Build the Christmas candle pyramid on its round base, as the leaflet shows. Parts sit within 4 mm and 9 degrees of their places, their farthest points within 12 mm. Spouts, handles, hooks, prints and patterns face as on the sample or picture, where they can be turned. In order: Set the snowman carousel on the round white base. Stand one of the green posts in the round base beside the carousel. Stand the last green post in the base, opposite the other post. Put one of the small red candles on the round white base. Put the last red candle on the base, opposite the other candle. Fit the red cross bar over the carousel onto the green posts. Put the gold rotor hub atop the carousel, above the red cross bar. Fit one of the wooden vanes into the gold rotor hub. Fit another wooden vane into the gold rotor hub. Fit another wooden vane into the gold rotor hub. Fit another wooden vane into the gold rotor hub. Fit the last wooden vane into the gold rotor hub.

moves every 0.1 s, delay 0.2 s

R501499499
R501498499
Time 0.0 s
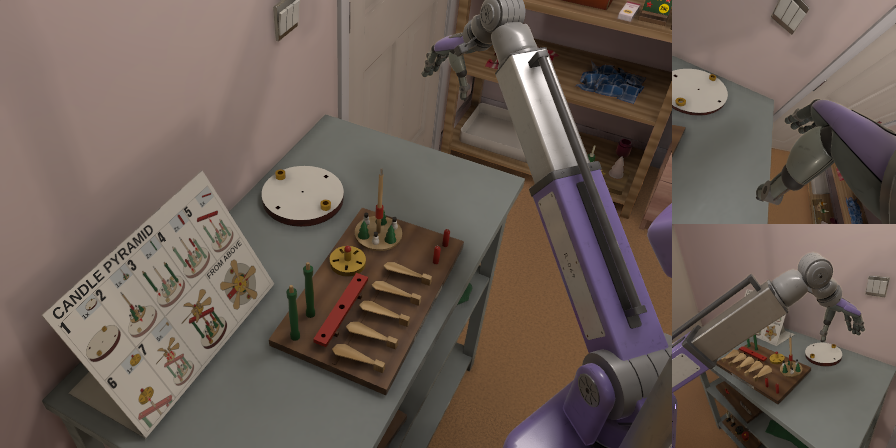C544 R559703570500600500439500579093t515490622i521603619m504605623r487605619l472601598e585666530

R501494499e500495500
R500489500e500490501
R500484500e500485501
R501480499e500481500
R501475499e500476500
R501471499e500472500
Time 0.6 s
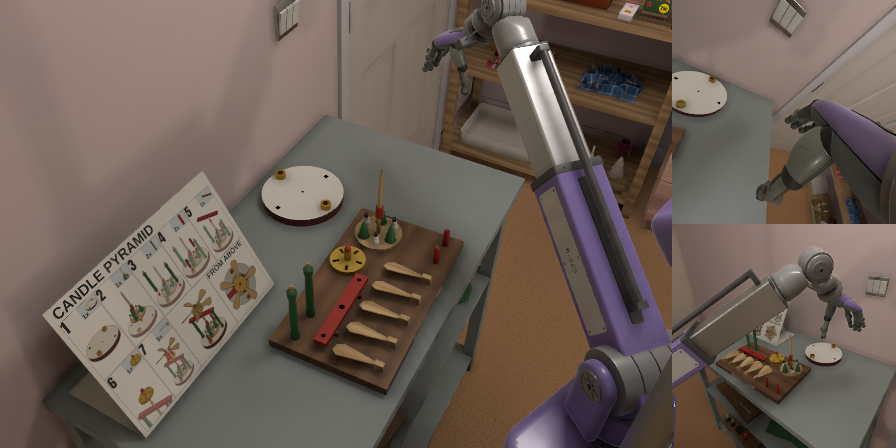C544 R559699570500600500439500579093t515490622i521603619m504605623r487605619l472601598e585662530

R501471500e500472500
R501477500e499477500
R500478499e500479500
R500477499e499477499
R501476499e500477500
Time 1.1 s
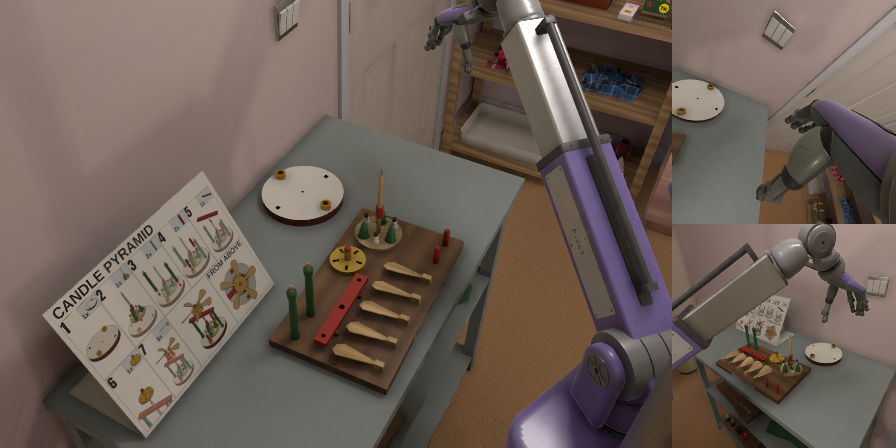C544 R559686570500600500439500579093t515490622i521603619m504605623r487605619l472601598e585649530

R501475500e500476501
R501475500e500475500
R501475499e500476500
R501476499e500477500
R501476499e500477500
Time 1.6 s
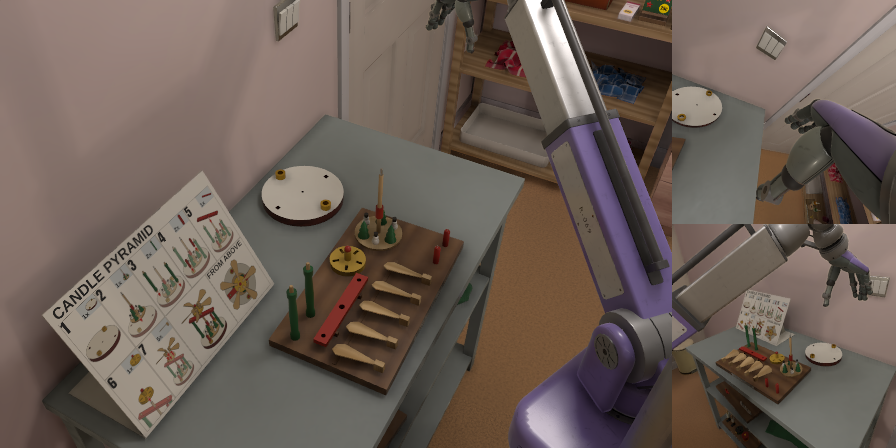C544 R559675570500600500439500579093t515490622i521603619m504605623r487605619l472601598e585637530

R501476499e500477500
R501475499e500476500
R500475500e499476501
R500476500e500477501
R501477499e500478500
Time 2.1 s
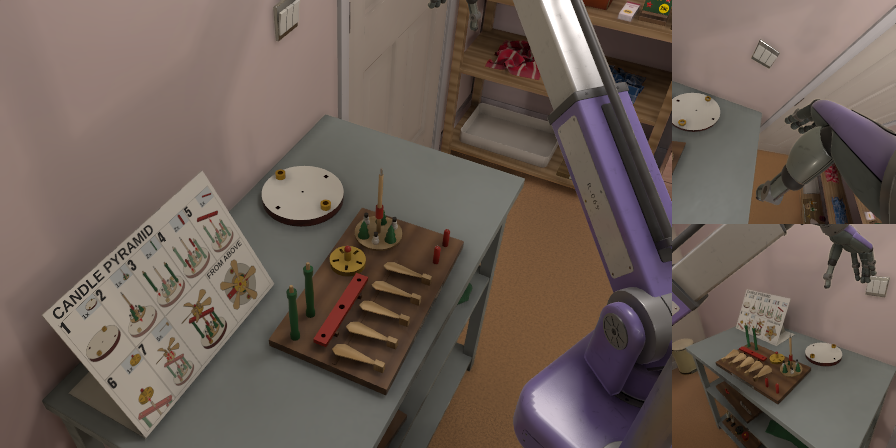C544 R559661570500600500439500579093t515490622i521603619m504605623r487605619l472601598e585624530

R501477499e500478500
R501478499e500478500
R501480500e500480500
R501485499e500485499
R501490499e500490499
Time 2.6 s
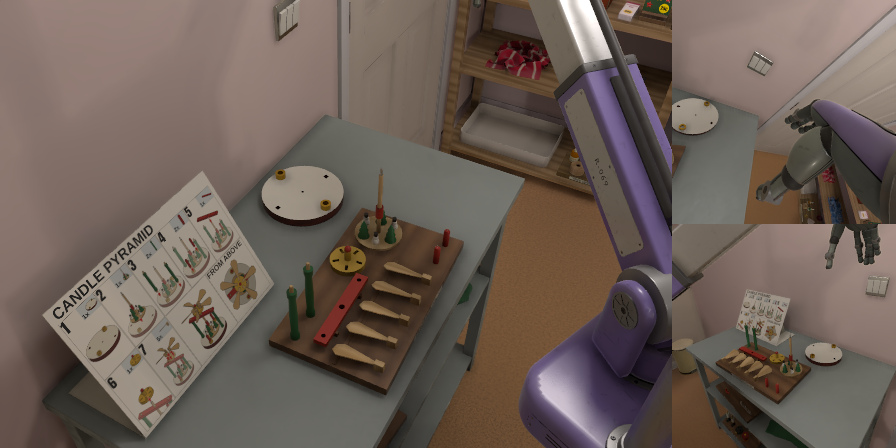C544 R559651570500600500439500579093t515490622i521603619m504605623r487605619l472601598e585612530

hold
hold
hold
hold
hold
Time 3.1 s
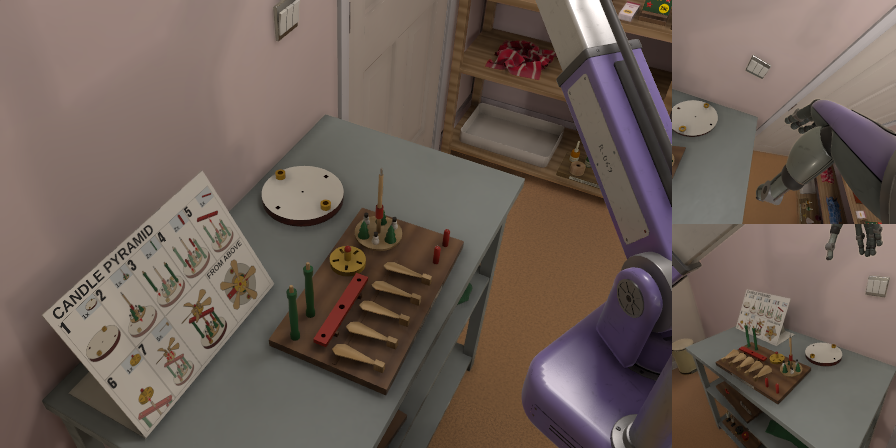C544 R559646570500600500439500579093t515490622i521603619m504605623r487605619l472601598e585608530

Rr500499500
Ri501500500m501500500r500482503l500494503
Ri502500500m502500500r501452496l501474507
Rr502437475l507445495
Rr503447462l509441475
Ri501500500r503471463l508458467
Rr501491482l504484476
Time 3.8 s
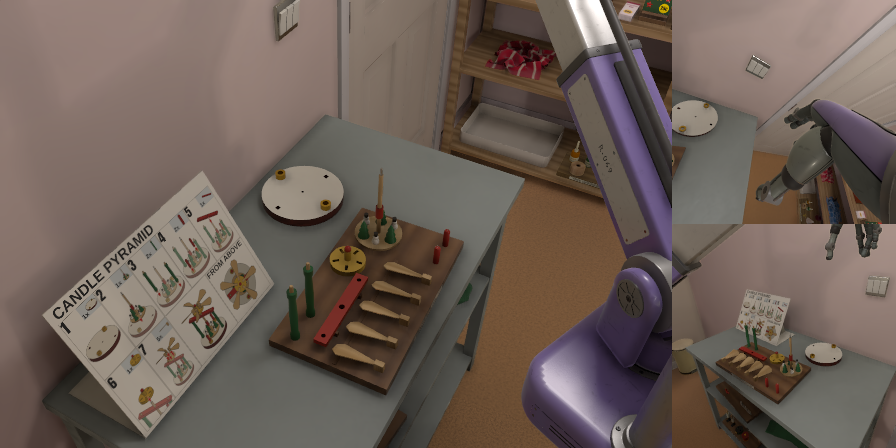C544 R559646570500600500439500579093t515490622i523603619m505605623r488573621l472586604e585608530

Rr501498495l503496489
R500500499t500502500i500499501m500498500r500499495l502499495
R499506497t500505500i500496501m500495500
R496515493t500509500i500493502m500492500
R493528489500500501500t500510500i500491503m500490500
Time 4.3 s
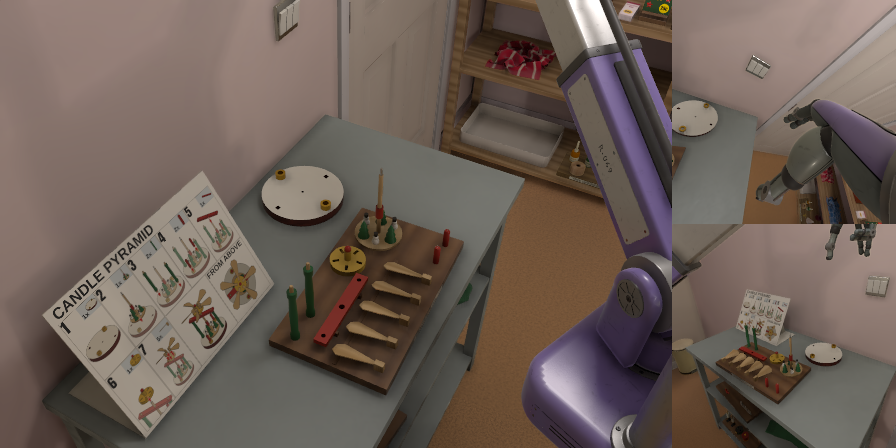C544 R559646570500600500439500579093t515490622i524603619m506605623r491532583l481534573e585608530

R490539485499500502500t500511500m500489500
R488547481498499502500t500511500i500494502m501489500
R486552479498499503500t500511500i500493501m501488500
R485555477497499504500t500509500i500491501m500488500
R485555478496499505500t500507500i500490501m500488500
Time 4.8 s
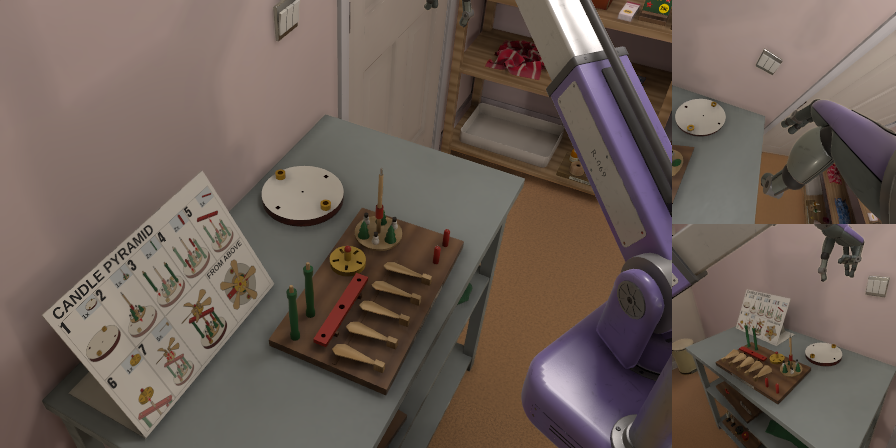C544 R555659565499600499439500579075t515503622i524594622m506592623r491532579l482533570e583623524

R485555478496498506500t500505500i500489500m500489500
R485555478496498506500t500505500i500490500m500495500
R485556478495498506500t500505500i500493500m500495500
R486554479495499506500t500506500i500495500m500496500
R486555478495499506500t500507500i500494500
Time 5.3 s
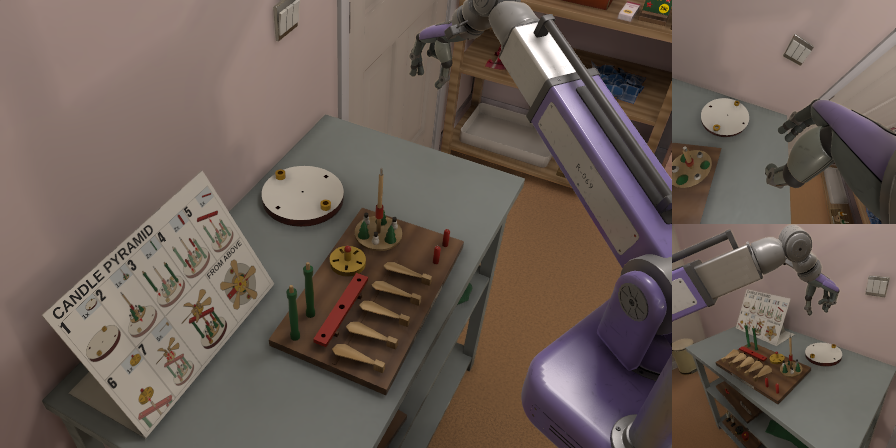C544 R546691552490599492437500577045t515516622i524578623m506574623r491532579l482533570e581650515

R486555478496499506500t500500499m500497499
R486555479496498505500t501515496i499488498m499491497r500499496l501499498
R486554480496499504500t500502500i500499500m500499500r500500499l500500501
R486554480497499504500t500503500i500499500m500499500l500500501
R487551480498499503500t499497502i501504501m500505502
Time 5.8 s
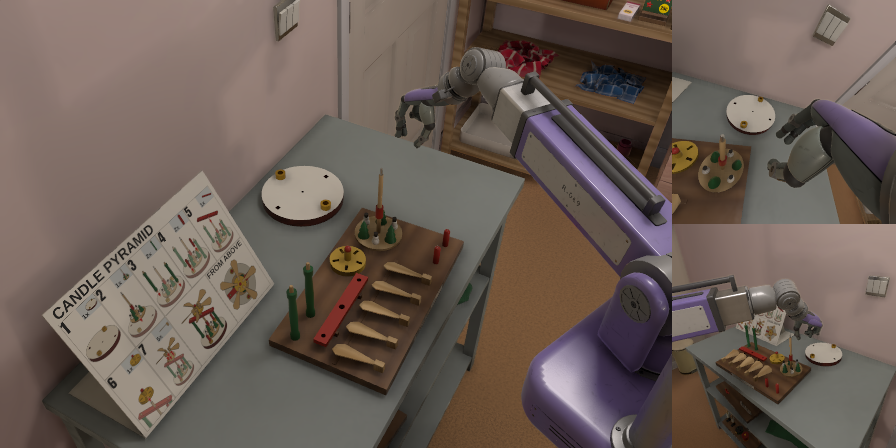C544 R537721541480597483435500576029t516524621i523568623m506568622r491532578l482533570e579675508

R490542484i500502500m500503501
R492533487499500501500
R494522491
R497512494
R498505497
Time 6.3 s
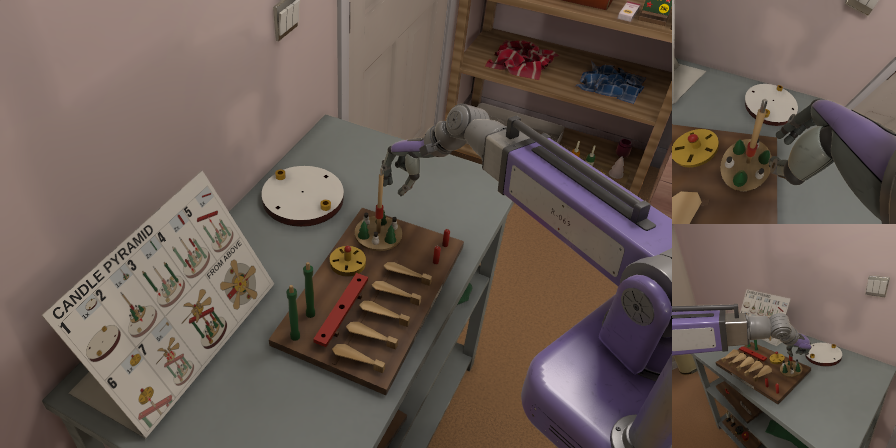C544 R531745532476595479434500575028t515526622i524569623m506569623r491532578l482532570e576696502

hold
hold
R501499500
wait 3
R502498500
hold
hold
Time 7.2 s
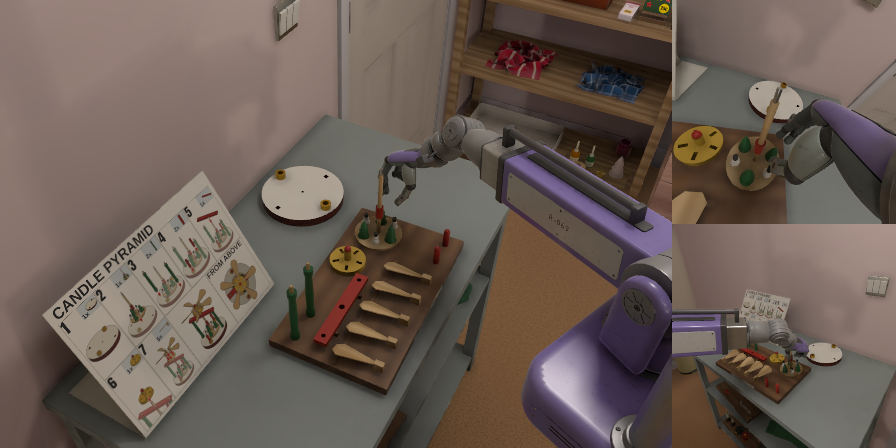C544 R530749530476595479434500575028t515526622i523569623m506569623r491532578l482532570e575699501

hold
R496504497
R492509494
R489512491
R489512490t500503500i500499500m500498500
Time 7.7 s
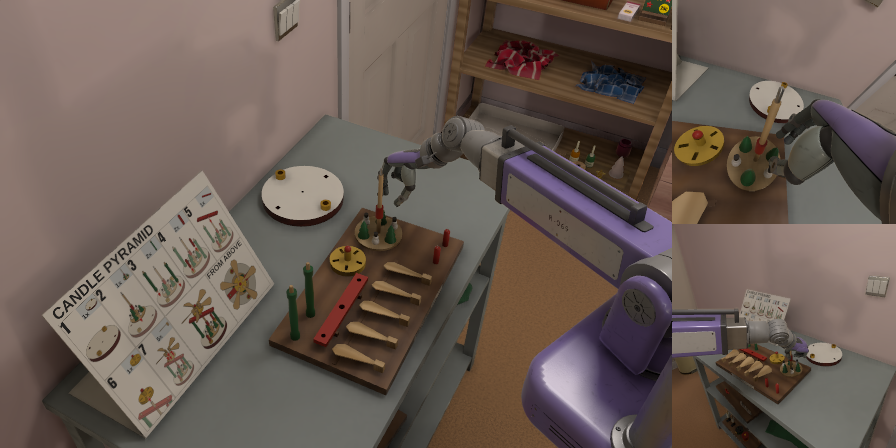C544 R529750530476595479434500575028t515526622i523569623m506569623r491532578l482532570e574699500

R490510491t500506500i500496500m500495500
R493507493t500506500m500494500
R497504496t500506500i500495500m500494500
R499501498t500505500i500495500m500494500
Rt500505500i500495500m500494500
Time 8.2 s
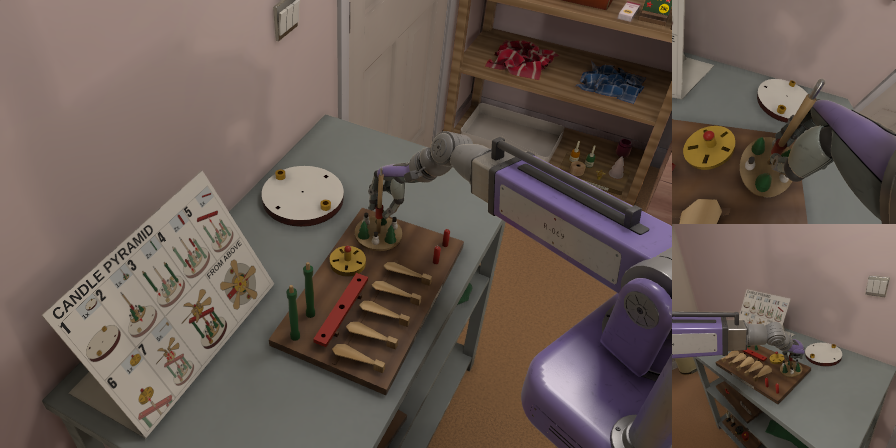C544 R524755525476595479434500575019t515531622i523566623m506564623r491532578l482532570e570704497

Rt500500499i500495499m500499499
Ri500496499m500500499
Rt500503499i500501500m500497499
Rt501510498i500499500m500494499r500499498l501500500
R501499500t501514496i499497500m500492498r500499496l501499496
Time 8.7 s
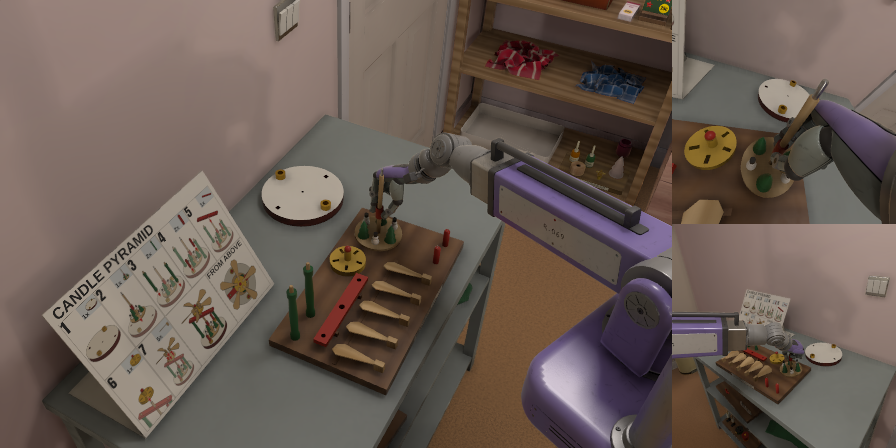C544 R523755525476595479434500575013t515532622i524560622m506561623r491532578l482532570e570704496

Rt500509497i499497499m500495498
Rm500494497r500499496l501499496
Rt501510496i500496499r500499496l502500496
Rt501512496i500496499m499493497r500499496l502500496
Rr500499496l501500496
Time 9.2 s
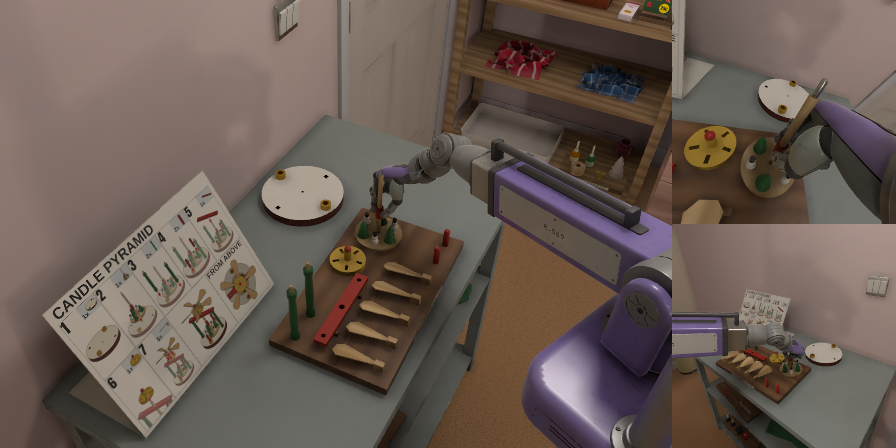C544 R523755525476595479434500575011t515534622i523560622m507560623r491531575l483531565e570704496

Rr500499496l500499496
Rr500499496l500499496
R501498500r500499496l500500497
R501492500r500500496
R501486500m500492497r500500496l500501499
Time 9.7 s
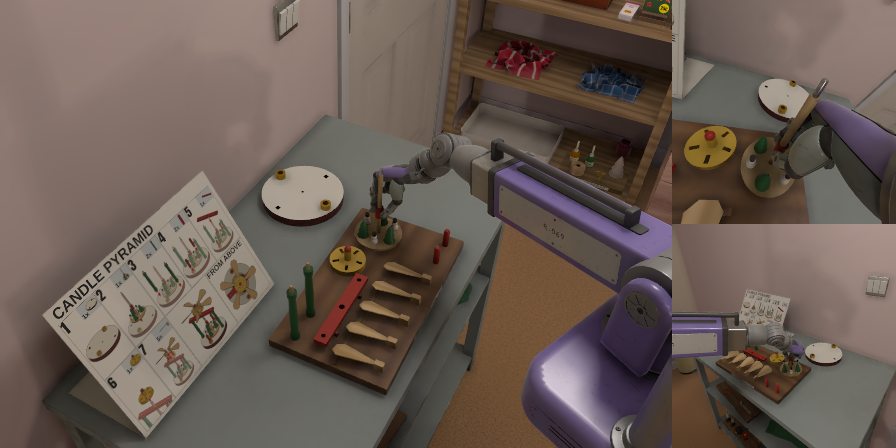C544 R523755525476595479434500575010t515535622i524560622m506560623r491529569l483530559e570704496

R501484500t501512496i499495499r500500496
R501487500r500500496
R501492500
Rt500514495i499495499m500492497
Rt500516494i499495499m500491496
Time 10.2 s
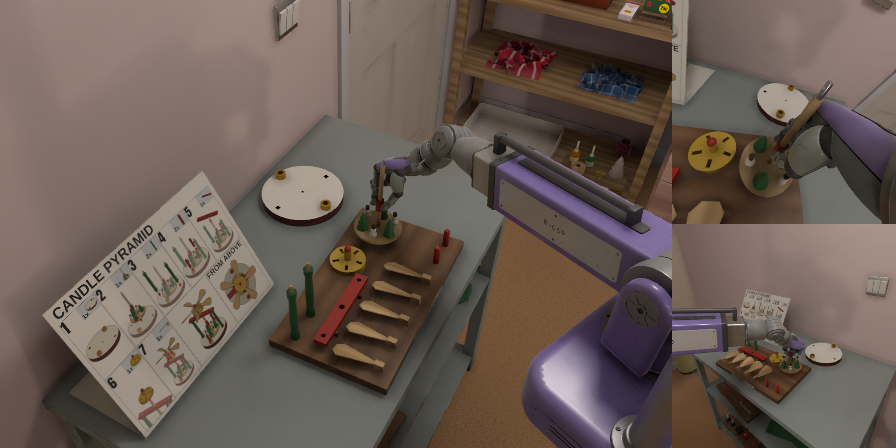C544 R524750525476595479434500575010t516534622i524559622m506560623r492529565l483531556e570700496

hold
hold
R495497505
R488495511501499500500
R478492520501498499500
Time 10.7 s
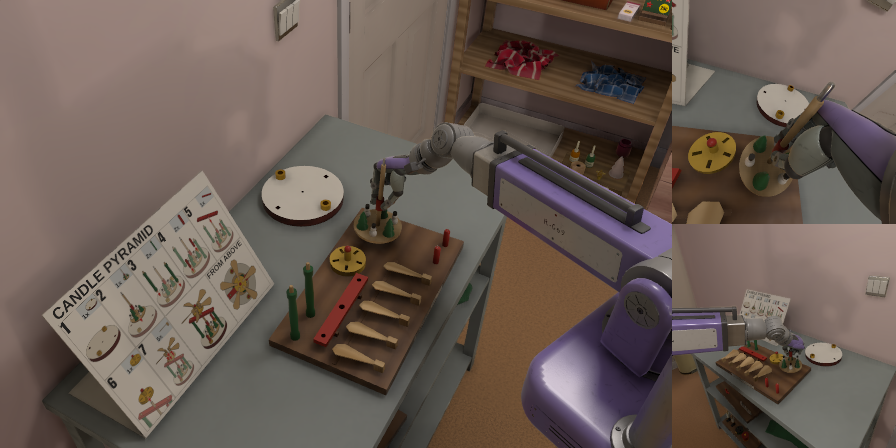C544 R524749525476595479434500575010t516534622i524559622m506559623r492529565l483531556e570699496

R471490528501497499500
R464488535501496499500
R459487539501496499500
R456490540501497499500
R455494540501498499500
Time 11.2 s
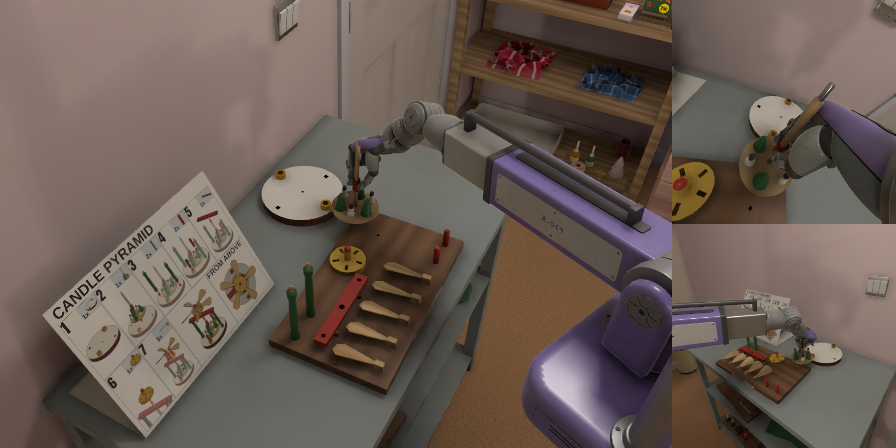C544 R511745537479596479431500572010t516534622i524559622m506559623r492529565l483531556e557696509

R456502537501498500500
R459509533501498500500
R467512526
R474511520
R484509513
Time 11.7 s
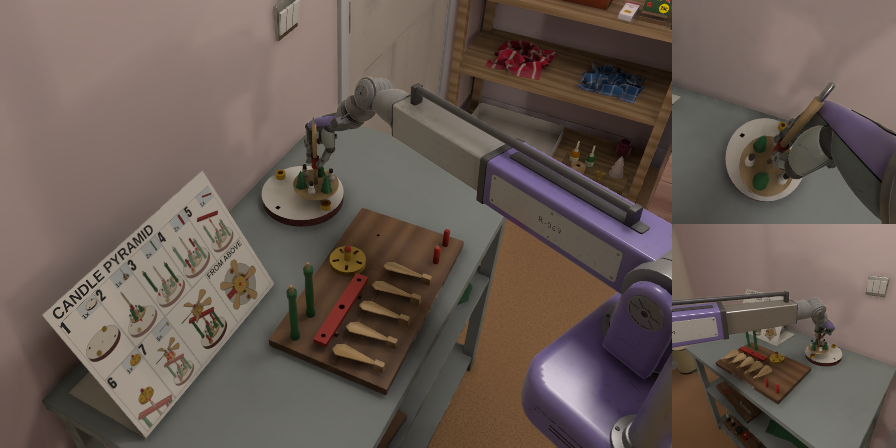C544 R486746558482596479427501568010t516534622i524559622m506559623r492529565l483531556e535695530

R491506507
R497503503
R499500500
hold
hold
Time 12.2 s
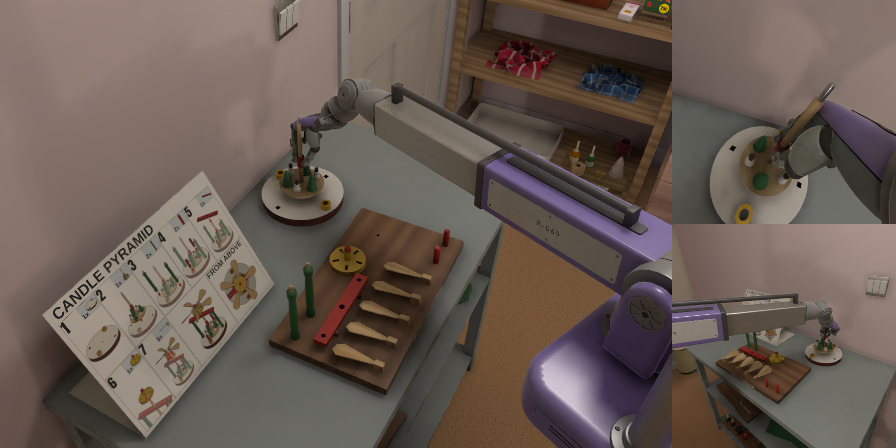C544 R479750563482596479427501568010t516534622i524559622m506559623r492529565l483531556e526700537

hold
R503502500
R504505501500501500500
R503506501
R501505500
R501504499
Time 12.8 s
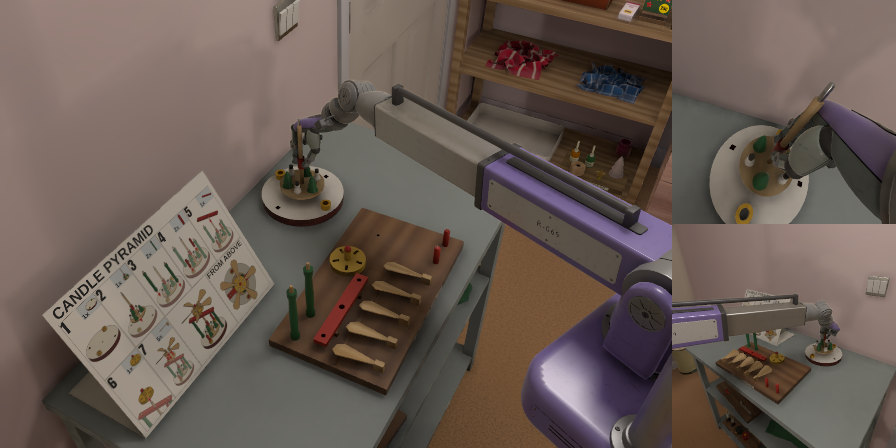C544 R479751563482596480427501569010t516534622i524559622m506559623r492529565l483531556e527701537

R501503499
R501501500
hold
hold
hold
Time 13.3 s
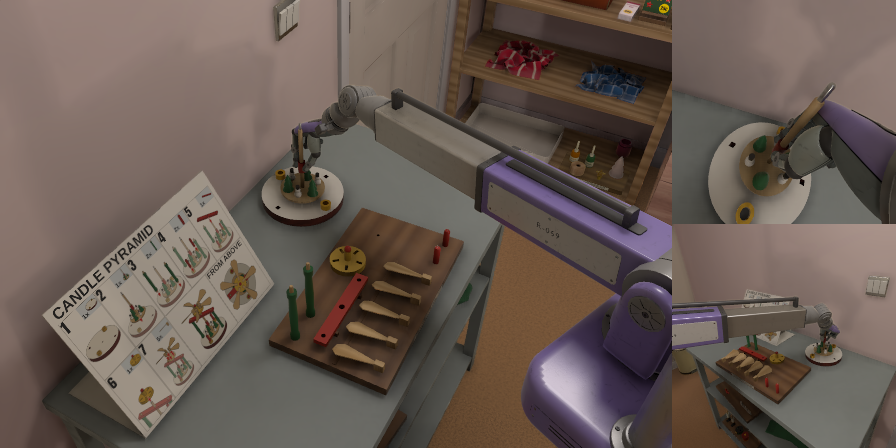C544 R479753563482596480428501569010t516534622i524559622m506559623r492529565l483531556e527703537

R501502499t500508498i499497500m500495498r500500499
R501506499t500499500i500501500m500499500r500500501l500500501
Rm500501500r499500500l500500499
R501501500m500501500r500500499l500500499
Rt500500499i500501500m500502499r500500499l501500500
Rt500499500i500502501m500502500r501500500l500500501
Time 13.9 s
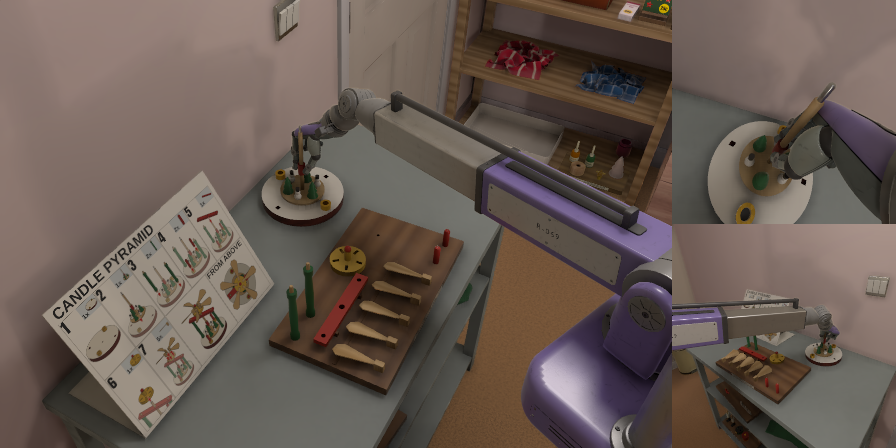C544 R479755563482596480428501569013t516532623i524560622m506560623r492529565l483531556e526704537

Rt500495500i500505501m500506500r500500501l500500502
Rt500494500i500508500m500507500r500501507l500499506
Ri500506500m500505500l500499508
Rt500498500i500503500r500501504l500500506
Rr500501503l500501508
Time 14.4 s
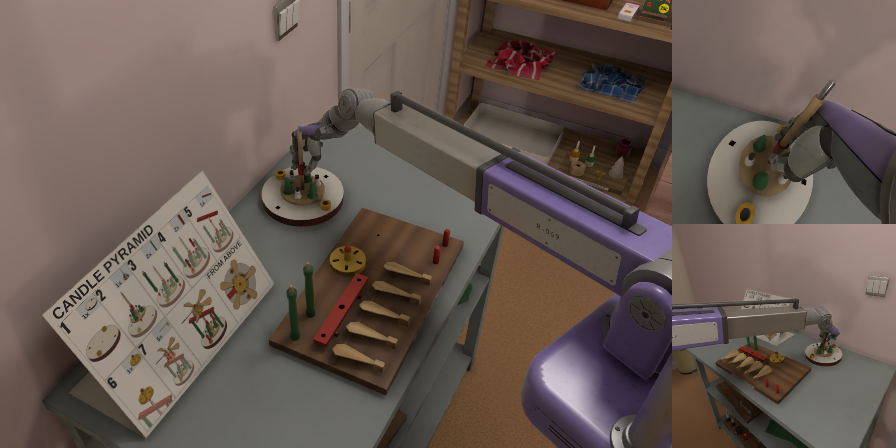C544 R479756563482596480428501569019t516530622i524564623m506565623r492529566l483531557e526705537

R504496502r500501503
R508491507l500501506
R513485512r499501503l500501502
R517482514r499501503l500501502
R521482509t500498500i500502500m500503500l500501502
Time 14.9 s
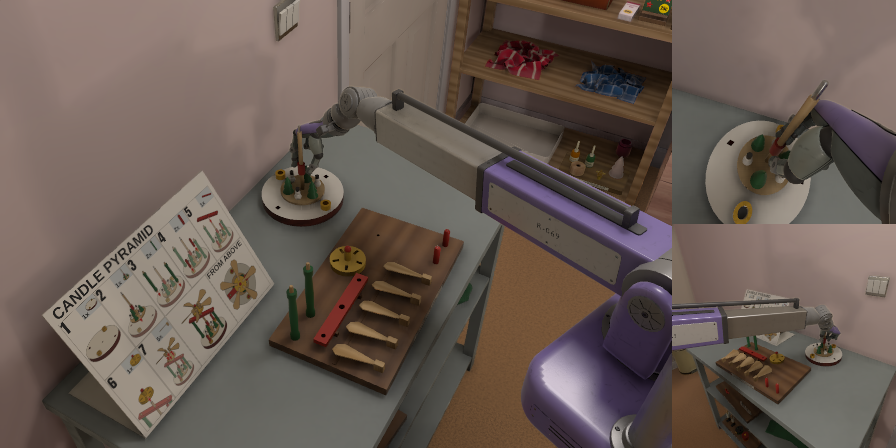C544 R480754564482596480428501569027t515527622i524568623m506568623r492531575l482531568e528704538

R525484498r500500501
R526484483501498499500m500502500
R524481466501496499500
R516479451501494499500
R507479442502492498500
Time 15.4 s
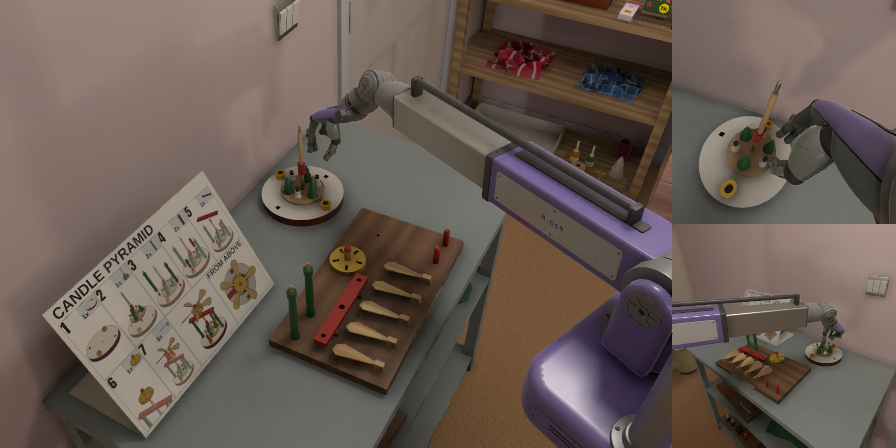C544 R491746566482596480427501568030t515525622i524570623m506571623r491532578l482532570e537696538

R499480437503489497500
R493481435503487497500
R490484435503485498500
R488486435504484498500
R487487434505483498500
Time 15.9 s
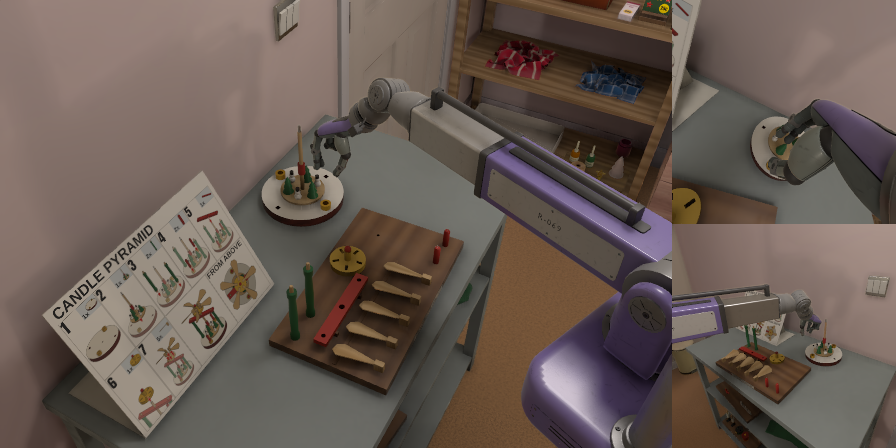C544 R494736537489598483417500556031t515525622i524570623m506571623r491532578l482532570e541687513

R486488434505482497500
R485490434504482498500
R485491435504483499500
R486493435505484499500
R486495434505484499500
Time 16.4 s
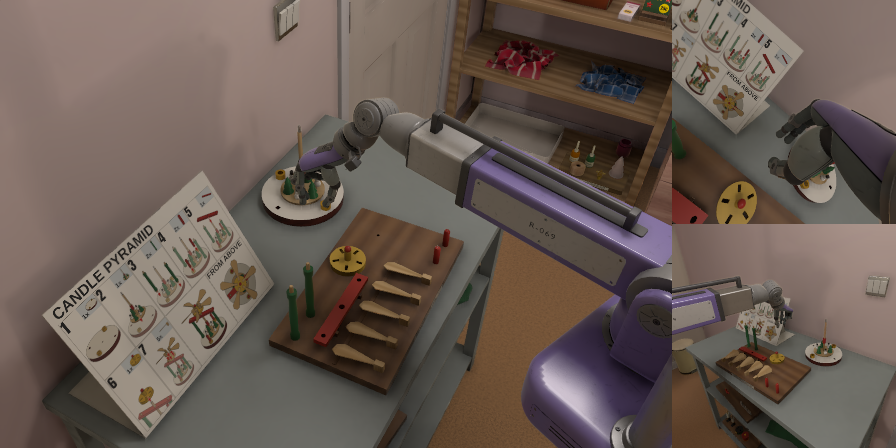C544 R488730503497599490404500529031t515525622i524570623m506571623r491532578l482532570e536681487

R486496434504485500500
R488498438503487500500
R490500445502490500500
R492503454501493500500
R495504467501495501500
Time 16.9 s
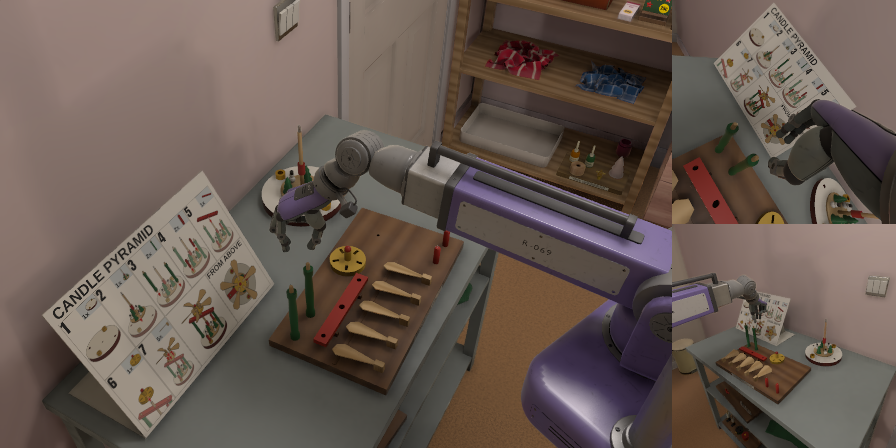C544 R481728470500600498400500503031t515525622i524570623m506571623r491532578l482532570e531679462

R498505479
R500504489
R500502496
hold
hold
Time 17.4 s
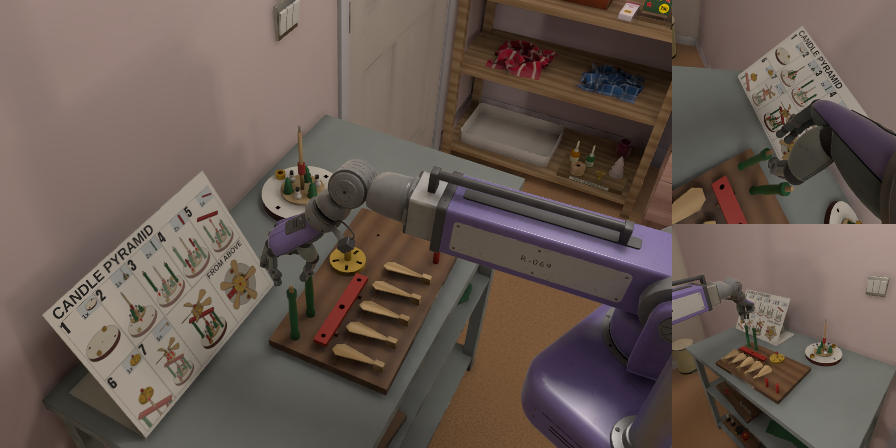C544 R479730455500600501400500496031t515525622i524570623m506571623r491532578l482532570e530681449

hold
R502506500500499500500
R503513501
R502518501
R501518501t500503500i500496500m500498500
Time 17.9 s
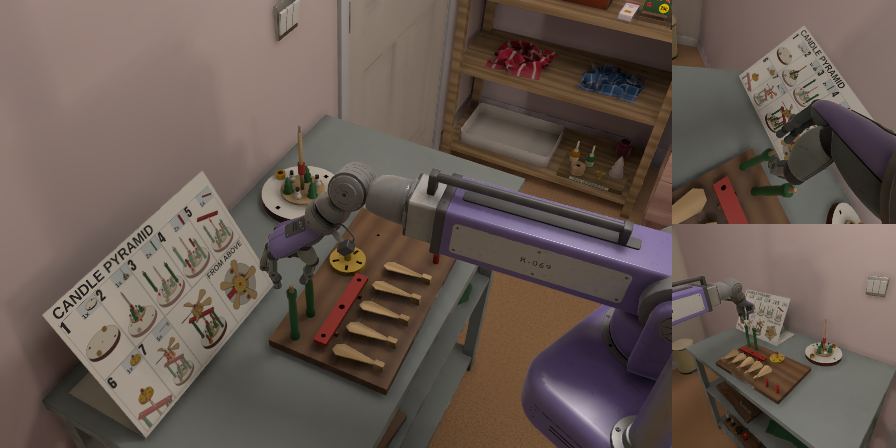C544 R479731454500600500400500495031t515525622i524570623m506571623r491532578l482532570e530682449

R501516500t500507500i500493500m500495500
R501511500i500492500m500495500
R501506500t500506500i500493499m500495500
R501501500t500505500i500494499m500495500
Rt500505500i500495499m500495500
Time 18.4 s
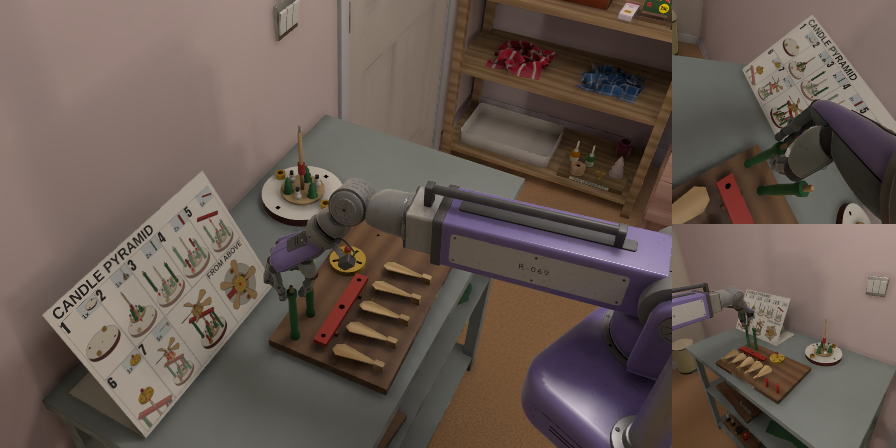C544 R479741454500600500400500495019t515531622i524563623m506566623r491532578l482532570e530689450

Rt500500499i500502500m500495500
Rt500503498i499500500m500499499
Rt501508497i499497500m500497499r500499498l501500499
Rt501512496i499495499m500496498r500499496l502499496
Rt500509497i499496499m500496498
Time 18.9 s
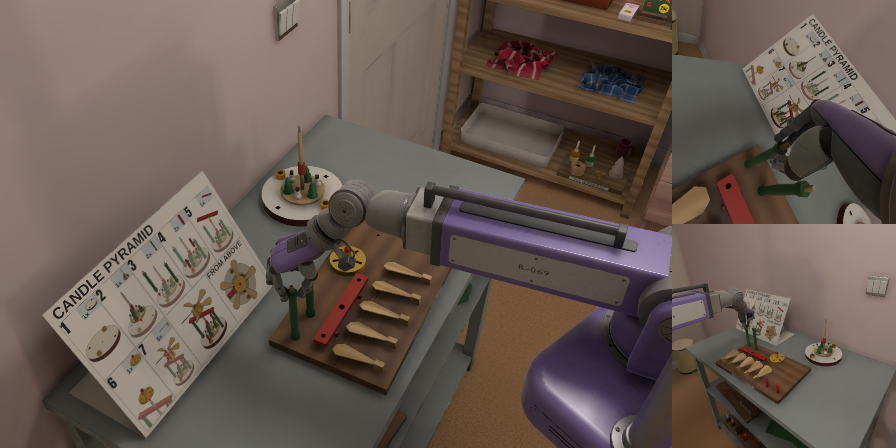C544 R479741454500600500400500495015t515532622i524562623m506562624r491532578l482532570e530689450

Rt500509497i499496499m500495498r500499496l502499496
Rr500499496l501499496
Rr500499496l501499496
Rr500499496l501500496
Rr500499496l501500497
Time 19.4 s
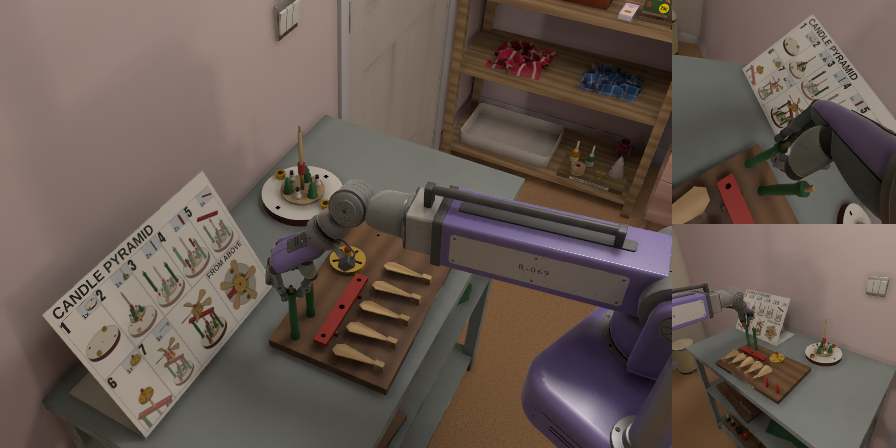C544 R479741454500600500400500495013t515534622i523561622m507562623r491530573l483530564e530689450

R501498500r500499496
R501492500r500499496l500500498
R501486500
R502485500r500500496l500501499
R502488500
R501492501
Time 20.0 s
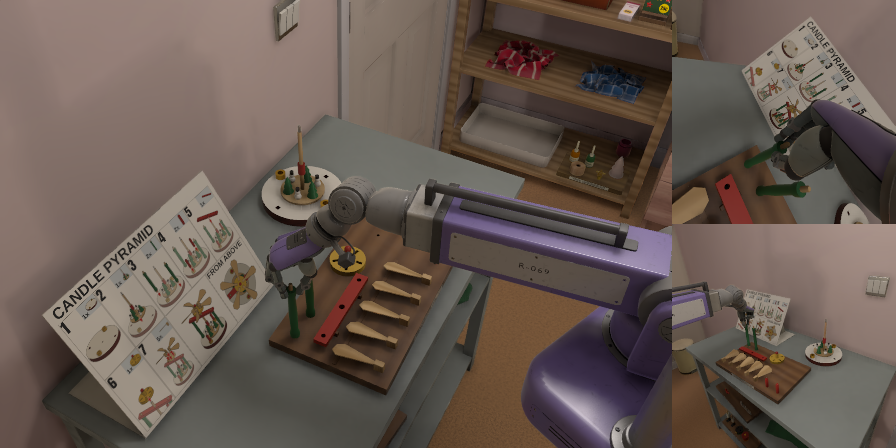C544 R479738454500600500400500495013t515534622i524561623m507562623r492528568l483530559e530687450

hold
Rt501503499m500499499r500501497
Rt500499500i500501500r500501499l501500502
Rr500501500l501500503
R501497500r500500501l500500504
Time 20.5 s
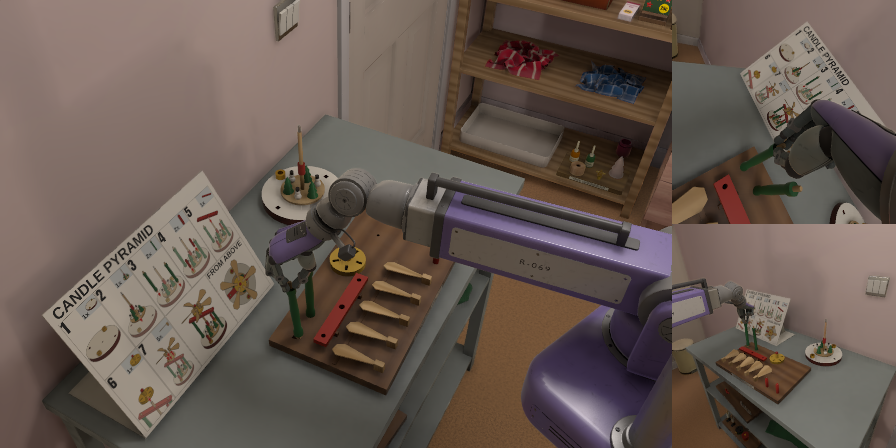C544 R479735454500600500400500495003t516540620i523558622m506559622r492529566l483531558e530685450

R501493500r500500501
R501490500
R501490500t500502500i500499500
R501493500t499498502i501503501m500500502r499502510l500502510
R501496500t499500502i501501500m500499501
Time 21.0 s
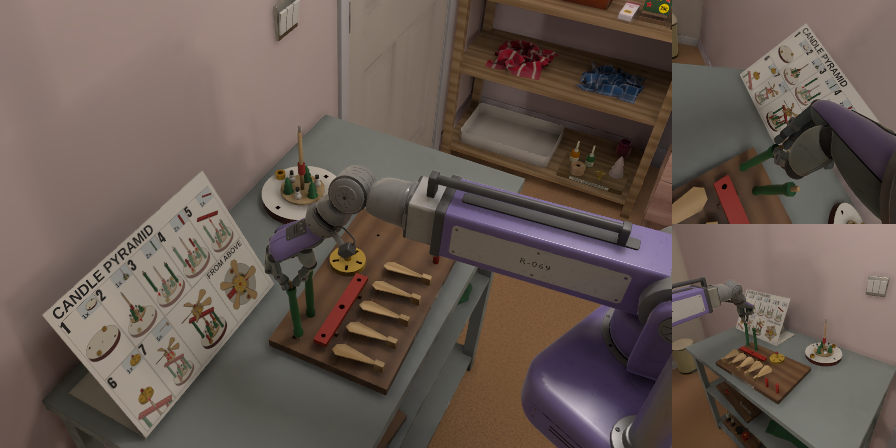C544 R479733454500600500400500495005t516539620i523559622m507559621r492529568l483531561e530683450

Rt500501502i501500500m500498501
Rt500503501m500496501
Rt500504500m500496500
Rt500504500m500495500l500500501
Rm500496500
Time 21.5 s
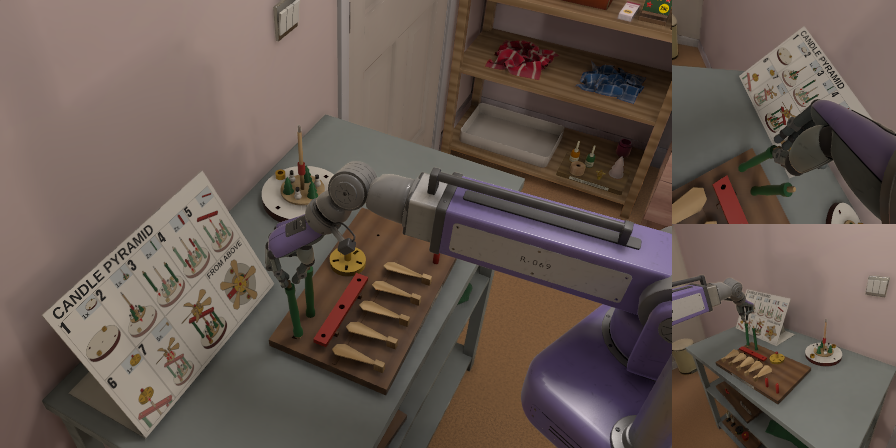C544 R479731454500600500400500495003t515540622i524559622m507557623r491532578l482532570e530682450

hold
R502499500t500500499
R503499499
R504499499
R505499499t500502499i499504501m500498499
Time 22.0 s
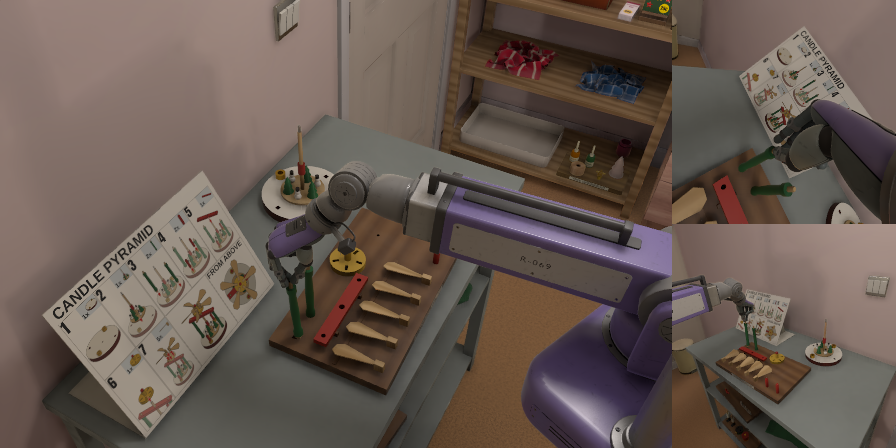C544 R479731454500600500400500495000t515543622i524559622m507553624r491532579l482532570e530682450

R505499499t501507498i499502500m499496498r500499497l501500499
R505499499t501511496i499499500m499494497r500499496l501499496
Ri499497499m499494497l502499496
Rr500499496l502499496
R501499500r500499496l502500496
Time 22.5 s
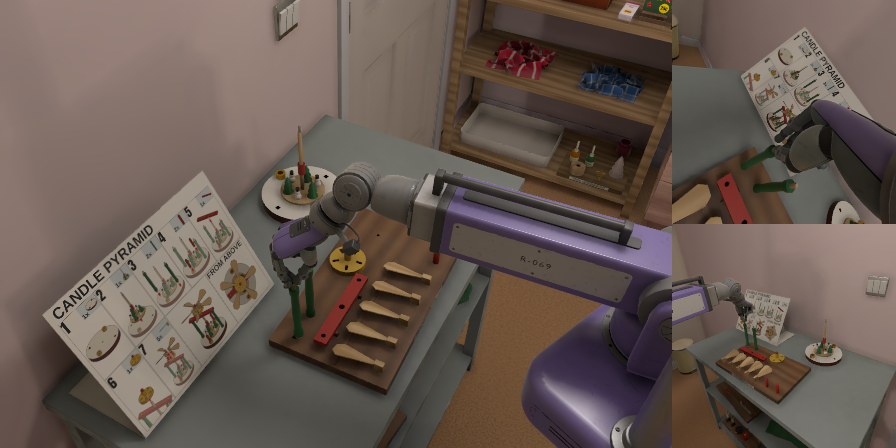C544 R481731454500600500400500495000t516545621i523561622m506552623r491531577l482532569e532682449

R501497500i500499500l501500497
R501496500t500504498i501500500m500497498
Rt499493501i501505501m500506500r500500501l500500502
Rt499481501i501510501m500517501r500501503l499500505
Rt499479501i500511501m500517500l500500505
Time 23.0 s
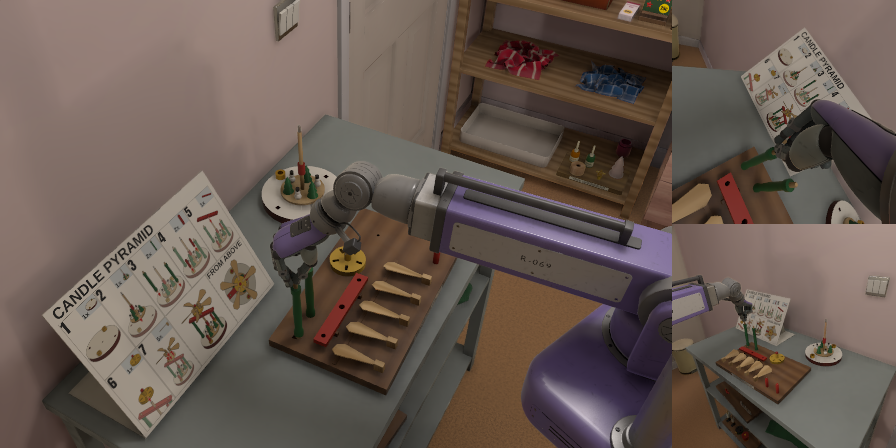C544 R481730453500600500400500495000t516547620i523559622m506552623r492530573l484531563e532681449

Rt499484501m500513500r500501503l500500504
Ri500503500r500501502l500501503
hold
hold
Rl499501502
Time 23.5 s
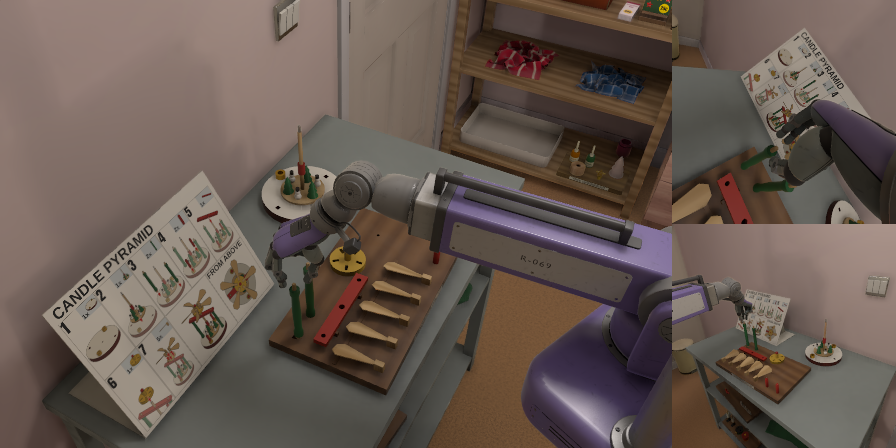C544 R481730453500600500400500495029t515526622i523570623m506569623r492531577l483531568e532681449

hold
hold
hold
hold
R501508501
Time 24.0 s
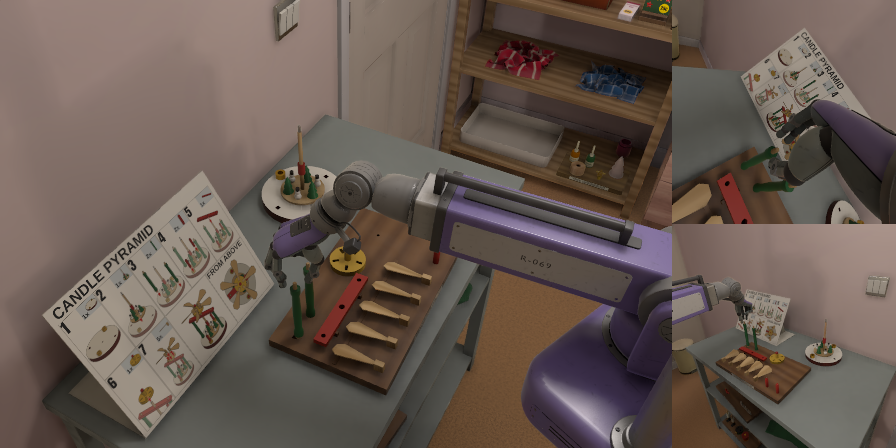C544 R481730453500600500400500495031t515524622i524570623m506570623r492532578l482532570e532681449

R501516502
R501519502
R500515502
R501509501
hold
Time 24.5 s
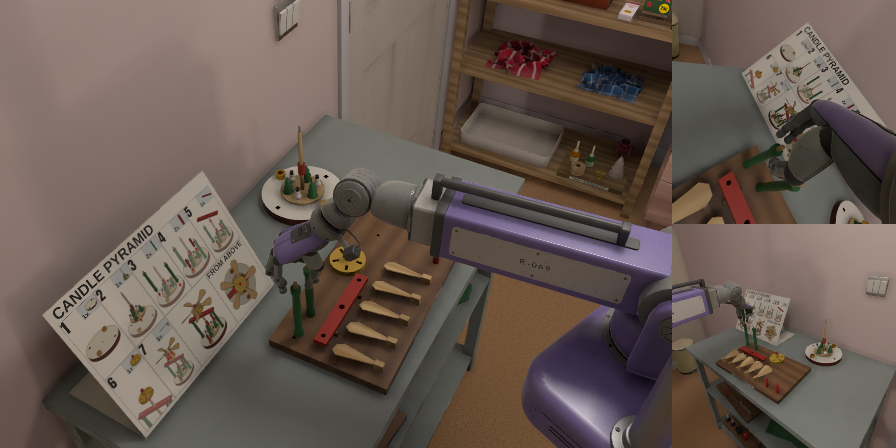C544 R481736454500600500400500495031t515524622i524570623m506570623r492532578l481532570e532685449

hold
Rt500502500i500498500m500497500
Rt500506500i500495500m500494500
hold
Rt500505500i500495500m500494500
Rt500505500i500495500m500494500
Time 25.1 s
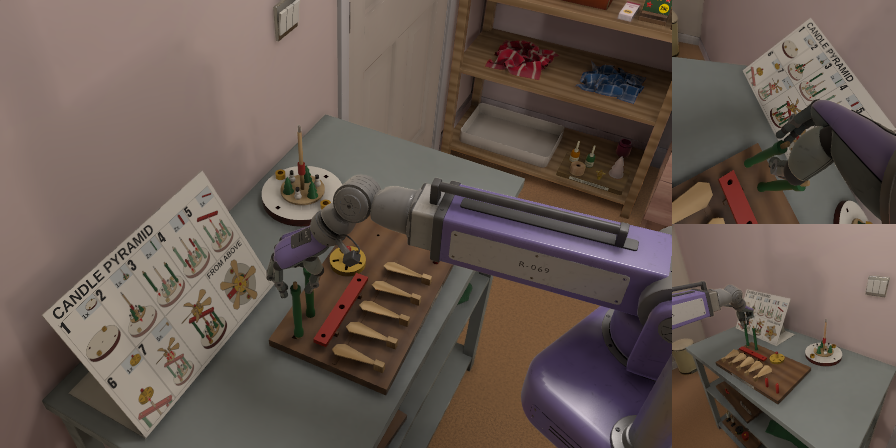C544 R481738454500600500400500495027t515526622i524568623m506568623r492532578l481532570e532687449

Rt500504500i500495499m500494500
Rt500505500i500495499m500494500
Rt500500499i500499500m500499500
Rt501506498m500497498r500499499l501500500
Rt501510496i499498499m500495497r500499496l501499497
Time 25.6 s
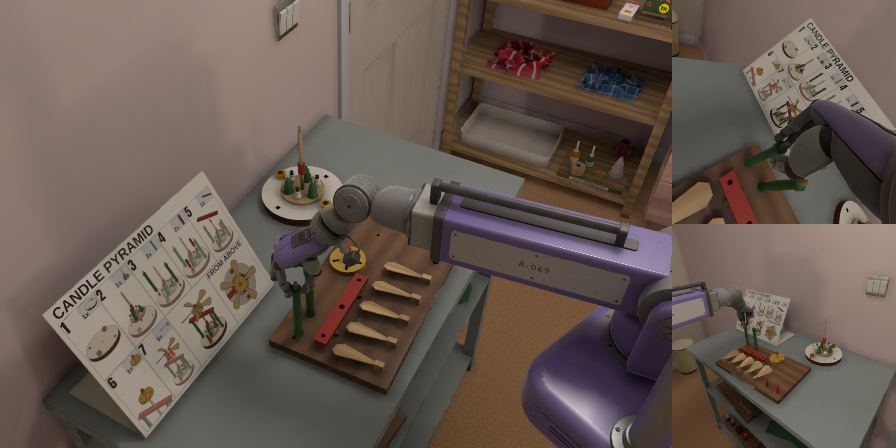C544 R481738454500600500400500495014t515532623i524561623m506560624r492532578l481532570e532687449

R501498500t501512496i499496499m500494497l502499496
R501493500t500508497m500495498r500499496
R501489500r500499496l502500496
R501491501r500499496l502500496
Rr500499496
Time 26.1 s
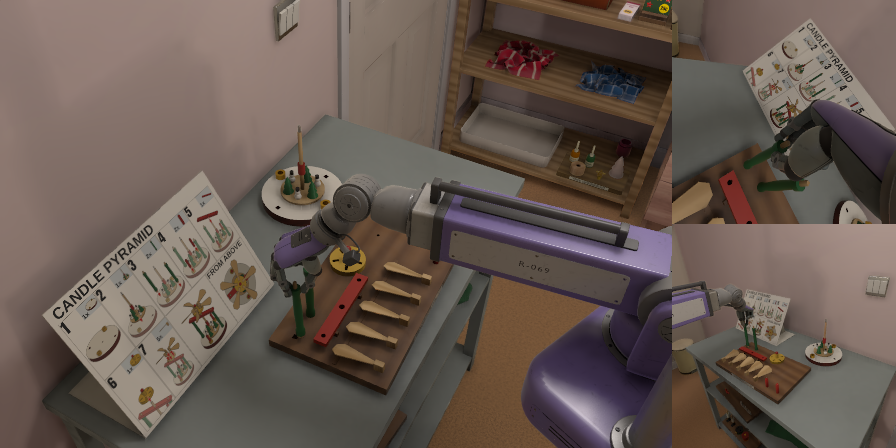C544 R481737454500600500400500495013t515533622i524562623m506560623r492531575l483531567e532686449

Rr500499496l501499496
hold
Rr500499496l500500497
R499498504500501500500r500499496
R494495511500502500500
R489492524500503501500r500500496l500500499
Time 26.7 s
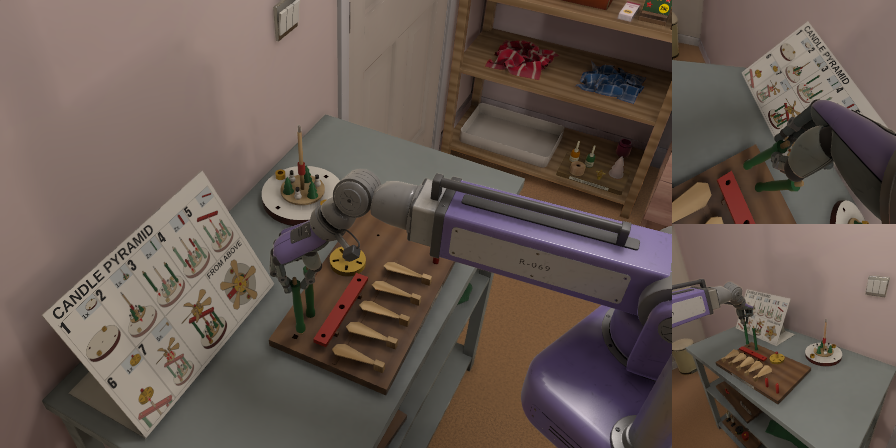C544 R481735454500600500400500495013t515533621i524561623m507560623r492529570l484530560e532685449

R486491538500505501500
R486492552500506501500
R489493562500507501500
R493495567500508501500t501510497m499494497r500501497l501500500
R496498568501508501500t501511497i499495499
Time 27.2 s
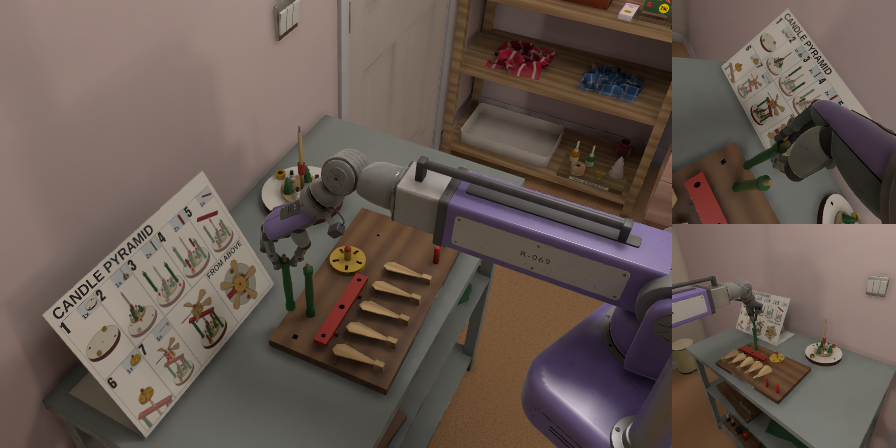C544 R475732469499600500400499501013t515533621i524561623m507560623r492529565l483531558e526683461

R497500567501507501500m499493497
R497500566501507501500r499500498
R496501567501507501500
R496502568501506501500m500494498
R495502566501505501500
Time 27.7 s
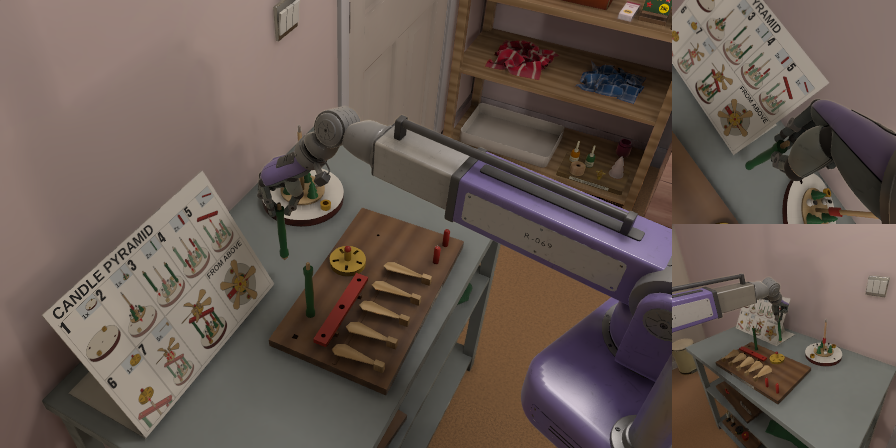C544 R471731504498600500401498514012t515533622i523562623m506559623r492529564l483531557e521682488

R494502564501505501500
R494503559501504501500
R494503549501503501500
R496504535500503501500
R497504521
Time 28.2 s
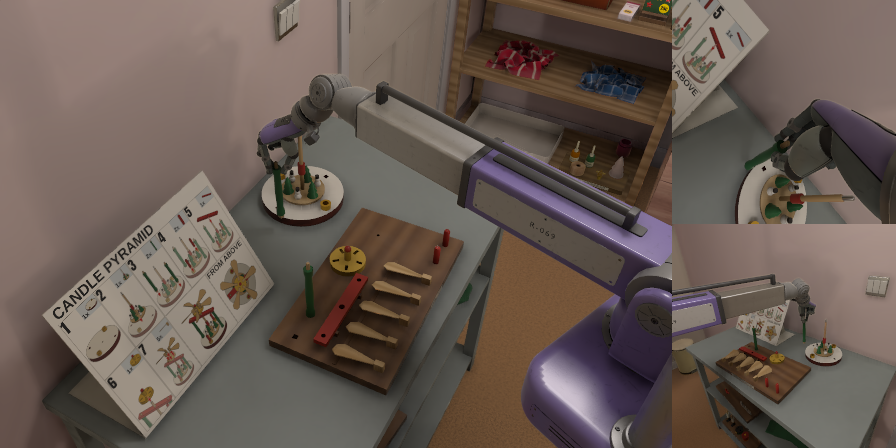C544 R467733538497600500403497523012t515533622i523562623m506560623r492529564l483530557e515684517

R499503511501501500500
hold
hold
hold
hold
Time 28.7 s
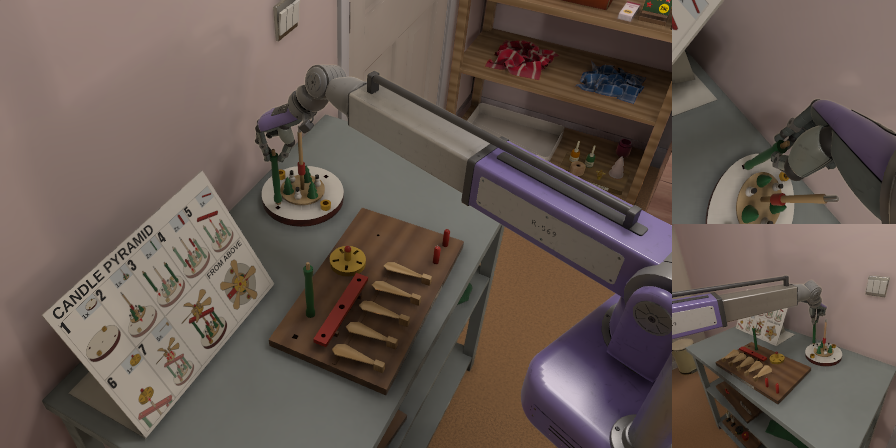C544 R465735549497600501403497526012t515533622i523562623m506560623r492529564l483530557e512686527

Rt500510496
R502498499
hold
hold
hold
R499502500
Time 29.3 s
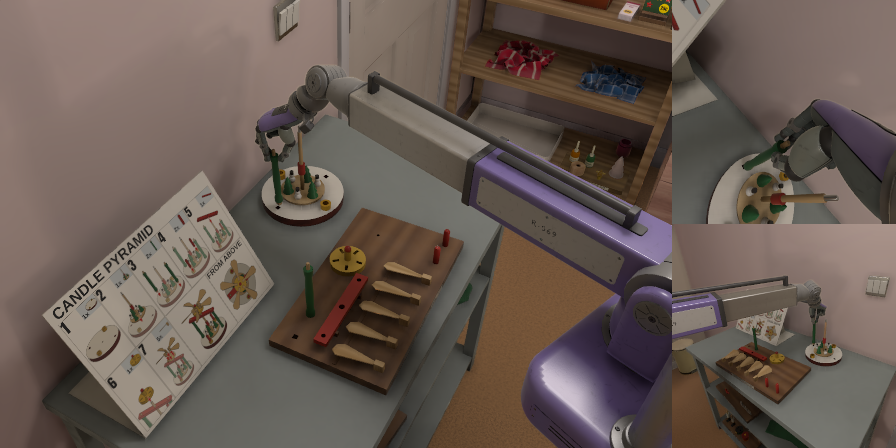C544 R465735548497600501403496526012t515533621i523561623m506560623r492529564l483530557e513686526

R497505500
R498506500
R500504500
R502504500
R502504500
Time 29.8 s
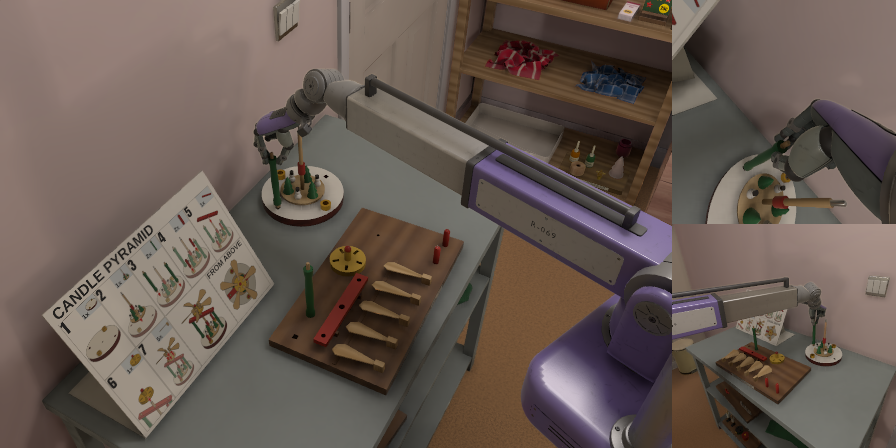C544 R464738548497600501403497526012t515533621i523561623m506560623r492529564l483530557e511688526

hold
hold
R501500499
hold
Rt499510497
R502500500499499501500t500505499i500497500m500497499r500500499l500501500
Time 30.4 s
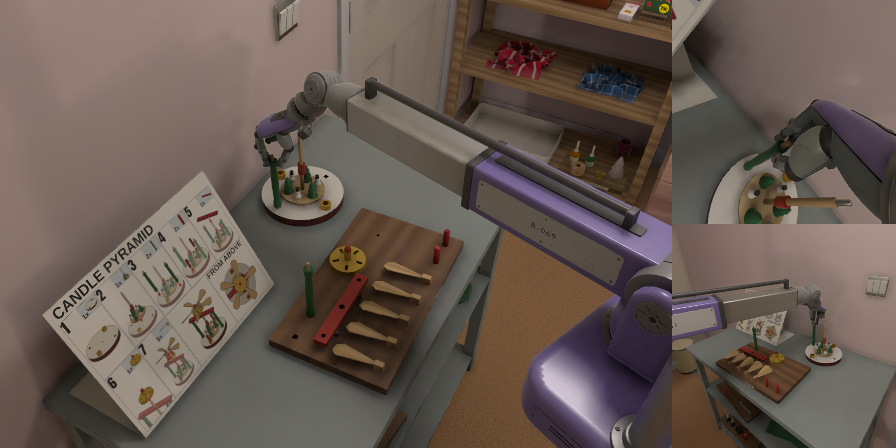C544 R464739549496600501403496526012t515533621i523561623m506560623r492529564l483530557e512689526

R503501501499499502500t501500500i500501500m500499500r500500501l499500500
R504502502t501500500m500501500r500500501l500500501
Rt500499500r499500500l501500500
Ri500501500m500502500r500500499l501500500
Rt500499500i500501500r500500499
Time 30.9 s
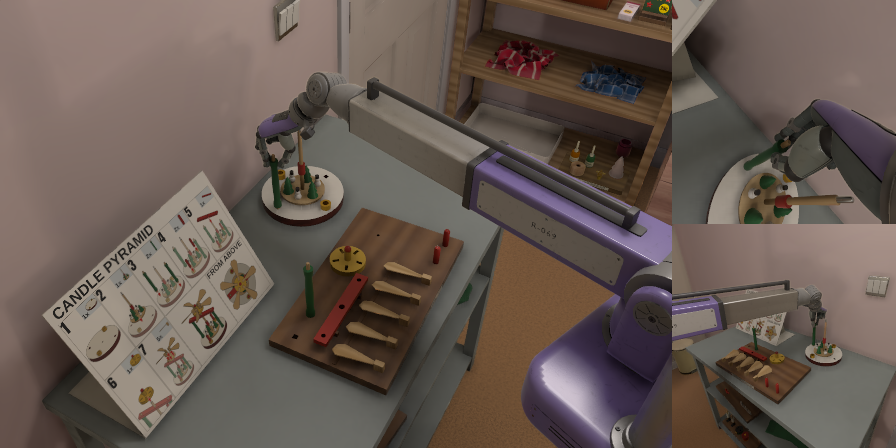C544 R465740549495600500403495525015t515532622i524563623m506560623r492529565l482531557e513690527

R501495499t500495500i500507500m500505500r501500500l500500501
R502489499500500498500i500505500m500506500r500500505l500500505
R502485499500500497500t500504500i500494499m501495499r499502513l500502514
R502486500500501497500t500506500m501494499
R501489500500500498500i500493499r499502508
R501494500500500499500t500505500i500497499m500497500
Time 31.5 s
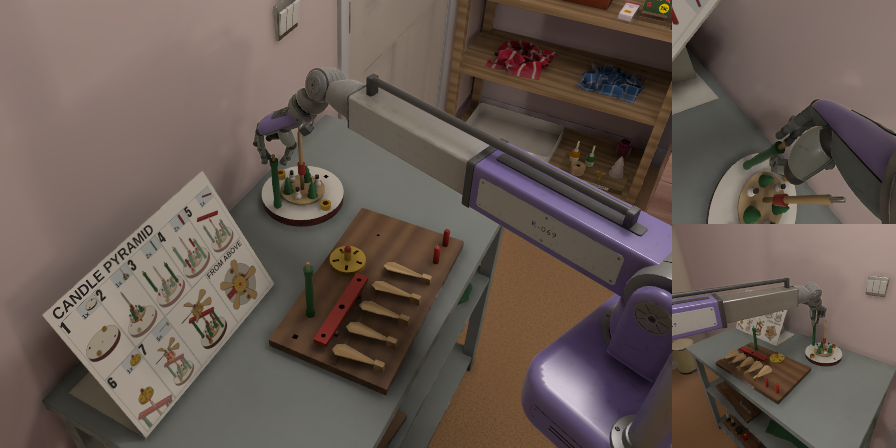C544 R465737549497600500403497525023t515528622i524566623m506565623r492529570l482531562e512687527

Rt500504500i500498499
Rl500500501
Rt500500499i500502501r500500498l501500500
Rt500501500i500506501r500500499l500500501
Ri500502501
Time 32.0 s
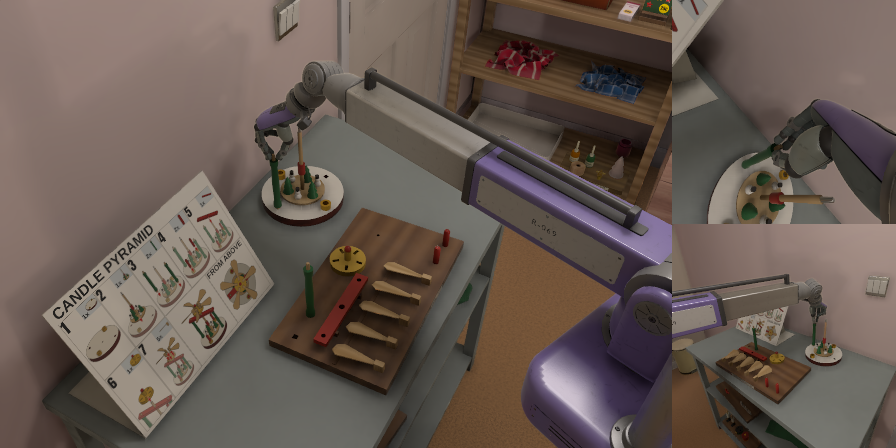C544 R465734549499600500403499526007t515536622i524558622m507558623r491531578l482532570e511684527

Ri500498500
R502502500t500501500i500499500m500499500
R501507500t500502500i500499500r500499498l501500499
R501510500t500501500i500498499r499500500l500500501
R501512500t500502499r500500499l501500500
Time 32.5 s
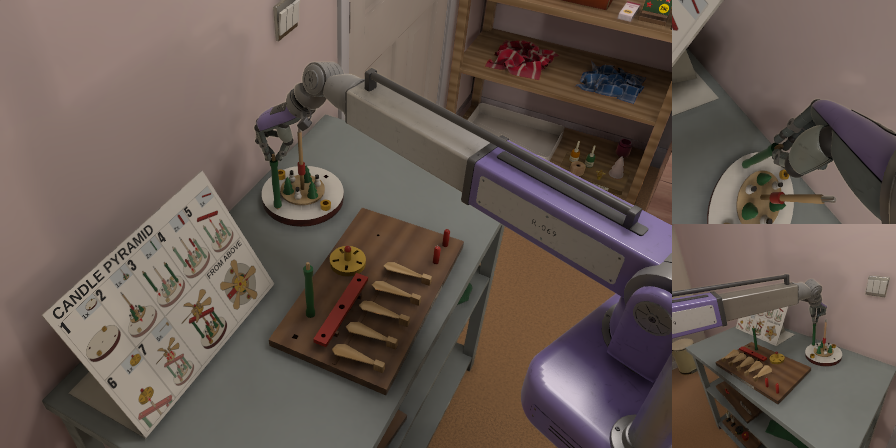C544 R465735549499600500403499525006t515538622i524560622m506557623r491531578l482532570e511685527

R501513500i500499500r500500498l501500499
R501515500r501499497l501500498
R501516500r500499497
R501516500t500502500
R501513500r500500498
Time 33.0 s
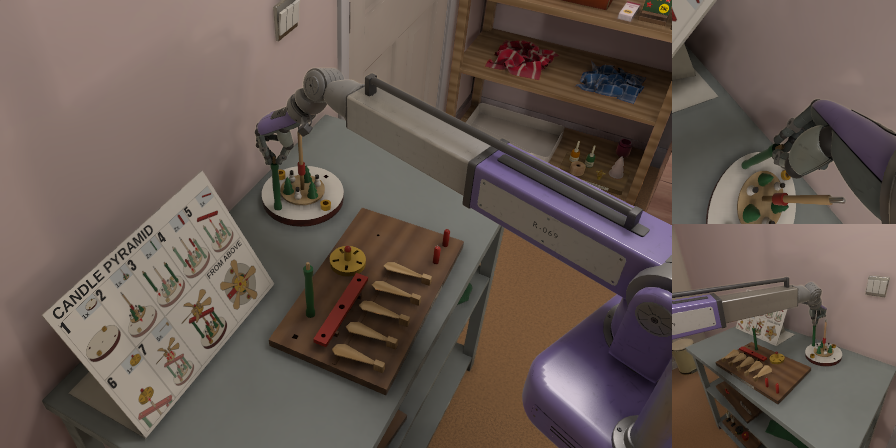C544 R465738549498600501403498526004t515538621i524559622m506554620r492531576l482532568e511688527

R501507500
R501499500
R502490500
R502484500l501500500
R502483499t500499501i500499500m500501501r500501503l500501502
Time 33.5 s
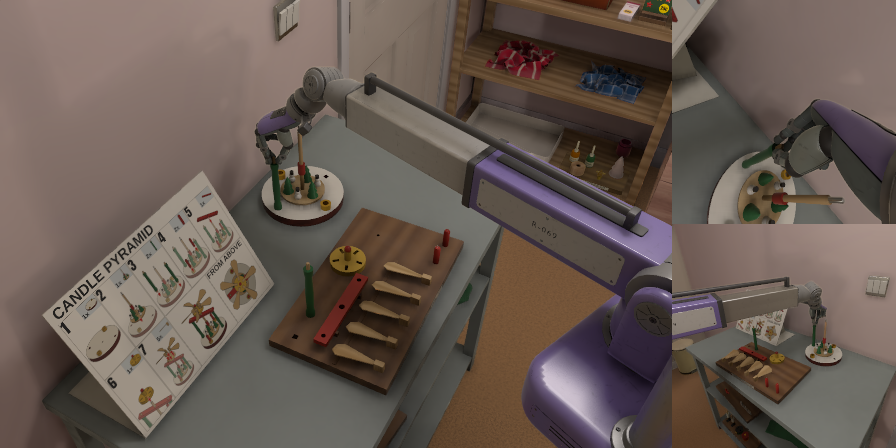C544 R465737549499600500403499525004t515538622i524559622m506556622r492531575l482532568e511687527

R501488499
Rt500499500
Rl500500502
hold
hold
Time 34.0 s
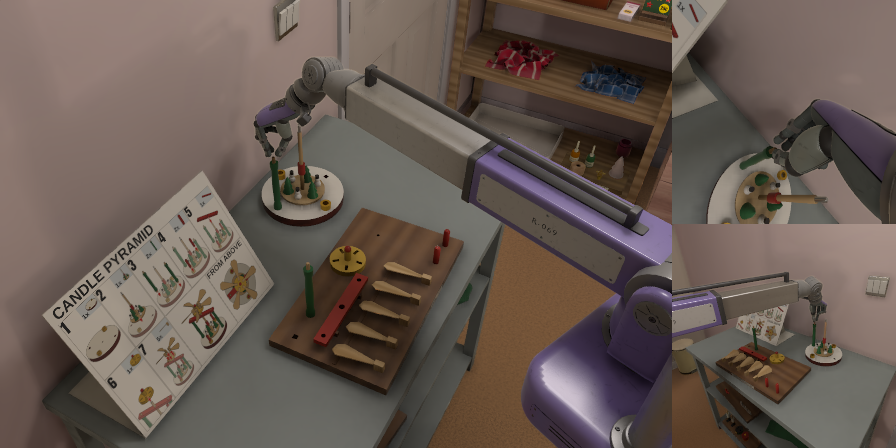C544 R465732549499600500403499526004t515538622i524558622m506557623r492532578l482532570e511682527

R502494496
R503489490500499500500t500498500i500501500m500502499
R504486477500497500500t500494500i500505501m500505499
R506487465500495500500t500491500i500508501m500509500
R509491452500494500500t500489500i500511501m500511500
R512494444500493500500t500491500i500509500m500509500
R515497440500492500500
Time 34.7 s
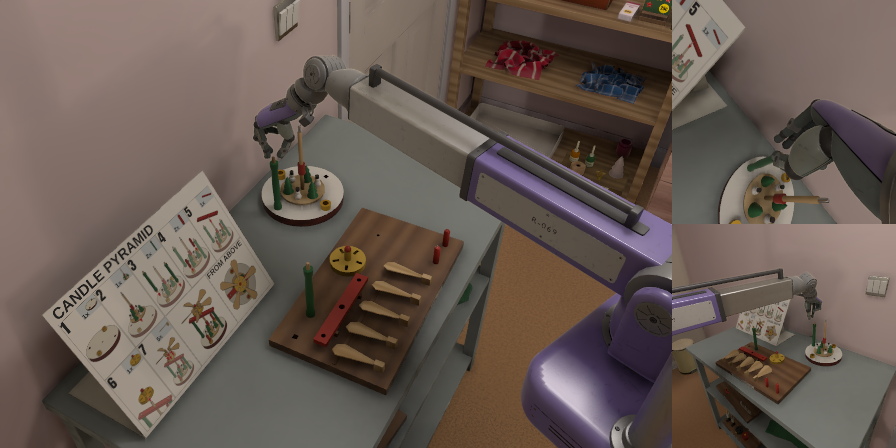C544 R466728540499600500402499522014t515533622i524562623m506562623r492532578l482532570e513678520

R517501439500492500500
R519504440499492500500
R519505441499492499500
R520505442499492499500
R520505442500493500500
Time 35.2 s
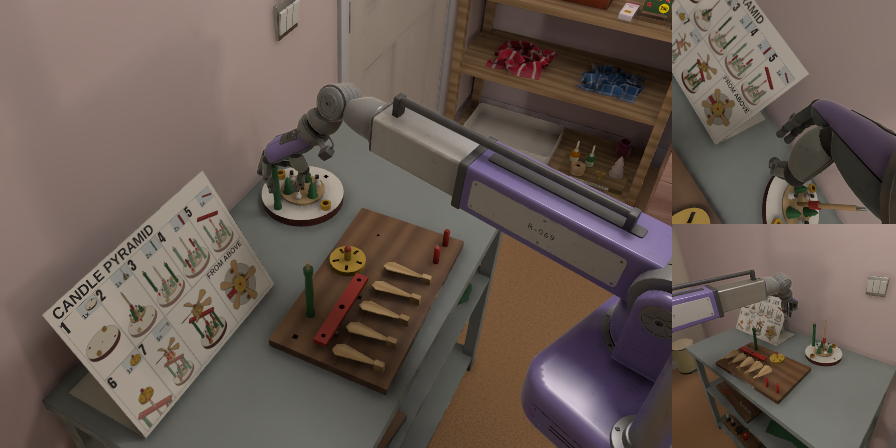C544 R474727510499600501400499509031t515525622i524571623m506571623r492532578l482532570e522678495

R519504442499494500500
R518502445499495500500
R514501455
R510500465499498500500
R506501476
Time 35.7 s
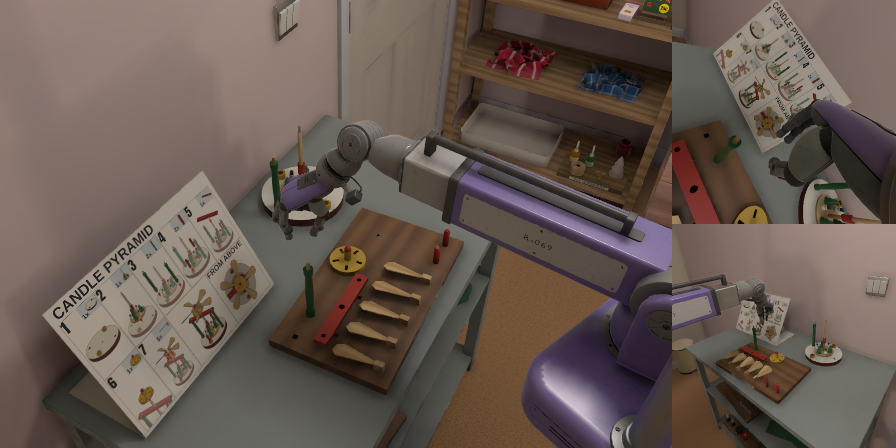C544 R484730480499600501400499497031t515525622i524571623m506571623r492532578l482532570e533681471

R504502486
R502501494500499500500
hold
R501499500
hold
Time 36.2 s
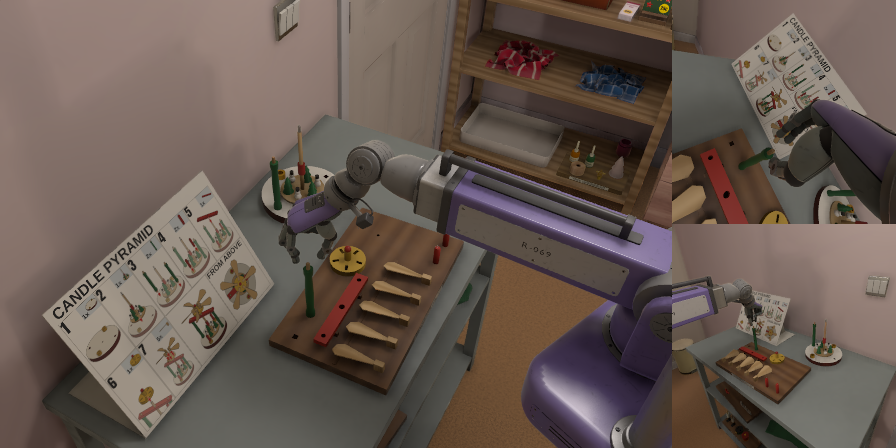C544 R487731469499600500400499495031t515525622i524571623m506571623r492532578l482532570e536681461

hold
hold
hold
R502500501
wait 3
R500505500
R500512500500501499500
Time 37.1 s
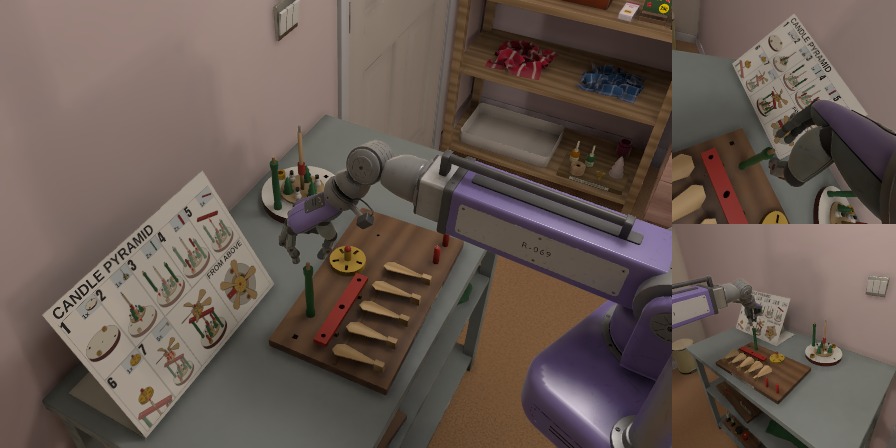C544 R487731469499600500400499495031t515525622i524571623m506571623r492532578l482532570e536682461

R500517500
R501518501
R501516501
R502511500
R501506500
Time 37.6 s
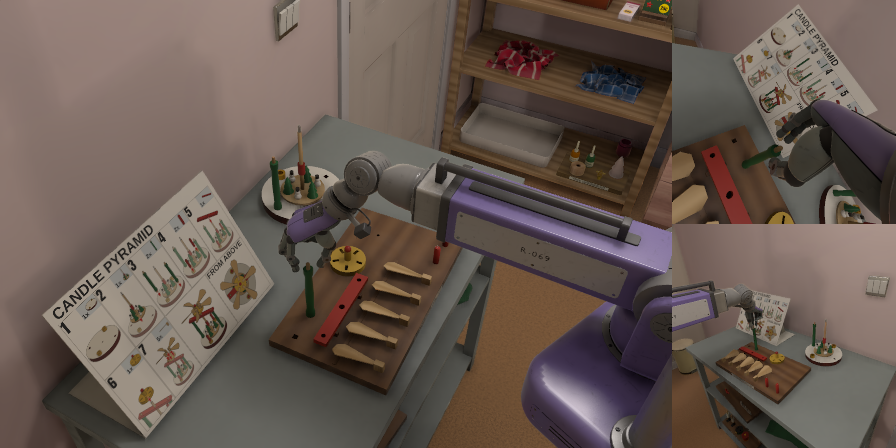C544 R486738469501600500400501495031t515525622i524571623m506571623r492532578l482532570e535687461

R501501500
hold
Rt500502500m500499500
Rt500505500i500497500m500496500
hold
Rt500504500i500497500m500496500
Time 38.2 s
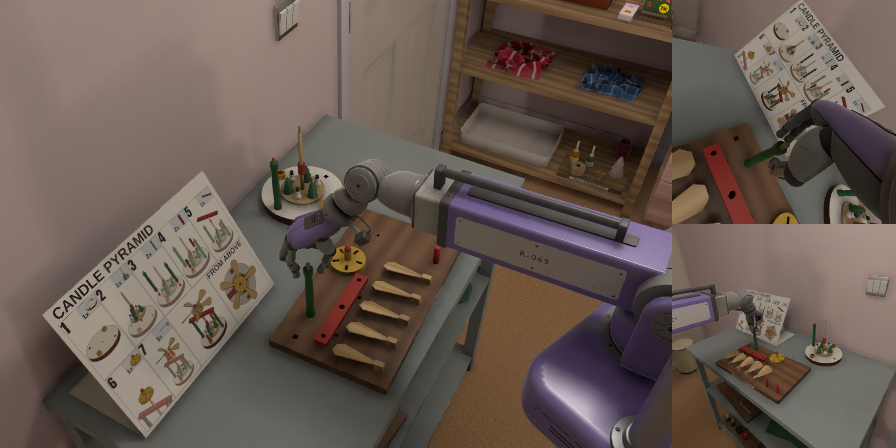C544 R486741469500600500400500495031t515525622i524571623m506571623r492532578l482532570e536689461

Rt500503500i500496500m500496500
Rt500503500m500496500
Rt500503500i500496500m500496500
Rt500503500i500496500m500496500
Rt500503500i500496500m500496500
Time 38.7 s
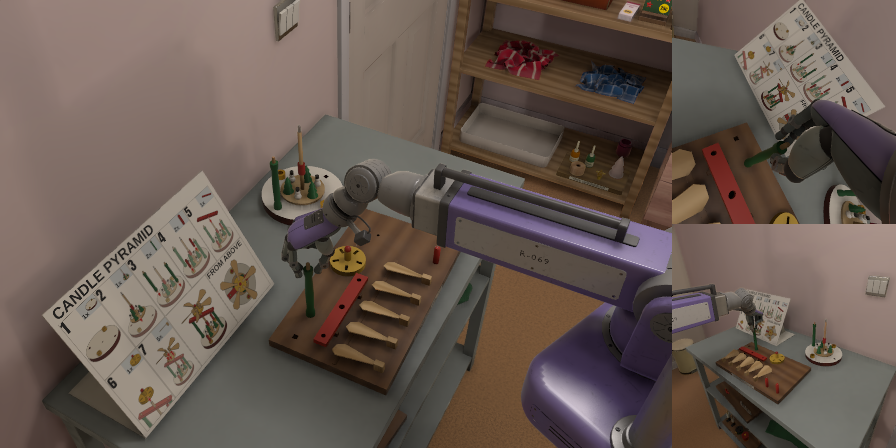C544 R486741469500600500400500495019t515531622i524566623m506564623r492532578l482532570e536689461

Rt500499500i500496499m500501500
Ri500496499m500501500
Rt500502499i499500500m500498499
Rt501509498i499499500m500495499r500499498l501500499
Rr500499496l502499496
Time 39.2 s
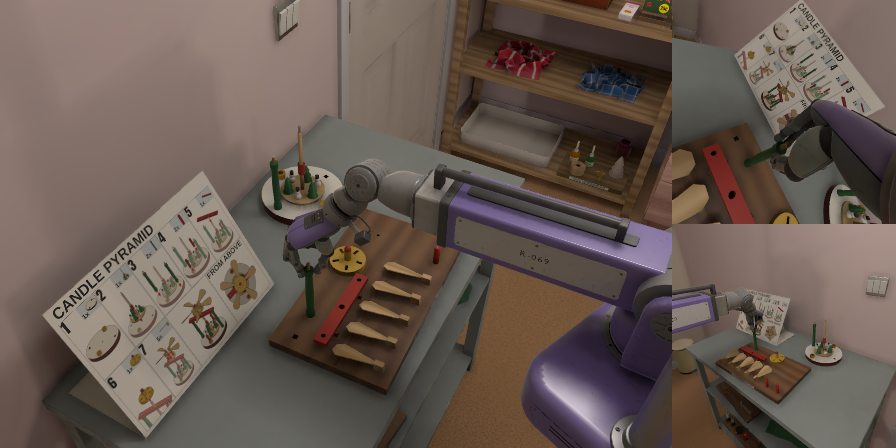C544 R486741469500600500400500495016t515531622i524561622m507563623r492532578l482532570e536689461

R501498500t500507498
R501492500i500496499r500499496l501499496
R502486500t500508498m499495498r500499496l501499496
R502484501r500499496
R501487501t501509497m499494498r500499496l501500496
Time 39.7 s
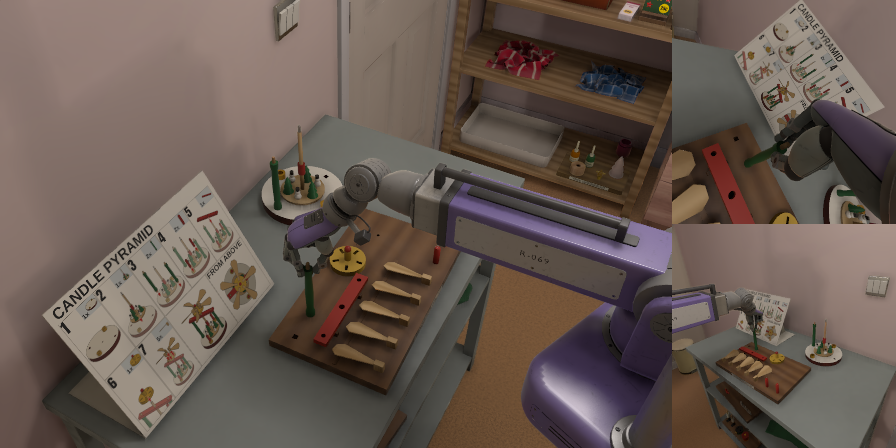C544 R486740469500600500400500495014t515533622i523562623m507562623r492531575l483531566e535688461

R501492500i499496499r500499496l501500497
Rr500499496l501500497
Rr500499496l501500497
Rr500499496
Rr500500496l500501498
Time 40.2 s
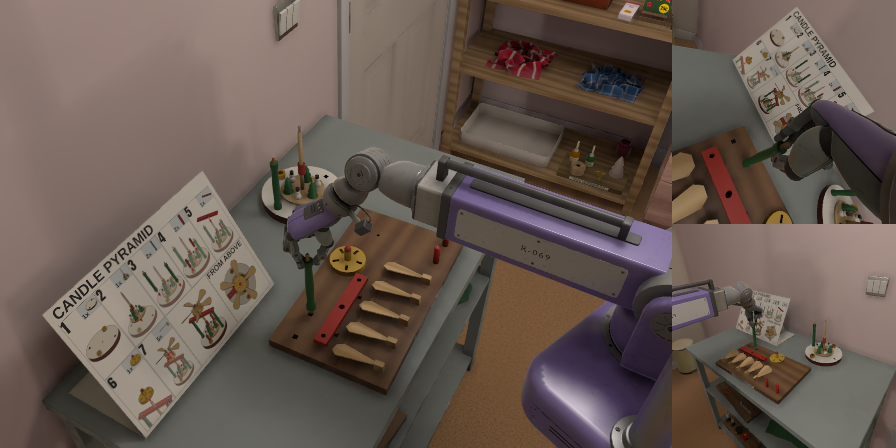C544 R486735469500600500400501495012t515533622i524561622m506561623r492529569l483530560e536684461

R501498505t501509497i499495499
R500495514r499500497l500501499
R500492528500501501500t500510497r499500497
R502491543500503501500
R505490555500504500500m500494497
R508489564501505500500t501511496i499494499m500493497
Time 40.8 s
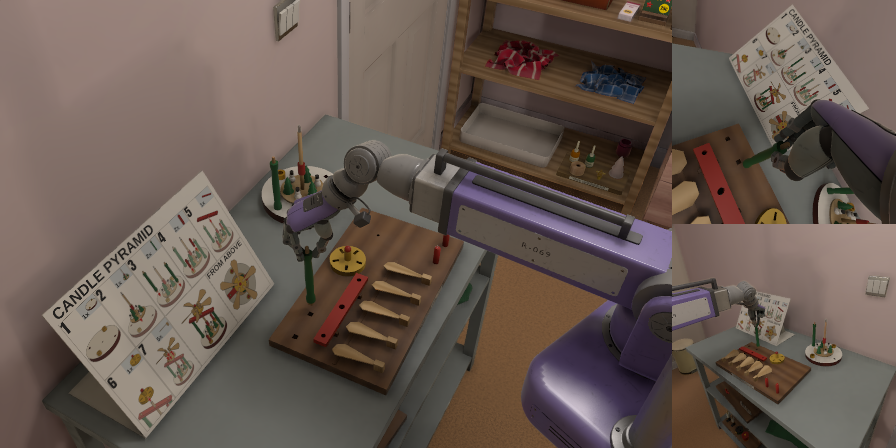C544 R486733474500600500400500496012t515533622i523561623m506561623r492529564l483531557e535683466

R512490566501506500500
R514491566501507500500
R516493566501508500500
R517494566502508500500
R517494567502508501500
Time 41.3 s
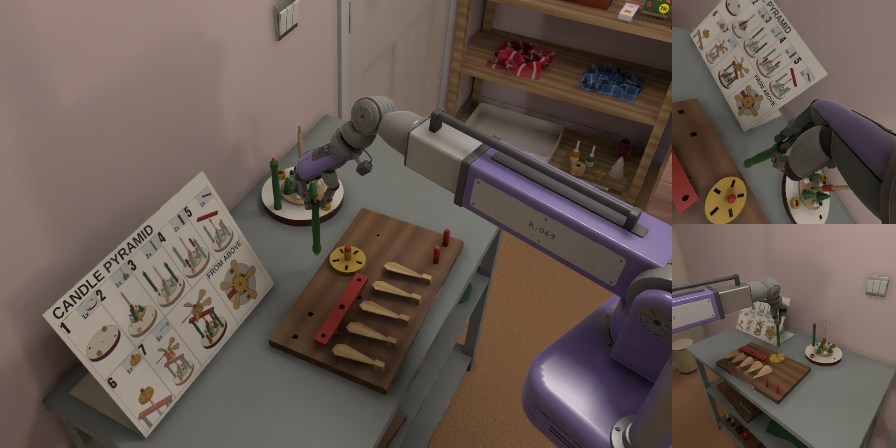C544 R490729506500600501400500505012t515533622i523560622m506560623r492529564l483531557e536679491

R516495566502507501500
R514498565501507500500
R511501567501506500500
R507504566502506500500
R501507565502505500500
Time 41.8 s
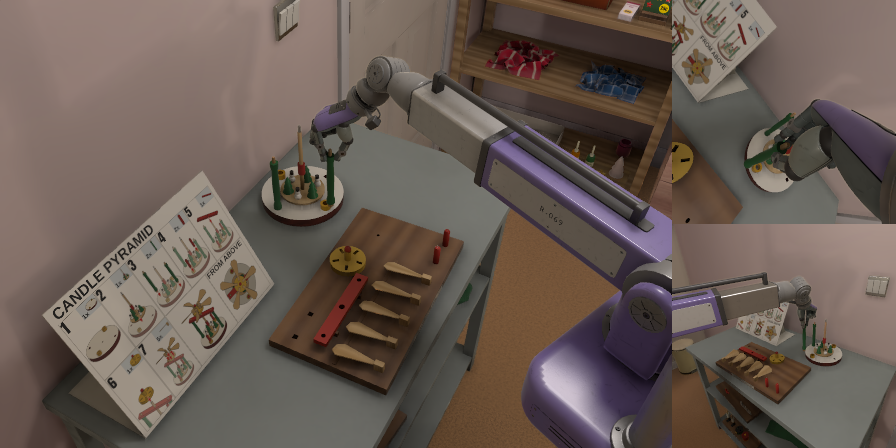C544 R497727541499600502402499519012t515533622i523560622m506560623r492529564l483531557e541678519

R495510557501504500500
R490513545
R490513531501501500500
R492510517
R495506507
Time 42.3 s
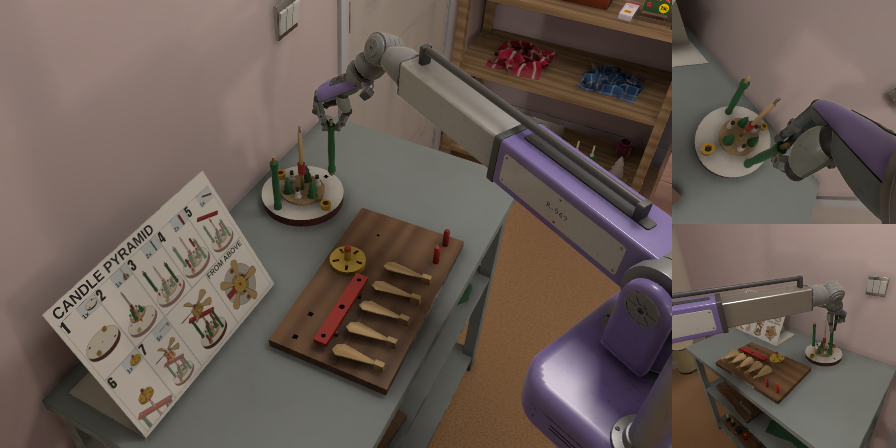C544 R496731572500600502403499526012t515533622i523560622m506560623r492529564l483531557e538682546

hold
hold
hold
hold
hold
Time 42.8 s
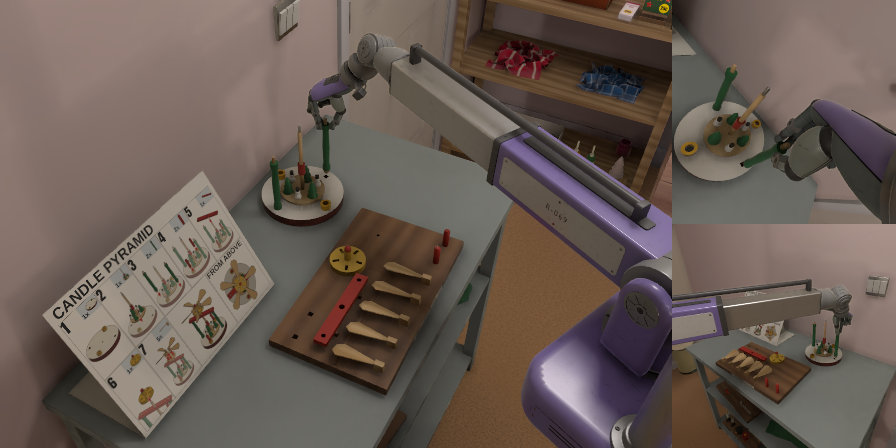C544 R493735577500600503403499526012t515533622i523560622m506560623r492529564l483531557e535685551

hold
R501498499
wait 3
R500503498
R499507497
R500507498
R501505499
R501504500
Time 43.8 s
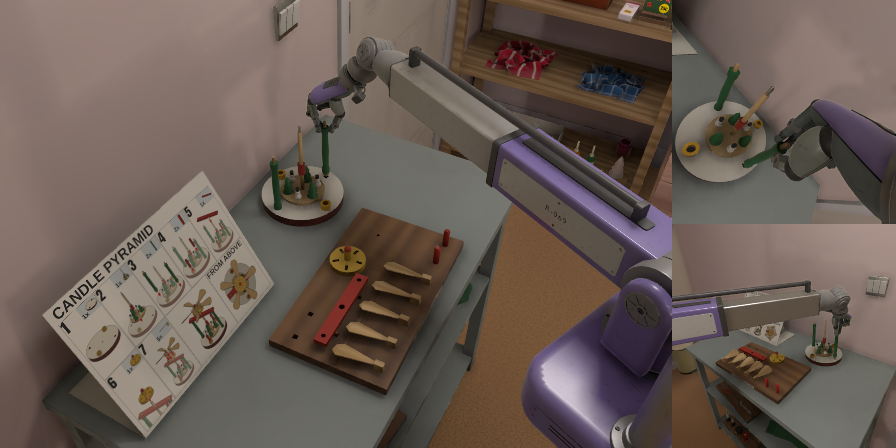C544 R493737576500600503403499526012t515533622i523560622m506560623r492529564l483531557e535686550

R501504500
hold
hold
hold
R501502501499500500500t500506498i500498499m500497498r500500499
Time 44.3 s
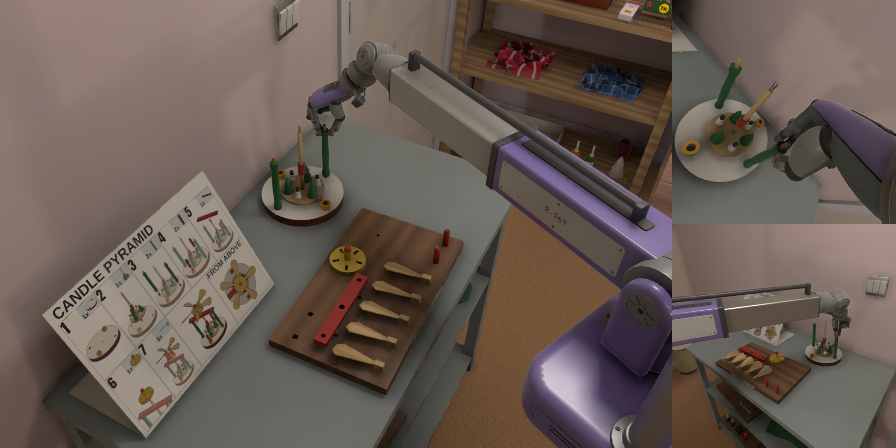C544 R493739576500600503403499526012t515533622i523560622m506560623r492529564l483531557e534688550

R501503502498500501500t500500501i500499500m500499500r500500501
R501502502t500499500i500501500m500501500r499500500
Rm500501500r500500499
Rt500500499i500502500m500502500r500500499
R501498500t500499499i500502500
R502493500499501500500t500495500i500506500m500506500r500500501l500500501
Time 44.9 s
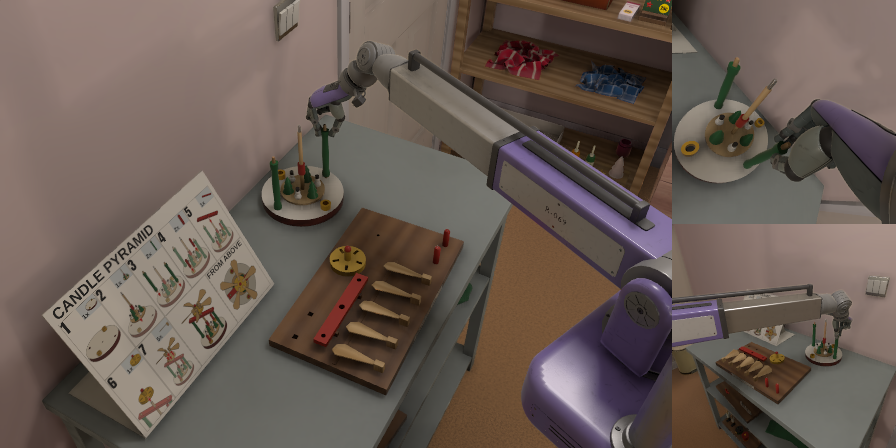C544 R493740577499600502403499526015t515531622i524561623m506561623r492529565l483531557e535689551

R503488500t501502500i500498499m501499500r499503513l499501514
R503487500t501505501i500494499m501495500
R502489499t500505500i500494499m500495500
R502493499499500499500t500505500i500498500m500495500r500501503
Rt500505500i500499500
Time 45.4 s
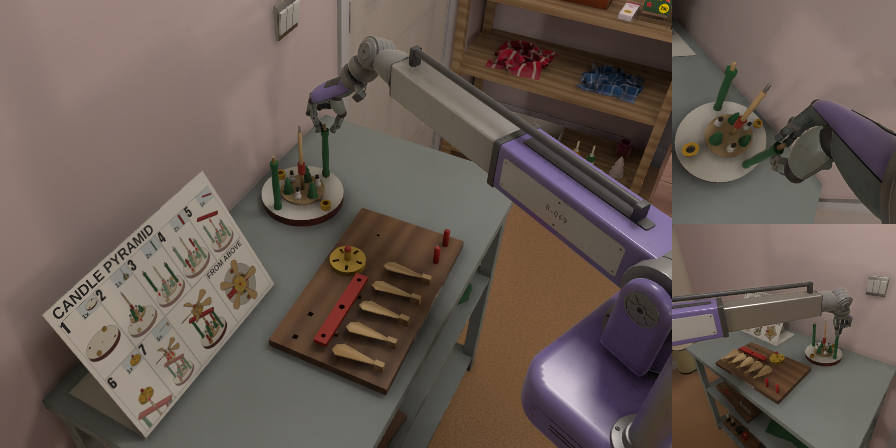C544 R493736577499600501404499527016t515531622i524561622m507562623r491531575l482531567e535686552

R501499500500500500500t500502499m500499499r500499499l501500500
Rt500502499m500499499r500499498l501500499
Rt500499500m499500500r500499500l501501501
Rt500502500i500499500m500499500r500500499l501500500
Rr500500498l501500499
hold
R500504500t500500501m500500501r500500501l500501501
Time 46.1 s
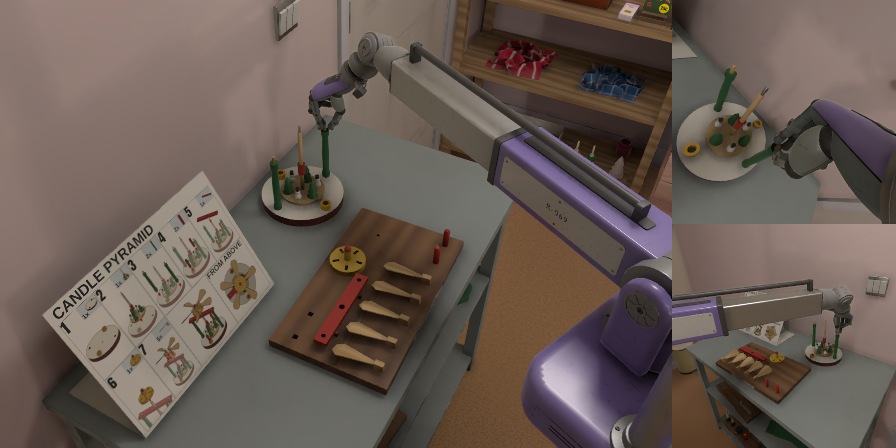C544 R493735577500600500404500527005t515537622i524558622m506557622r491531578l482532570e535685552

R500509500l500501502
R501512499
R501513499m500502501
R501514499t500501499
R501518500m500504502
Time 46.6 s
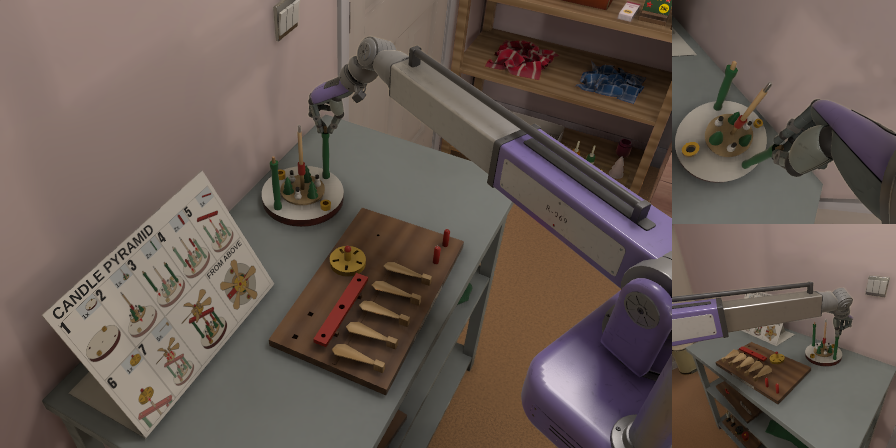C544 R493737577499600501404499527004t515537623i524557622m506555622r491531578l482532570e535687552

hold
hold
R501510501m501505503
R501503501m501506504
R501495500m501507504
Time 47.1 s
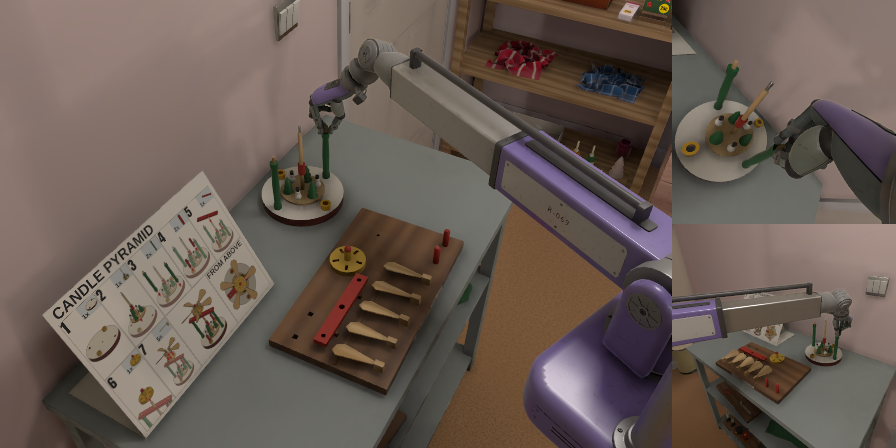C544 R493738577499600501404499527002t515538621i524558622m506553620r491531578l482532570e535688552

R501487500t500500501m501508504
R501483499m501508504
R501485499m500500501
Rm499497499
R501496500
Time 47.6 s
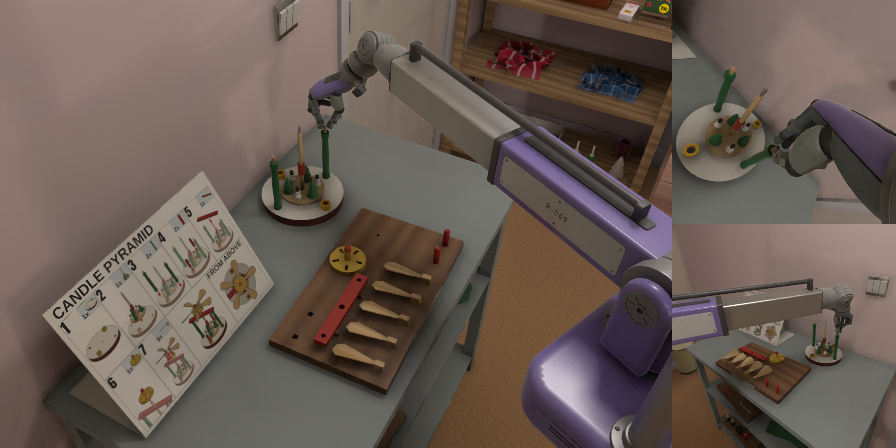C544 R493734577500600500404500527006t515538622i524557622m507562625r491531578l482532570e535684552

hold
hold
hold
R505493496500499500500t500496500i500503501m500503500
R511487491500498500500t500493500i500506501m500506500
R523487480500496500500t500490500i500510501m500509500
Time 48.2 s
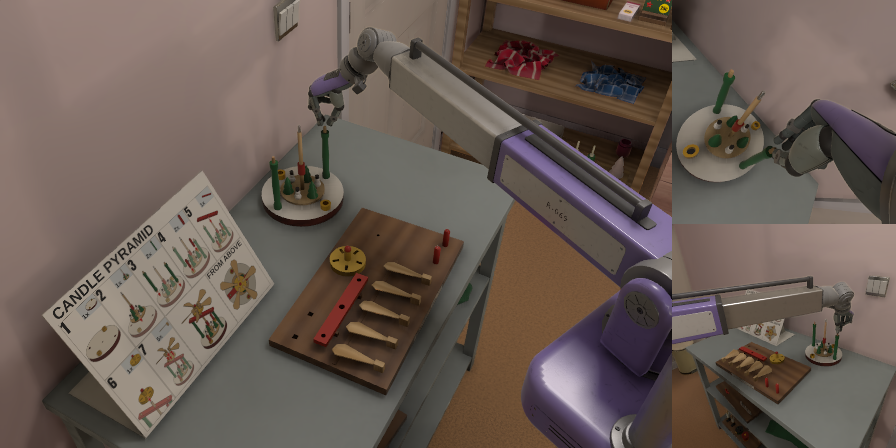C544 R493732577500600500404500527004t515538622i524557622m506558623r491531578l482532570e535682552

R534492470500494500500
R544503462500492500500
R549514459500490500500i500501500
R549523457499488500500
R548526457499487500500
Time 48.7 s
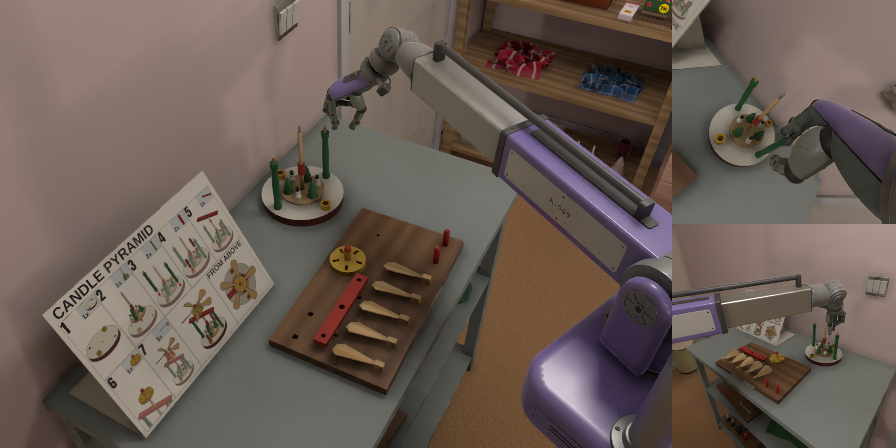C544 R504728568500600501402500520023t515529622i524567623m506567623r491531578l482532570e547679542

R548528457499486500500
R548528457499486499500
R549527456500487499500
R548525456500487499500
R548523455499488500500
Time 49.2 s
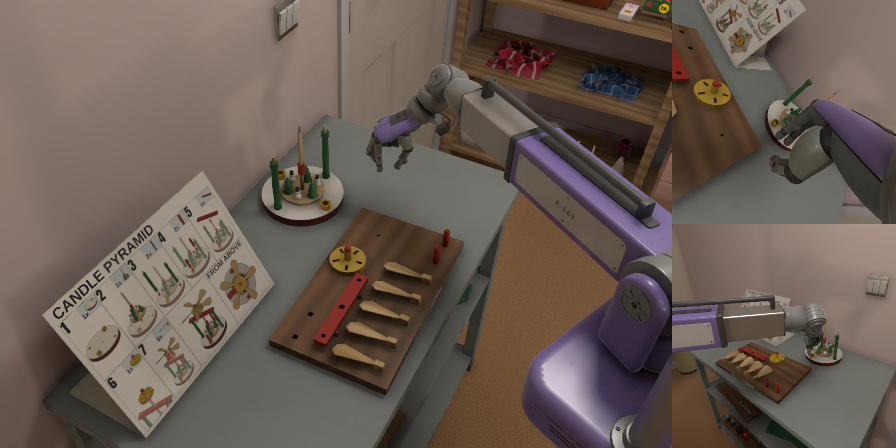C544 R531742544499600500400499496024t515528622i524567623m506567623r491531578l482532570e570691526

R545520458499490500500
R540516463499493499500
R533512470499495499500
R522509479500496499500
R514507487
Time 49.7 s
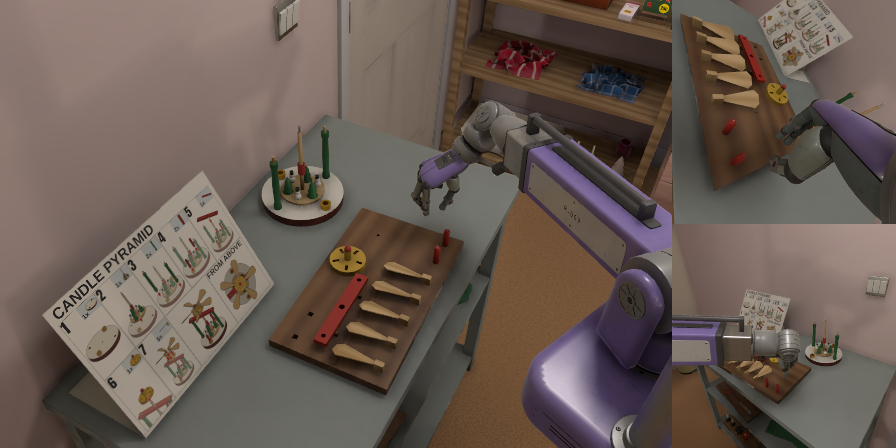C544 R555753523499600501403499478024t515528622i524567623m506567623r491531578l482532570e590700509

R506504495
R502501499
hold
hold
hold
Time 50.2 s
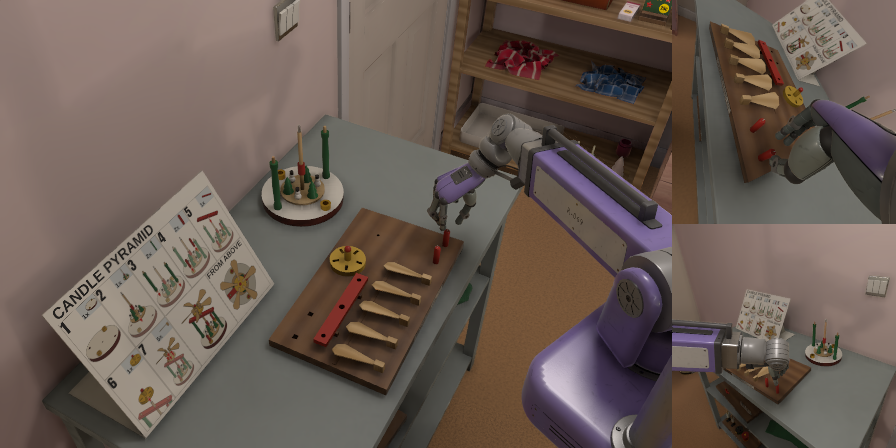C544 R561756517499600501403500474024t515528622i524567623m506567623r491531578l482532570e595702504

hold
hold
R500500500
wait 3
R501505500499500500500
R500511500
R500515501
R500516500
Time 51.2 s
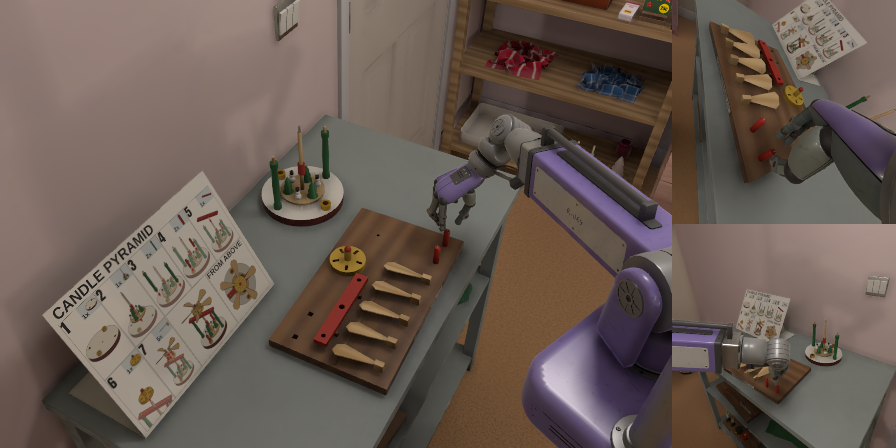C544 R561757517500600500403500474024t515528622i524567623m506567623r491531578l482532570e594703504

R501514500
R501510500
R501505500
R500501500
hold
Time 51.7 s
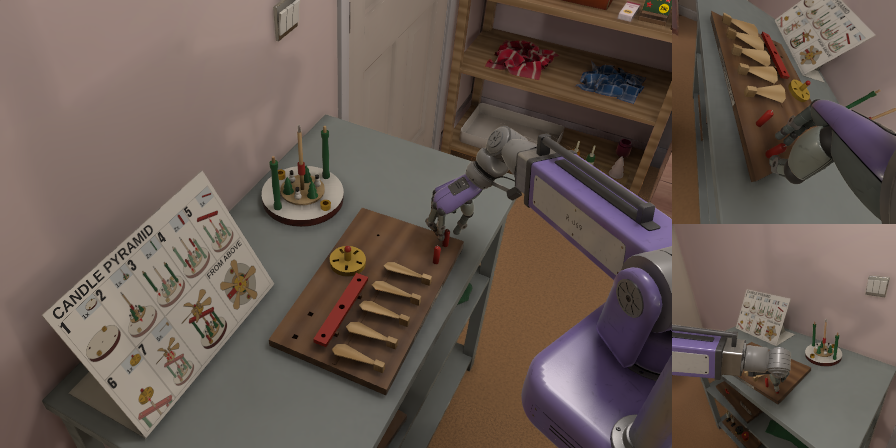C544 R561765517500600499403500474024t515528622i524567623m506567623r491531578l482532570e594709505

Rt500502500i500495500m500498500
Rt500506500i500492499m500494500
hold
Rt500505500i500495499m500494500
Rt500505500i500495499m500494500
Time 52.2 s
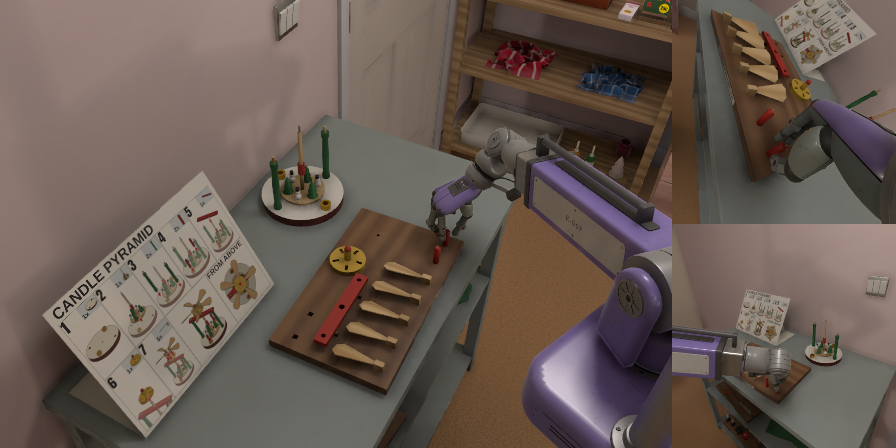C544 R561765517500600500403500474017t515531622i524562623m506564623r491531578l482532570e594709505

Rt500504500m500494500
Rt500504500i500497499m500494500
Rt500500499i500495499m500500499
Rt500504499i500499500m500497499
Rt501509497i499498500m500495498r500500497l501500499
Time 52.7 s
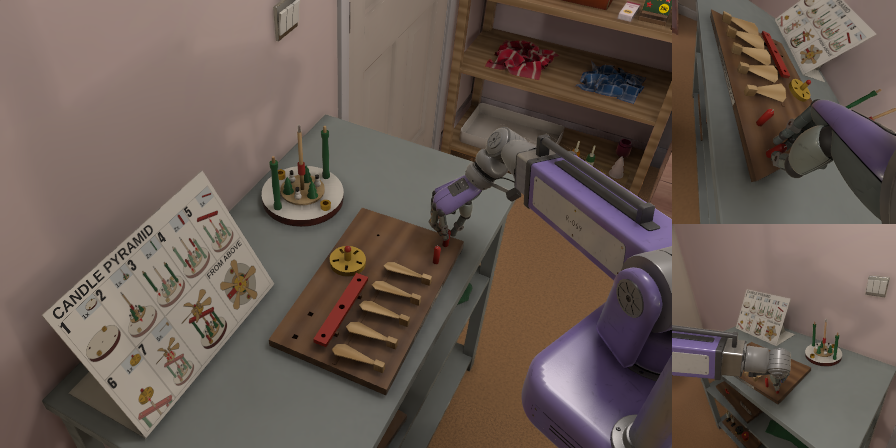C544 R561765517500600500403500474007t515535623i524556621m506557624r491531578l482532570e594709505

Rt501513495i499497499m500493497r500499496l501499496
Rt501510496i499497499m500494497r500499496l502499496
R501498500r500499496l502499496
R501492499r500499496l501499496
R501486499t500509497r500499496l501499496
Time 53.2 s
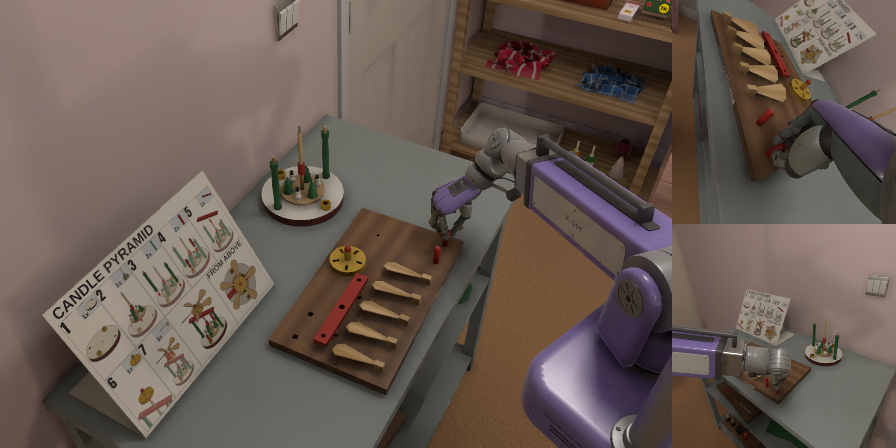C544 R561765517500600500403500474005t516536622i524556621m507557623r492530575l483532566e594709505

R500485500r500499496l501499496
R500488500r500499496l501500496
R500493500r500499496
Rr500499496
Rr500500496l500501498
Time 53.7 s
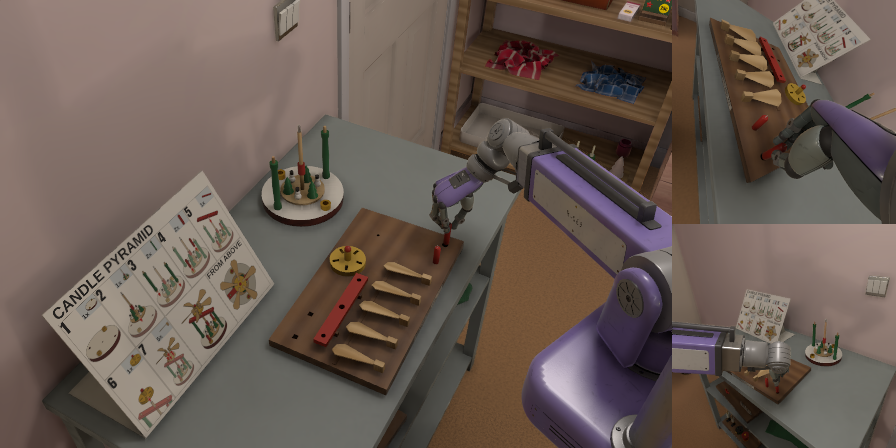C544 R561759517500600500403500474005t516536622i524556621m507557623r492529570l484530560e594705505

hold
hold
R494497503r500500497
R485494507500499500500
R472491513500498500500
R462490519500497500500
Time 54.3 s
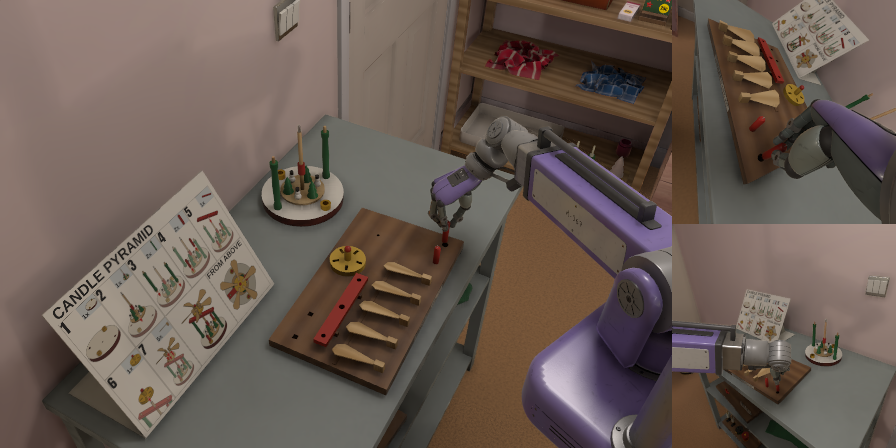C544 R559758518500600500403500474005t516536622i524556621m507557623r492529566l483531557e593704505

R453490523500496500500
R447492526500495501500t500510497i499496499m499493497
R445494527500494501500t500511496r500500498
R445496528501493501500t500512496i499495499m499492497
R444498527501493501500
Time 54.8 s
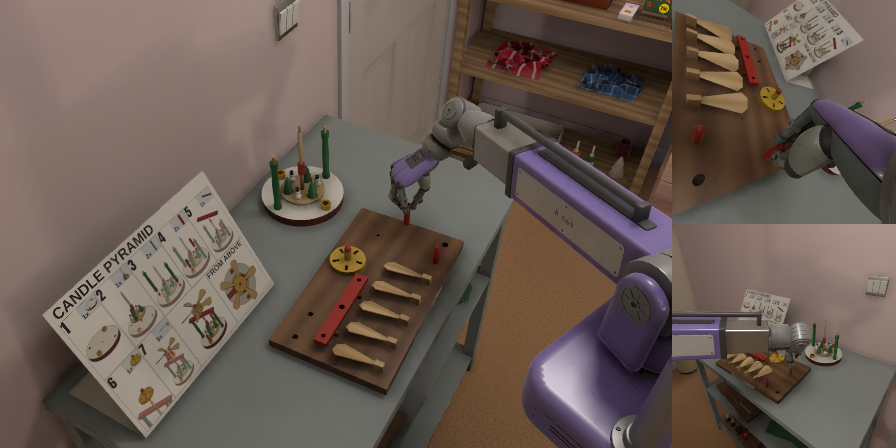C544 R536754529500600499405500467005t516536622i524556621m506557623r492529565l483531557e574701517

R444499527500494502500
R446499526500495502500
R449499525500496501500
R457500520501497501500
R466501516501498501500
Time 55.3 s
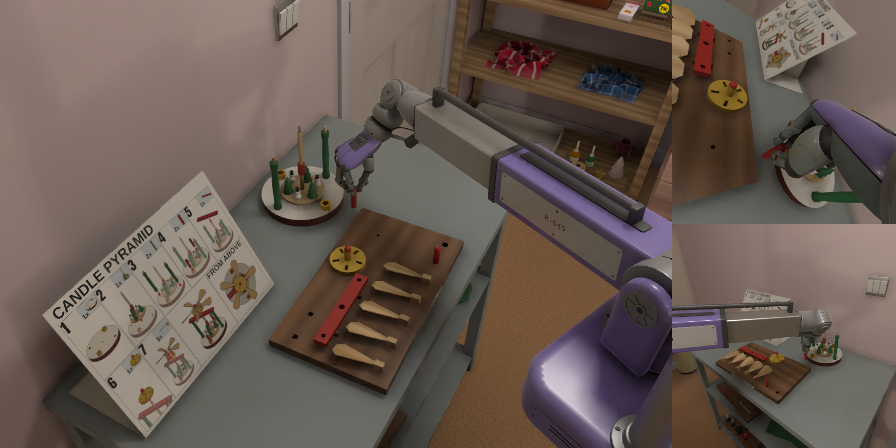C544 R510754541500600499409499458005t515536622i524555621m506557624r492529565l483531557e547701535

R479502510
R488503505
R496502502t499510496i499497499m500493497
Rt499508497i499498499m500494497
hold
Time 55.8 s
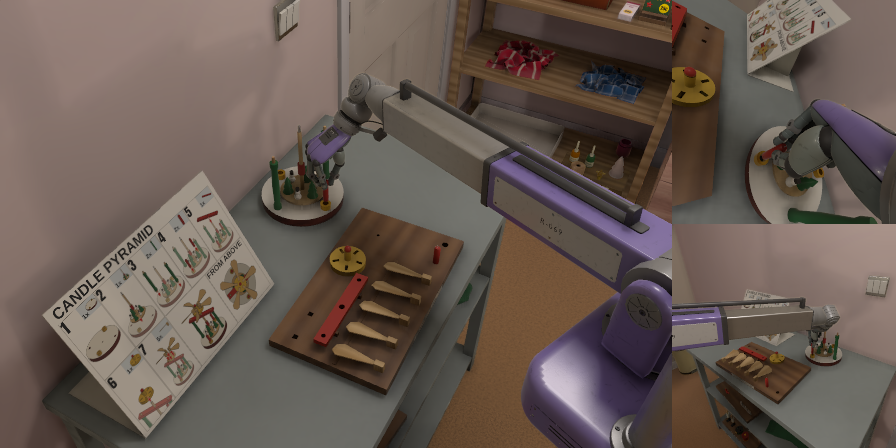C544 R493755548499600500411499455005t515536622i524555621m506557624r492529565l483531557e531702544

hold
Rt500509497
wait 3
R502501499499500501500
R502504499
R501505500499500500500
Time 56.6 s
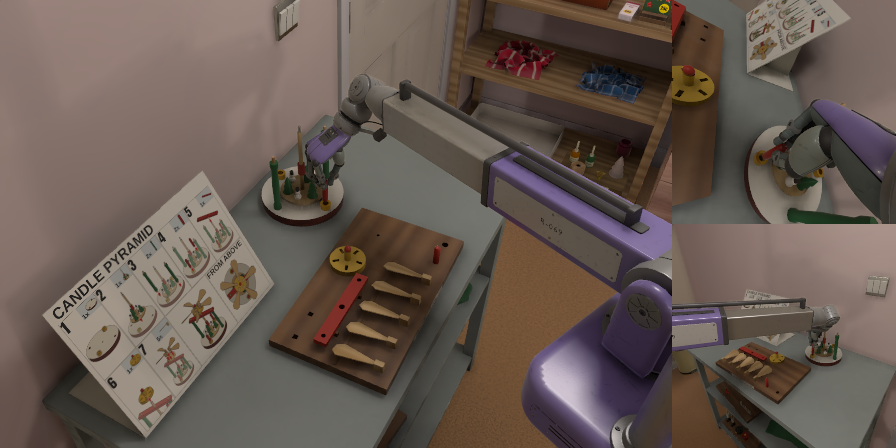C544 R493755549499600500411499455005t515536622i523555621m506557623r492529565l483531557e531703544

R501505500
R501505499
R501504499
hold
R501502500t500510496
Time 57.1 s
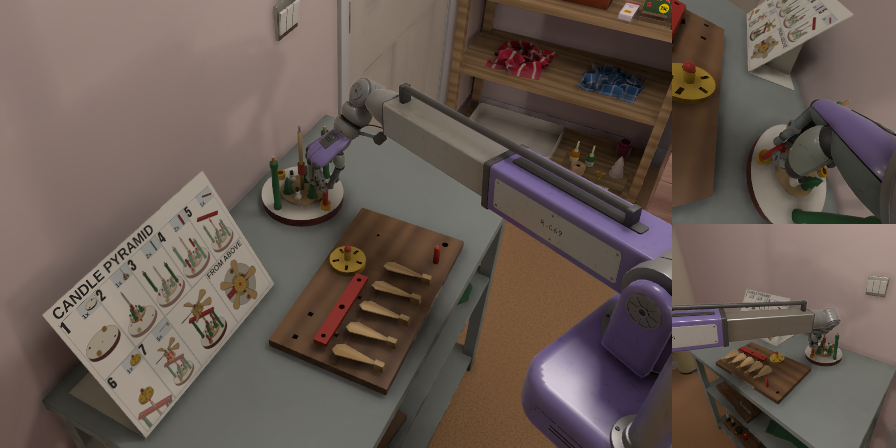C544 R493758549499600498411498455005t515536622i523555621m506557623r492529565l483531557e531705545

Rt500511496i500497499m500493497
Rt500512496i499496499
hold
R501504499t501519492i498492497m499489494r500501499l500500502
R502509500499500501500t503529485i497487495m499484491
R502513500t503530485m499484491r500500498l501500501
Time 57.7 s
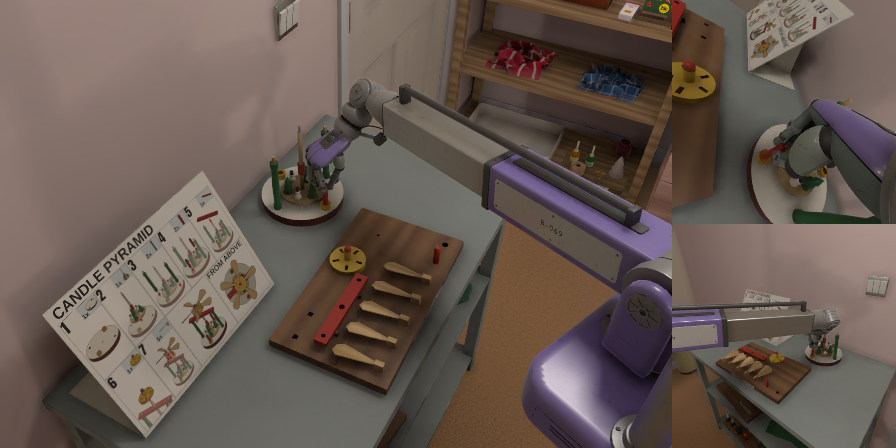C544 R493758549499600498411498455005t515536622i523555621m506557623r492529565l483531557e531705545

R501515500
R500514500499500500500t505524488i497487495m504485493
Rm503484492
R501510500t504519490i498487495m504486493r499500500
R500507500t502504498i500496499m504494497r499501504l500500502
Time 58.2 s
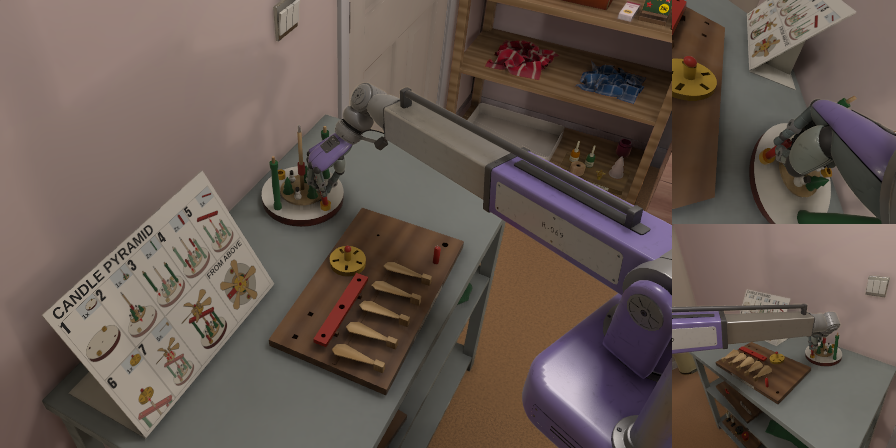C544 R493761549497600497411496455000t514546618i523556621m501555622r492529564l483531557e532708546

R500505499t500488503i500505501m502505499r499501506l500499509
R501503498t499482504i499509501m501510500r499502512l500501512
Rt499481504i499510501m502511500l499501510
R500502498t499489503i498509501m502511501
R499496498t500497501m503508501r500501502
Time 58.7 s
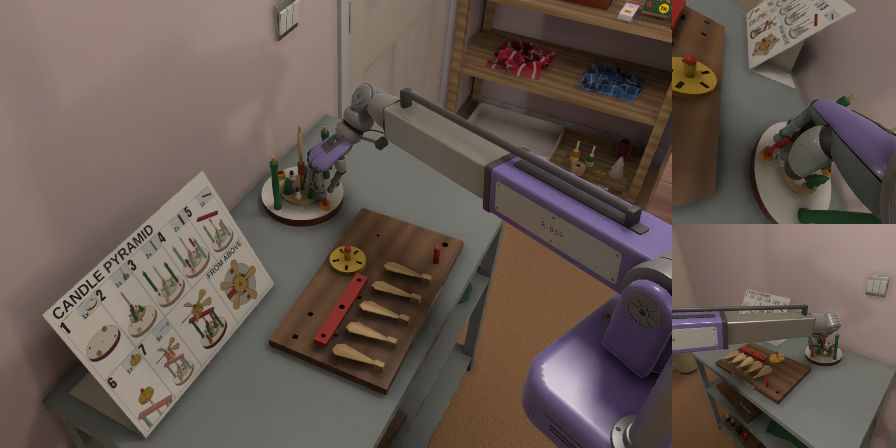C544 R494761549497600497411496455012t516535621i525561622m504561622r491530574l483531566e532709546

R499487498i498505500m503507501l500501502
R499481499i497501500
R501480499t500501500i496497499m503500500
R502486499i495494500m503497500
Ri495492499m504496499
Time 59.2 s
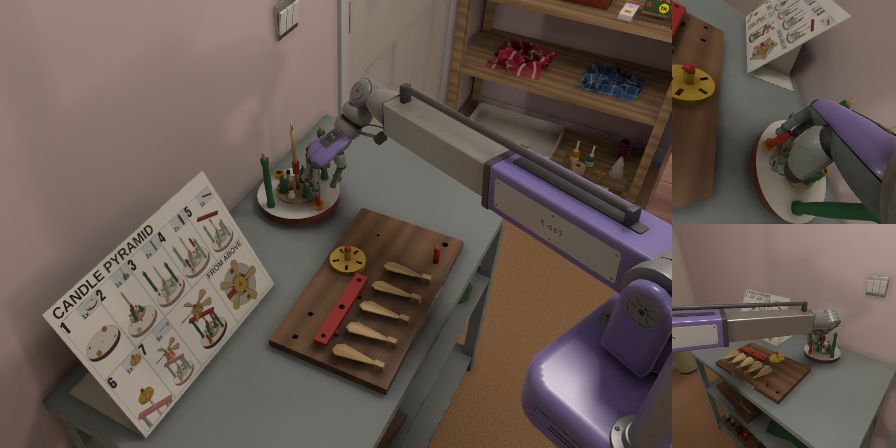C544 R493757549498600497411497455029t515529622i526574624m505572623r491532578l482532570e532705545

R501496500i495491499m504495499
Ri495491499m504495499
Ri495490498m504495499
Ri495490498m504495498
Ri495490498m504495498
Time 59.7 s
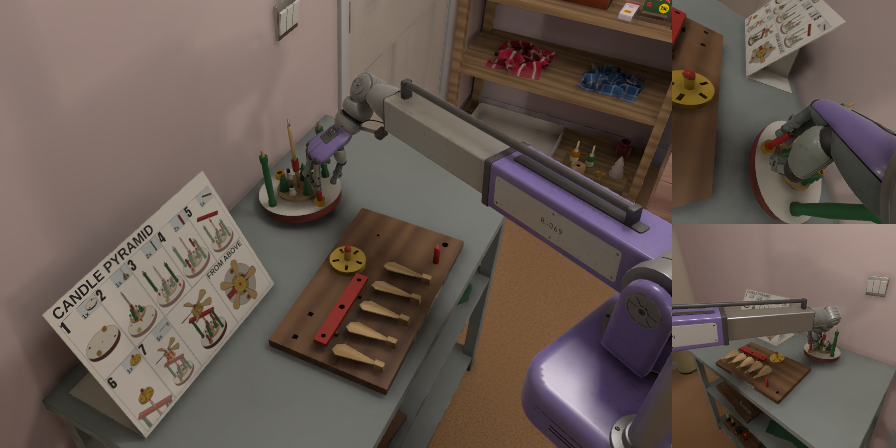C544 R493755549498600497411497455026t515529622i525571624m505569624r491532578l482532570e532703545

Ri495490498
Rm504496498
Ri495490498
hold
R502500499i495490498
R503503498i495489498
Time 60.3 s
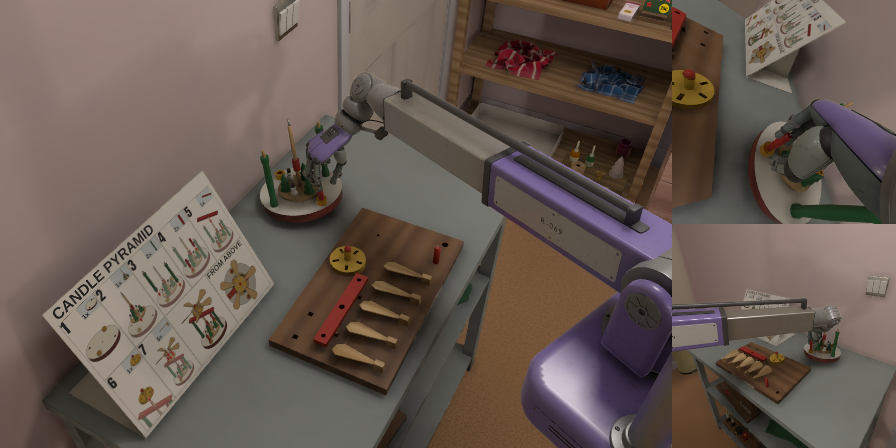C544 R493755549498600497411496455023t515529622i525568623m505566623r491532578l482532570e532703545

R504504497i494489497m505497498
R504504497
R504504497
R504503497i494489497m505497499
R505502497
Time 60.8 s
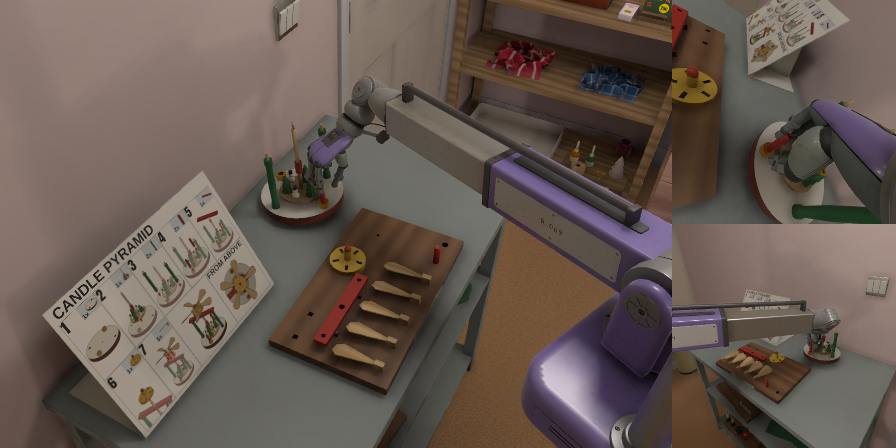C544 R494757548498600497411496455022t515529622i525567623m505565622r491532578l482532570e533704545

R505502497i494489497m506498499
R505502497
R504502497m506499499
R504502498i494488498
R504502498m506500500
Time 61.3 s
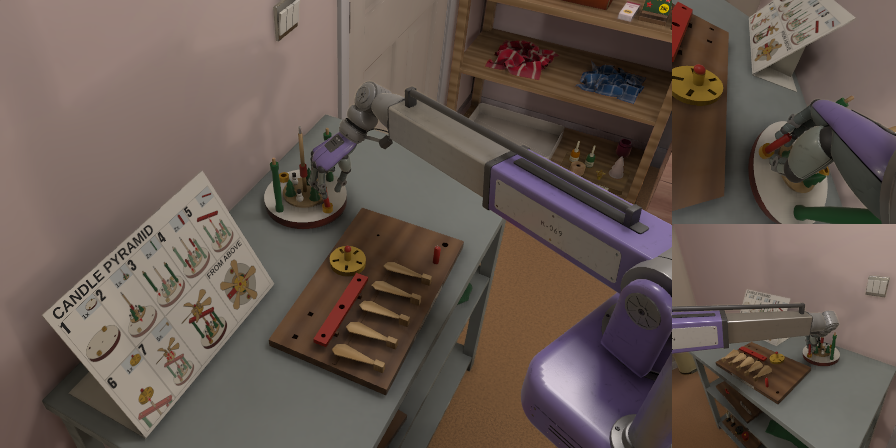C544 R496759547498600497411496455022t515529622i525567623m506564622r491532578l482532570e535707543

R503503499i494487497
R502504500i497492498m503504501
R500504500i501505501m499505502
R499504499i502509502m498506502
R499503498i503508502
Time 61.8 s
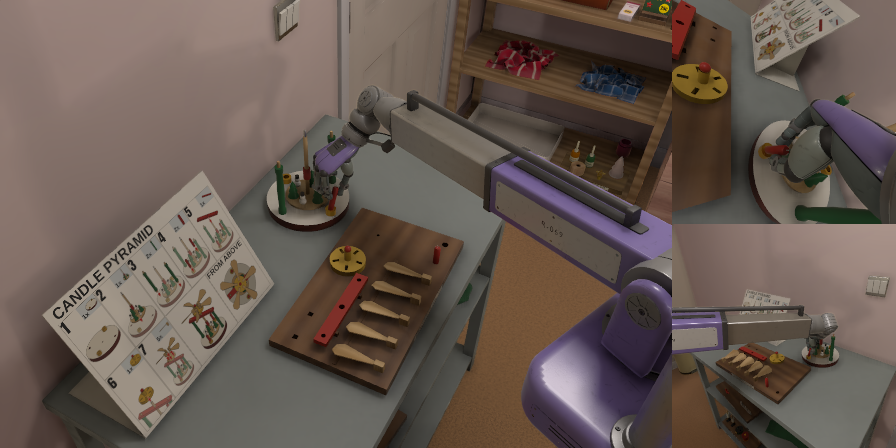C544 R497761546498600497411496455014t515529622i520557621m510560621r491532578l482532570e535709543

R499503498
R498503498i502502500m498500500
R498502498
R499501499
hold
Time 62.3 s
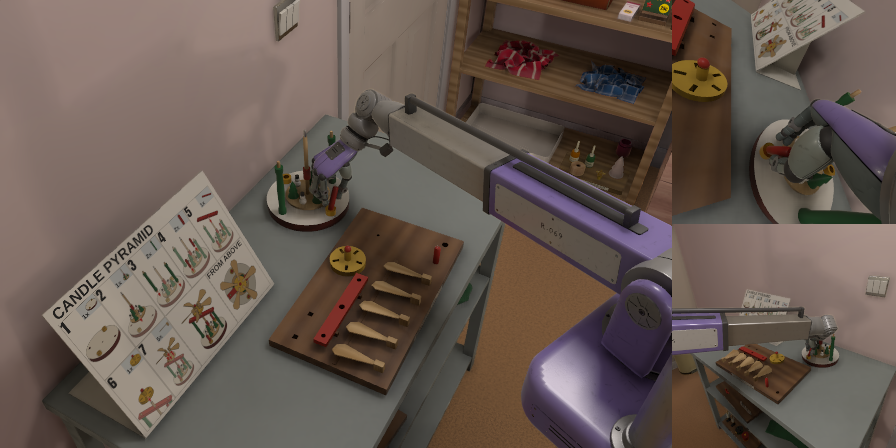C544 R496763546498600497411496455022t515529622i522566623m508566623r491532578l482532570e534711543

Rt500501499
hold
Rt500502499
R501498498t500501500i500496499m500497500
R502498497t500503499m500499499
Rt501508498i500494499m500497499r500499497l501500499
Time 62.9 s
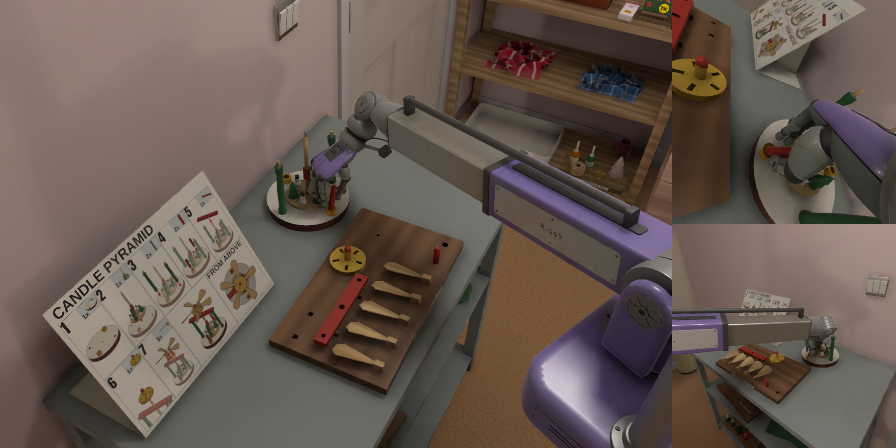C544 R496764545498600497411496455023t515528622i523566623m506566623r491532578l482532570e534711542

Rt501512496i500494499m500496498r500499496l501499496
R501499499t501512497r500499496l502499496
Ri499496499m500497499r500499496l502499496
R501497499t500504500m500498500r500499496l502500496
R502493499501499500500i500497499m500497500r500499496l501499496
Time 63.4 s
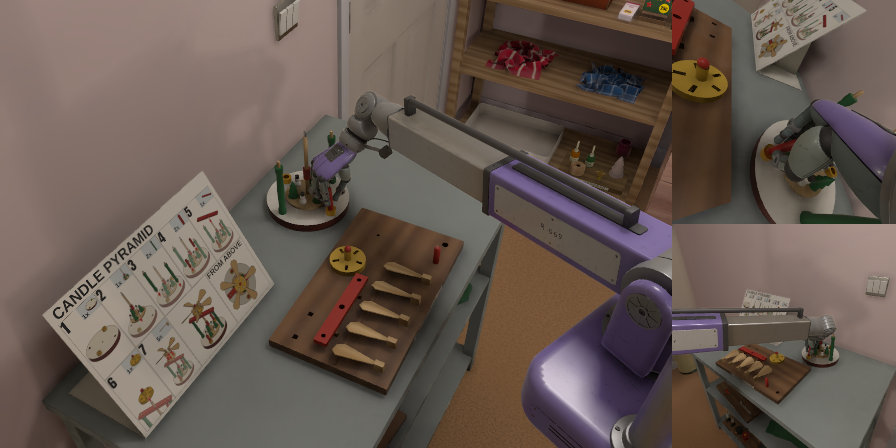C544 R496764545498600497411496455008t516537619i523558622m506561621r491531575l482532567e534711542

R502490498502499499500t501504499r500499496l501499496
R502488498502500499500t501506498m500496499r500499496l500499496
R501488498502500499500t500505498i500499500r500499496
R501488499502500499500t499503499i500501501r500499496l500500498
R501491499t499502500r500499496l500501498
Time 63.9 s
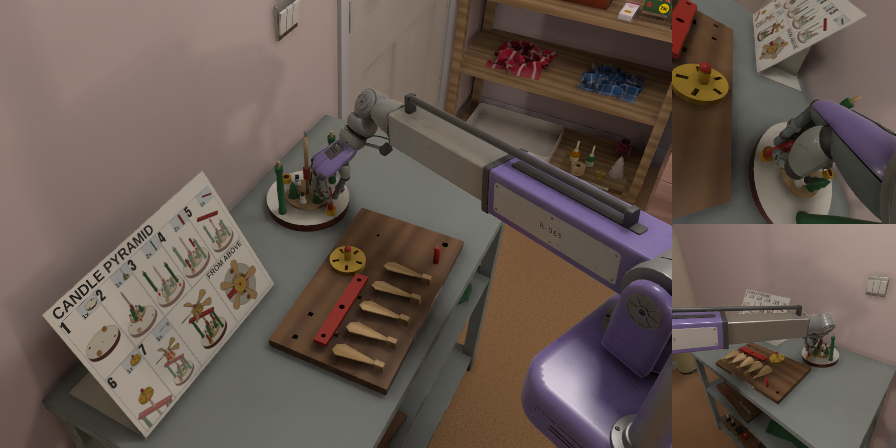C544 R496762544499600498411498454006t516538620i523556621m506561622r492529571l484530561e534708540

Ri500499500m500496499r500500497l500501500
Rt499500500i500499500m500497500r500501498l500501502
R501500500t499502499m500497499r500501501l500500504
Rt500507497i499497499m500495498r500501500
Rt500509497i499496499m500494498r500500497l501500500
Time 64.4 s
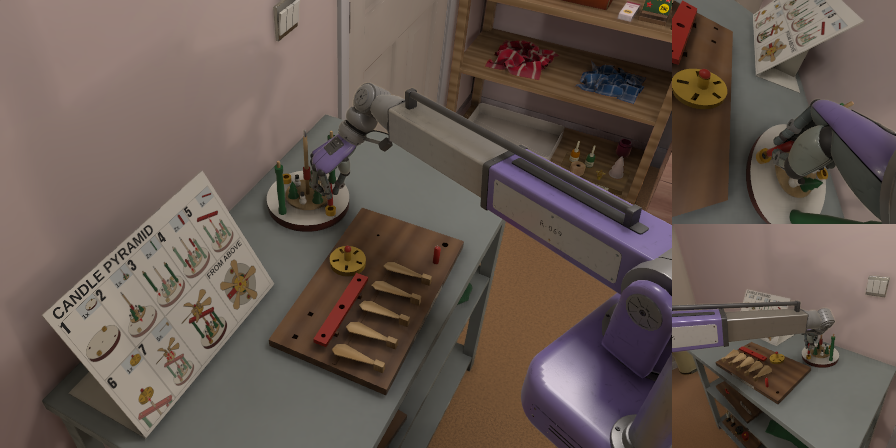C544 R496758544500600500411500454006t516537621i523556621m506561622r492529567l483531558e534705539

Rt500510497m500494498
Rm500493498l501500498
Ri500497499r500500497
Rm499491497r500500497l500500499
hold
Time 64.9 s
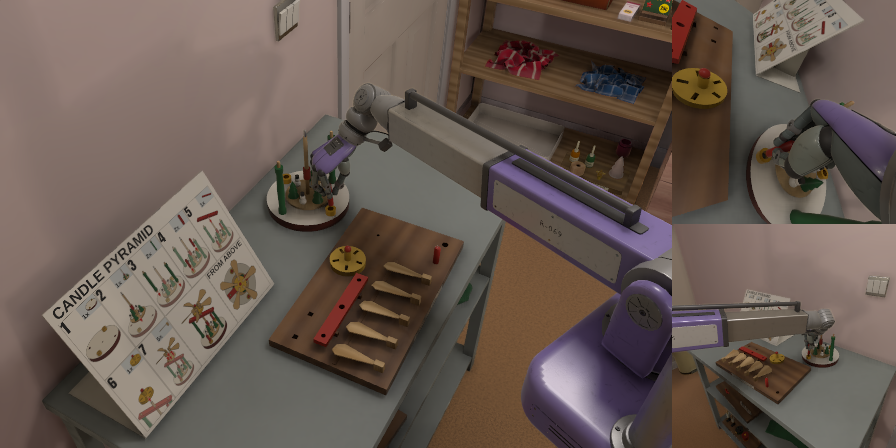C544 R496758544500600500411500454004t516538621i523554621m506560623r492529566l483531558e534705540

R502500499502500502500
R504501498504500505500
R505502496505500508500
R505502497505500508500
R503502498504500506500t499510496i500499500m500492496l501500500
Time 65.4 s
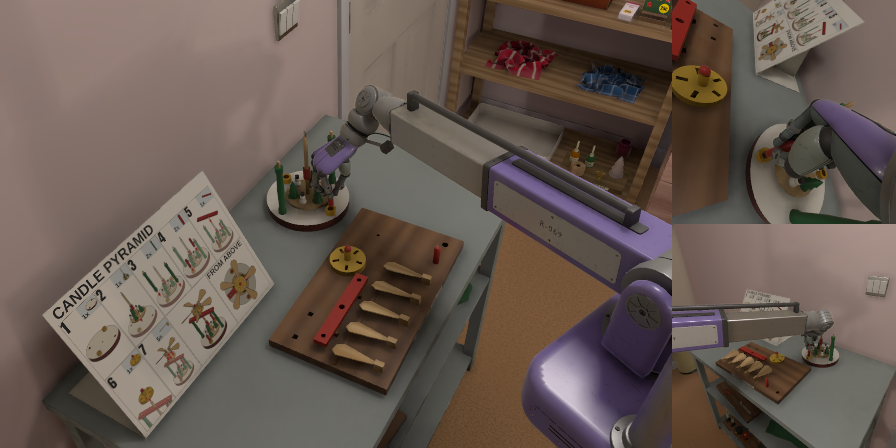C544 R497759544496600503411498454003t516538621i523553621m506559623r492529564l483531557e536706538

R502500499
R501499499
hold
hold
hold
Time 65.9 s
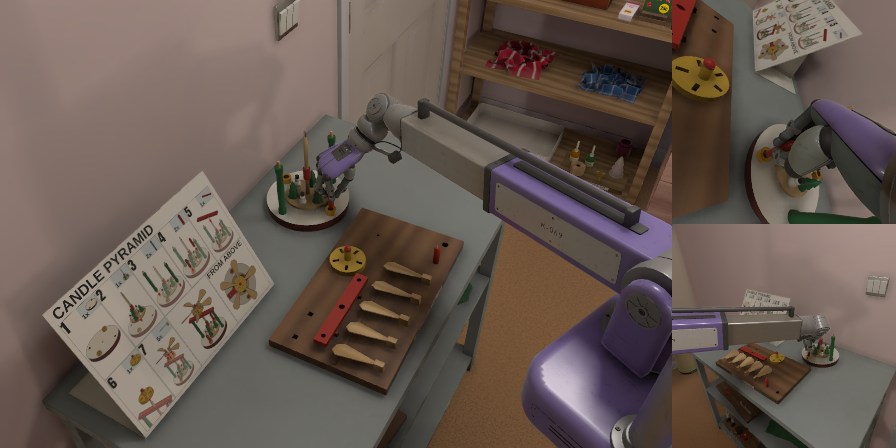C544 R497760543488599508411493454003t516539621i524553621m506560623r492529564l483531556e540708535

R500500499
R500502499
R500504499
R501504499
R501504499
R501504499t498510496i499500500m500491496
hold
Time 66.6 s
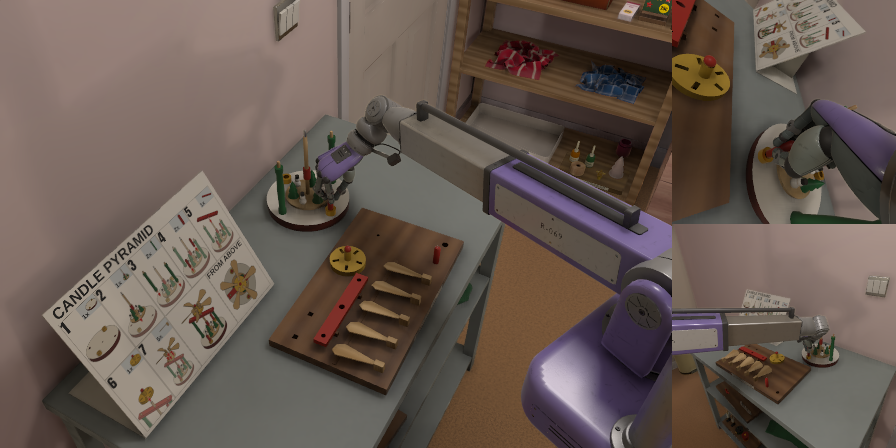C544 R497761543488599508411493454003t516539621i524553621m506560623r492529564l483531556e540709535

R501502500
hold
hold
R501502501497499500500t499516493i500496499m499487494l501500502
R501502502494499499500t500522489i499493497m499483491
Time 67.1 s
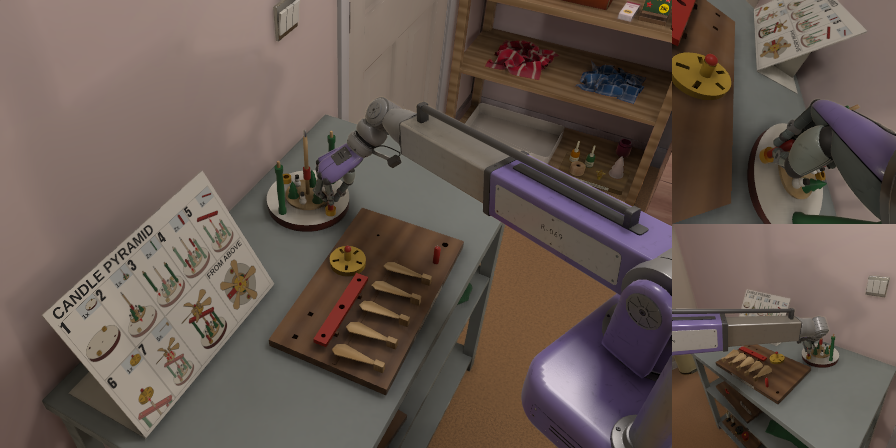C544 R497762543488599508412493454003t516539620i523554621m506560623r492529564l483531556e540710535

R501503503493500499500l501500501
R501505502494500499500t500523489m499482491
R501509501496500499500i499496499
R501512500
R501515500t500520490i498492497
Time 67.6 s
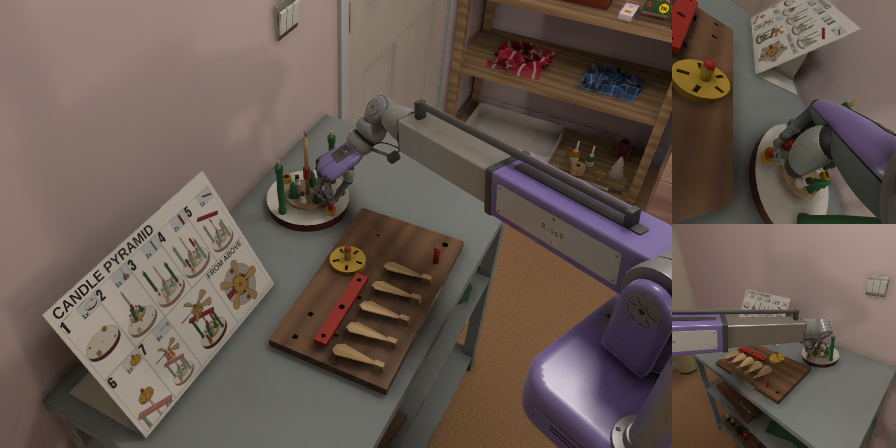C544 R497763543489599501412490454001t516540620i523552620m507560623r492529564l483531557e539711539

R501517500t502520490i498491496m501485493
hold
hold
hold
R501505500500500498500t500516492i498492497m500485494
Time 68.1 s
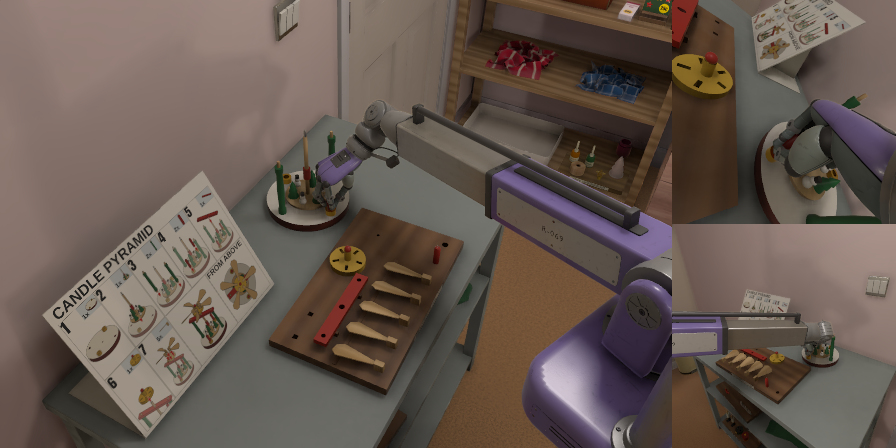C544 R497767543489599498412490454000t518543619i523551620m505561623r492529564l483531557e539715540

R500504501500500496500t500513495i498494498m500486495
R500503501501500494500t500511495i498495498m500488495
R500503501501500494500t499509497m500488496
R500502501501499495500t499508497i499496499m500489496
R500501501501500495500t499506498i499497499m500492497
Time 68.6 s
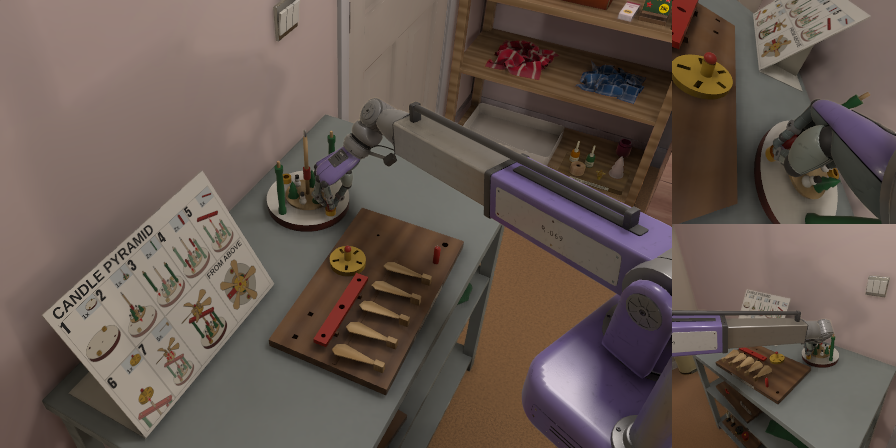C544 R497766543494600499411495454000t518543619i523552620m505561623r492529564l483531557e537714540

R500501502t500502499i500499500m500497499r500500499l501500500
R500501503t500500499i500501500m500501500r500500499l501500500
Rr499500500l500500501
Rt500499500m500501500r499500500l500500501
Ri500501500r499500500
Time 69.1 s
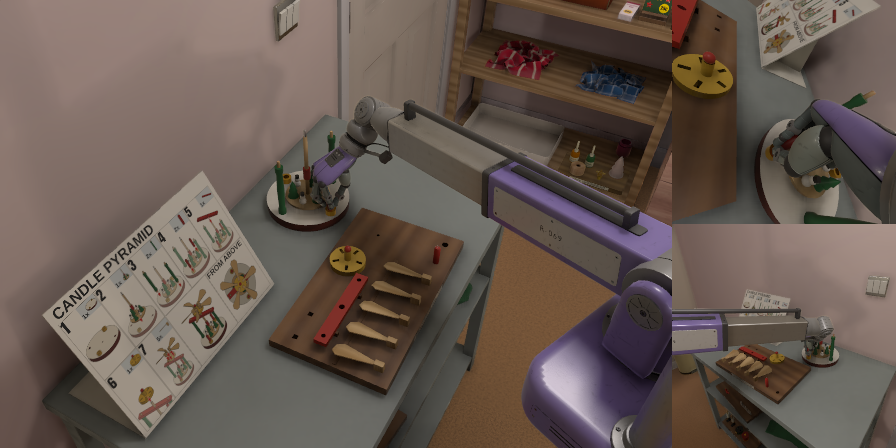C544 R497766544500600500411500454002t518541619i524553621m505563624r493529564l483531557e534712539

R500500501500500500500t500499500i500502500m500501499r500500499
hold
Ri500502501
R501495501
R501489501i500502500
R501485500t500501500
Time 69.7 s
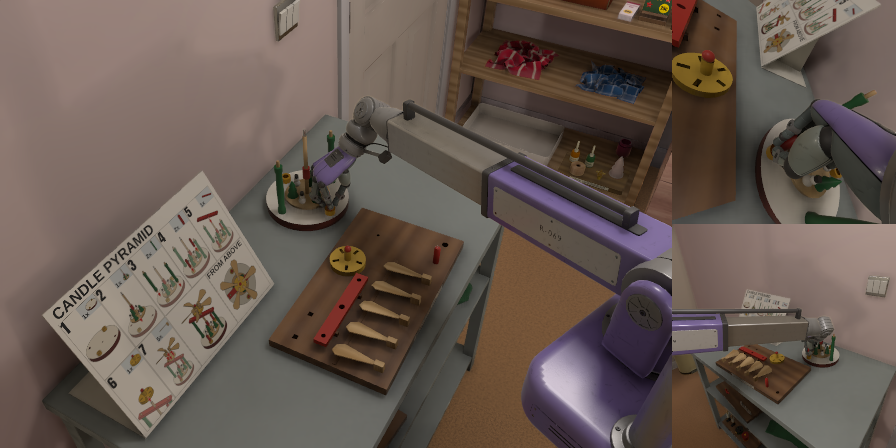C544 R496767544500600500411500454005t518540619i523554621m505564623r492529565l483531557e534712540

R501484500m500499500
R501486499i499500500
R502488499i500499500
R502492500m500498500
hold
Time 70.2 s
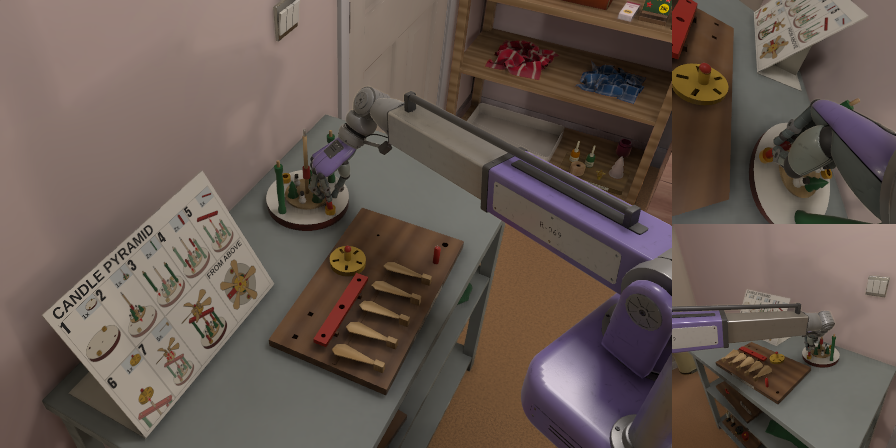C544 R496760544500600500411500454005t518541619i523556621m505565623r492529565l483531557e534707540

hold
R501499499m500497499
hold
Rt500497500i500502501m500499499
Rt499494501i500507501m500501498r500501504l500500502
Rt498492502i500508502m501501499r499501506l500501509
Rt498493502i500507501m501500499l500500506
Rm501500499r499500506l500501509
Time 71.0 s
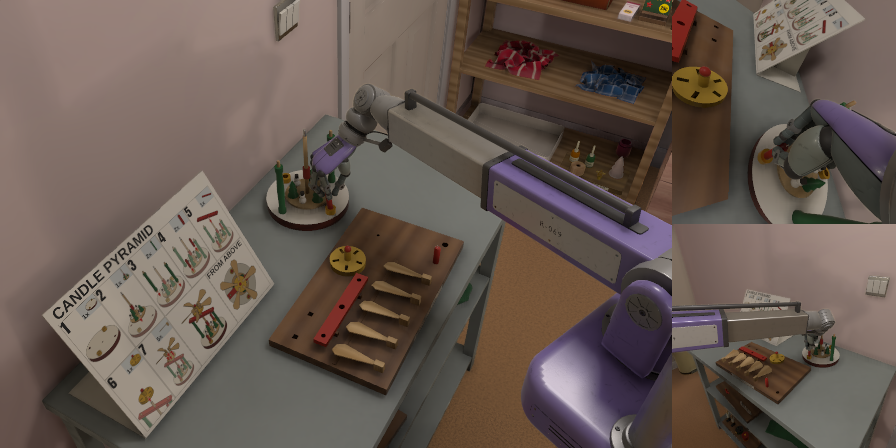C544 R496759544500600500411500454008t518538620i524557622m505566623r492529565l483531557e534705540

Rt498497501r500500505l500501506
Rr500500505l500501506
Rr500501503l500501502
R501496500m500500501l500501502
R501492501r500501501l500501502
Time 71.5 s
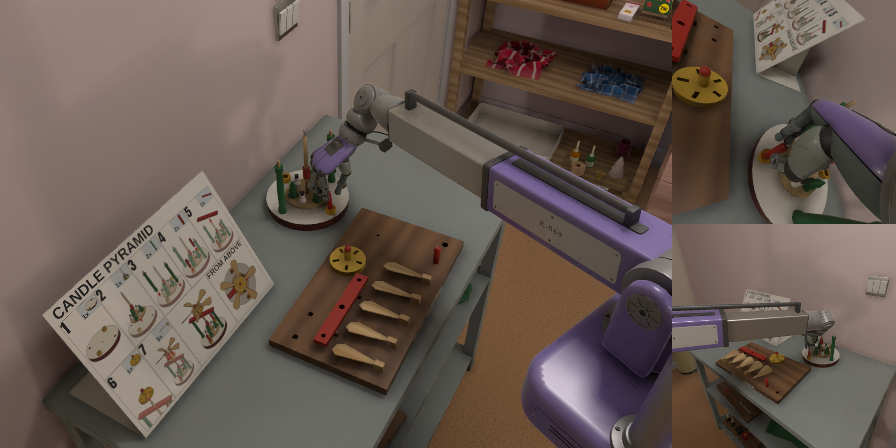C544 R496759544500600500411500454019t516531622i524564623m506567622r492530575l482531567e534705540

R502489501
R502489501
R501491500m500499500
Rm500498500
Rm500498500
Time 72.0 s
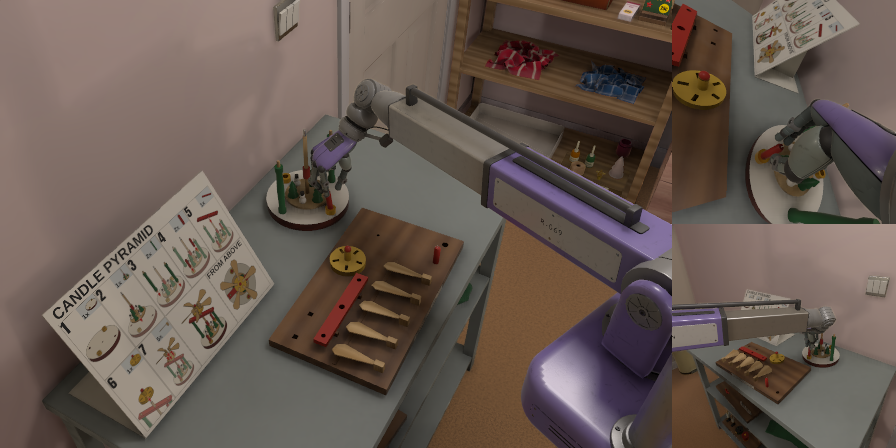C544 R496756545500600500411500454020t515530622i524564623m506567623r492531578l482532570e534703540

hold
hold
R499498502t500504500i500495499m500497500
R497497503t500505500i500494499m500495500
R497497502t500505500m500495500
Rt500504500m500495500
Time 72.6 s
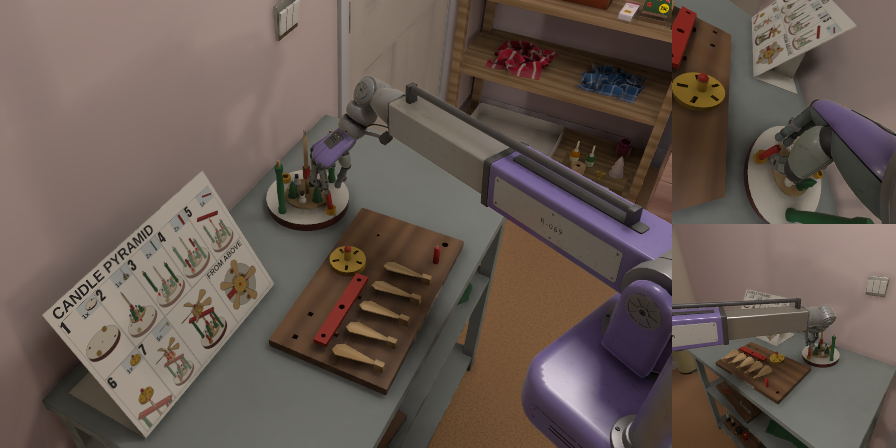C544 R496755545500600500411500454019t515530622i524564623m506565623r492531578l482532570e534702541

Rt500504500i500496499m500495500
Rt500504500i500496499m500495500
Rt500504500i500496499m500495500
Rt500504500i500497499m500495500
Rt500504500i500497499
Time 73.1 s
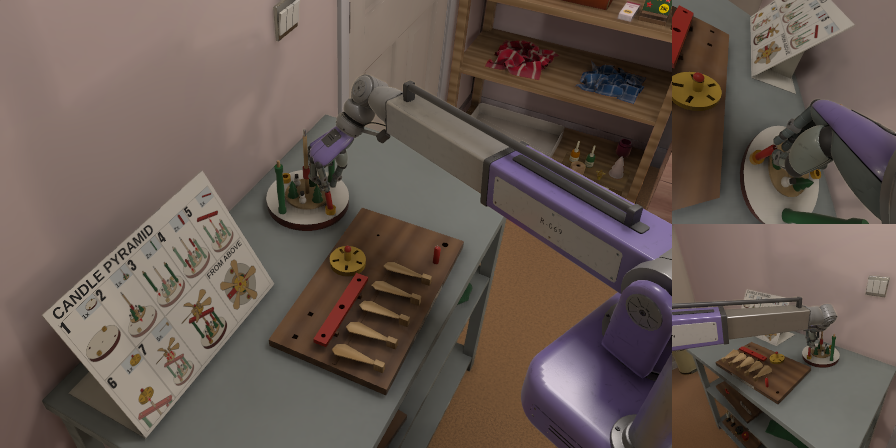C544 R495754546500600500411500454003t515538622i524556621m506556623r492531578l482532570e533701541

Rt500502499i500499500m500499499r500500499
Rt500502499m500499499r500500498l501500499
R501500500t500502499r500500497l501500498
R501505500i500499500r500499497
R502510500r500499497
R504511499
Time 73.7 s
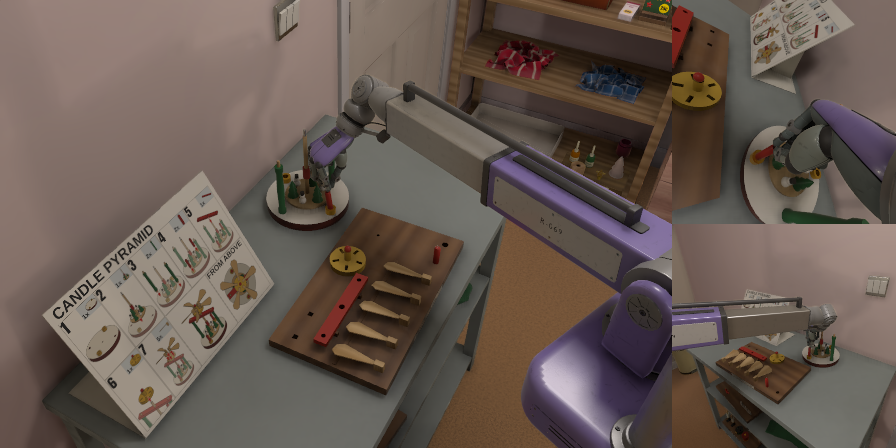C544 R495754546500600500411500454000t515542622i524553621m507552622r492531577l482532569e533701541

R506510499l501500500
R506514499
R504517500
R502517501
hold
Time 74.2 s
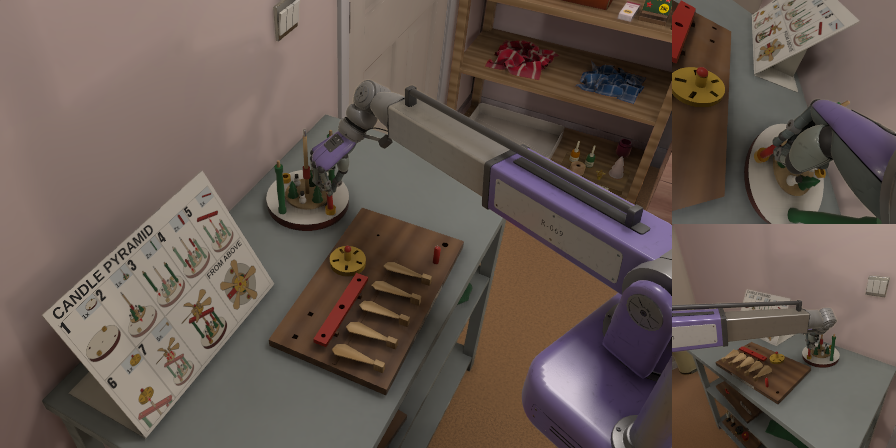C544 R496757545499600500411499454000t515542622i524553621m506551622r492530575l482532567e534705541

hold
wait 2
R501508501
R501502501
R501495501
R501488501
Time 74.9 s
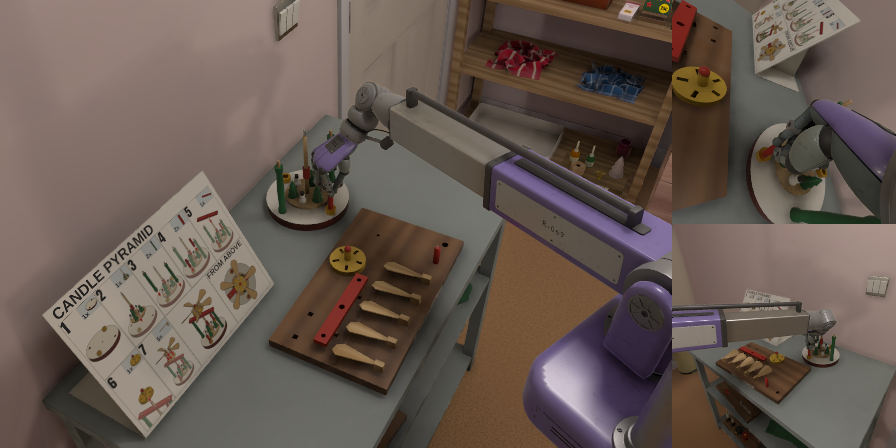C544 R497758545499600500411499454000t515541622i524553621m506551622r492530575l482532567e534705541

R501485500
R501487499
R500492499
hold
R501499500
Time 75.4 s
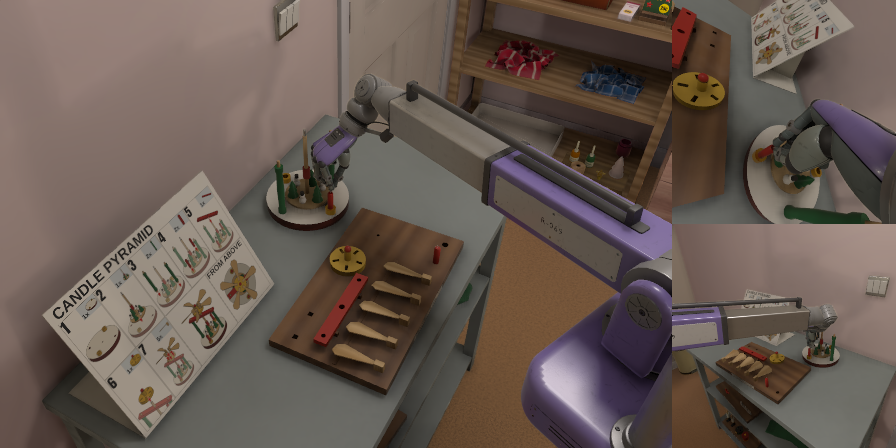C544 R497753546500600500411500454000t515542622i524553621m506552622r492530575l482532567e534701541

hold
hold
R504496496500499500500t500500499i500501500m500501500
R508493492t500494501i501506502m500507501r500500501l500500502
R518494484500499500500t500488500i500512502m500513500r500501502
R528499475500498500500t500487500i500513502m500514500r499501503l500501502
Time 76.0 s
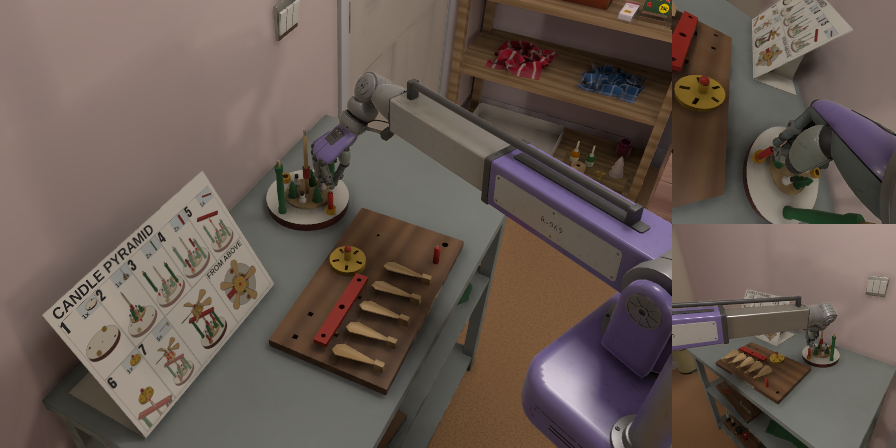C544 R497752545500600500411500454000t515542622i524553621m506552622r492530575l482532567e534700541

R538503467500496500500t500490500i499509501l500501502
R545506463500495500500
R549507463499495500500
R552507463499495500500
R552505464500495499500
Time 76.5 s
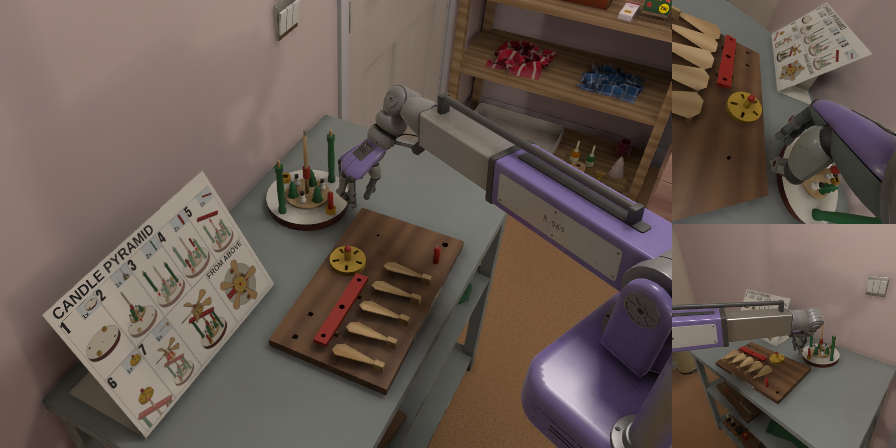C544 R515753530499600501414500449024t515528622i524567623m507567623r491531578l482533570e548700528

R553504465500495499500
R552501466499494499500
R549500468499494499500
R541499473500496499500
R533499479500497500500
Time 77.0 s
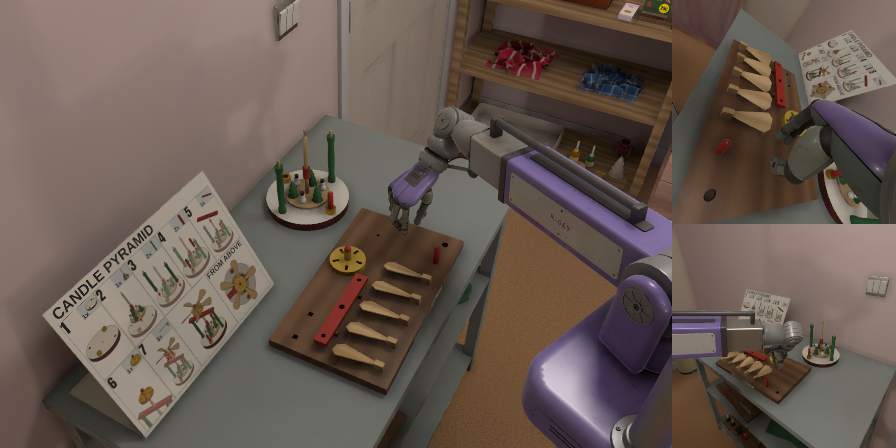C544 R541755512499600500420500441025t515527622i523567623m507568623r491531578l482533570e571702511

R522501486499498500500
R513503492499498499500
R506502497
R502500499
hold
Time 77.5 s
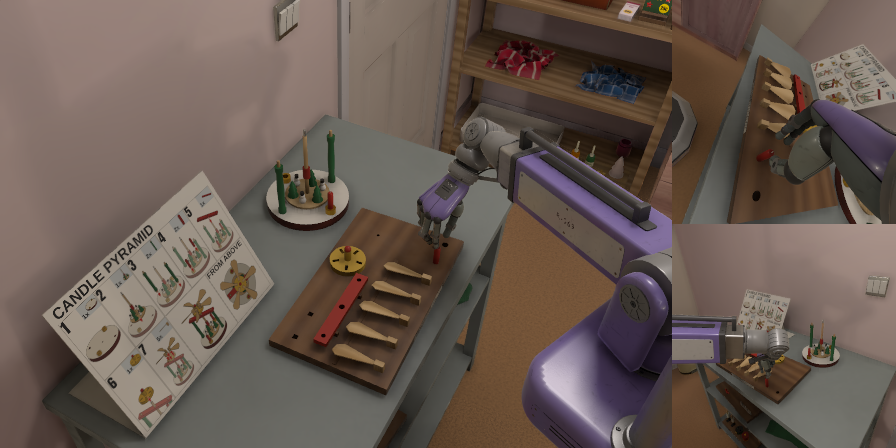C544 R554756504500600500422500437025t515527622i523567623m507568623r491531578l482533570e584702502

hold
hold
hold
R500500500
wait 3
R501505500
R501511500
R501516500
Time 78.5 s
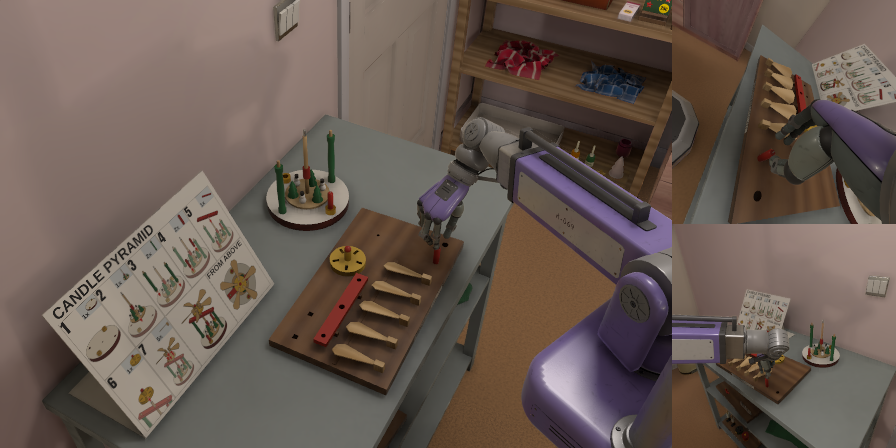C544 R554756504500600500422500437025t515527622i523567623m507568623r491531578l482533570e583702502

R501517500
R500514500
R500510500
hold
R501501500
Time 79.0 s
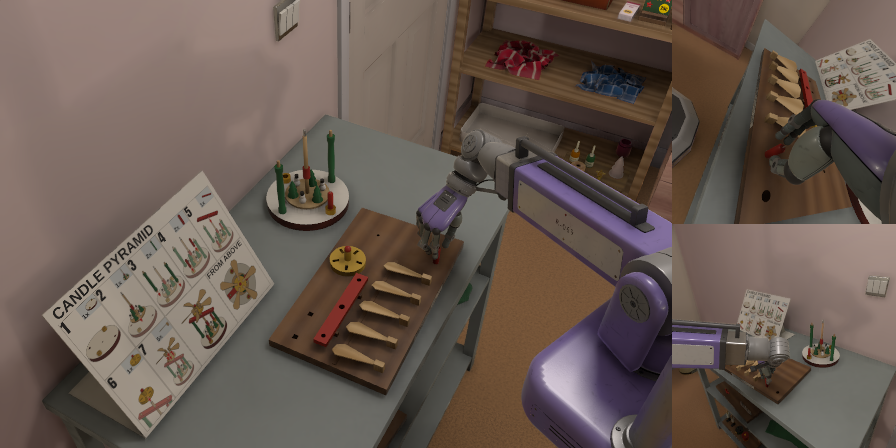C544 R554764504500600500422500437025t515527622i523567623m507568623r491531578l482533570e583708502

Rt500502500i500498500m500499500
Rt500506500i500495500m500496500
Ri500495499
Rt500505500i500494499m500496500
Rt500504500m500496500
Rt500504500i500498500m500496500
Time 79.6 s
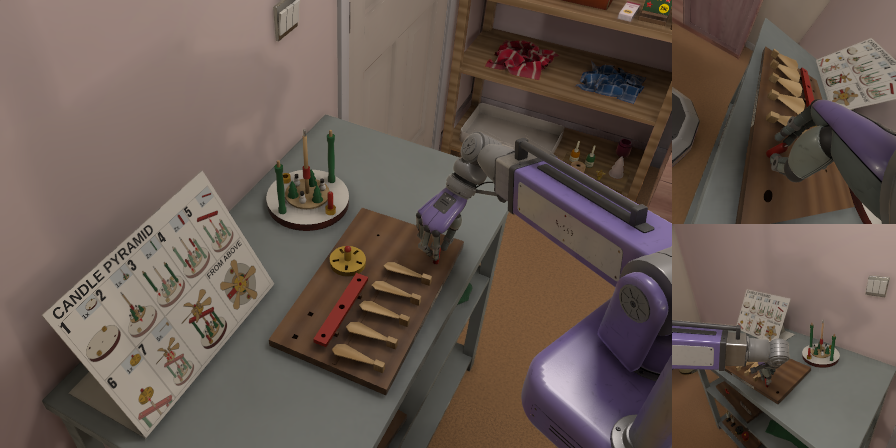C544 R554765504500600500422500437017t515531622i524563623m507565623r491531578l482533570e583709502

Rt500504500m500496500
Rt500504500i500499500m500496500
Rt500499500i500497499m500501500
Ri500496499m500501500
hold
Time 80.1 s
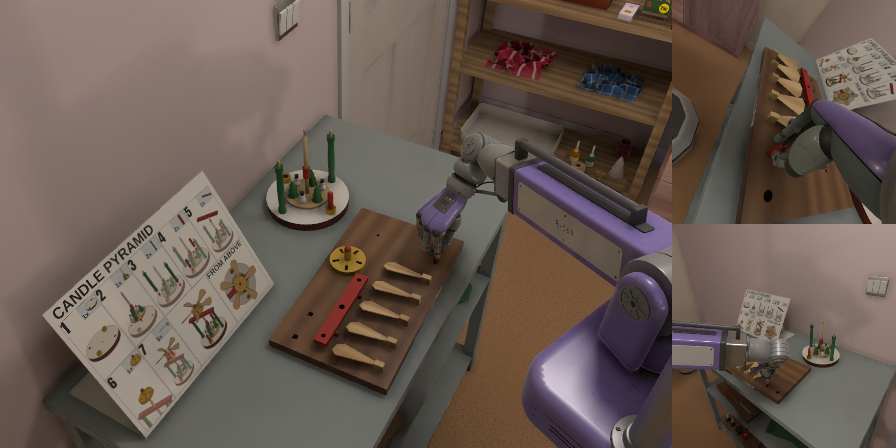C544 R554765504500600500422500437009t515536622i524560622m507560623r491531578l482533570e583709502

Ri500502501
Ri500502501
Rt500501500i500499500
Ri500496499
Ri500496499
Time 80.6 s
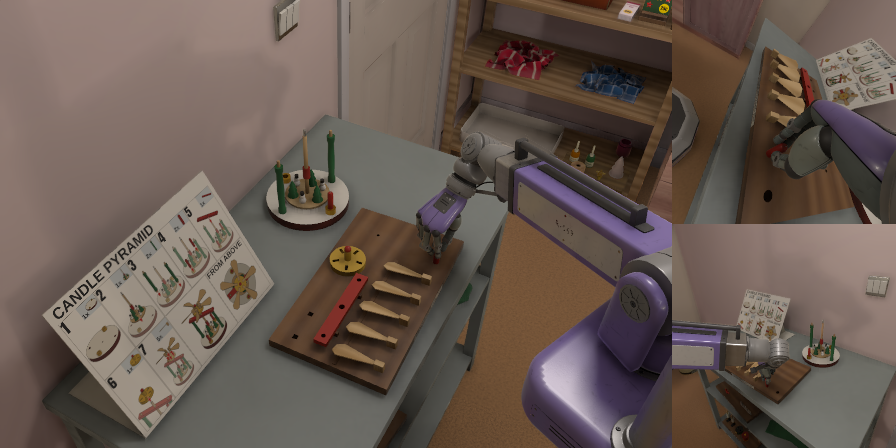C544 R554765504500600500422500437010t515535622i524558622m507561623r491531578l482533570e583709502

Ri500496499
Rt500503499i500499500m500498500
Rt501508497i499498499m500496498r501499497l501499498
Rt501507498i499499500m500497499r501499496l501499496
R501498500t501507498i499497499m499497499l502499496
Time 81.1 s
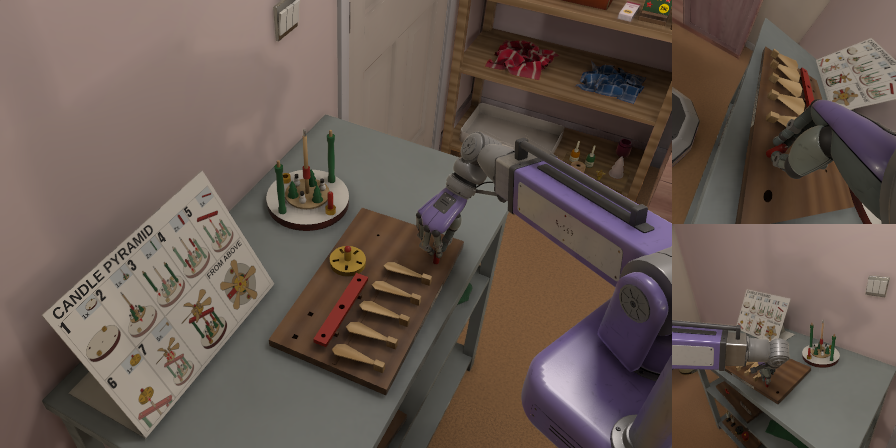C544 R554765504500600500422500437008t515535622i524555621m507561623r491531578l482533570e583709502

R501492500t501507498i499496499m499496499r500499496l502499496
R500486500t501508497i499495498r500499496l501500496
R500485499r500499496l501499496
R501488499t501509497m500496498r500499496l501500496
R501492500i499496499r500499496l501500496
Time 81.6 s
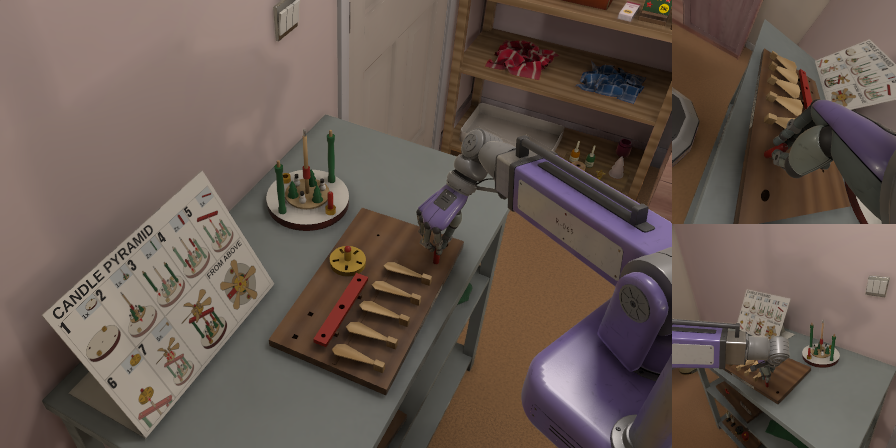C544 R554762504500600500422500437005t515537622i523555621m506559623r492530573l483531564e583707502

Rm500495498r500499496
Rt500509497i499495499r500499496l500500497
Rr500499496
Rr500500496
R499499502500502501500t501510497
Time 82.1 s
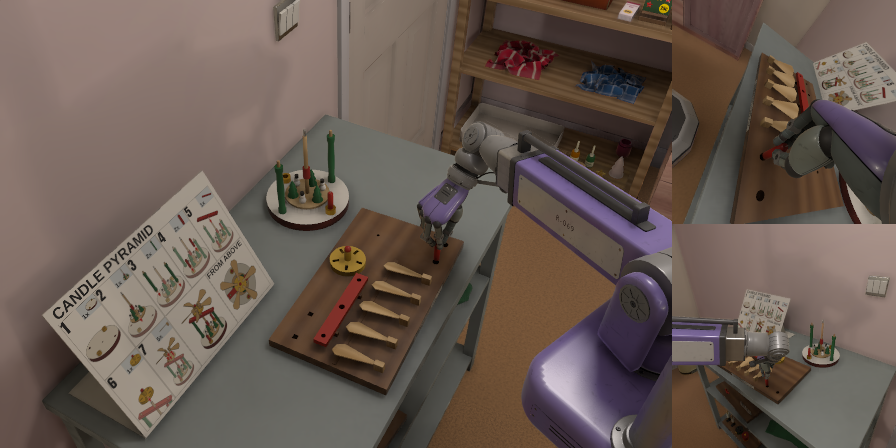C544 R554759504500600500422500437005t515537622i523555621m506559623r492528568l484531559e583704502

R495497508500506501500
R490494517500511500500m500494498r500501498
R483491526500515500500t501510496
R476490537501520500500m500494497r499501498
R471491546501525501500t501511496
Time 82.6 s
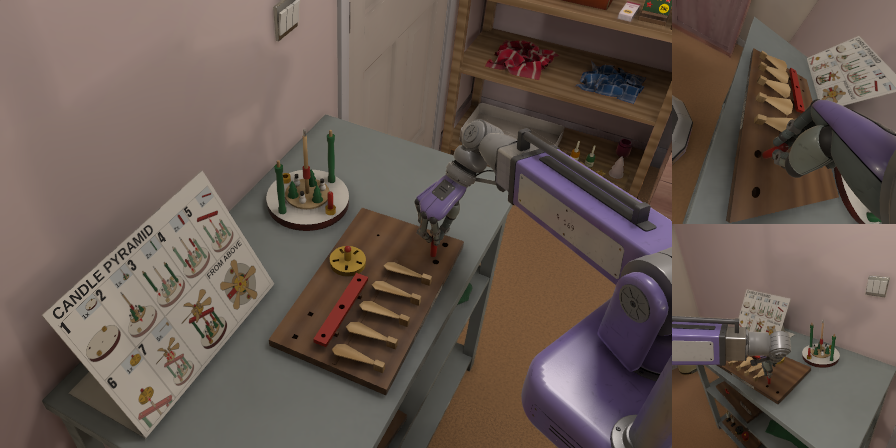C544 R552758508500600500418500443004t515537622i523554621m506560623r492528565l483531557e583703504

R469492550501527501500
R469494549501525501500r500500498
R473495542501522501500
R480496533501518501500
R486497523501513501500
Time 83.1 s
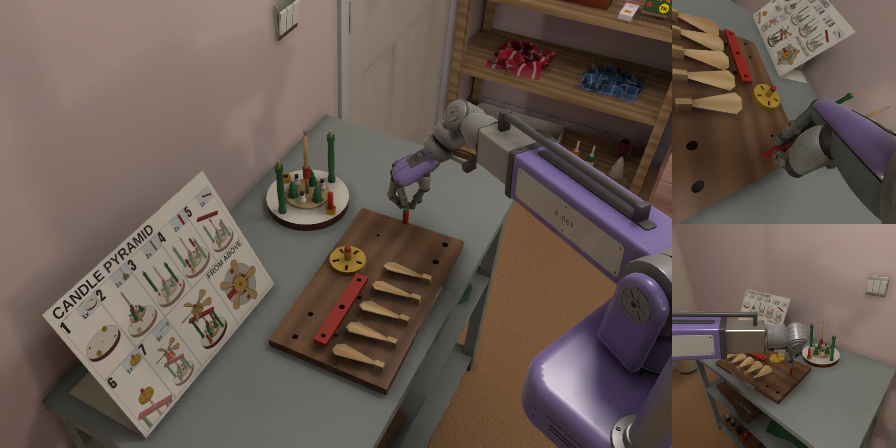C544 R539754528500600500403500477004t515538622i523554621m506560623r492529565l483531557e574700516

R492497515501508501500
R496498508501505500500
hold
hold
hold
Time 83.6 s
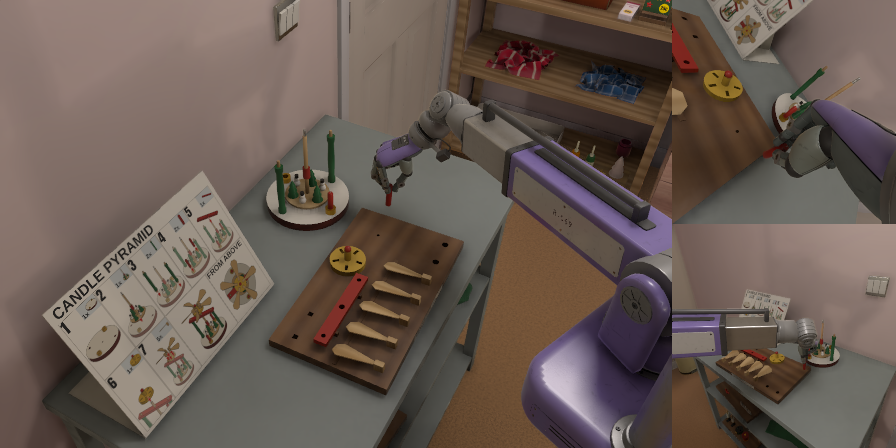C544 R530753542499600501400499502004t515538622i523554621m506560623r492529564l483531557e569700522

hold
hold
B501495505
B503485513
B506474521
B508465529
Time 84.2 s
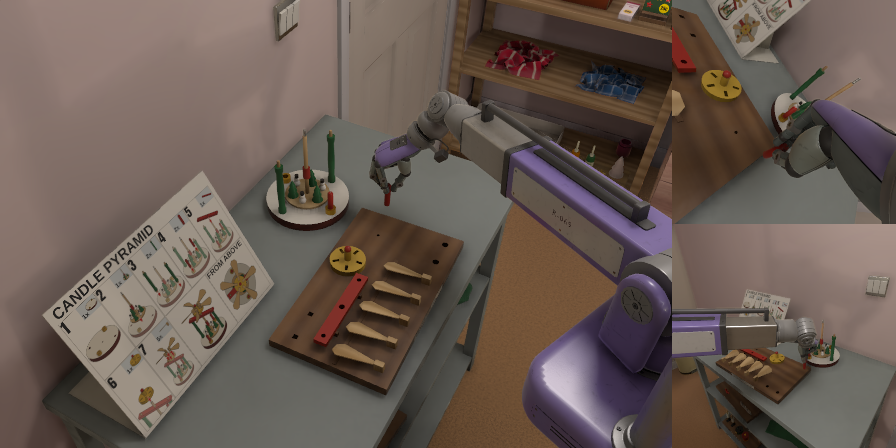C544 R529753541499600501400499502004t515538622i523554621m506560623r492529564l483531557e569700522

B510456538
B512449545
B514444549
B516440552
B517436555
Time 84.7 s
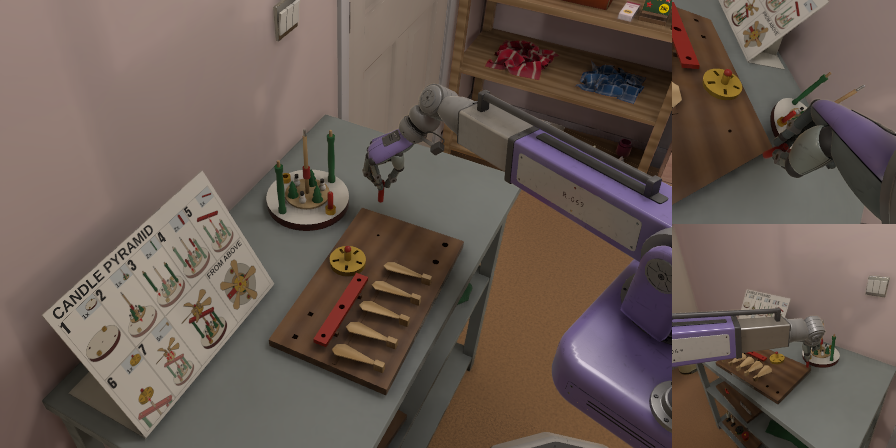C544 R526753544499600501401499490004t515538622i523554621m506560623r492529564l483531557e567700530

B517436556
B516438554
B515439553
B513445548
B512451543
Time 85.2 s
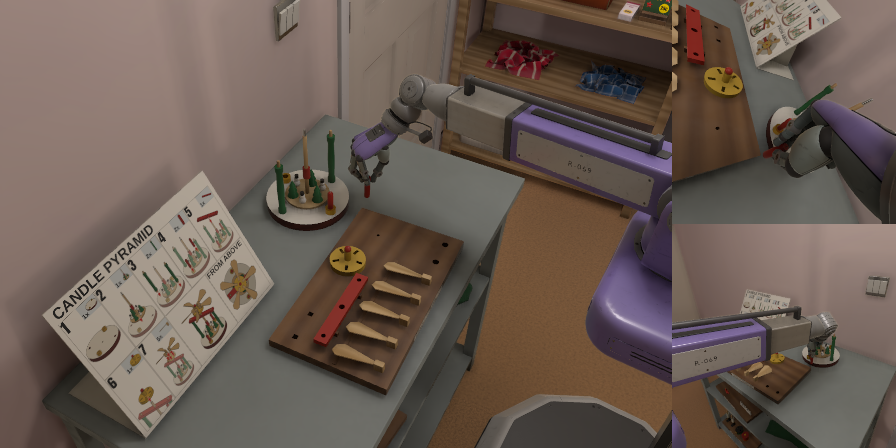C544 R517753549499600501405499468004t515538622i523554621m506560623r492529564l483531557e562700543

B511457537
B508467529
R500499499 B505477521
B503486512
hold
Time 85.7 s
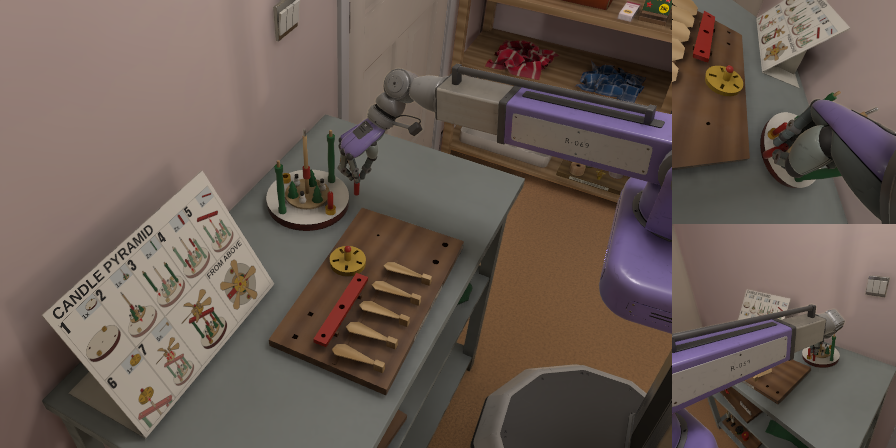C544 R512753551499600501411499455004t515538622i523554621m506560623r492529564l483531557e556700552

hold
hold
hold
hold
R505497507500501500500
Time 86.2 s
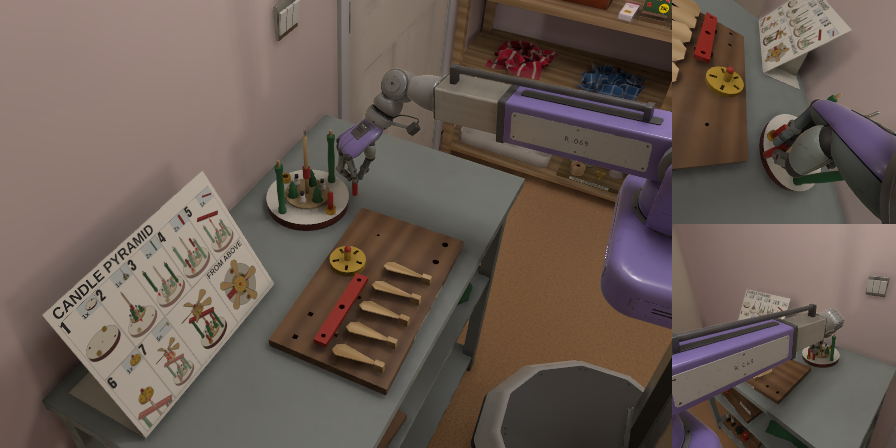C544 R511753551499600501412499453004t515538622i523554621m506560623r492529564l483531557e555700553

R509494516500503500500
R512492529500505500500
R513492541501506500500
R509494553501508501500
R501496558501508501500
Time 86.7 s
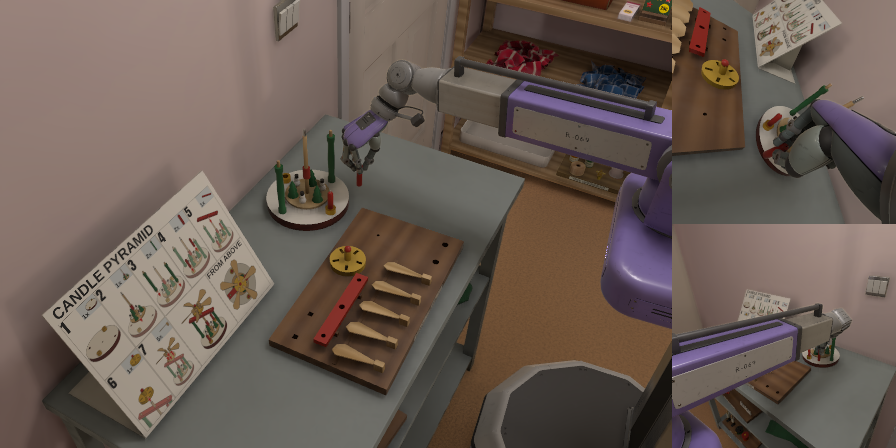C544 R514751557499600501410499457004t515538622i523554621m506560623r492529564l483531557e558698557

R487498555501508500500
R475500547501508500500
R462502534501507500500
R452504522501507500500
R445505504502507500500
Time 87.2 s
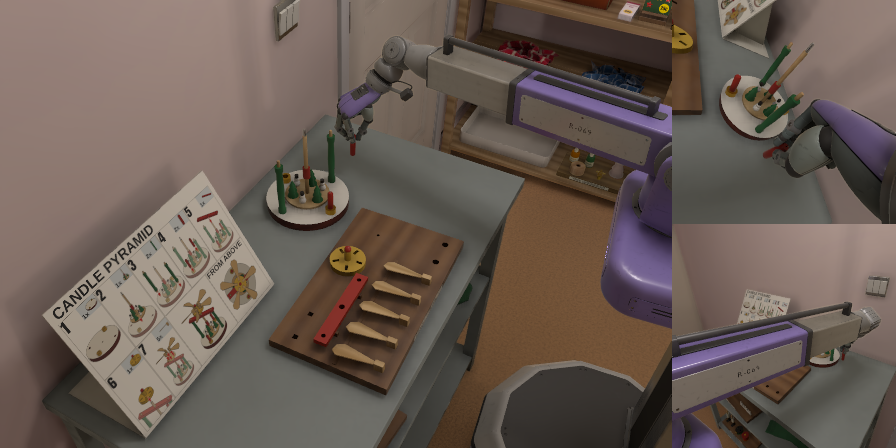C544 R508750586499600502404499471004t515538622i523554621m506560623r492529564l483531557e555697578

R441505490502507501500
R444505477501505501500
R450505470501505501500
R460505468501504501500
R472504472
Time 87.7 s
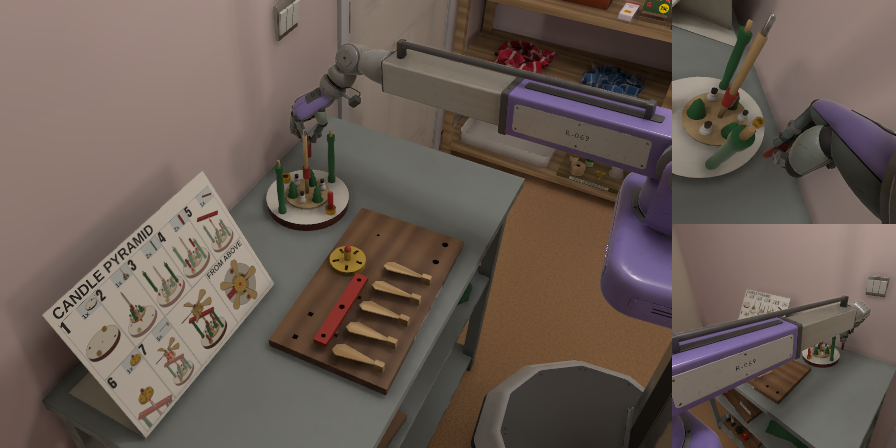C544 R480753584499600503402500482004t514538622i523554621m506560623r492529564l483531557e530700578

R483503480500501501500
R490502487
R496501493t502510496i499496498m500493497
hold
R501499500
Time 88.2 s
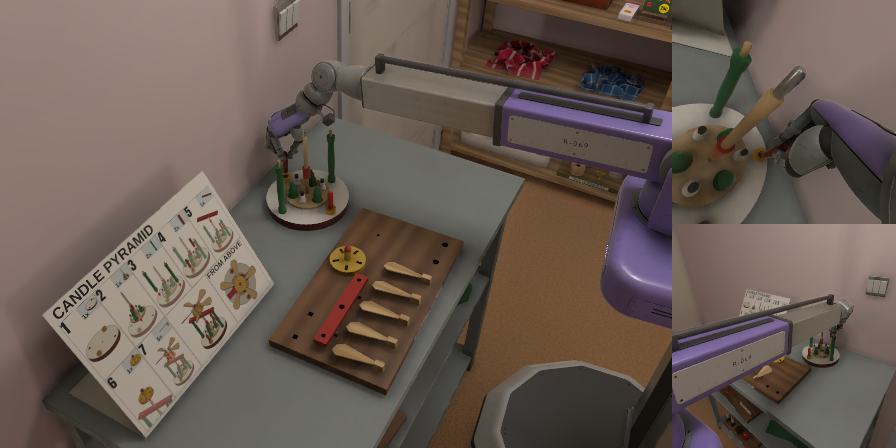C544 R469755574499600504401499485004t515538622i523554621m506560623r492529564l483531557e518702567

hold
R501499500500501500500
hold
hold
hold
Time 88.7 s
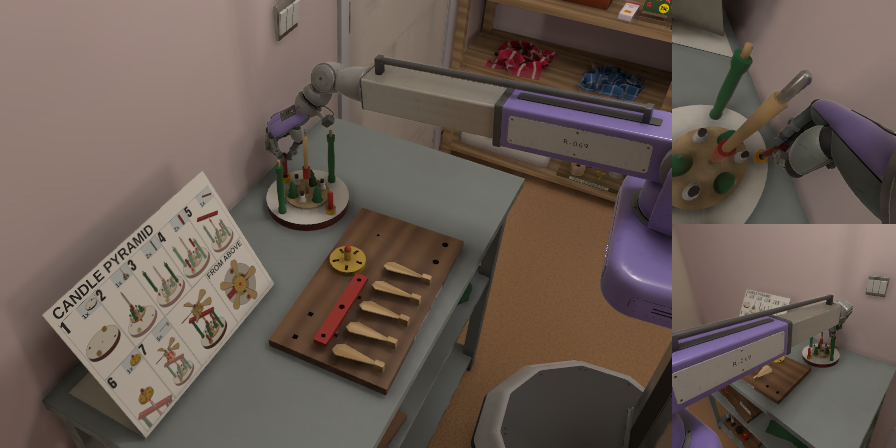C544 R468755573499600504401499485004t515538622i524554620m507560623r492529564l483531557e518702566

hold
R501498500
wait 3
R502502499501499501500
R502505499502499502500
R501506499
R501505499
R501505500
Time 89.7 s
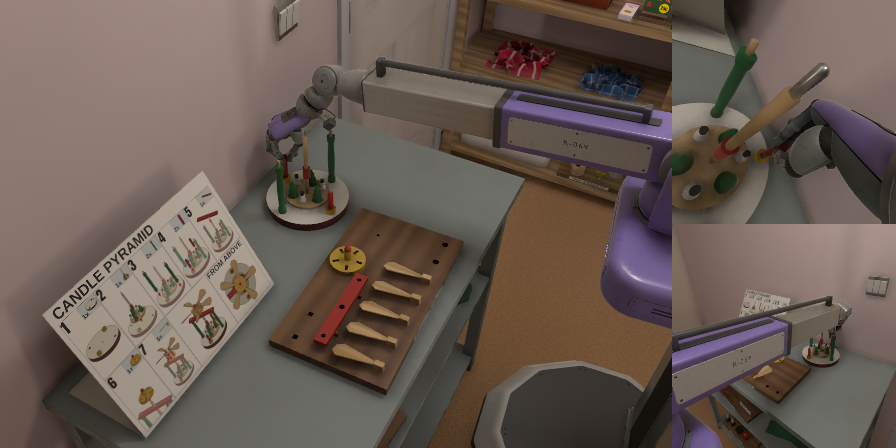C544 R469757573497600506401498485004t515538622i524554620m507560623r492529564l483531557e519704566

R501504500
R501503500
hold
hold
R501507500499500500500
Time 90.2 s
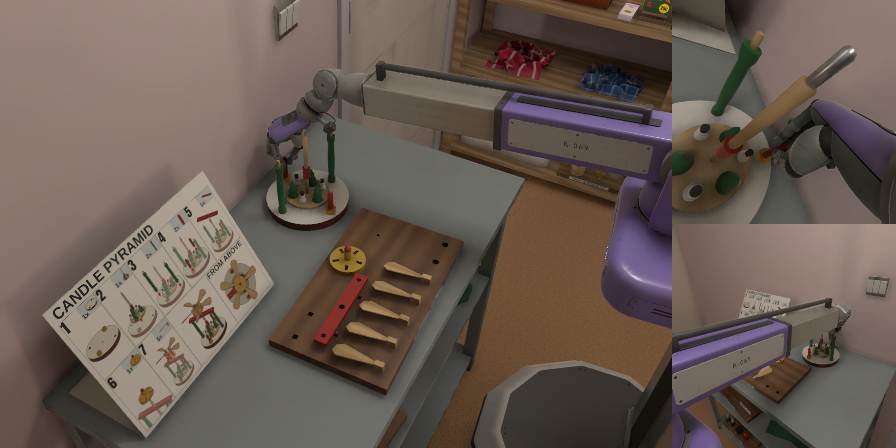C544 R469758573497600506401498485004t515538621i524554620m507559622r492529564l483531557e519706565

R501510500t501508497i499497499m499494498
Rt500503499i500499500m500498499r500500499
R501505501t500499500i500501500m500501500r500500501l500500501
Rr499500500l499500500
Rt500499500i500502500m500501500r500500499l501500500
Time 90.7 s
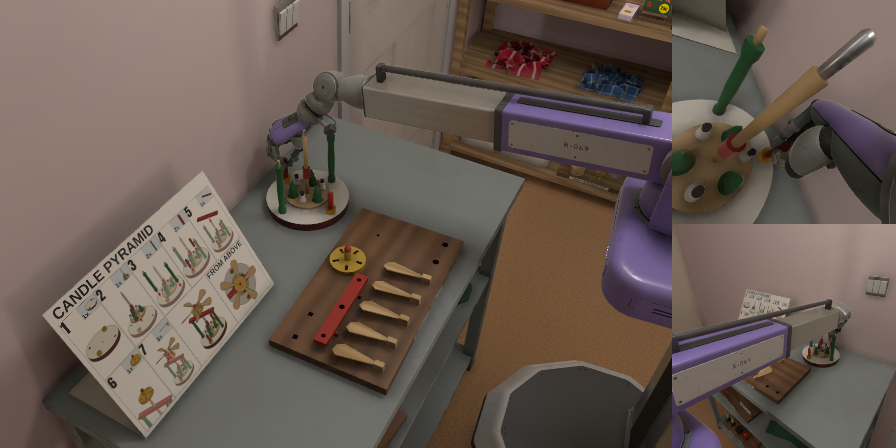C544 R469760573497600505401498485004t515537621i524553620m506559622r492529564l483531557e519707566

Rt500499500i500502500m500501500r500500499l501500500
Rt500497500i500503500m500503500l501500500
Ri500503500m500503500
R501498500
R501493501499500500500
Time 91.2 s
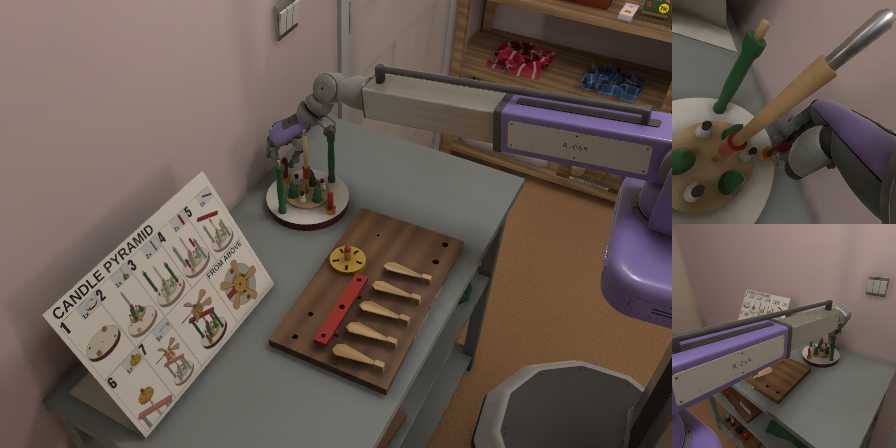C544 R469761573497600505401498485010t515534622i524557620m506562622r492529565l483531556e519708566

R501488502498500499500t500498500i500502501r500500503l500500502
R501484503497500499500i500505502r499501505l500500505
R501483503497500498500t500498500r499501505l500500505
R501485502i500503501r499501505
R501489501499500499500i500502500r500502505l500501507
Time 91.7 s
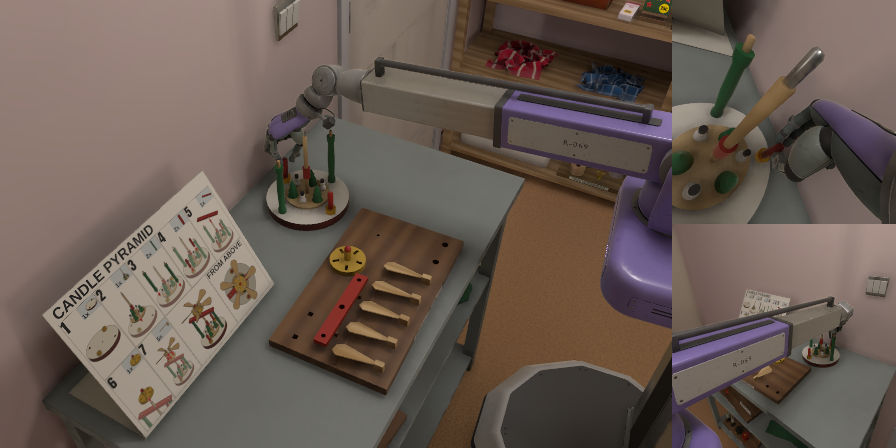C544 R469756574498600502401499485016t515532622i524562622m506564622r492529568l483531559e518704567

Ri500501500m500501500r500502504
Rr500501503
R501499500r500500502l500501504
Rr500500502
Rr500500502
R502499500t500503501i500500501m500498501r500500502l500501503
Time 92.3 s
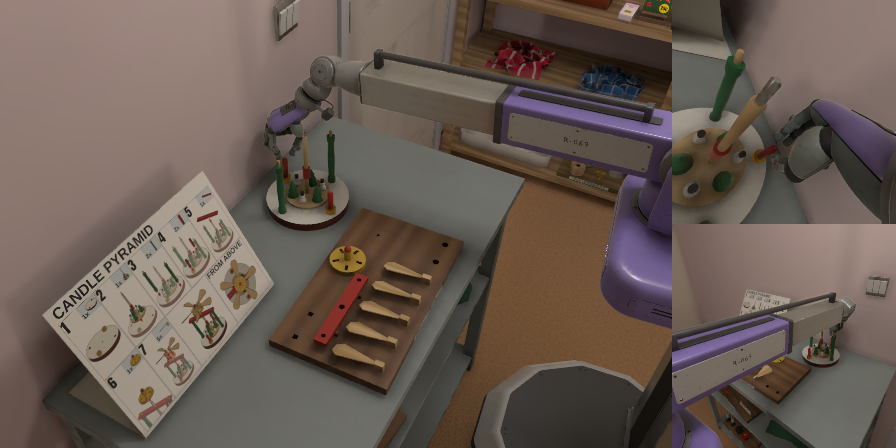C544 R469753574500600501401500485019t515531621i524564622m506565622r492531576l482532568e517700569

R503498499t500504500i500498500m500496500
R503498499t500504500i500497500m500496500
Rt500505500i500495499m500495500
Rm500496500
Rt500503500m500496500
Rt500504500m500495500
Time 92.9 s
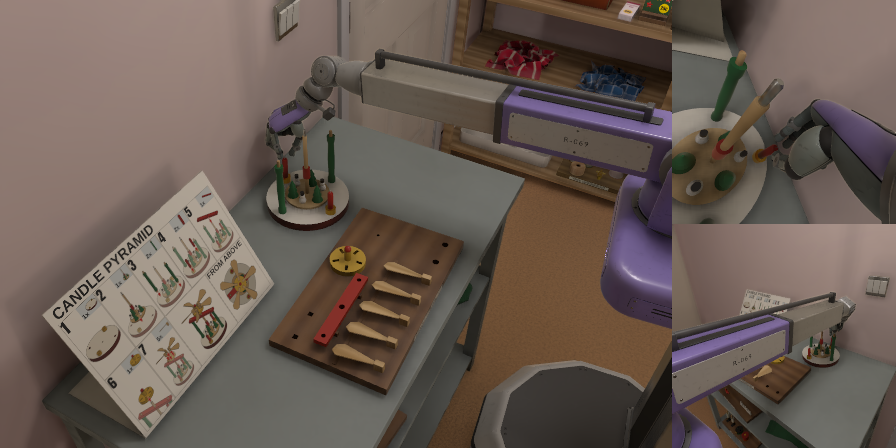C544 R469753574500600501401500485011t515535622i524562623m506561623r492531579l482532570e518700568

Rt500504500m500495500
Rt500504500m500495500
Rt500504500
Rt500503500m500498500
Rt500502499i500503501r500500499l501500500
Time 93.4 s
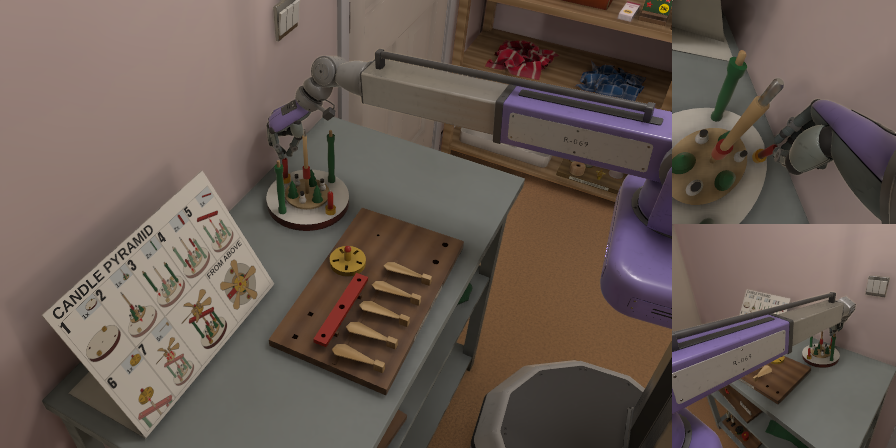C544 R469753574500600501401500485001t515540622i524559622m506554623r492531579l482532570e518700568

R501501500t500502499m500498499r500499497l501500499
R501506500l501499498
R501509500r500499496
R499510501t500502499l500500498
R499510501
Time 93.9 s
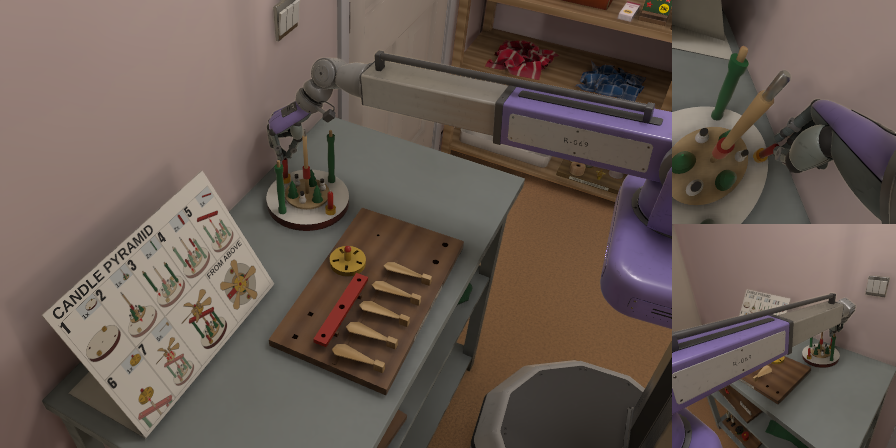C544 R469755574500600501401500485000t515542622i524562623m507552623r492531577l482532569e518701568

R500512501
R500514501i499498500
R500512500
R501508500
hold
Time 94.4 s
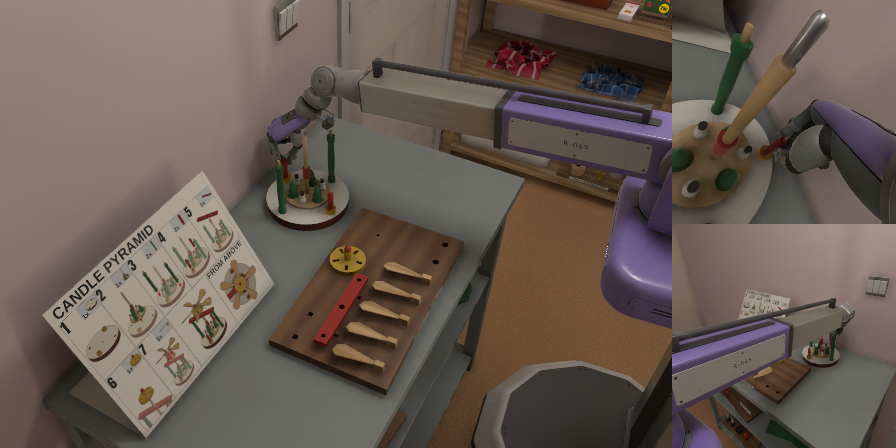C544 R469760574500600500401500485002t515541622i524564623m507551622r492530575l482532567e517706569

R501501500
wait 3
Rt501502500i500499500
Rt499500500i500499500
Rt500499500i500501500m500501500
Ri500501500
Rt500499500i500502500m500502500
Rt500498500i500502500m500503500
Rt500494500i500505500m500507500r500500501
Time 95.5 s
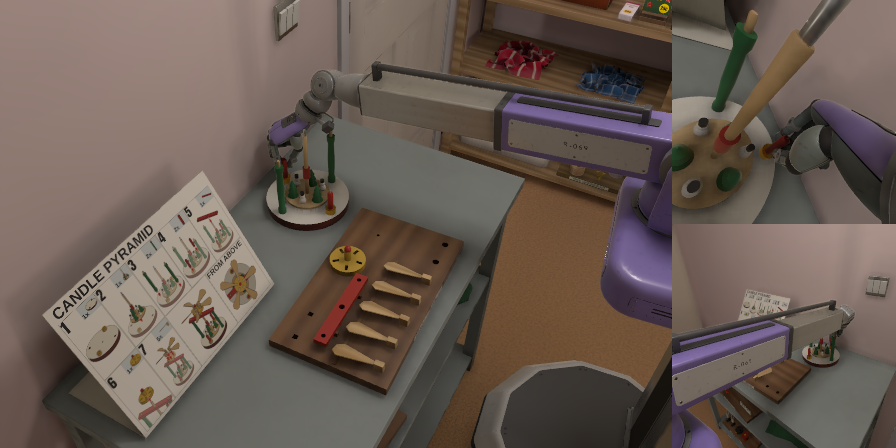C544 R469762575500600501401500485004t514539622i524565623m506552622r492530575l482532567e517708569

Rt501492500i500505500m500514501l500500502
Ri500503500m500514501r500501502
Ri500499500m500507501
Ri500497500m500501500r500501502l500501502
Ri500497500m500498500l500501502
Ri500497500
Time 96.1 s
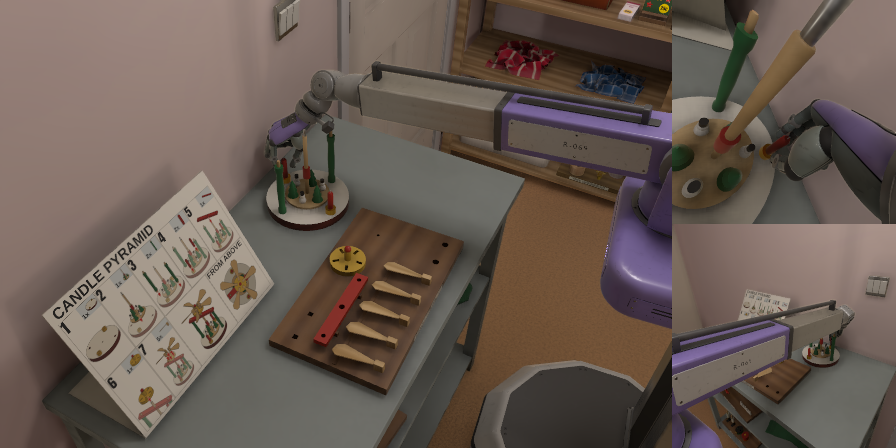C544 R469762574500600501401500485022t515531622i524570623m506566623r492531577l482532569e517708569

Ri500497500
Ri500497500
hold
R501496500
R501490500
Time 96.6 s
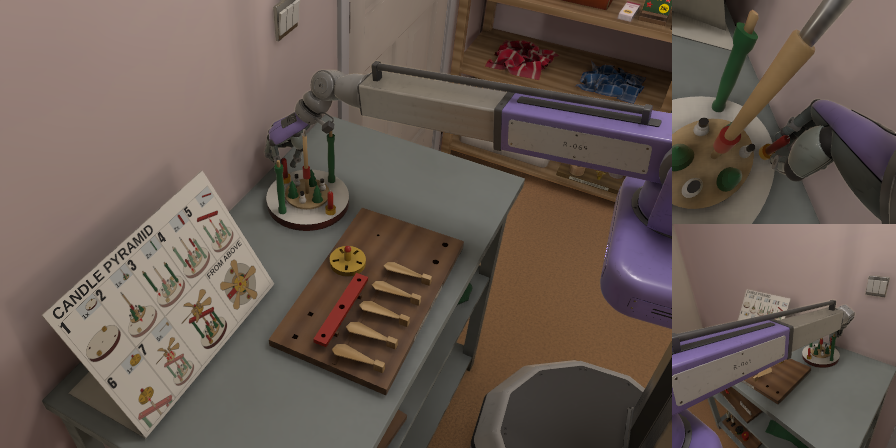C544 R469762574500600501401500485019t515531622i524565623m506565623r492532578l482533570e517708569

R501484500
R501481500
R501483500i500499500
R501486500
R501490500
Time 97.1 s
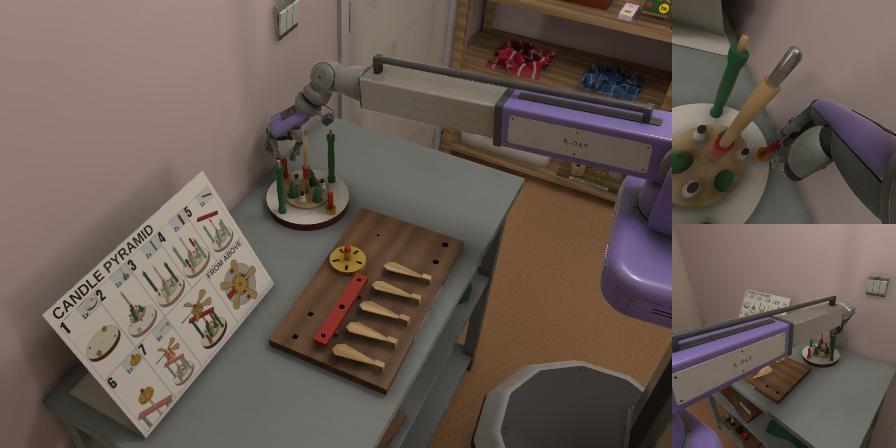C544 R469756574500600501401500485019t515531622i524565623m506565623r492532578l482533570e517704569

hold
hold
hold
R501499498499501501500t500505500i500495499m500496500
R500498496t500506500i500494499m500495500
Rm500494500
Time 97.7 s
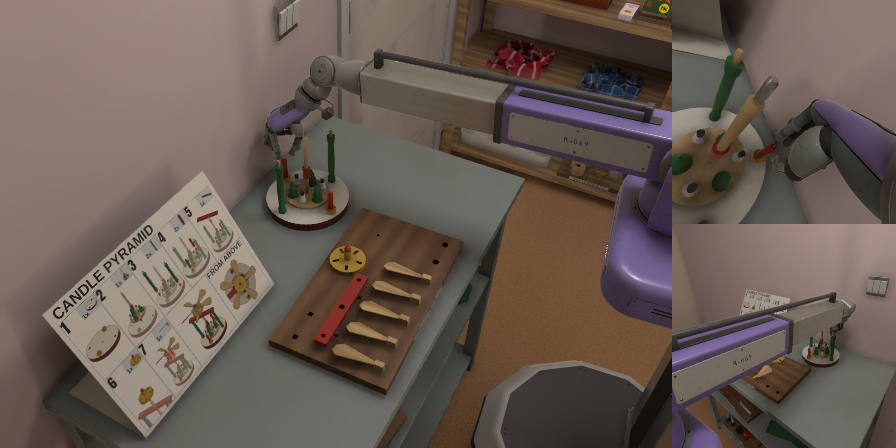C544 R469753574500600500401500485018t515531622i524564623m506564623r492532578l482533570e517700569

Rt500505500m500494500
Rt500505500i500496499m500494500
Rt500505500i500495499m500494500
Rt500505500m500495500
Rt500501499i499500500m500499499
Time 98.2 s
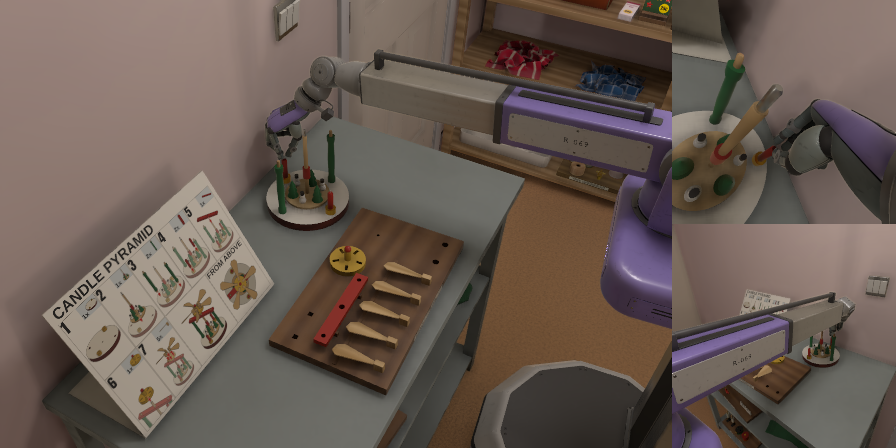C544 R468753573499600500401499486002t515539623i524557622m506555623r492532578l482533570e517700568

Rt500503499i500499500m500498499r500499498l501500499
R501500500t500503499r500499497l501499498
R501504500t500503499r500499497
R501508500r500499497
R502510501l501500499
R502510502
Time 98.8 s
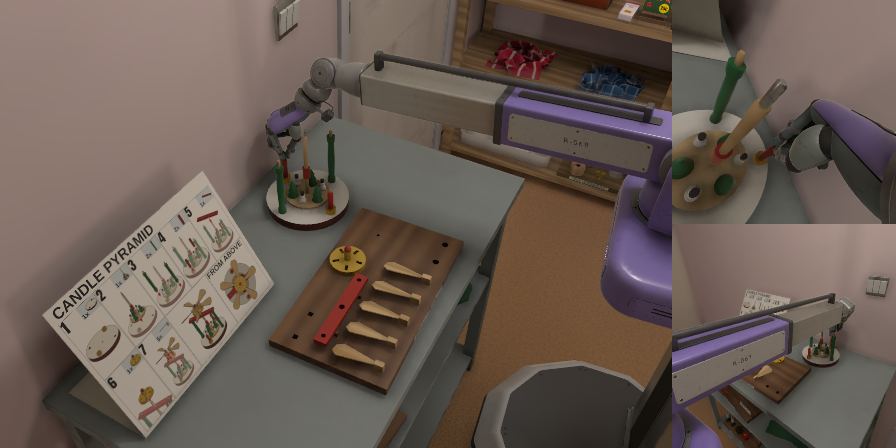C544 R468754573499600500401499486000t515543622i524554621m507552623r492531576l482532568e517701568

R502513502
R501517502
R500519501
R500520501
R500518501
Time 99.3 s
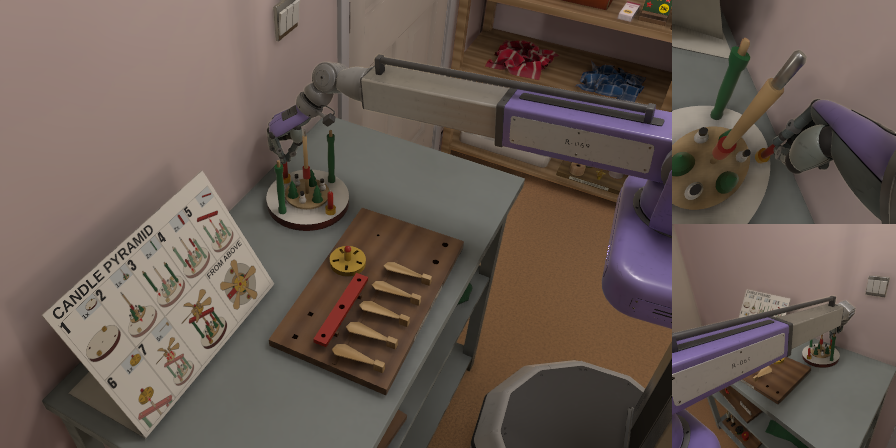C544 R469757574498600500401498486000t516544621i524554621m507552623r492530575l483532567e518704569

hold
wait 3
R500510501
R500503501
R500496501
R500489501
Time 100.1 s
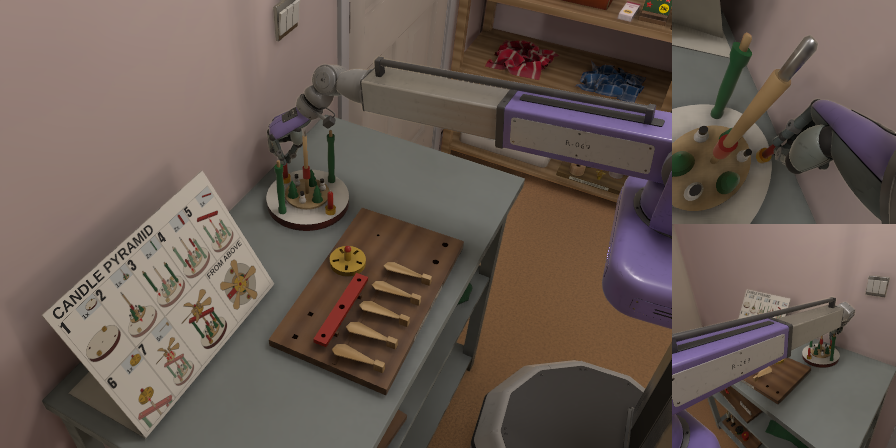C544 R469758574498600499401498486000t515543621i524554621m506552623r492530575l483532567e517706569

R501486500
R502486500
R501492500
R501497500
hold
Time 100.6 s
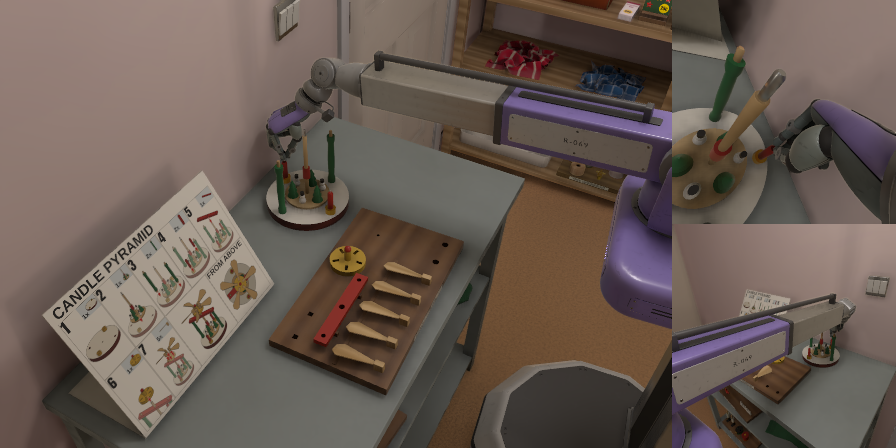C544 R469753574499600500401499486000t515543622i524554621m507552623r492530575l483532567e518701569

hold
hold
R501491499500502500500
R499482498500505500500t500496500i500504501m500504500r499500500l500500501
R496472493500509500500t500485501i501513502m500515501r499501502l500501502
R491464486500513500500t500479501i500515502m500519501r499501503
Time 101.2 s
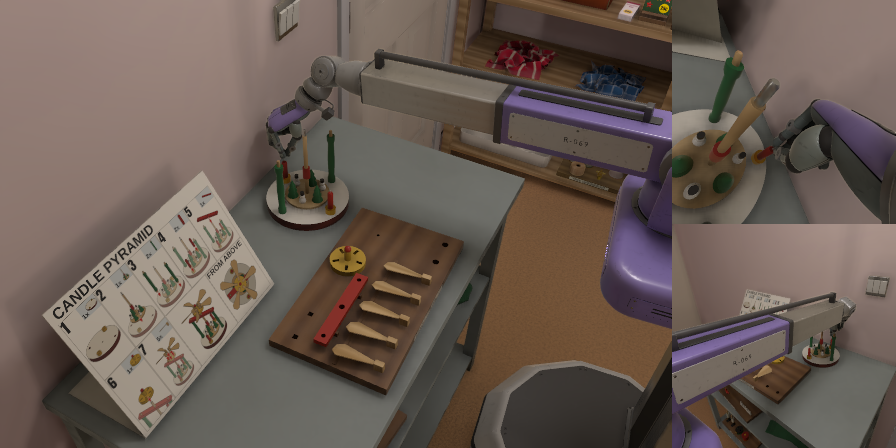C544 R469752574499600500401499487000t515543622i524554621m507552623r492530575l483532567e518700568

R486458474500515500500t500481500i499516501m500518500l500501502
R482456464500517500500i499512500r500500501l500500502
R484462455500516500500i500506499
R488469447500515500500
R498483443501512500500
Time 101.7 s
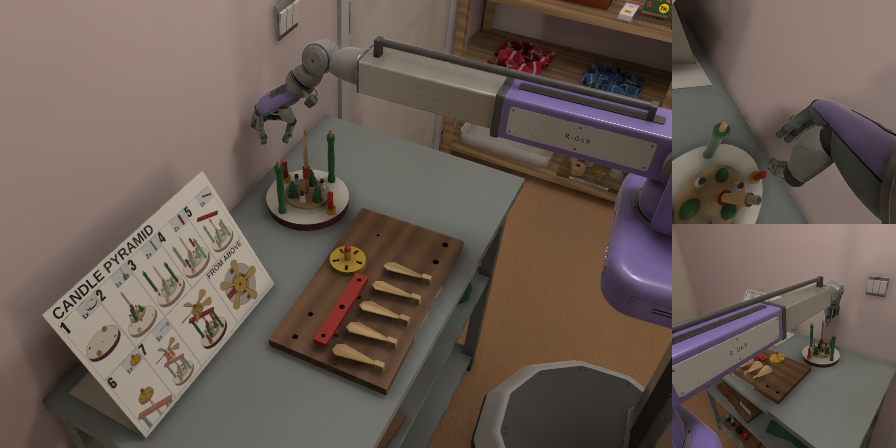C544 R463734564500600500400500510036t515522622i524572623m507573623r491531578l482532569e514684554

R508495442500511500500
R517506443500509500500
R524513445500508500500
R529519447500507500500
R532523449499506500500
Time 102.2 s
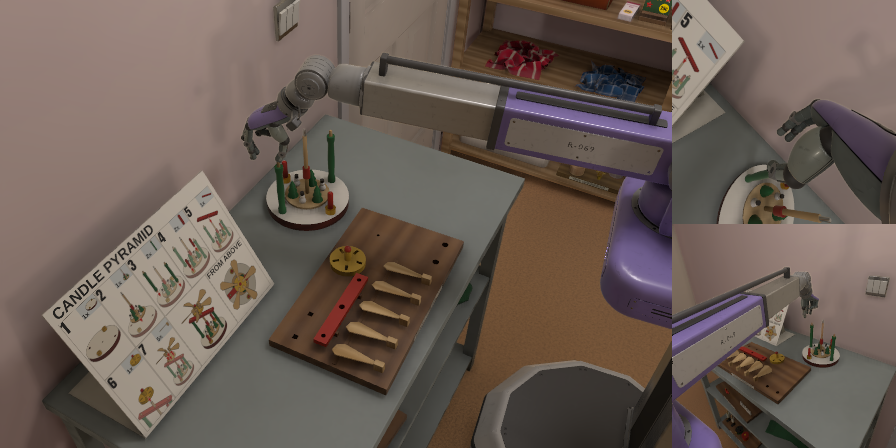C544 R463727535500600501405500532040t515520622i524574623m507575623r491531578l482532570e515678523

R532526451499504500500
R532526452500503499500
R532527453500503499500
R532527453499503500500
R531527453499502500500
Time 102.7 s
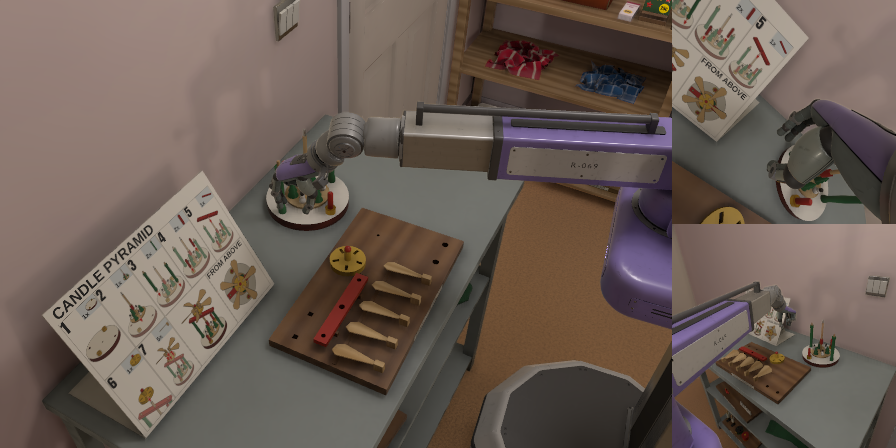C544 R477738511499600500409499540040t515520622i524574623m507575623r491531578l482532570e531689497

R530527452
R528527452500501499500
R525525455
R520521462
R516518470499501500500
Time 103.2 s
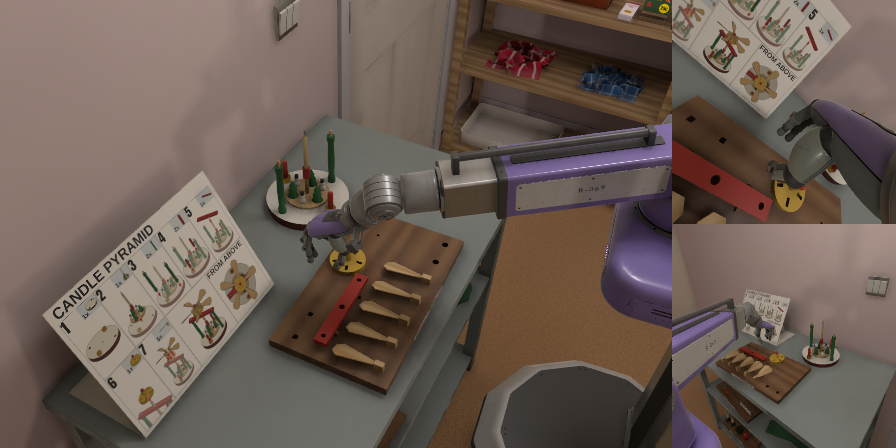C544 R495754483500600501410499544040t515520622i524574623m507575623r491531578l482532570e547701476

R510513480
R506508488
R503503495
hold
hold
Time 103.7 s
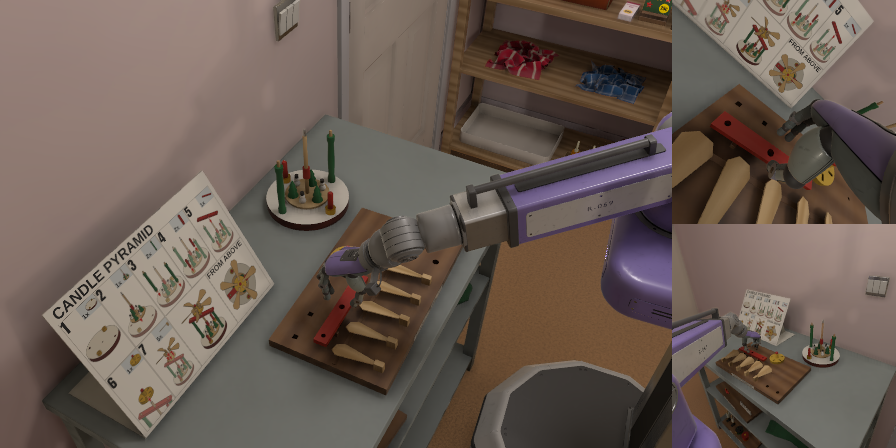C544 R502763469499600501411499546040t515520622i524574623m507575623r491531578l482532570e553708464

hold
hold
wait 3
R500507501
R500513502
R501515502
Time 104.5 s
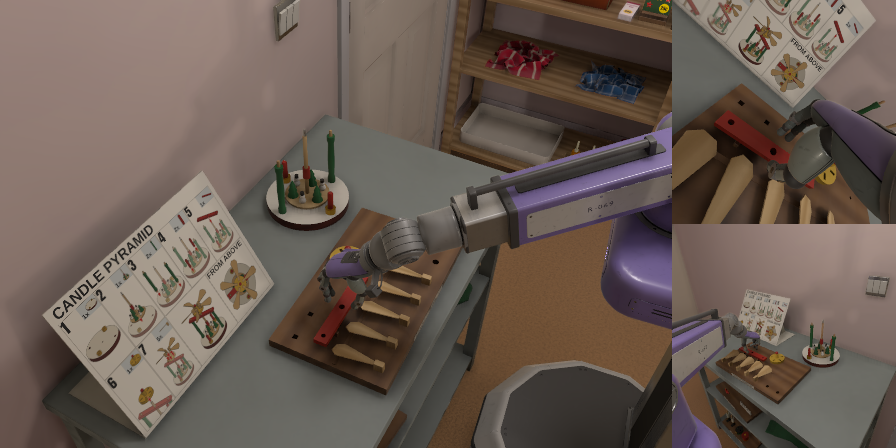C544 R502763469500600500411500545040t515520622i524574623m507575623r491531578l482532570e553708464

R501511501500500500500
R501506500
hold
hold
Rt500504500i500498500m500496500
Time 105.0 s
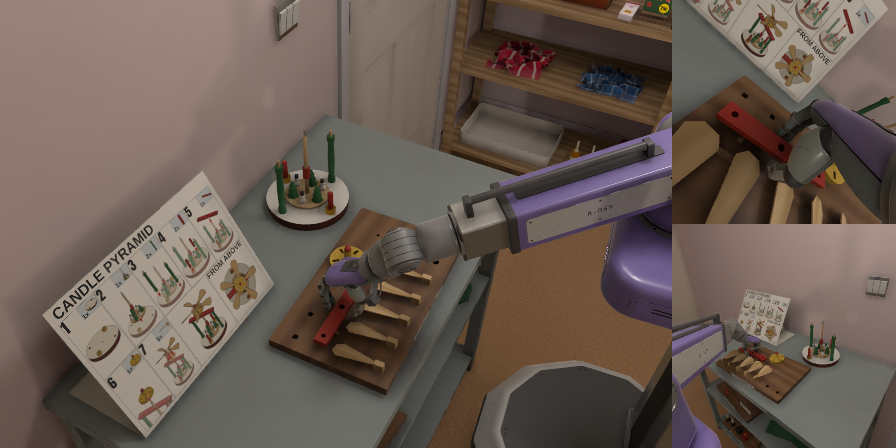C544 R502769469500600500411500545040t515520622i524574623m507575623r491531578l482532570e553713464

Rt500505500i500497500m500494500
Rt500505500
Rt500504500i500497500m500494500
Rt500504500i500497500m500494500
Rt500504500m500494500
Rt499499500i500498500m500499499
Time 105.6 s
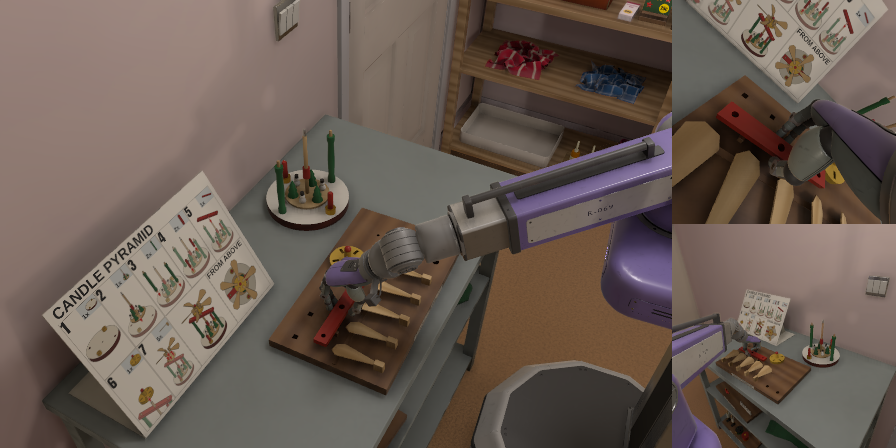C544 R502769469500600500411500546029t515526622i524571623m507567623r491531578l482532570e553713464

Ri500497500m500500499
hold
Ri500497500
Ri500497500
hold
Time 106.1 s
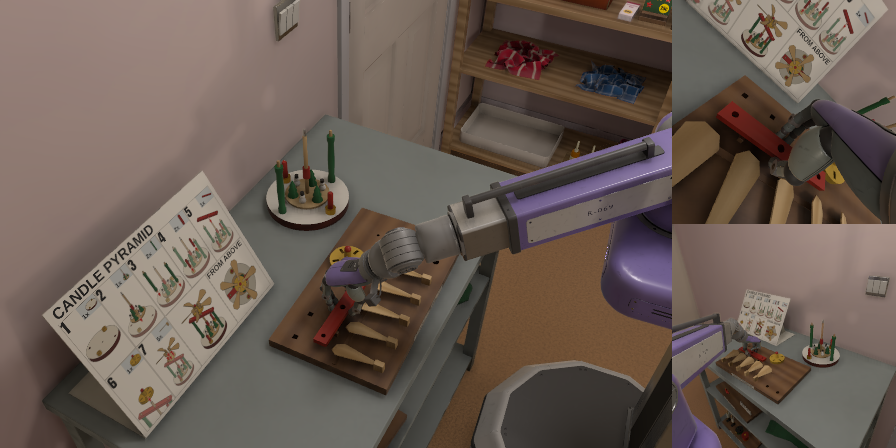C544 R502769469500600500411500546027t515525622i524567623m507566623r491531578l482532570e553713464

Ri500497500
Rt501506499i499500500m499498500r500500499
Rt501511497i499498499m499496498r500499496l501500497
Rt502516496i499495499m499494498l502499496
R501496501t501513497m500494498r500499496
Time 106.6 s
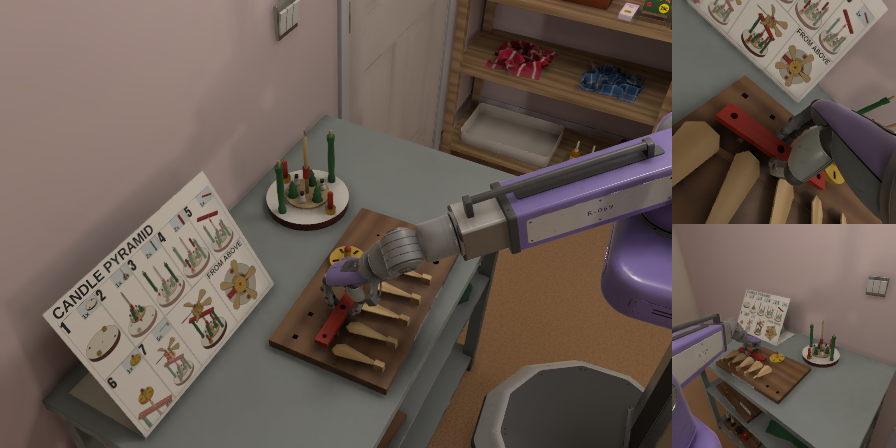C544 R502769469500600500411500546026t515525622i524565623m507566623r491531578l482532570e553713464

R501489501t501512497i499493499m500493498r500499496l502500496
R501484501i499492498r500499496l502500496
R501485500r500499496
R500489500i499493498r500499496l501499496
hold
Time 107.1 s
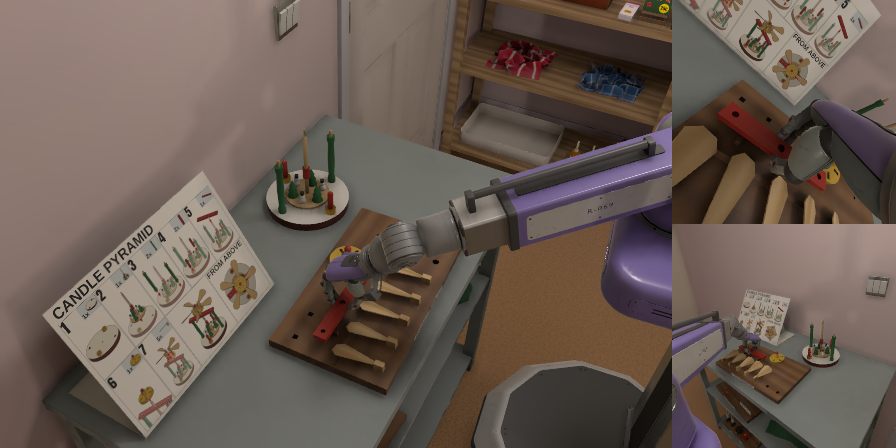C544 R502765469500600500411500546023t515527622i524565623m506565623r491530573l484531563e553710464

Rr500499496l500500497
Rt500512496r500499496l500500498
hold
R501498502i499494499r500500496l500500498
R500492506500501500500
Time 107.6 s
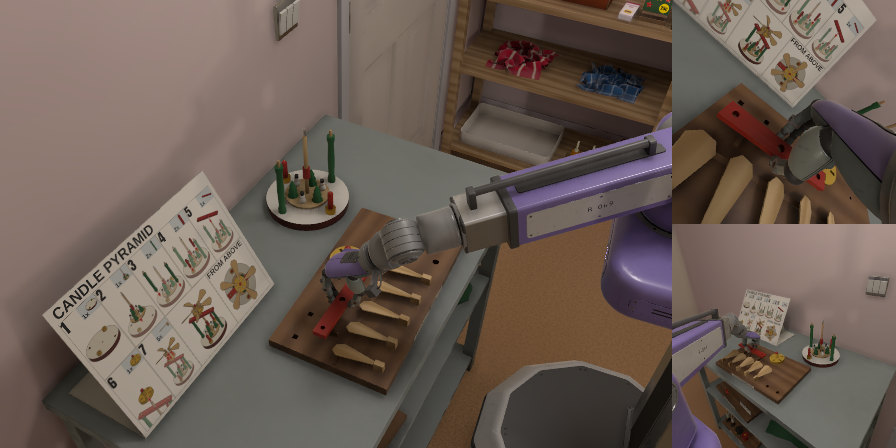C544 R502763469500600500411500546023t515527622i524565623m506565623r492528568l484531558e553708464

R499485512
R497477525500502500500r500500497
R495472538500504500500
R493470548501505500500
R491470555501505500500
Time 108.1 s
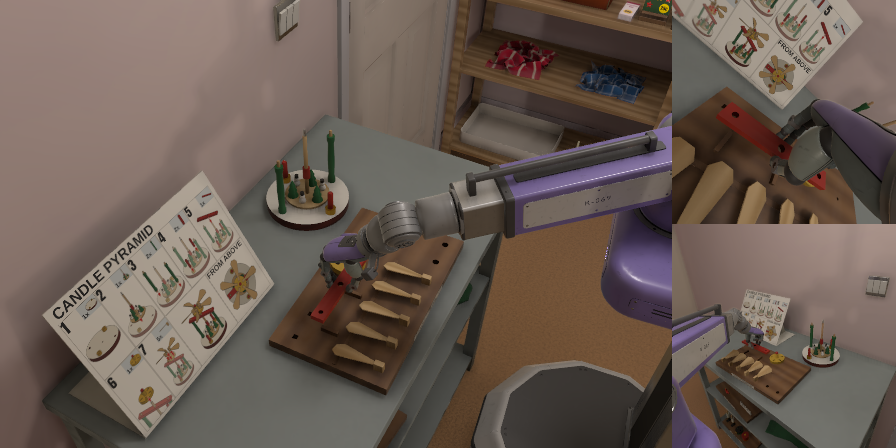C544 R501757476500600500412500548023t514527622i523565623m506565623r492528565l483531556e552703468

R489471558501505500500
R488471558501504501500
R487470558501505501500
R486469557501505501500
R485468556501505500500
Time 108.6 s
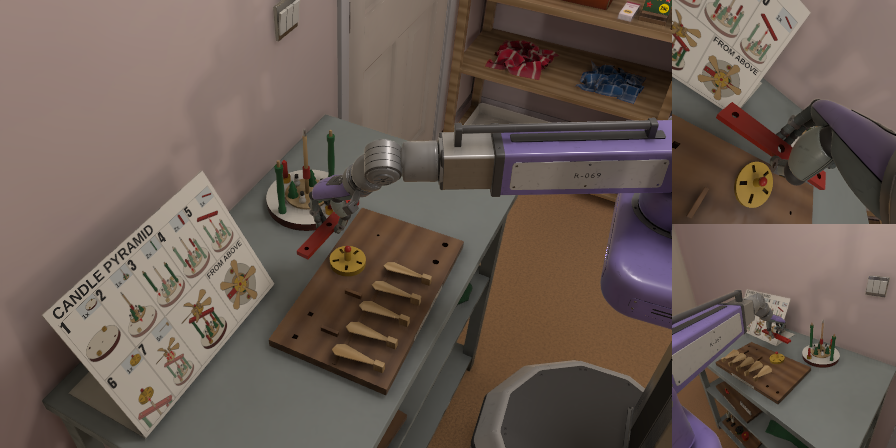C544 R495742505500600501416500555023t514527622i523565623m506565623r492528565l483531556e546691488

R485468554501506500500
R485467555501506501500
R486469555501506501500
R488473555501506501500
R490479554501506500500
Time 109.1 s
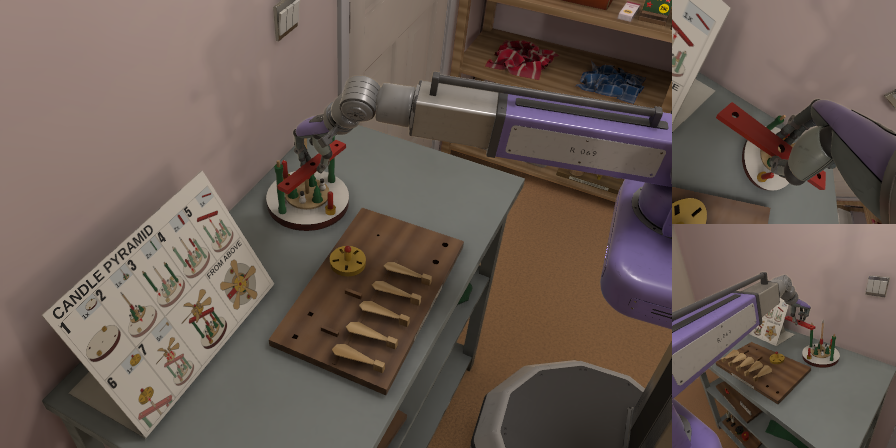C544 R486725533500600501422499563023t514527622i523565623m506565623r492528565l483531556e536678510

R493488547501505500500
R497497539501504500500
R500504526501503501500
R501506514501502501500
R502504506
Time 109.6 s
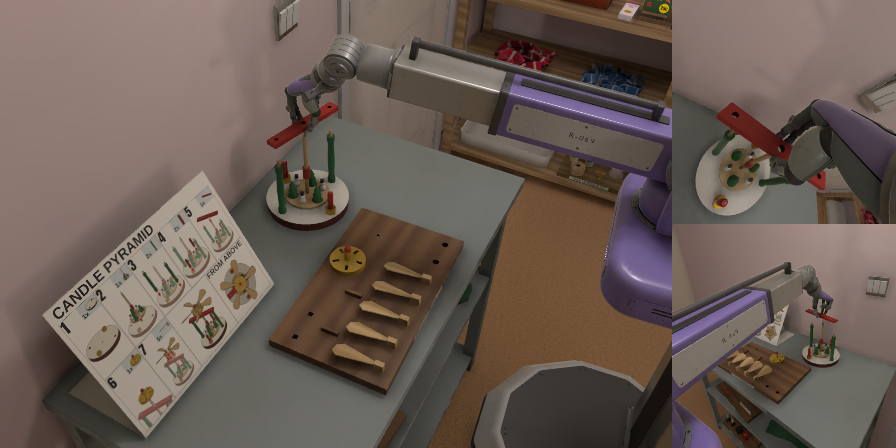C544 R482719556500600502428499569023t514527622i523565623m506565623r492528565l483531556e528671530

hold
hold
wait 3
R501498499
hold
hold
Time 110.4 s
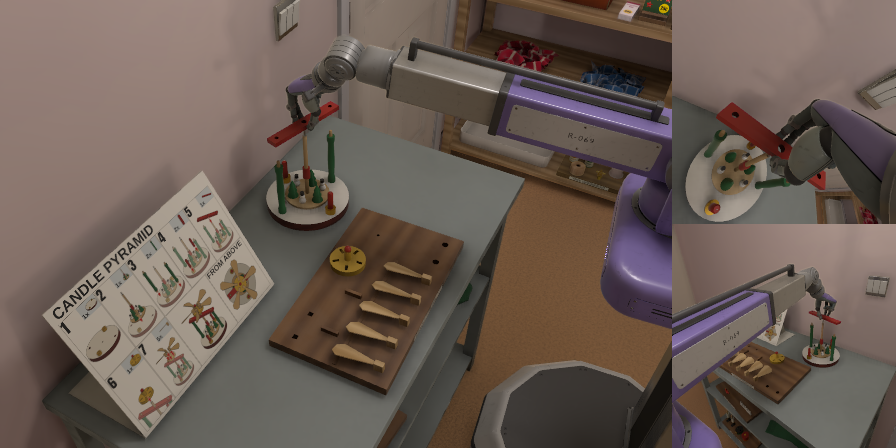C544 R482720560500600503429498570023t514527622i523565623m506565623r492528565l483531556e528673533

hold
R502505501499501501500
R502510501498502502500
R502514501
R501515500
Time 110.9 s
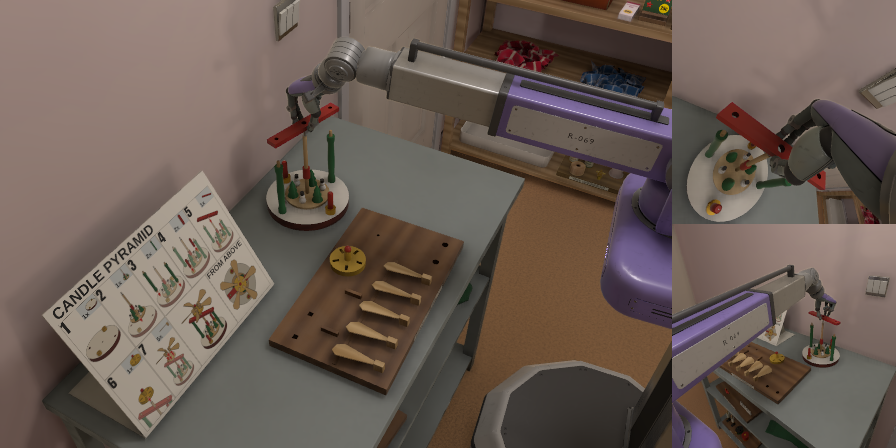C544 R482721560499600502429498571023t514527622i523565623m506565623r492528565l483531556e528673532

R501516500
R501515500
R502514500
R502512500
R501506500
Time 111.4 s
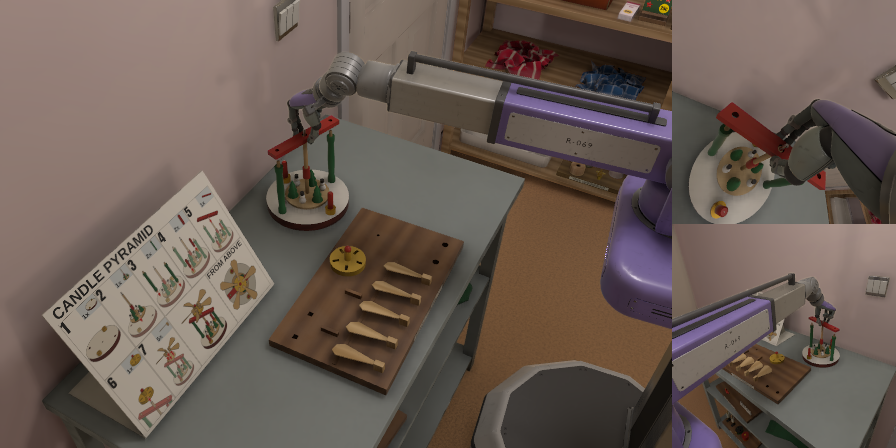C544 R481729560498600501430498572023t514527622i523565623m506565623r492528565l483531556e528680533

hold
hold
R502499500501500500500
R502500500502500501500
R501502500
R501504500
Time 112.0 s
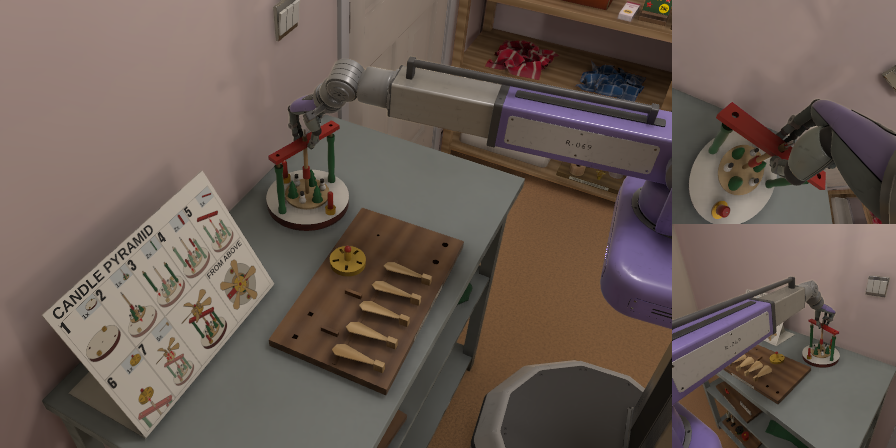C544 R482733560498600501430498572023t514527622i523565623m506565623r492528565l483531556e528684533

R501505500t500511497r500501498
R501504500
R501502500
hold
hold
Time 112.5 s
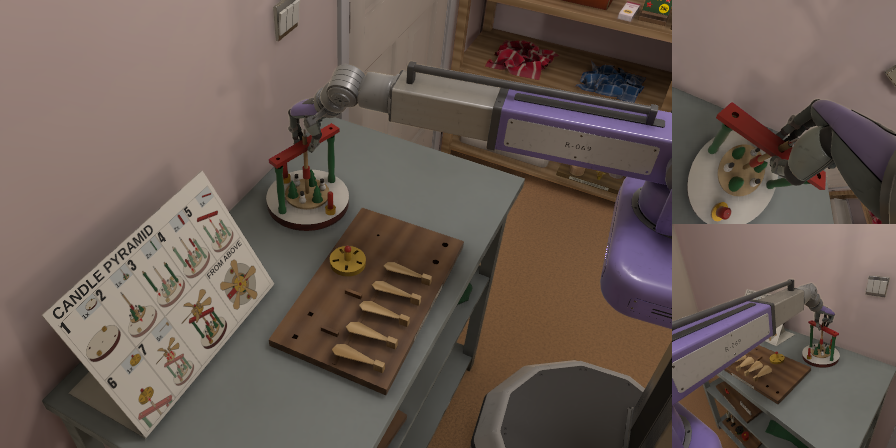C544 R482735560497600503430496572023t514527622i523565623m506565623r492528565l483531556e529686532

hold
R501501501499500499500t500506499i500497500m500496499r500500499
R501502501498500498500t500501500i500501500m500501500r500500501l501500500
R501502501t500499500r499500500l501500500
Rm500501500r500500499l499500500
Rt500499500i500501500m500501500r500500499l499500500
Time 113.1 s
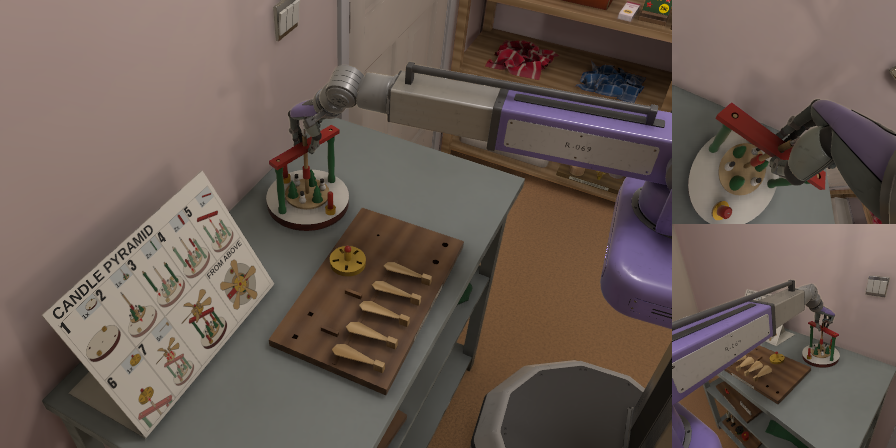C544 R482736560498600502430497572024t514526622i524565623m506565623r492529564l483531556e528686533

R502498500t500499500i500501500m500501500
R506493503t500496500i500504500m500503500l501500500
R510487507499500500500t501503500i500498500m500498500r499503513l500502515
R511486508t501507500i500494500m500494500
R509489506t501511500i500490499m500490500
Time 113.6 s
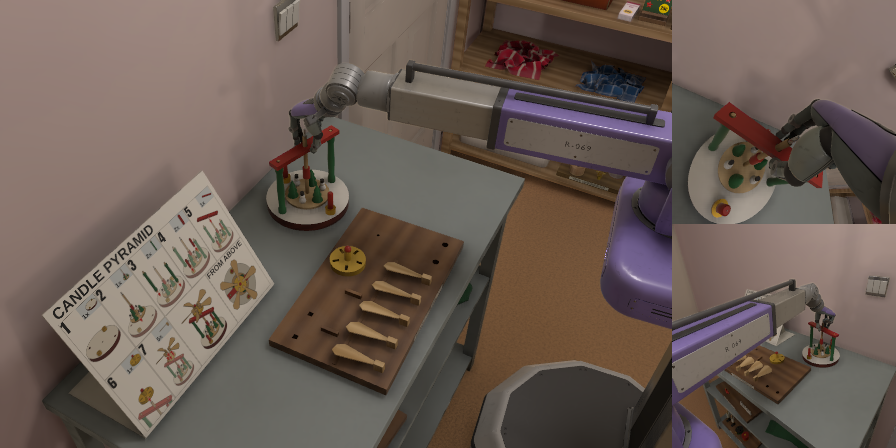C544 R482736560499600501430499572029t514524622i524568623m506568623r492528564l483531556e528686533

R506493504t500511500i500495499m500495500
Rt500505500i500496499m500495500
Rt500504500i500499500
Rt500502500l500500501
hold
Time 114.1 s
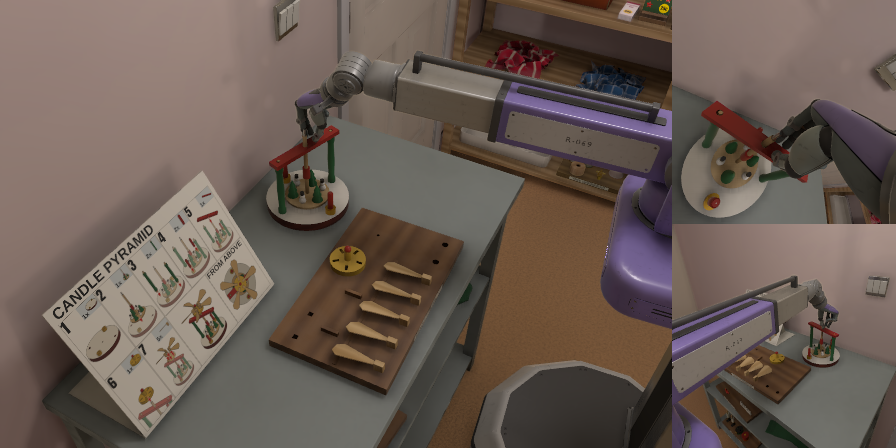C544 R486731563499600500430499572009t515535622i524560622m506559623r491532578l482532570e531682536

Ri500498500
Rt500503499i500501500m500499499r500499498l501500500
Rt500501500i500499500m500500499r500499500l500500501
Ri500499500m500501500
Rm500501501
Rt500499500r500500499
R501500500
R501504500
R501509500
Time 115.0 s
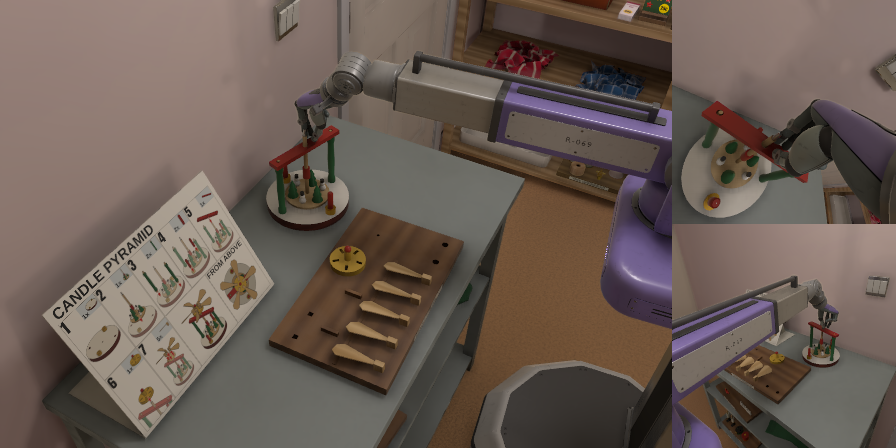C544 R485732563499600500430499572005t515538622i524558622m506558623r491531579l482532570e531682535

R501511500
R501513500
R501517501499501499500
R501519501
R500518501t500500501
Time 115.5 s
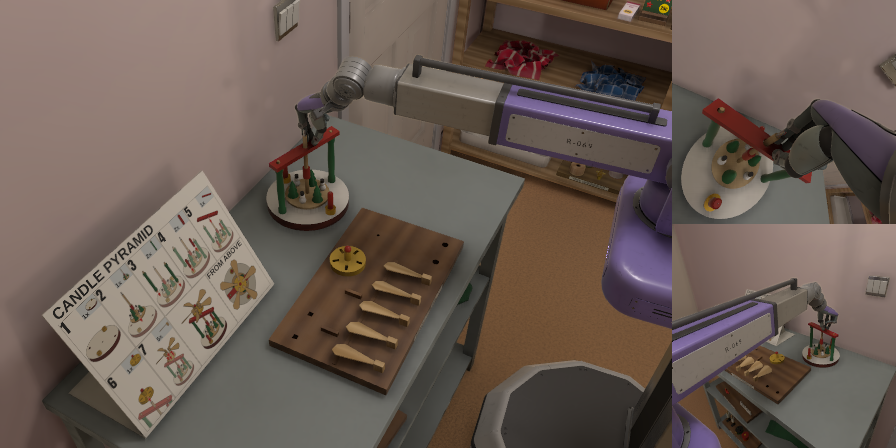C544 R486734562499600501430499572005t515537622i524558622m506557622r491531578l482532570e531684535

R500516500
R500510501
R500502501
R500495501
R500490500t500499501
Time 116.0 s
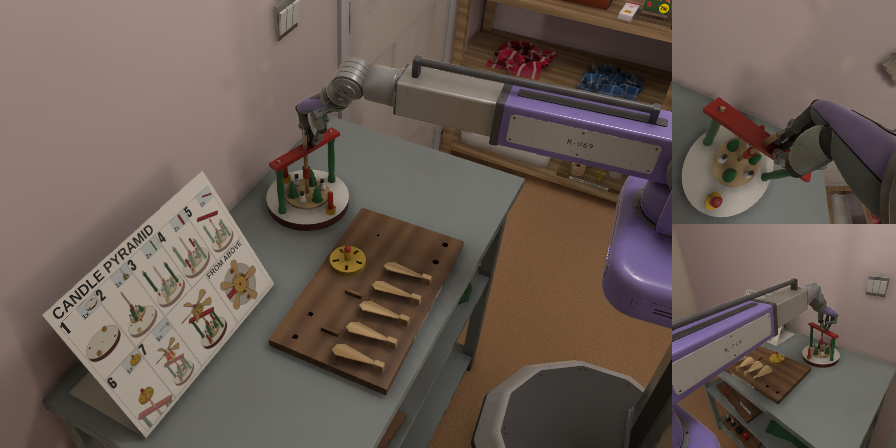C544 R486734563500600500431500572005t515538621i524558622m506558623r491531578l482532570e531685536

R501490500
hold
hold
hold
R501491500t500500499
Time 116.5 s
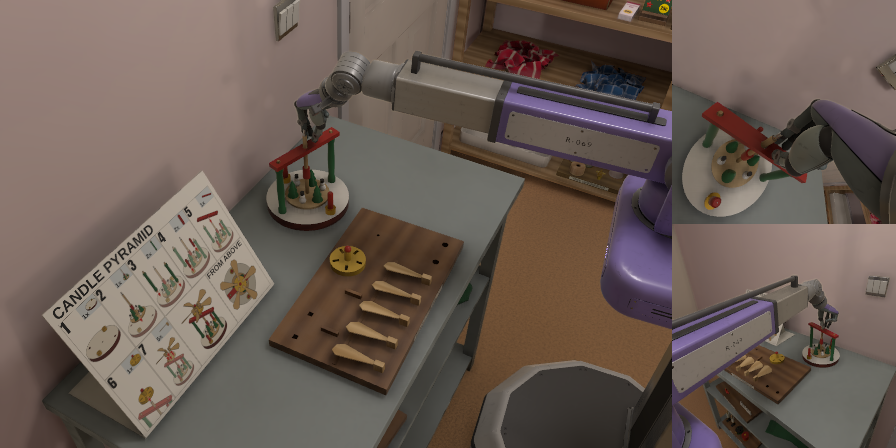C544 R485732563500600500431500572006t515537623i524558622m506558623r491531578l482532570e531682536

R501482500
R501475500
R502472499t500498500i500502500m500501500
R505475492t500495500i500505501m500505500
R508480483t500492500i500508501m500508500
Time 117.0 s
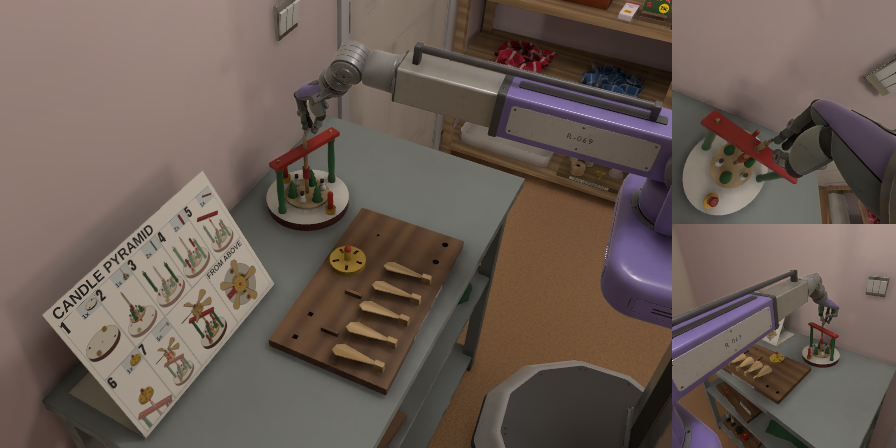C544 R485724563500600500431500572006t515537622i524558622m506558623r491531578l482532570e531677536

R512489470t500491500i500509501m500509500
R515499459500501500500t500494500i500506500
R517513452
R518524449500502500500
R517532451
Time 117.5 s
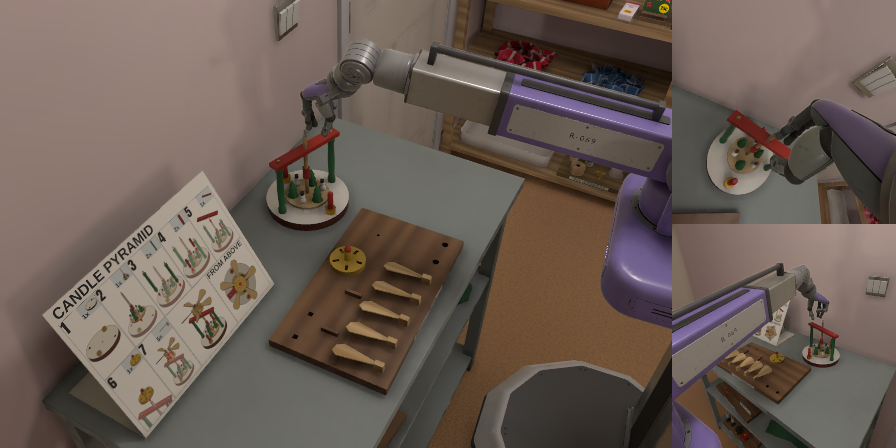C544 R491719548500600500431500573025t515528622i524567623m506568623r491531578l482532570e535671525

R516536453
R515540454499501500500
R515540455
R514539457500501499500
R514536460500501499500
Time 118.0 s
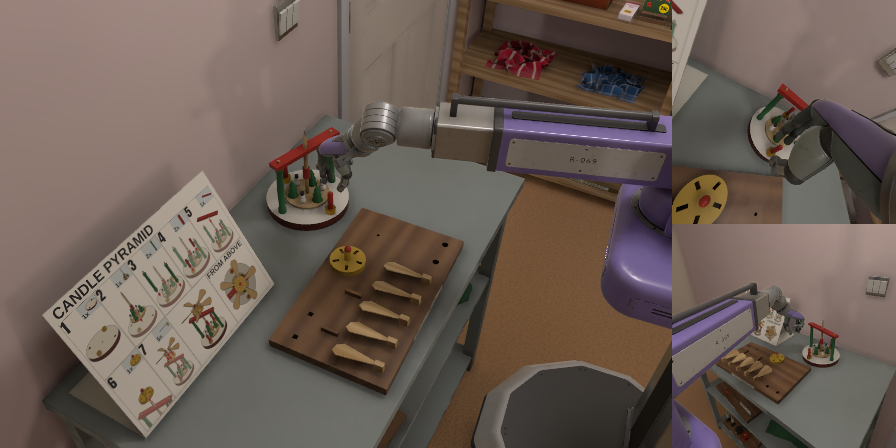C544 R499737523499600500433499574026t515527622i524568623m506568623r491531578l482532570e545685503

R512530466499501500500
R510523473
R507516483
R504510491
R502505497
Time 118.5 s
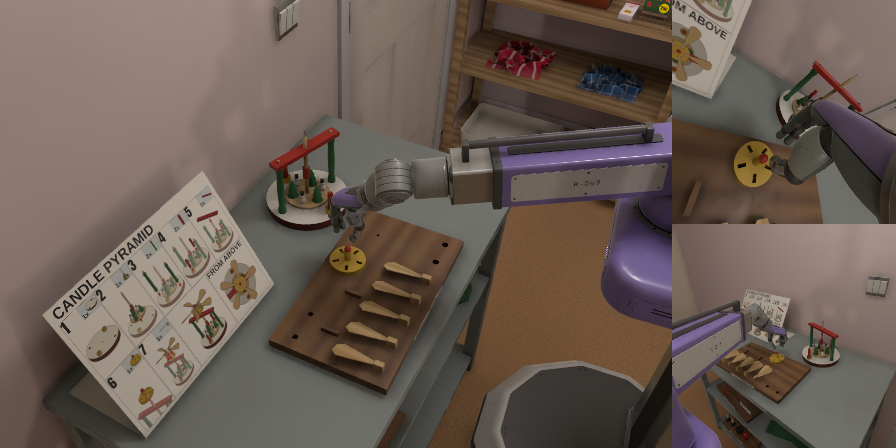C544 R505754505500600500434499575026t515527622i524568623m506568623r491531578l482532570e551699486

R501501499
hold
hold
hold
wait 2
R501500502
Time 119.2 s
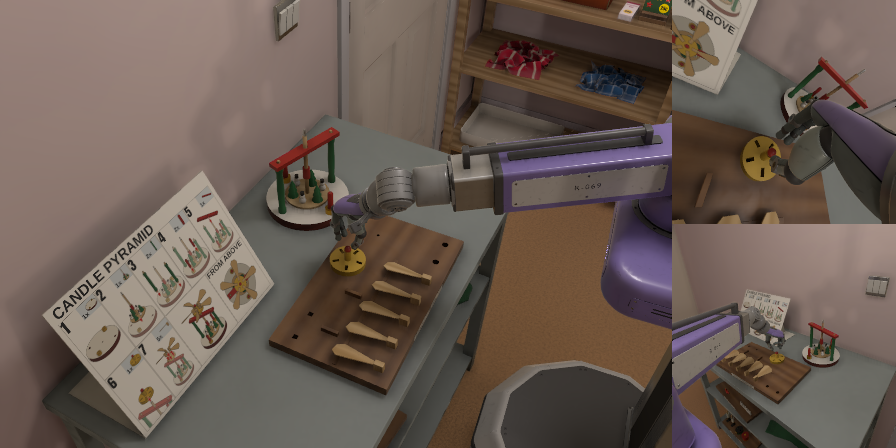C544 R505756503500600500434500575026t515527622i524568623m506568623r491531578l482532570e552702484

hold
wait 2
R501507500500501500500
R500515500
R500521500
R501522500
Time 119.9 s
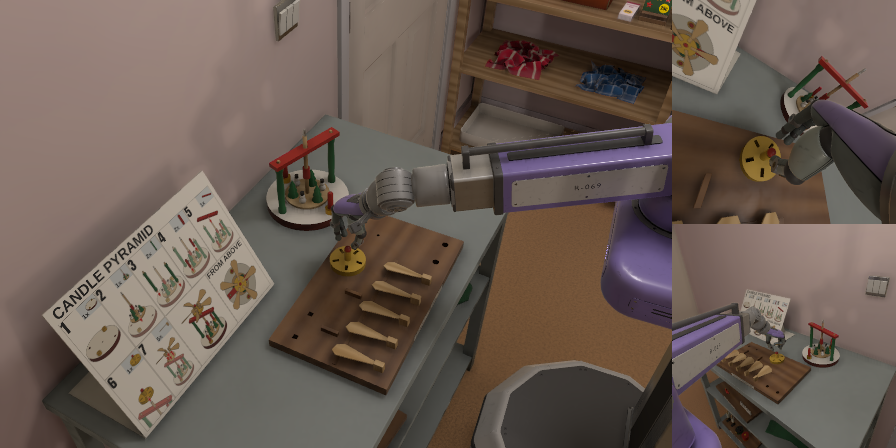C544 R505756504500600500434500575026t515527622i524568623m506568623r491531578l482532570e551703485

R501519501
R501513501
R501507501
hold
hold
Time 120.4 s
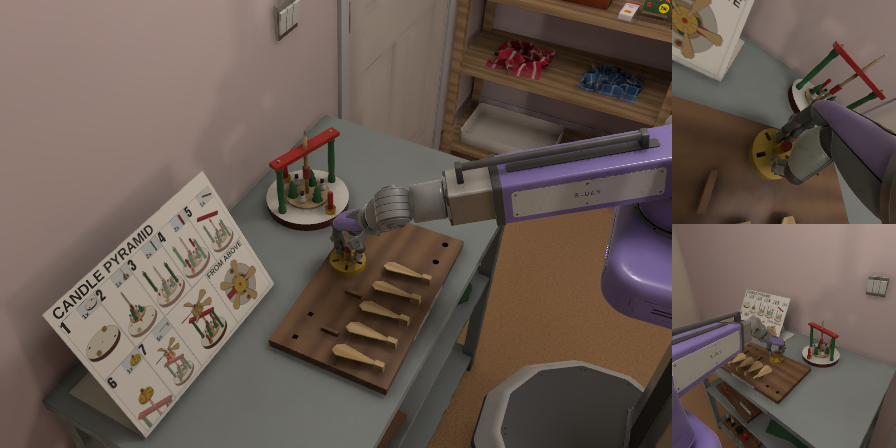C544 R505767503500600500435500576026t515527622i524568623m506568623r491531578l482532570e551711484

Rt500502500m500497499
Rt500505500i500496500m500494499
Rm500494500
Rt500504500i500496500
Rt500504500i500496500m500496500
Rt500504500i500496500m500495500
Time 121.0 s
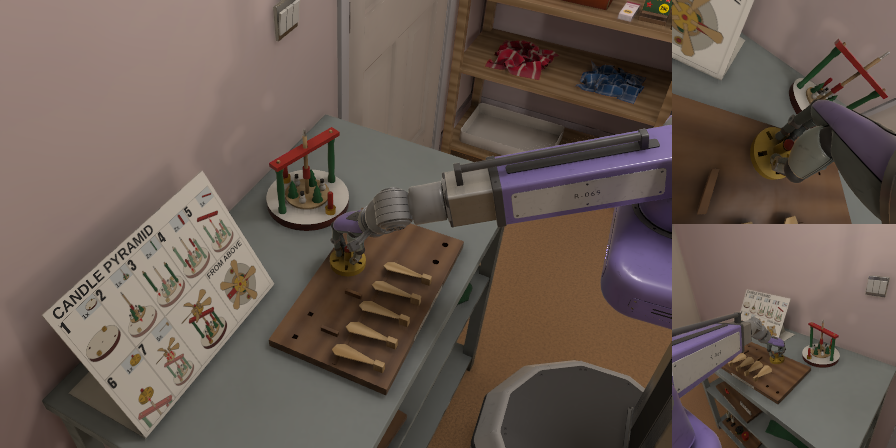C544 R505768503500600500435500576018t515531622i524565623m506563623r491531578l482532570e551712484

Rt500504500i500496499m500495500
Rt500499500i500496499m500500499
hold
Ri500500501m500501499
hold
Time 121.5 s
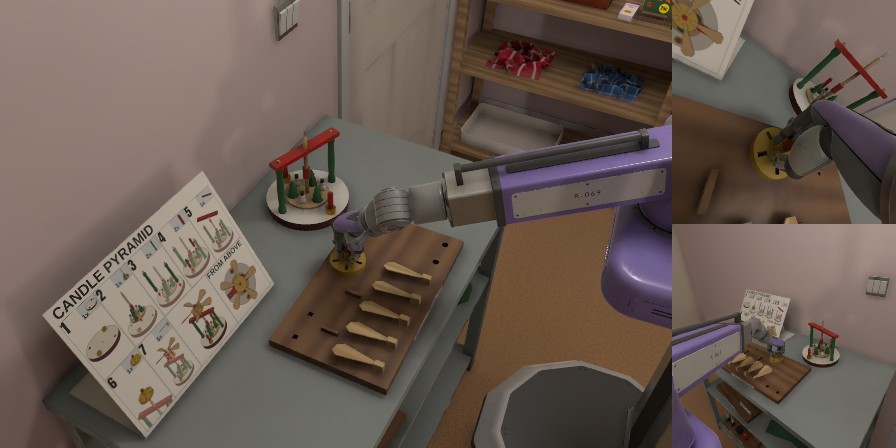C544 R505768503500600500435500576011t515534622i524559622m506560624r491531578l482532570e551711484

hold
Ri500497499m500501500
Ri500496499
hold
Ri500501500
Rt500504499i500505501m500499500l501500500
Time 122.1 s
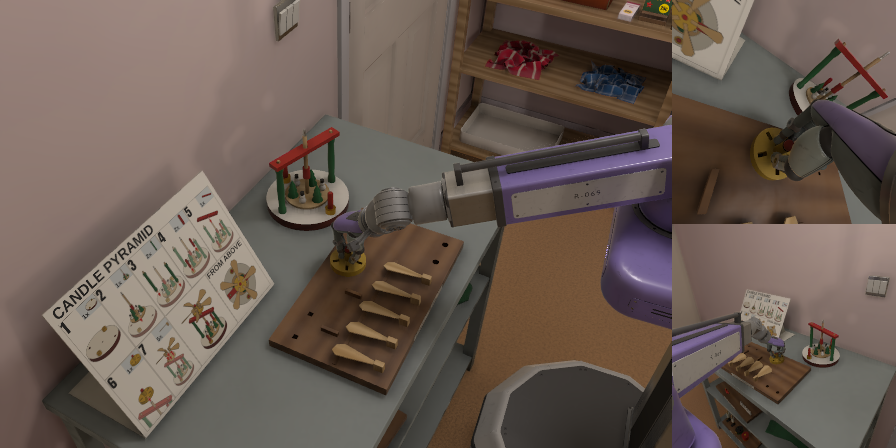C544 R505768503500600500435500576012t515533622i524557622m506562623r491531578l482532570e551712484

Rt501508498i499503501m500497499r500499496l501500497
R501498501t501506498m500498499l502499496
R501492501m500498499r500499496
R501486500m500496499r500499496l501499496
R501484500t499504499i500498500r500499496
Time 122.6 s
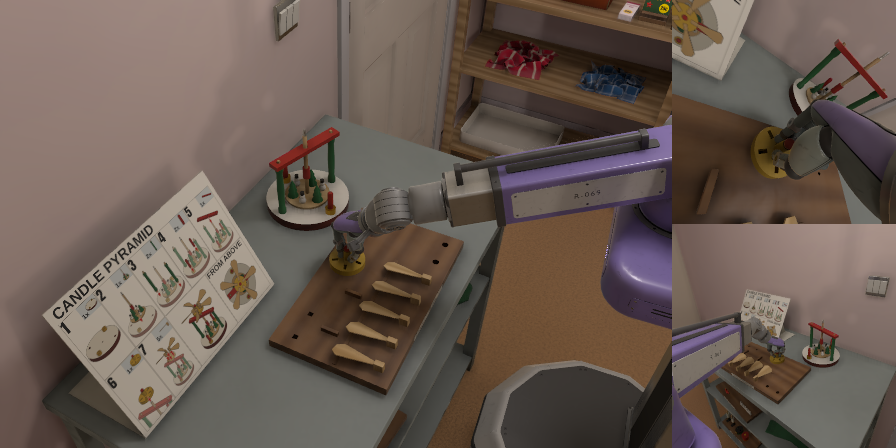C544 R505768503500600500435500576010t516536621i523561623m506562622r491530576l483531567e551711484

R501487501t499506499m500495499r500499496l501500497
R501492501t499506498i500498499r500499496l501500497
Rt500507498i500497499m499495498r500499496l501500497
Rt500508498m499494498r500499496l501500497
Rr500499496l501500497
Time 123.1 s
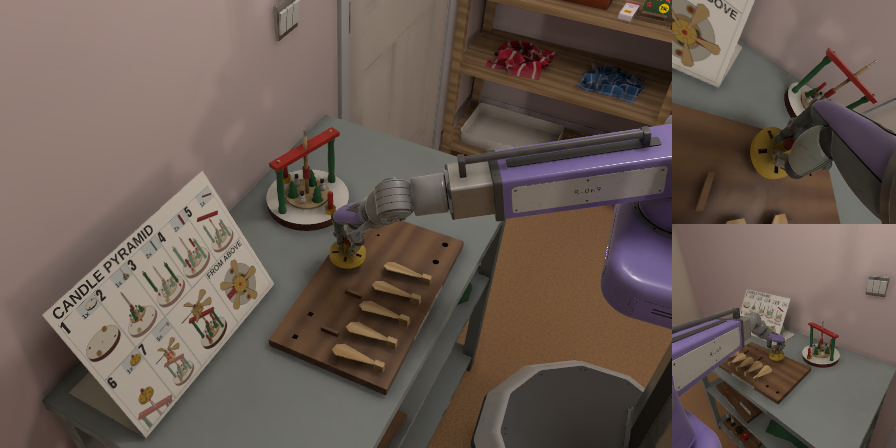C544 R505762503500600500435500576009t515537621i523560622m507561623r492529571l483531562e551707484

Rr500500496
R500495504501500500500
R498488509m500494497r500500497l500501499
R494479518
R489470529500499500500t499507497r500500497
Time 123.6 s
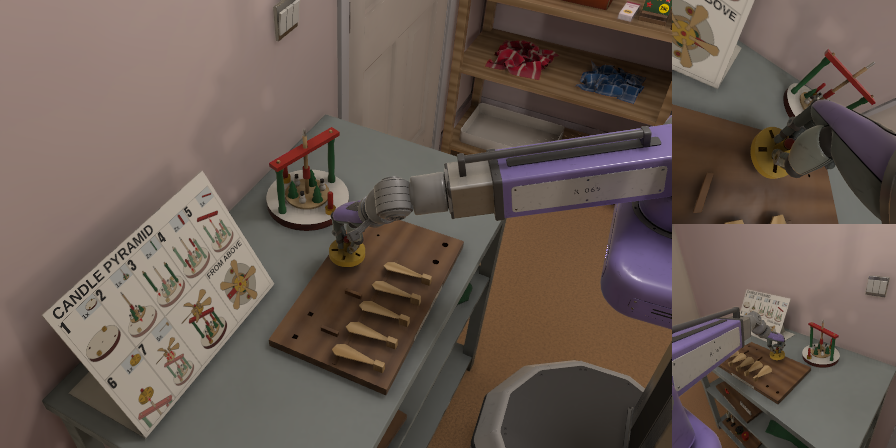C544 R505761504500600501435499576008t516537622i524559622m506561623r492528566l483530558e551706485

R485462537501498501500
R483455541501498501500t499508497m500494498r500501498l501500500
R483451542501498501500t499509496i499497499m500493497
R483448541501498501500t499510496
R483448540502497501500m500492497
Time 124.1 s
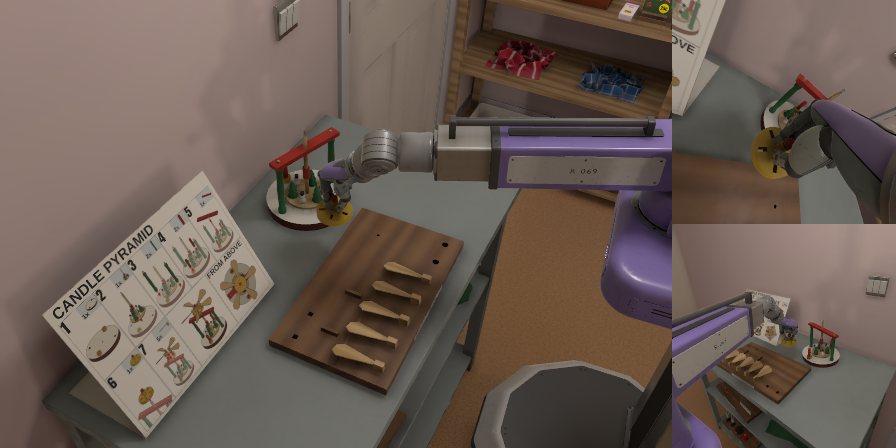C544 R497743521500600501433499574008t516537622i524559622m506561623r492528564l483531557e545693497

R483448540502497501500
R483453543502498501500
R483462546
R485476545501499501500
R487491542
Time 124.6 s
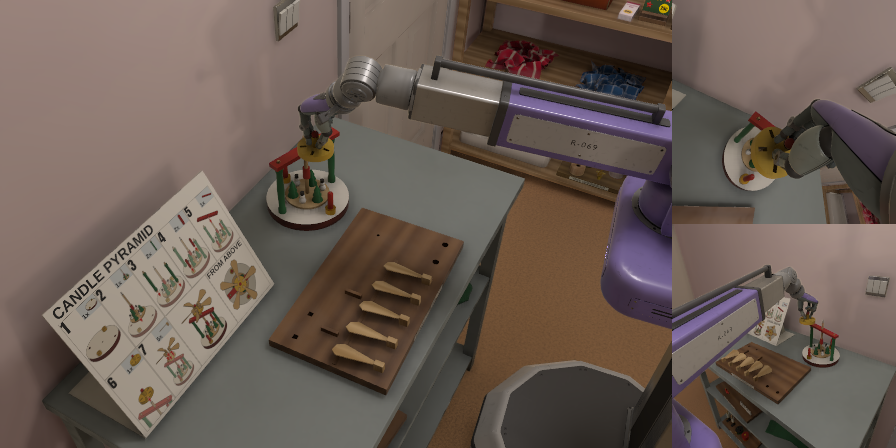C544 R488717542499600504430496571007t515537621i523559622m506561623r492529564l483531557e536672515

R491503531
R495507520
R499506509
R501503503
hold
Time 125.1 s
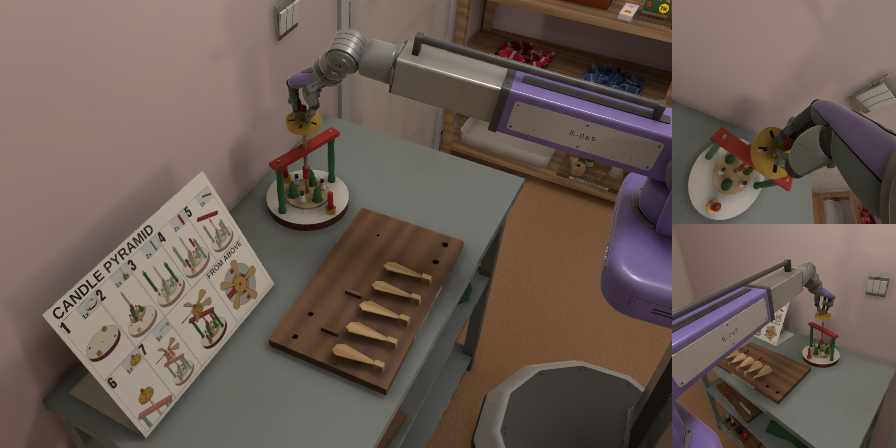C544 R482715558498600504429496571007t515537621i523559622m506561623r492529564l483531557e529669530

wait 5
R501498500
hold
hold
hold
R502501500500497500500
R502503500500496500500
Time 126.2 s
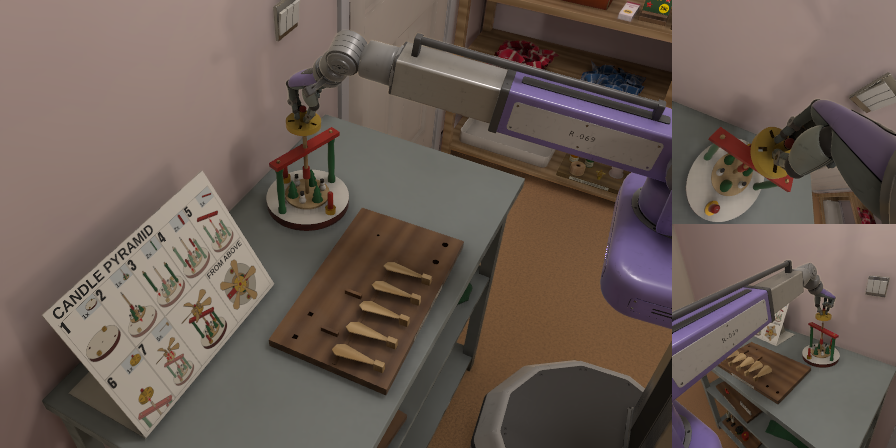C544 R482716559498600504429495571007t515537621i523559622m506561623r492529564l483531557e529670531

R502504501500496500500
R502503501500496500500t498509497i500498500m500491496
R502503500
R502504500
R501505500
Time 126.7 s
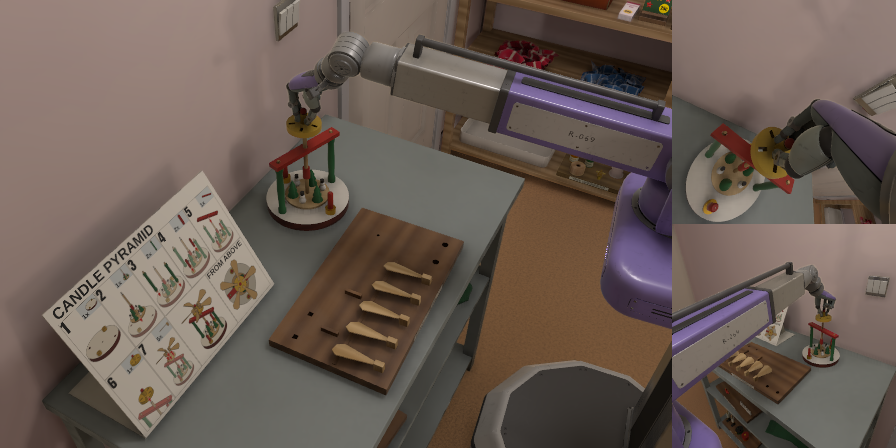C544 R482718559498600504425496566008t515537621i523559622m506561623r492529564l483531557e530671532

R501504500
R501502500
hold
hold
R501504500499502500500
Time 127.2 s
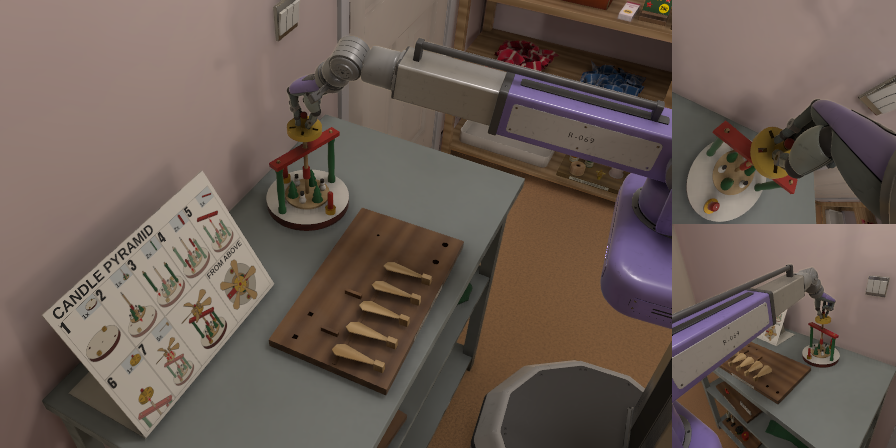C544 R482720559498600504425496566008t515537622i524559622m507560623r492529564l483531557e530673532

R501508501498504500500t499508497m499494497
R501509501498505500500t500503499i500499500m500498499r500500499
R501508500498504500500t500499500i500501500m500501500r500500499
Rr499500500
Rt500499500i500501500m500501500r499500500
Rt500499500i500501500m500501500r500500499
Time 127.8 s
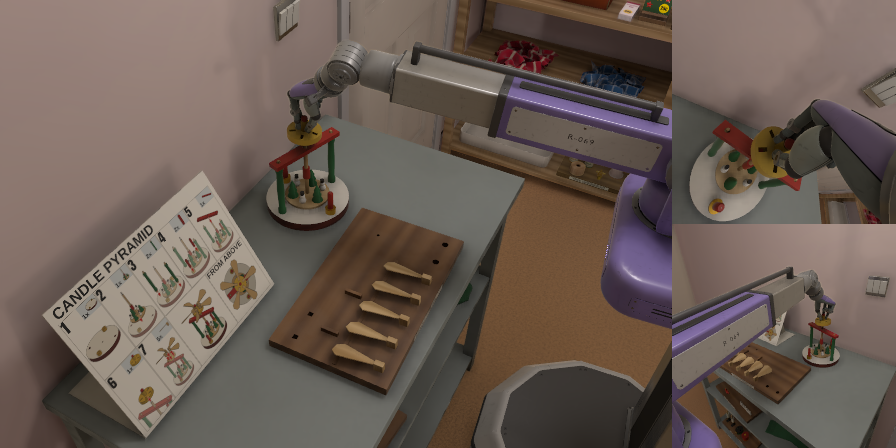C544 R482723559498600502429497570009t515536622i524559622m507561622r492529564l483531557e529675532

Rt500496500i500504500m500504500r500500499
Rt500492500i500508500m500507500r500500503l500499504
Rt500491501i500506501m500508501r499501507l499500505
Rt500491501m500508501r499501505l499501510
Rt500493501i500501500r499503506l500501508
Rt500494501r500502505l500501503
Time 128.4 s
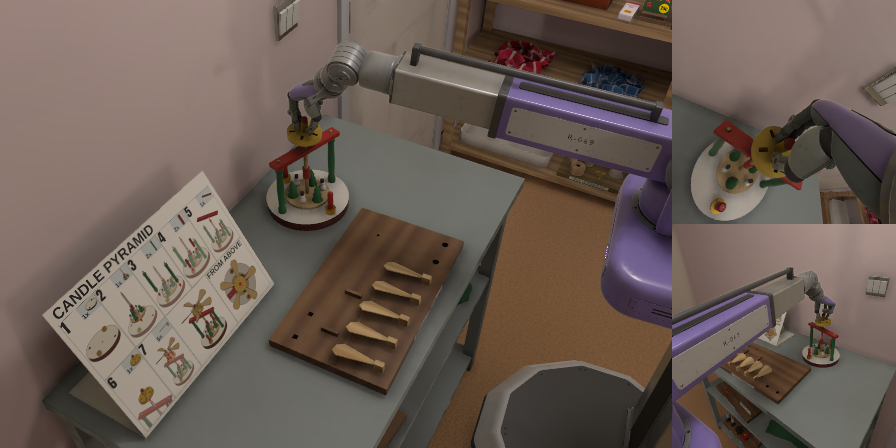C544 R482723558498600502429498570020t515531621i524566623m506566622r492529568l483531559e529675532

Rm500503501r500501503l500501502
R502496501t500499501r500500504l500501505
R502487501i500501500m500500501
R501478500t500506499i500498500m500498500r500500501l500500503
R501472500t501511497i499495499m500494498r500499496l501500498
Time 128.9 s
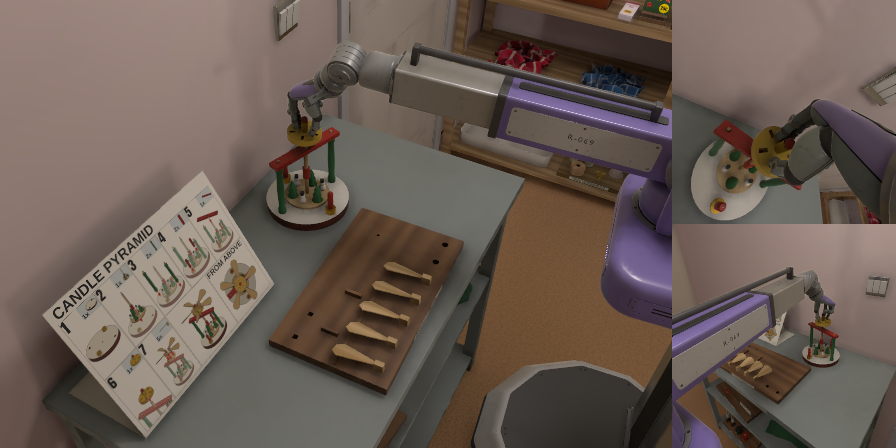C544 R482723559498600502429498570029t515525622i524567623m506571623r492531576l482532567e529675532

R506474496500501500500t500502499i500499500m500497499r500501500l500500501
R513480489500502499500t500501500r500500501
R522490477501505499500t500503499i500499500m500498500r500500499l501500500
R532498467502509498500t500497501i500502501m500502501r500500501l500501501
R539508459502513497500t500497501i500501500m500500501
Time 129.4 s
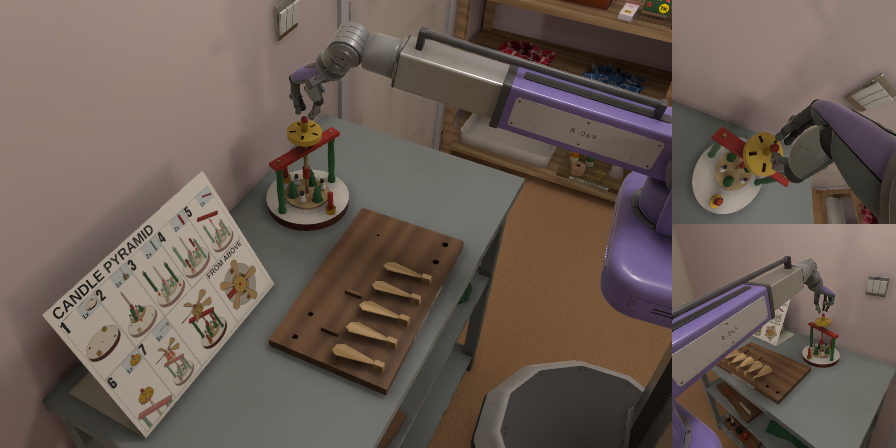C544 R483712557498600502430498571019t515532621i523564622m506567622r492531577l482532569e531665530

R542518455502518495500
R540528456502523494500m500499500
R538535457503526493500
R536540459502528492500
R534542461501530491500
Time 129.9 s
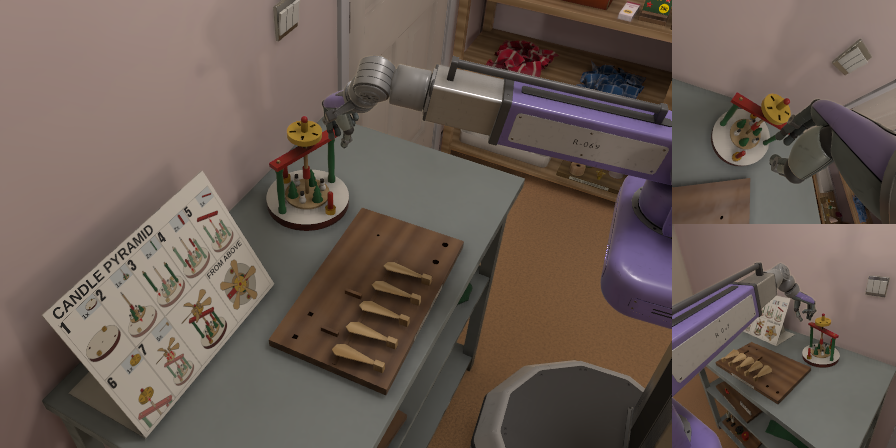C544 R501716539504600505447498585023t515529622i524566623m506567623r492531578l482533570e542671507

R533544462500531490500
R533545462500530490500
R533544463499529491500
R534543462498528492500
R535540462497525492500
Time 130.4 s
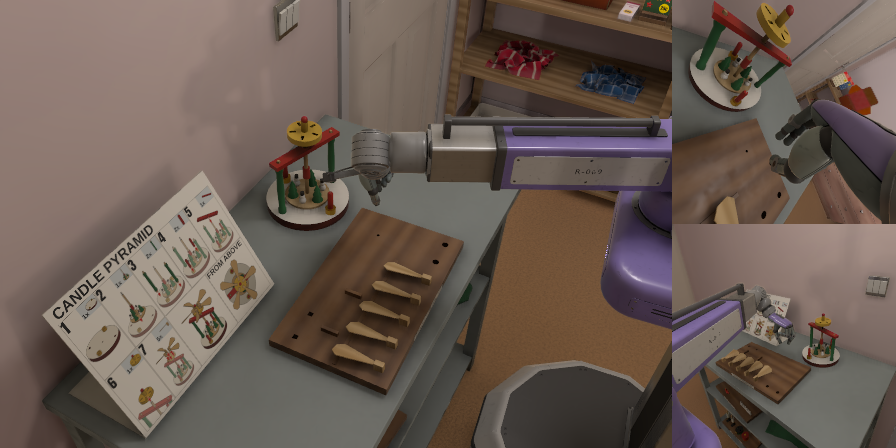C544 R522739516521598501501499600023t515529622i524566623m506567623r492531578l482533570e540689487

R536535463497521493500
R534529465497516495500
R530522470497511497500
R523515478498507498500
R515510486
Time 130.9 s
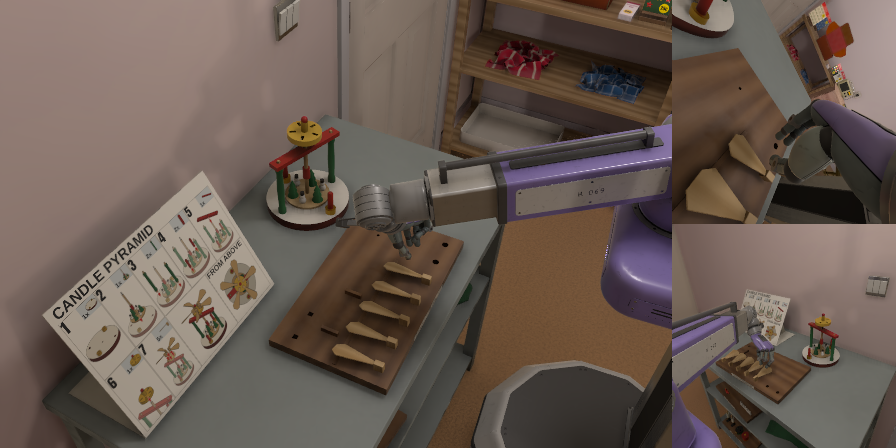C544 R540759496529595488540499592023t515529622i524566623m506567623r492531578l482533570e542706477

R508507492499502499500
hold
hold
R500499501499500500500
hold
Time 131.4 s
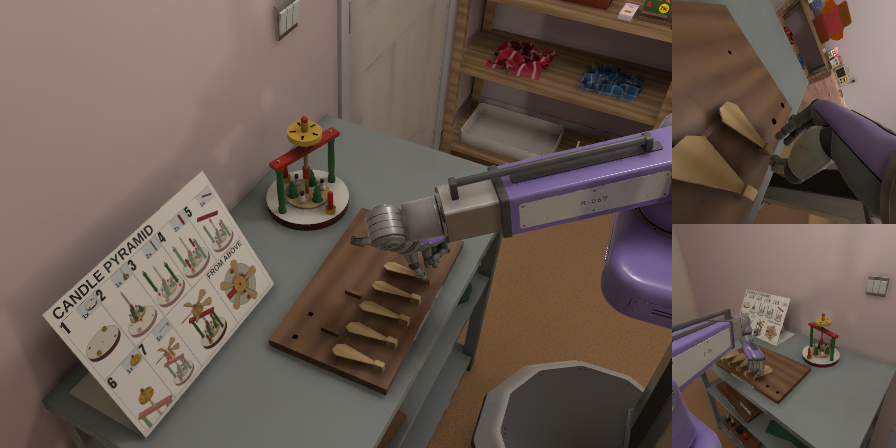C544 R547764489530594485546499589023t515529622i524566623m506567623r492531578l482533570e546710473

R501501501
R500507500
R500513500t500502500m500498500
R500514501t500505500i500497500m500495500
R500511501t500505500
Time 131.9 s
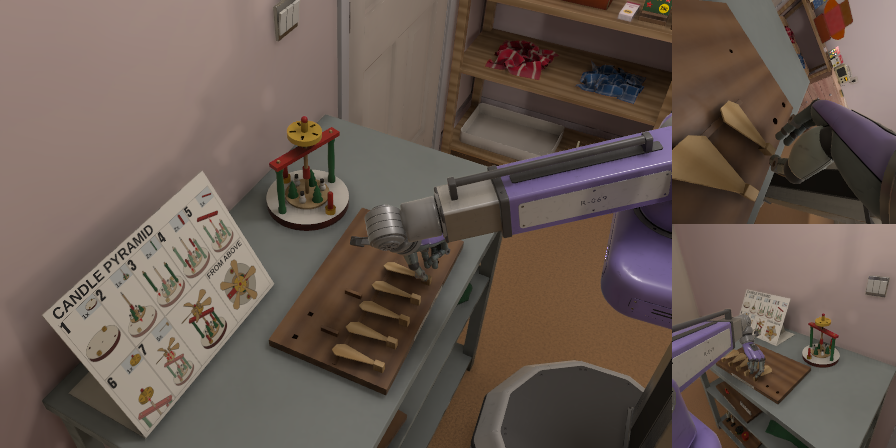C544 R546765489530594484546500589023t515529622i524566623m506567623r492531578l482533570e546711473

R500506501t500505500i500497500m500495500
Rt500504500i500497500m500495500
Rt500504500i500497500m500495500
Rt500504500i500497500m500499500
Rt500500499i500496499
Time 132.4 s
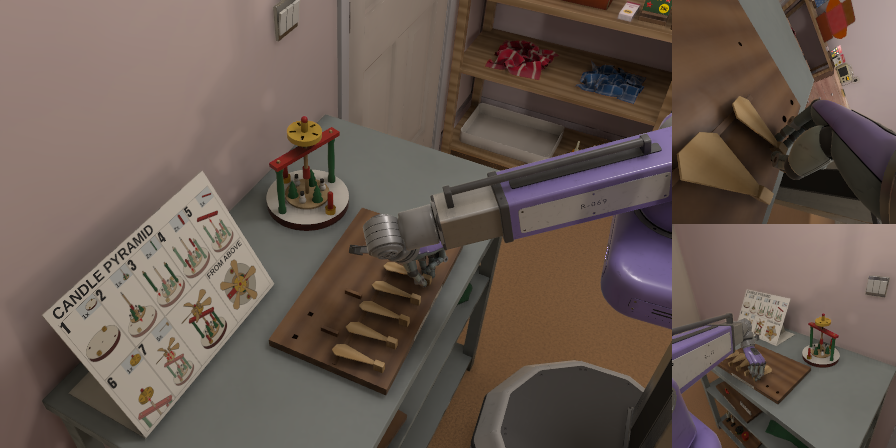C544 R546770489530594484546500589012t515535622i524563623m506561623r492531578l482533570e546715473

Rt500499499i500495499m500500499
Rt500504499i500499500m500496499r500500499
Rt500509497i499497499m500494498r500499497l501499498
Rt501514496i499495499m499492497r500499496l501499496
Ri499494499r500499496l502499496
Rr500499496l502500496
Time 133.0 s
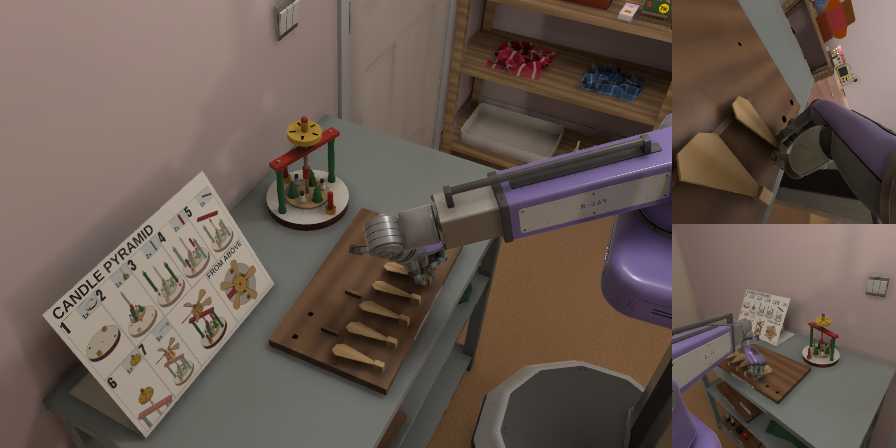C544 R546770489530594484546500589009t515536622i524560622m507560623r492531578l482533570e546715473

Rt501511496m500492497r500499496l502500496
Rr500499496l501499496
R501498500r500499496l501499496
R501492500r500499496l500499496
R501486501
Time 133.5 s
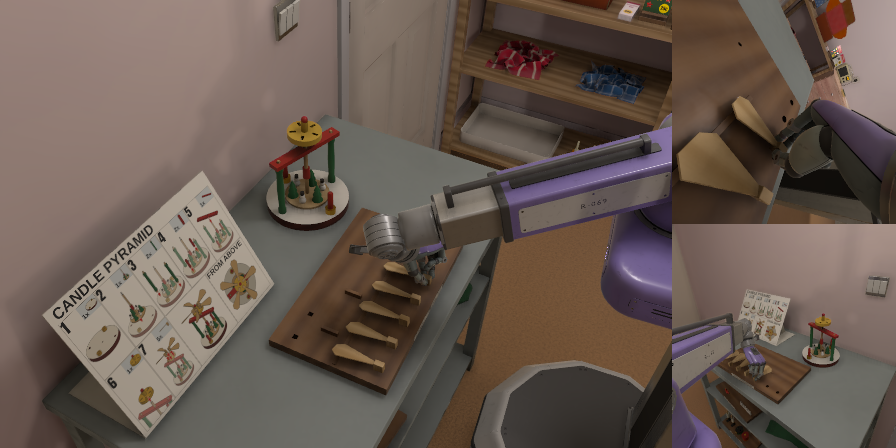C544 R546770489530594484546500589007t515537622i524559622m507559623r492530572l484531563e546715473

R501485501r500499496l500500497
R501488501r500499496
R501492501
Rr500500497
hold
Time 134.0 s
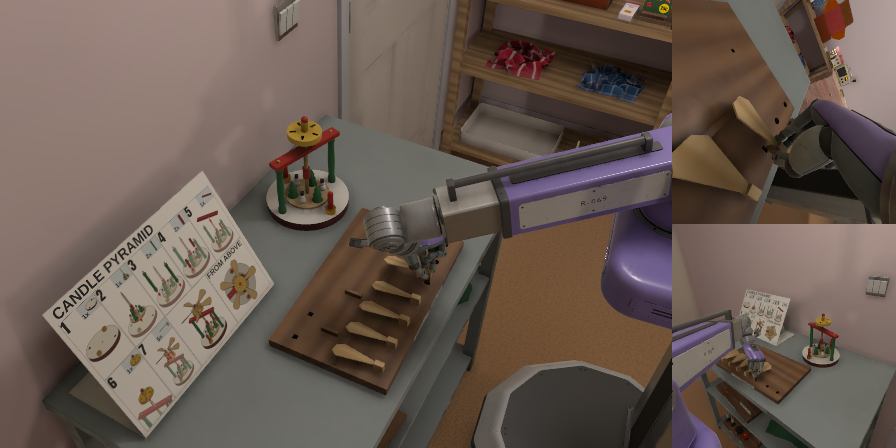C544 R546765489530594484546500589007t515537622i524559622m507559623r492528567l483531558e546710473

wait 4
R500500501
hold
hold
hold
R499497502500495500500
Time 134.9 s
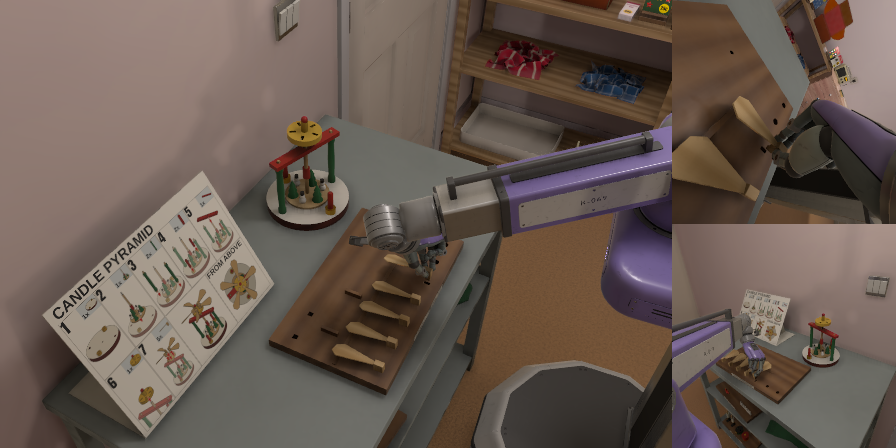C544 R546764489530594484546500589007t515537622i524559622m507559623r492528565l483531557e546710473

R497495505499489500500
R494492509499482500500
R490489512500477500500
R487486515500472500500
R485485518499470501500
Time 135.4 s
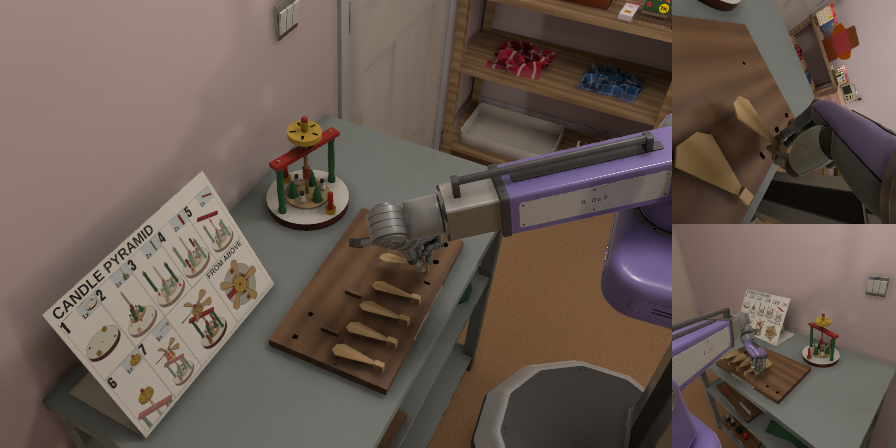C544 R544762491532594488533501594007t515537622i524559622m507559623r492528565l483531557e547709472

R483483521499469501500
R482481522500469500500
R479477525500469500500
R477474528500469501500
R474469532500469501500
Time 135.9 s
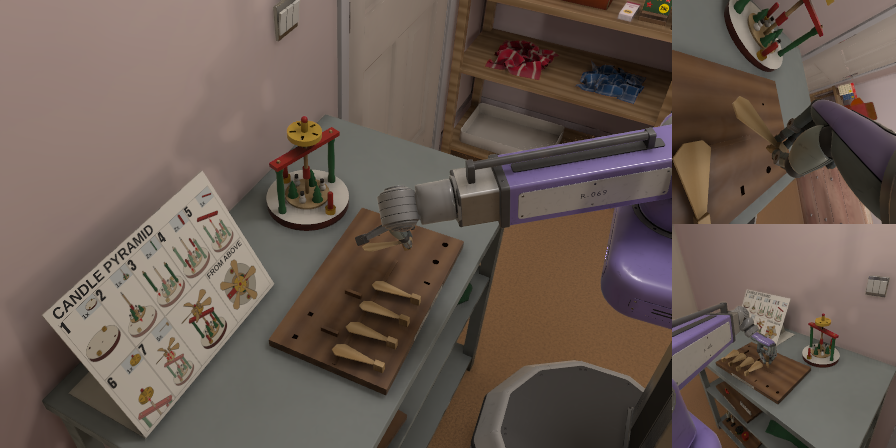C544 R535753502535594507475502597007t515537622i524559622m507559623r492528565l483531557e552702474

R472465536500469501500
R470462538500469501500
R469461539500468501500
R471464537500469501500
R473468534500469501500
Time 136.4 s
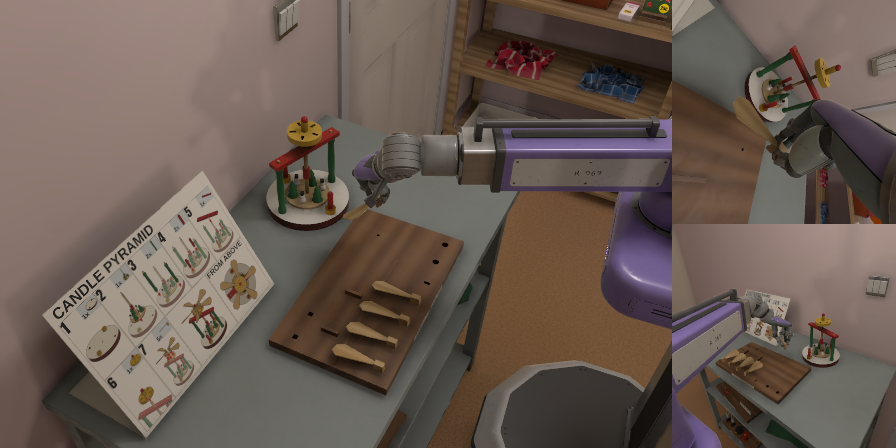C544 R521739518528594521432503573007t515537622i524559622m507559623r492528565l483531557e554688488

R476473531500469501500
R479478528500469500500
R481481525500469500500
R483484523500469501500
R485486522500469501500
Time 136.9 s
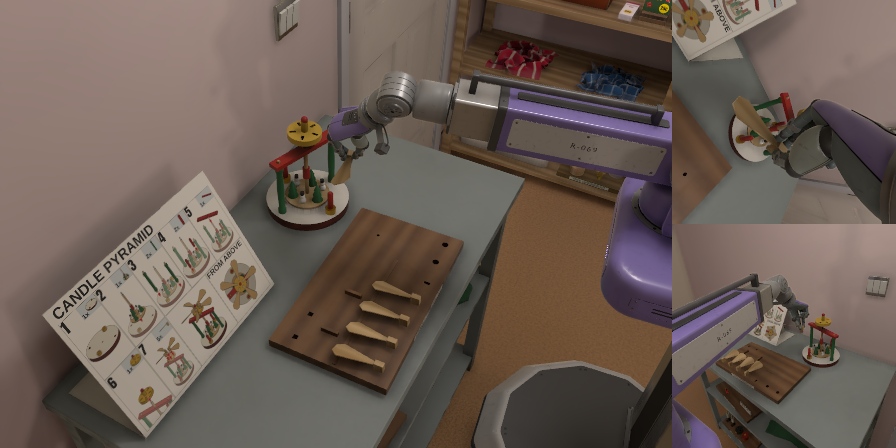C544 R507724535514594533404505526007t515537622i524559622m507559623r492528565l483531557e552676509

R486489520500469500500
R487491519500469500500
R488492518500469500500
R490494517500470500500
R490495516500469500500
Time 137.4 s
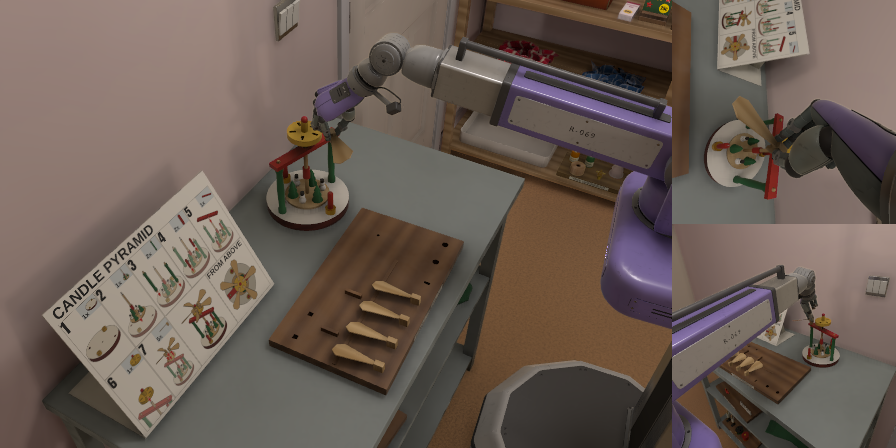C544 R497717545495593535404505471007t515537622i524559622m507559623r492528565l483531557e549670529

R490497515500469500500
R491498515500470500500t501512495i499496499r500501498
R493500512500474500500
R495501510500479500500
R497501505500487500500
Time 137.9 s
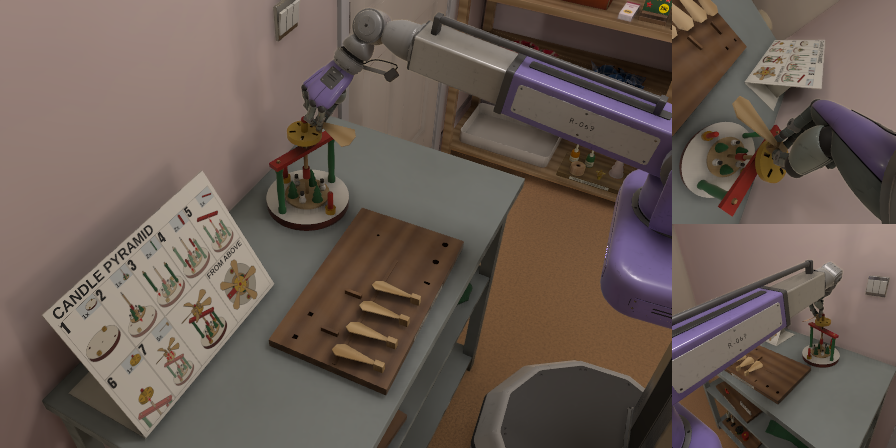C544 R491715554476593527437506422007t515537622i524559622m507559623r492528565l483531557e540668550

hold
hold
hold
hold
R501500501500498500500
R500500502500495500500
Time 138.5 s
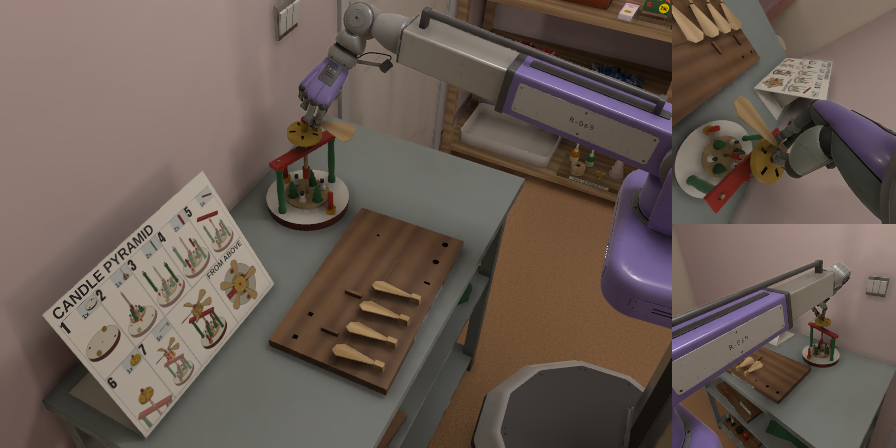C544 R489716555472593523450506413007t515537622i523559622m507559623r492529565l483531557e535669557

R500500502
hold
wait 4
Ri500496499m499492496r499500498
R502498499
hold
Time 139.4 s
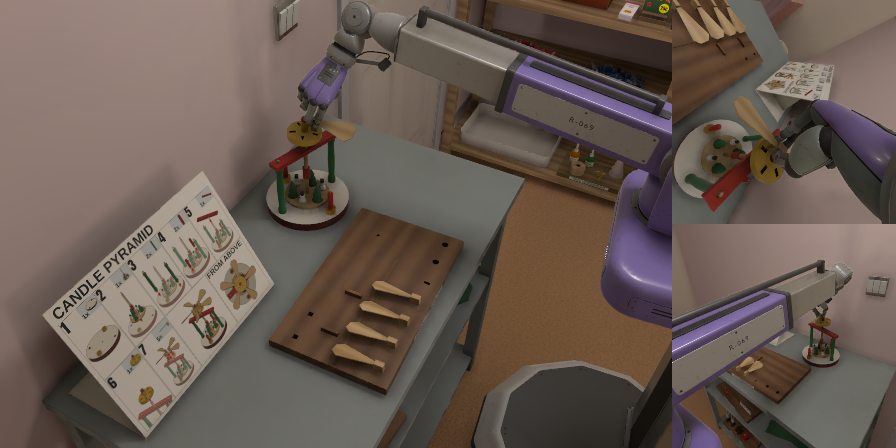C544 R489717556471593521454506411007t515537622i523559622m507559623r492529565l483531557e534669558

hold
hold
R501502501501499499500
R500506501502498498500
R500507500
R501505500
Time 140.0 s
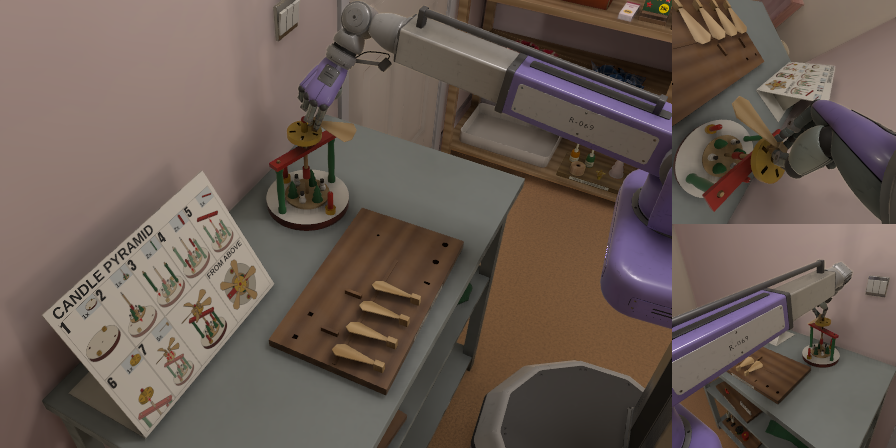C544 R489717556472593522455507411007t515537622i524559622m507559623r492529564l483531557e534669558

R502504500
R501504500
R501503500
hold
hold
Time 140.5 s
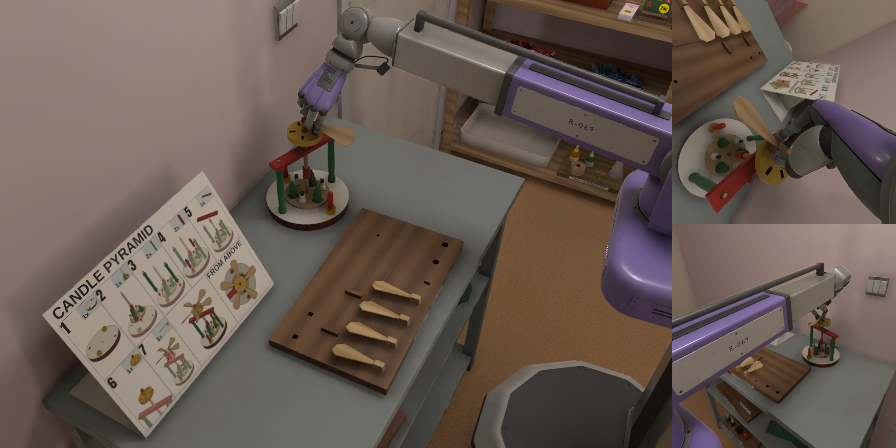C544 R489720556472593523456508411007t515537622i524559622m507558623r492529564l483531557e533671558

R501503501499500499500t501507498i500498500m500496499r500500499
R501504501498501499500t501500500i500501500m500500501r500501500l499500500
Rt500499500m500501500r499500500l499500500
Ri500501500r500500499l501500500
Rt500499500i500501500m500501499r500499500l501500500
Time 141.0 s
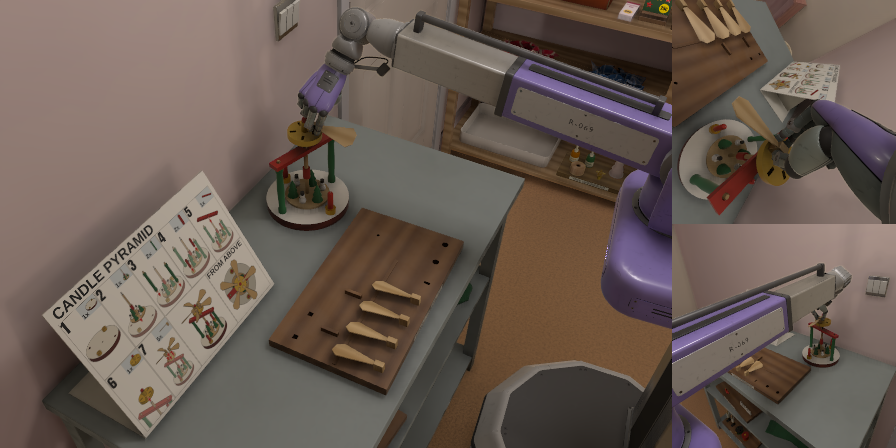C544 R489721556473594521455507411009t515536622i524560622m507559624r492529565l482531557e533672558

R501497500499500500500i500502500
R500491500496501498500t500497500i500503501m500503500
R500485501493501497500t500502500i500498500m500498500r499503513l500502514
R500483501493501497500t500505500m500495500
R500486501494501497500i500496499
Rt500505500i500495499m500495500
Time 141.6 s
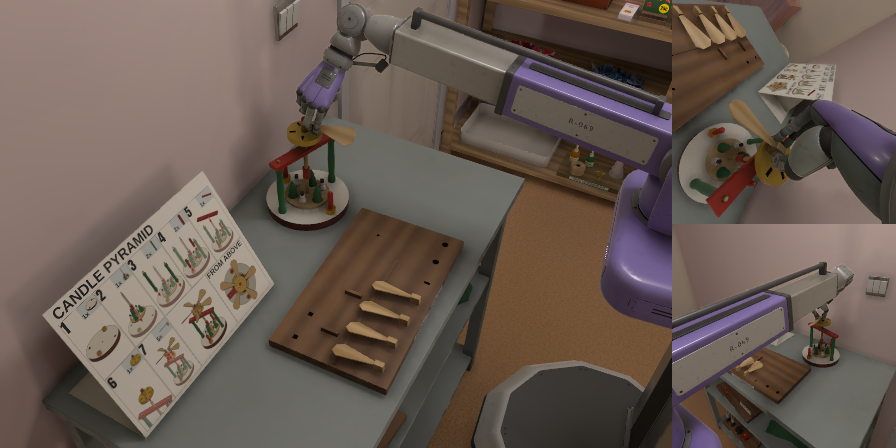C544 R489718556476596517454504411014t515533622i524562623m507562623r492528567l483530559e532670561

R501497500t500504500m500495500
Rt500504500i499500500m500495500
R501498500t500504500i500499500l500500501
Ri500496499
R501499500t500502499i500498499r500500499
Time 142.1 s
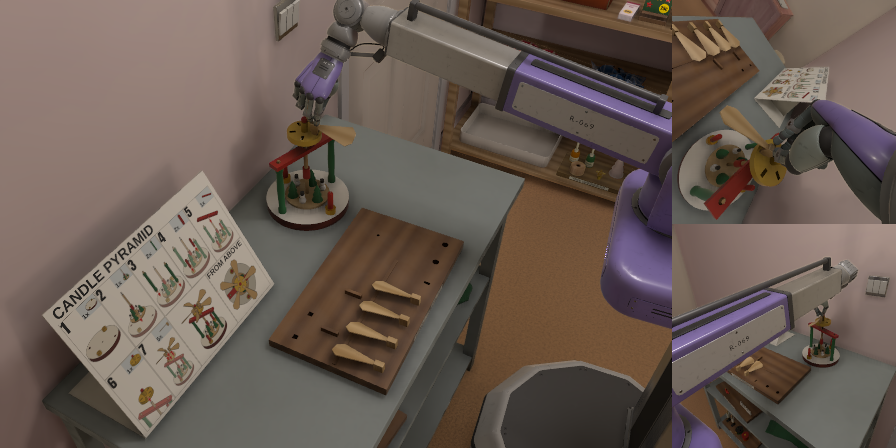C544 R488715556479597512454501411000t515540622i524556622m507554623r491531578l482532570e530668563

R501504500t500502499i499498500m499498499r500499497l501500499
R501508500t500503499l501500498
R501510500i500499500r500499496
R501510500
R500512500
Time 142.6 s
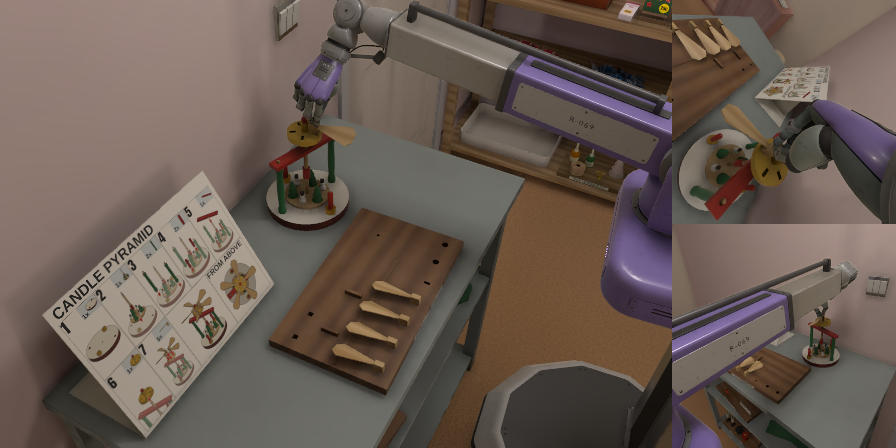C544 R488716556479597512454501411000t515542622i523554621m506552623r491531577l482532569e530669563

R499514500
R499517500m500497500
R499518501
R499517502
R498516502
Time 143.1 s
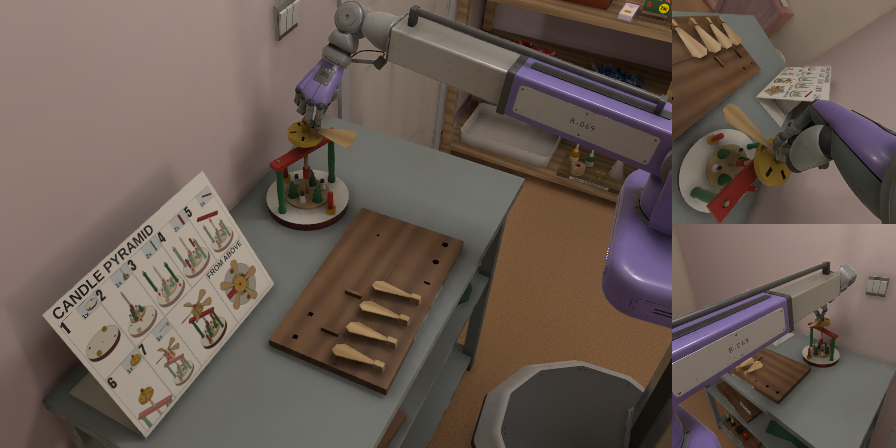C544 R489719555478597512454500411000t514543622i524553621m506551622r491531576l482532567e530672563

R497512502
R498507502
R499502503
R500497502499500499500
R500493501
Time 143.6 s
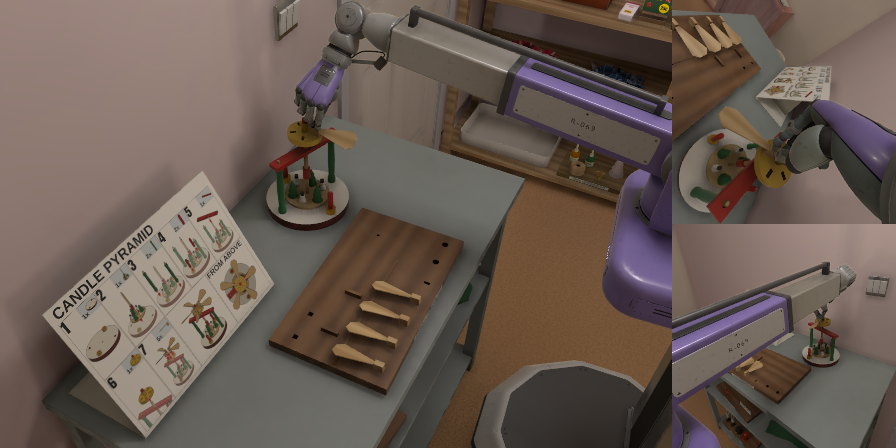C544 R488719555478597512454501411000t515541622i524553621m506549622r491531576l482532567e530671562

R501490500m500500499
hold
hold
hold
R502494499
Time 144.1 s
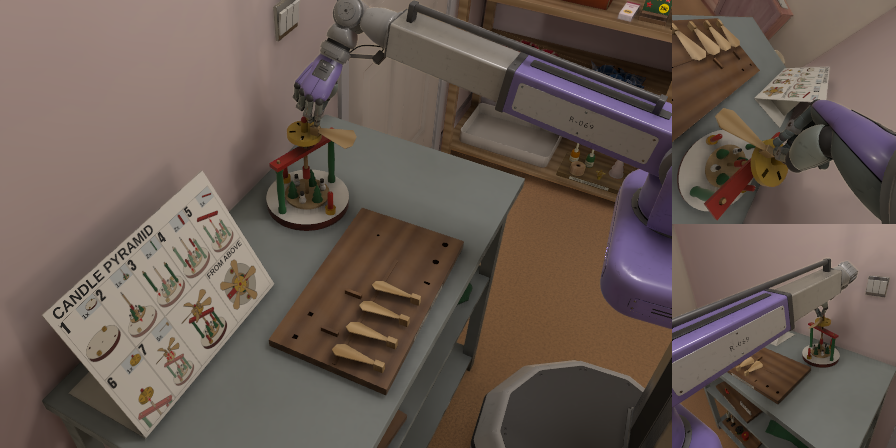C544 R488716556479597511454500411000t515543622i524553621m506551623r491531576l482532567e530669563

R504490495
R508492485t500499500i500503501m500502500r500500499
R512498473t500491500i501508502m500510500r500500501l500500502
R518505459500500499500t500486500i500512502m500515501r500501502l500501502
R522509450499500499500m500512500l500501502
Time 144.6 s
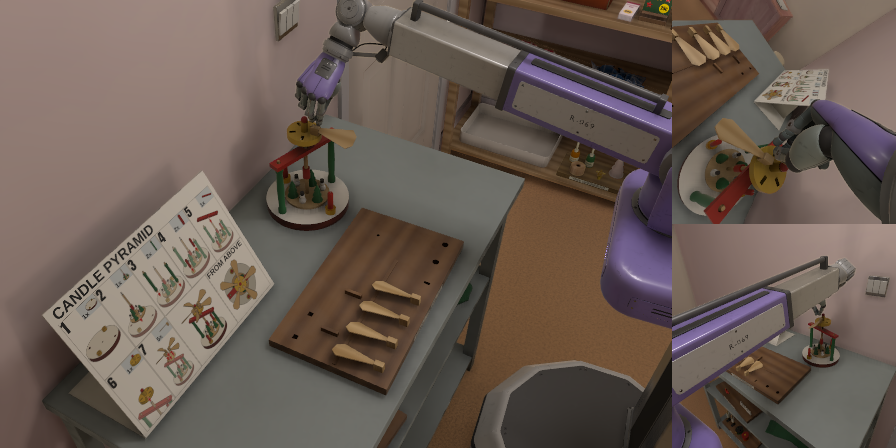C544 R490714552479597512454500411000t515542622i524555621m506553623r491531576l482532567e531667561

R524513444499500498500l500501502
R524515442498500498500i500502500
R523518442498500497500i500501500
R522521443498500497500
R520524444498500497500
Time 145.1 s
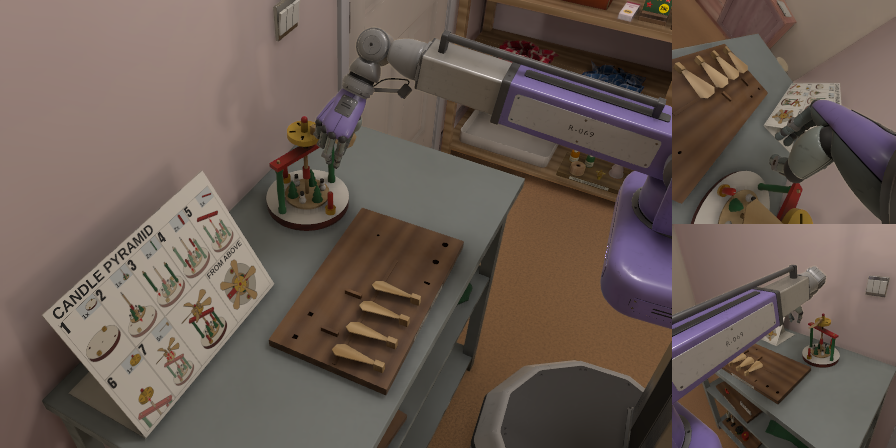C544 R501720524481598510453500412022t515529622i524566623m506566623r491532578l482533570e542671538

R519526445497500497500
R518530447497499496500
R517532447497499496500
R516534448497500496500
R515535449497500496500
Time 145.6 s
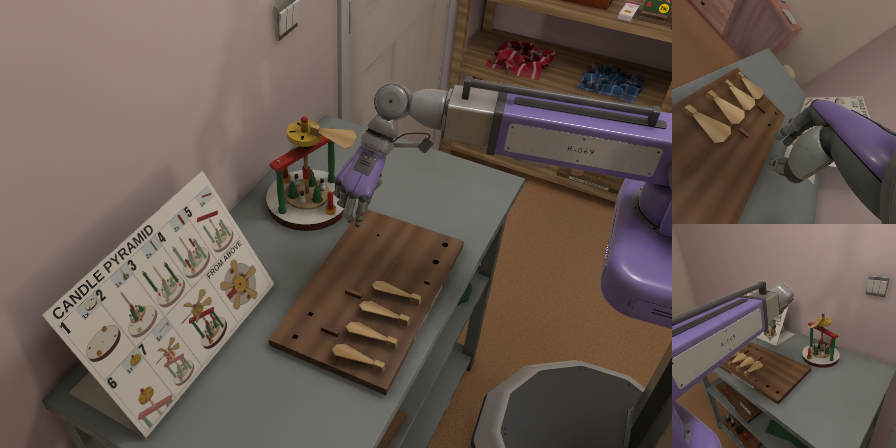C544 R511732498487599507454501411023t515529622i524566623m506566623r491532578l482533570e551683514

R514535449497500496500
R514535448497500496500
R515532448497500496500
R515527450497500497500
R514521457498500497500
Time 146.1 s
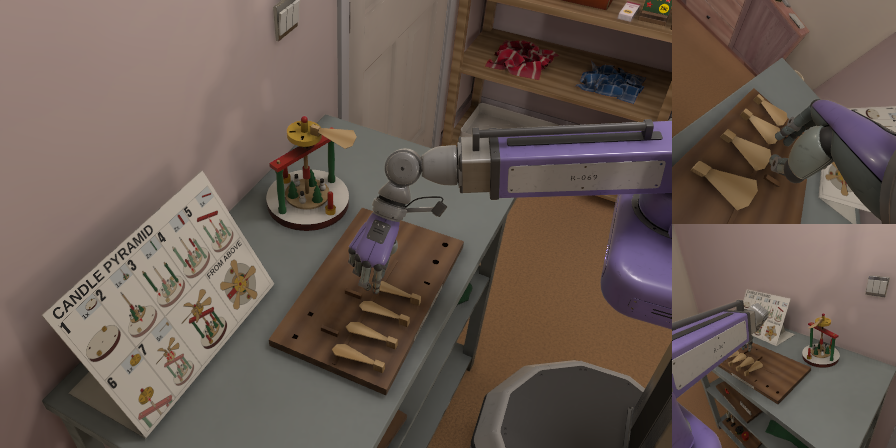C544 R520753468495600503454501411023t515529622i524566623m506566623r491532578l482533570e556697493

R512515466498500498500
R509511477
R505507487499500499500
R503503495
hold
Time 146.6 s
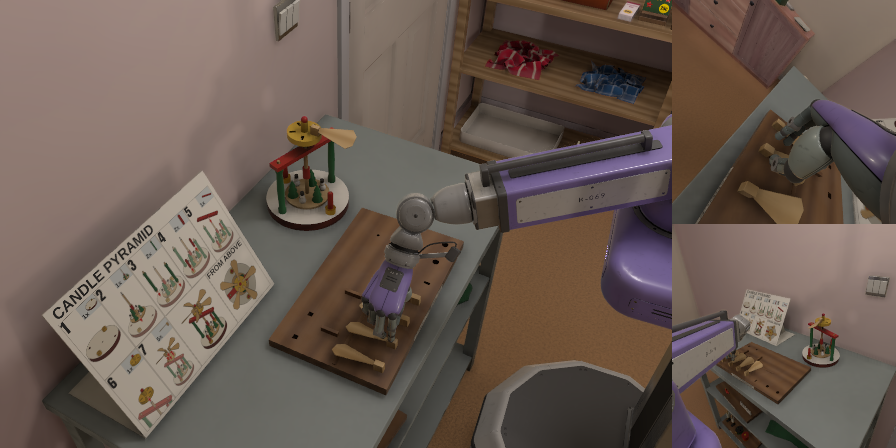C544 R526762449499600501454500411023t515529622i524566623m506566623r491532578l482533570e560706477

hold
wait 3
R500500501
hold
R500499501
hold
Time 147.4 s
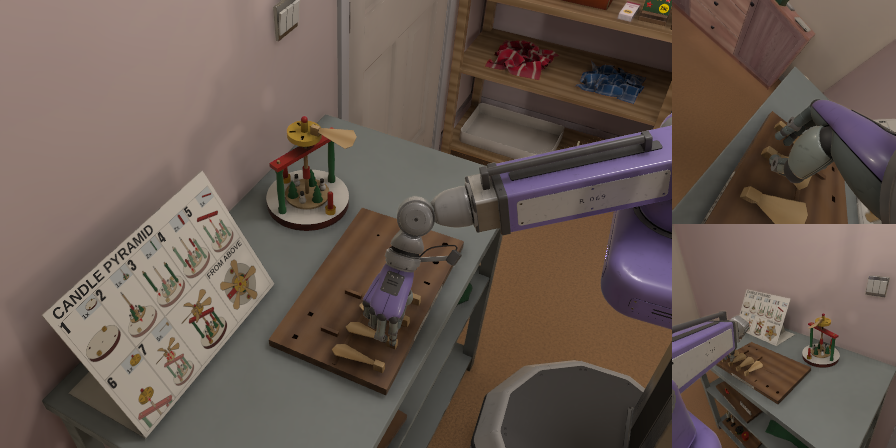C544 R526763448500600500454500411023t515529622i524566623m506566623r491532578l482533570e560707476

hold
hold
R501507501499499500500
R502515501t500503500i500495499m500498500
R502516501t500506500i500492499m500494500
R501513501500500501500
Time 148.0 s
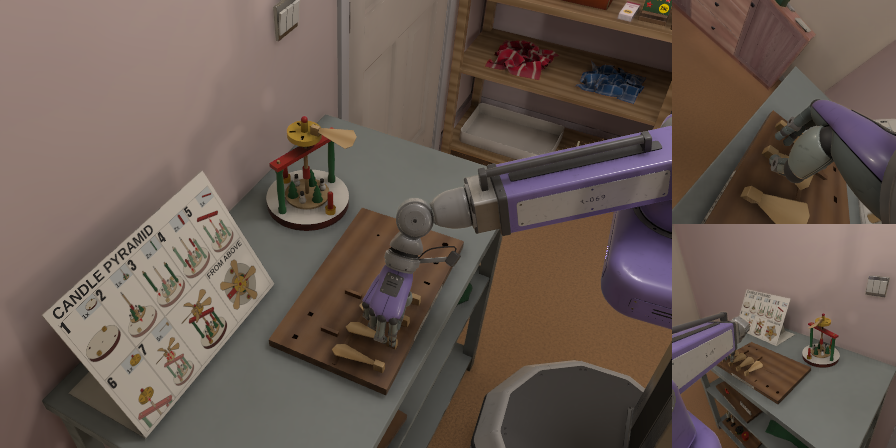C544 R526765448500600500454500411023t515529622i524566623m506566623r491532578l482533570e560708477

R501507501t500505500m500494500
R501502501t500505500i500497500m500494500
Rt500502500i500495499m500494500
Rt500503498i499498499m500498498
Rt501508496i499497499m500497497r500499497l501499499
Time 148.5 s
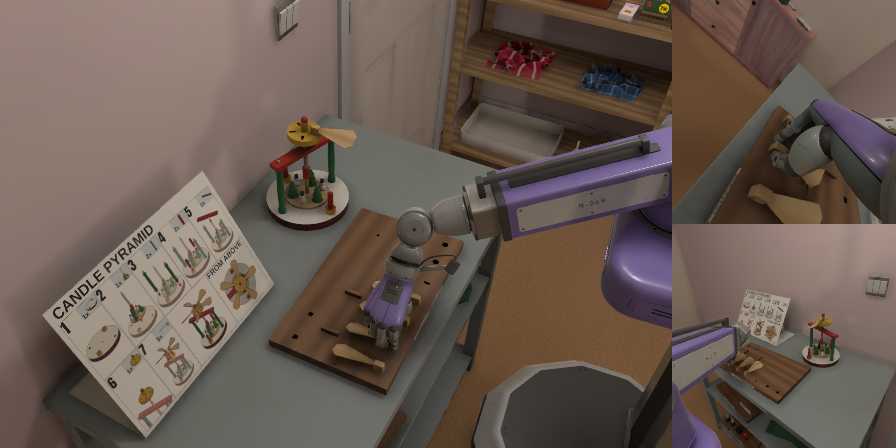C544 R526770449499600500454499411009t515535623i524559622m506559624r491532578l482533570e560713477

Rt501514495i499495499m500495497r500499496l501499496
Rr500499496l502499496
Rt501511496r500499496l502500496
Ri498494498m499494497r500499496l502500496
Rr500499496l501499496
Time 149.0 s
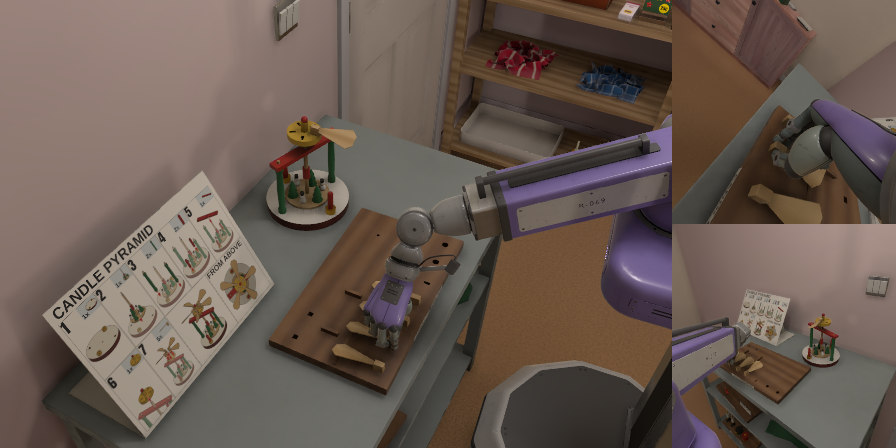C544 R526770449499600500454499411007t515536622i524558622m507559623r491531575l483531566e560713477

Rr500499496l500499496
Rm500495498r500499496l500499496
hold
R500498501r500499496l501500498
R500492501
R501486501r500500496l500501499
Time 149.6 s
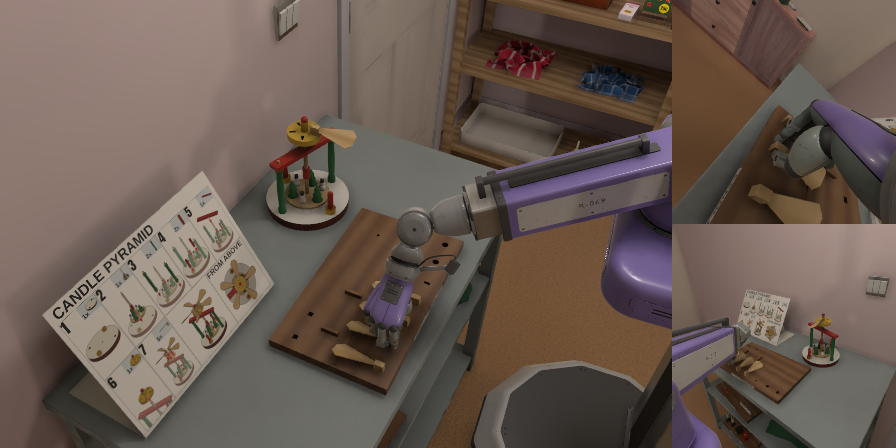C544 R526770449499600500454499411007t515536622i523558622m506558623r492529569l483530559e560713477

R501484500
R500487500
R501493501r500500497
R501497501
hold
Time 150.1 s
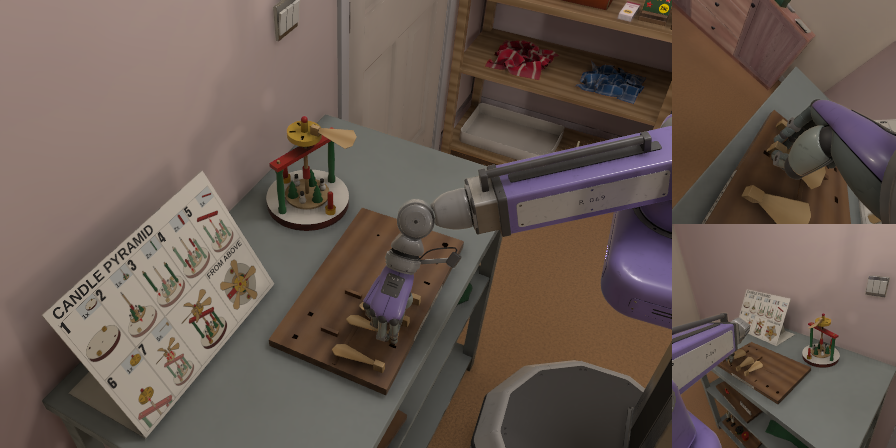C544 R526764449499600500454499411008t515536622i523558622m506558623r492529566l483531557e560708477

hold
R498492506500501500500
R495484512500503500500
R492474521500507500500
R489466529500511500500
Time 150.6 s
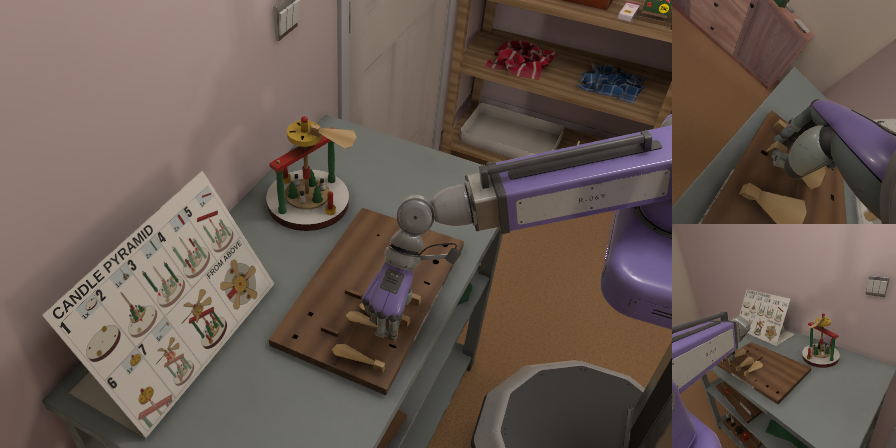C544 R525762450499600500453499412008t515536622i523558622m506558623r492529565l483531557e560707477

R486459537500515500500
R485456543500519500500
R485456546499523500500
R485457548499525500500
R485459551500527500500
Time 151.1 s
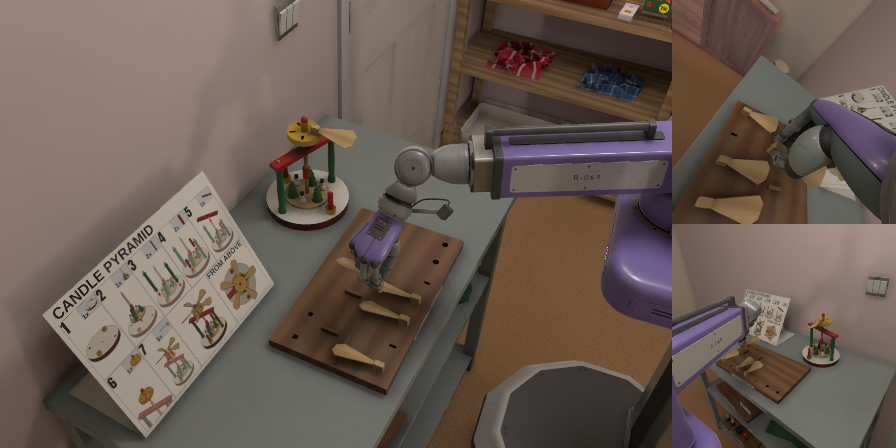C544 R519745465500600499436499423008t515536622i523558622m506558623r492529565l483531557e560693488

R486461553500529500500
R486463555500531500500
R487466555500531501500
R487469556501532501500
R487472558501532500500
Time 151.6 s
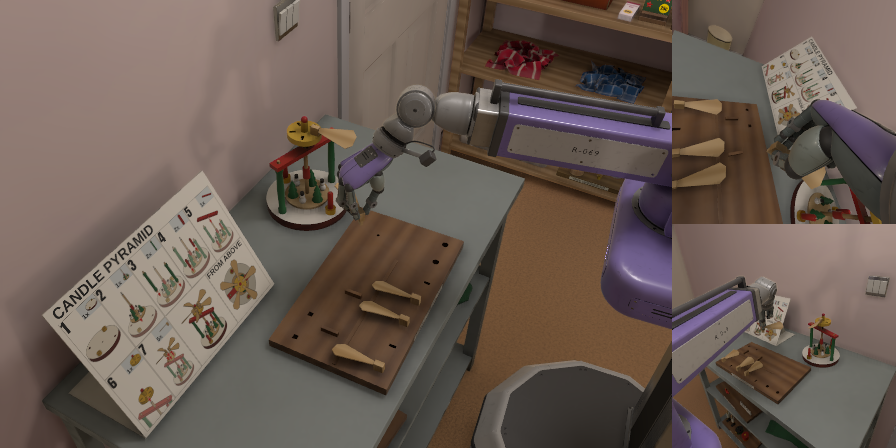C544 R510723494500600498405499468008t515536622i523558622m506558623r492529565l483531557e560677501

R486474561500532500500
R486477562500531501500
R487481563501530501500
R487484564501528501500
R485490565501526501500
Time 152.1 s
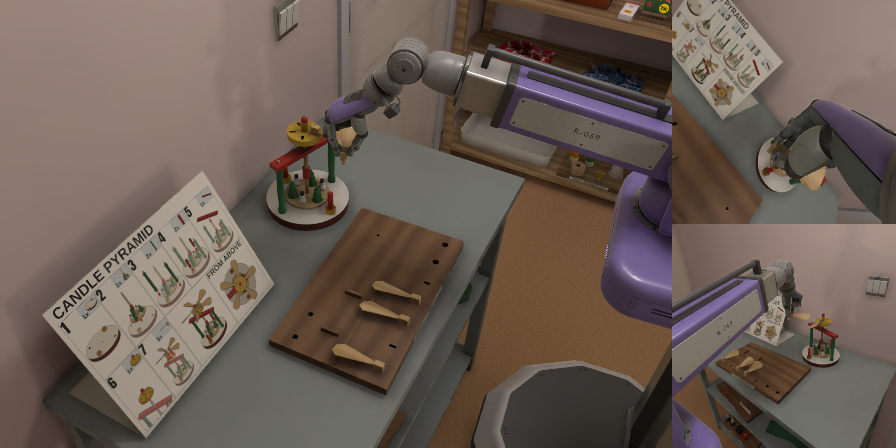C544 R503709524498600498403498523007t515536622i523558622m506558623r492529565l483531557e556665514

R484496563501524500500t500510497i500495499r500500498
R483503560501521500500
R481510554501517500500
R481518539501512501500
R483522524501508501500
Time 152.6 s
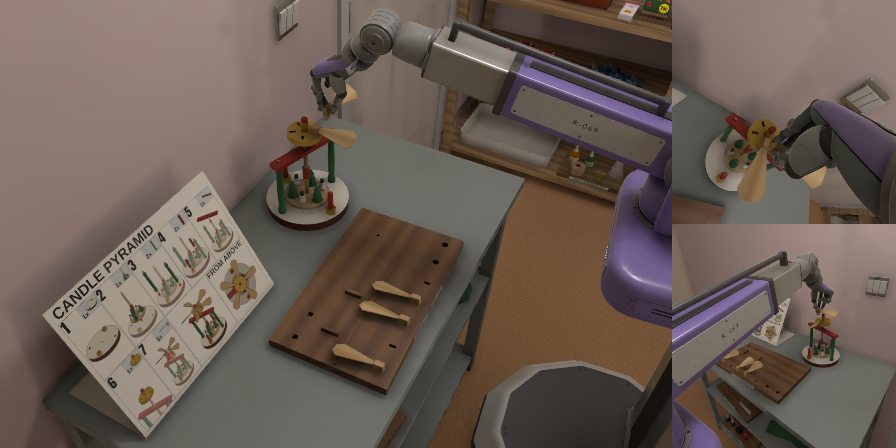C544 R495706553497600499419498559008t515536622i524558622m506559623r492529565l483531557e544661531

R488520510501505500500
R494513502501503500500
R498507500
hold
R501499500
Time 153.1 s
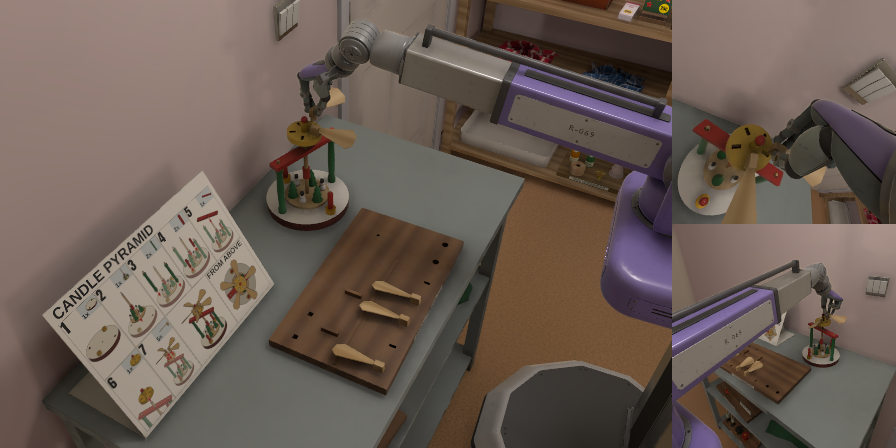C544 R487715565497600500428498570008t515535622i524557622m506559623r492529564l483531557e534669538

Rt501511496
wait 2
R501501500500502500500
R501503500499503500500
R501503500499503500500
R501503500499503501500
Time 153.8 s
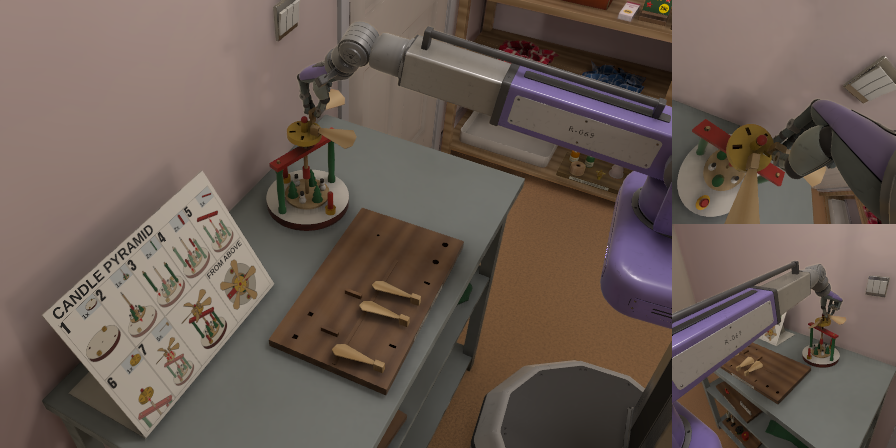C544 R487717565496600500430498571008t515535622i524557622m506559623r492529564l483531557e534670538

R501503499
R501504500500501500500
R501505500
R501505500
hold
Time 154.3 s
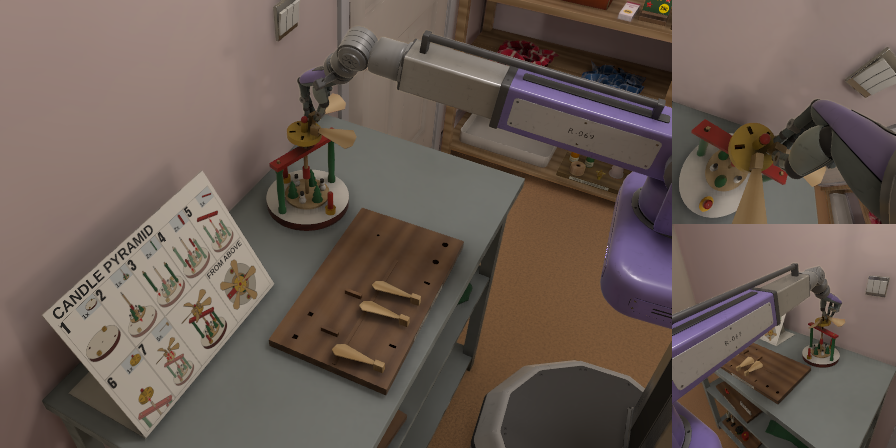C544 R487719565496600499432498574008t515535622i524557622m506559623r492529564l483531557e534672537

hold
hold
R502502501498502500500t501506498i499498499m500497499r500500499
R502503501497503501500t500501500i500499500m500499500r500500499l500500499
R502503501498503501500t500499500i500501500m500501500r499500500l500500499
R501502500t500499500r499500500l500500501
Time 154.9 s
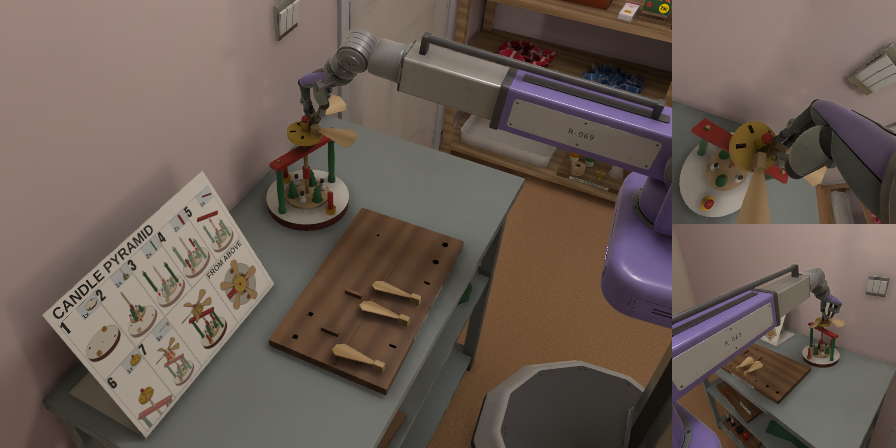C544 R487720565496600498434499575008t515535622i524558622m507559623r492529564l483531557e533672537

Ri500501500m500501499r500500501l500500501
Rt500499500i500501501m500501500r501500500
R501495500501499498500t500497500i500503501m500504500
R501491499503498496500m500503500r500500499
R500488499504497495500t500499500i500504501m500502500r500500503l500500502
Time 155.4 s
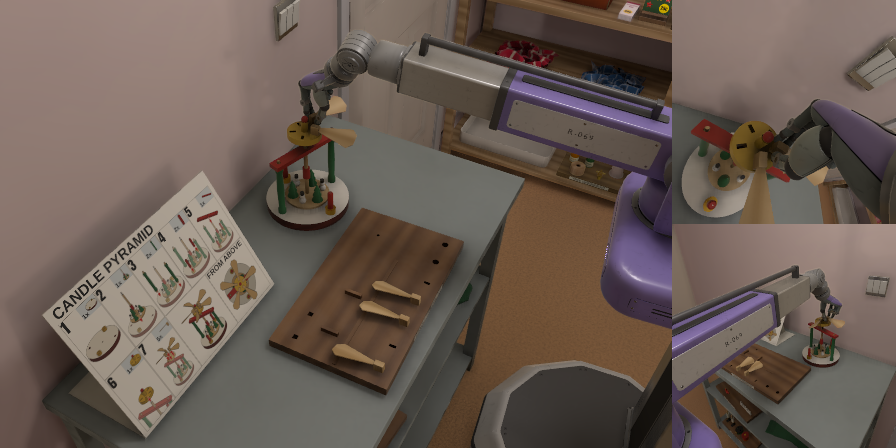C544 R487721565495600497435499576012t515533622i524559622m507561623r492529565l482531557e533673537

R500487499505496495500t500504500i500497499m500498500r499503513l500501514
R500489499504497495500t500507500i500494499m500495500
R500492499503498497500i500496499
Rt500505500i499500500m500495500
R501498500501499499500t500505500i500499500m500495500
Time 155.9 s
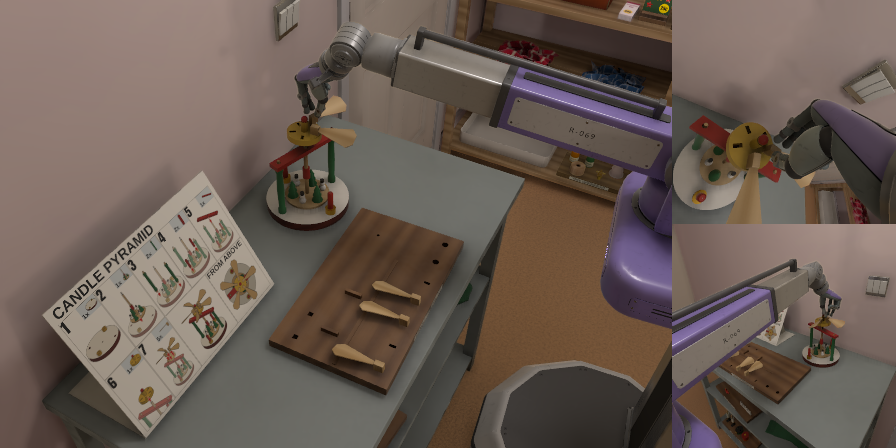C544 R487716564504600504431500572008t515536622i524558622m507560623r492531577l483532568e530668535

Rt500505500i500495499m500495500
R502499500500500500500t500505500i500496499m500495500
Ri500495499m500496500
Rt501503499i500499500m500498500r500499498l500501500
R501503501i500499499r500499497l500500499
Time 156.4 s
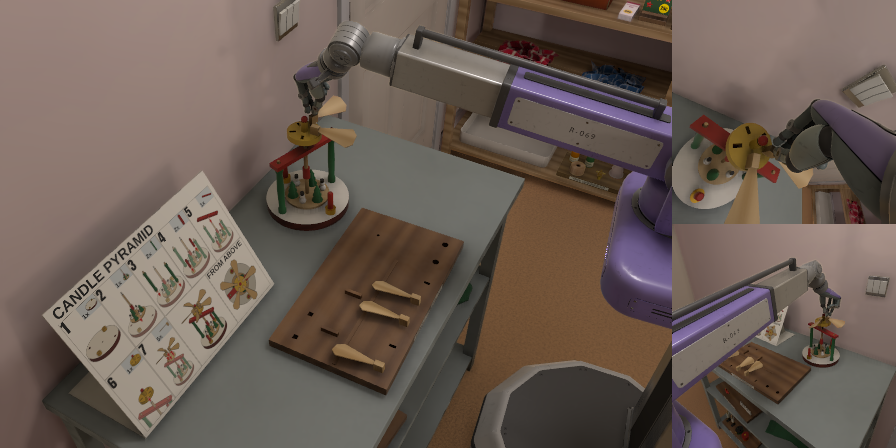C544 R487715564505600505430500572000t515542622i524554621m507554623r491532578l482532570e530668535

R501508501t500503499m499498499
R500509501t500503499i499499500r500499497l500500499
R500511500
R499513500l501500499
R499514500r500500498
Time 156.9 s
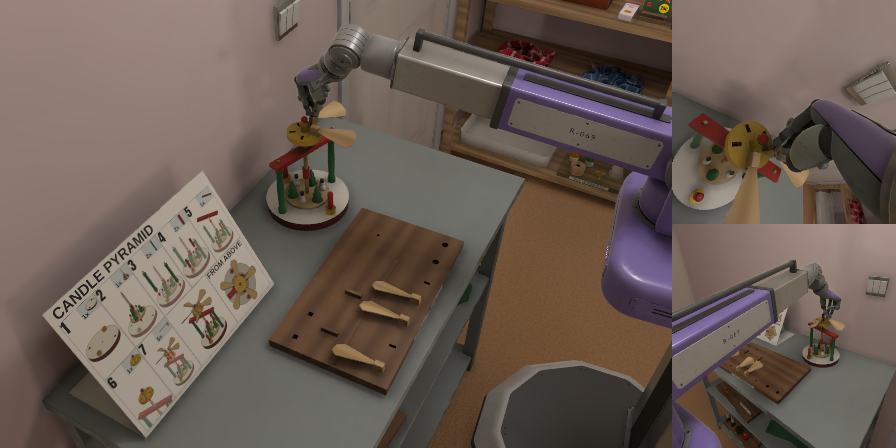C544 R487717565505600505430499572000t514543622i524553620m506552623r492531576l482532568e530669535

R499516500
R499516500
R499517500
R499516500
R499512500
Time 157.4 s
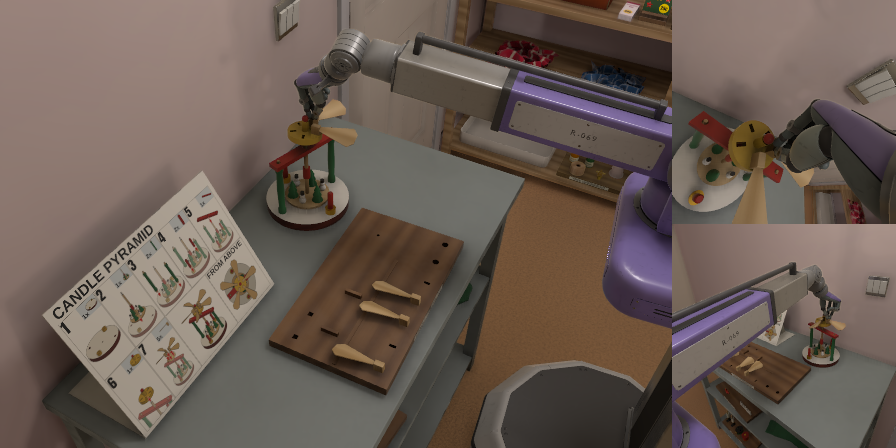C544 R487719565504600506430499572000t514543622i523553621m506551622r492531575l483532567e529672535

R500507500
R501502499
R501497499
R501493499
R501490500
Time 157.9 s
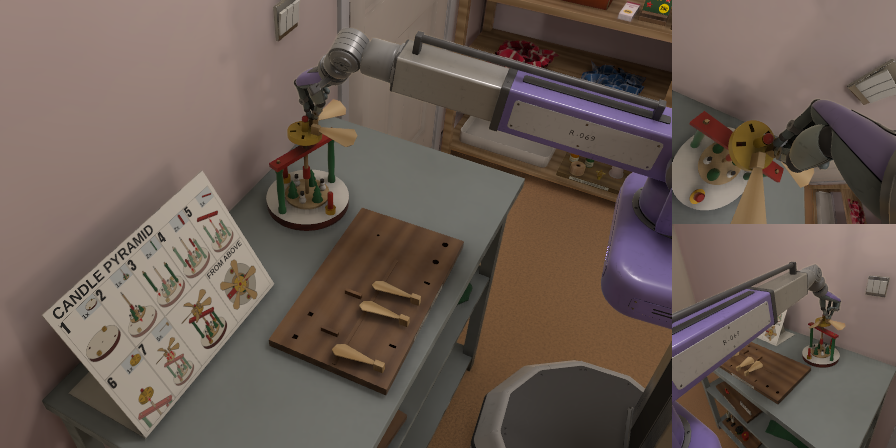C544 R487718564505600505430500572000t514543622i523553621m506551622r492531575l483532567e529671535

R502492500
hold
hold
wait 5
R503492499
R505486497500502500500
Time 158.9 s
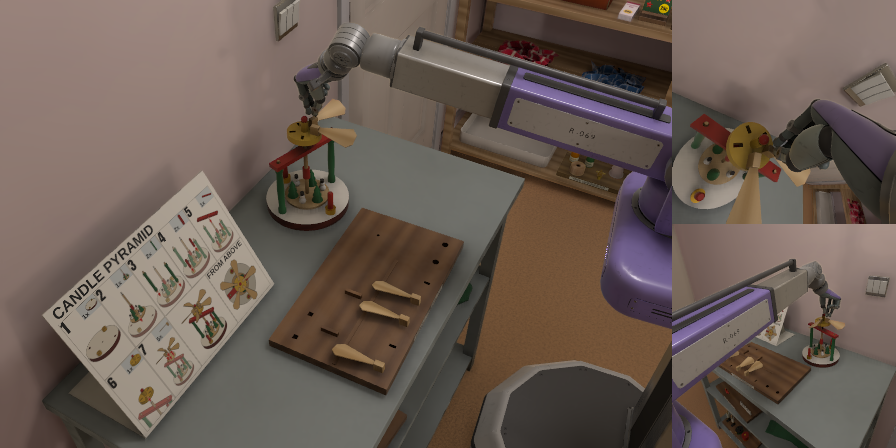C544 R487716564505600505430500572000t515543622i523553621m506552623r492531575l483532567e530668535

R511482489500506500500t500499500i501503501m500502500r499500500l500500501
R518482479501509499500t500491500i501509502m501509500r500500502l500500502
R525487466501514498500t500486500i501513502m500514500r500501503l500501503
R530495456501518498500
R531506450501521498500l500501502
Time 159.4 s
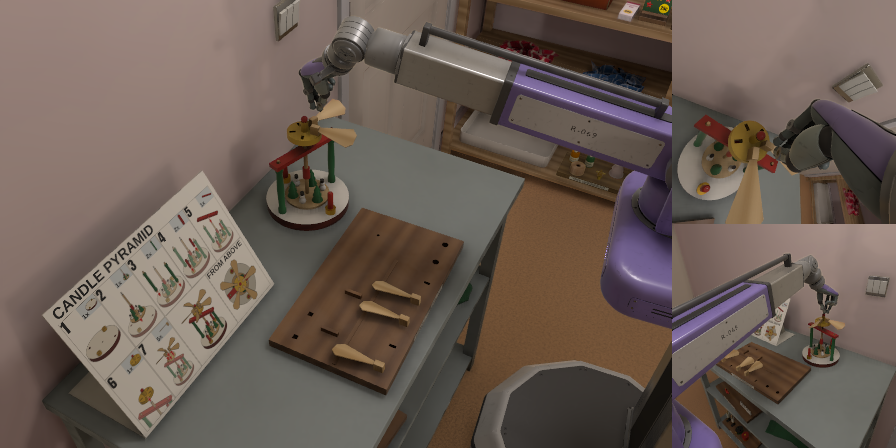C544 R491710560505600505436499577000t515541622i524556622m506555623r491531576l482532567e532663529

R530515448501523497500i499502500m500502500
R527524448501524497500l500500501
R525530450500525497500
R524533452500525496500
R523536453499525496500
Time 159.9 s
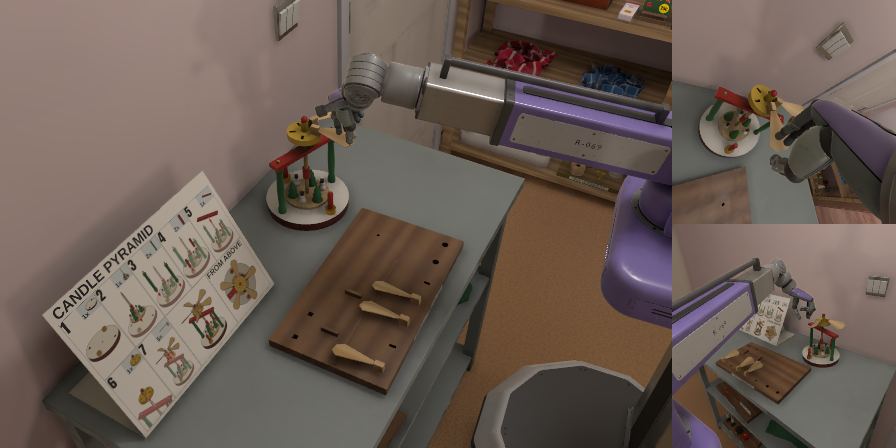C544 R505712538510599505464499593022t515529622i524566623m506566623r492532578l482532570e538667503

R523538453499524496500
R523538455499523497500
R523539456499522497500
R523539456499520497500
R525539456498518497500
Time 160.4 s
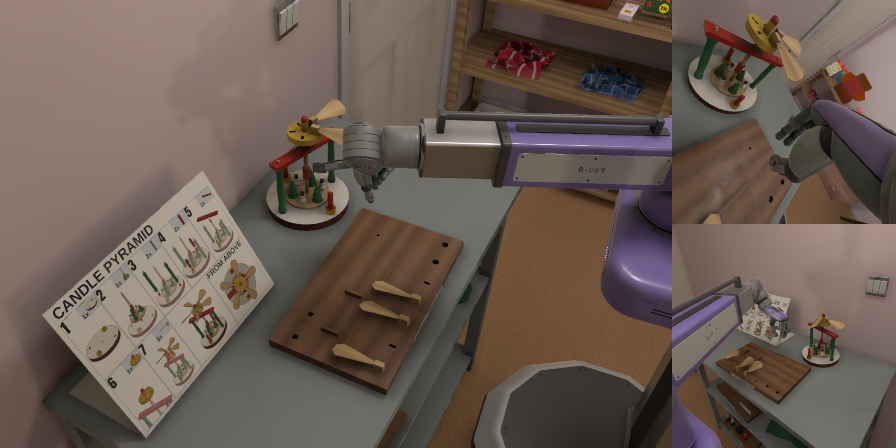C544 R517731513516599500507499600023t515529622i523566623m506566623r492532578l482532570e536683483

R526538457498516498500
R526536458498513498500
R526533460498509498500
R524527467498506499500
R520522474499504499500
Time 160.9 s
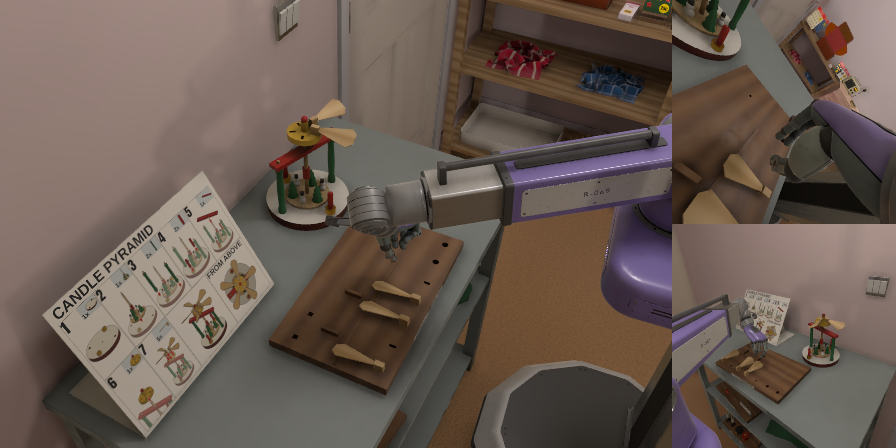C544 R531752488518598493540499592023t515529622i523566623m506566623r492532578l482532570e539699468

R514516483
R508510491
R504505496
hold
hold
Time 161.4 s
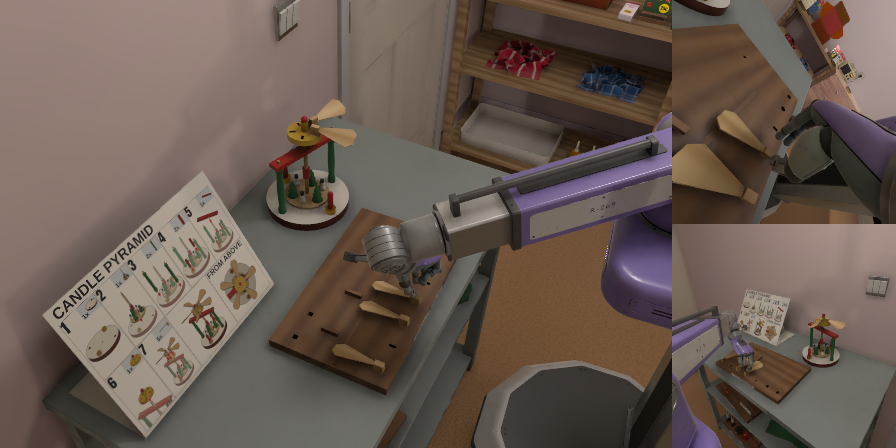C544 R540763476519598491546499589023t515529622i523566623m506566623r492532578l482532570e545708459

hold
hold
R501507501499500501500
R500514501t500503500i500497500m500498500
R500515501t500506500i500494499m500495500
R500512501i500494499m500495500
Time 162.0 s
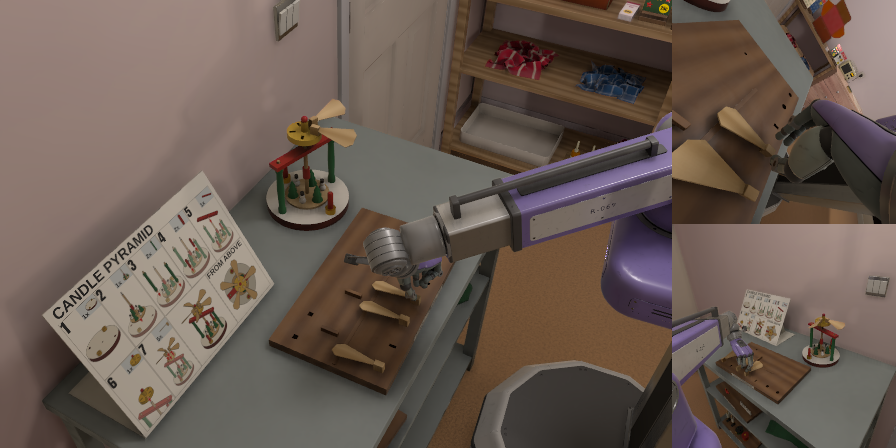C544 R540764476519598491546500589023t515529622i523566623m506566623r492532578l482532570e545709459

R501507501t500505500i500495499m500494500
Rt500505500m500494500
Rm500494500
Rt501502499i500503501m500499499
Rt501507497i500501500m500497498r500499498l501500499
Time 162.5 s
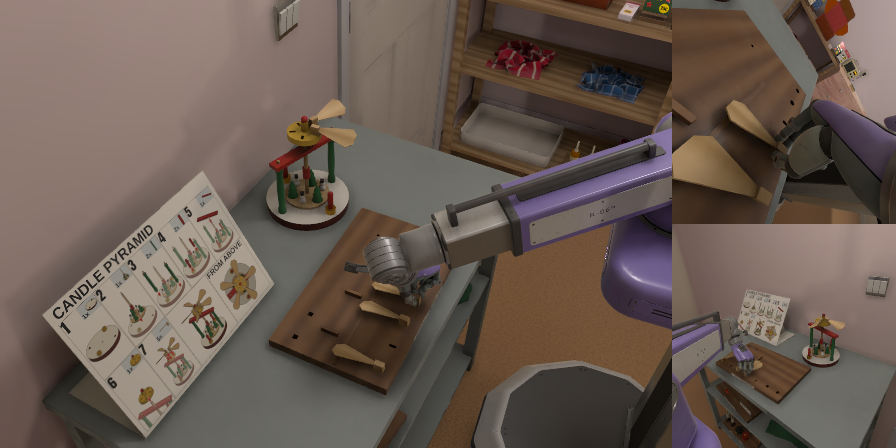C544 R540770476518598490546500589010t515535622i523560622m506560623r492532578l482532570e545714459

Rt501511495i499498500m500495497r500499496l501499496
Rt501511496i499496499m500493497l502499496
Ri499495499m499492496r500499496l502499496
Rm499491496r500499496l502500496
Rr500499496l501499496
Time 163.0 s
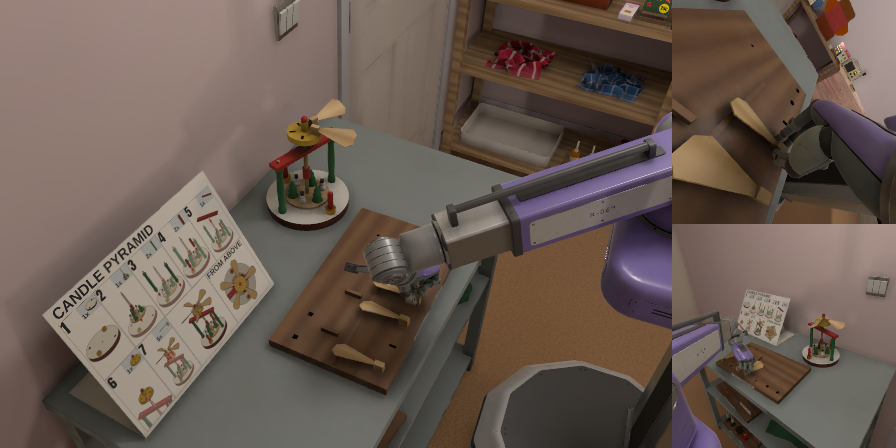C544 R540770476518598490546501589008t515538621i523561623m507560623r492531576l482532568e545714459

Rt501510496m500492497r500499496l501499496
Ri500496499r500499496l500499496
hold
R501498500t500510496r500499496l500500498
R500492500r500499496l500501498
R500486500
R501484501r500500496l500501499
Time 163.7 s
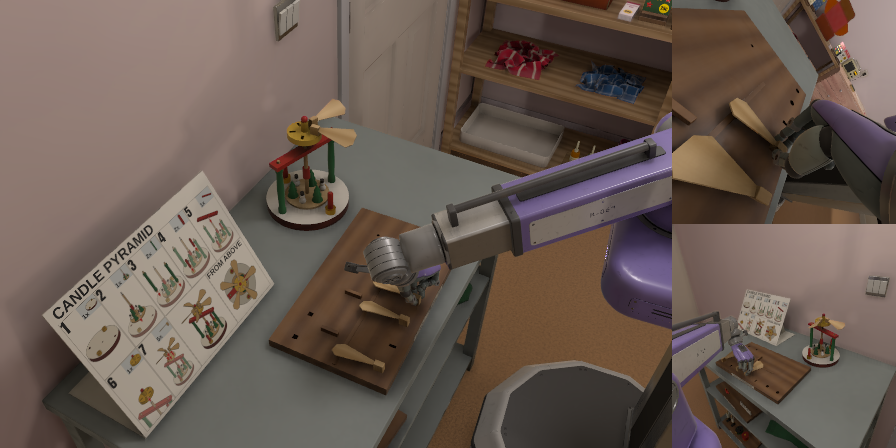C544 R540770476518598490546500589008t515537622i523560622m507559623r492529569l484530559e545714459

R501487501
R501493501
hold
hold
hold
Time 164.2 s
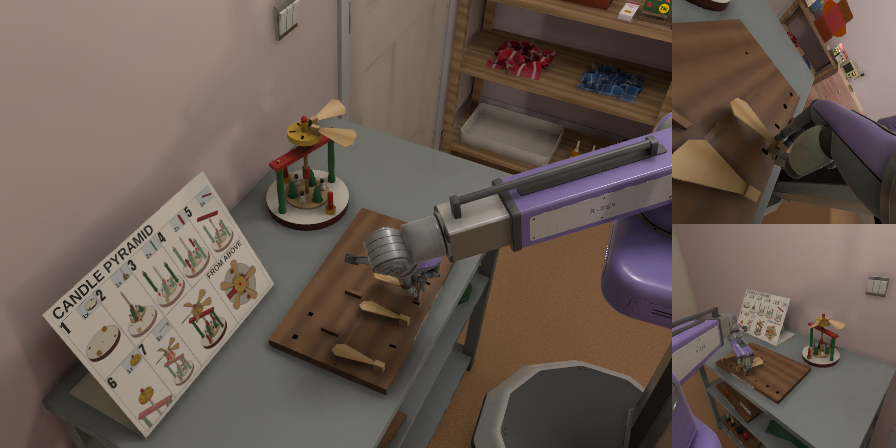C544 R540764476518598490546501589008t515537622i524560622m507559623r492529565l483531557e546709459

R497495504500497500500
R493490510500492500500
R487485518501485500500
R482482526501479501500
R475477534501474501500
R470472539501471501500
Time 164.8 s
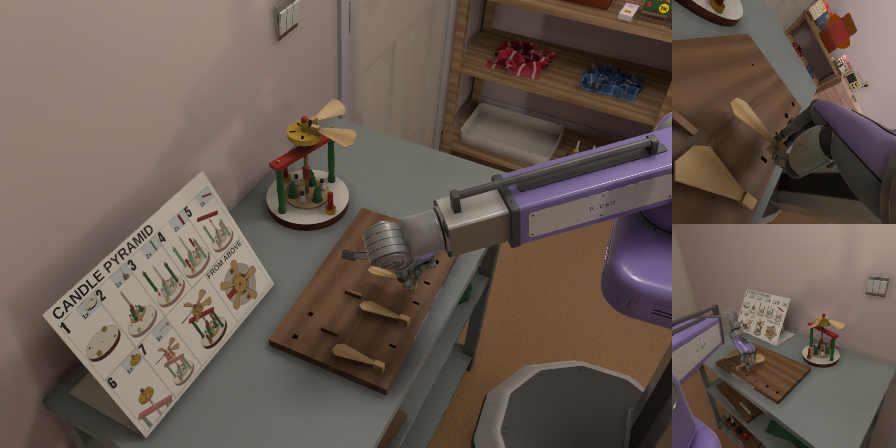C544 R537760479519598493535500594008t515537622i524560622m507559623r492529565l483531557e545706461

R467469543502468501500
R467466545502467501500
R467464545502468502500
R467462546501468502500
R468463545501468502500
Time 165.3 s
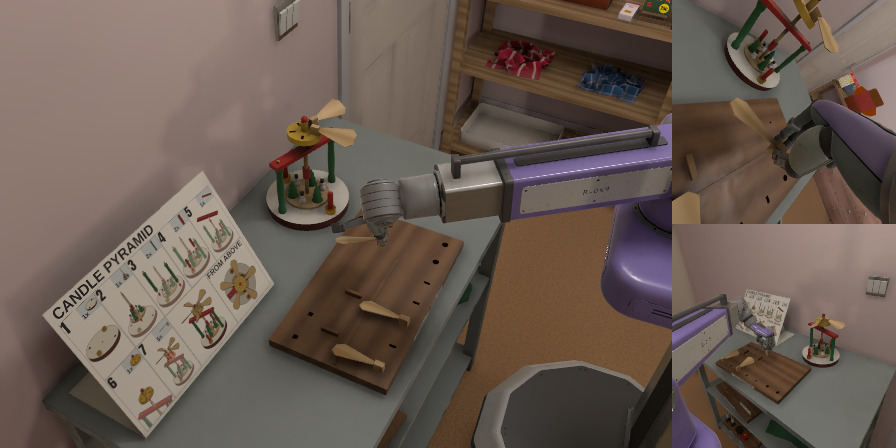C544 R523748497520598503490499599008t515537622i524560622m507559623r492529565l483531557e544694473

R467462546501467502500
R468463546501467503500
R468464546501467503500
R469468546501467503500
R470472545500468503500
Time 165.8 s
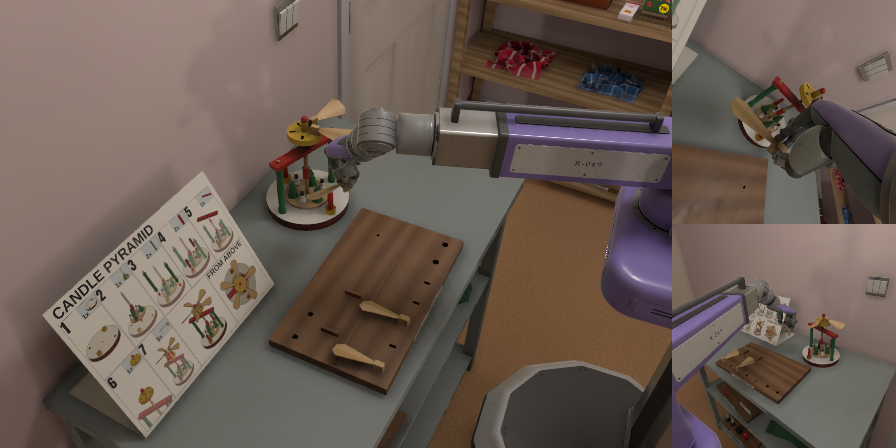C544 R503727522513598514433498574008t515537622i524560622m507559623r492529565l483531557e543679495

R472478544500470503500
R475484541500472503500
R480491533500476502500
R484497527500481502500
R490502518500487502500
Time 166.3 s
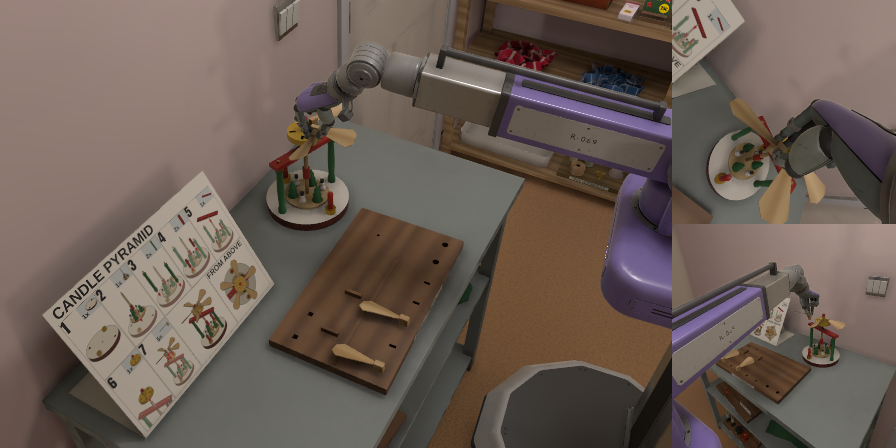C544 R487715544501598518404496528008t515537622i524560622m507559623r492529565l483531557e538669523

R495504510500492501500
R499502504499496501500
hold
hold
hold
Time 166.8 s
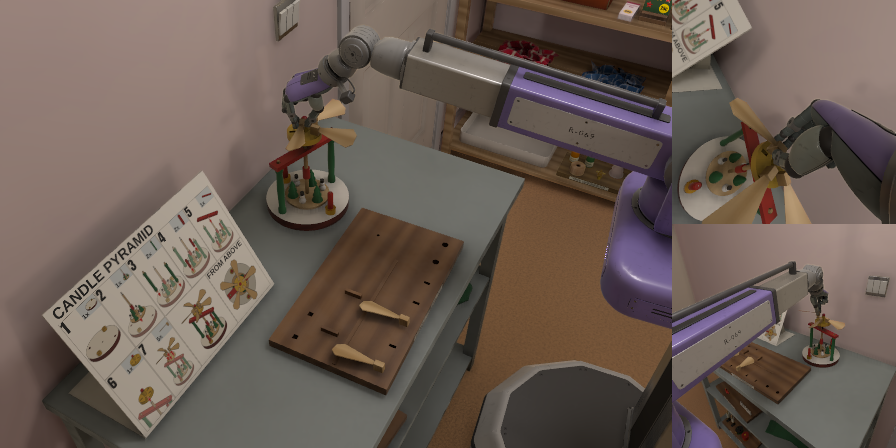C544 R481716553495598517400494507008t515537622i524560622m507559623r492529565l483531557e535670536

R501503500500501498500
R501506499500502496500t499509497i500497499m499491496r500500498
R501506499
R501505499
R501505500
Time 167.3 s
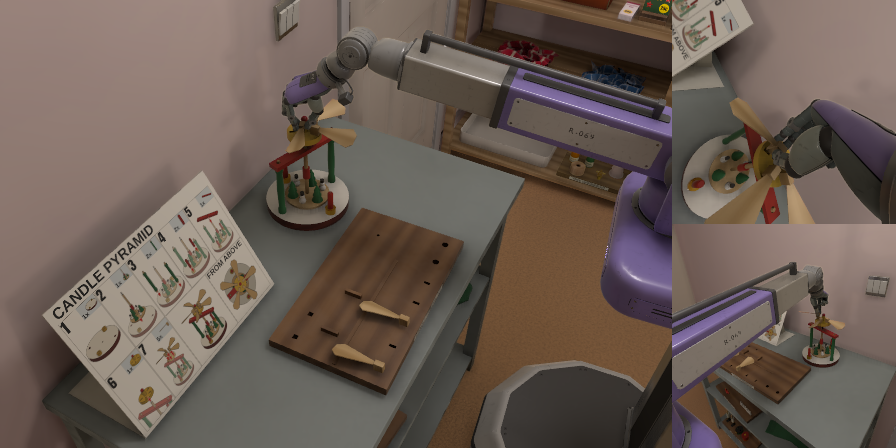C544 R481717552499599517400497508008t515537622i524560622m507559623r492528565l483531557e533670536

R501505500
hold
hold
hold
R500501500503501497500t500507498i500499500m499494497
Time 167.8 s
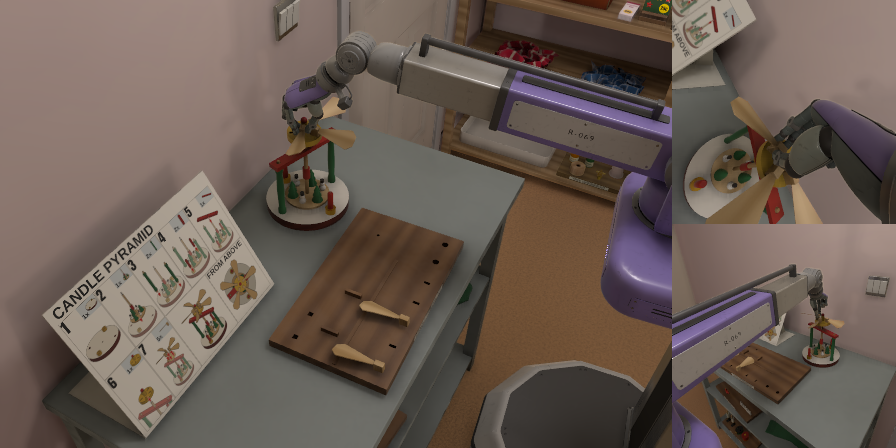C544 R481719552499598517400497508008t515537622i524560622m506558623r492528564l483531557e533672535

R499502499505502494500t500505498m500496498
R498502498505502494500t500502499i500499500m500499499r500500499
R499502499505502495500t500500499i500500499m501500500r500500501
R500501499t500499500i500501500m500501500r499500500
Rm500501500r500500499
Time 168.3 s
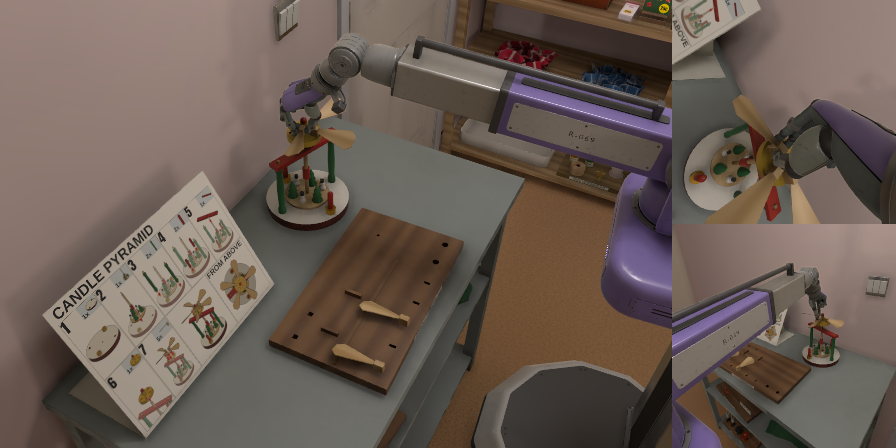C544 R481720552506597523401503511009t515536622i524560622m506559622r492528564l483531557e530672533

Ri500502500m500502500r500500499
R501498501t500499500
R501492501498502502500i500500499
R502486501496504504500t501502500i500502501m500498500r499503513l499501514
R502485501496504504500t501505500i500501501m500495500
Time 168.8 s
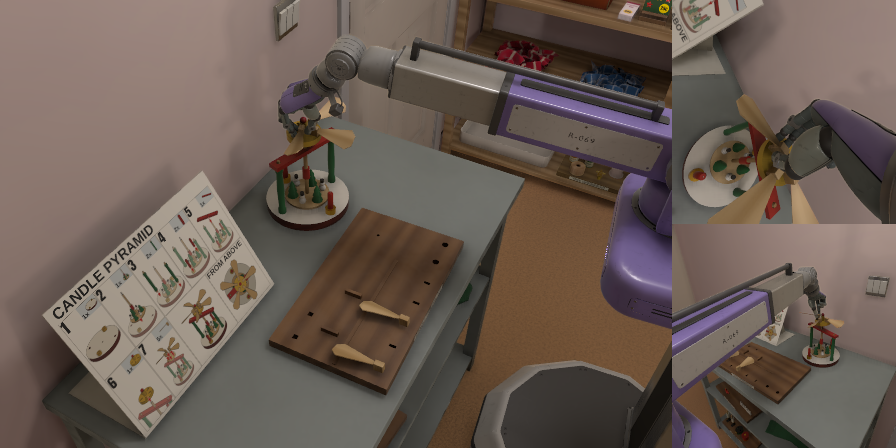C544 R480720552507597525401505512013t514534622i524562622m507561623r492528565l483531557e528672531

R502487501497504504500
R501492500t500505500i500496499m500495500
Rt500504500m500495500
Rt500504500m500495500
Rt500504500
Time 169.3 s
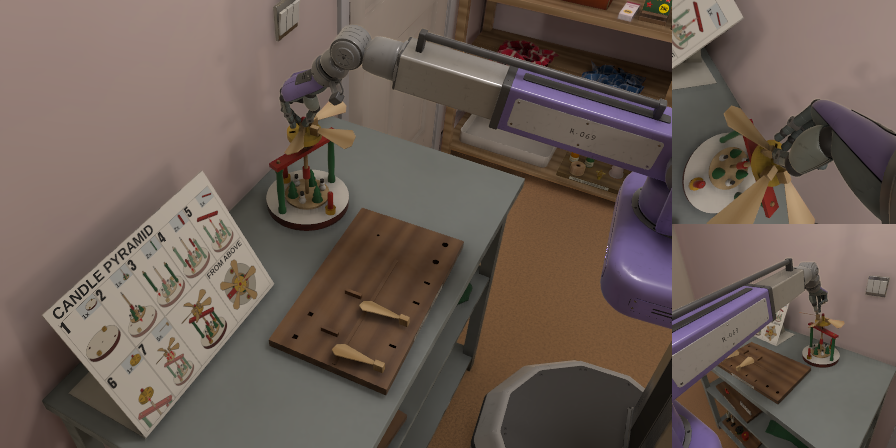C544 R481715552503598519402500517004t515539622i524562622m507555623r491532578l482532570e531668532

Ri500501501
hold
R501503501i500500501
R501508501i500498500
R501510501i500495499
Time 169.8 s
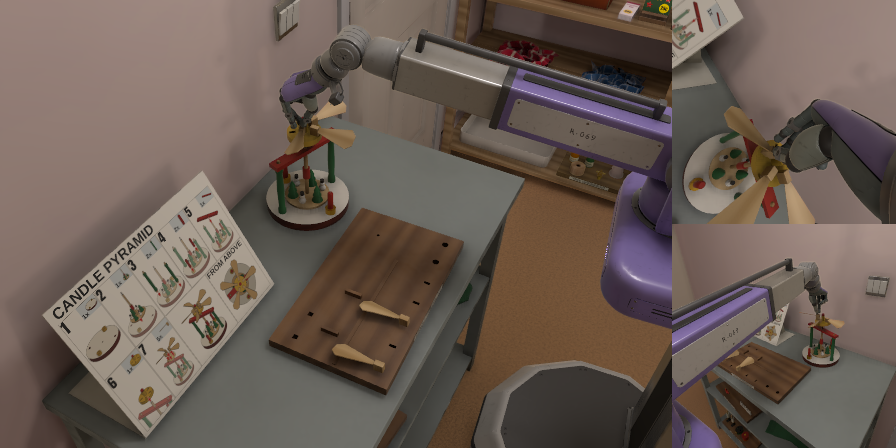C544 R480715552503598519402500517000t515542622i524561623m507552623r491532578l482532570e530668532

R501511500t500501500i500495499
R500513501i500495499
R500516501t500501499i499499500
R499520502t500503499i499499500r500499498l501500499
R499523502r500499497l501500498
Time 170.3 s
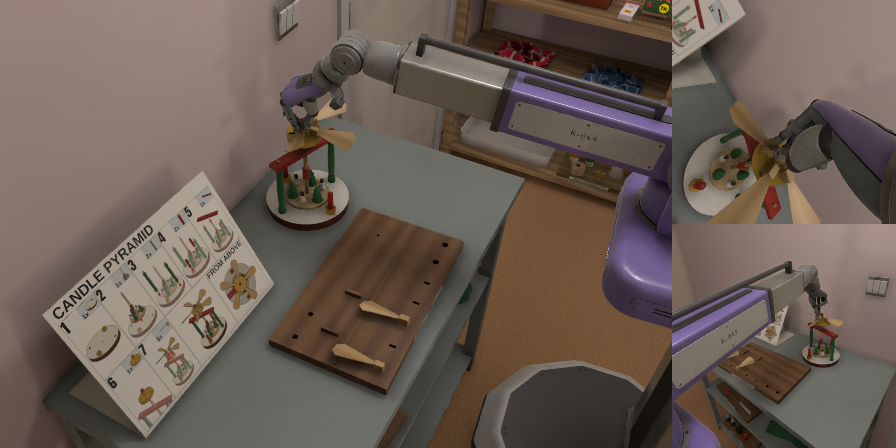C544 R480717552502598520402499517000t515542622i524555621m507551622r491532578l482532570e530670532

R499523503m500501501
R498501502500500500500r500499497
hold
R500498502l501500499
Rt500502499
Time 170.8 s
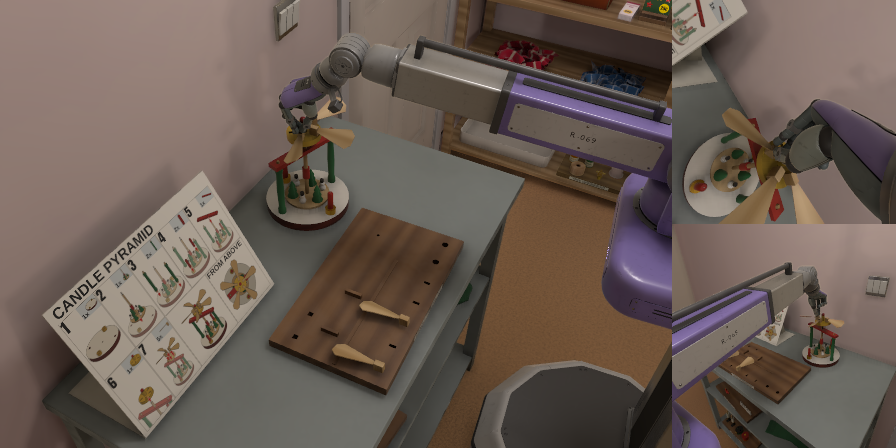C544 R480718551503598520402499518000t515542622i523555621m506551622r492531576l482532568e530671531

hold
hold
R501492501r500500499
R502485499500501500500
R506484494500504500500t500498500i500503501m500503500l500500501
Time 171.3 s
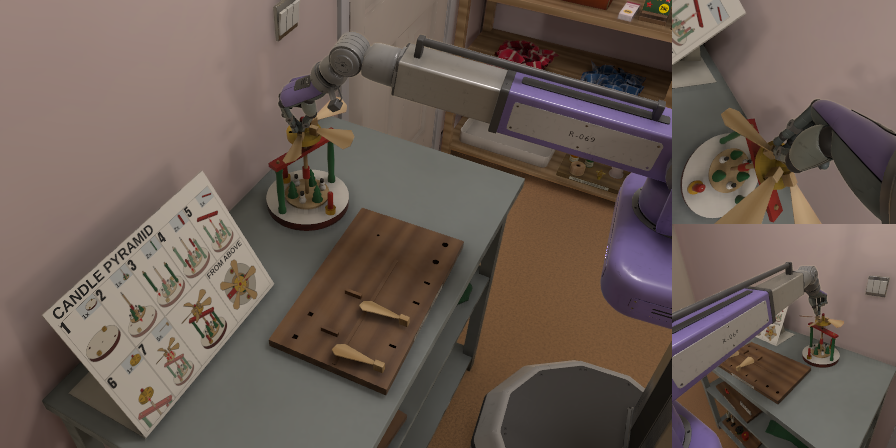C544 R480718552502598520402499518000t515543622i523555621m506552623r492530575l482532567e530671532

R511487486500508500500t500491500i500508501m500510500r500501502l500501502
R519492475500513500500t499487500i500511501m500514500r500501503
R526497465500519500500t499488500m500512500l500501502
R531505455500525500500l500500502
R533513449500529499500l500500502
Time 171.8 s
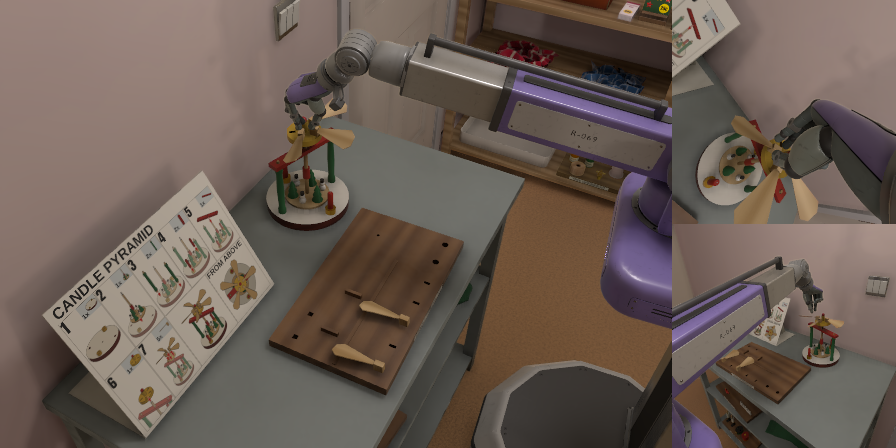C544 R485712544505598519405499532014t515534622i523564623m506563623r492531577l482532568e533666524

R533521447500531499500
R531527448500531499500
R529532450500532499500
R528536451499532499500
R527538452499532499500
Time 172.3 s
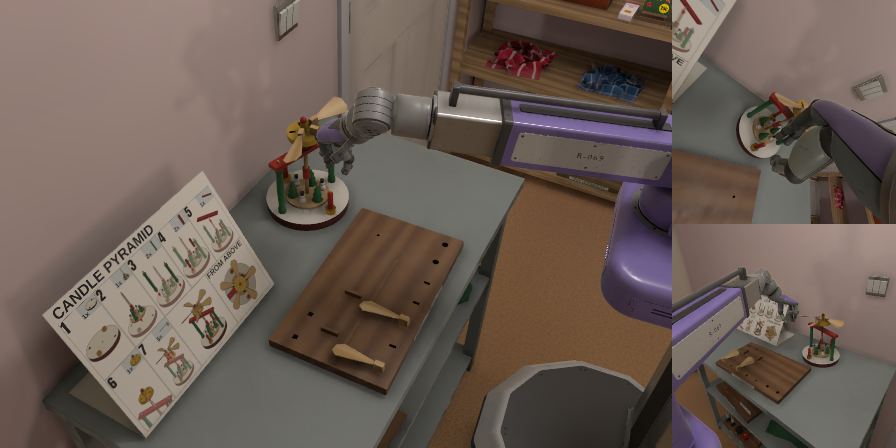C544 R502722518514598514434499575023t514529622i523566623m506567623r492531578l482532570e541673494

R526539453499532499500
R525540452499533499500
R525540452499532499500
R526539451499531498500
R527537451499530498500
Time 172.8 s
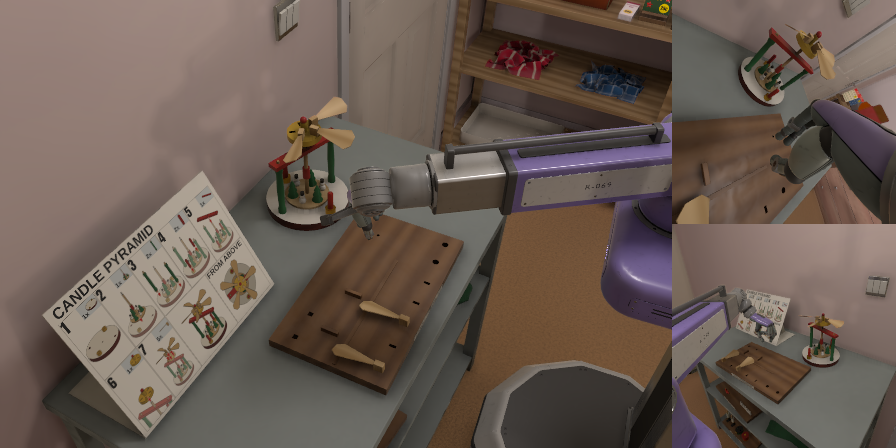C544 R514740495518598505480499598023t514529622i523566623m506567623r492531578l482532570e540689469

R526533454498528499500
R524527458498525499500
R520522465498520499500
R516517472499516499500
R511512481499511499500
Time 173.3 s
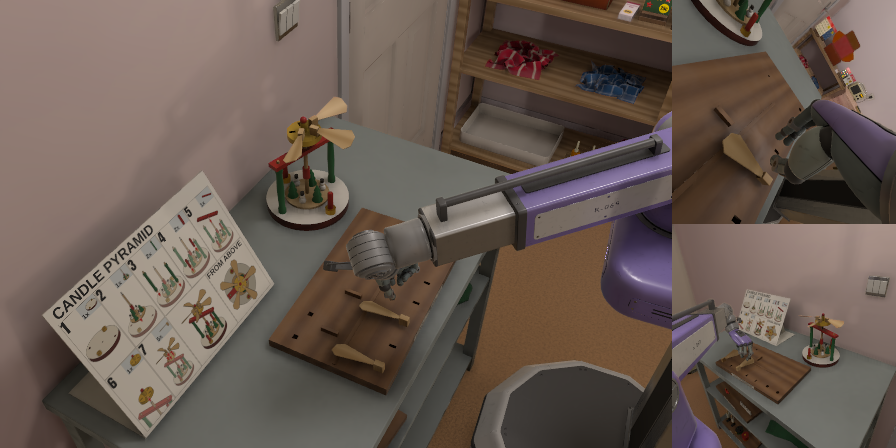C544 R529759469518598494533499594023t514529622i523566623m506567623r492531578l482532570e538704452

R507508489498506499500
R504504496498503499500
hold
hold
hold
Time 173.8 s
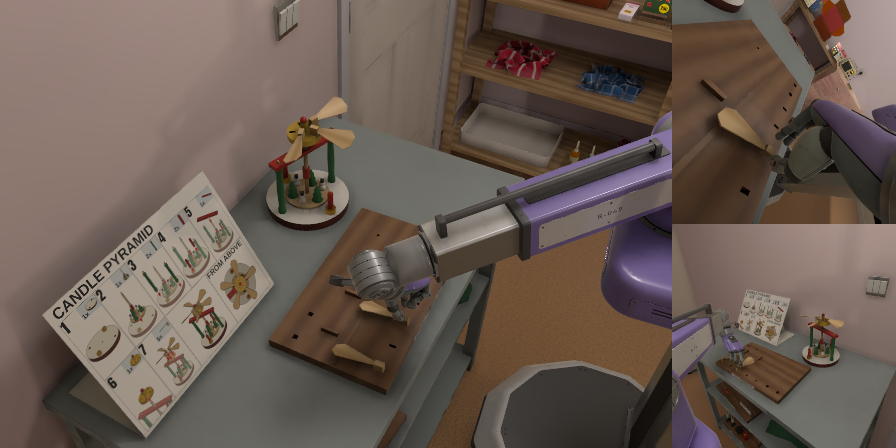C544 R533763462518598491546500589023t514529622i523566623m506567623r492531578l482532570e538709448

hold
hold
R500500501
hold
R500499501
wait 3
R501507500
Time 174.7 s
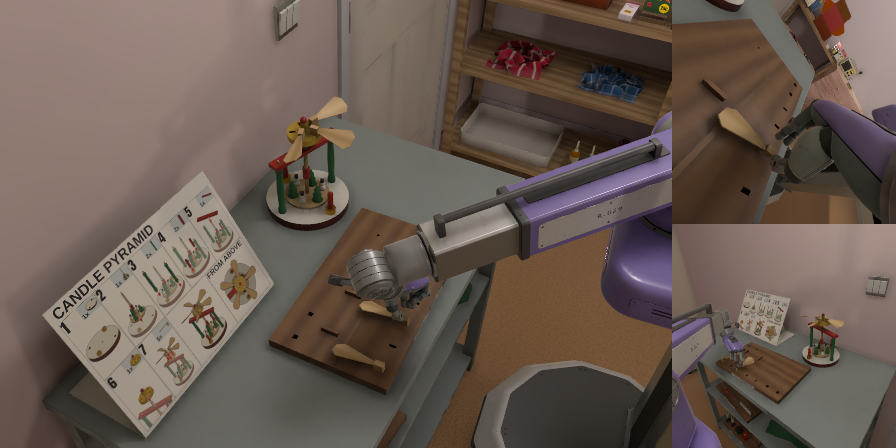C544 R533764462518598490546500589023t514529622i523566623m506567623r492531578l482532570e538709448

R501514500501500500500t501502500i500495499m500498500
R501515500t501505500i500492499m500495500
R501512501m500495500
R501507501t500504500m500495500
Rt500504500i500502500m500495500
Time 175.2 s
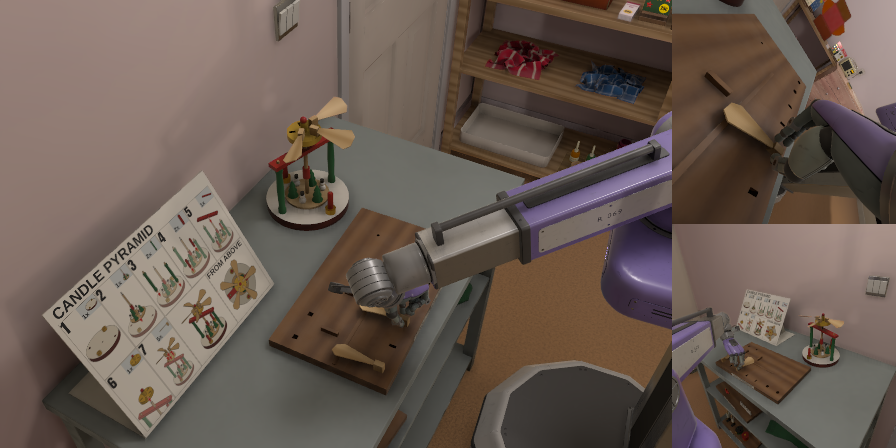C544 R533769462518598491546499589016t515532622i523561622m506564623r492531578l482532570e537713447

Rm500495500
Rt500504500m500495500
Rt500502499i500497500m500498499
Rt501507497i500494499m499496497r500499497l501500498
Rt501511495i499493498m499494496r500499496l501499496
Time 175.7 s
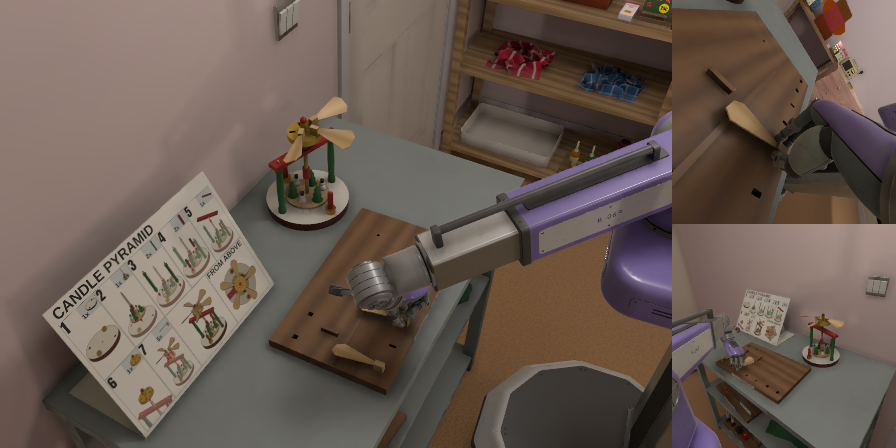C544 R533770462518598491546499589010t515535622i523562623m507559624r492531578l482532570e537714447

Rr500499496l502499496
Rt501511496i499494498m500493497r500499496l502499496
Rr500499496l502500496
Rr500499496l501499496
Rr500499496l501499496
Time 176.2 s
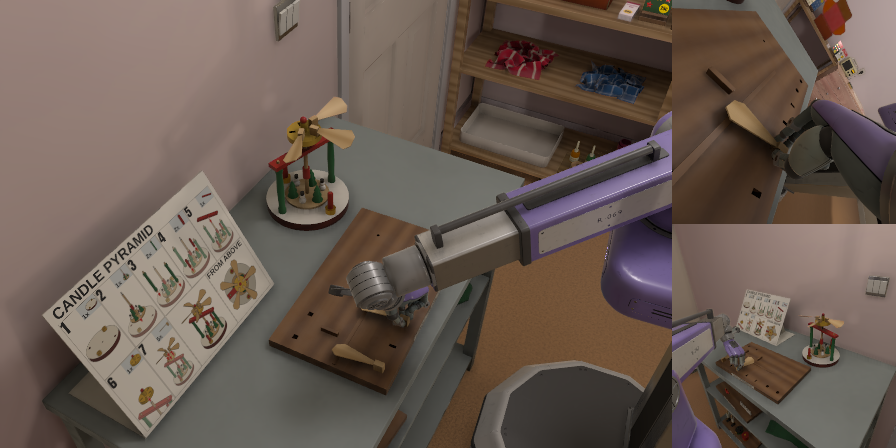C544 R533770462518598491546499589008t515536621i524559622m506559622r492530574l483531565e537714447

Rr500499496l500499496
R501498500r500499496
R501492500r500499496
R501486501r500499496l500501499
R501485501
R501488501
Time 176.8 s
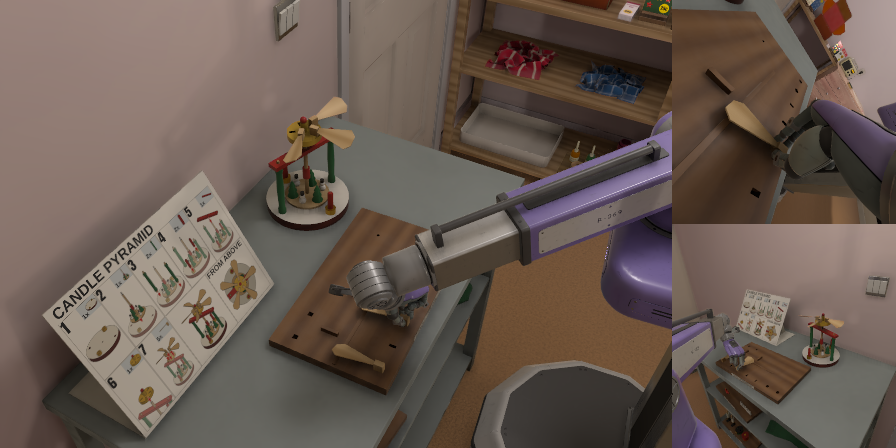C544 R533770462518598491546499589008t515536621i524559622m507559622r492528568l484530559e538713447

R500492500
Ri499495499r500501498l500500499
R501499501
hold
Rr499501498
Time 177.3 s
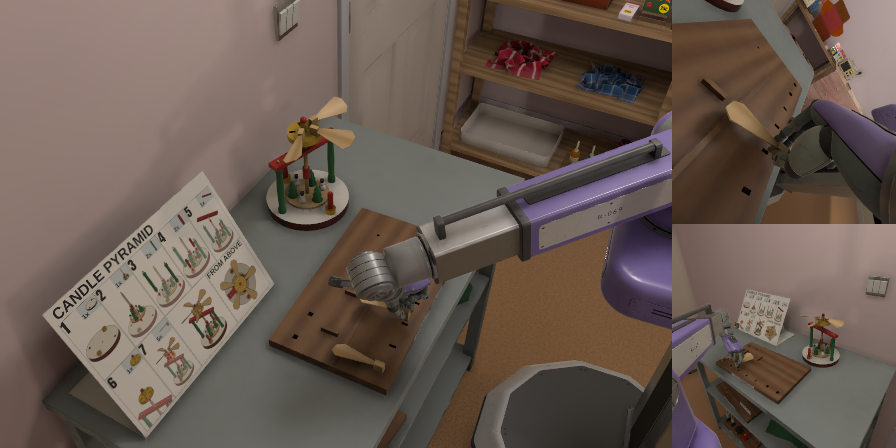C544 R533764462518598491546499589008t515536621i524559622m507559622r492528566l483531557e538709447

R500496503500499500500
R498490509500497500500
R495480518500495501500
R491469527500492501500
R486460534500489501500
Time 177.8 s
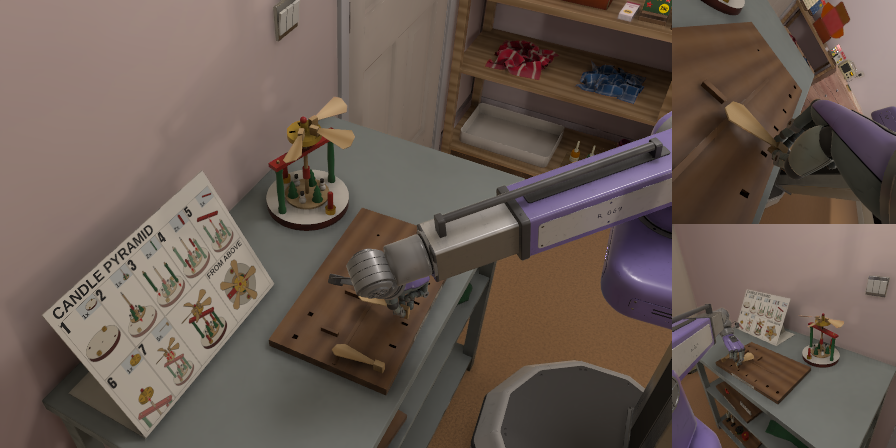C544 R532762464519598492545499590007t515536621i524559622m507559622r492529564l483531556e538708448

R481455540501487500500
R477453542501487500500
R474454543501488501500
R471455543501489501500
R469457543501490501500
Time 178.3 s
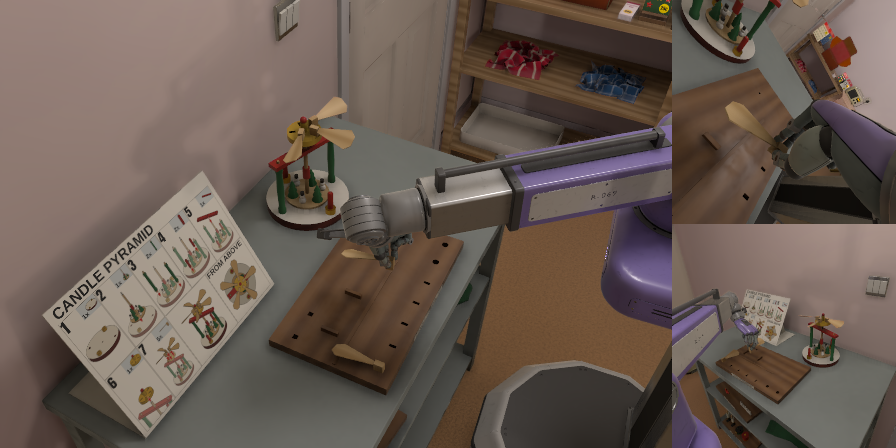C544 R525745479519598494529500596007t515536621i524559622m507559622r492529564l483531556e535691460

R466459543501491501500
R464461543501491501500
R463465544501492501500
R462467545501492501500
R460470547501493502500
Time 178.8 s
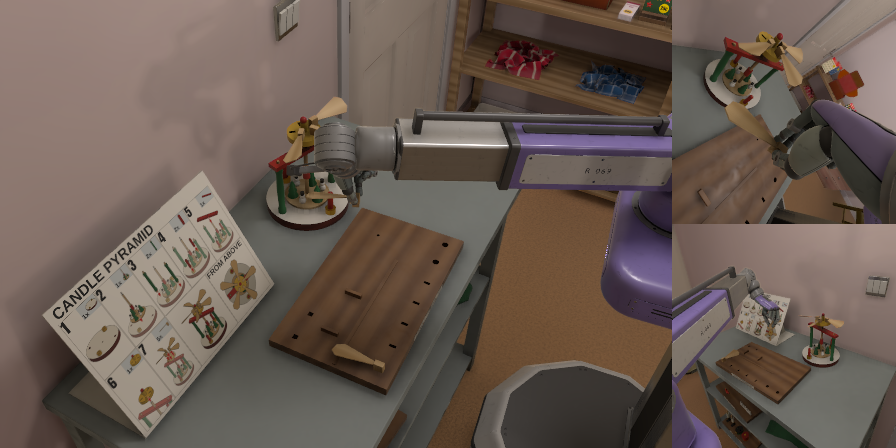C544 R506721503519598498510500600007t515536621i524559622m507559622r492529564l483531556e523673477

R459474549501493502500
R460481552501494501500
R462487554501494501500
R466497556501494501500
R474508558501494501500
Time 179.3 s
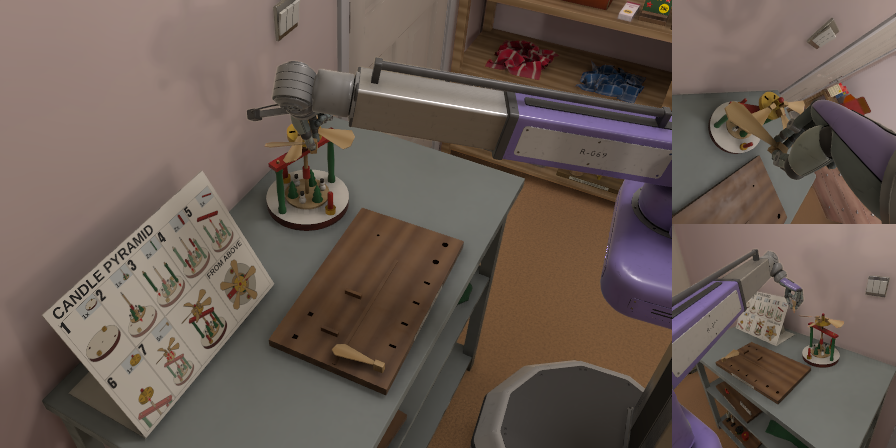C544 R485707527518598501498499600007t515536621i524559622m507559622r492529564l483531556e506661497

R485518552501495501500
R495523543500496502500
R502521529
R504517517500498501500
R503510508
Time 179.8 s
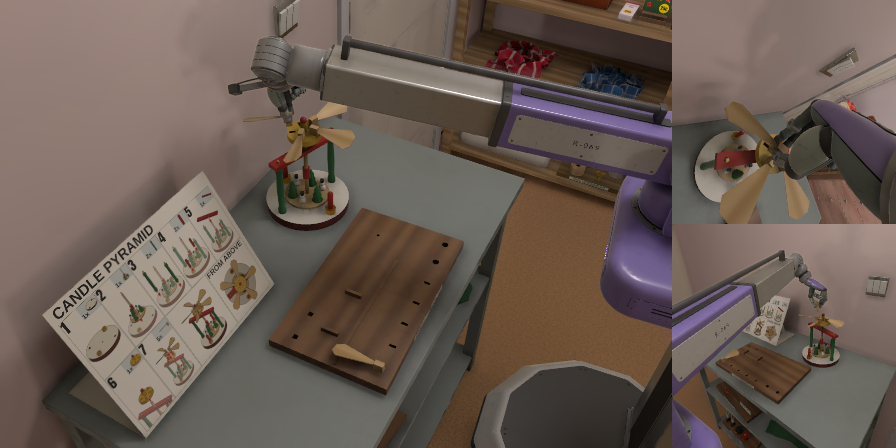C544 R473711554517598503488499599007t515536621i524559622m507559622r492529564l483531556e496665519

hold
hold
hold
hold
R502502500500502500500
R503505500499503500500
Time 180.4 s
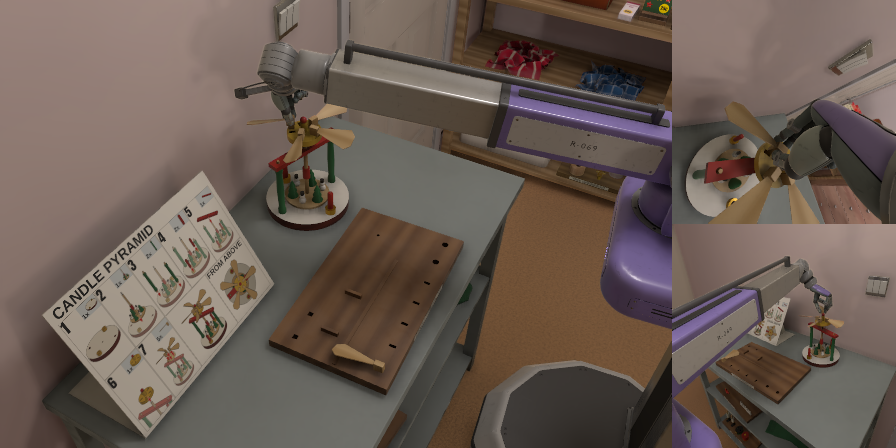C544 R474717558517599504487498599007t515536621i524559622m507559622r492529564l483531556e498669523

R502505501
R502504501
R502504501
R501504501
hold
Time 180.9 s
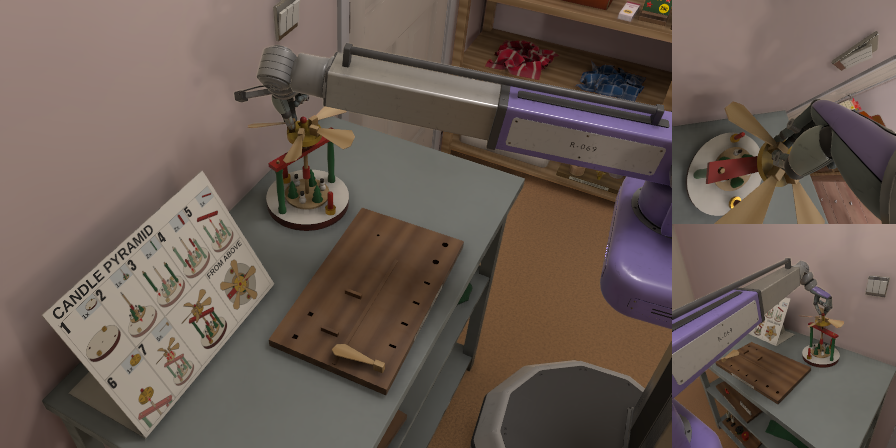C544 R475719558517599503489499599007t515536621i524559622m507559622r492529564l483531556e497671524

hold
R502501500
hold
hold
hold
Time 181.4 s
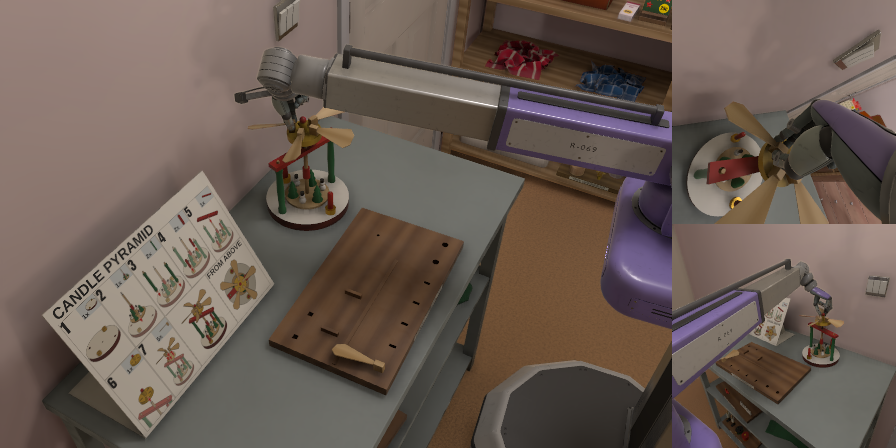C544 R474720558517599503489499599007t515536621i524558622m507558622r492529564l483531556e497672524

R501501501498499500500t501508498i499496499m499496499
R501502501496498500500t501505498i500497499m499497499r500500499
R502502501495498500500t500502500i500499500m500499500
R502502501496498500500t500500499i500501500m501500500r499500500
Rt500500499m501501500r499500500
Rt500500499i500501500r500501500
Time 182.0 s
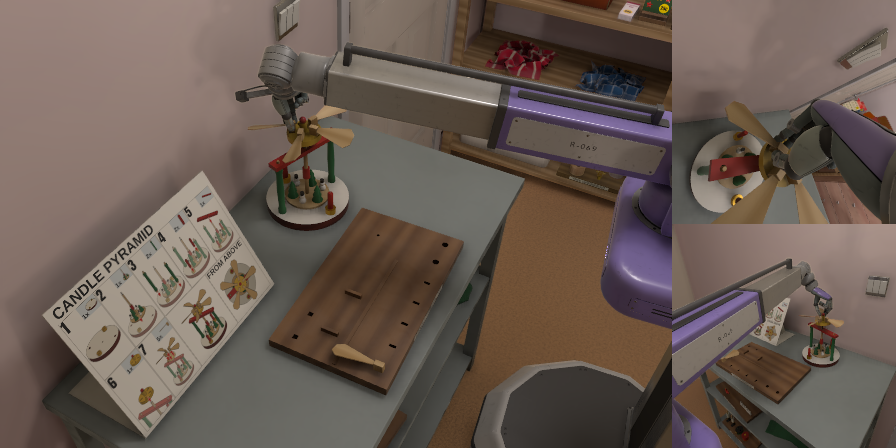C544 R474720558517599499487503599008t515535622i524558622m506558623r492529564l483531556e498671525

Rt500499500i500501500m500502500r500500499
R501498501t500498500i500502500m500503499
R501492501502500499500
R502485500504500499500t500501501i500498500m499498501r499502514l500502515
R502484499504500499500t500504501i500498500m499497501
R502487500504500499500m499496501
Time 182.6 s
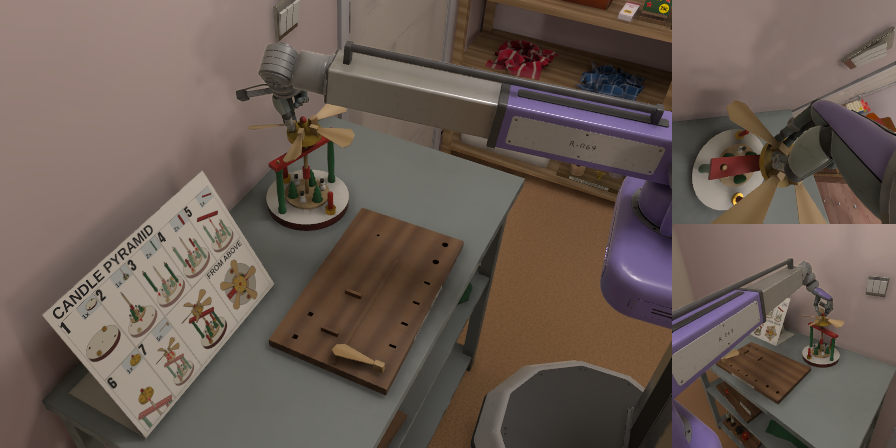C544 R474720559518598498486504599014t515533621i524561622m507562622r492529564l483531556e498671526

R501492500t500505500i500498500m500495500r500501503
Rt500505500i500496499m500495500
Rt500505500i500496499m500494500
Rt500504500i500496499m500495500
Rt500504500i500497499
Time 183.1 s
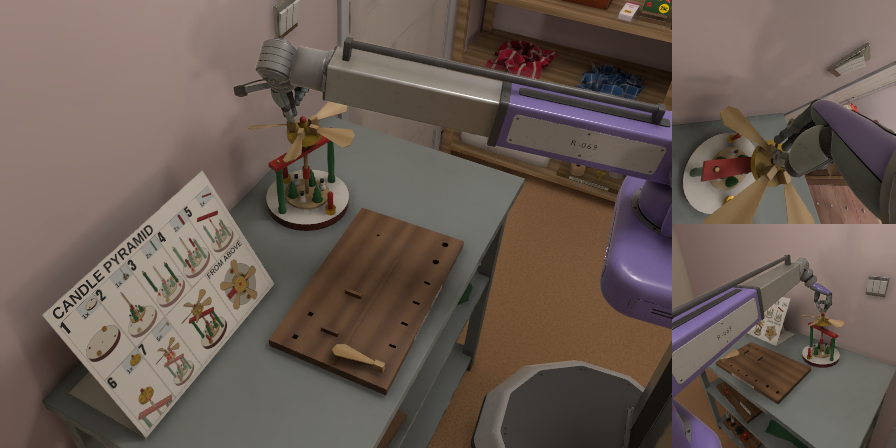C544 R475715558519598503486499599005t515537622i524559622m506557623r491531579l482532570e497668524

R502500501i500497499
R501503501t500502499i499500500m500498499r500500498l500500499
R501507501t500502499i500501501r500499497
R501509501r500499496l501500498
R501510501m500498499
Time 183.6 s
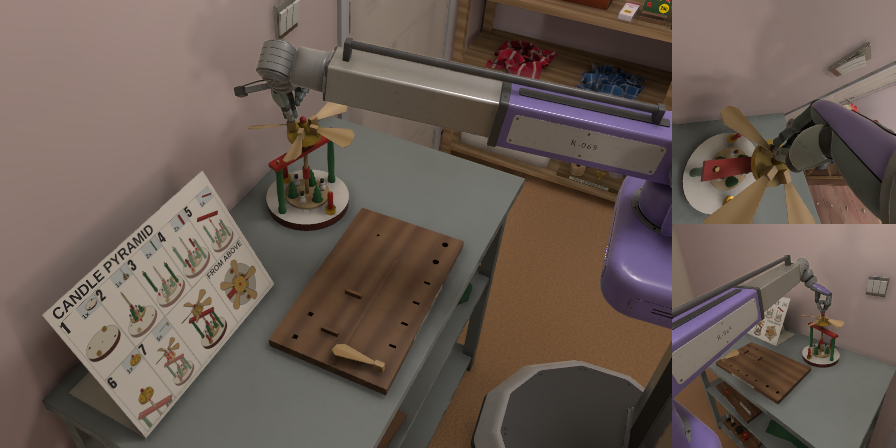C544 R475716558519598503486499599000t515542622i524553621m506552623r491531579l482532570e497668524

R501512501r500500497
R501515501
R501519501
R500522502
R500522502
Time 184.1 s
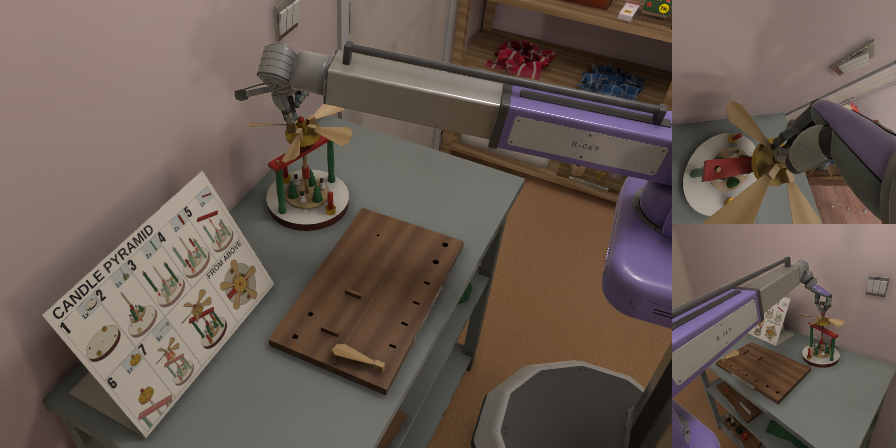C544 R475717559519598504486499599000t515542622i523554621m506551622r491531576l483532568e497670524

R500516502
R502512501
R502507501
R502502500
R502497500
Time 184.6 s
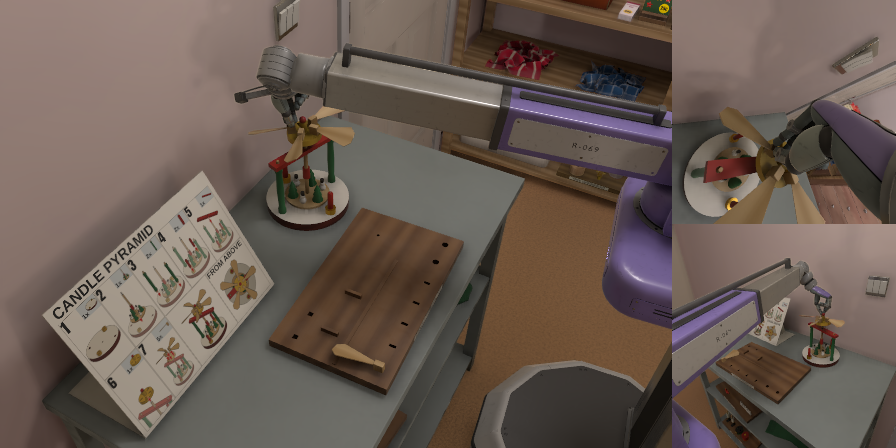C544 R474719559519598504486499599000t515541622i524554621m506549621r491531576l483532567e496671524

R502492500
R502490501
R502492500i500499500m500499500l500499500
hold
R501498500
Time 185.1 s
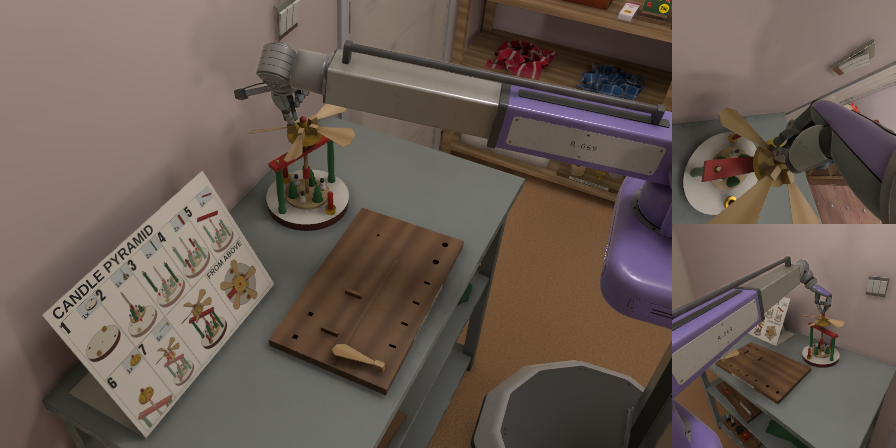C544 R475716559519598503486499599000t516542622i524554621m506551623r491531576l483532567e497669524

Rm500499499l501500500
hold
hold
hold
R502499500
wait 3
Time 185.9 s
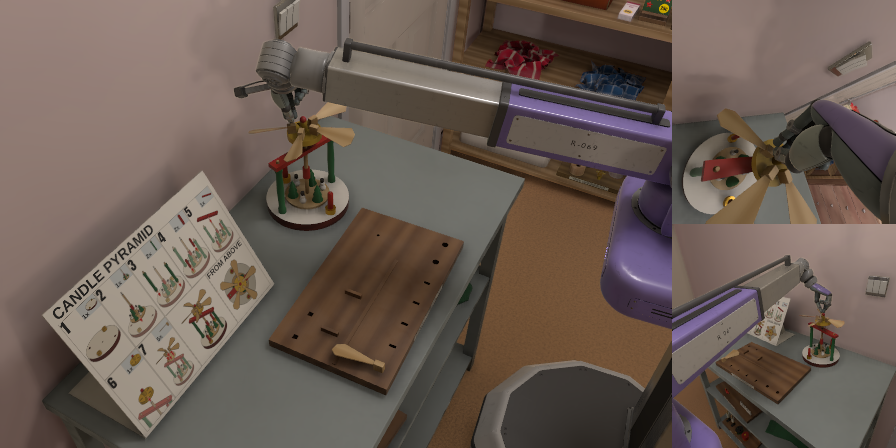C544 R475716558519598503486499599000t516542622i524554621m507551623r491531575l482531567e497668524

R502493499500499501500
R502487496500497501500
R503484486500491501500t499498500i500503501m500503500l500501501
R503485475500485501500t499492500i500509502m500510501r500500502l500501502
R506487460499479501500t499487500i500512502m500515501
R509490450499474502500m500512500r500500502l500501502
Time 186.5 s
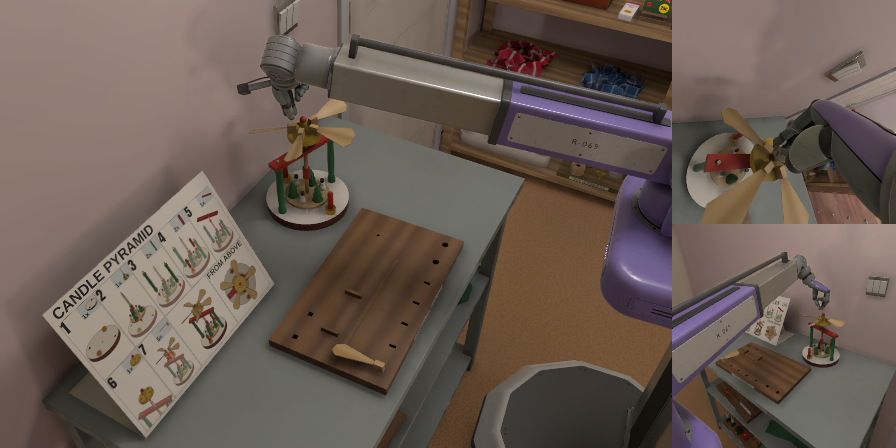C544 R475711554518598505477499597000t516541622i524555621m507552623r491531575l482531567e500665521

R512494442499471502500l500501502
R514500439498469502500i500502500
R517509438498468502500
R520516440497468502500
R523523443497468502500l500500501
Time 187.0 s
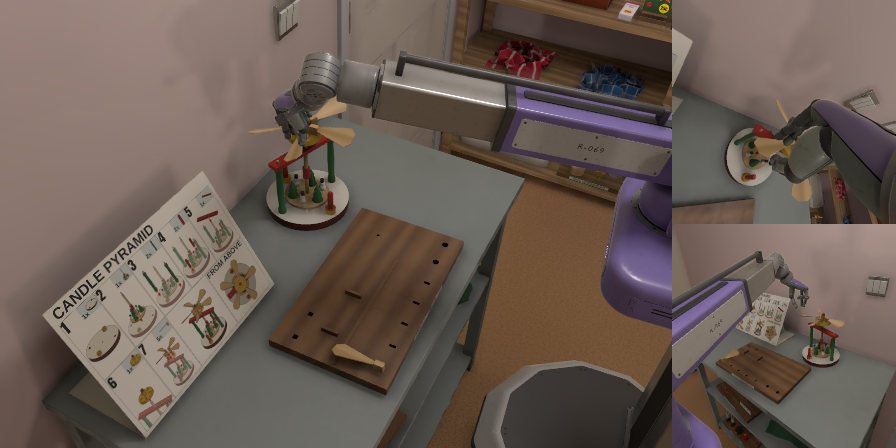C544 R480709526511599511434499575022t515529622i524566623m507566623r491531578l482532569e518662502

R524527445497469502500
R525531446497469501500
R526533447496468500500
R526535449496468500500
R526535450496468500500
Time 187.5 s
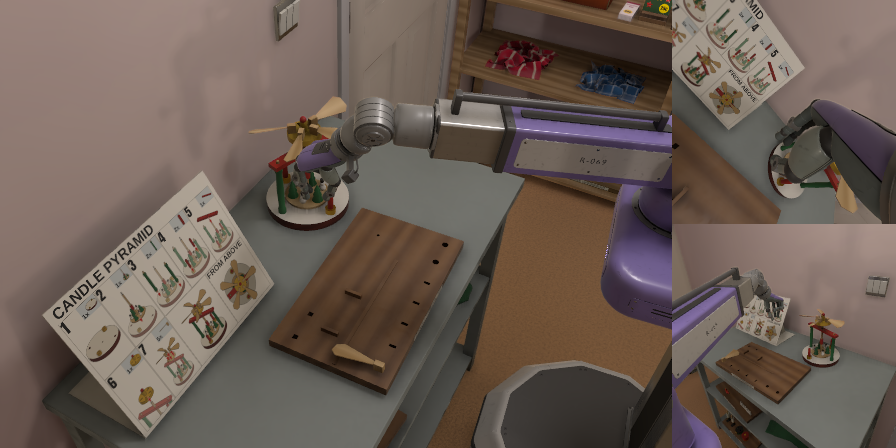C544 R490720500503599512406499533022t515529622i524566623m507566623r491531578l481532570e541673487

R526536451497468500500
R526536450496468500500
R524535451496468499500
R523534451497468498500
R523533450497468498500
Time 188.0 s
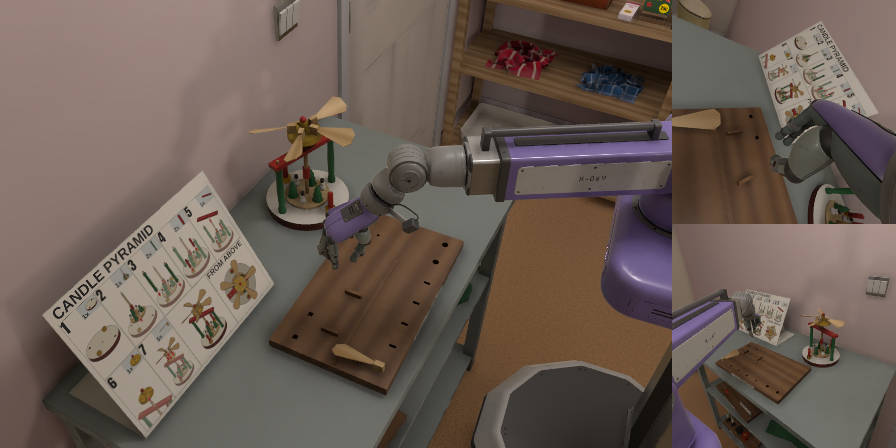C544 R504741470497600507404499471023t515529622i524567623m507566623r491531578l481532570e556688480

R522531451496468498500
R519528454497470498500
R516524459497473498500
R514520466498478498500
R510515474498482498500
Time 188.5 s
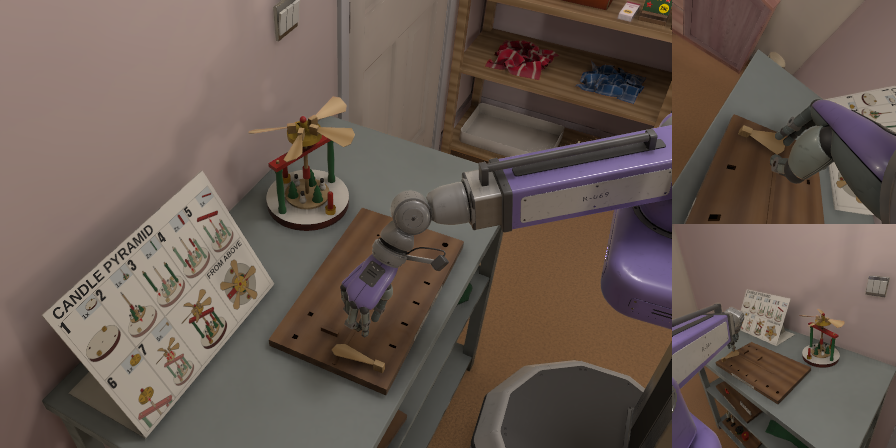C544 R515757445498600502434500425023t515529622i524567623m507566623r491531578l481532570e557701472

R507511483499488498500
R503507491499493499500
R502504497
hold
hold
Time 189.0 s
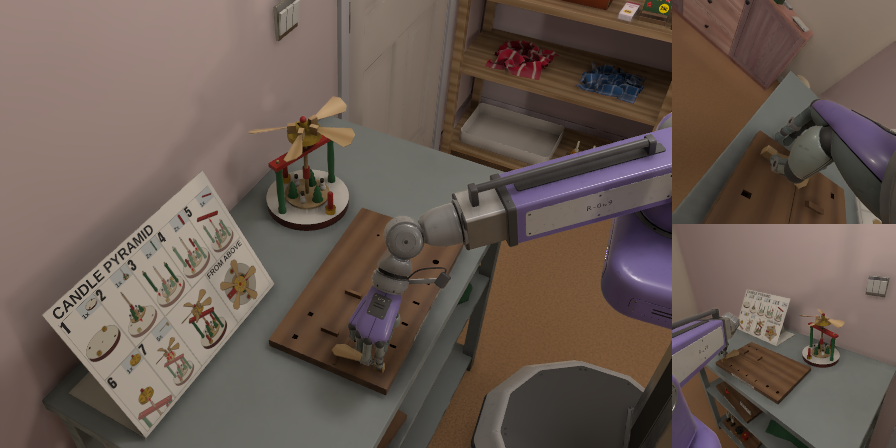C544 R519763435499600501454500411023t515529622i524567623m507566623r491531578l481532570e554707465

hold
hold
hold
R500499501
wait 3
R501507500500499500500
R501514501t500502500i500495499m500498500
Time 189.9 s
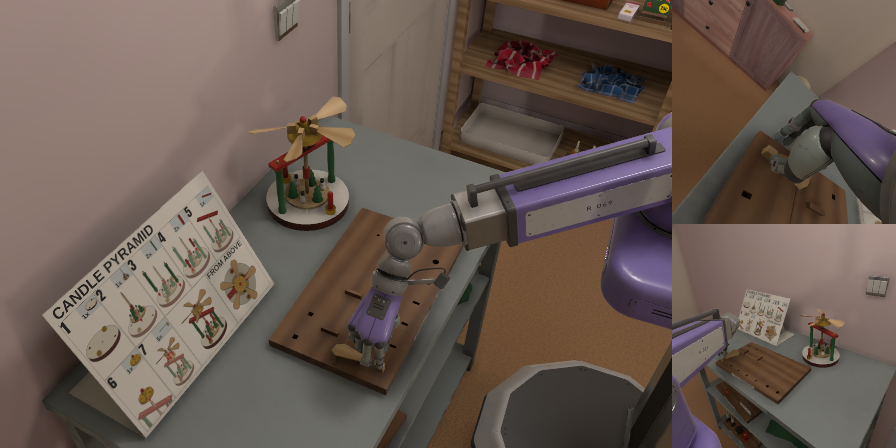C544 R519763435500600500454500411023t515529622i524567623m507566623r491531578l481532570e553708465

R501515501t500505500i500492499m500495500
R501511501
R501506500t500505500m500495500
Rt500504500i500497499m500495500
Rt500504500i500495499m500495500
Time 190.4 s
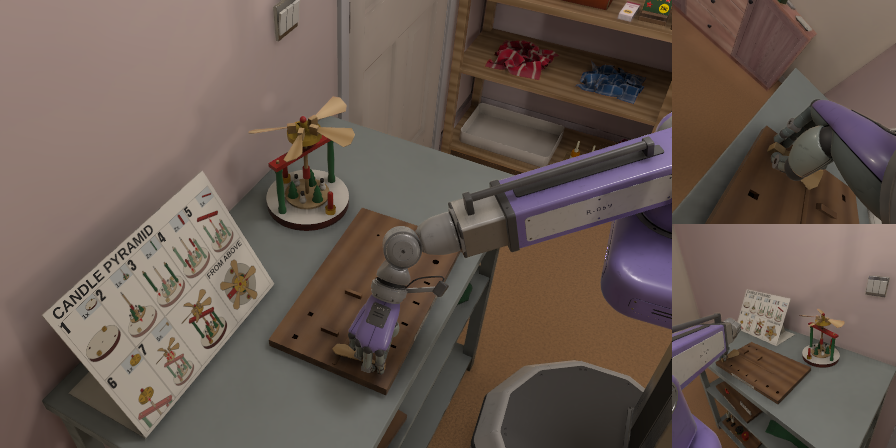C544 R519770435500600500454500411013t515533622i524559622m507562623r491531578l481532570e553712465

Rt500499500i500499500m500495500
Rt501505498m499498499l501500500
Rt501510496i499498500m499497498r500499497l501499498
R501500501t502515495i499496499m499496497r500499496l502499496
Rt501513495m500495497r500499496
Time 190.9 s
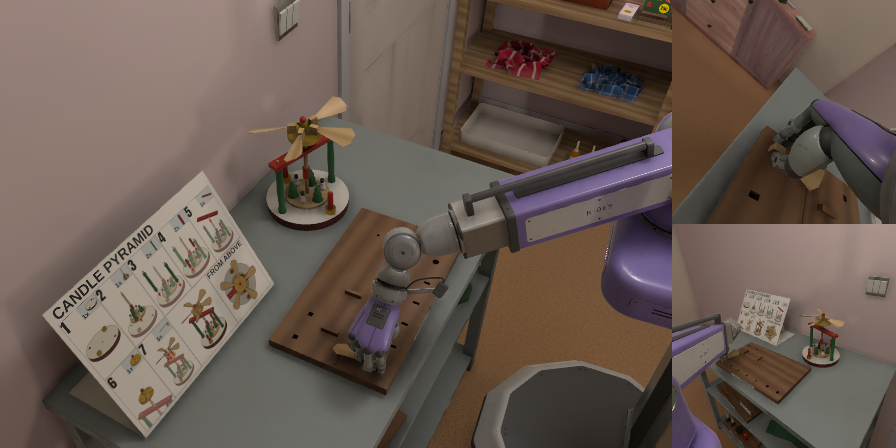C544 R519770435500600500454500411009t515534622i524558622m506558623r491531578l482532570e553713465

Ri499494498m500493497r500499496l502500496
Rt501512496r500499496l502500496
Rr500499496
Rr500499496l501499496
Rr500499496l500499496
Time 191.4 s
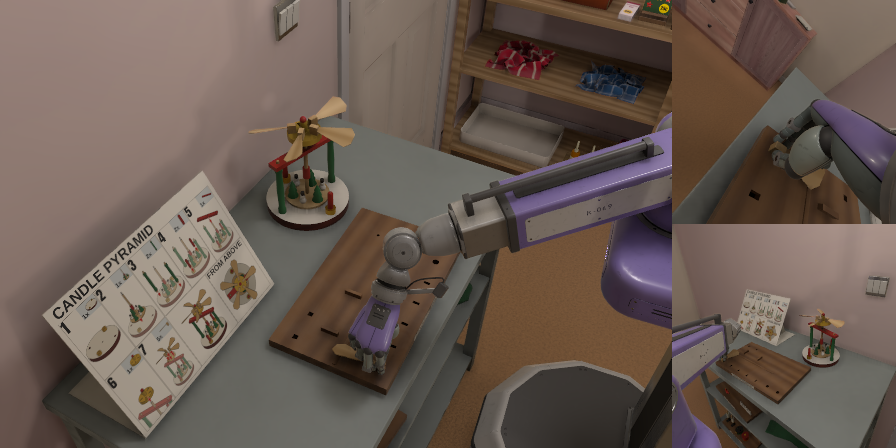C544 R519770435500600500454500411007t515536622i524558622m507558623r492530573l483531564e553713465

R500498501
R500492501r500499496l500500498
R501486501r500500496l500501498
R501484501
R501487500
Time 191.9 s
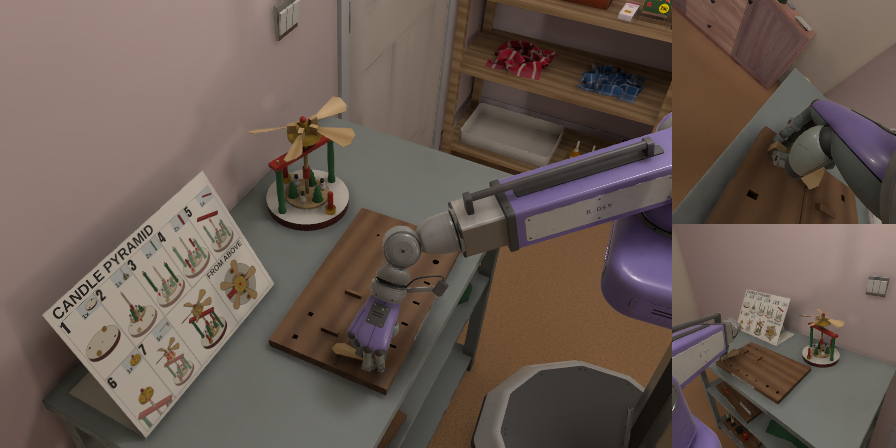C544 R519769435500600500454500411007t515536622i524558622m507558623r492528568l483530559e553712465

R500492500r500500497
hold
R501499501
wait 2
R497493504500501500500
R492485509500503500500
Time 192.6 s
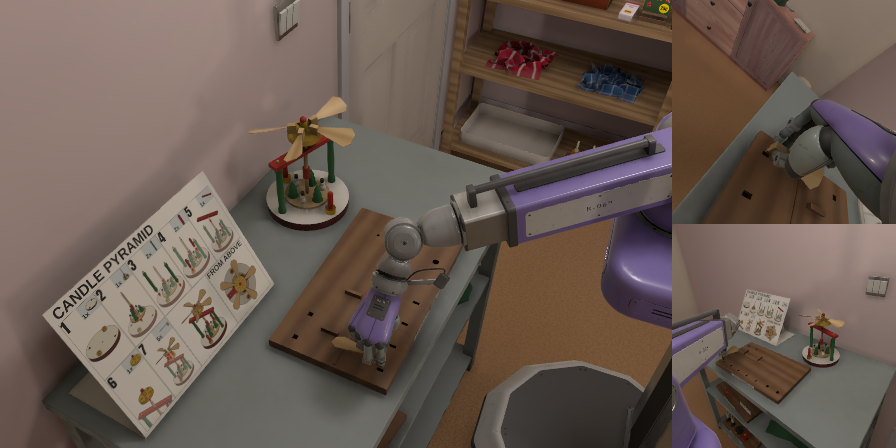C544 R519764435500600500454500411007t515536622i524558622m507558623r492528565l483531557e553708465

R486475517500506500500
R481466524500508500500
R476460531501509500500
R473458536501510500500
R473459540501510500500
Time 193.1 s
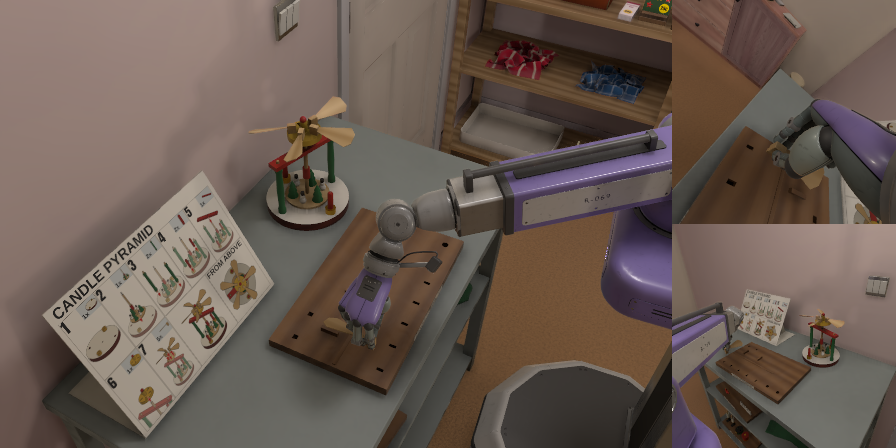C544 R514754441500600500448500415007t515536622i524558622m507558623r492528565l483531557e550700470

R473460543501510500500
R473462546501510500500
R474464548501510500500
R476467549501510500500
R476468550501510500500
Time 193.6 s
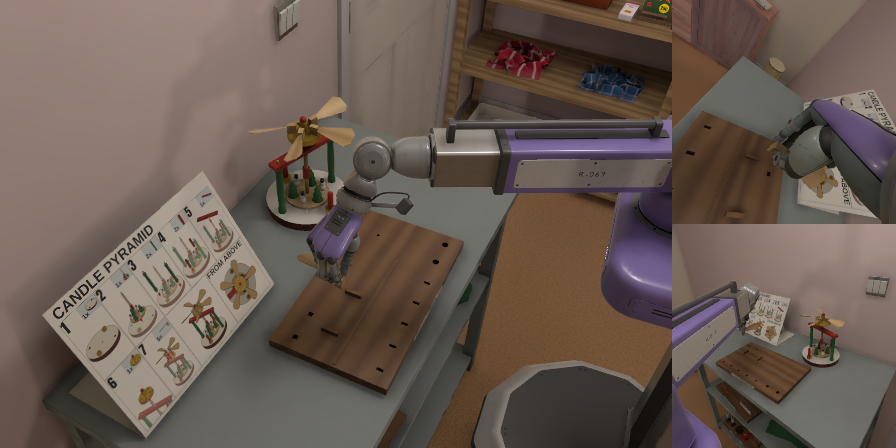C544 R500736459501600502435502424007t515536622i524558622m507558623r492528565l483531557e540683484

R476470553501509500500
R478472553501509500500
R479474555501509500500
R480475556501508500500
R481478558501507500500
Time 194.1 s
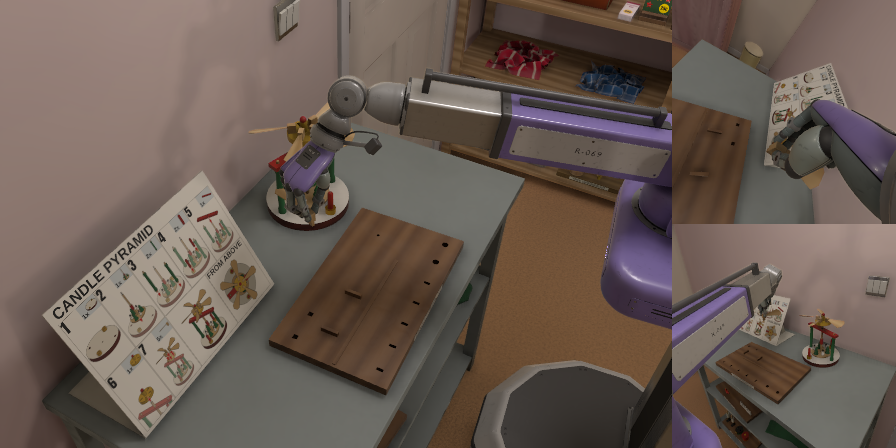C544 R486718488502600502422503438007t515536622i524558622m507558623r492528565l483531557e529670503

R482481559501507500500
R484483560501507500500
R486485561501506500500
R488488562501505501500
R490491564501505501500
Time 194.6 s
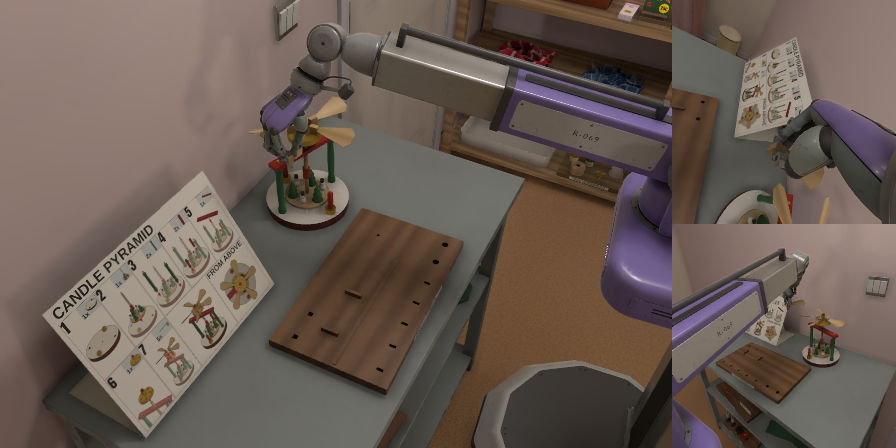C544 R476708515503600503415504448007t515536622i524558622m507558623r492528565l483531557e519660527

R494496564500504500500
R499501562500503500500
R506509557501503500500
R513515548
R518520532
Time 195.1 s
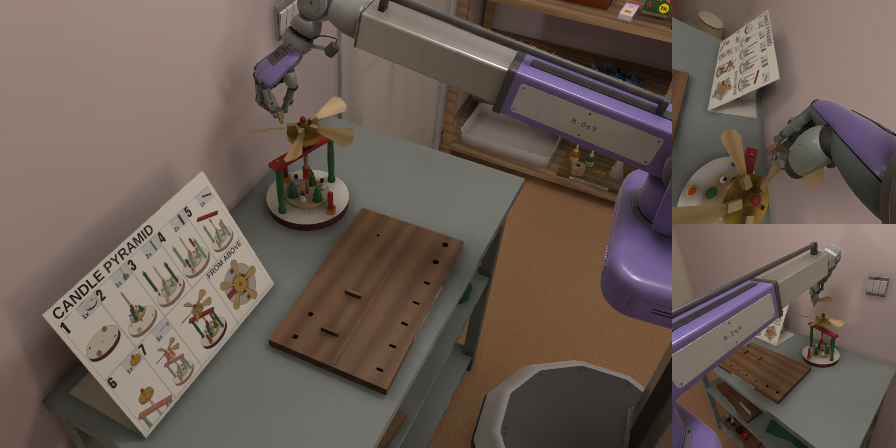C544 R470704551503600503410504456007t515536622i524558622m507558623r492528565l483531557e514657554

R519521517500501500500
R516517506
R510512501
R505506499t500512496r500501498
hold
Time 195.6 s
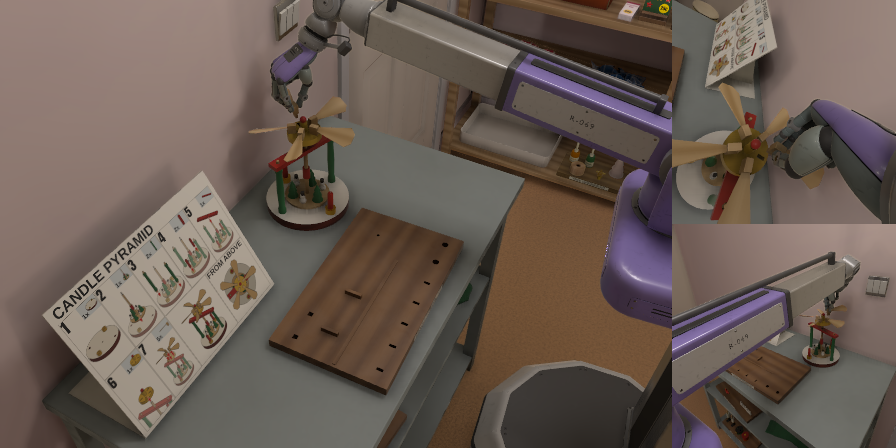C544 R477714566503600503409504458007t515536622i524558622m507558623r492528565l483531557e521665566

hold
hold
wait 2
R502498499
hold
hold
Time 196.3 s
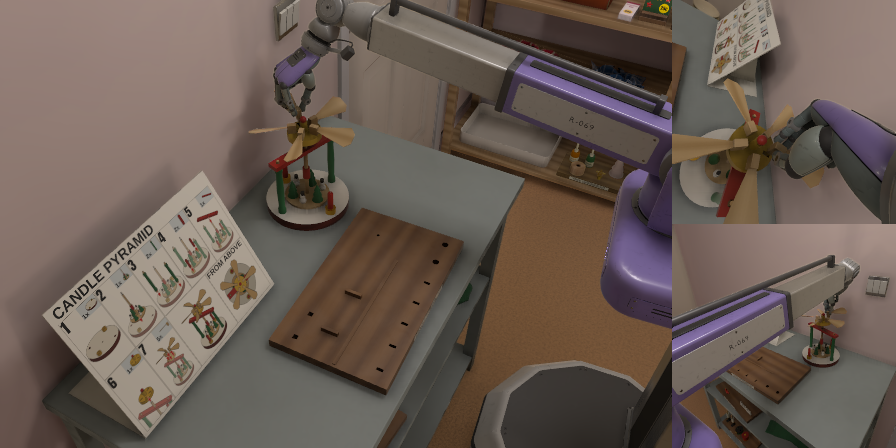C544 R478716566503600503409504458007t514536622i524558622m507558623r492529564l483531556e521667566

hold
R501502500501501501500
R502505500501503501500
R502506500
R502505500
R502505500
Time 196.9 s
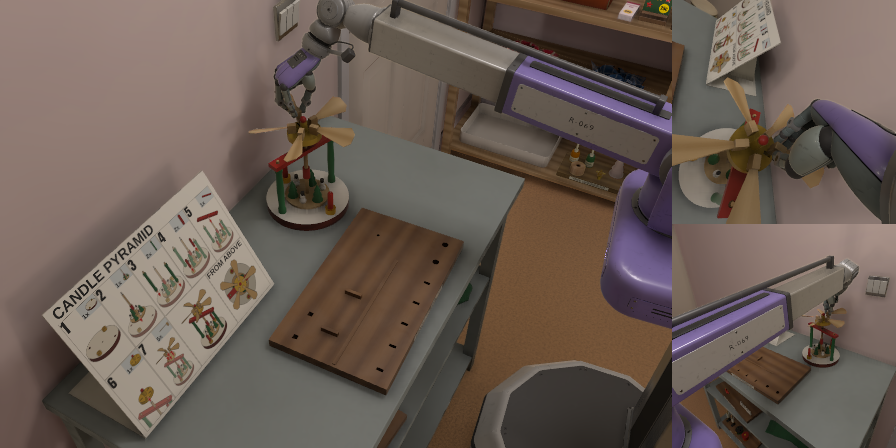C544 R478717565503600504409504460007t514536622i524558622m507558623r492529564l483531556e522668565

R502504500
R501502500
R501501500
hold
hold
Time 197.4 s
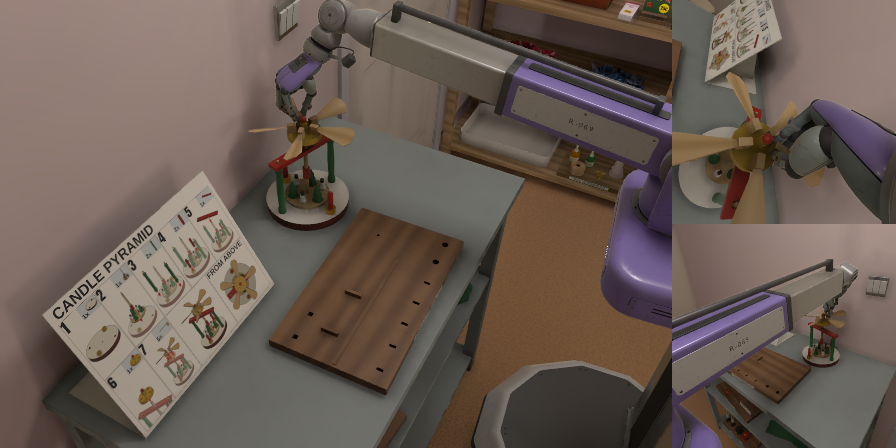C544 R478719565503600504408504460007t514536622i524558622m507558623r492529564l483531556e523670565

R502501501499500501500t501509497i499496499m499495498
R503502501497499502500t501506498i499498499m500496498
R503502501496499503500t500502500i500499500m500499500r500500499
R502502501497499503500t500499500i501500500m501500500r500500501
R501501500498500502500m500501500r499500500
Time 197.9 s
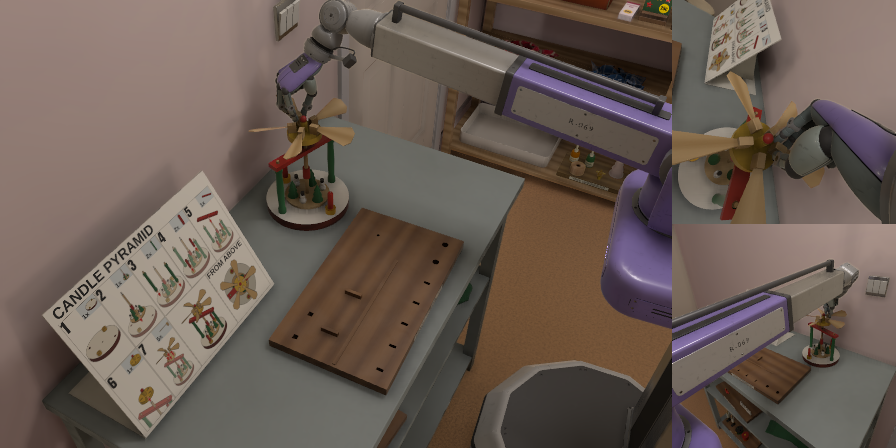C544 R479719565501600502408502460008t514536622i524558622m506558623r492529564l483531556e523671566

R501500500t500499500i500501500r500500499
Rm500501500r500500499
R502498500t500499500i500502500m500502500
R502492499503499501500
R501486499505497501500t501503500i499503501m499498500r499503513l499501514
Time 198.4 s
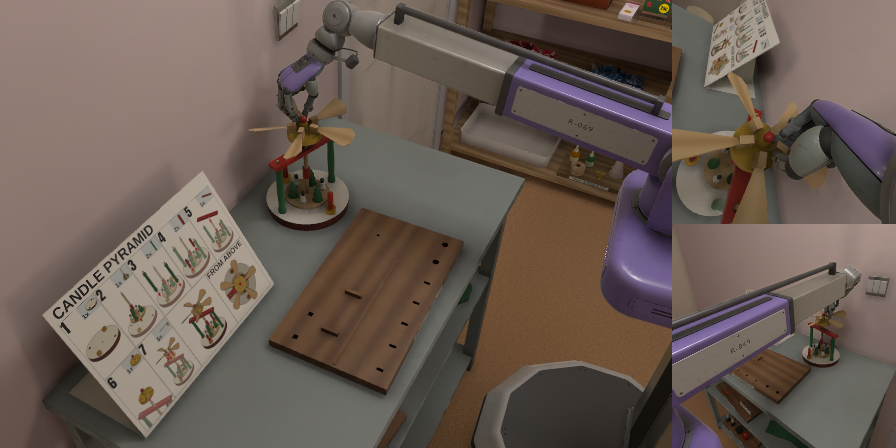C544 R479720566499600499409498460011t514534622i524559622m507560623r492529565l483531557e525672567

R501485498506497501500t501507500i499500501m499495500
R501488499505498501500m500495500
R502492499t501506500i500497500m500495500
Rt500505500i500496499m500495500
Rt500504500i500496499m500495500
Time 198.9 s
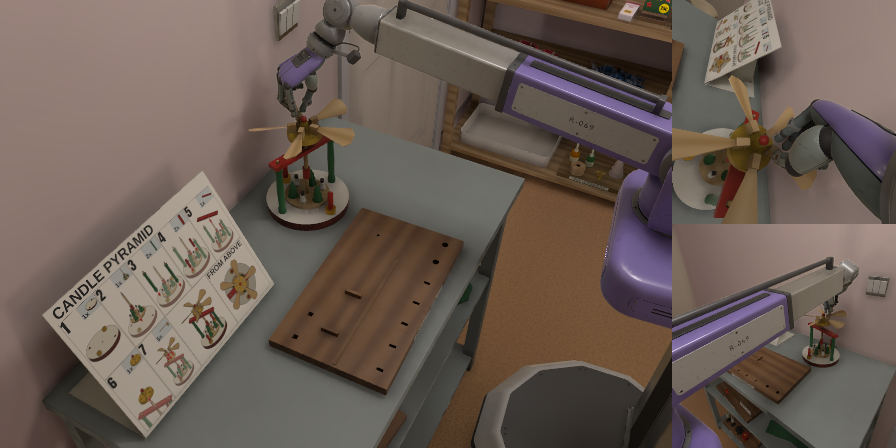C544 R479715565497600506410500456006t515538622i523561623m506557623r492531577l482532569e525668565

Ri500496499
R501499500i500501500
R501500500
R501504500
R501507500i500502500
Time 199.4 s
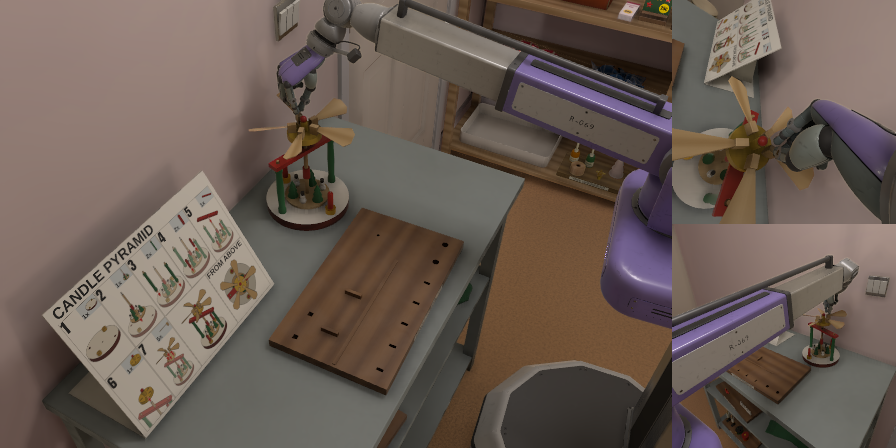C544 R479715565497600507410500456000t515542623i524556621m506552624r491532578l482532570e525667564

R501509500t500502499
R501511500t500504498i500505501m500498499r500499499l501500500
R500514500r500499498l501500499
R500516499500499500500r500499497l501500498
R500517499r500499497
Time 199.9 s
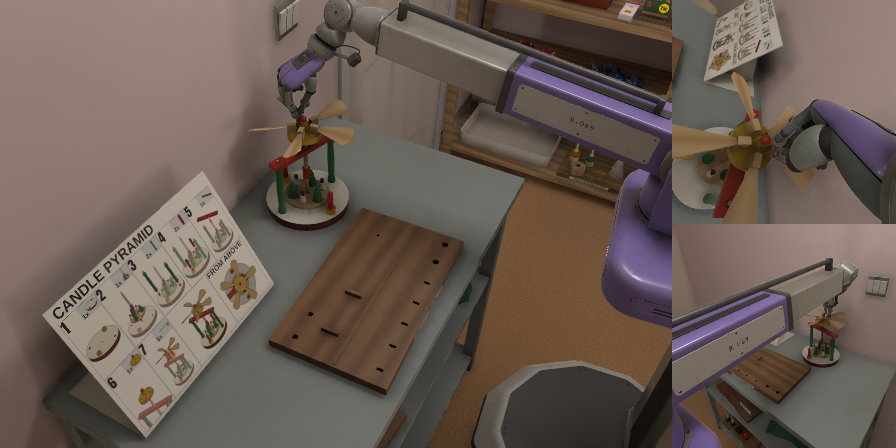C544 R479717565496600507410500456000t514542622i524561622m506550622r491532578l482532570e525669565

R500517499
hold
hold
R500511500499500499500
R501506500
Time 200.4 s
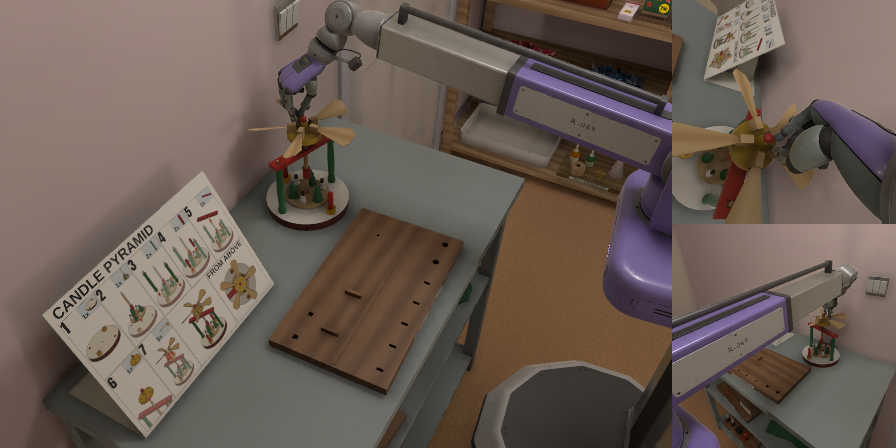C544 R479719565495600508410499456000t514542622i524563623m506550622r492531576l482532568e525671564

R501501500
R501496500
R501492500
R502490500r500500498l501500500
R502492500t500503499
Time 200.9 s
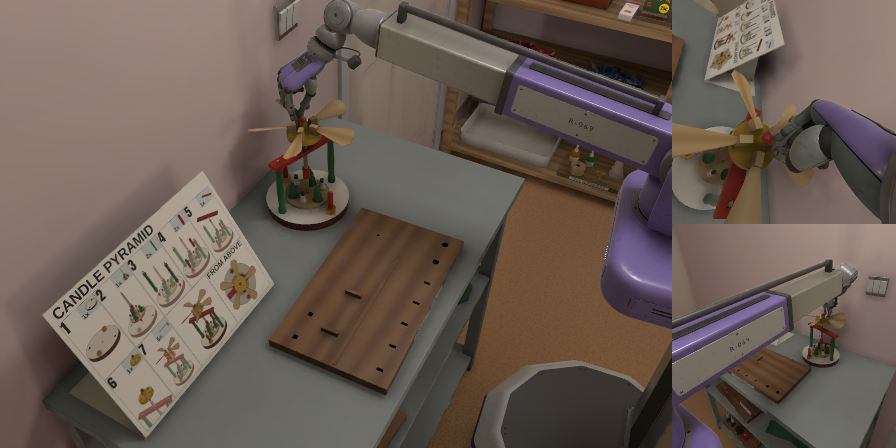C544 R479718565496600507410500456000t515543622i524563623m506551623r492531576l482532568e525670564

hold
hold
hold
R501494500
R502490498499500499500
R506492493496500498500
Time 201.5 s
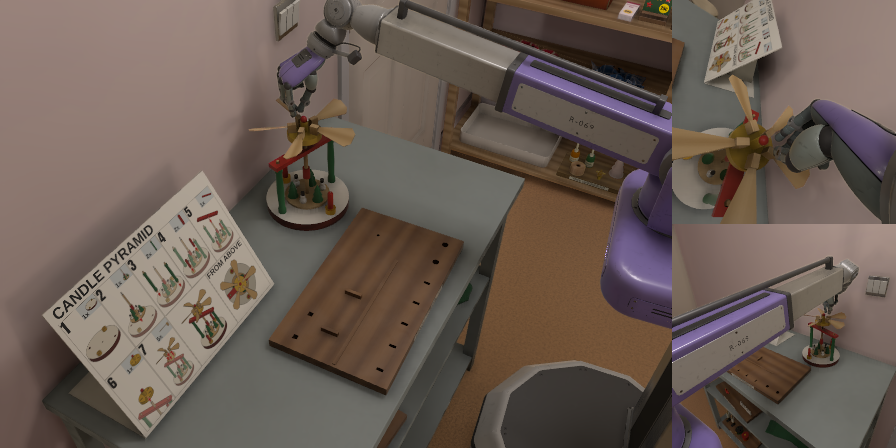C544 R479715565496600507410500456000t515543622i524563623m507552623r492531575l482531567e525668564

R509497488494500497500
R509503489
R506507493498500499500
R503507495
R502504495
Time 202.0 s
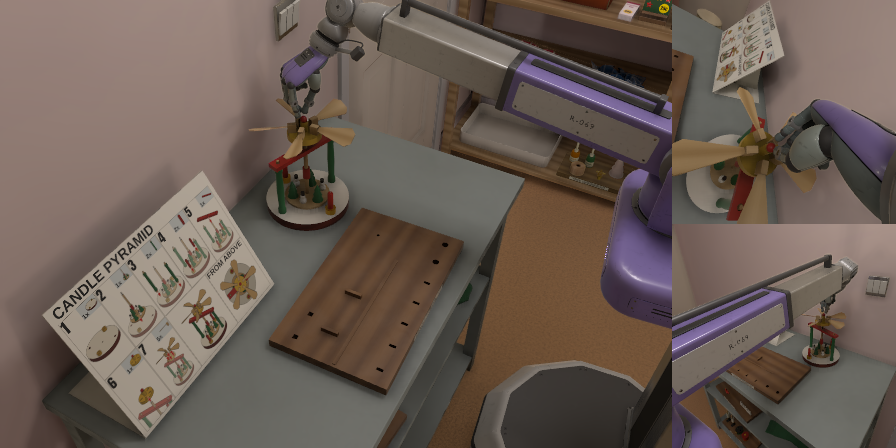C544 R482714561500600501410500456000t515543622i524563623m507552623r492531575l482531567e526666564

R501502496
hold
R501500502
R502499503
R502494503i500499500
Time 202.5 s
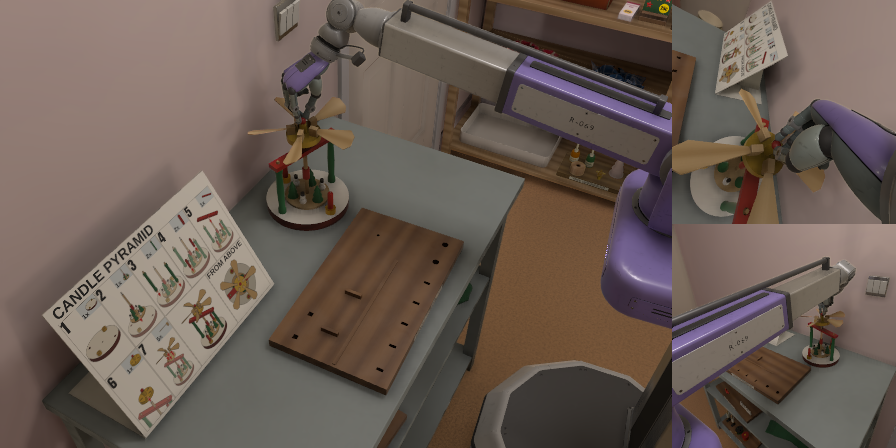C544 R482716559500600500410500456000t515543622i524564623m507552623r492531575l482531567e527668562

R502489501
R502486500
R502487500
R501491500
hold
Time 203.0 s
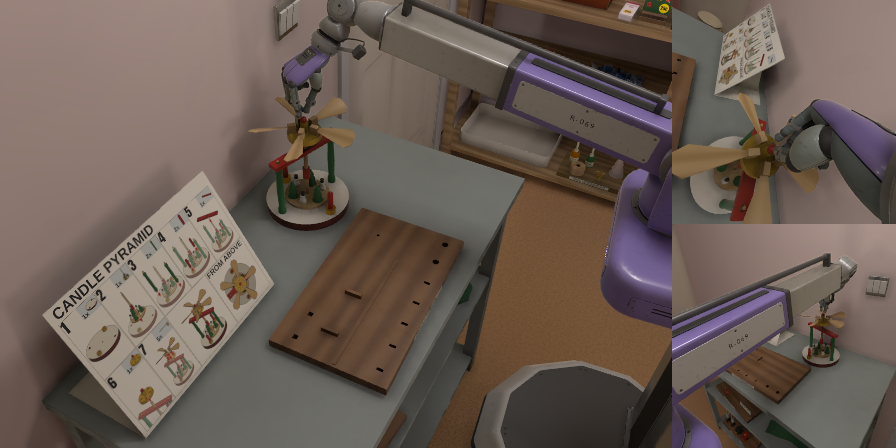C544 R482712560500600500410500456000t515543622i524563623m507552623r492531575l482531567e527665563

hold
hold
R507494498500500502500t500499500i500502500m500502500
R513487495501500503500t499487502i500510501m501515502r500500501l500501502
R523478490502500504500t499472501i500518500m501527501r500500502
R529472487502500504500t500469500i500519500m499526500r500501503l500501502
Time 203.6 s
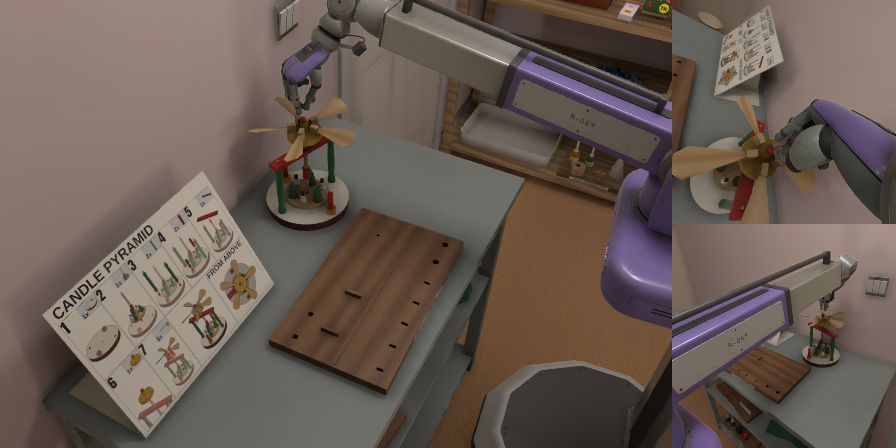C544 R483710560499600500410500456000t515543622i524563623m507552623r492531575l482531567e528663562

R535468485502500505500t500477499m499520498l500501502
R537465484502500505500t500489498l500500502
R532469485502500504500t500497499
R526476488502500504500
R517484493501500503500
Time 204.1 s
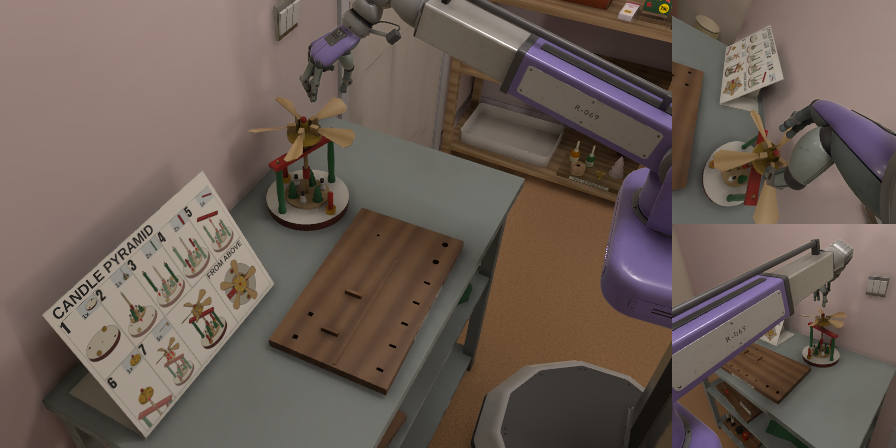C544 R497696554491599504410494456058t515511623i524584623m506583623r492532578l482532570e546653554

R511490496500500502500
R505495499
R503498500500500500500
R501499500
hold
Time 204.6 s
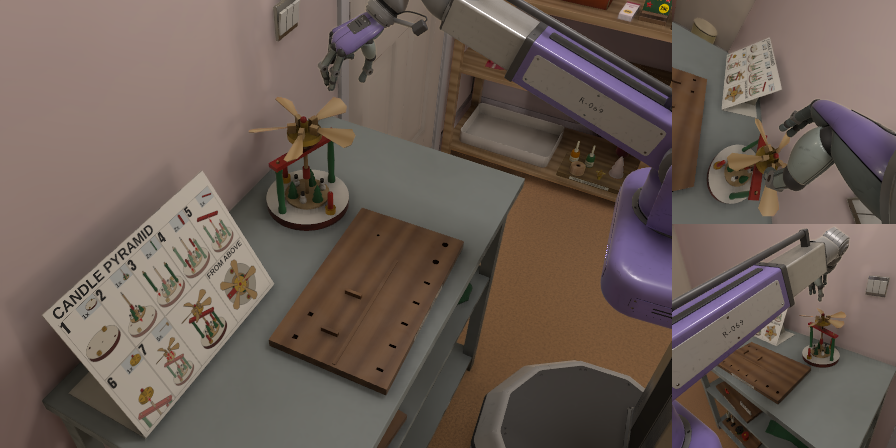C544 R505688550486599506411490456059t515510622i524585623m506585623r492532578l482532570e556648549

hold
hold
hold
R501500501
hold
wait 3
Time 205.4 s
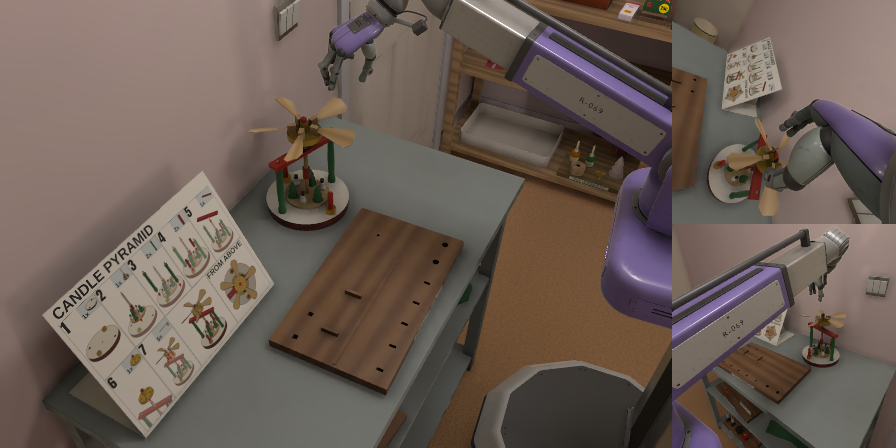C544 R505688550486599506411490456059t515510622i524585623m506585623r492532578l482532570e556648550

hold
hold
hold
hold
hold
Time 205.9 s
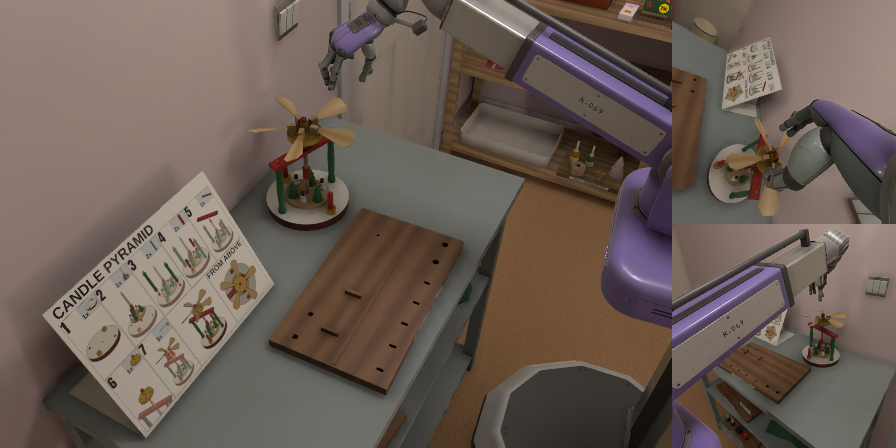C544 R505688550486599506411490456059t515510622i524585623m506585623r492532578l482532570e556648550

done
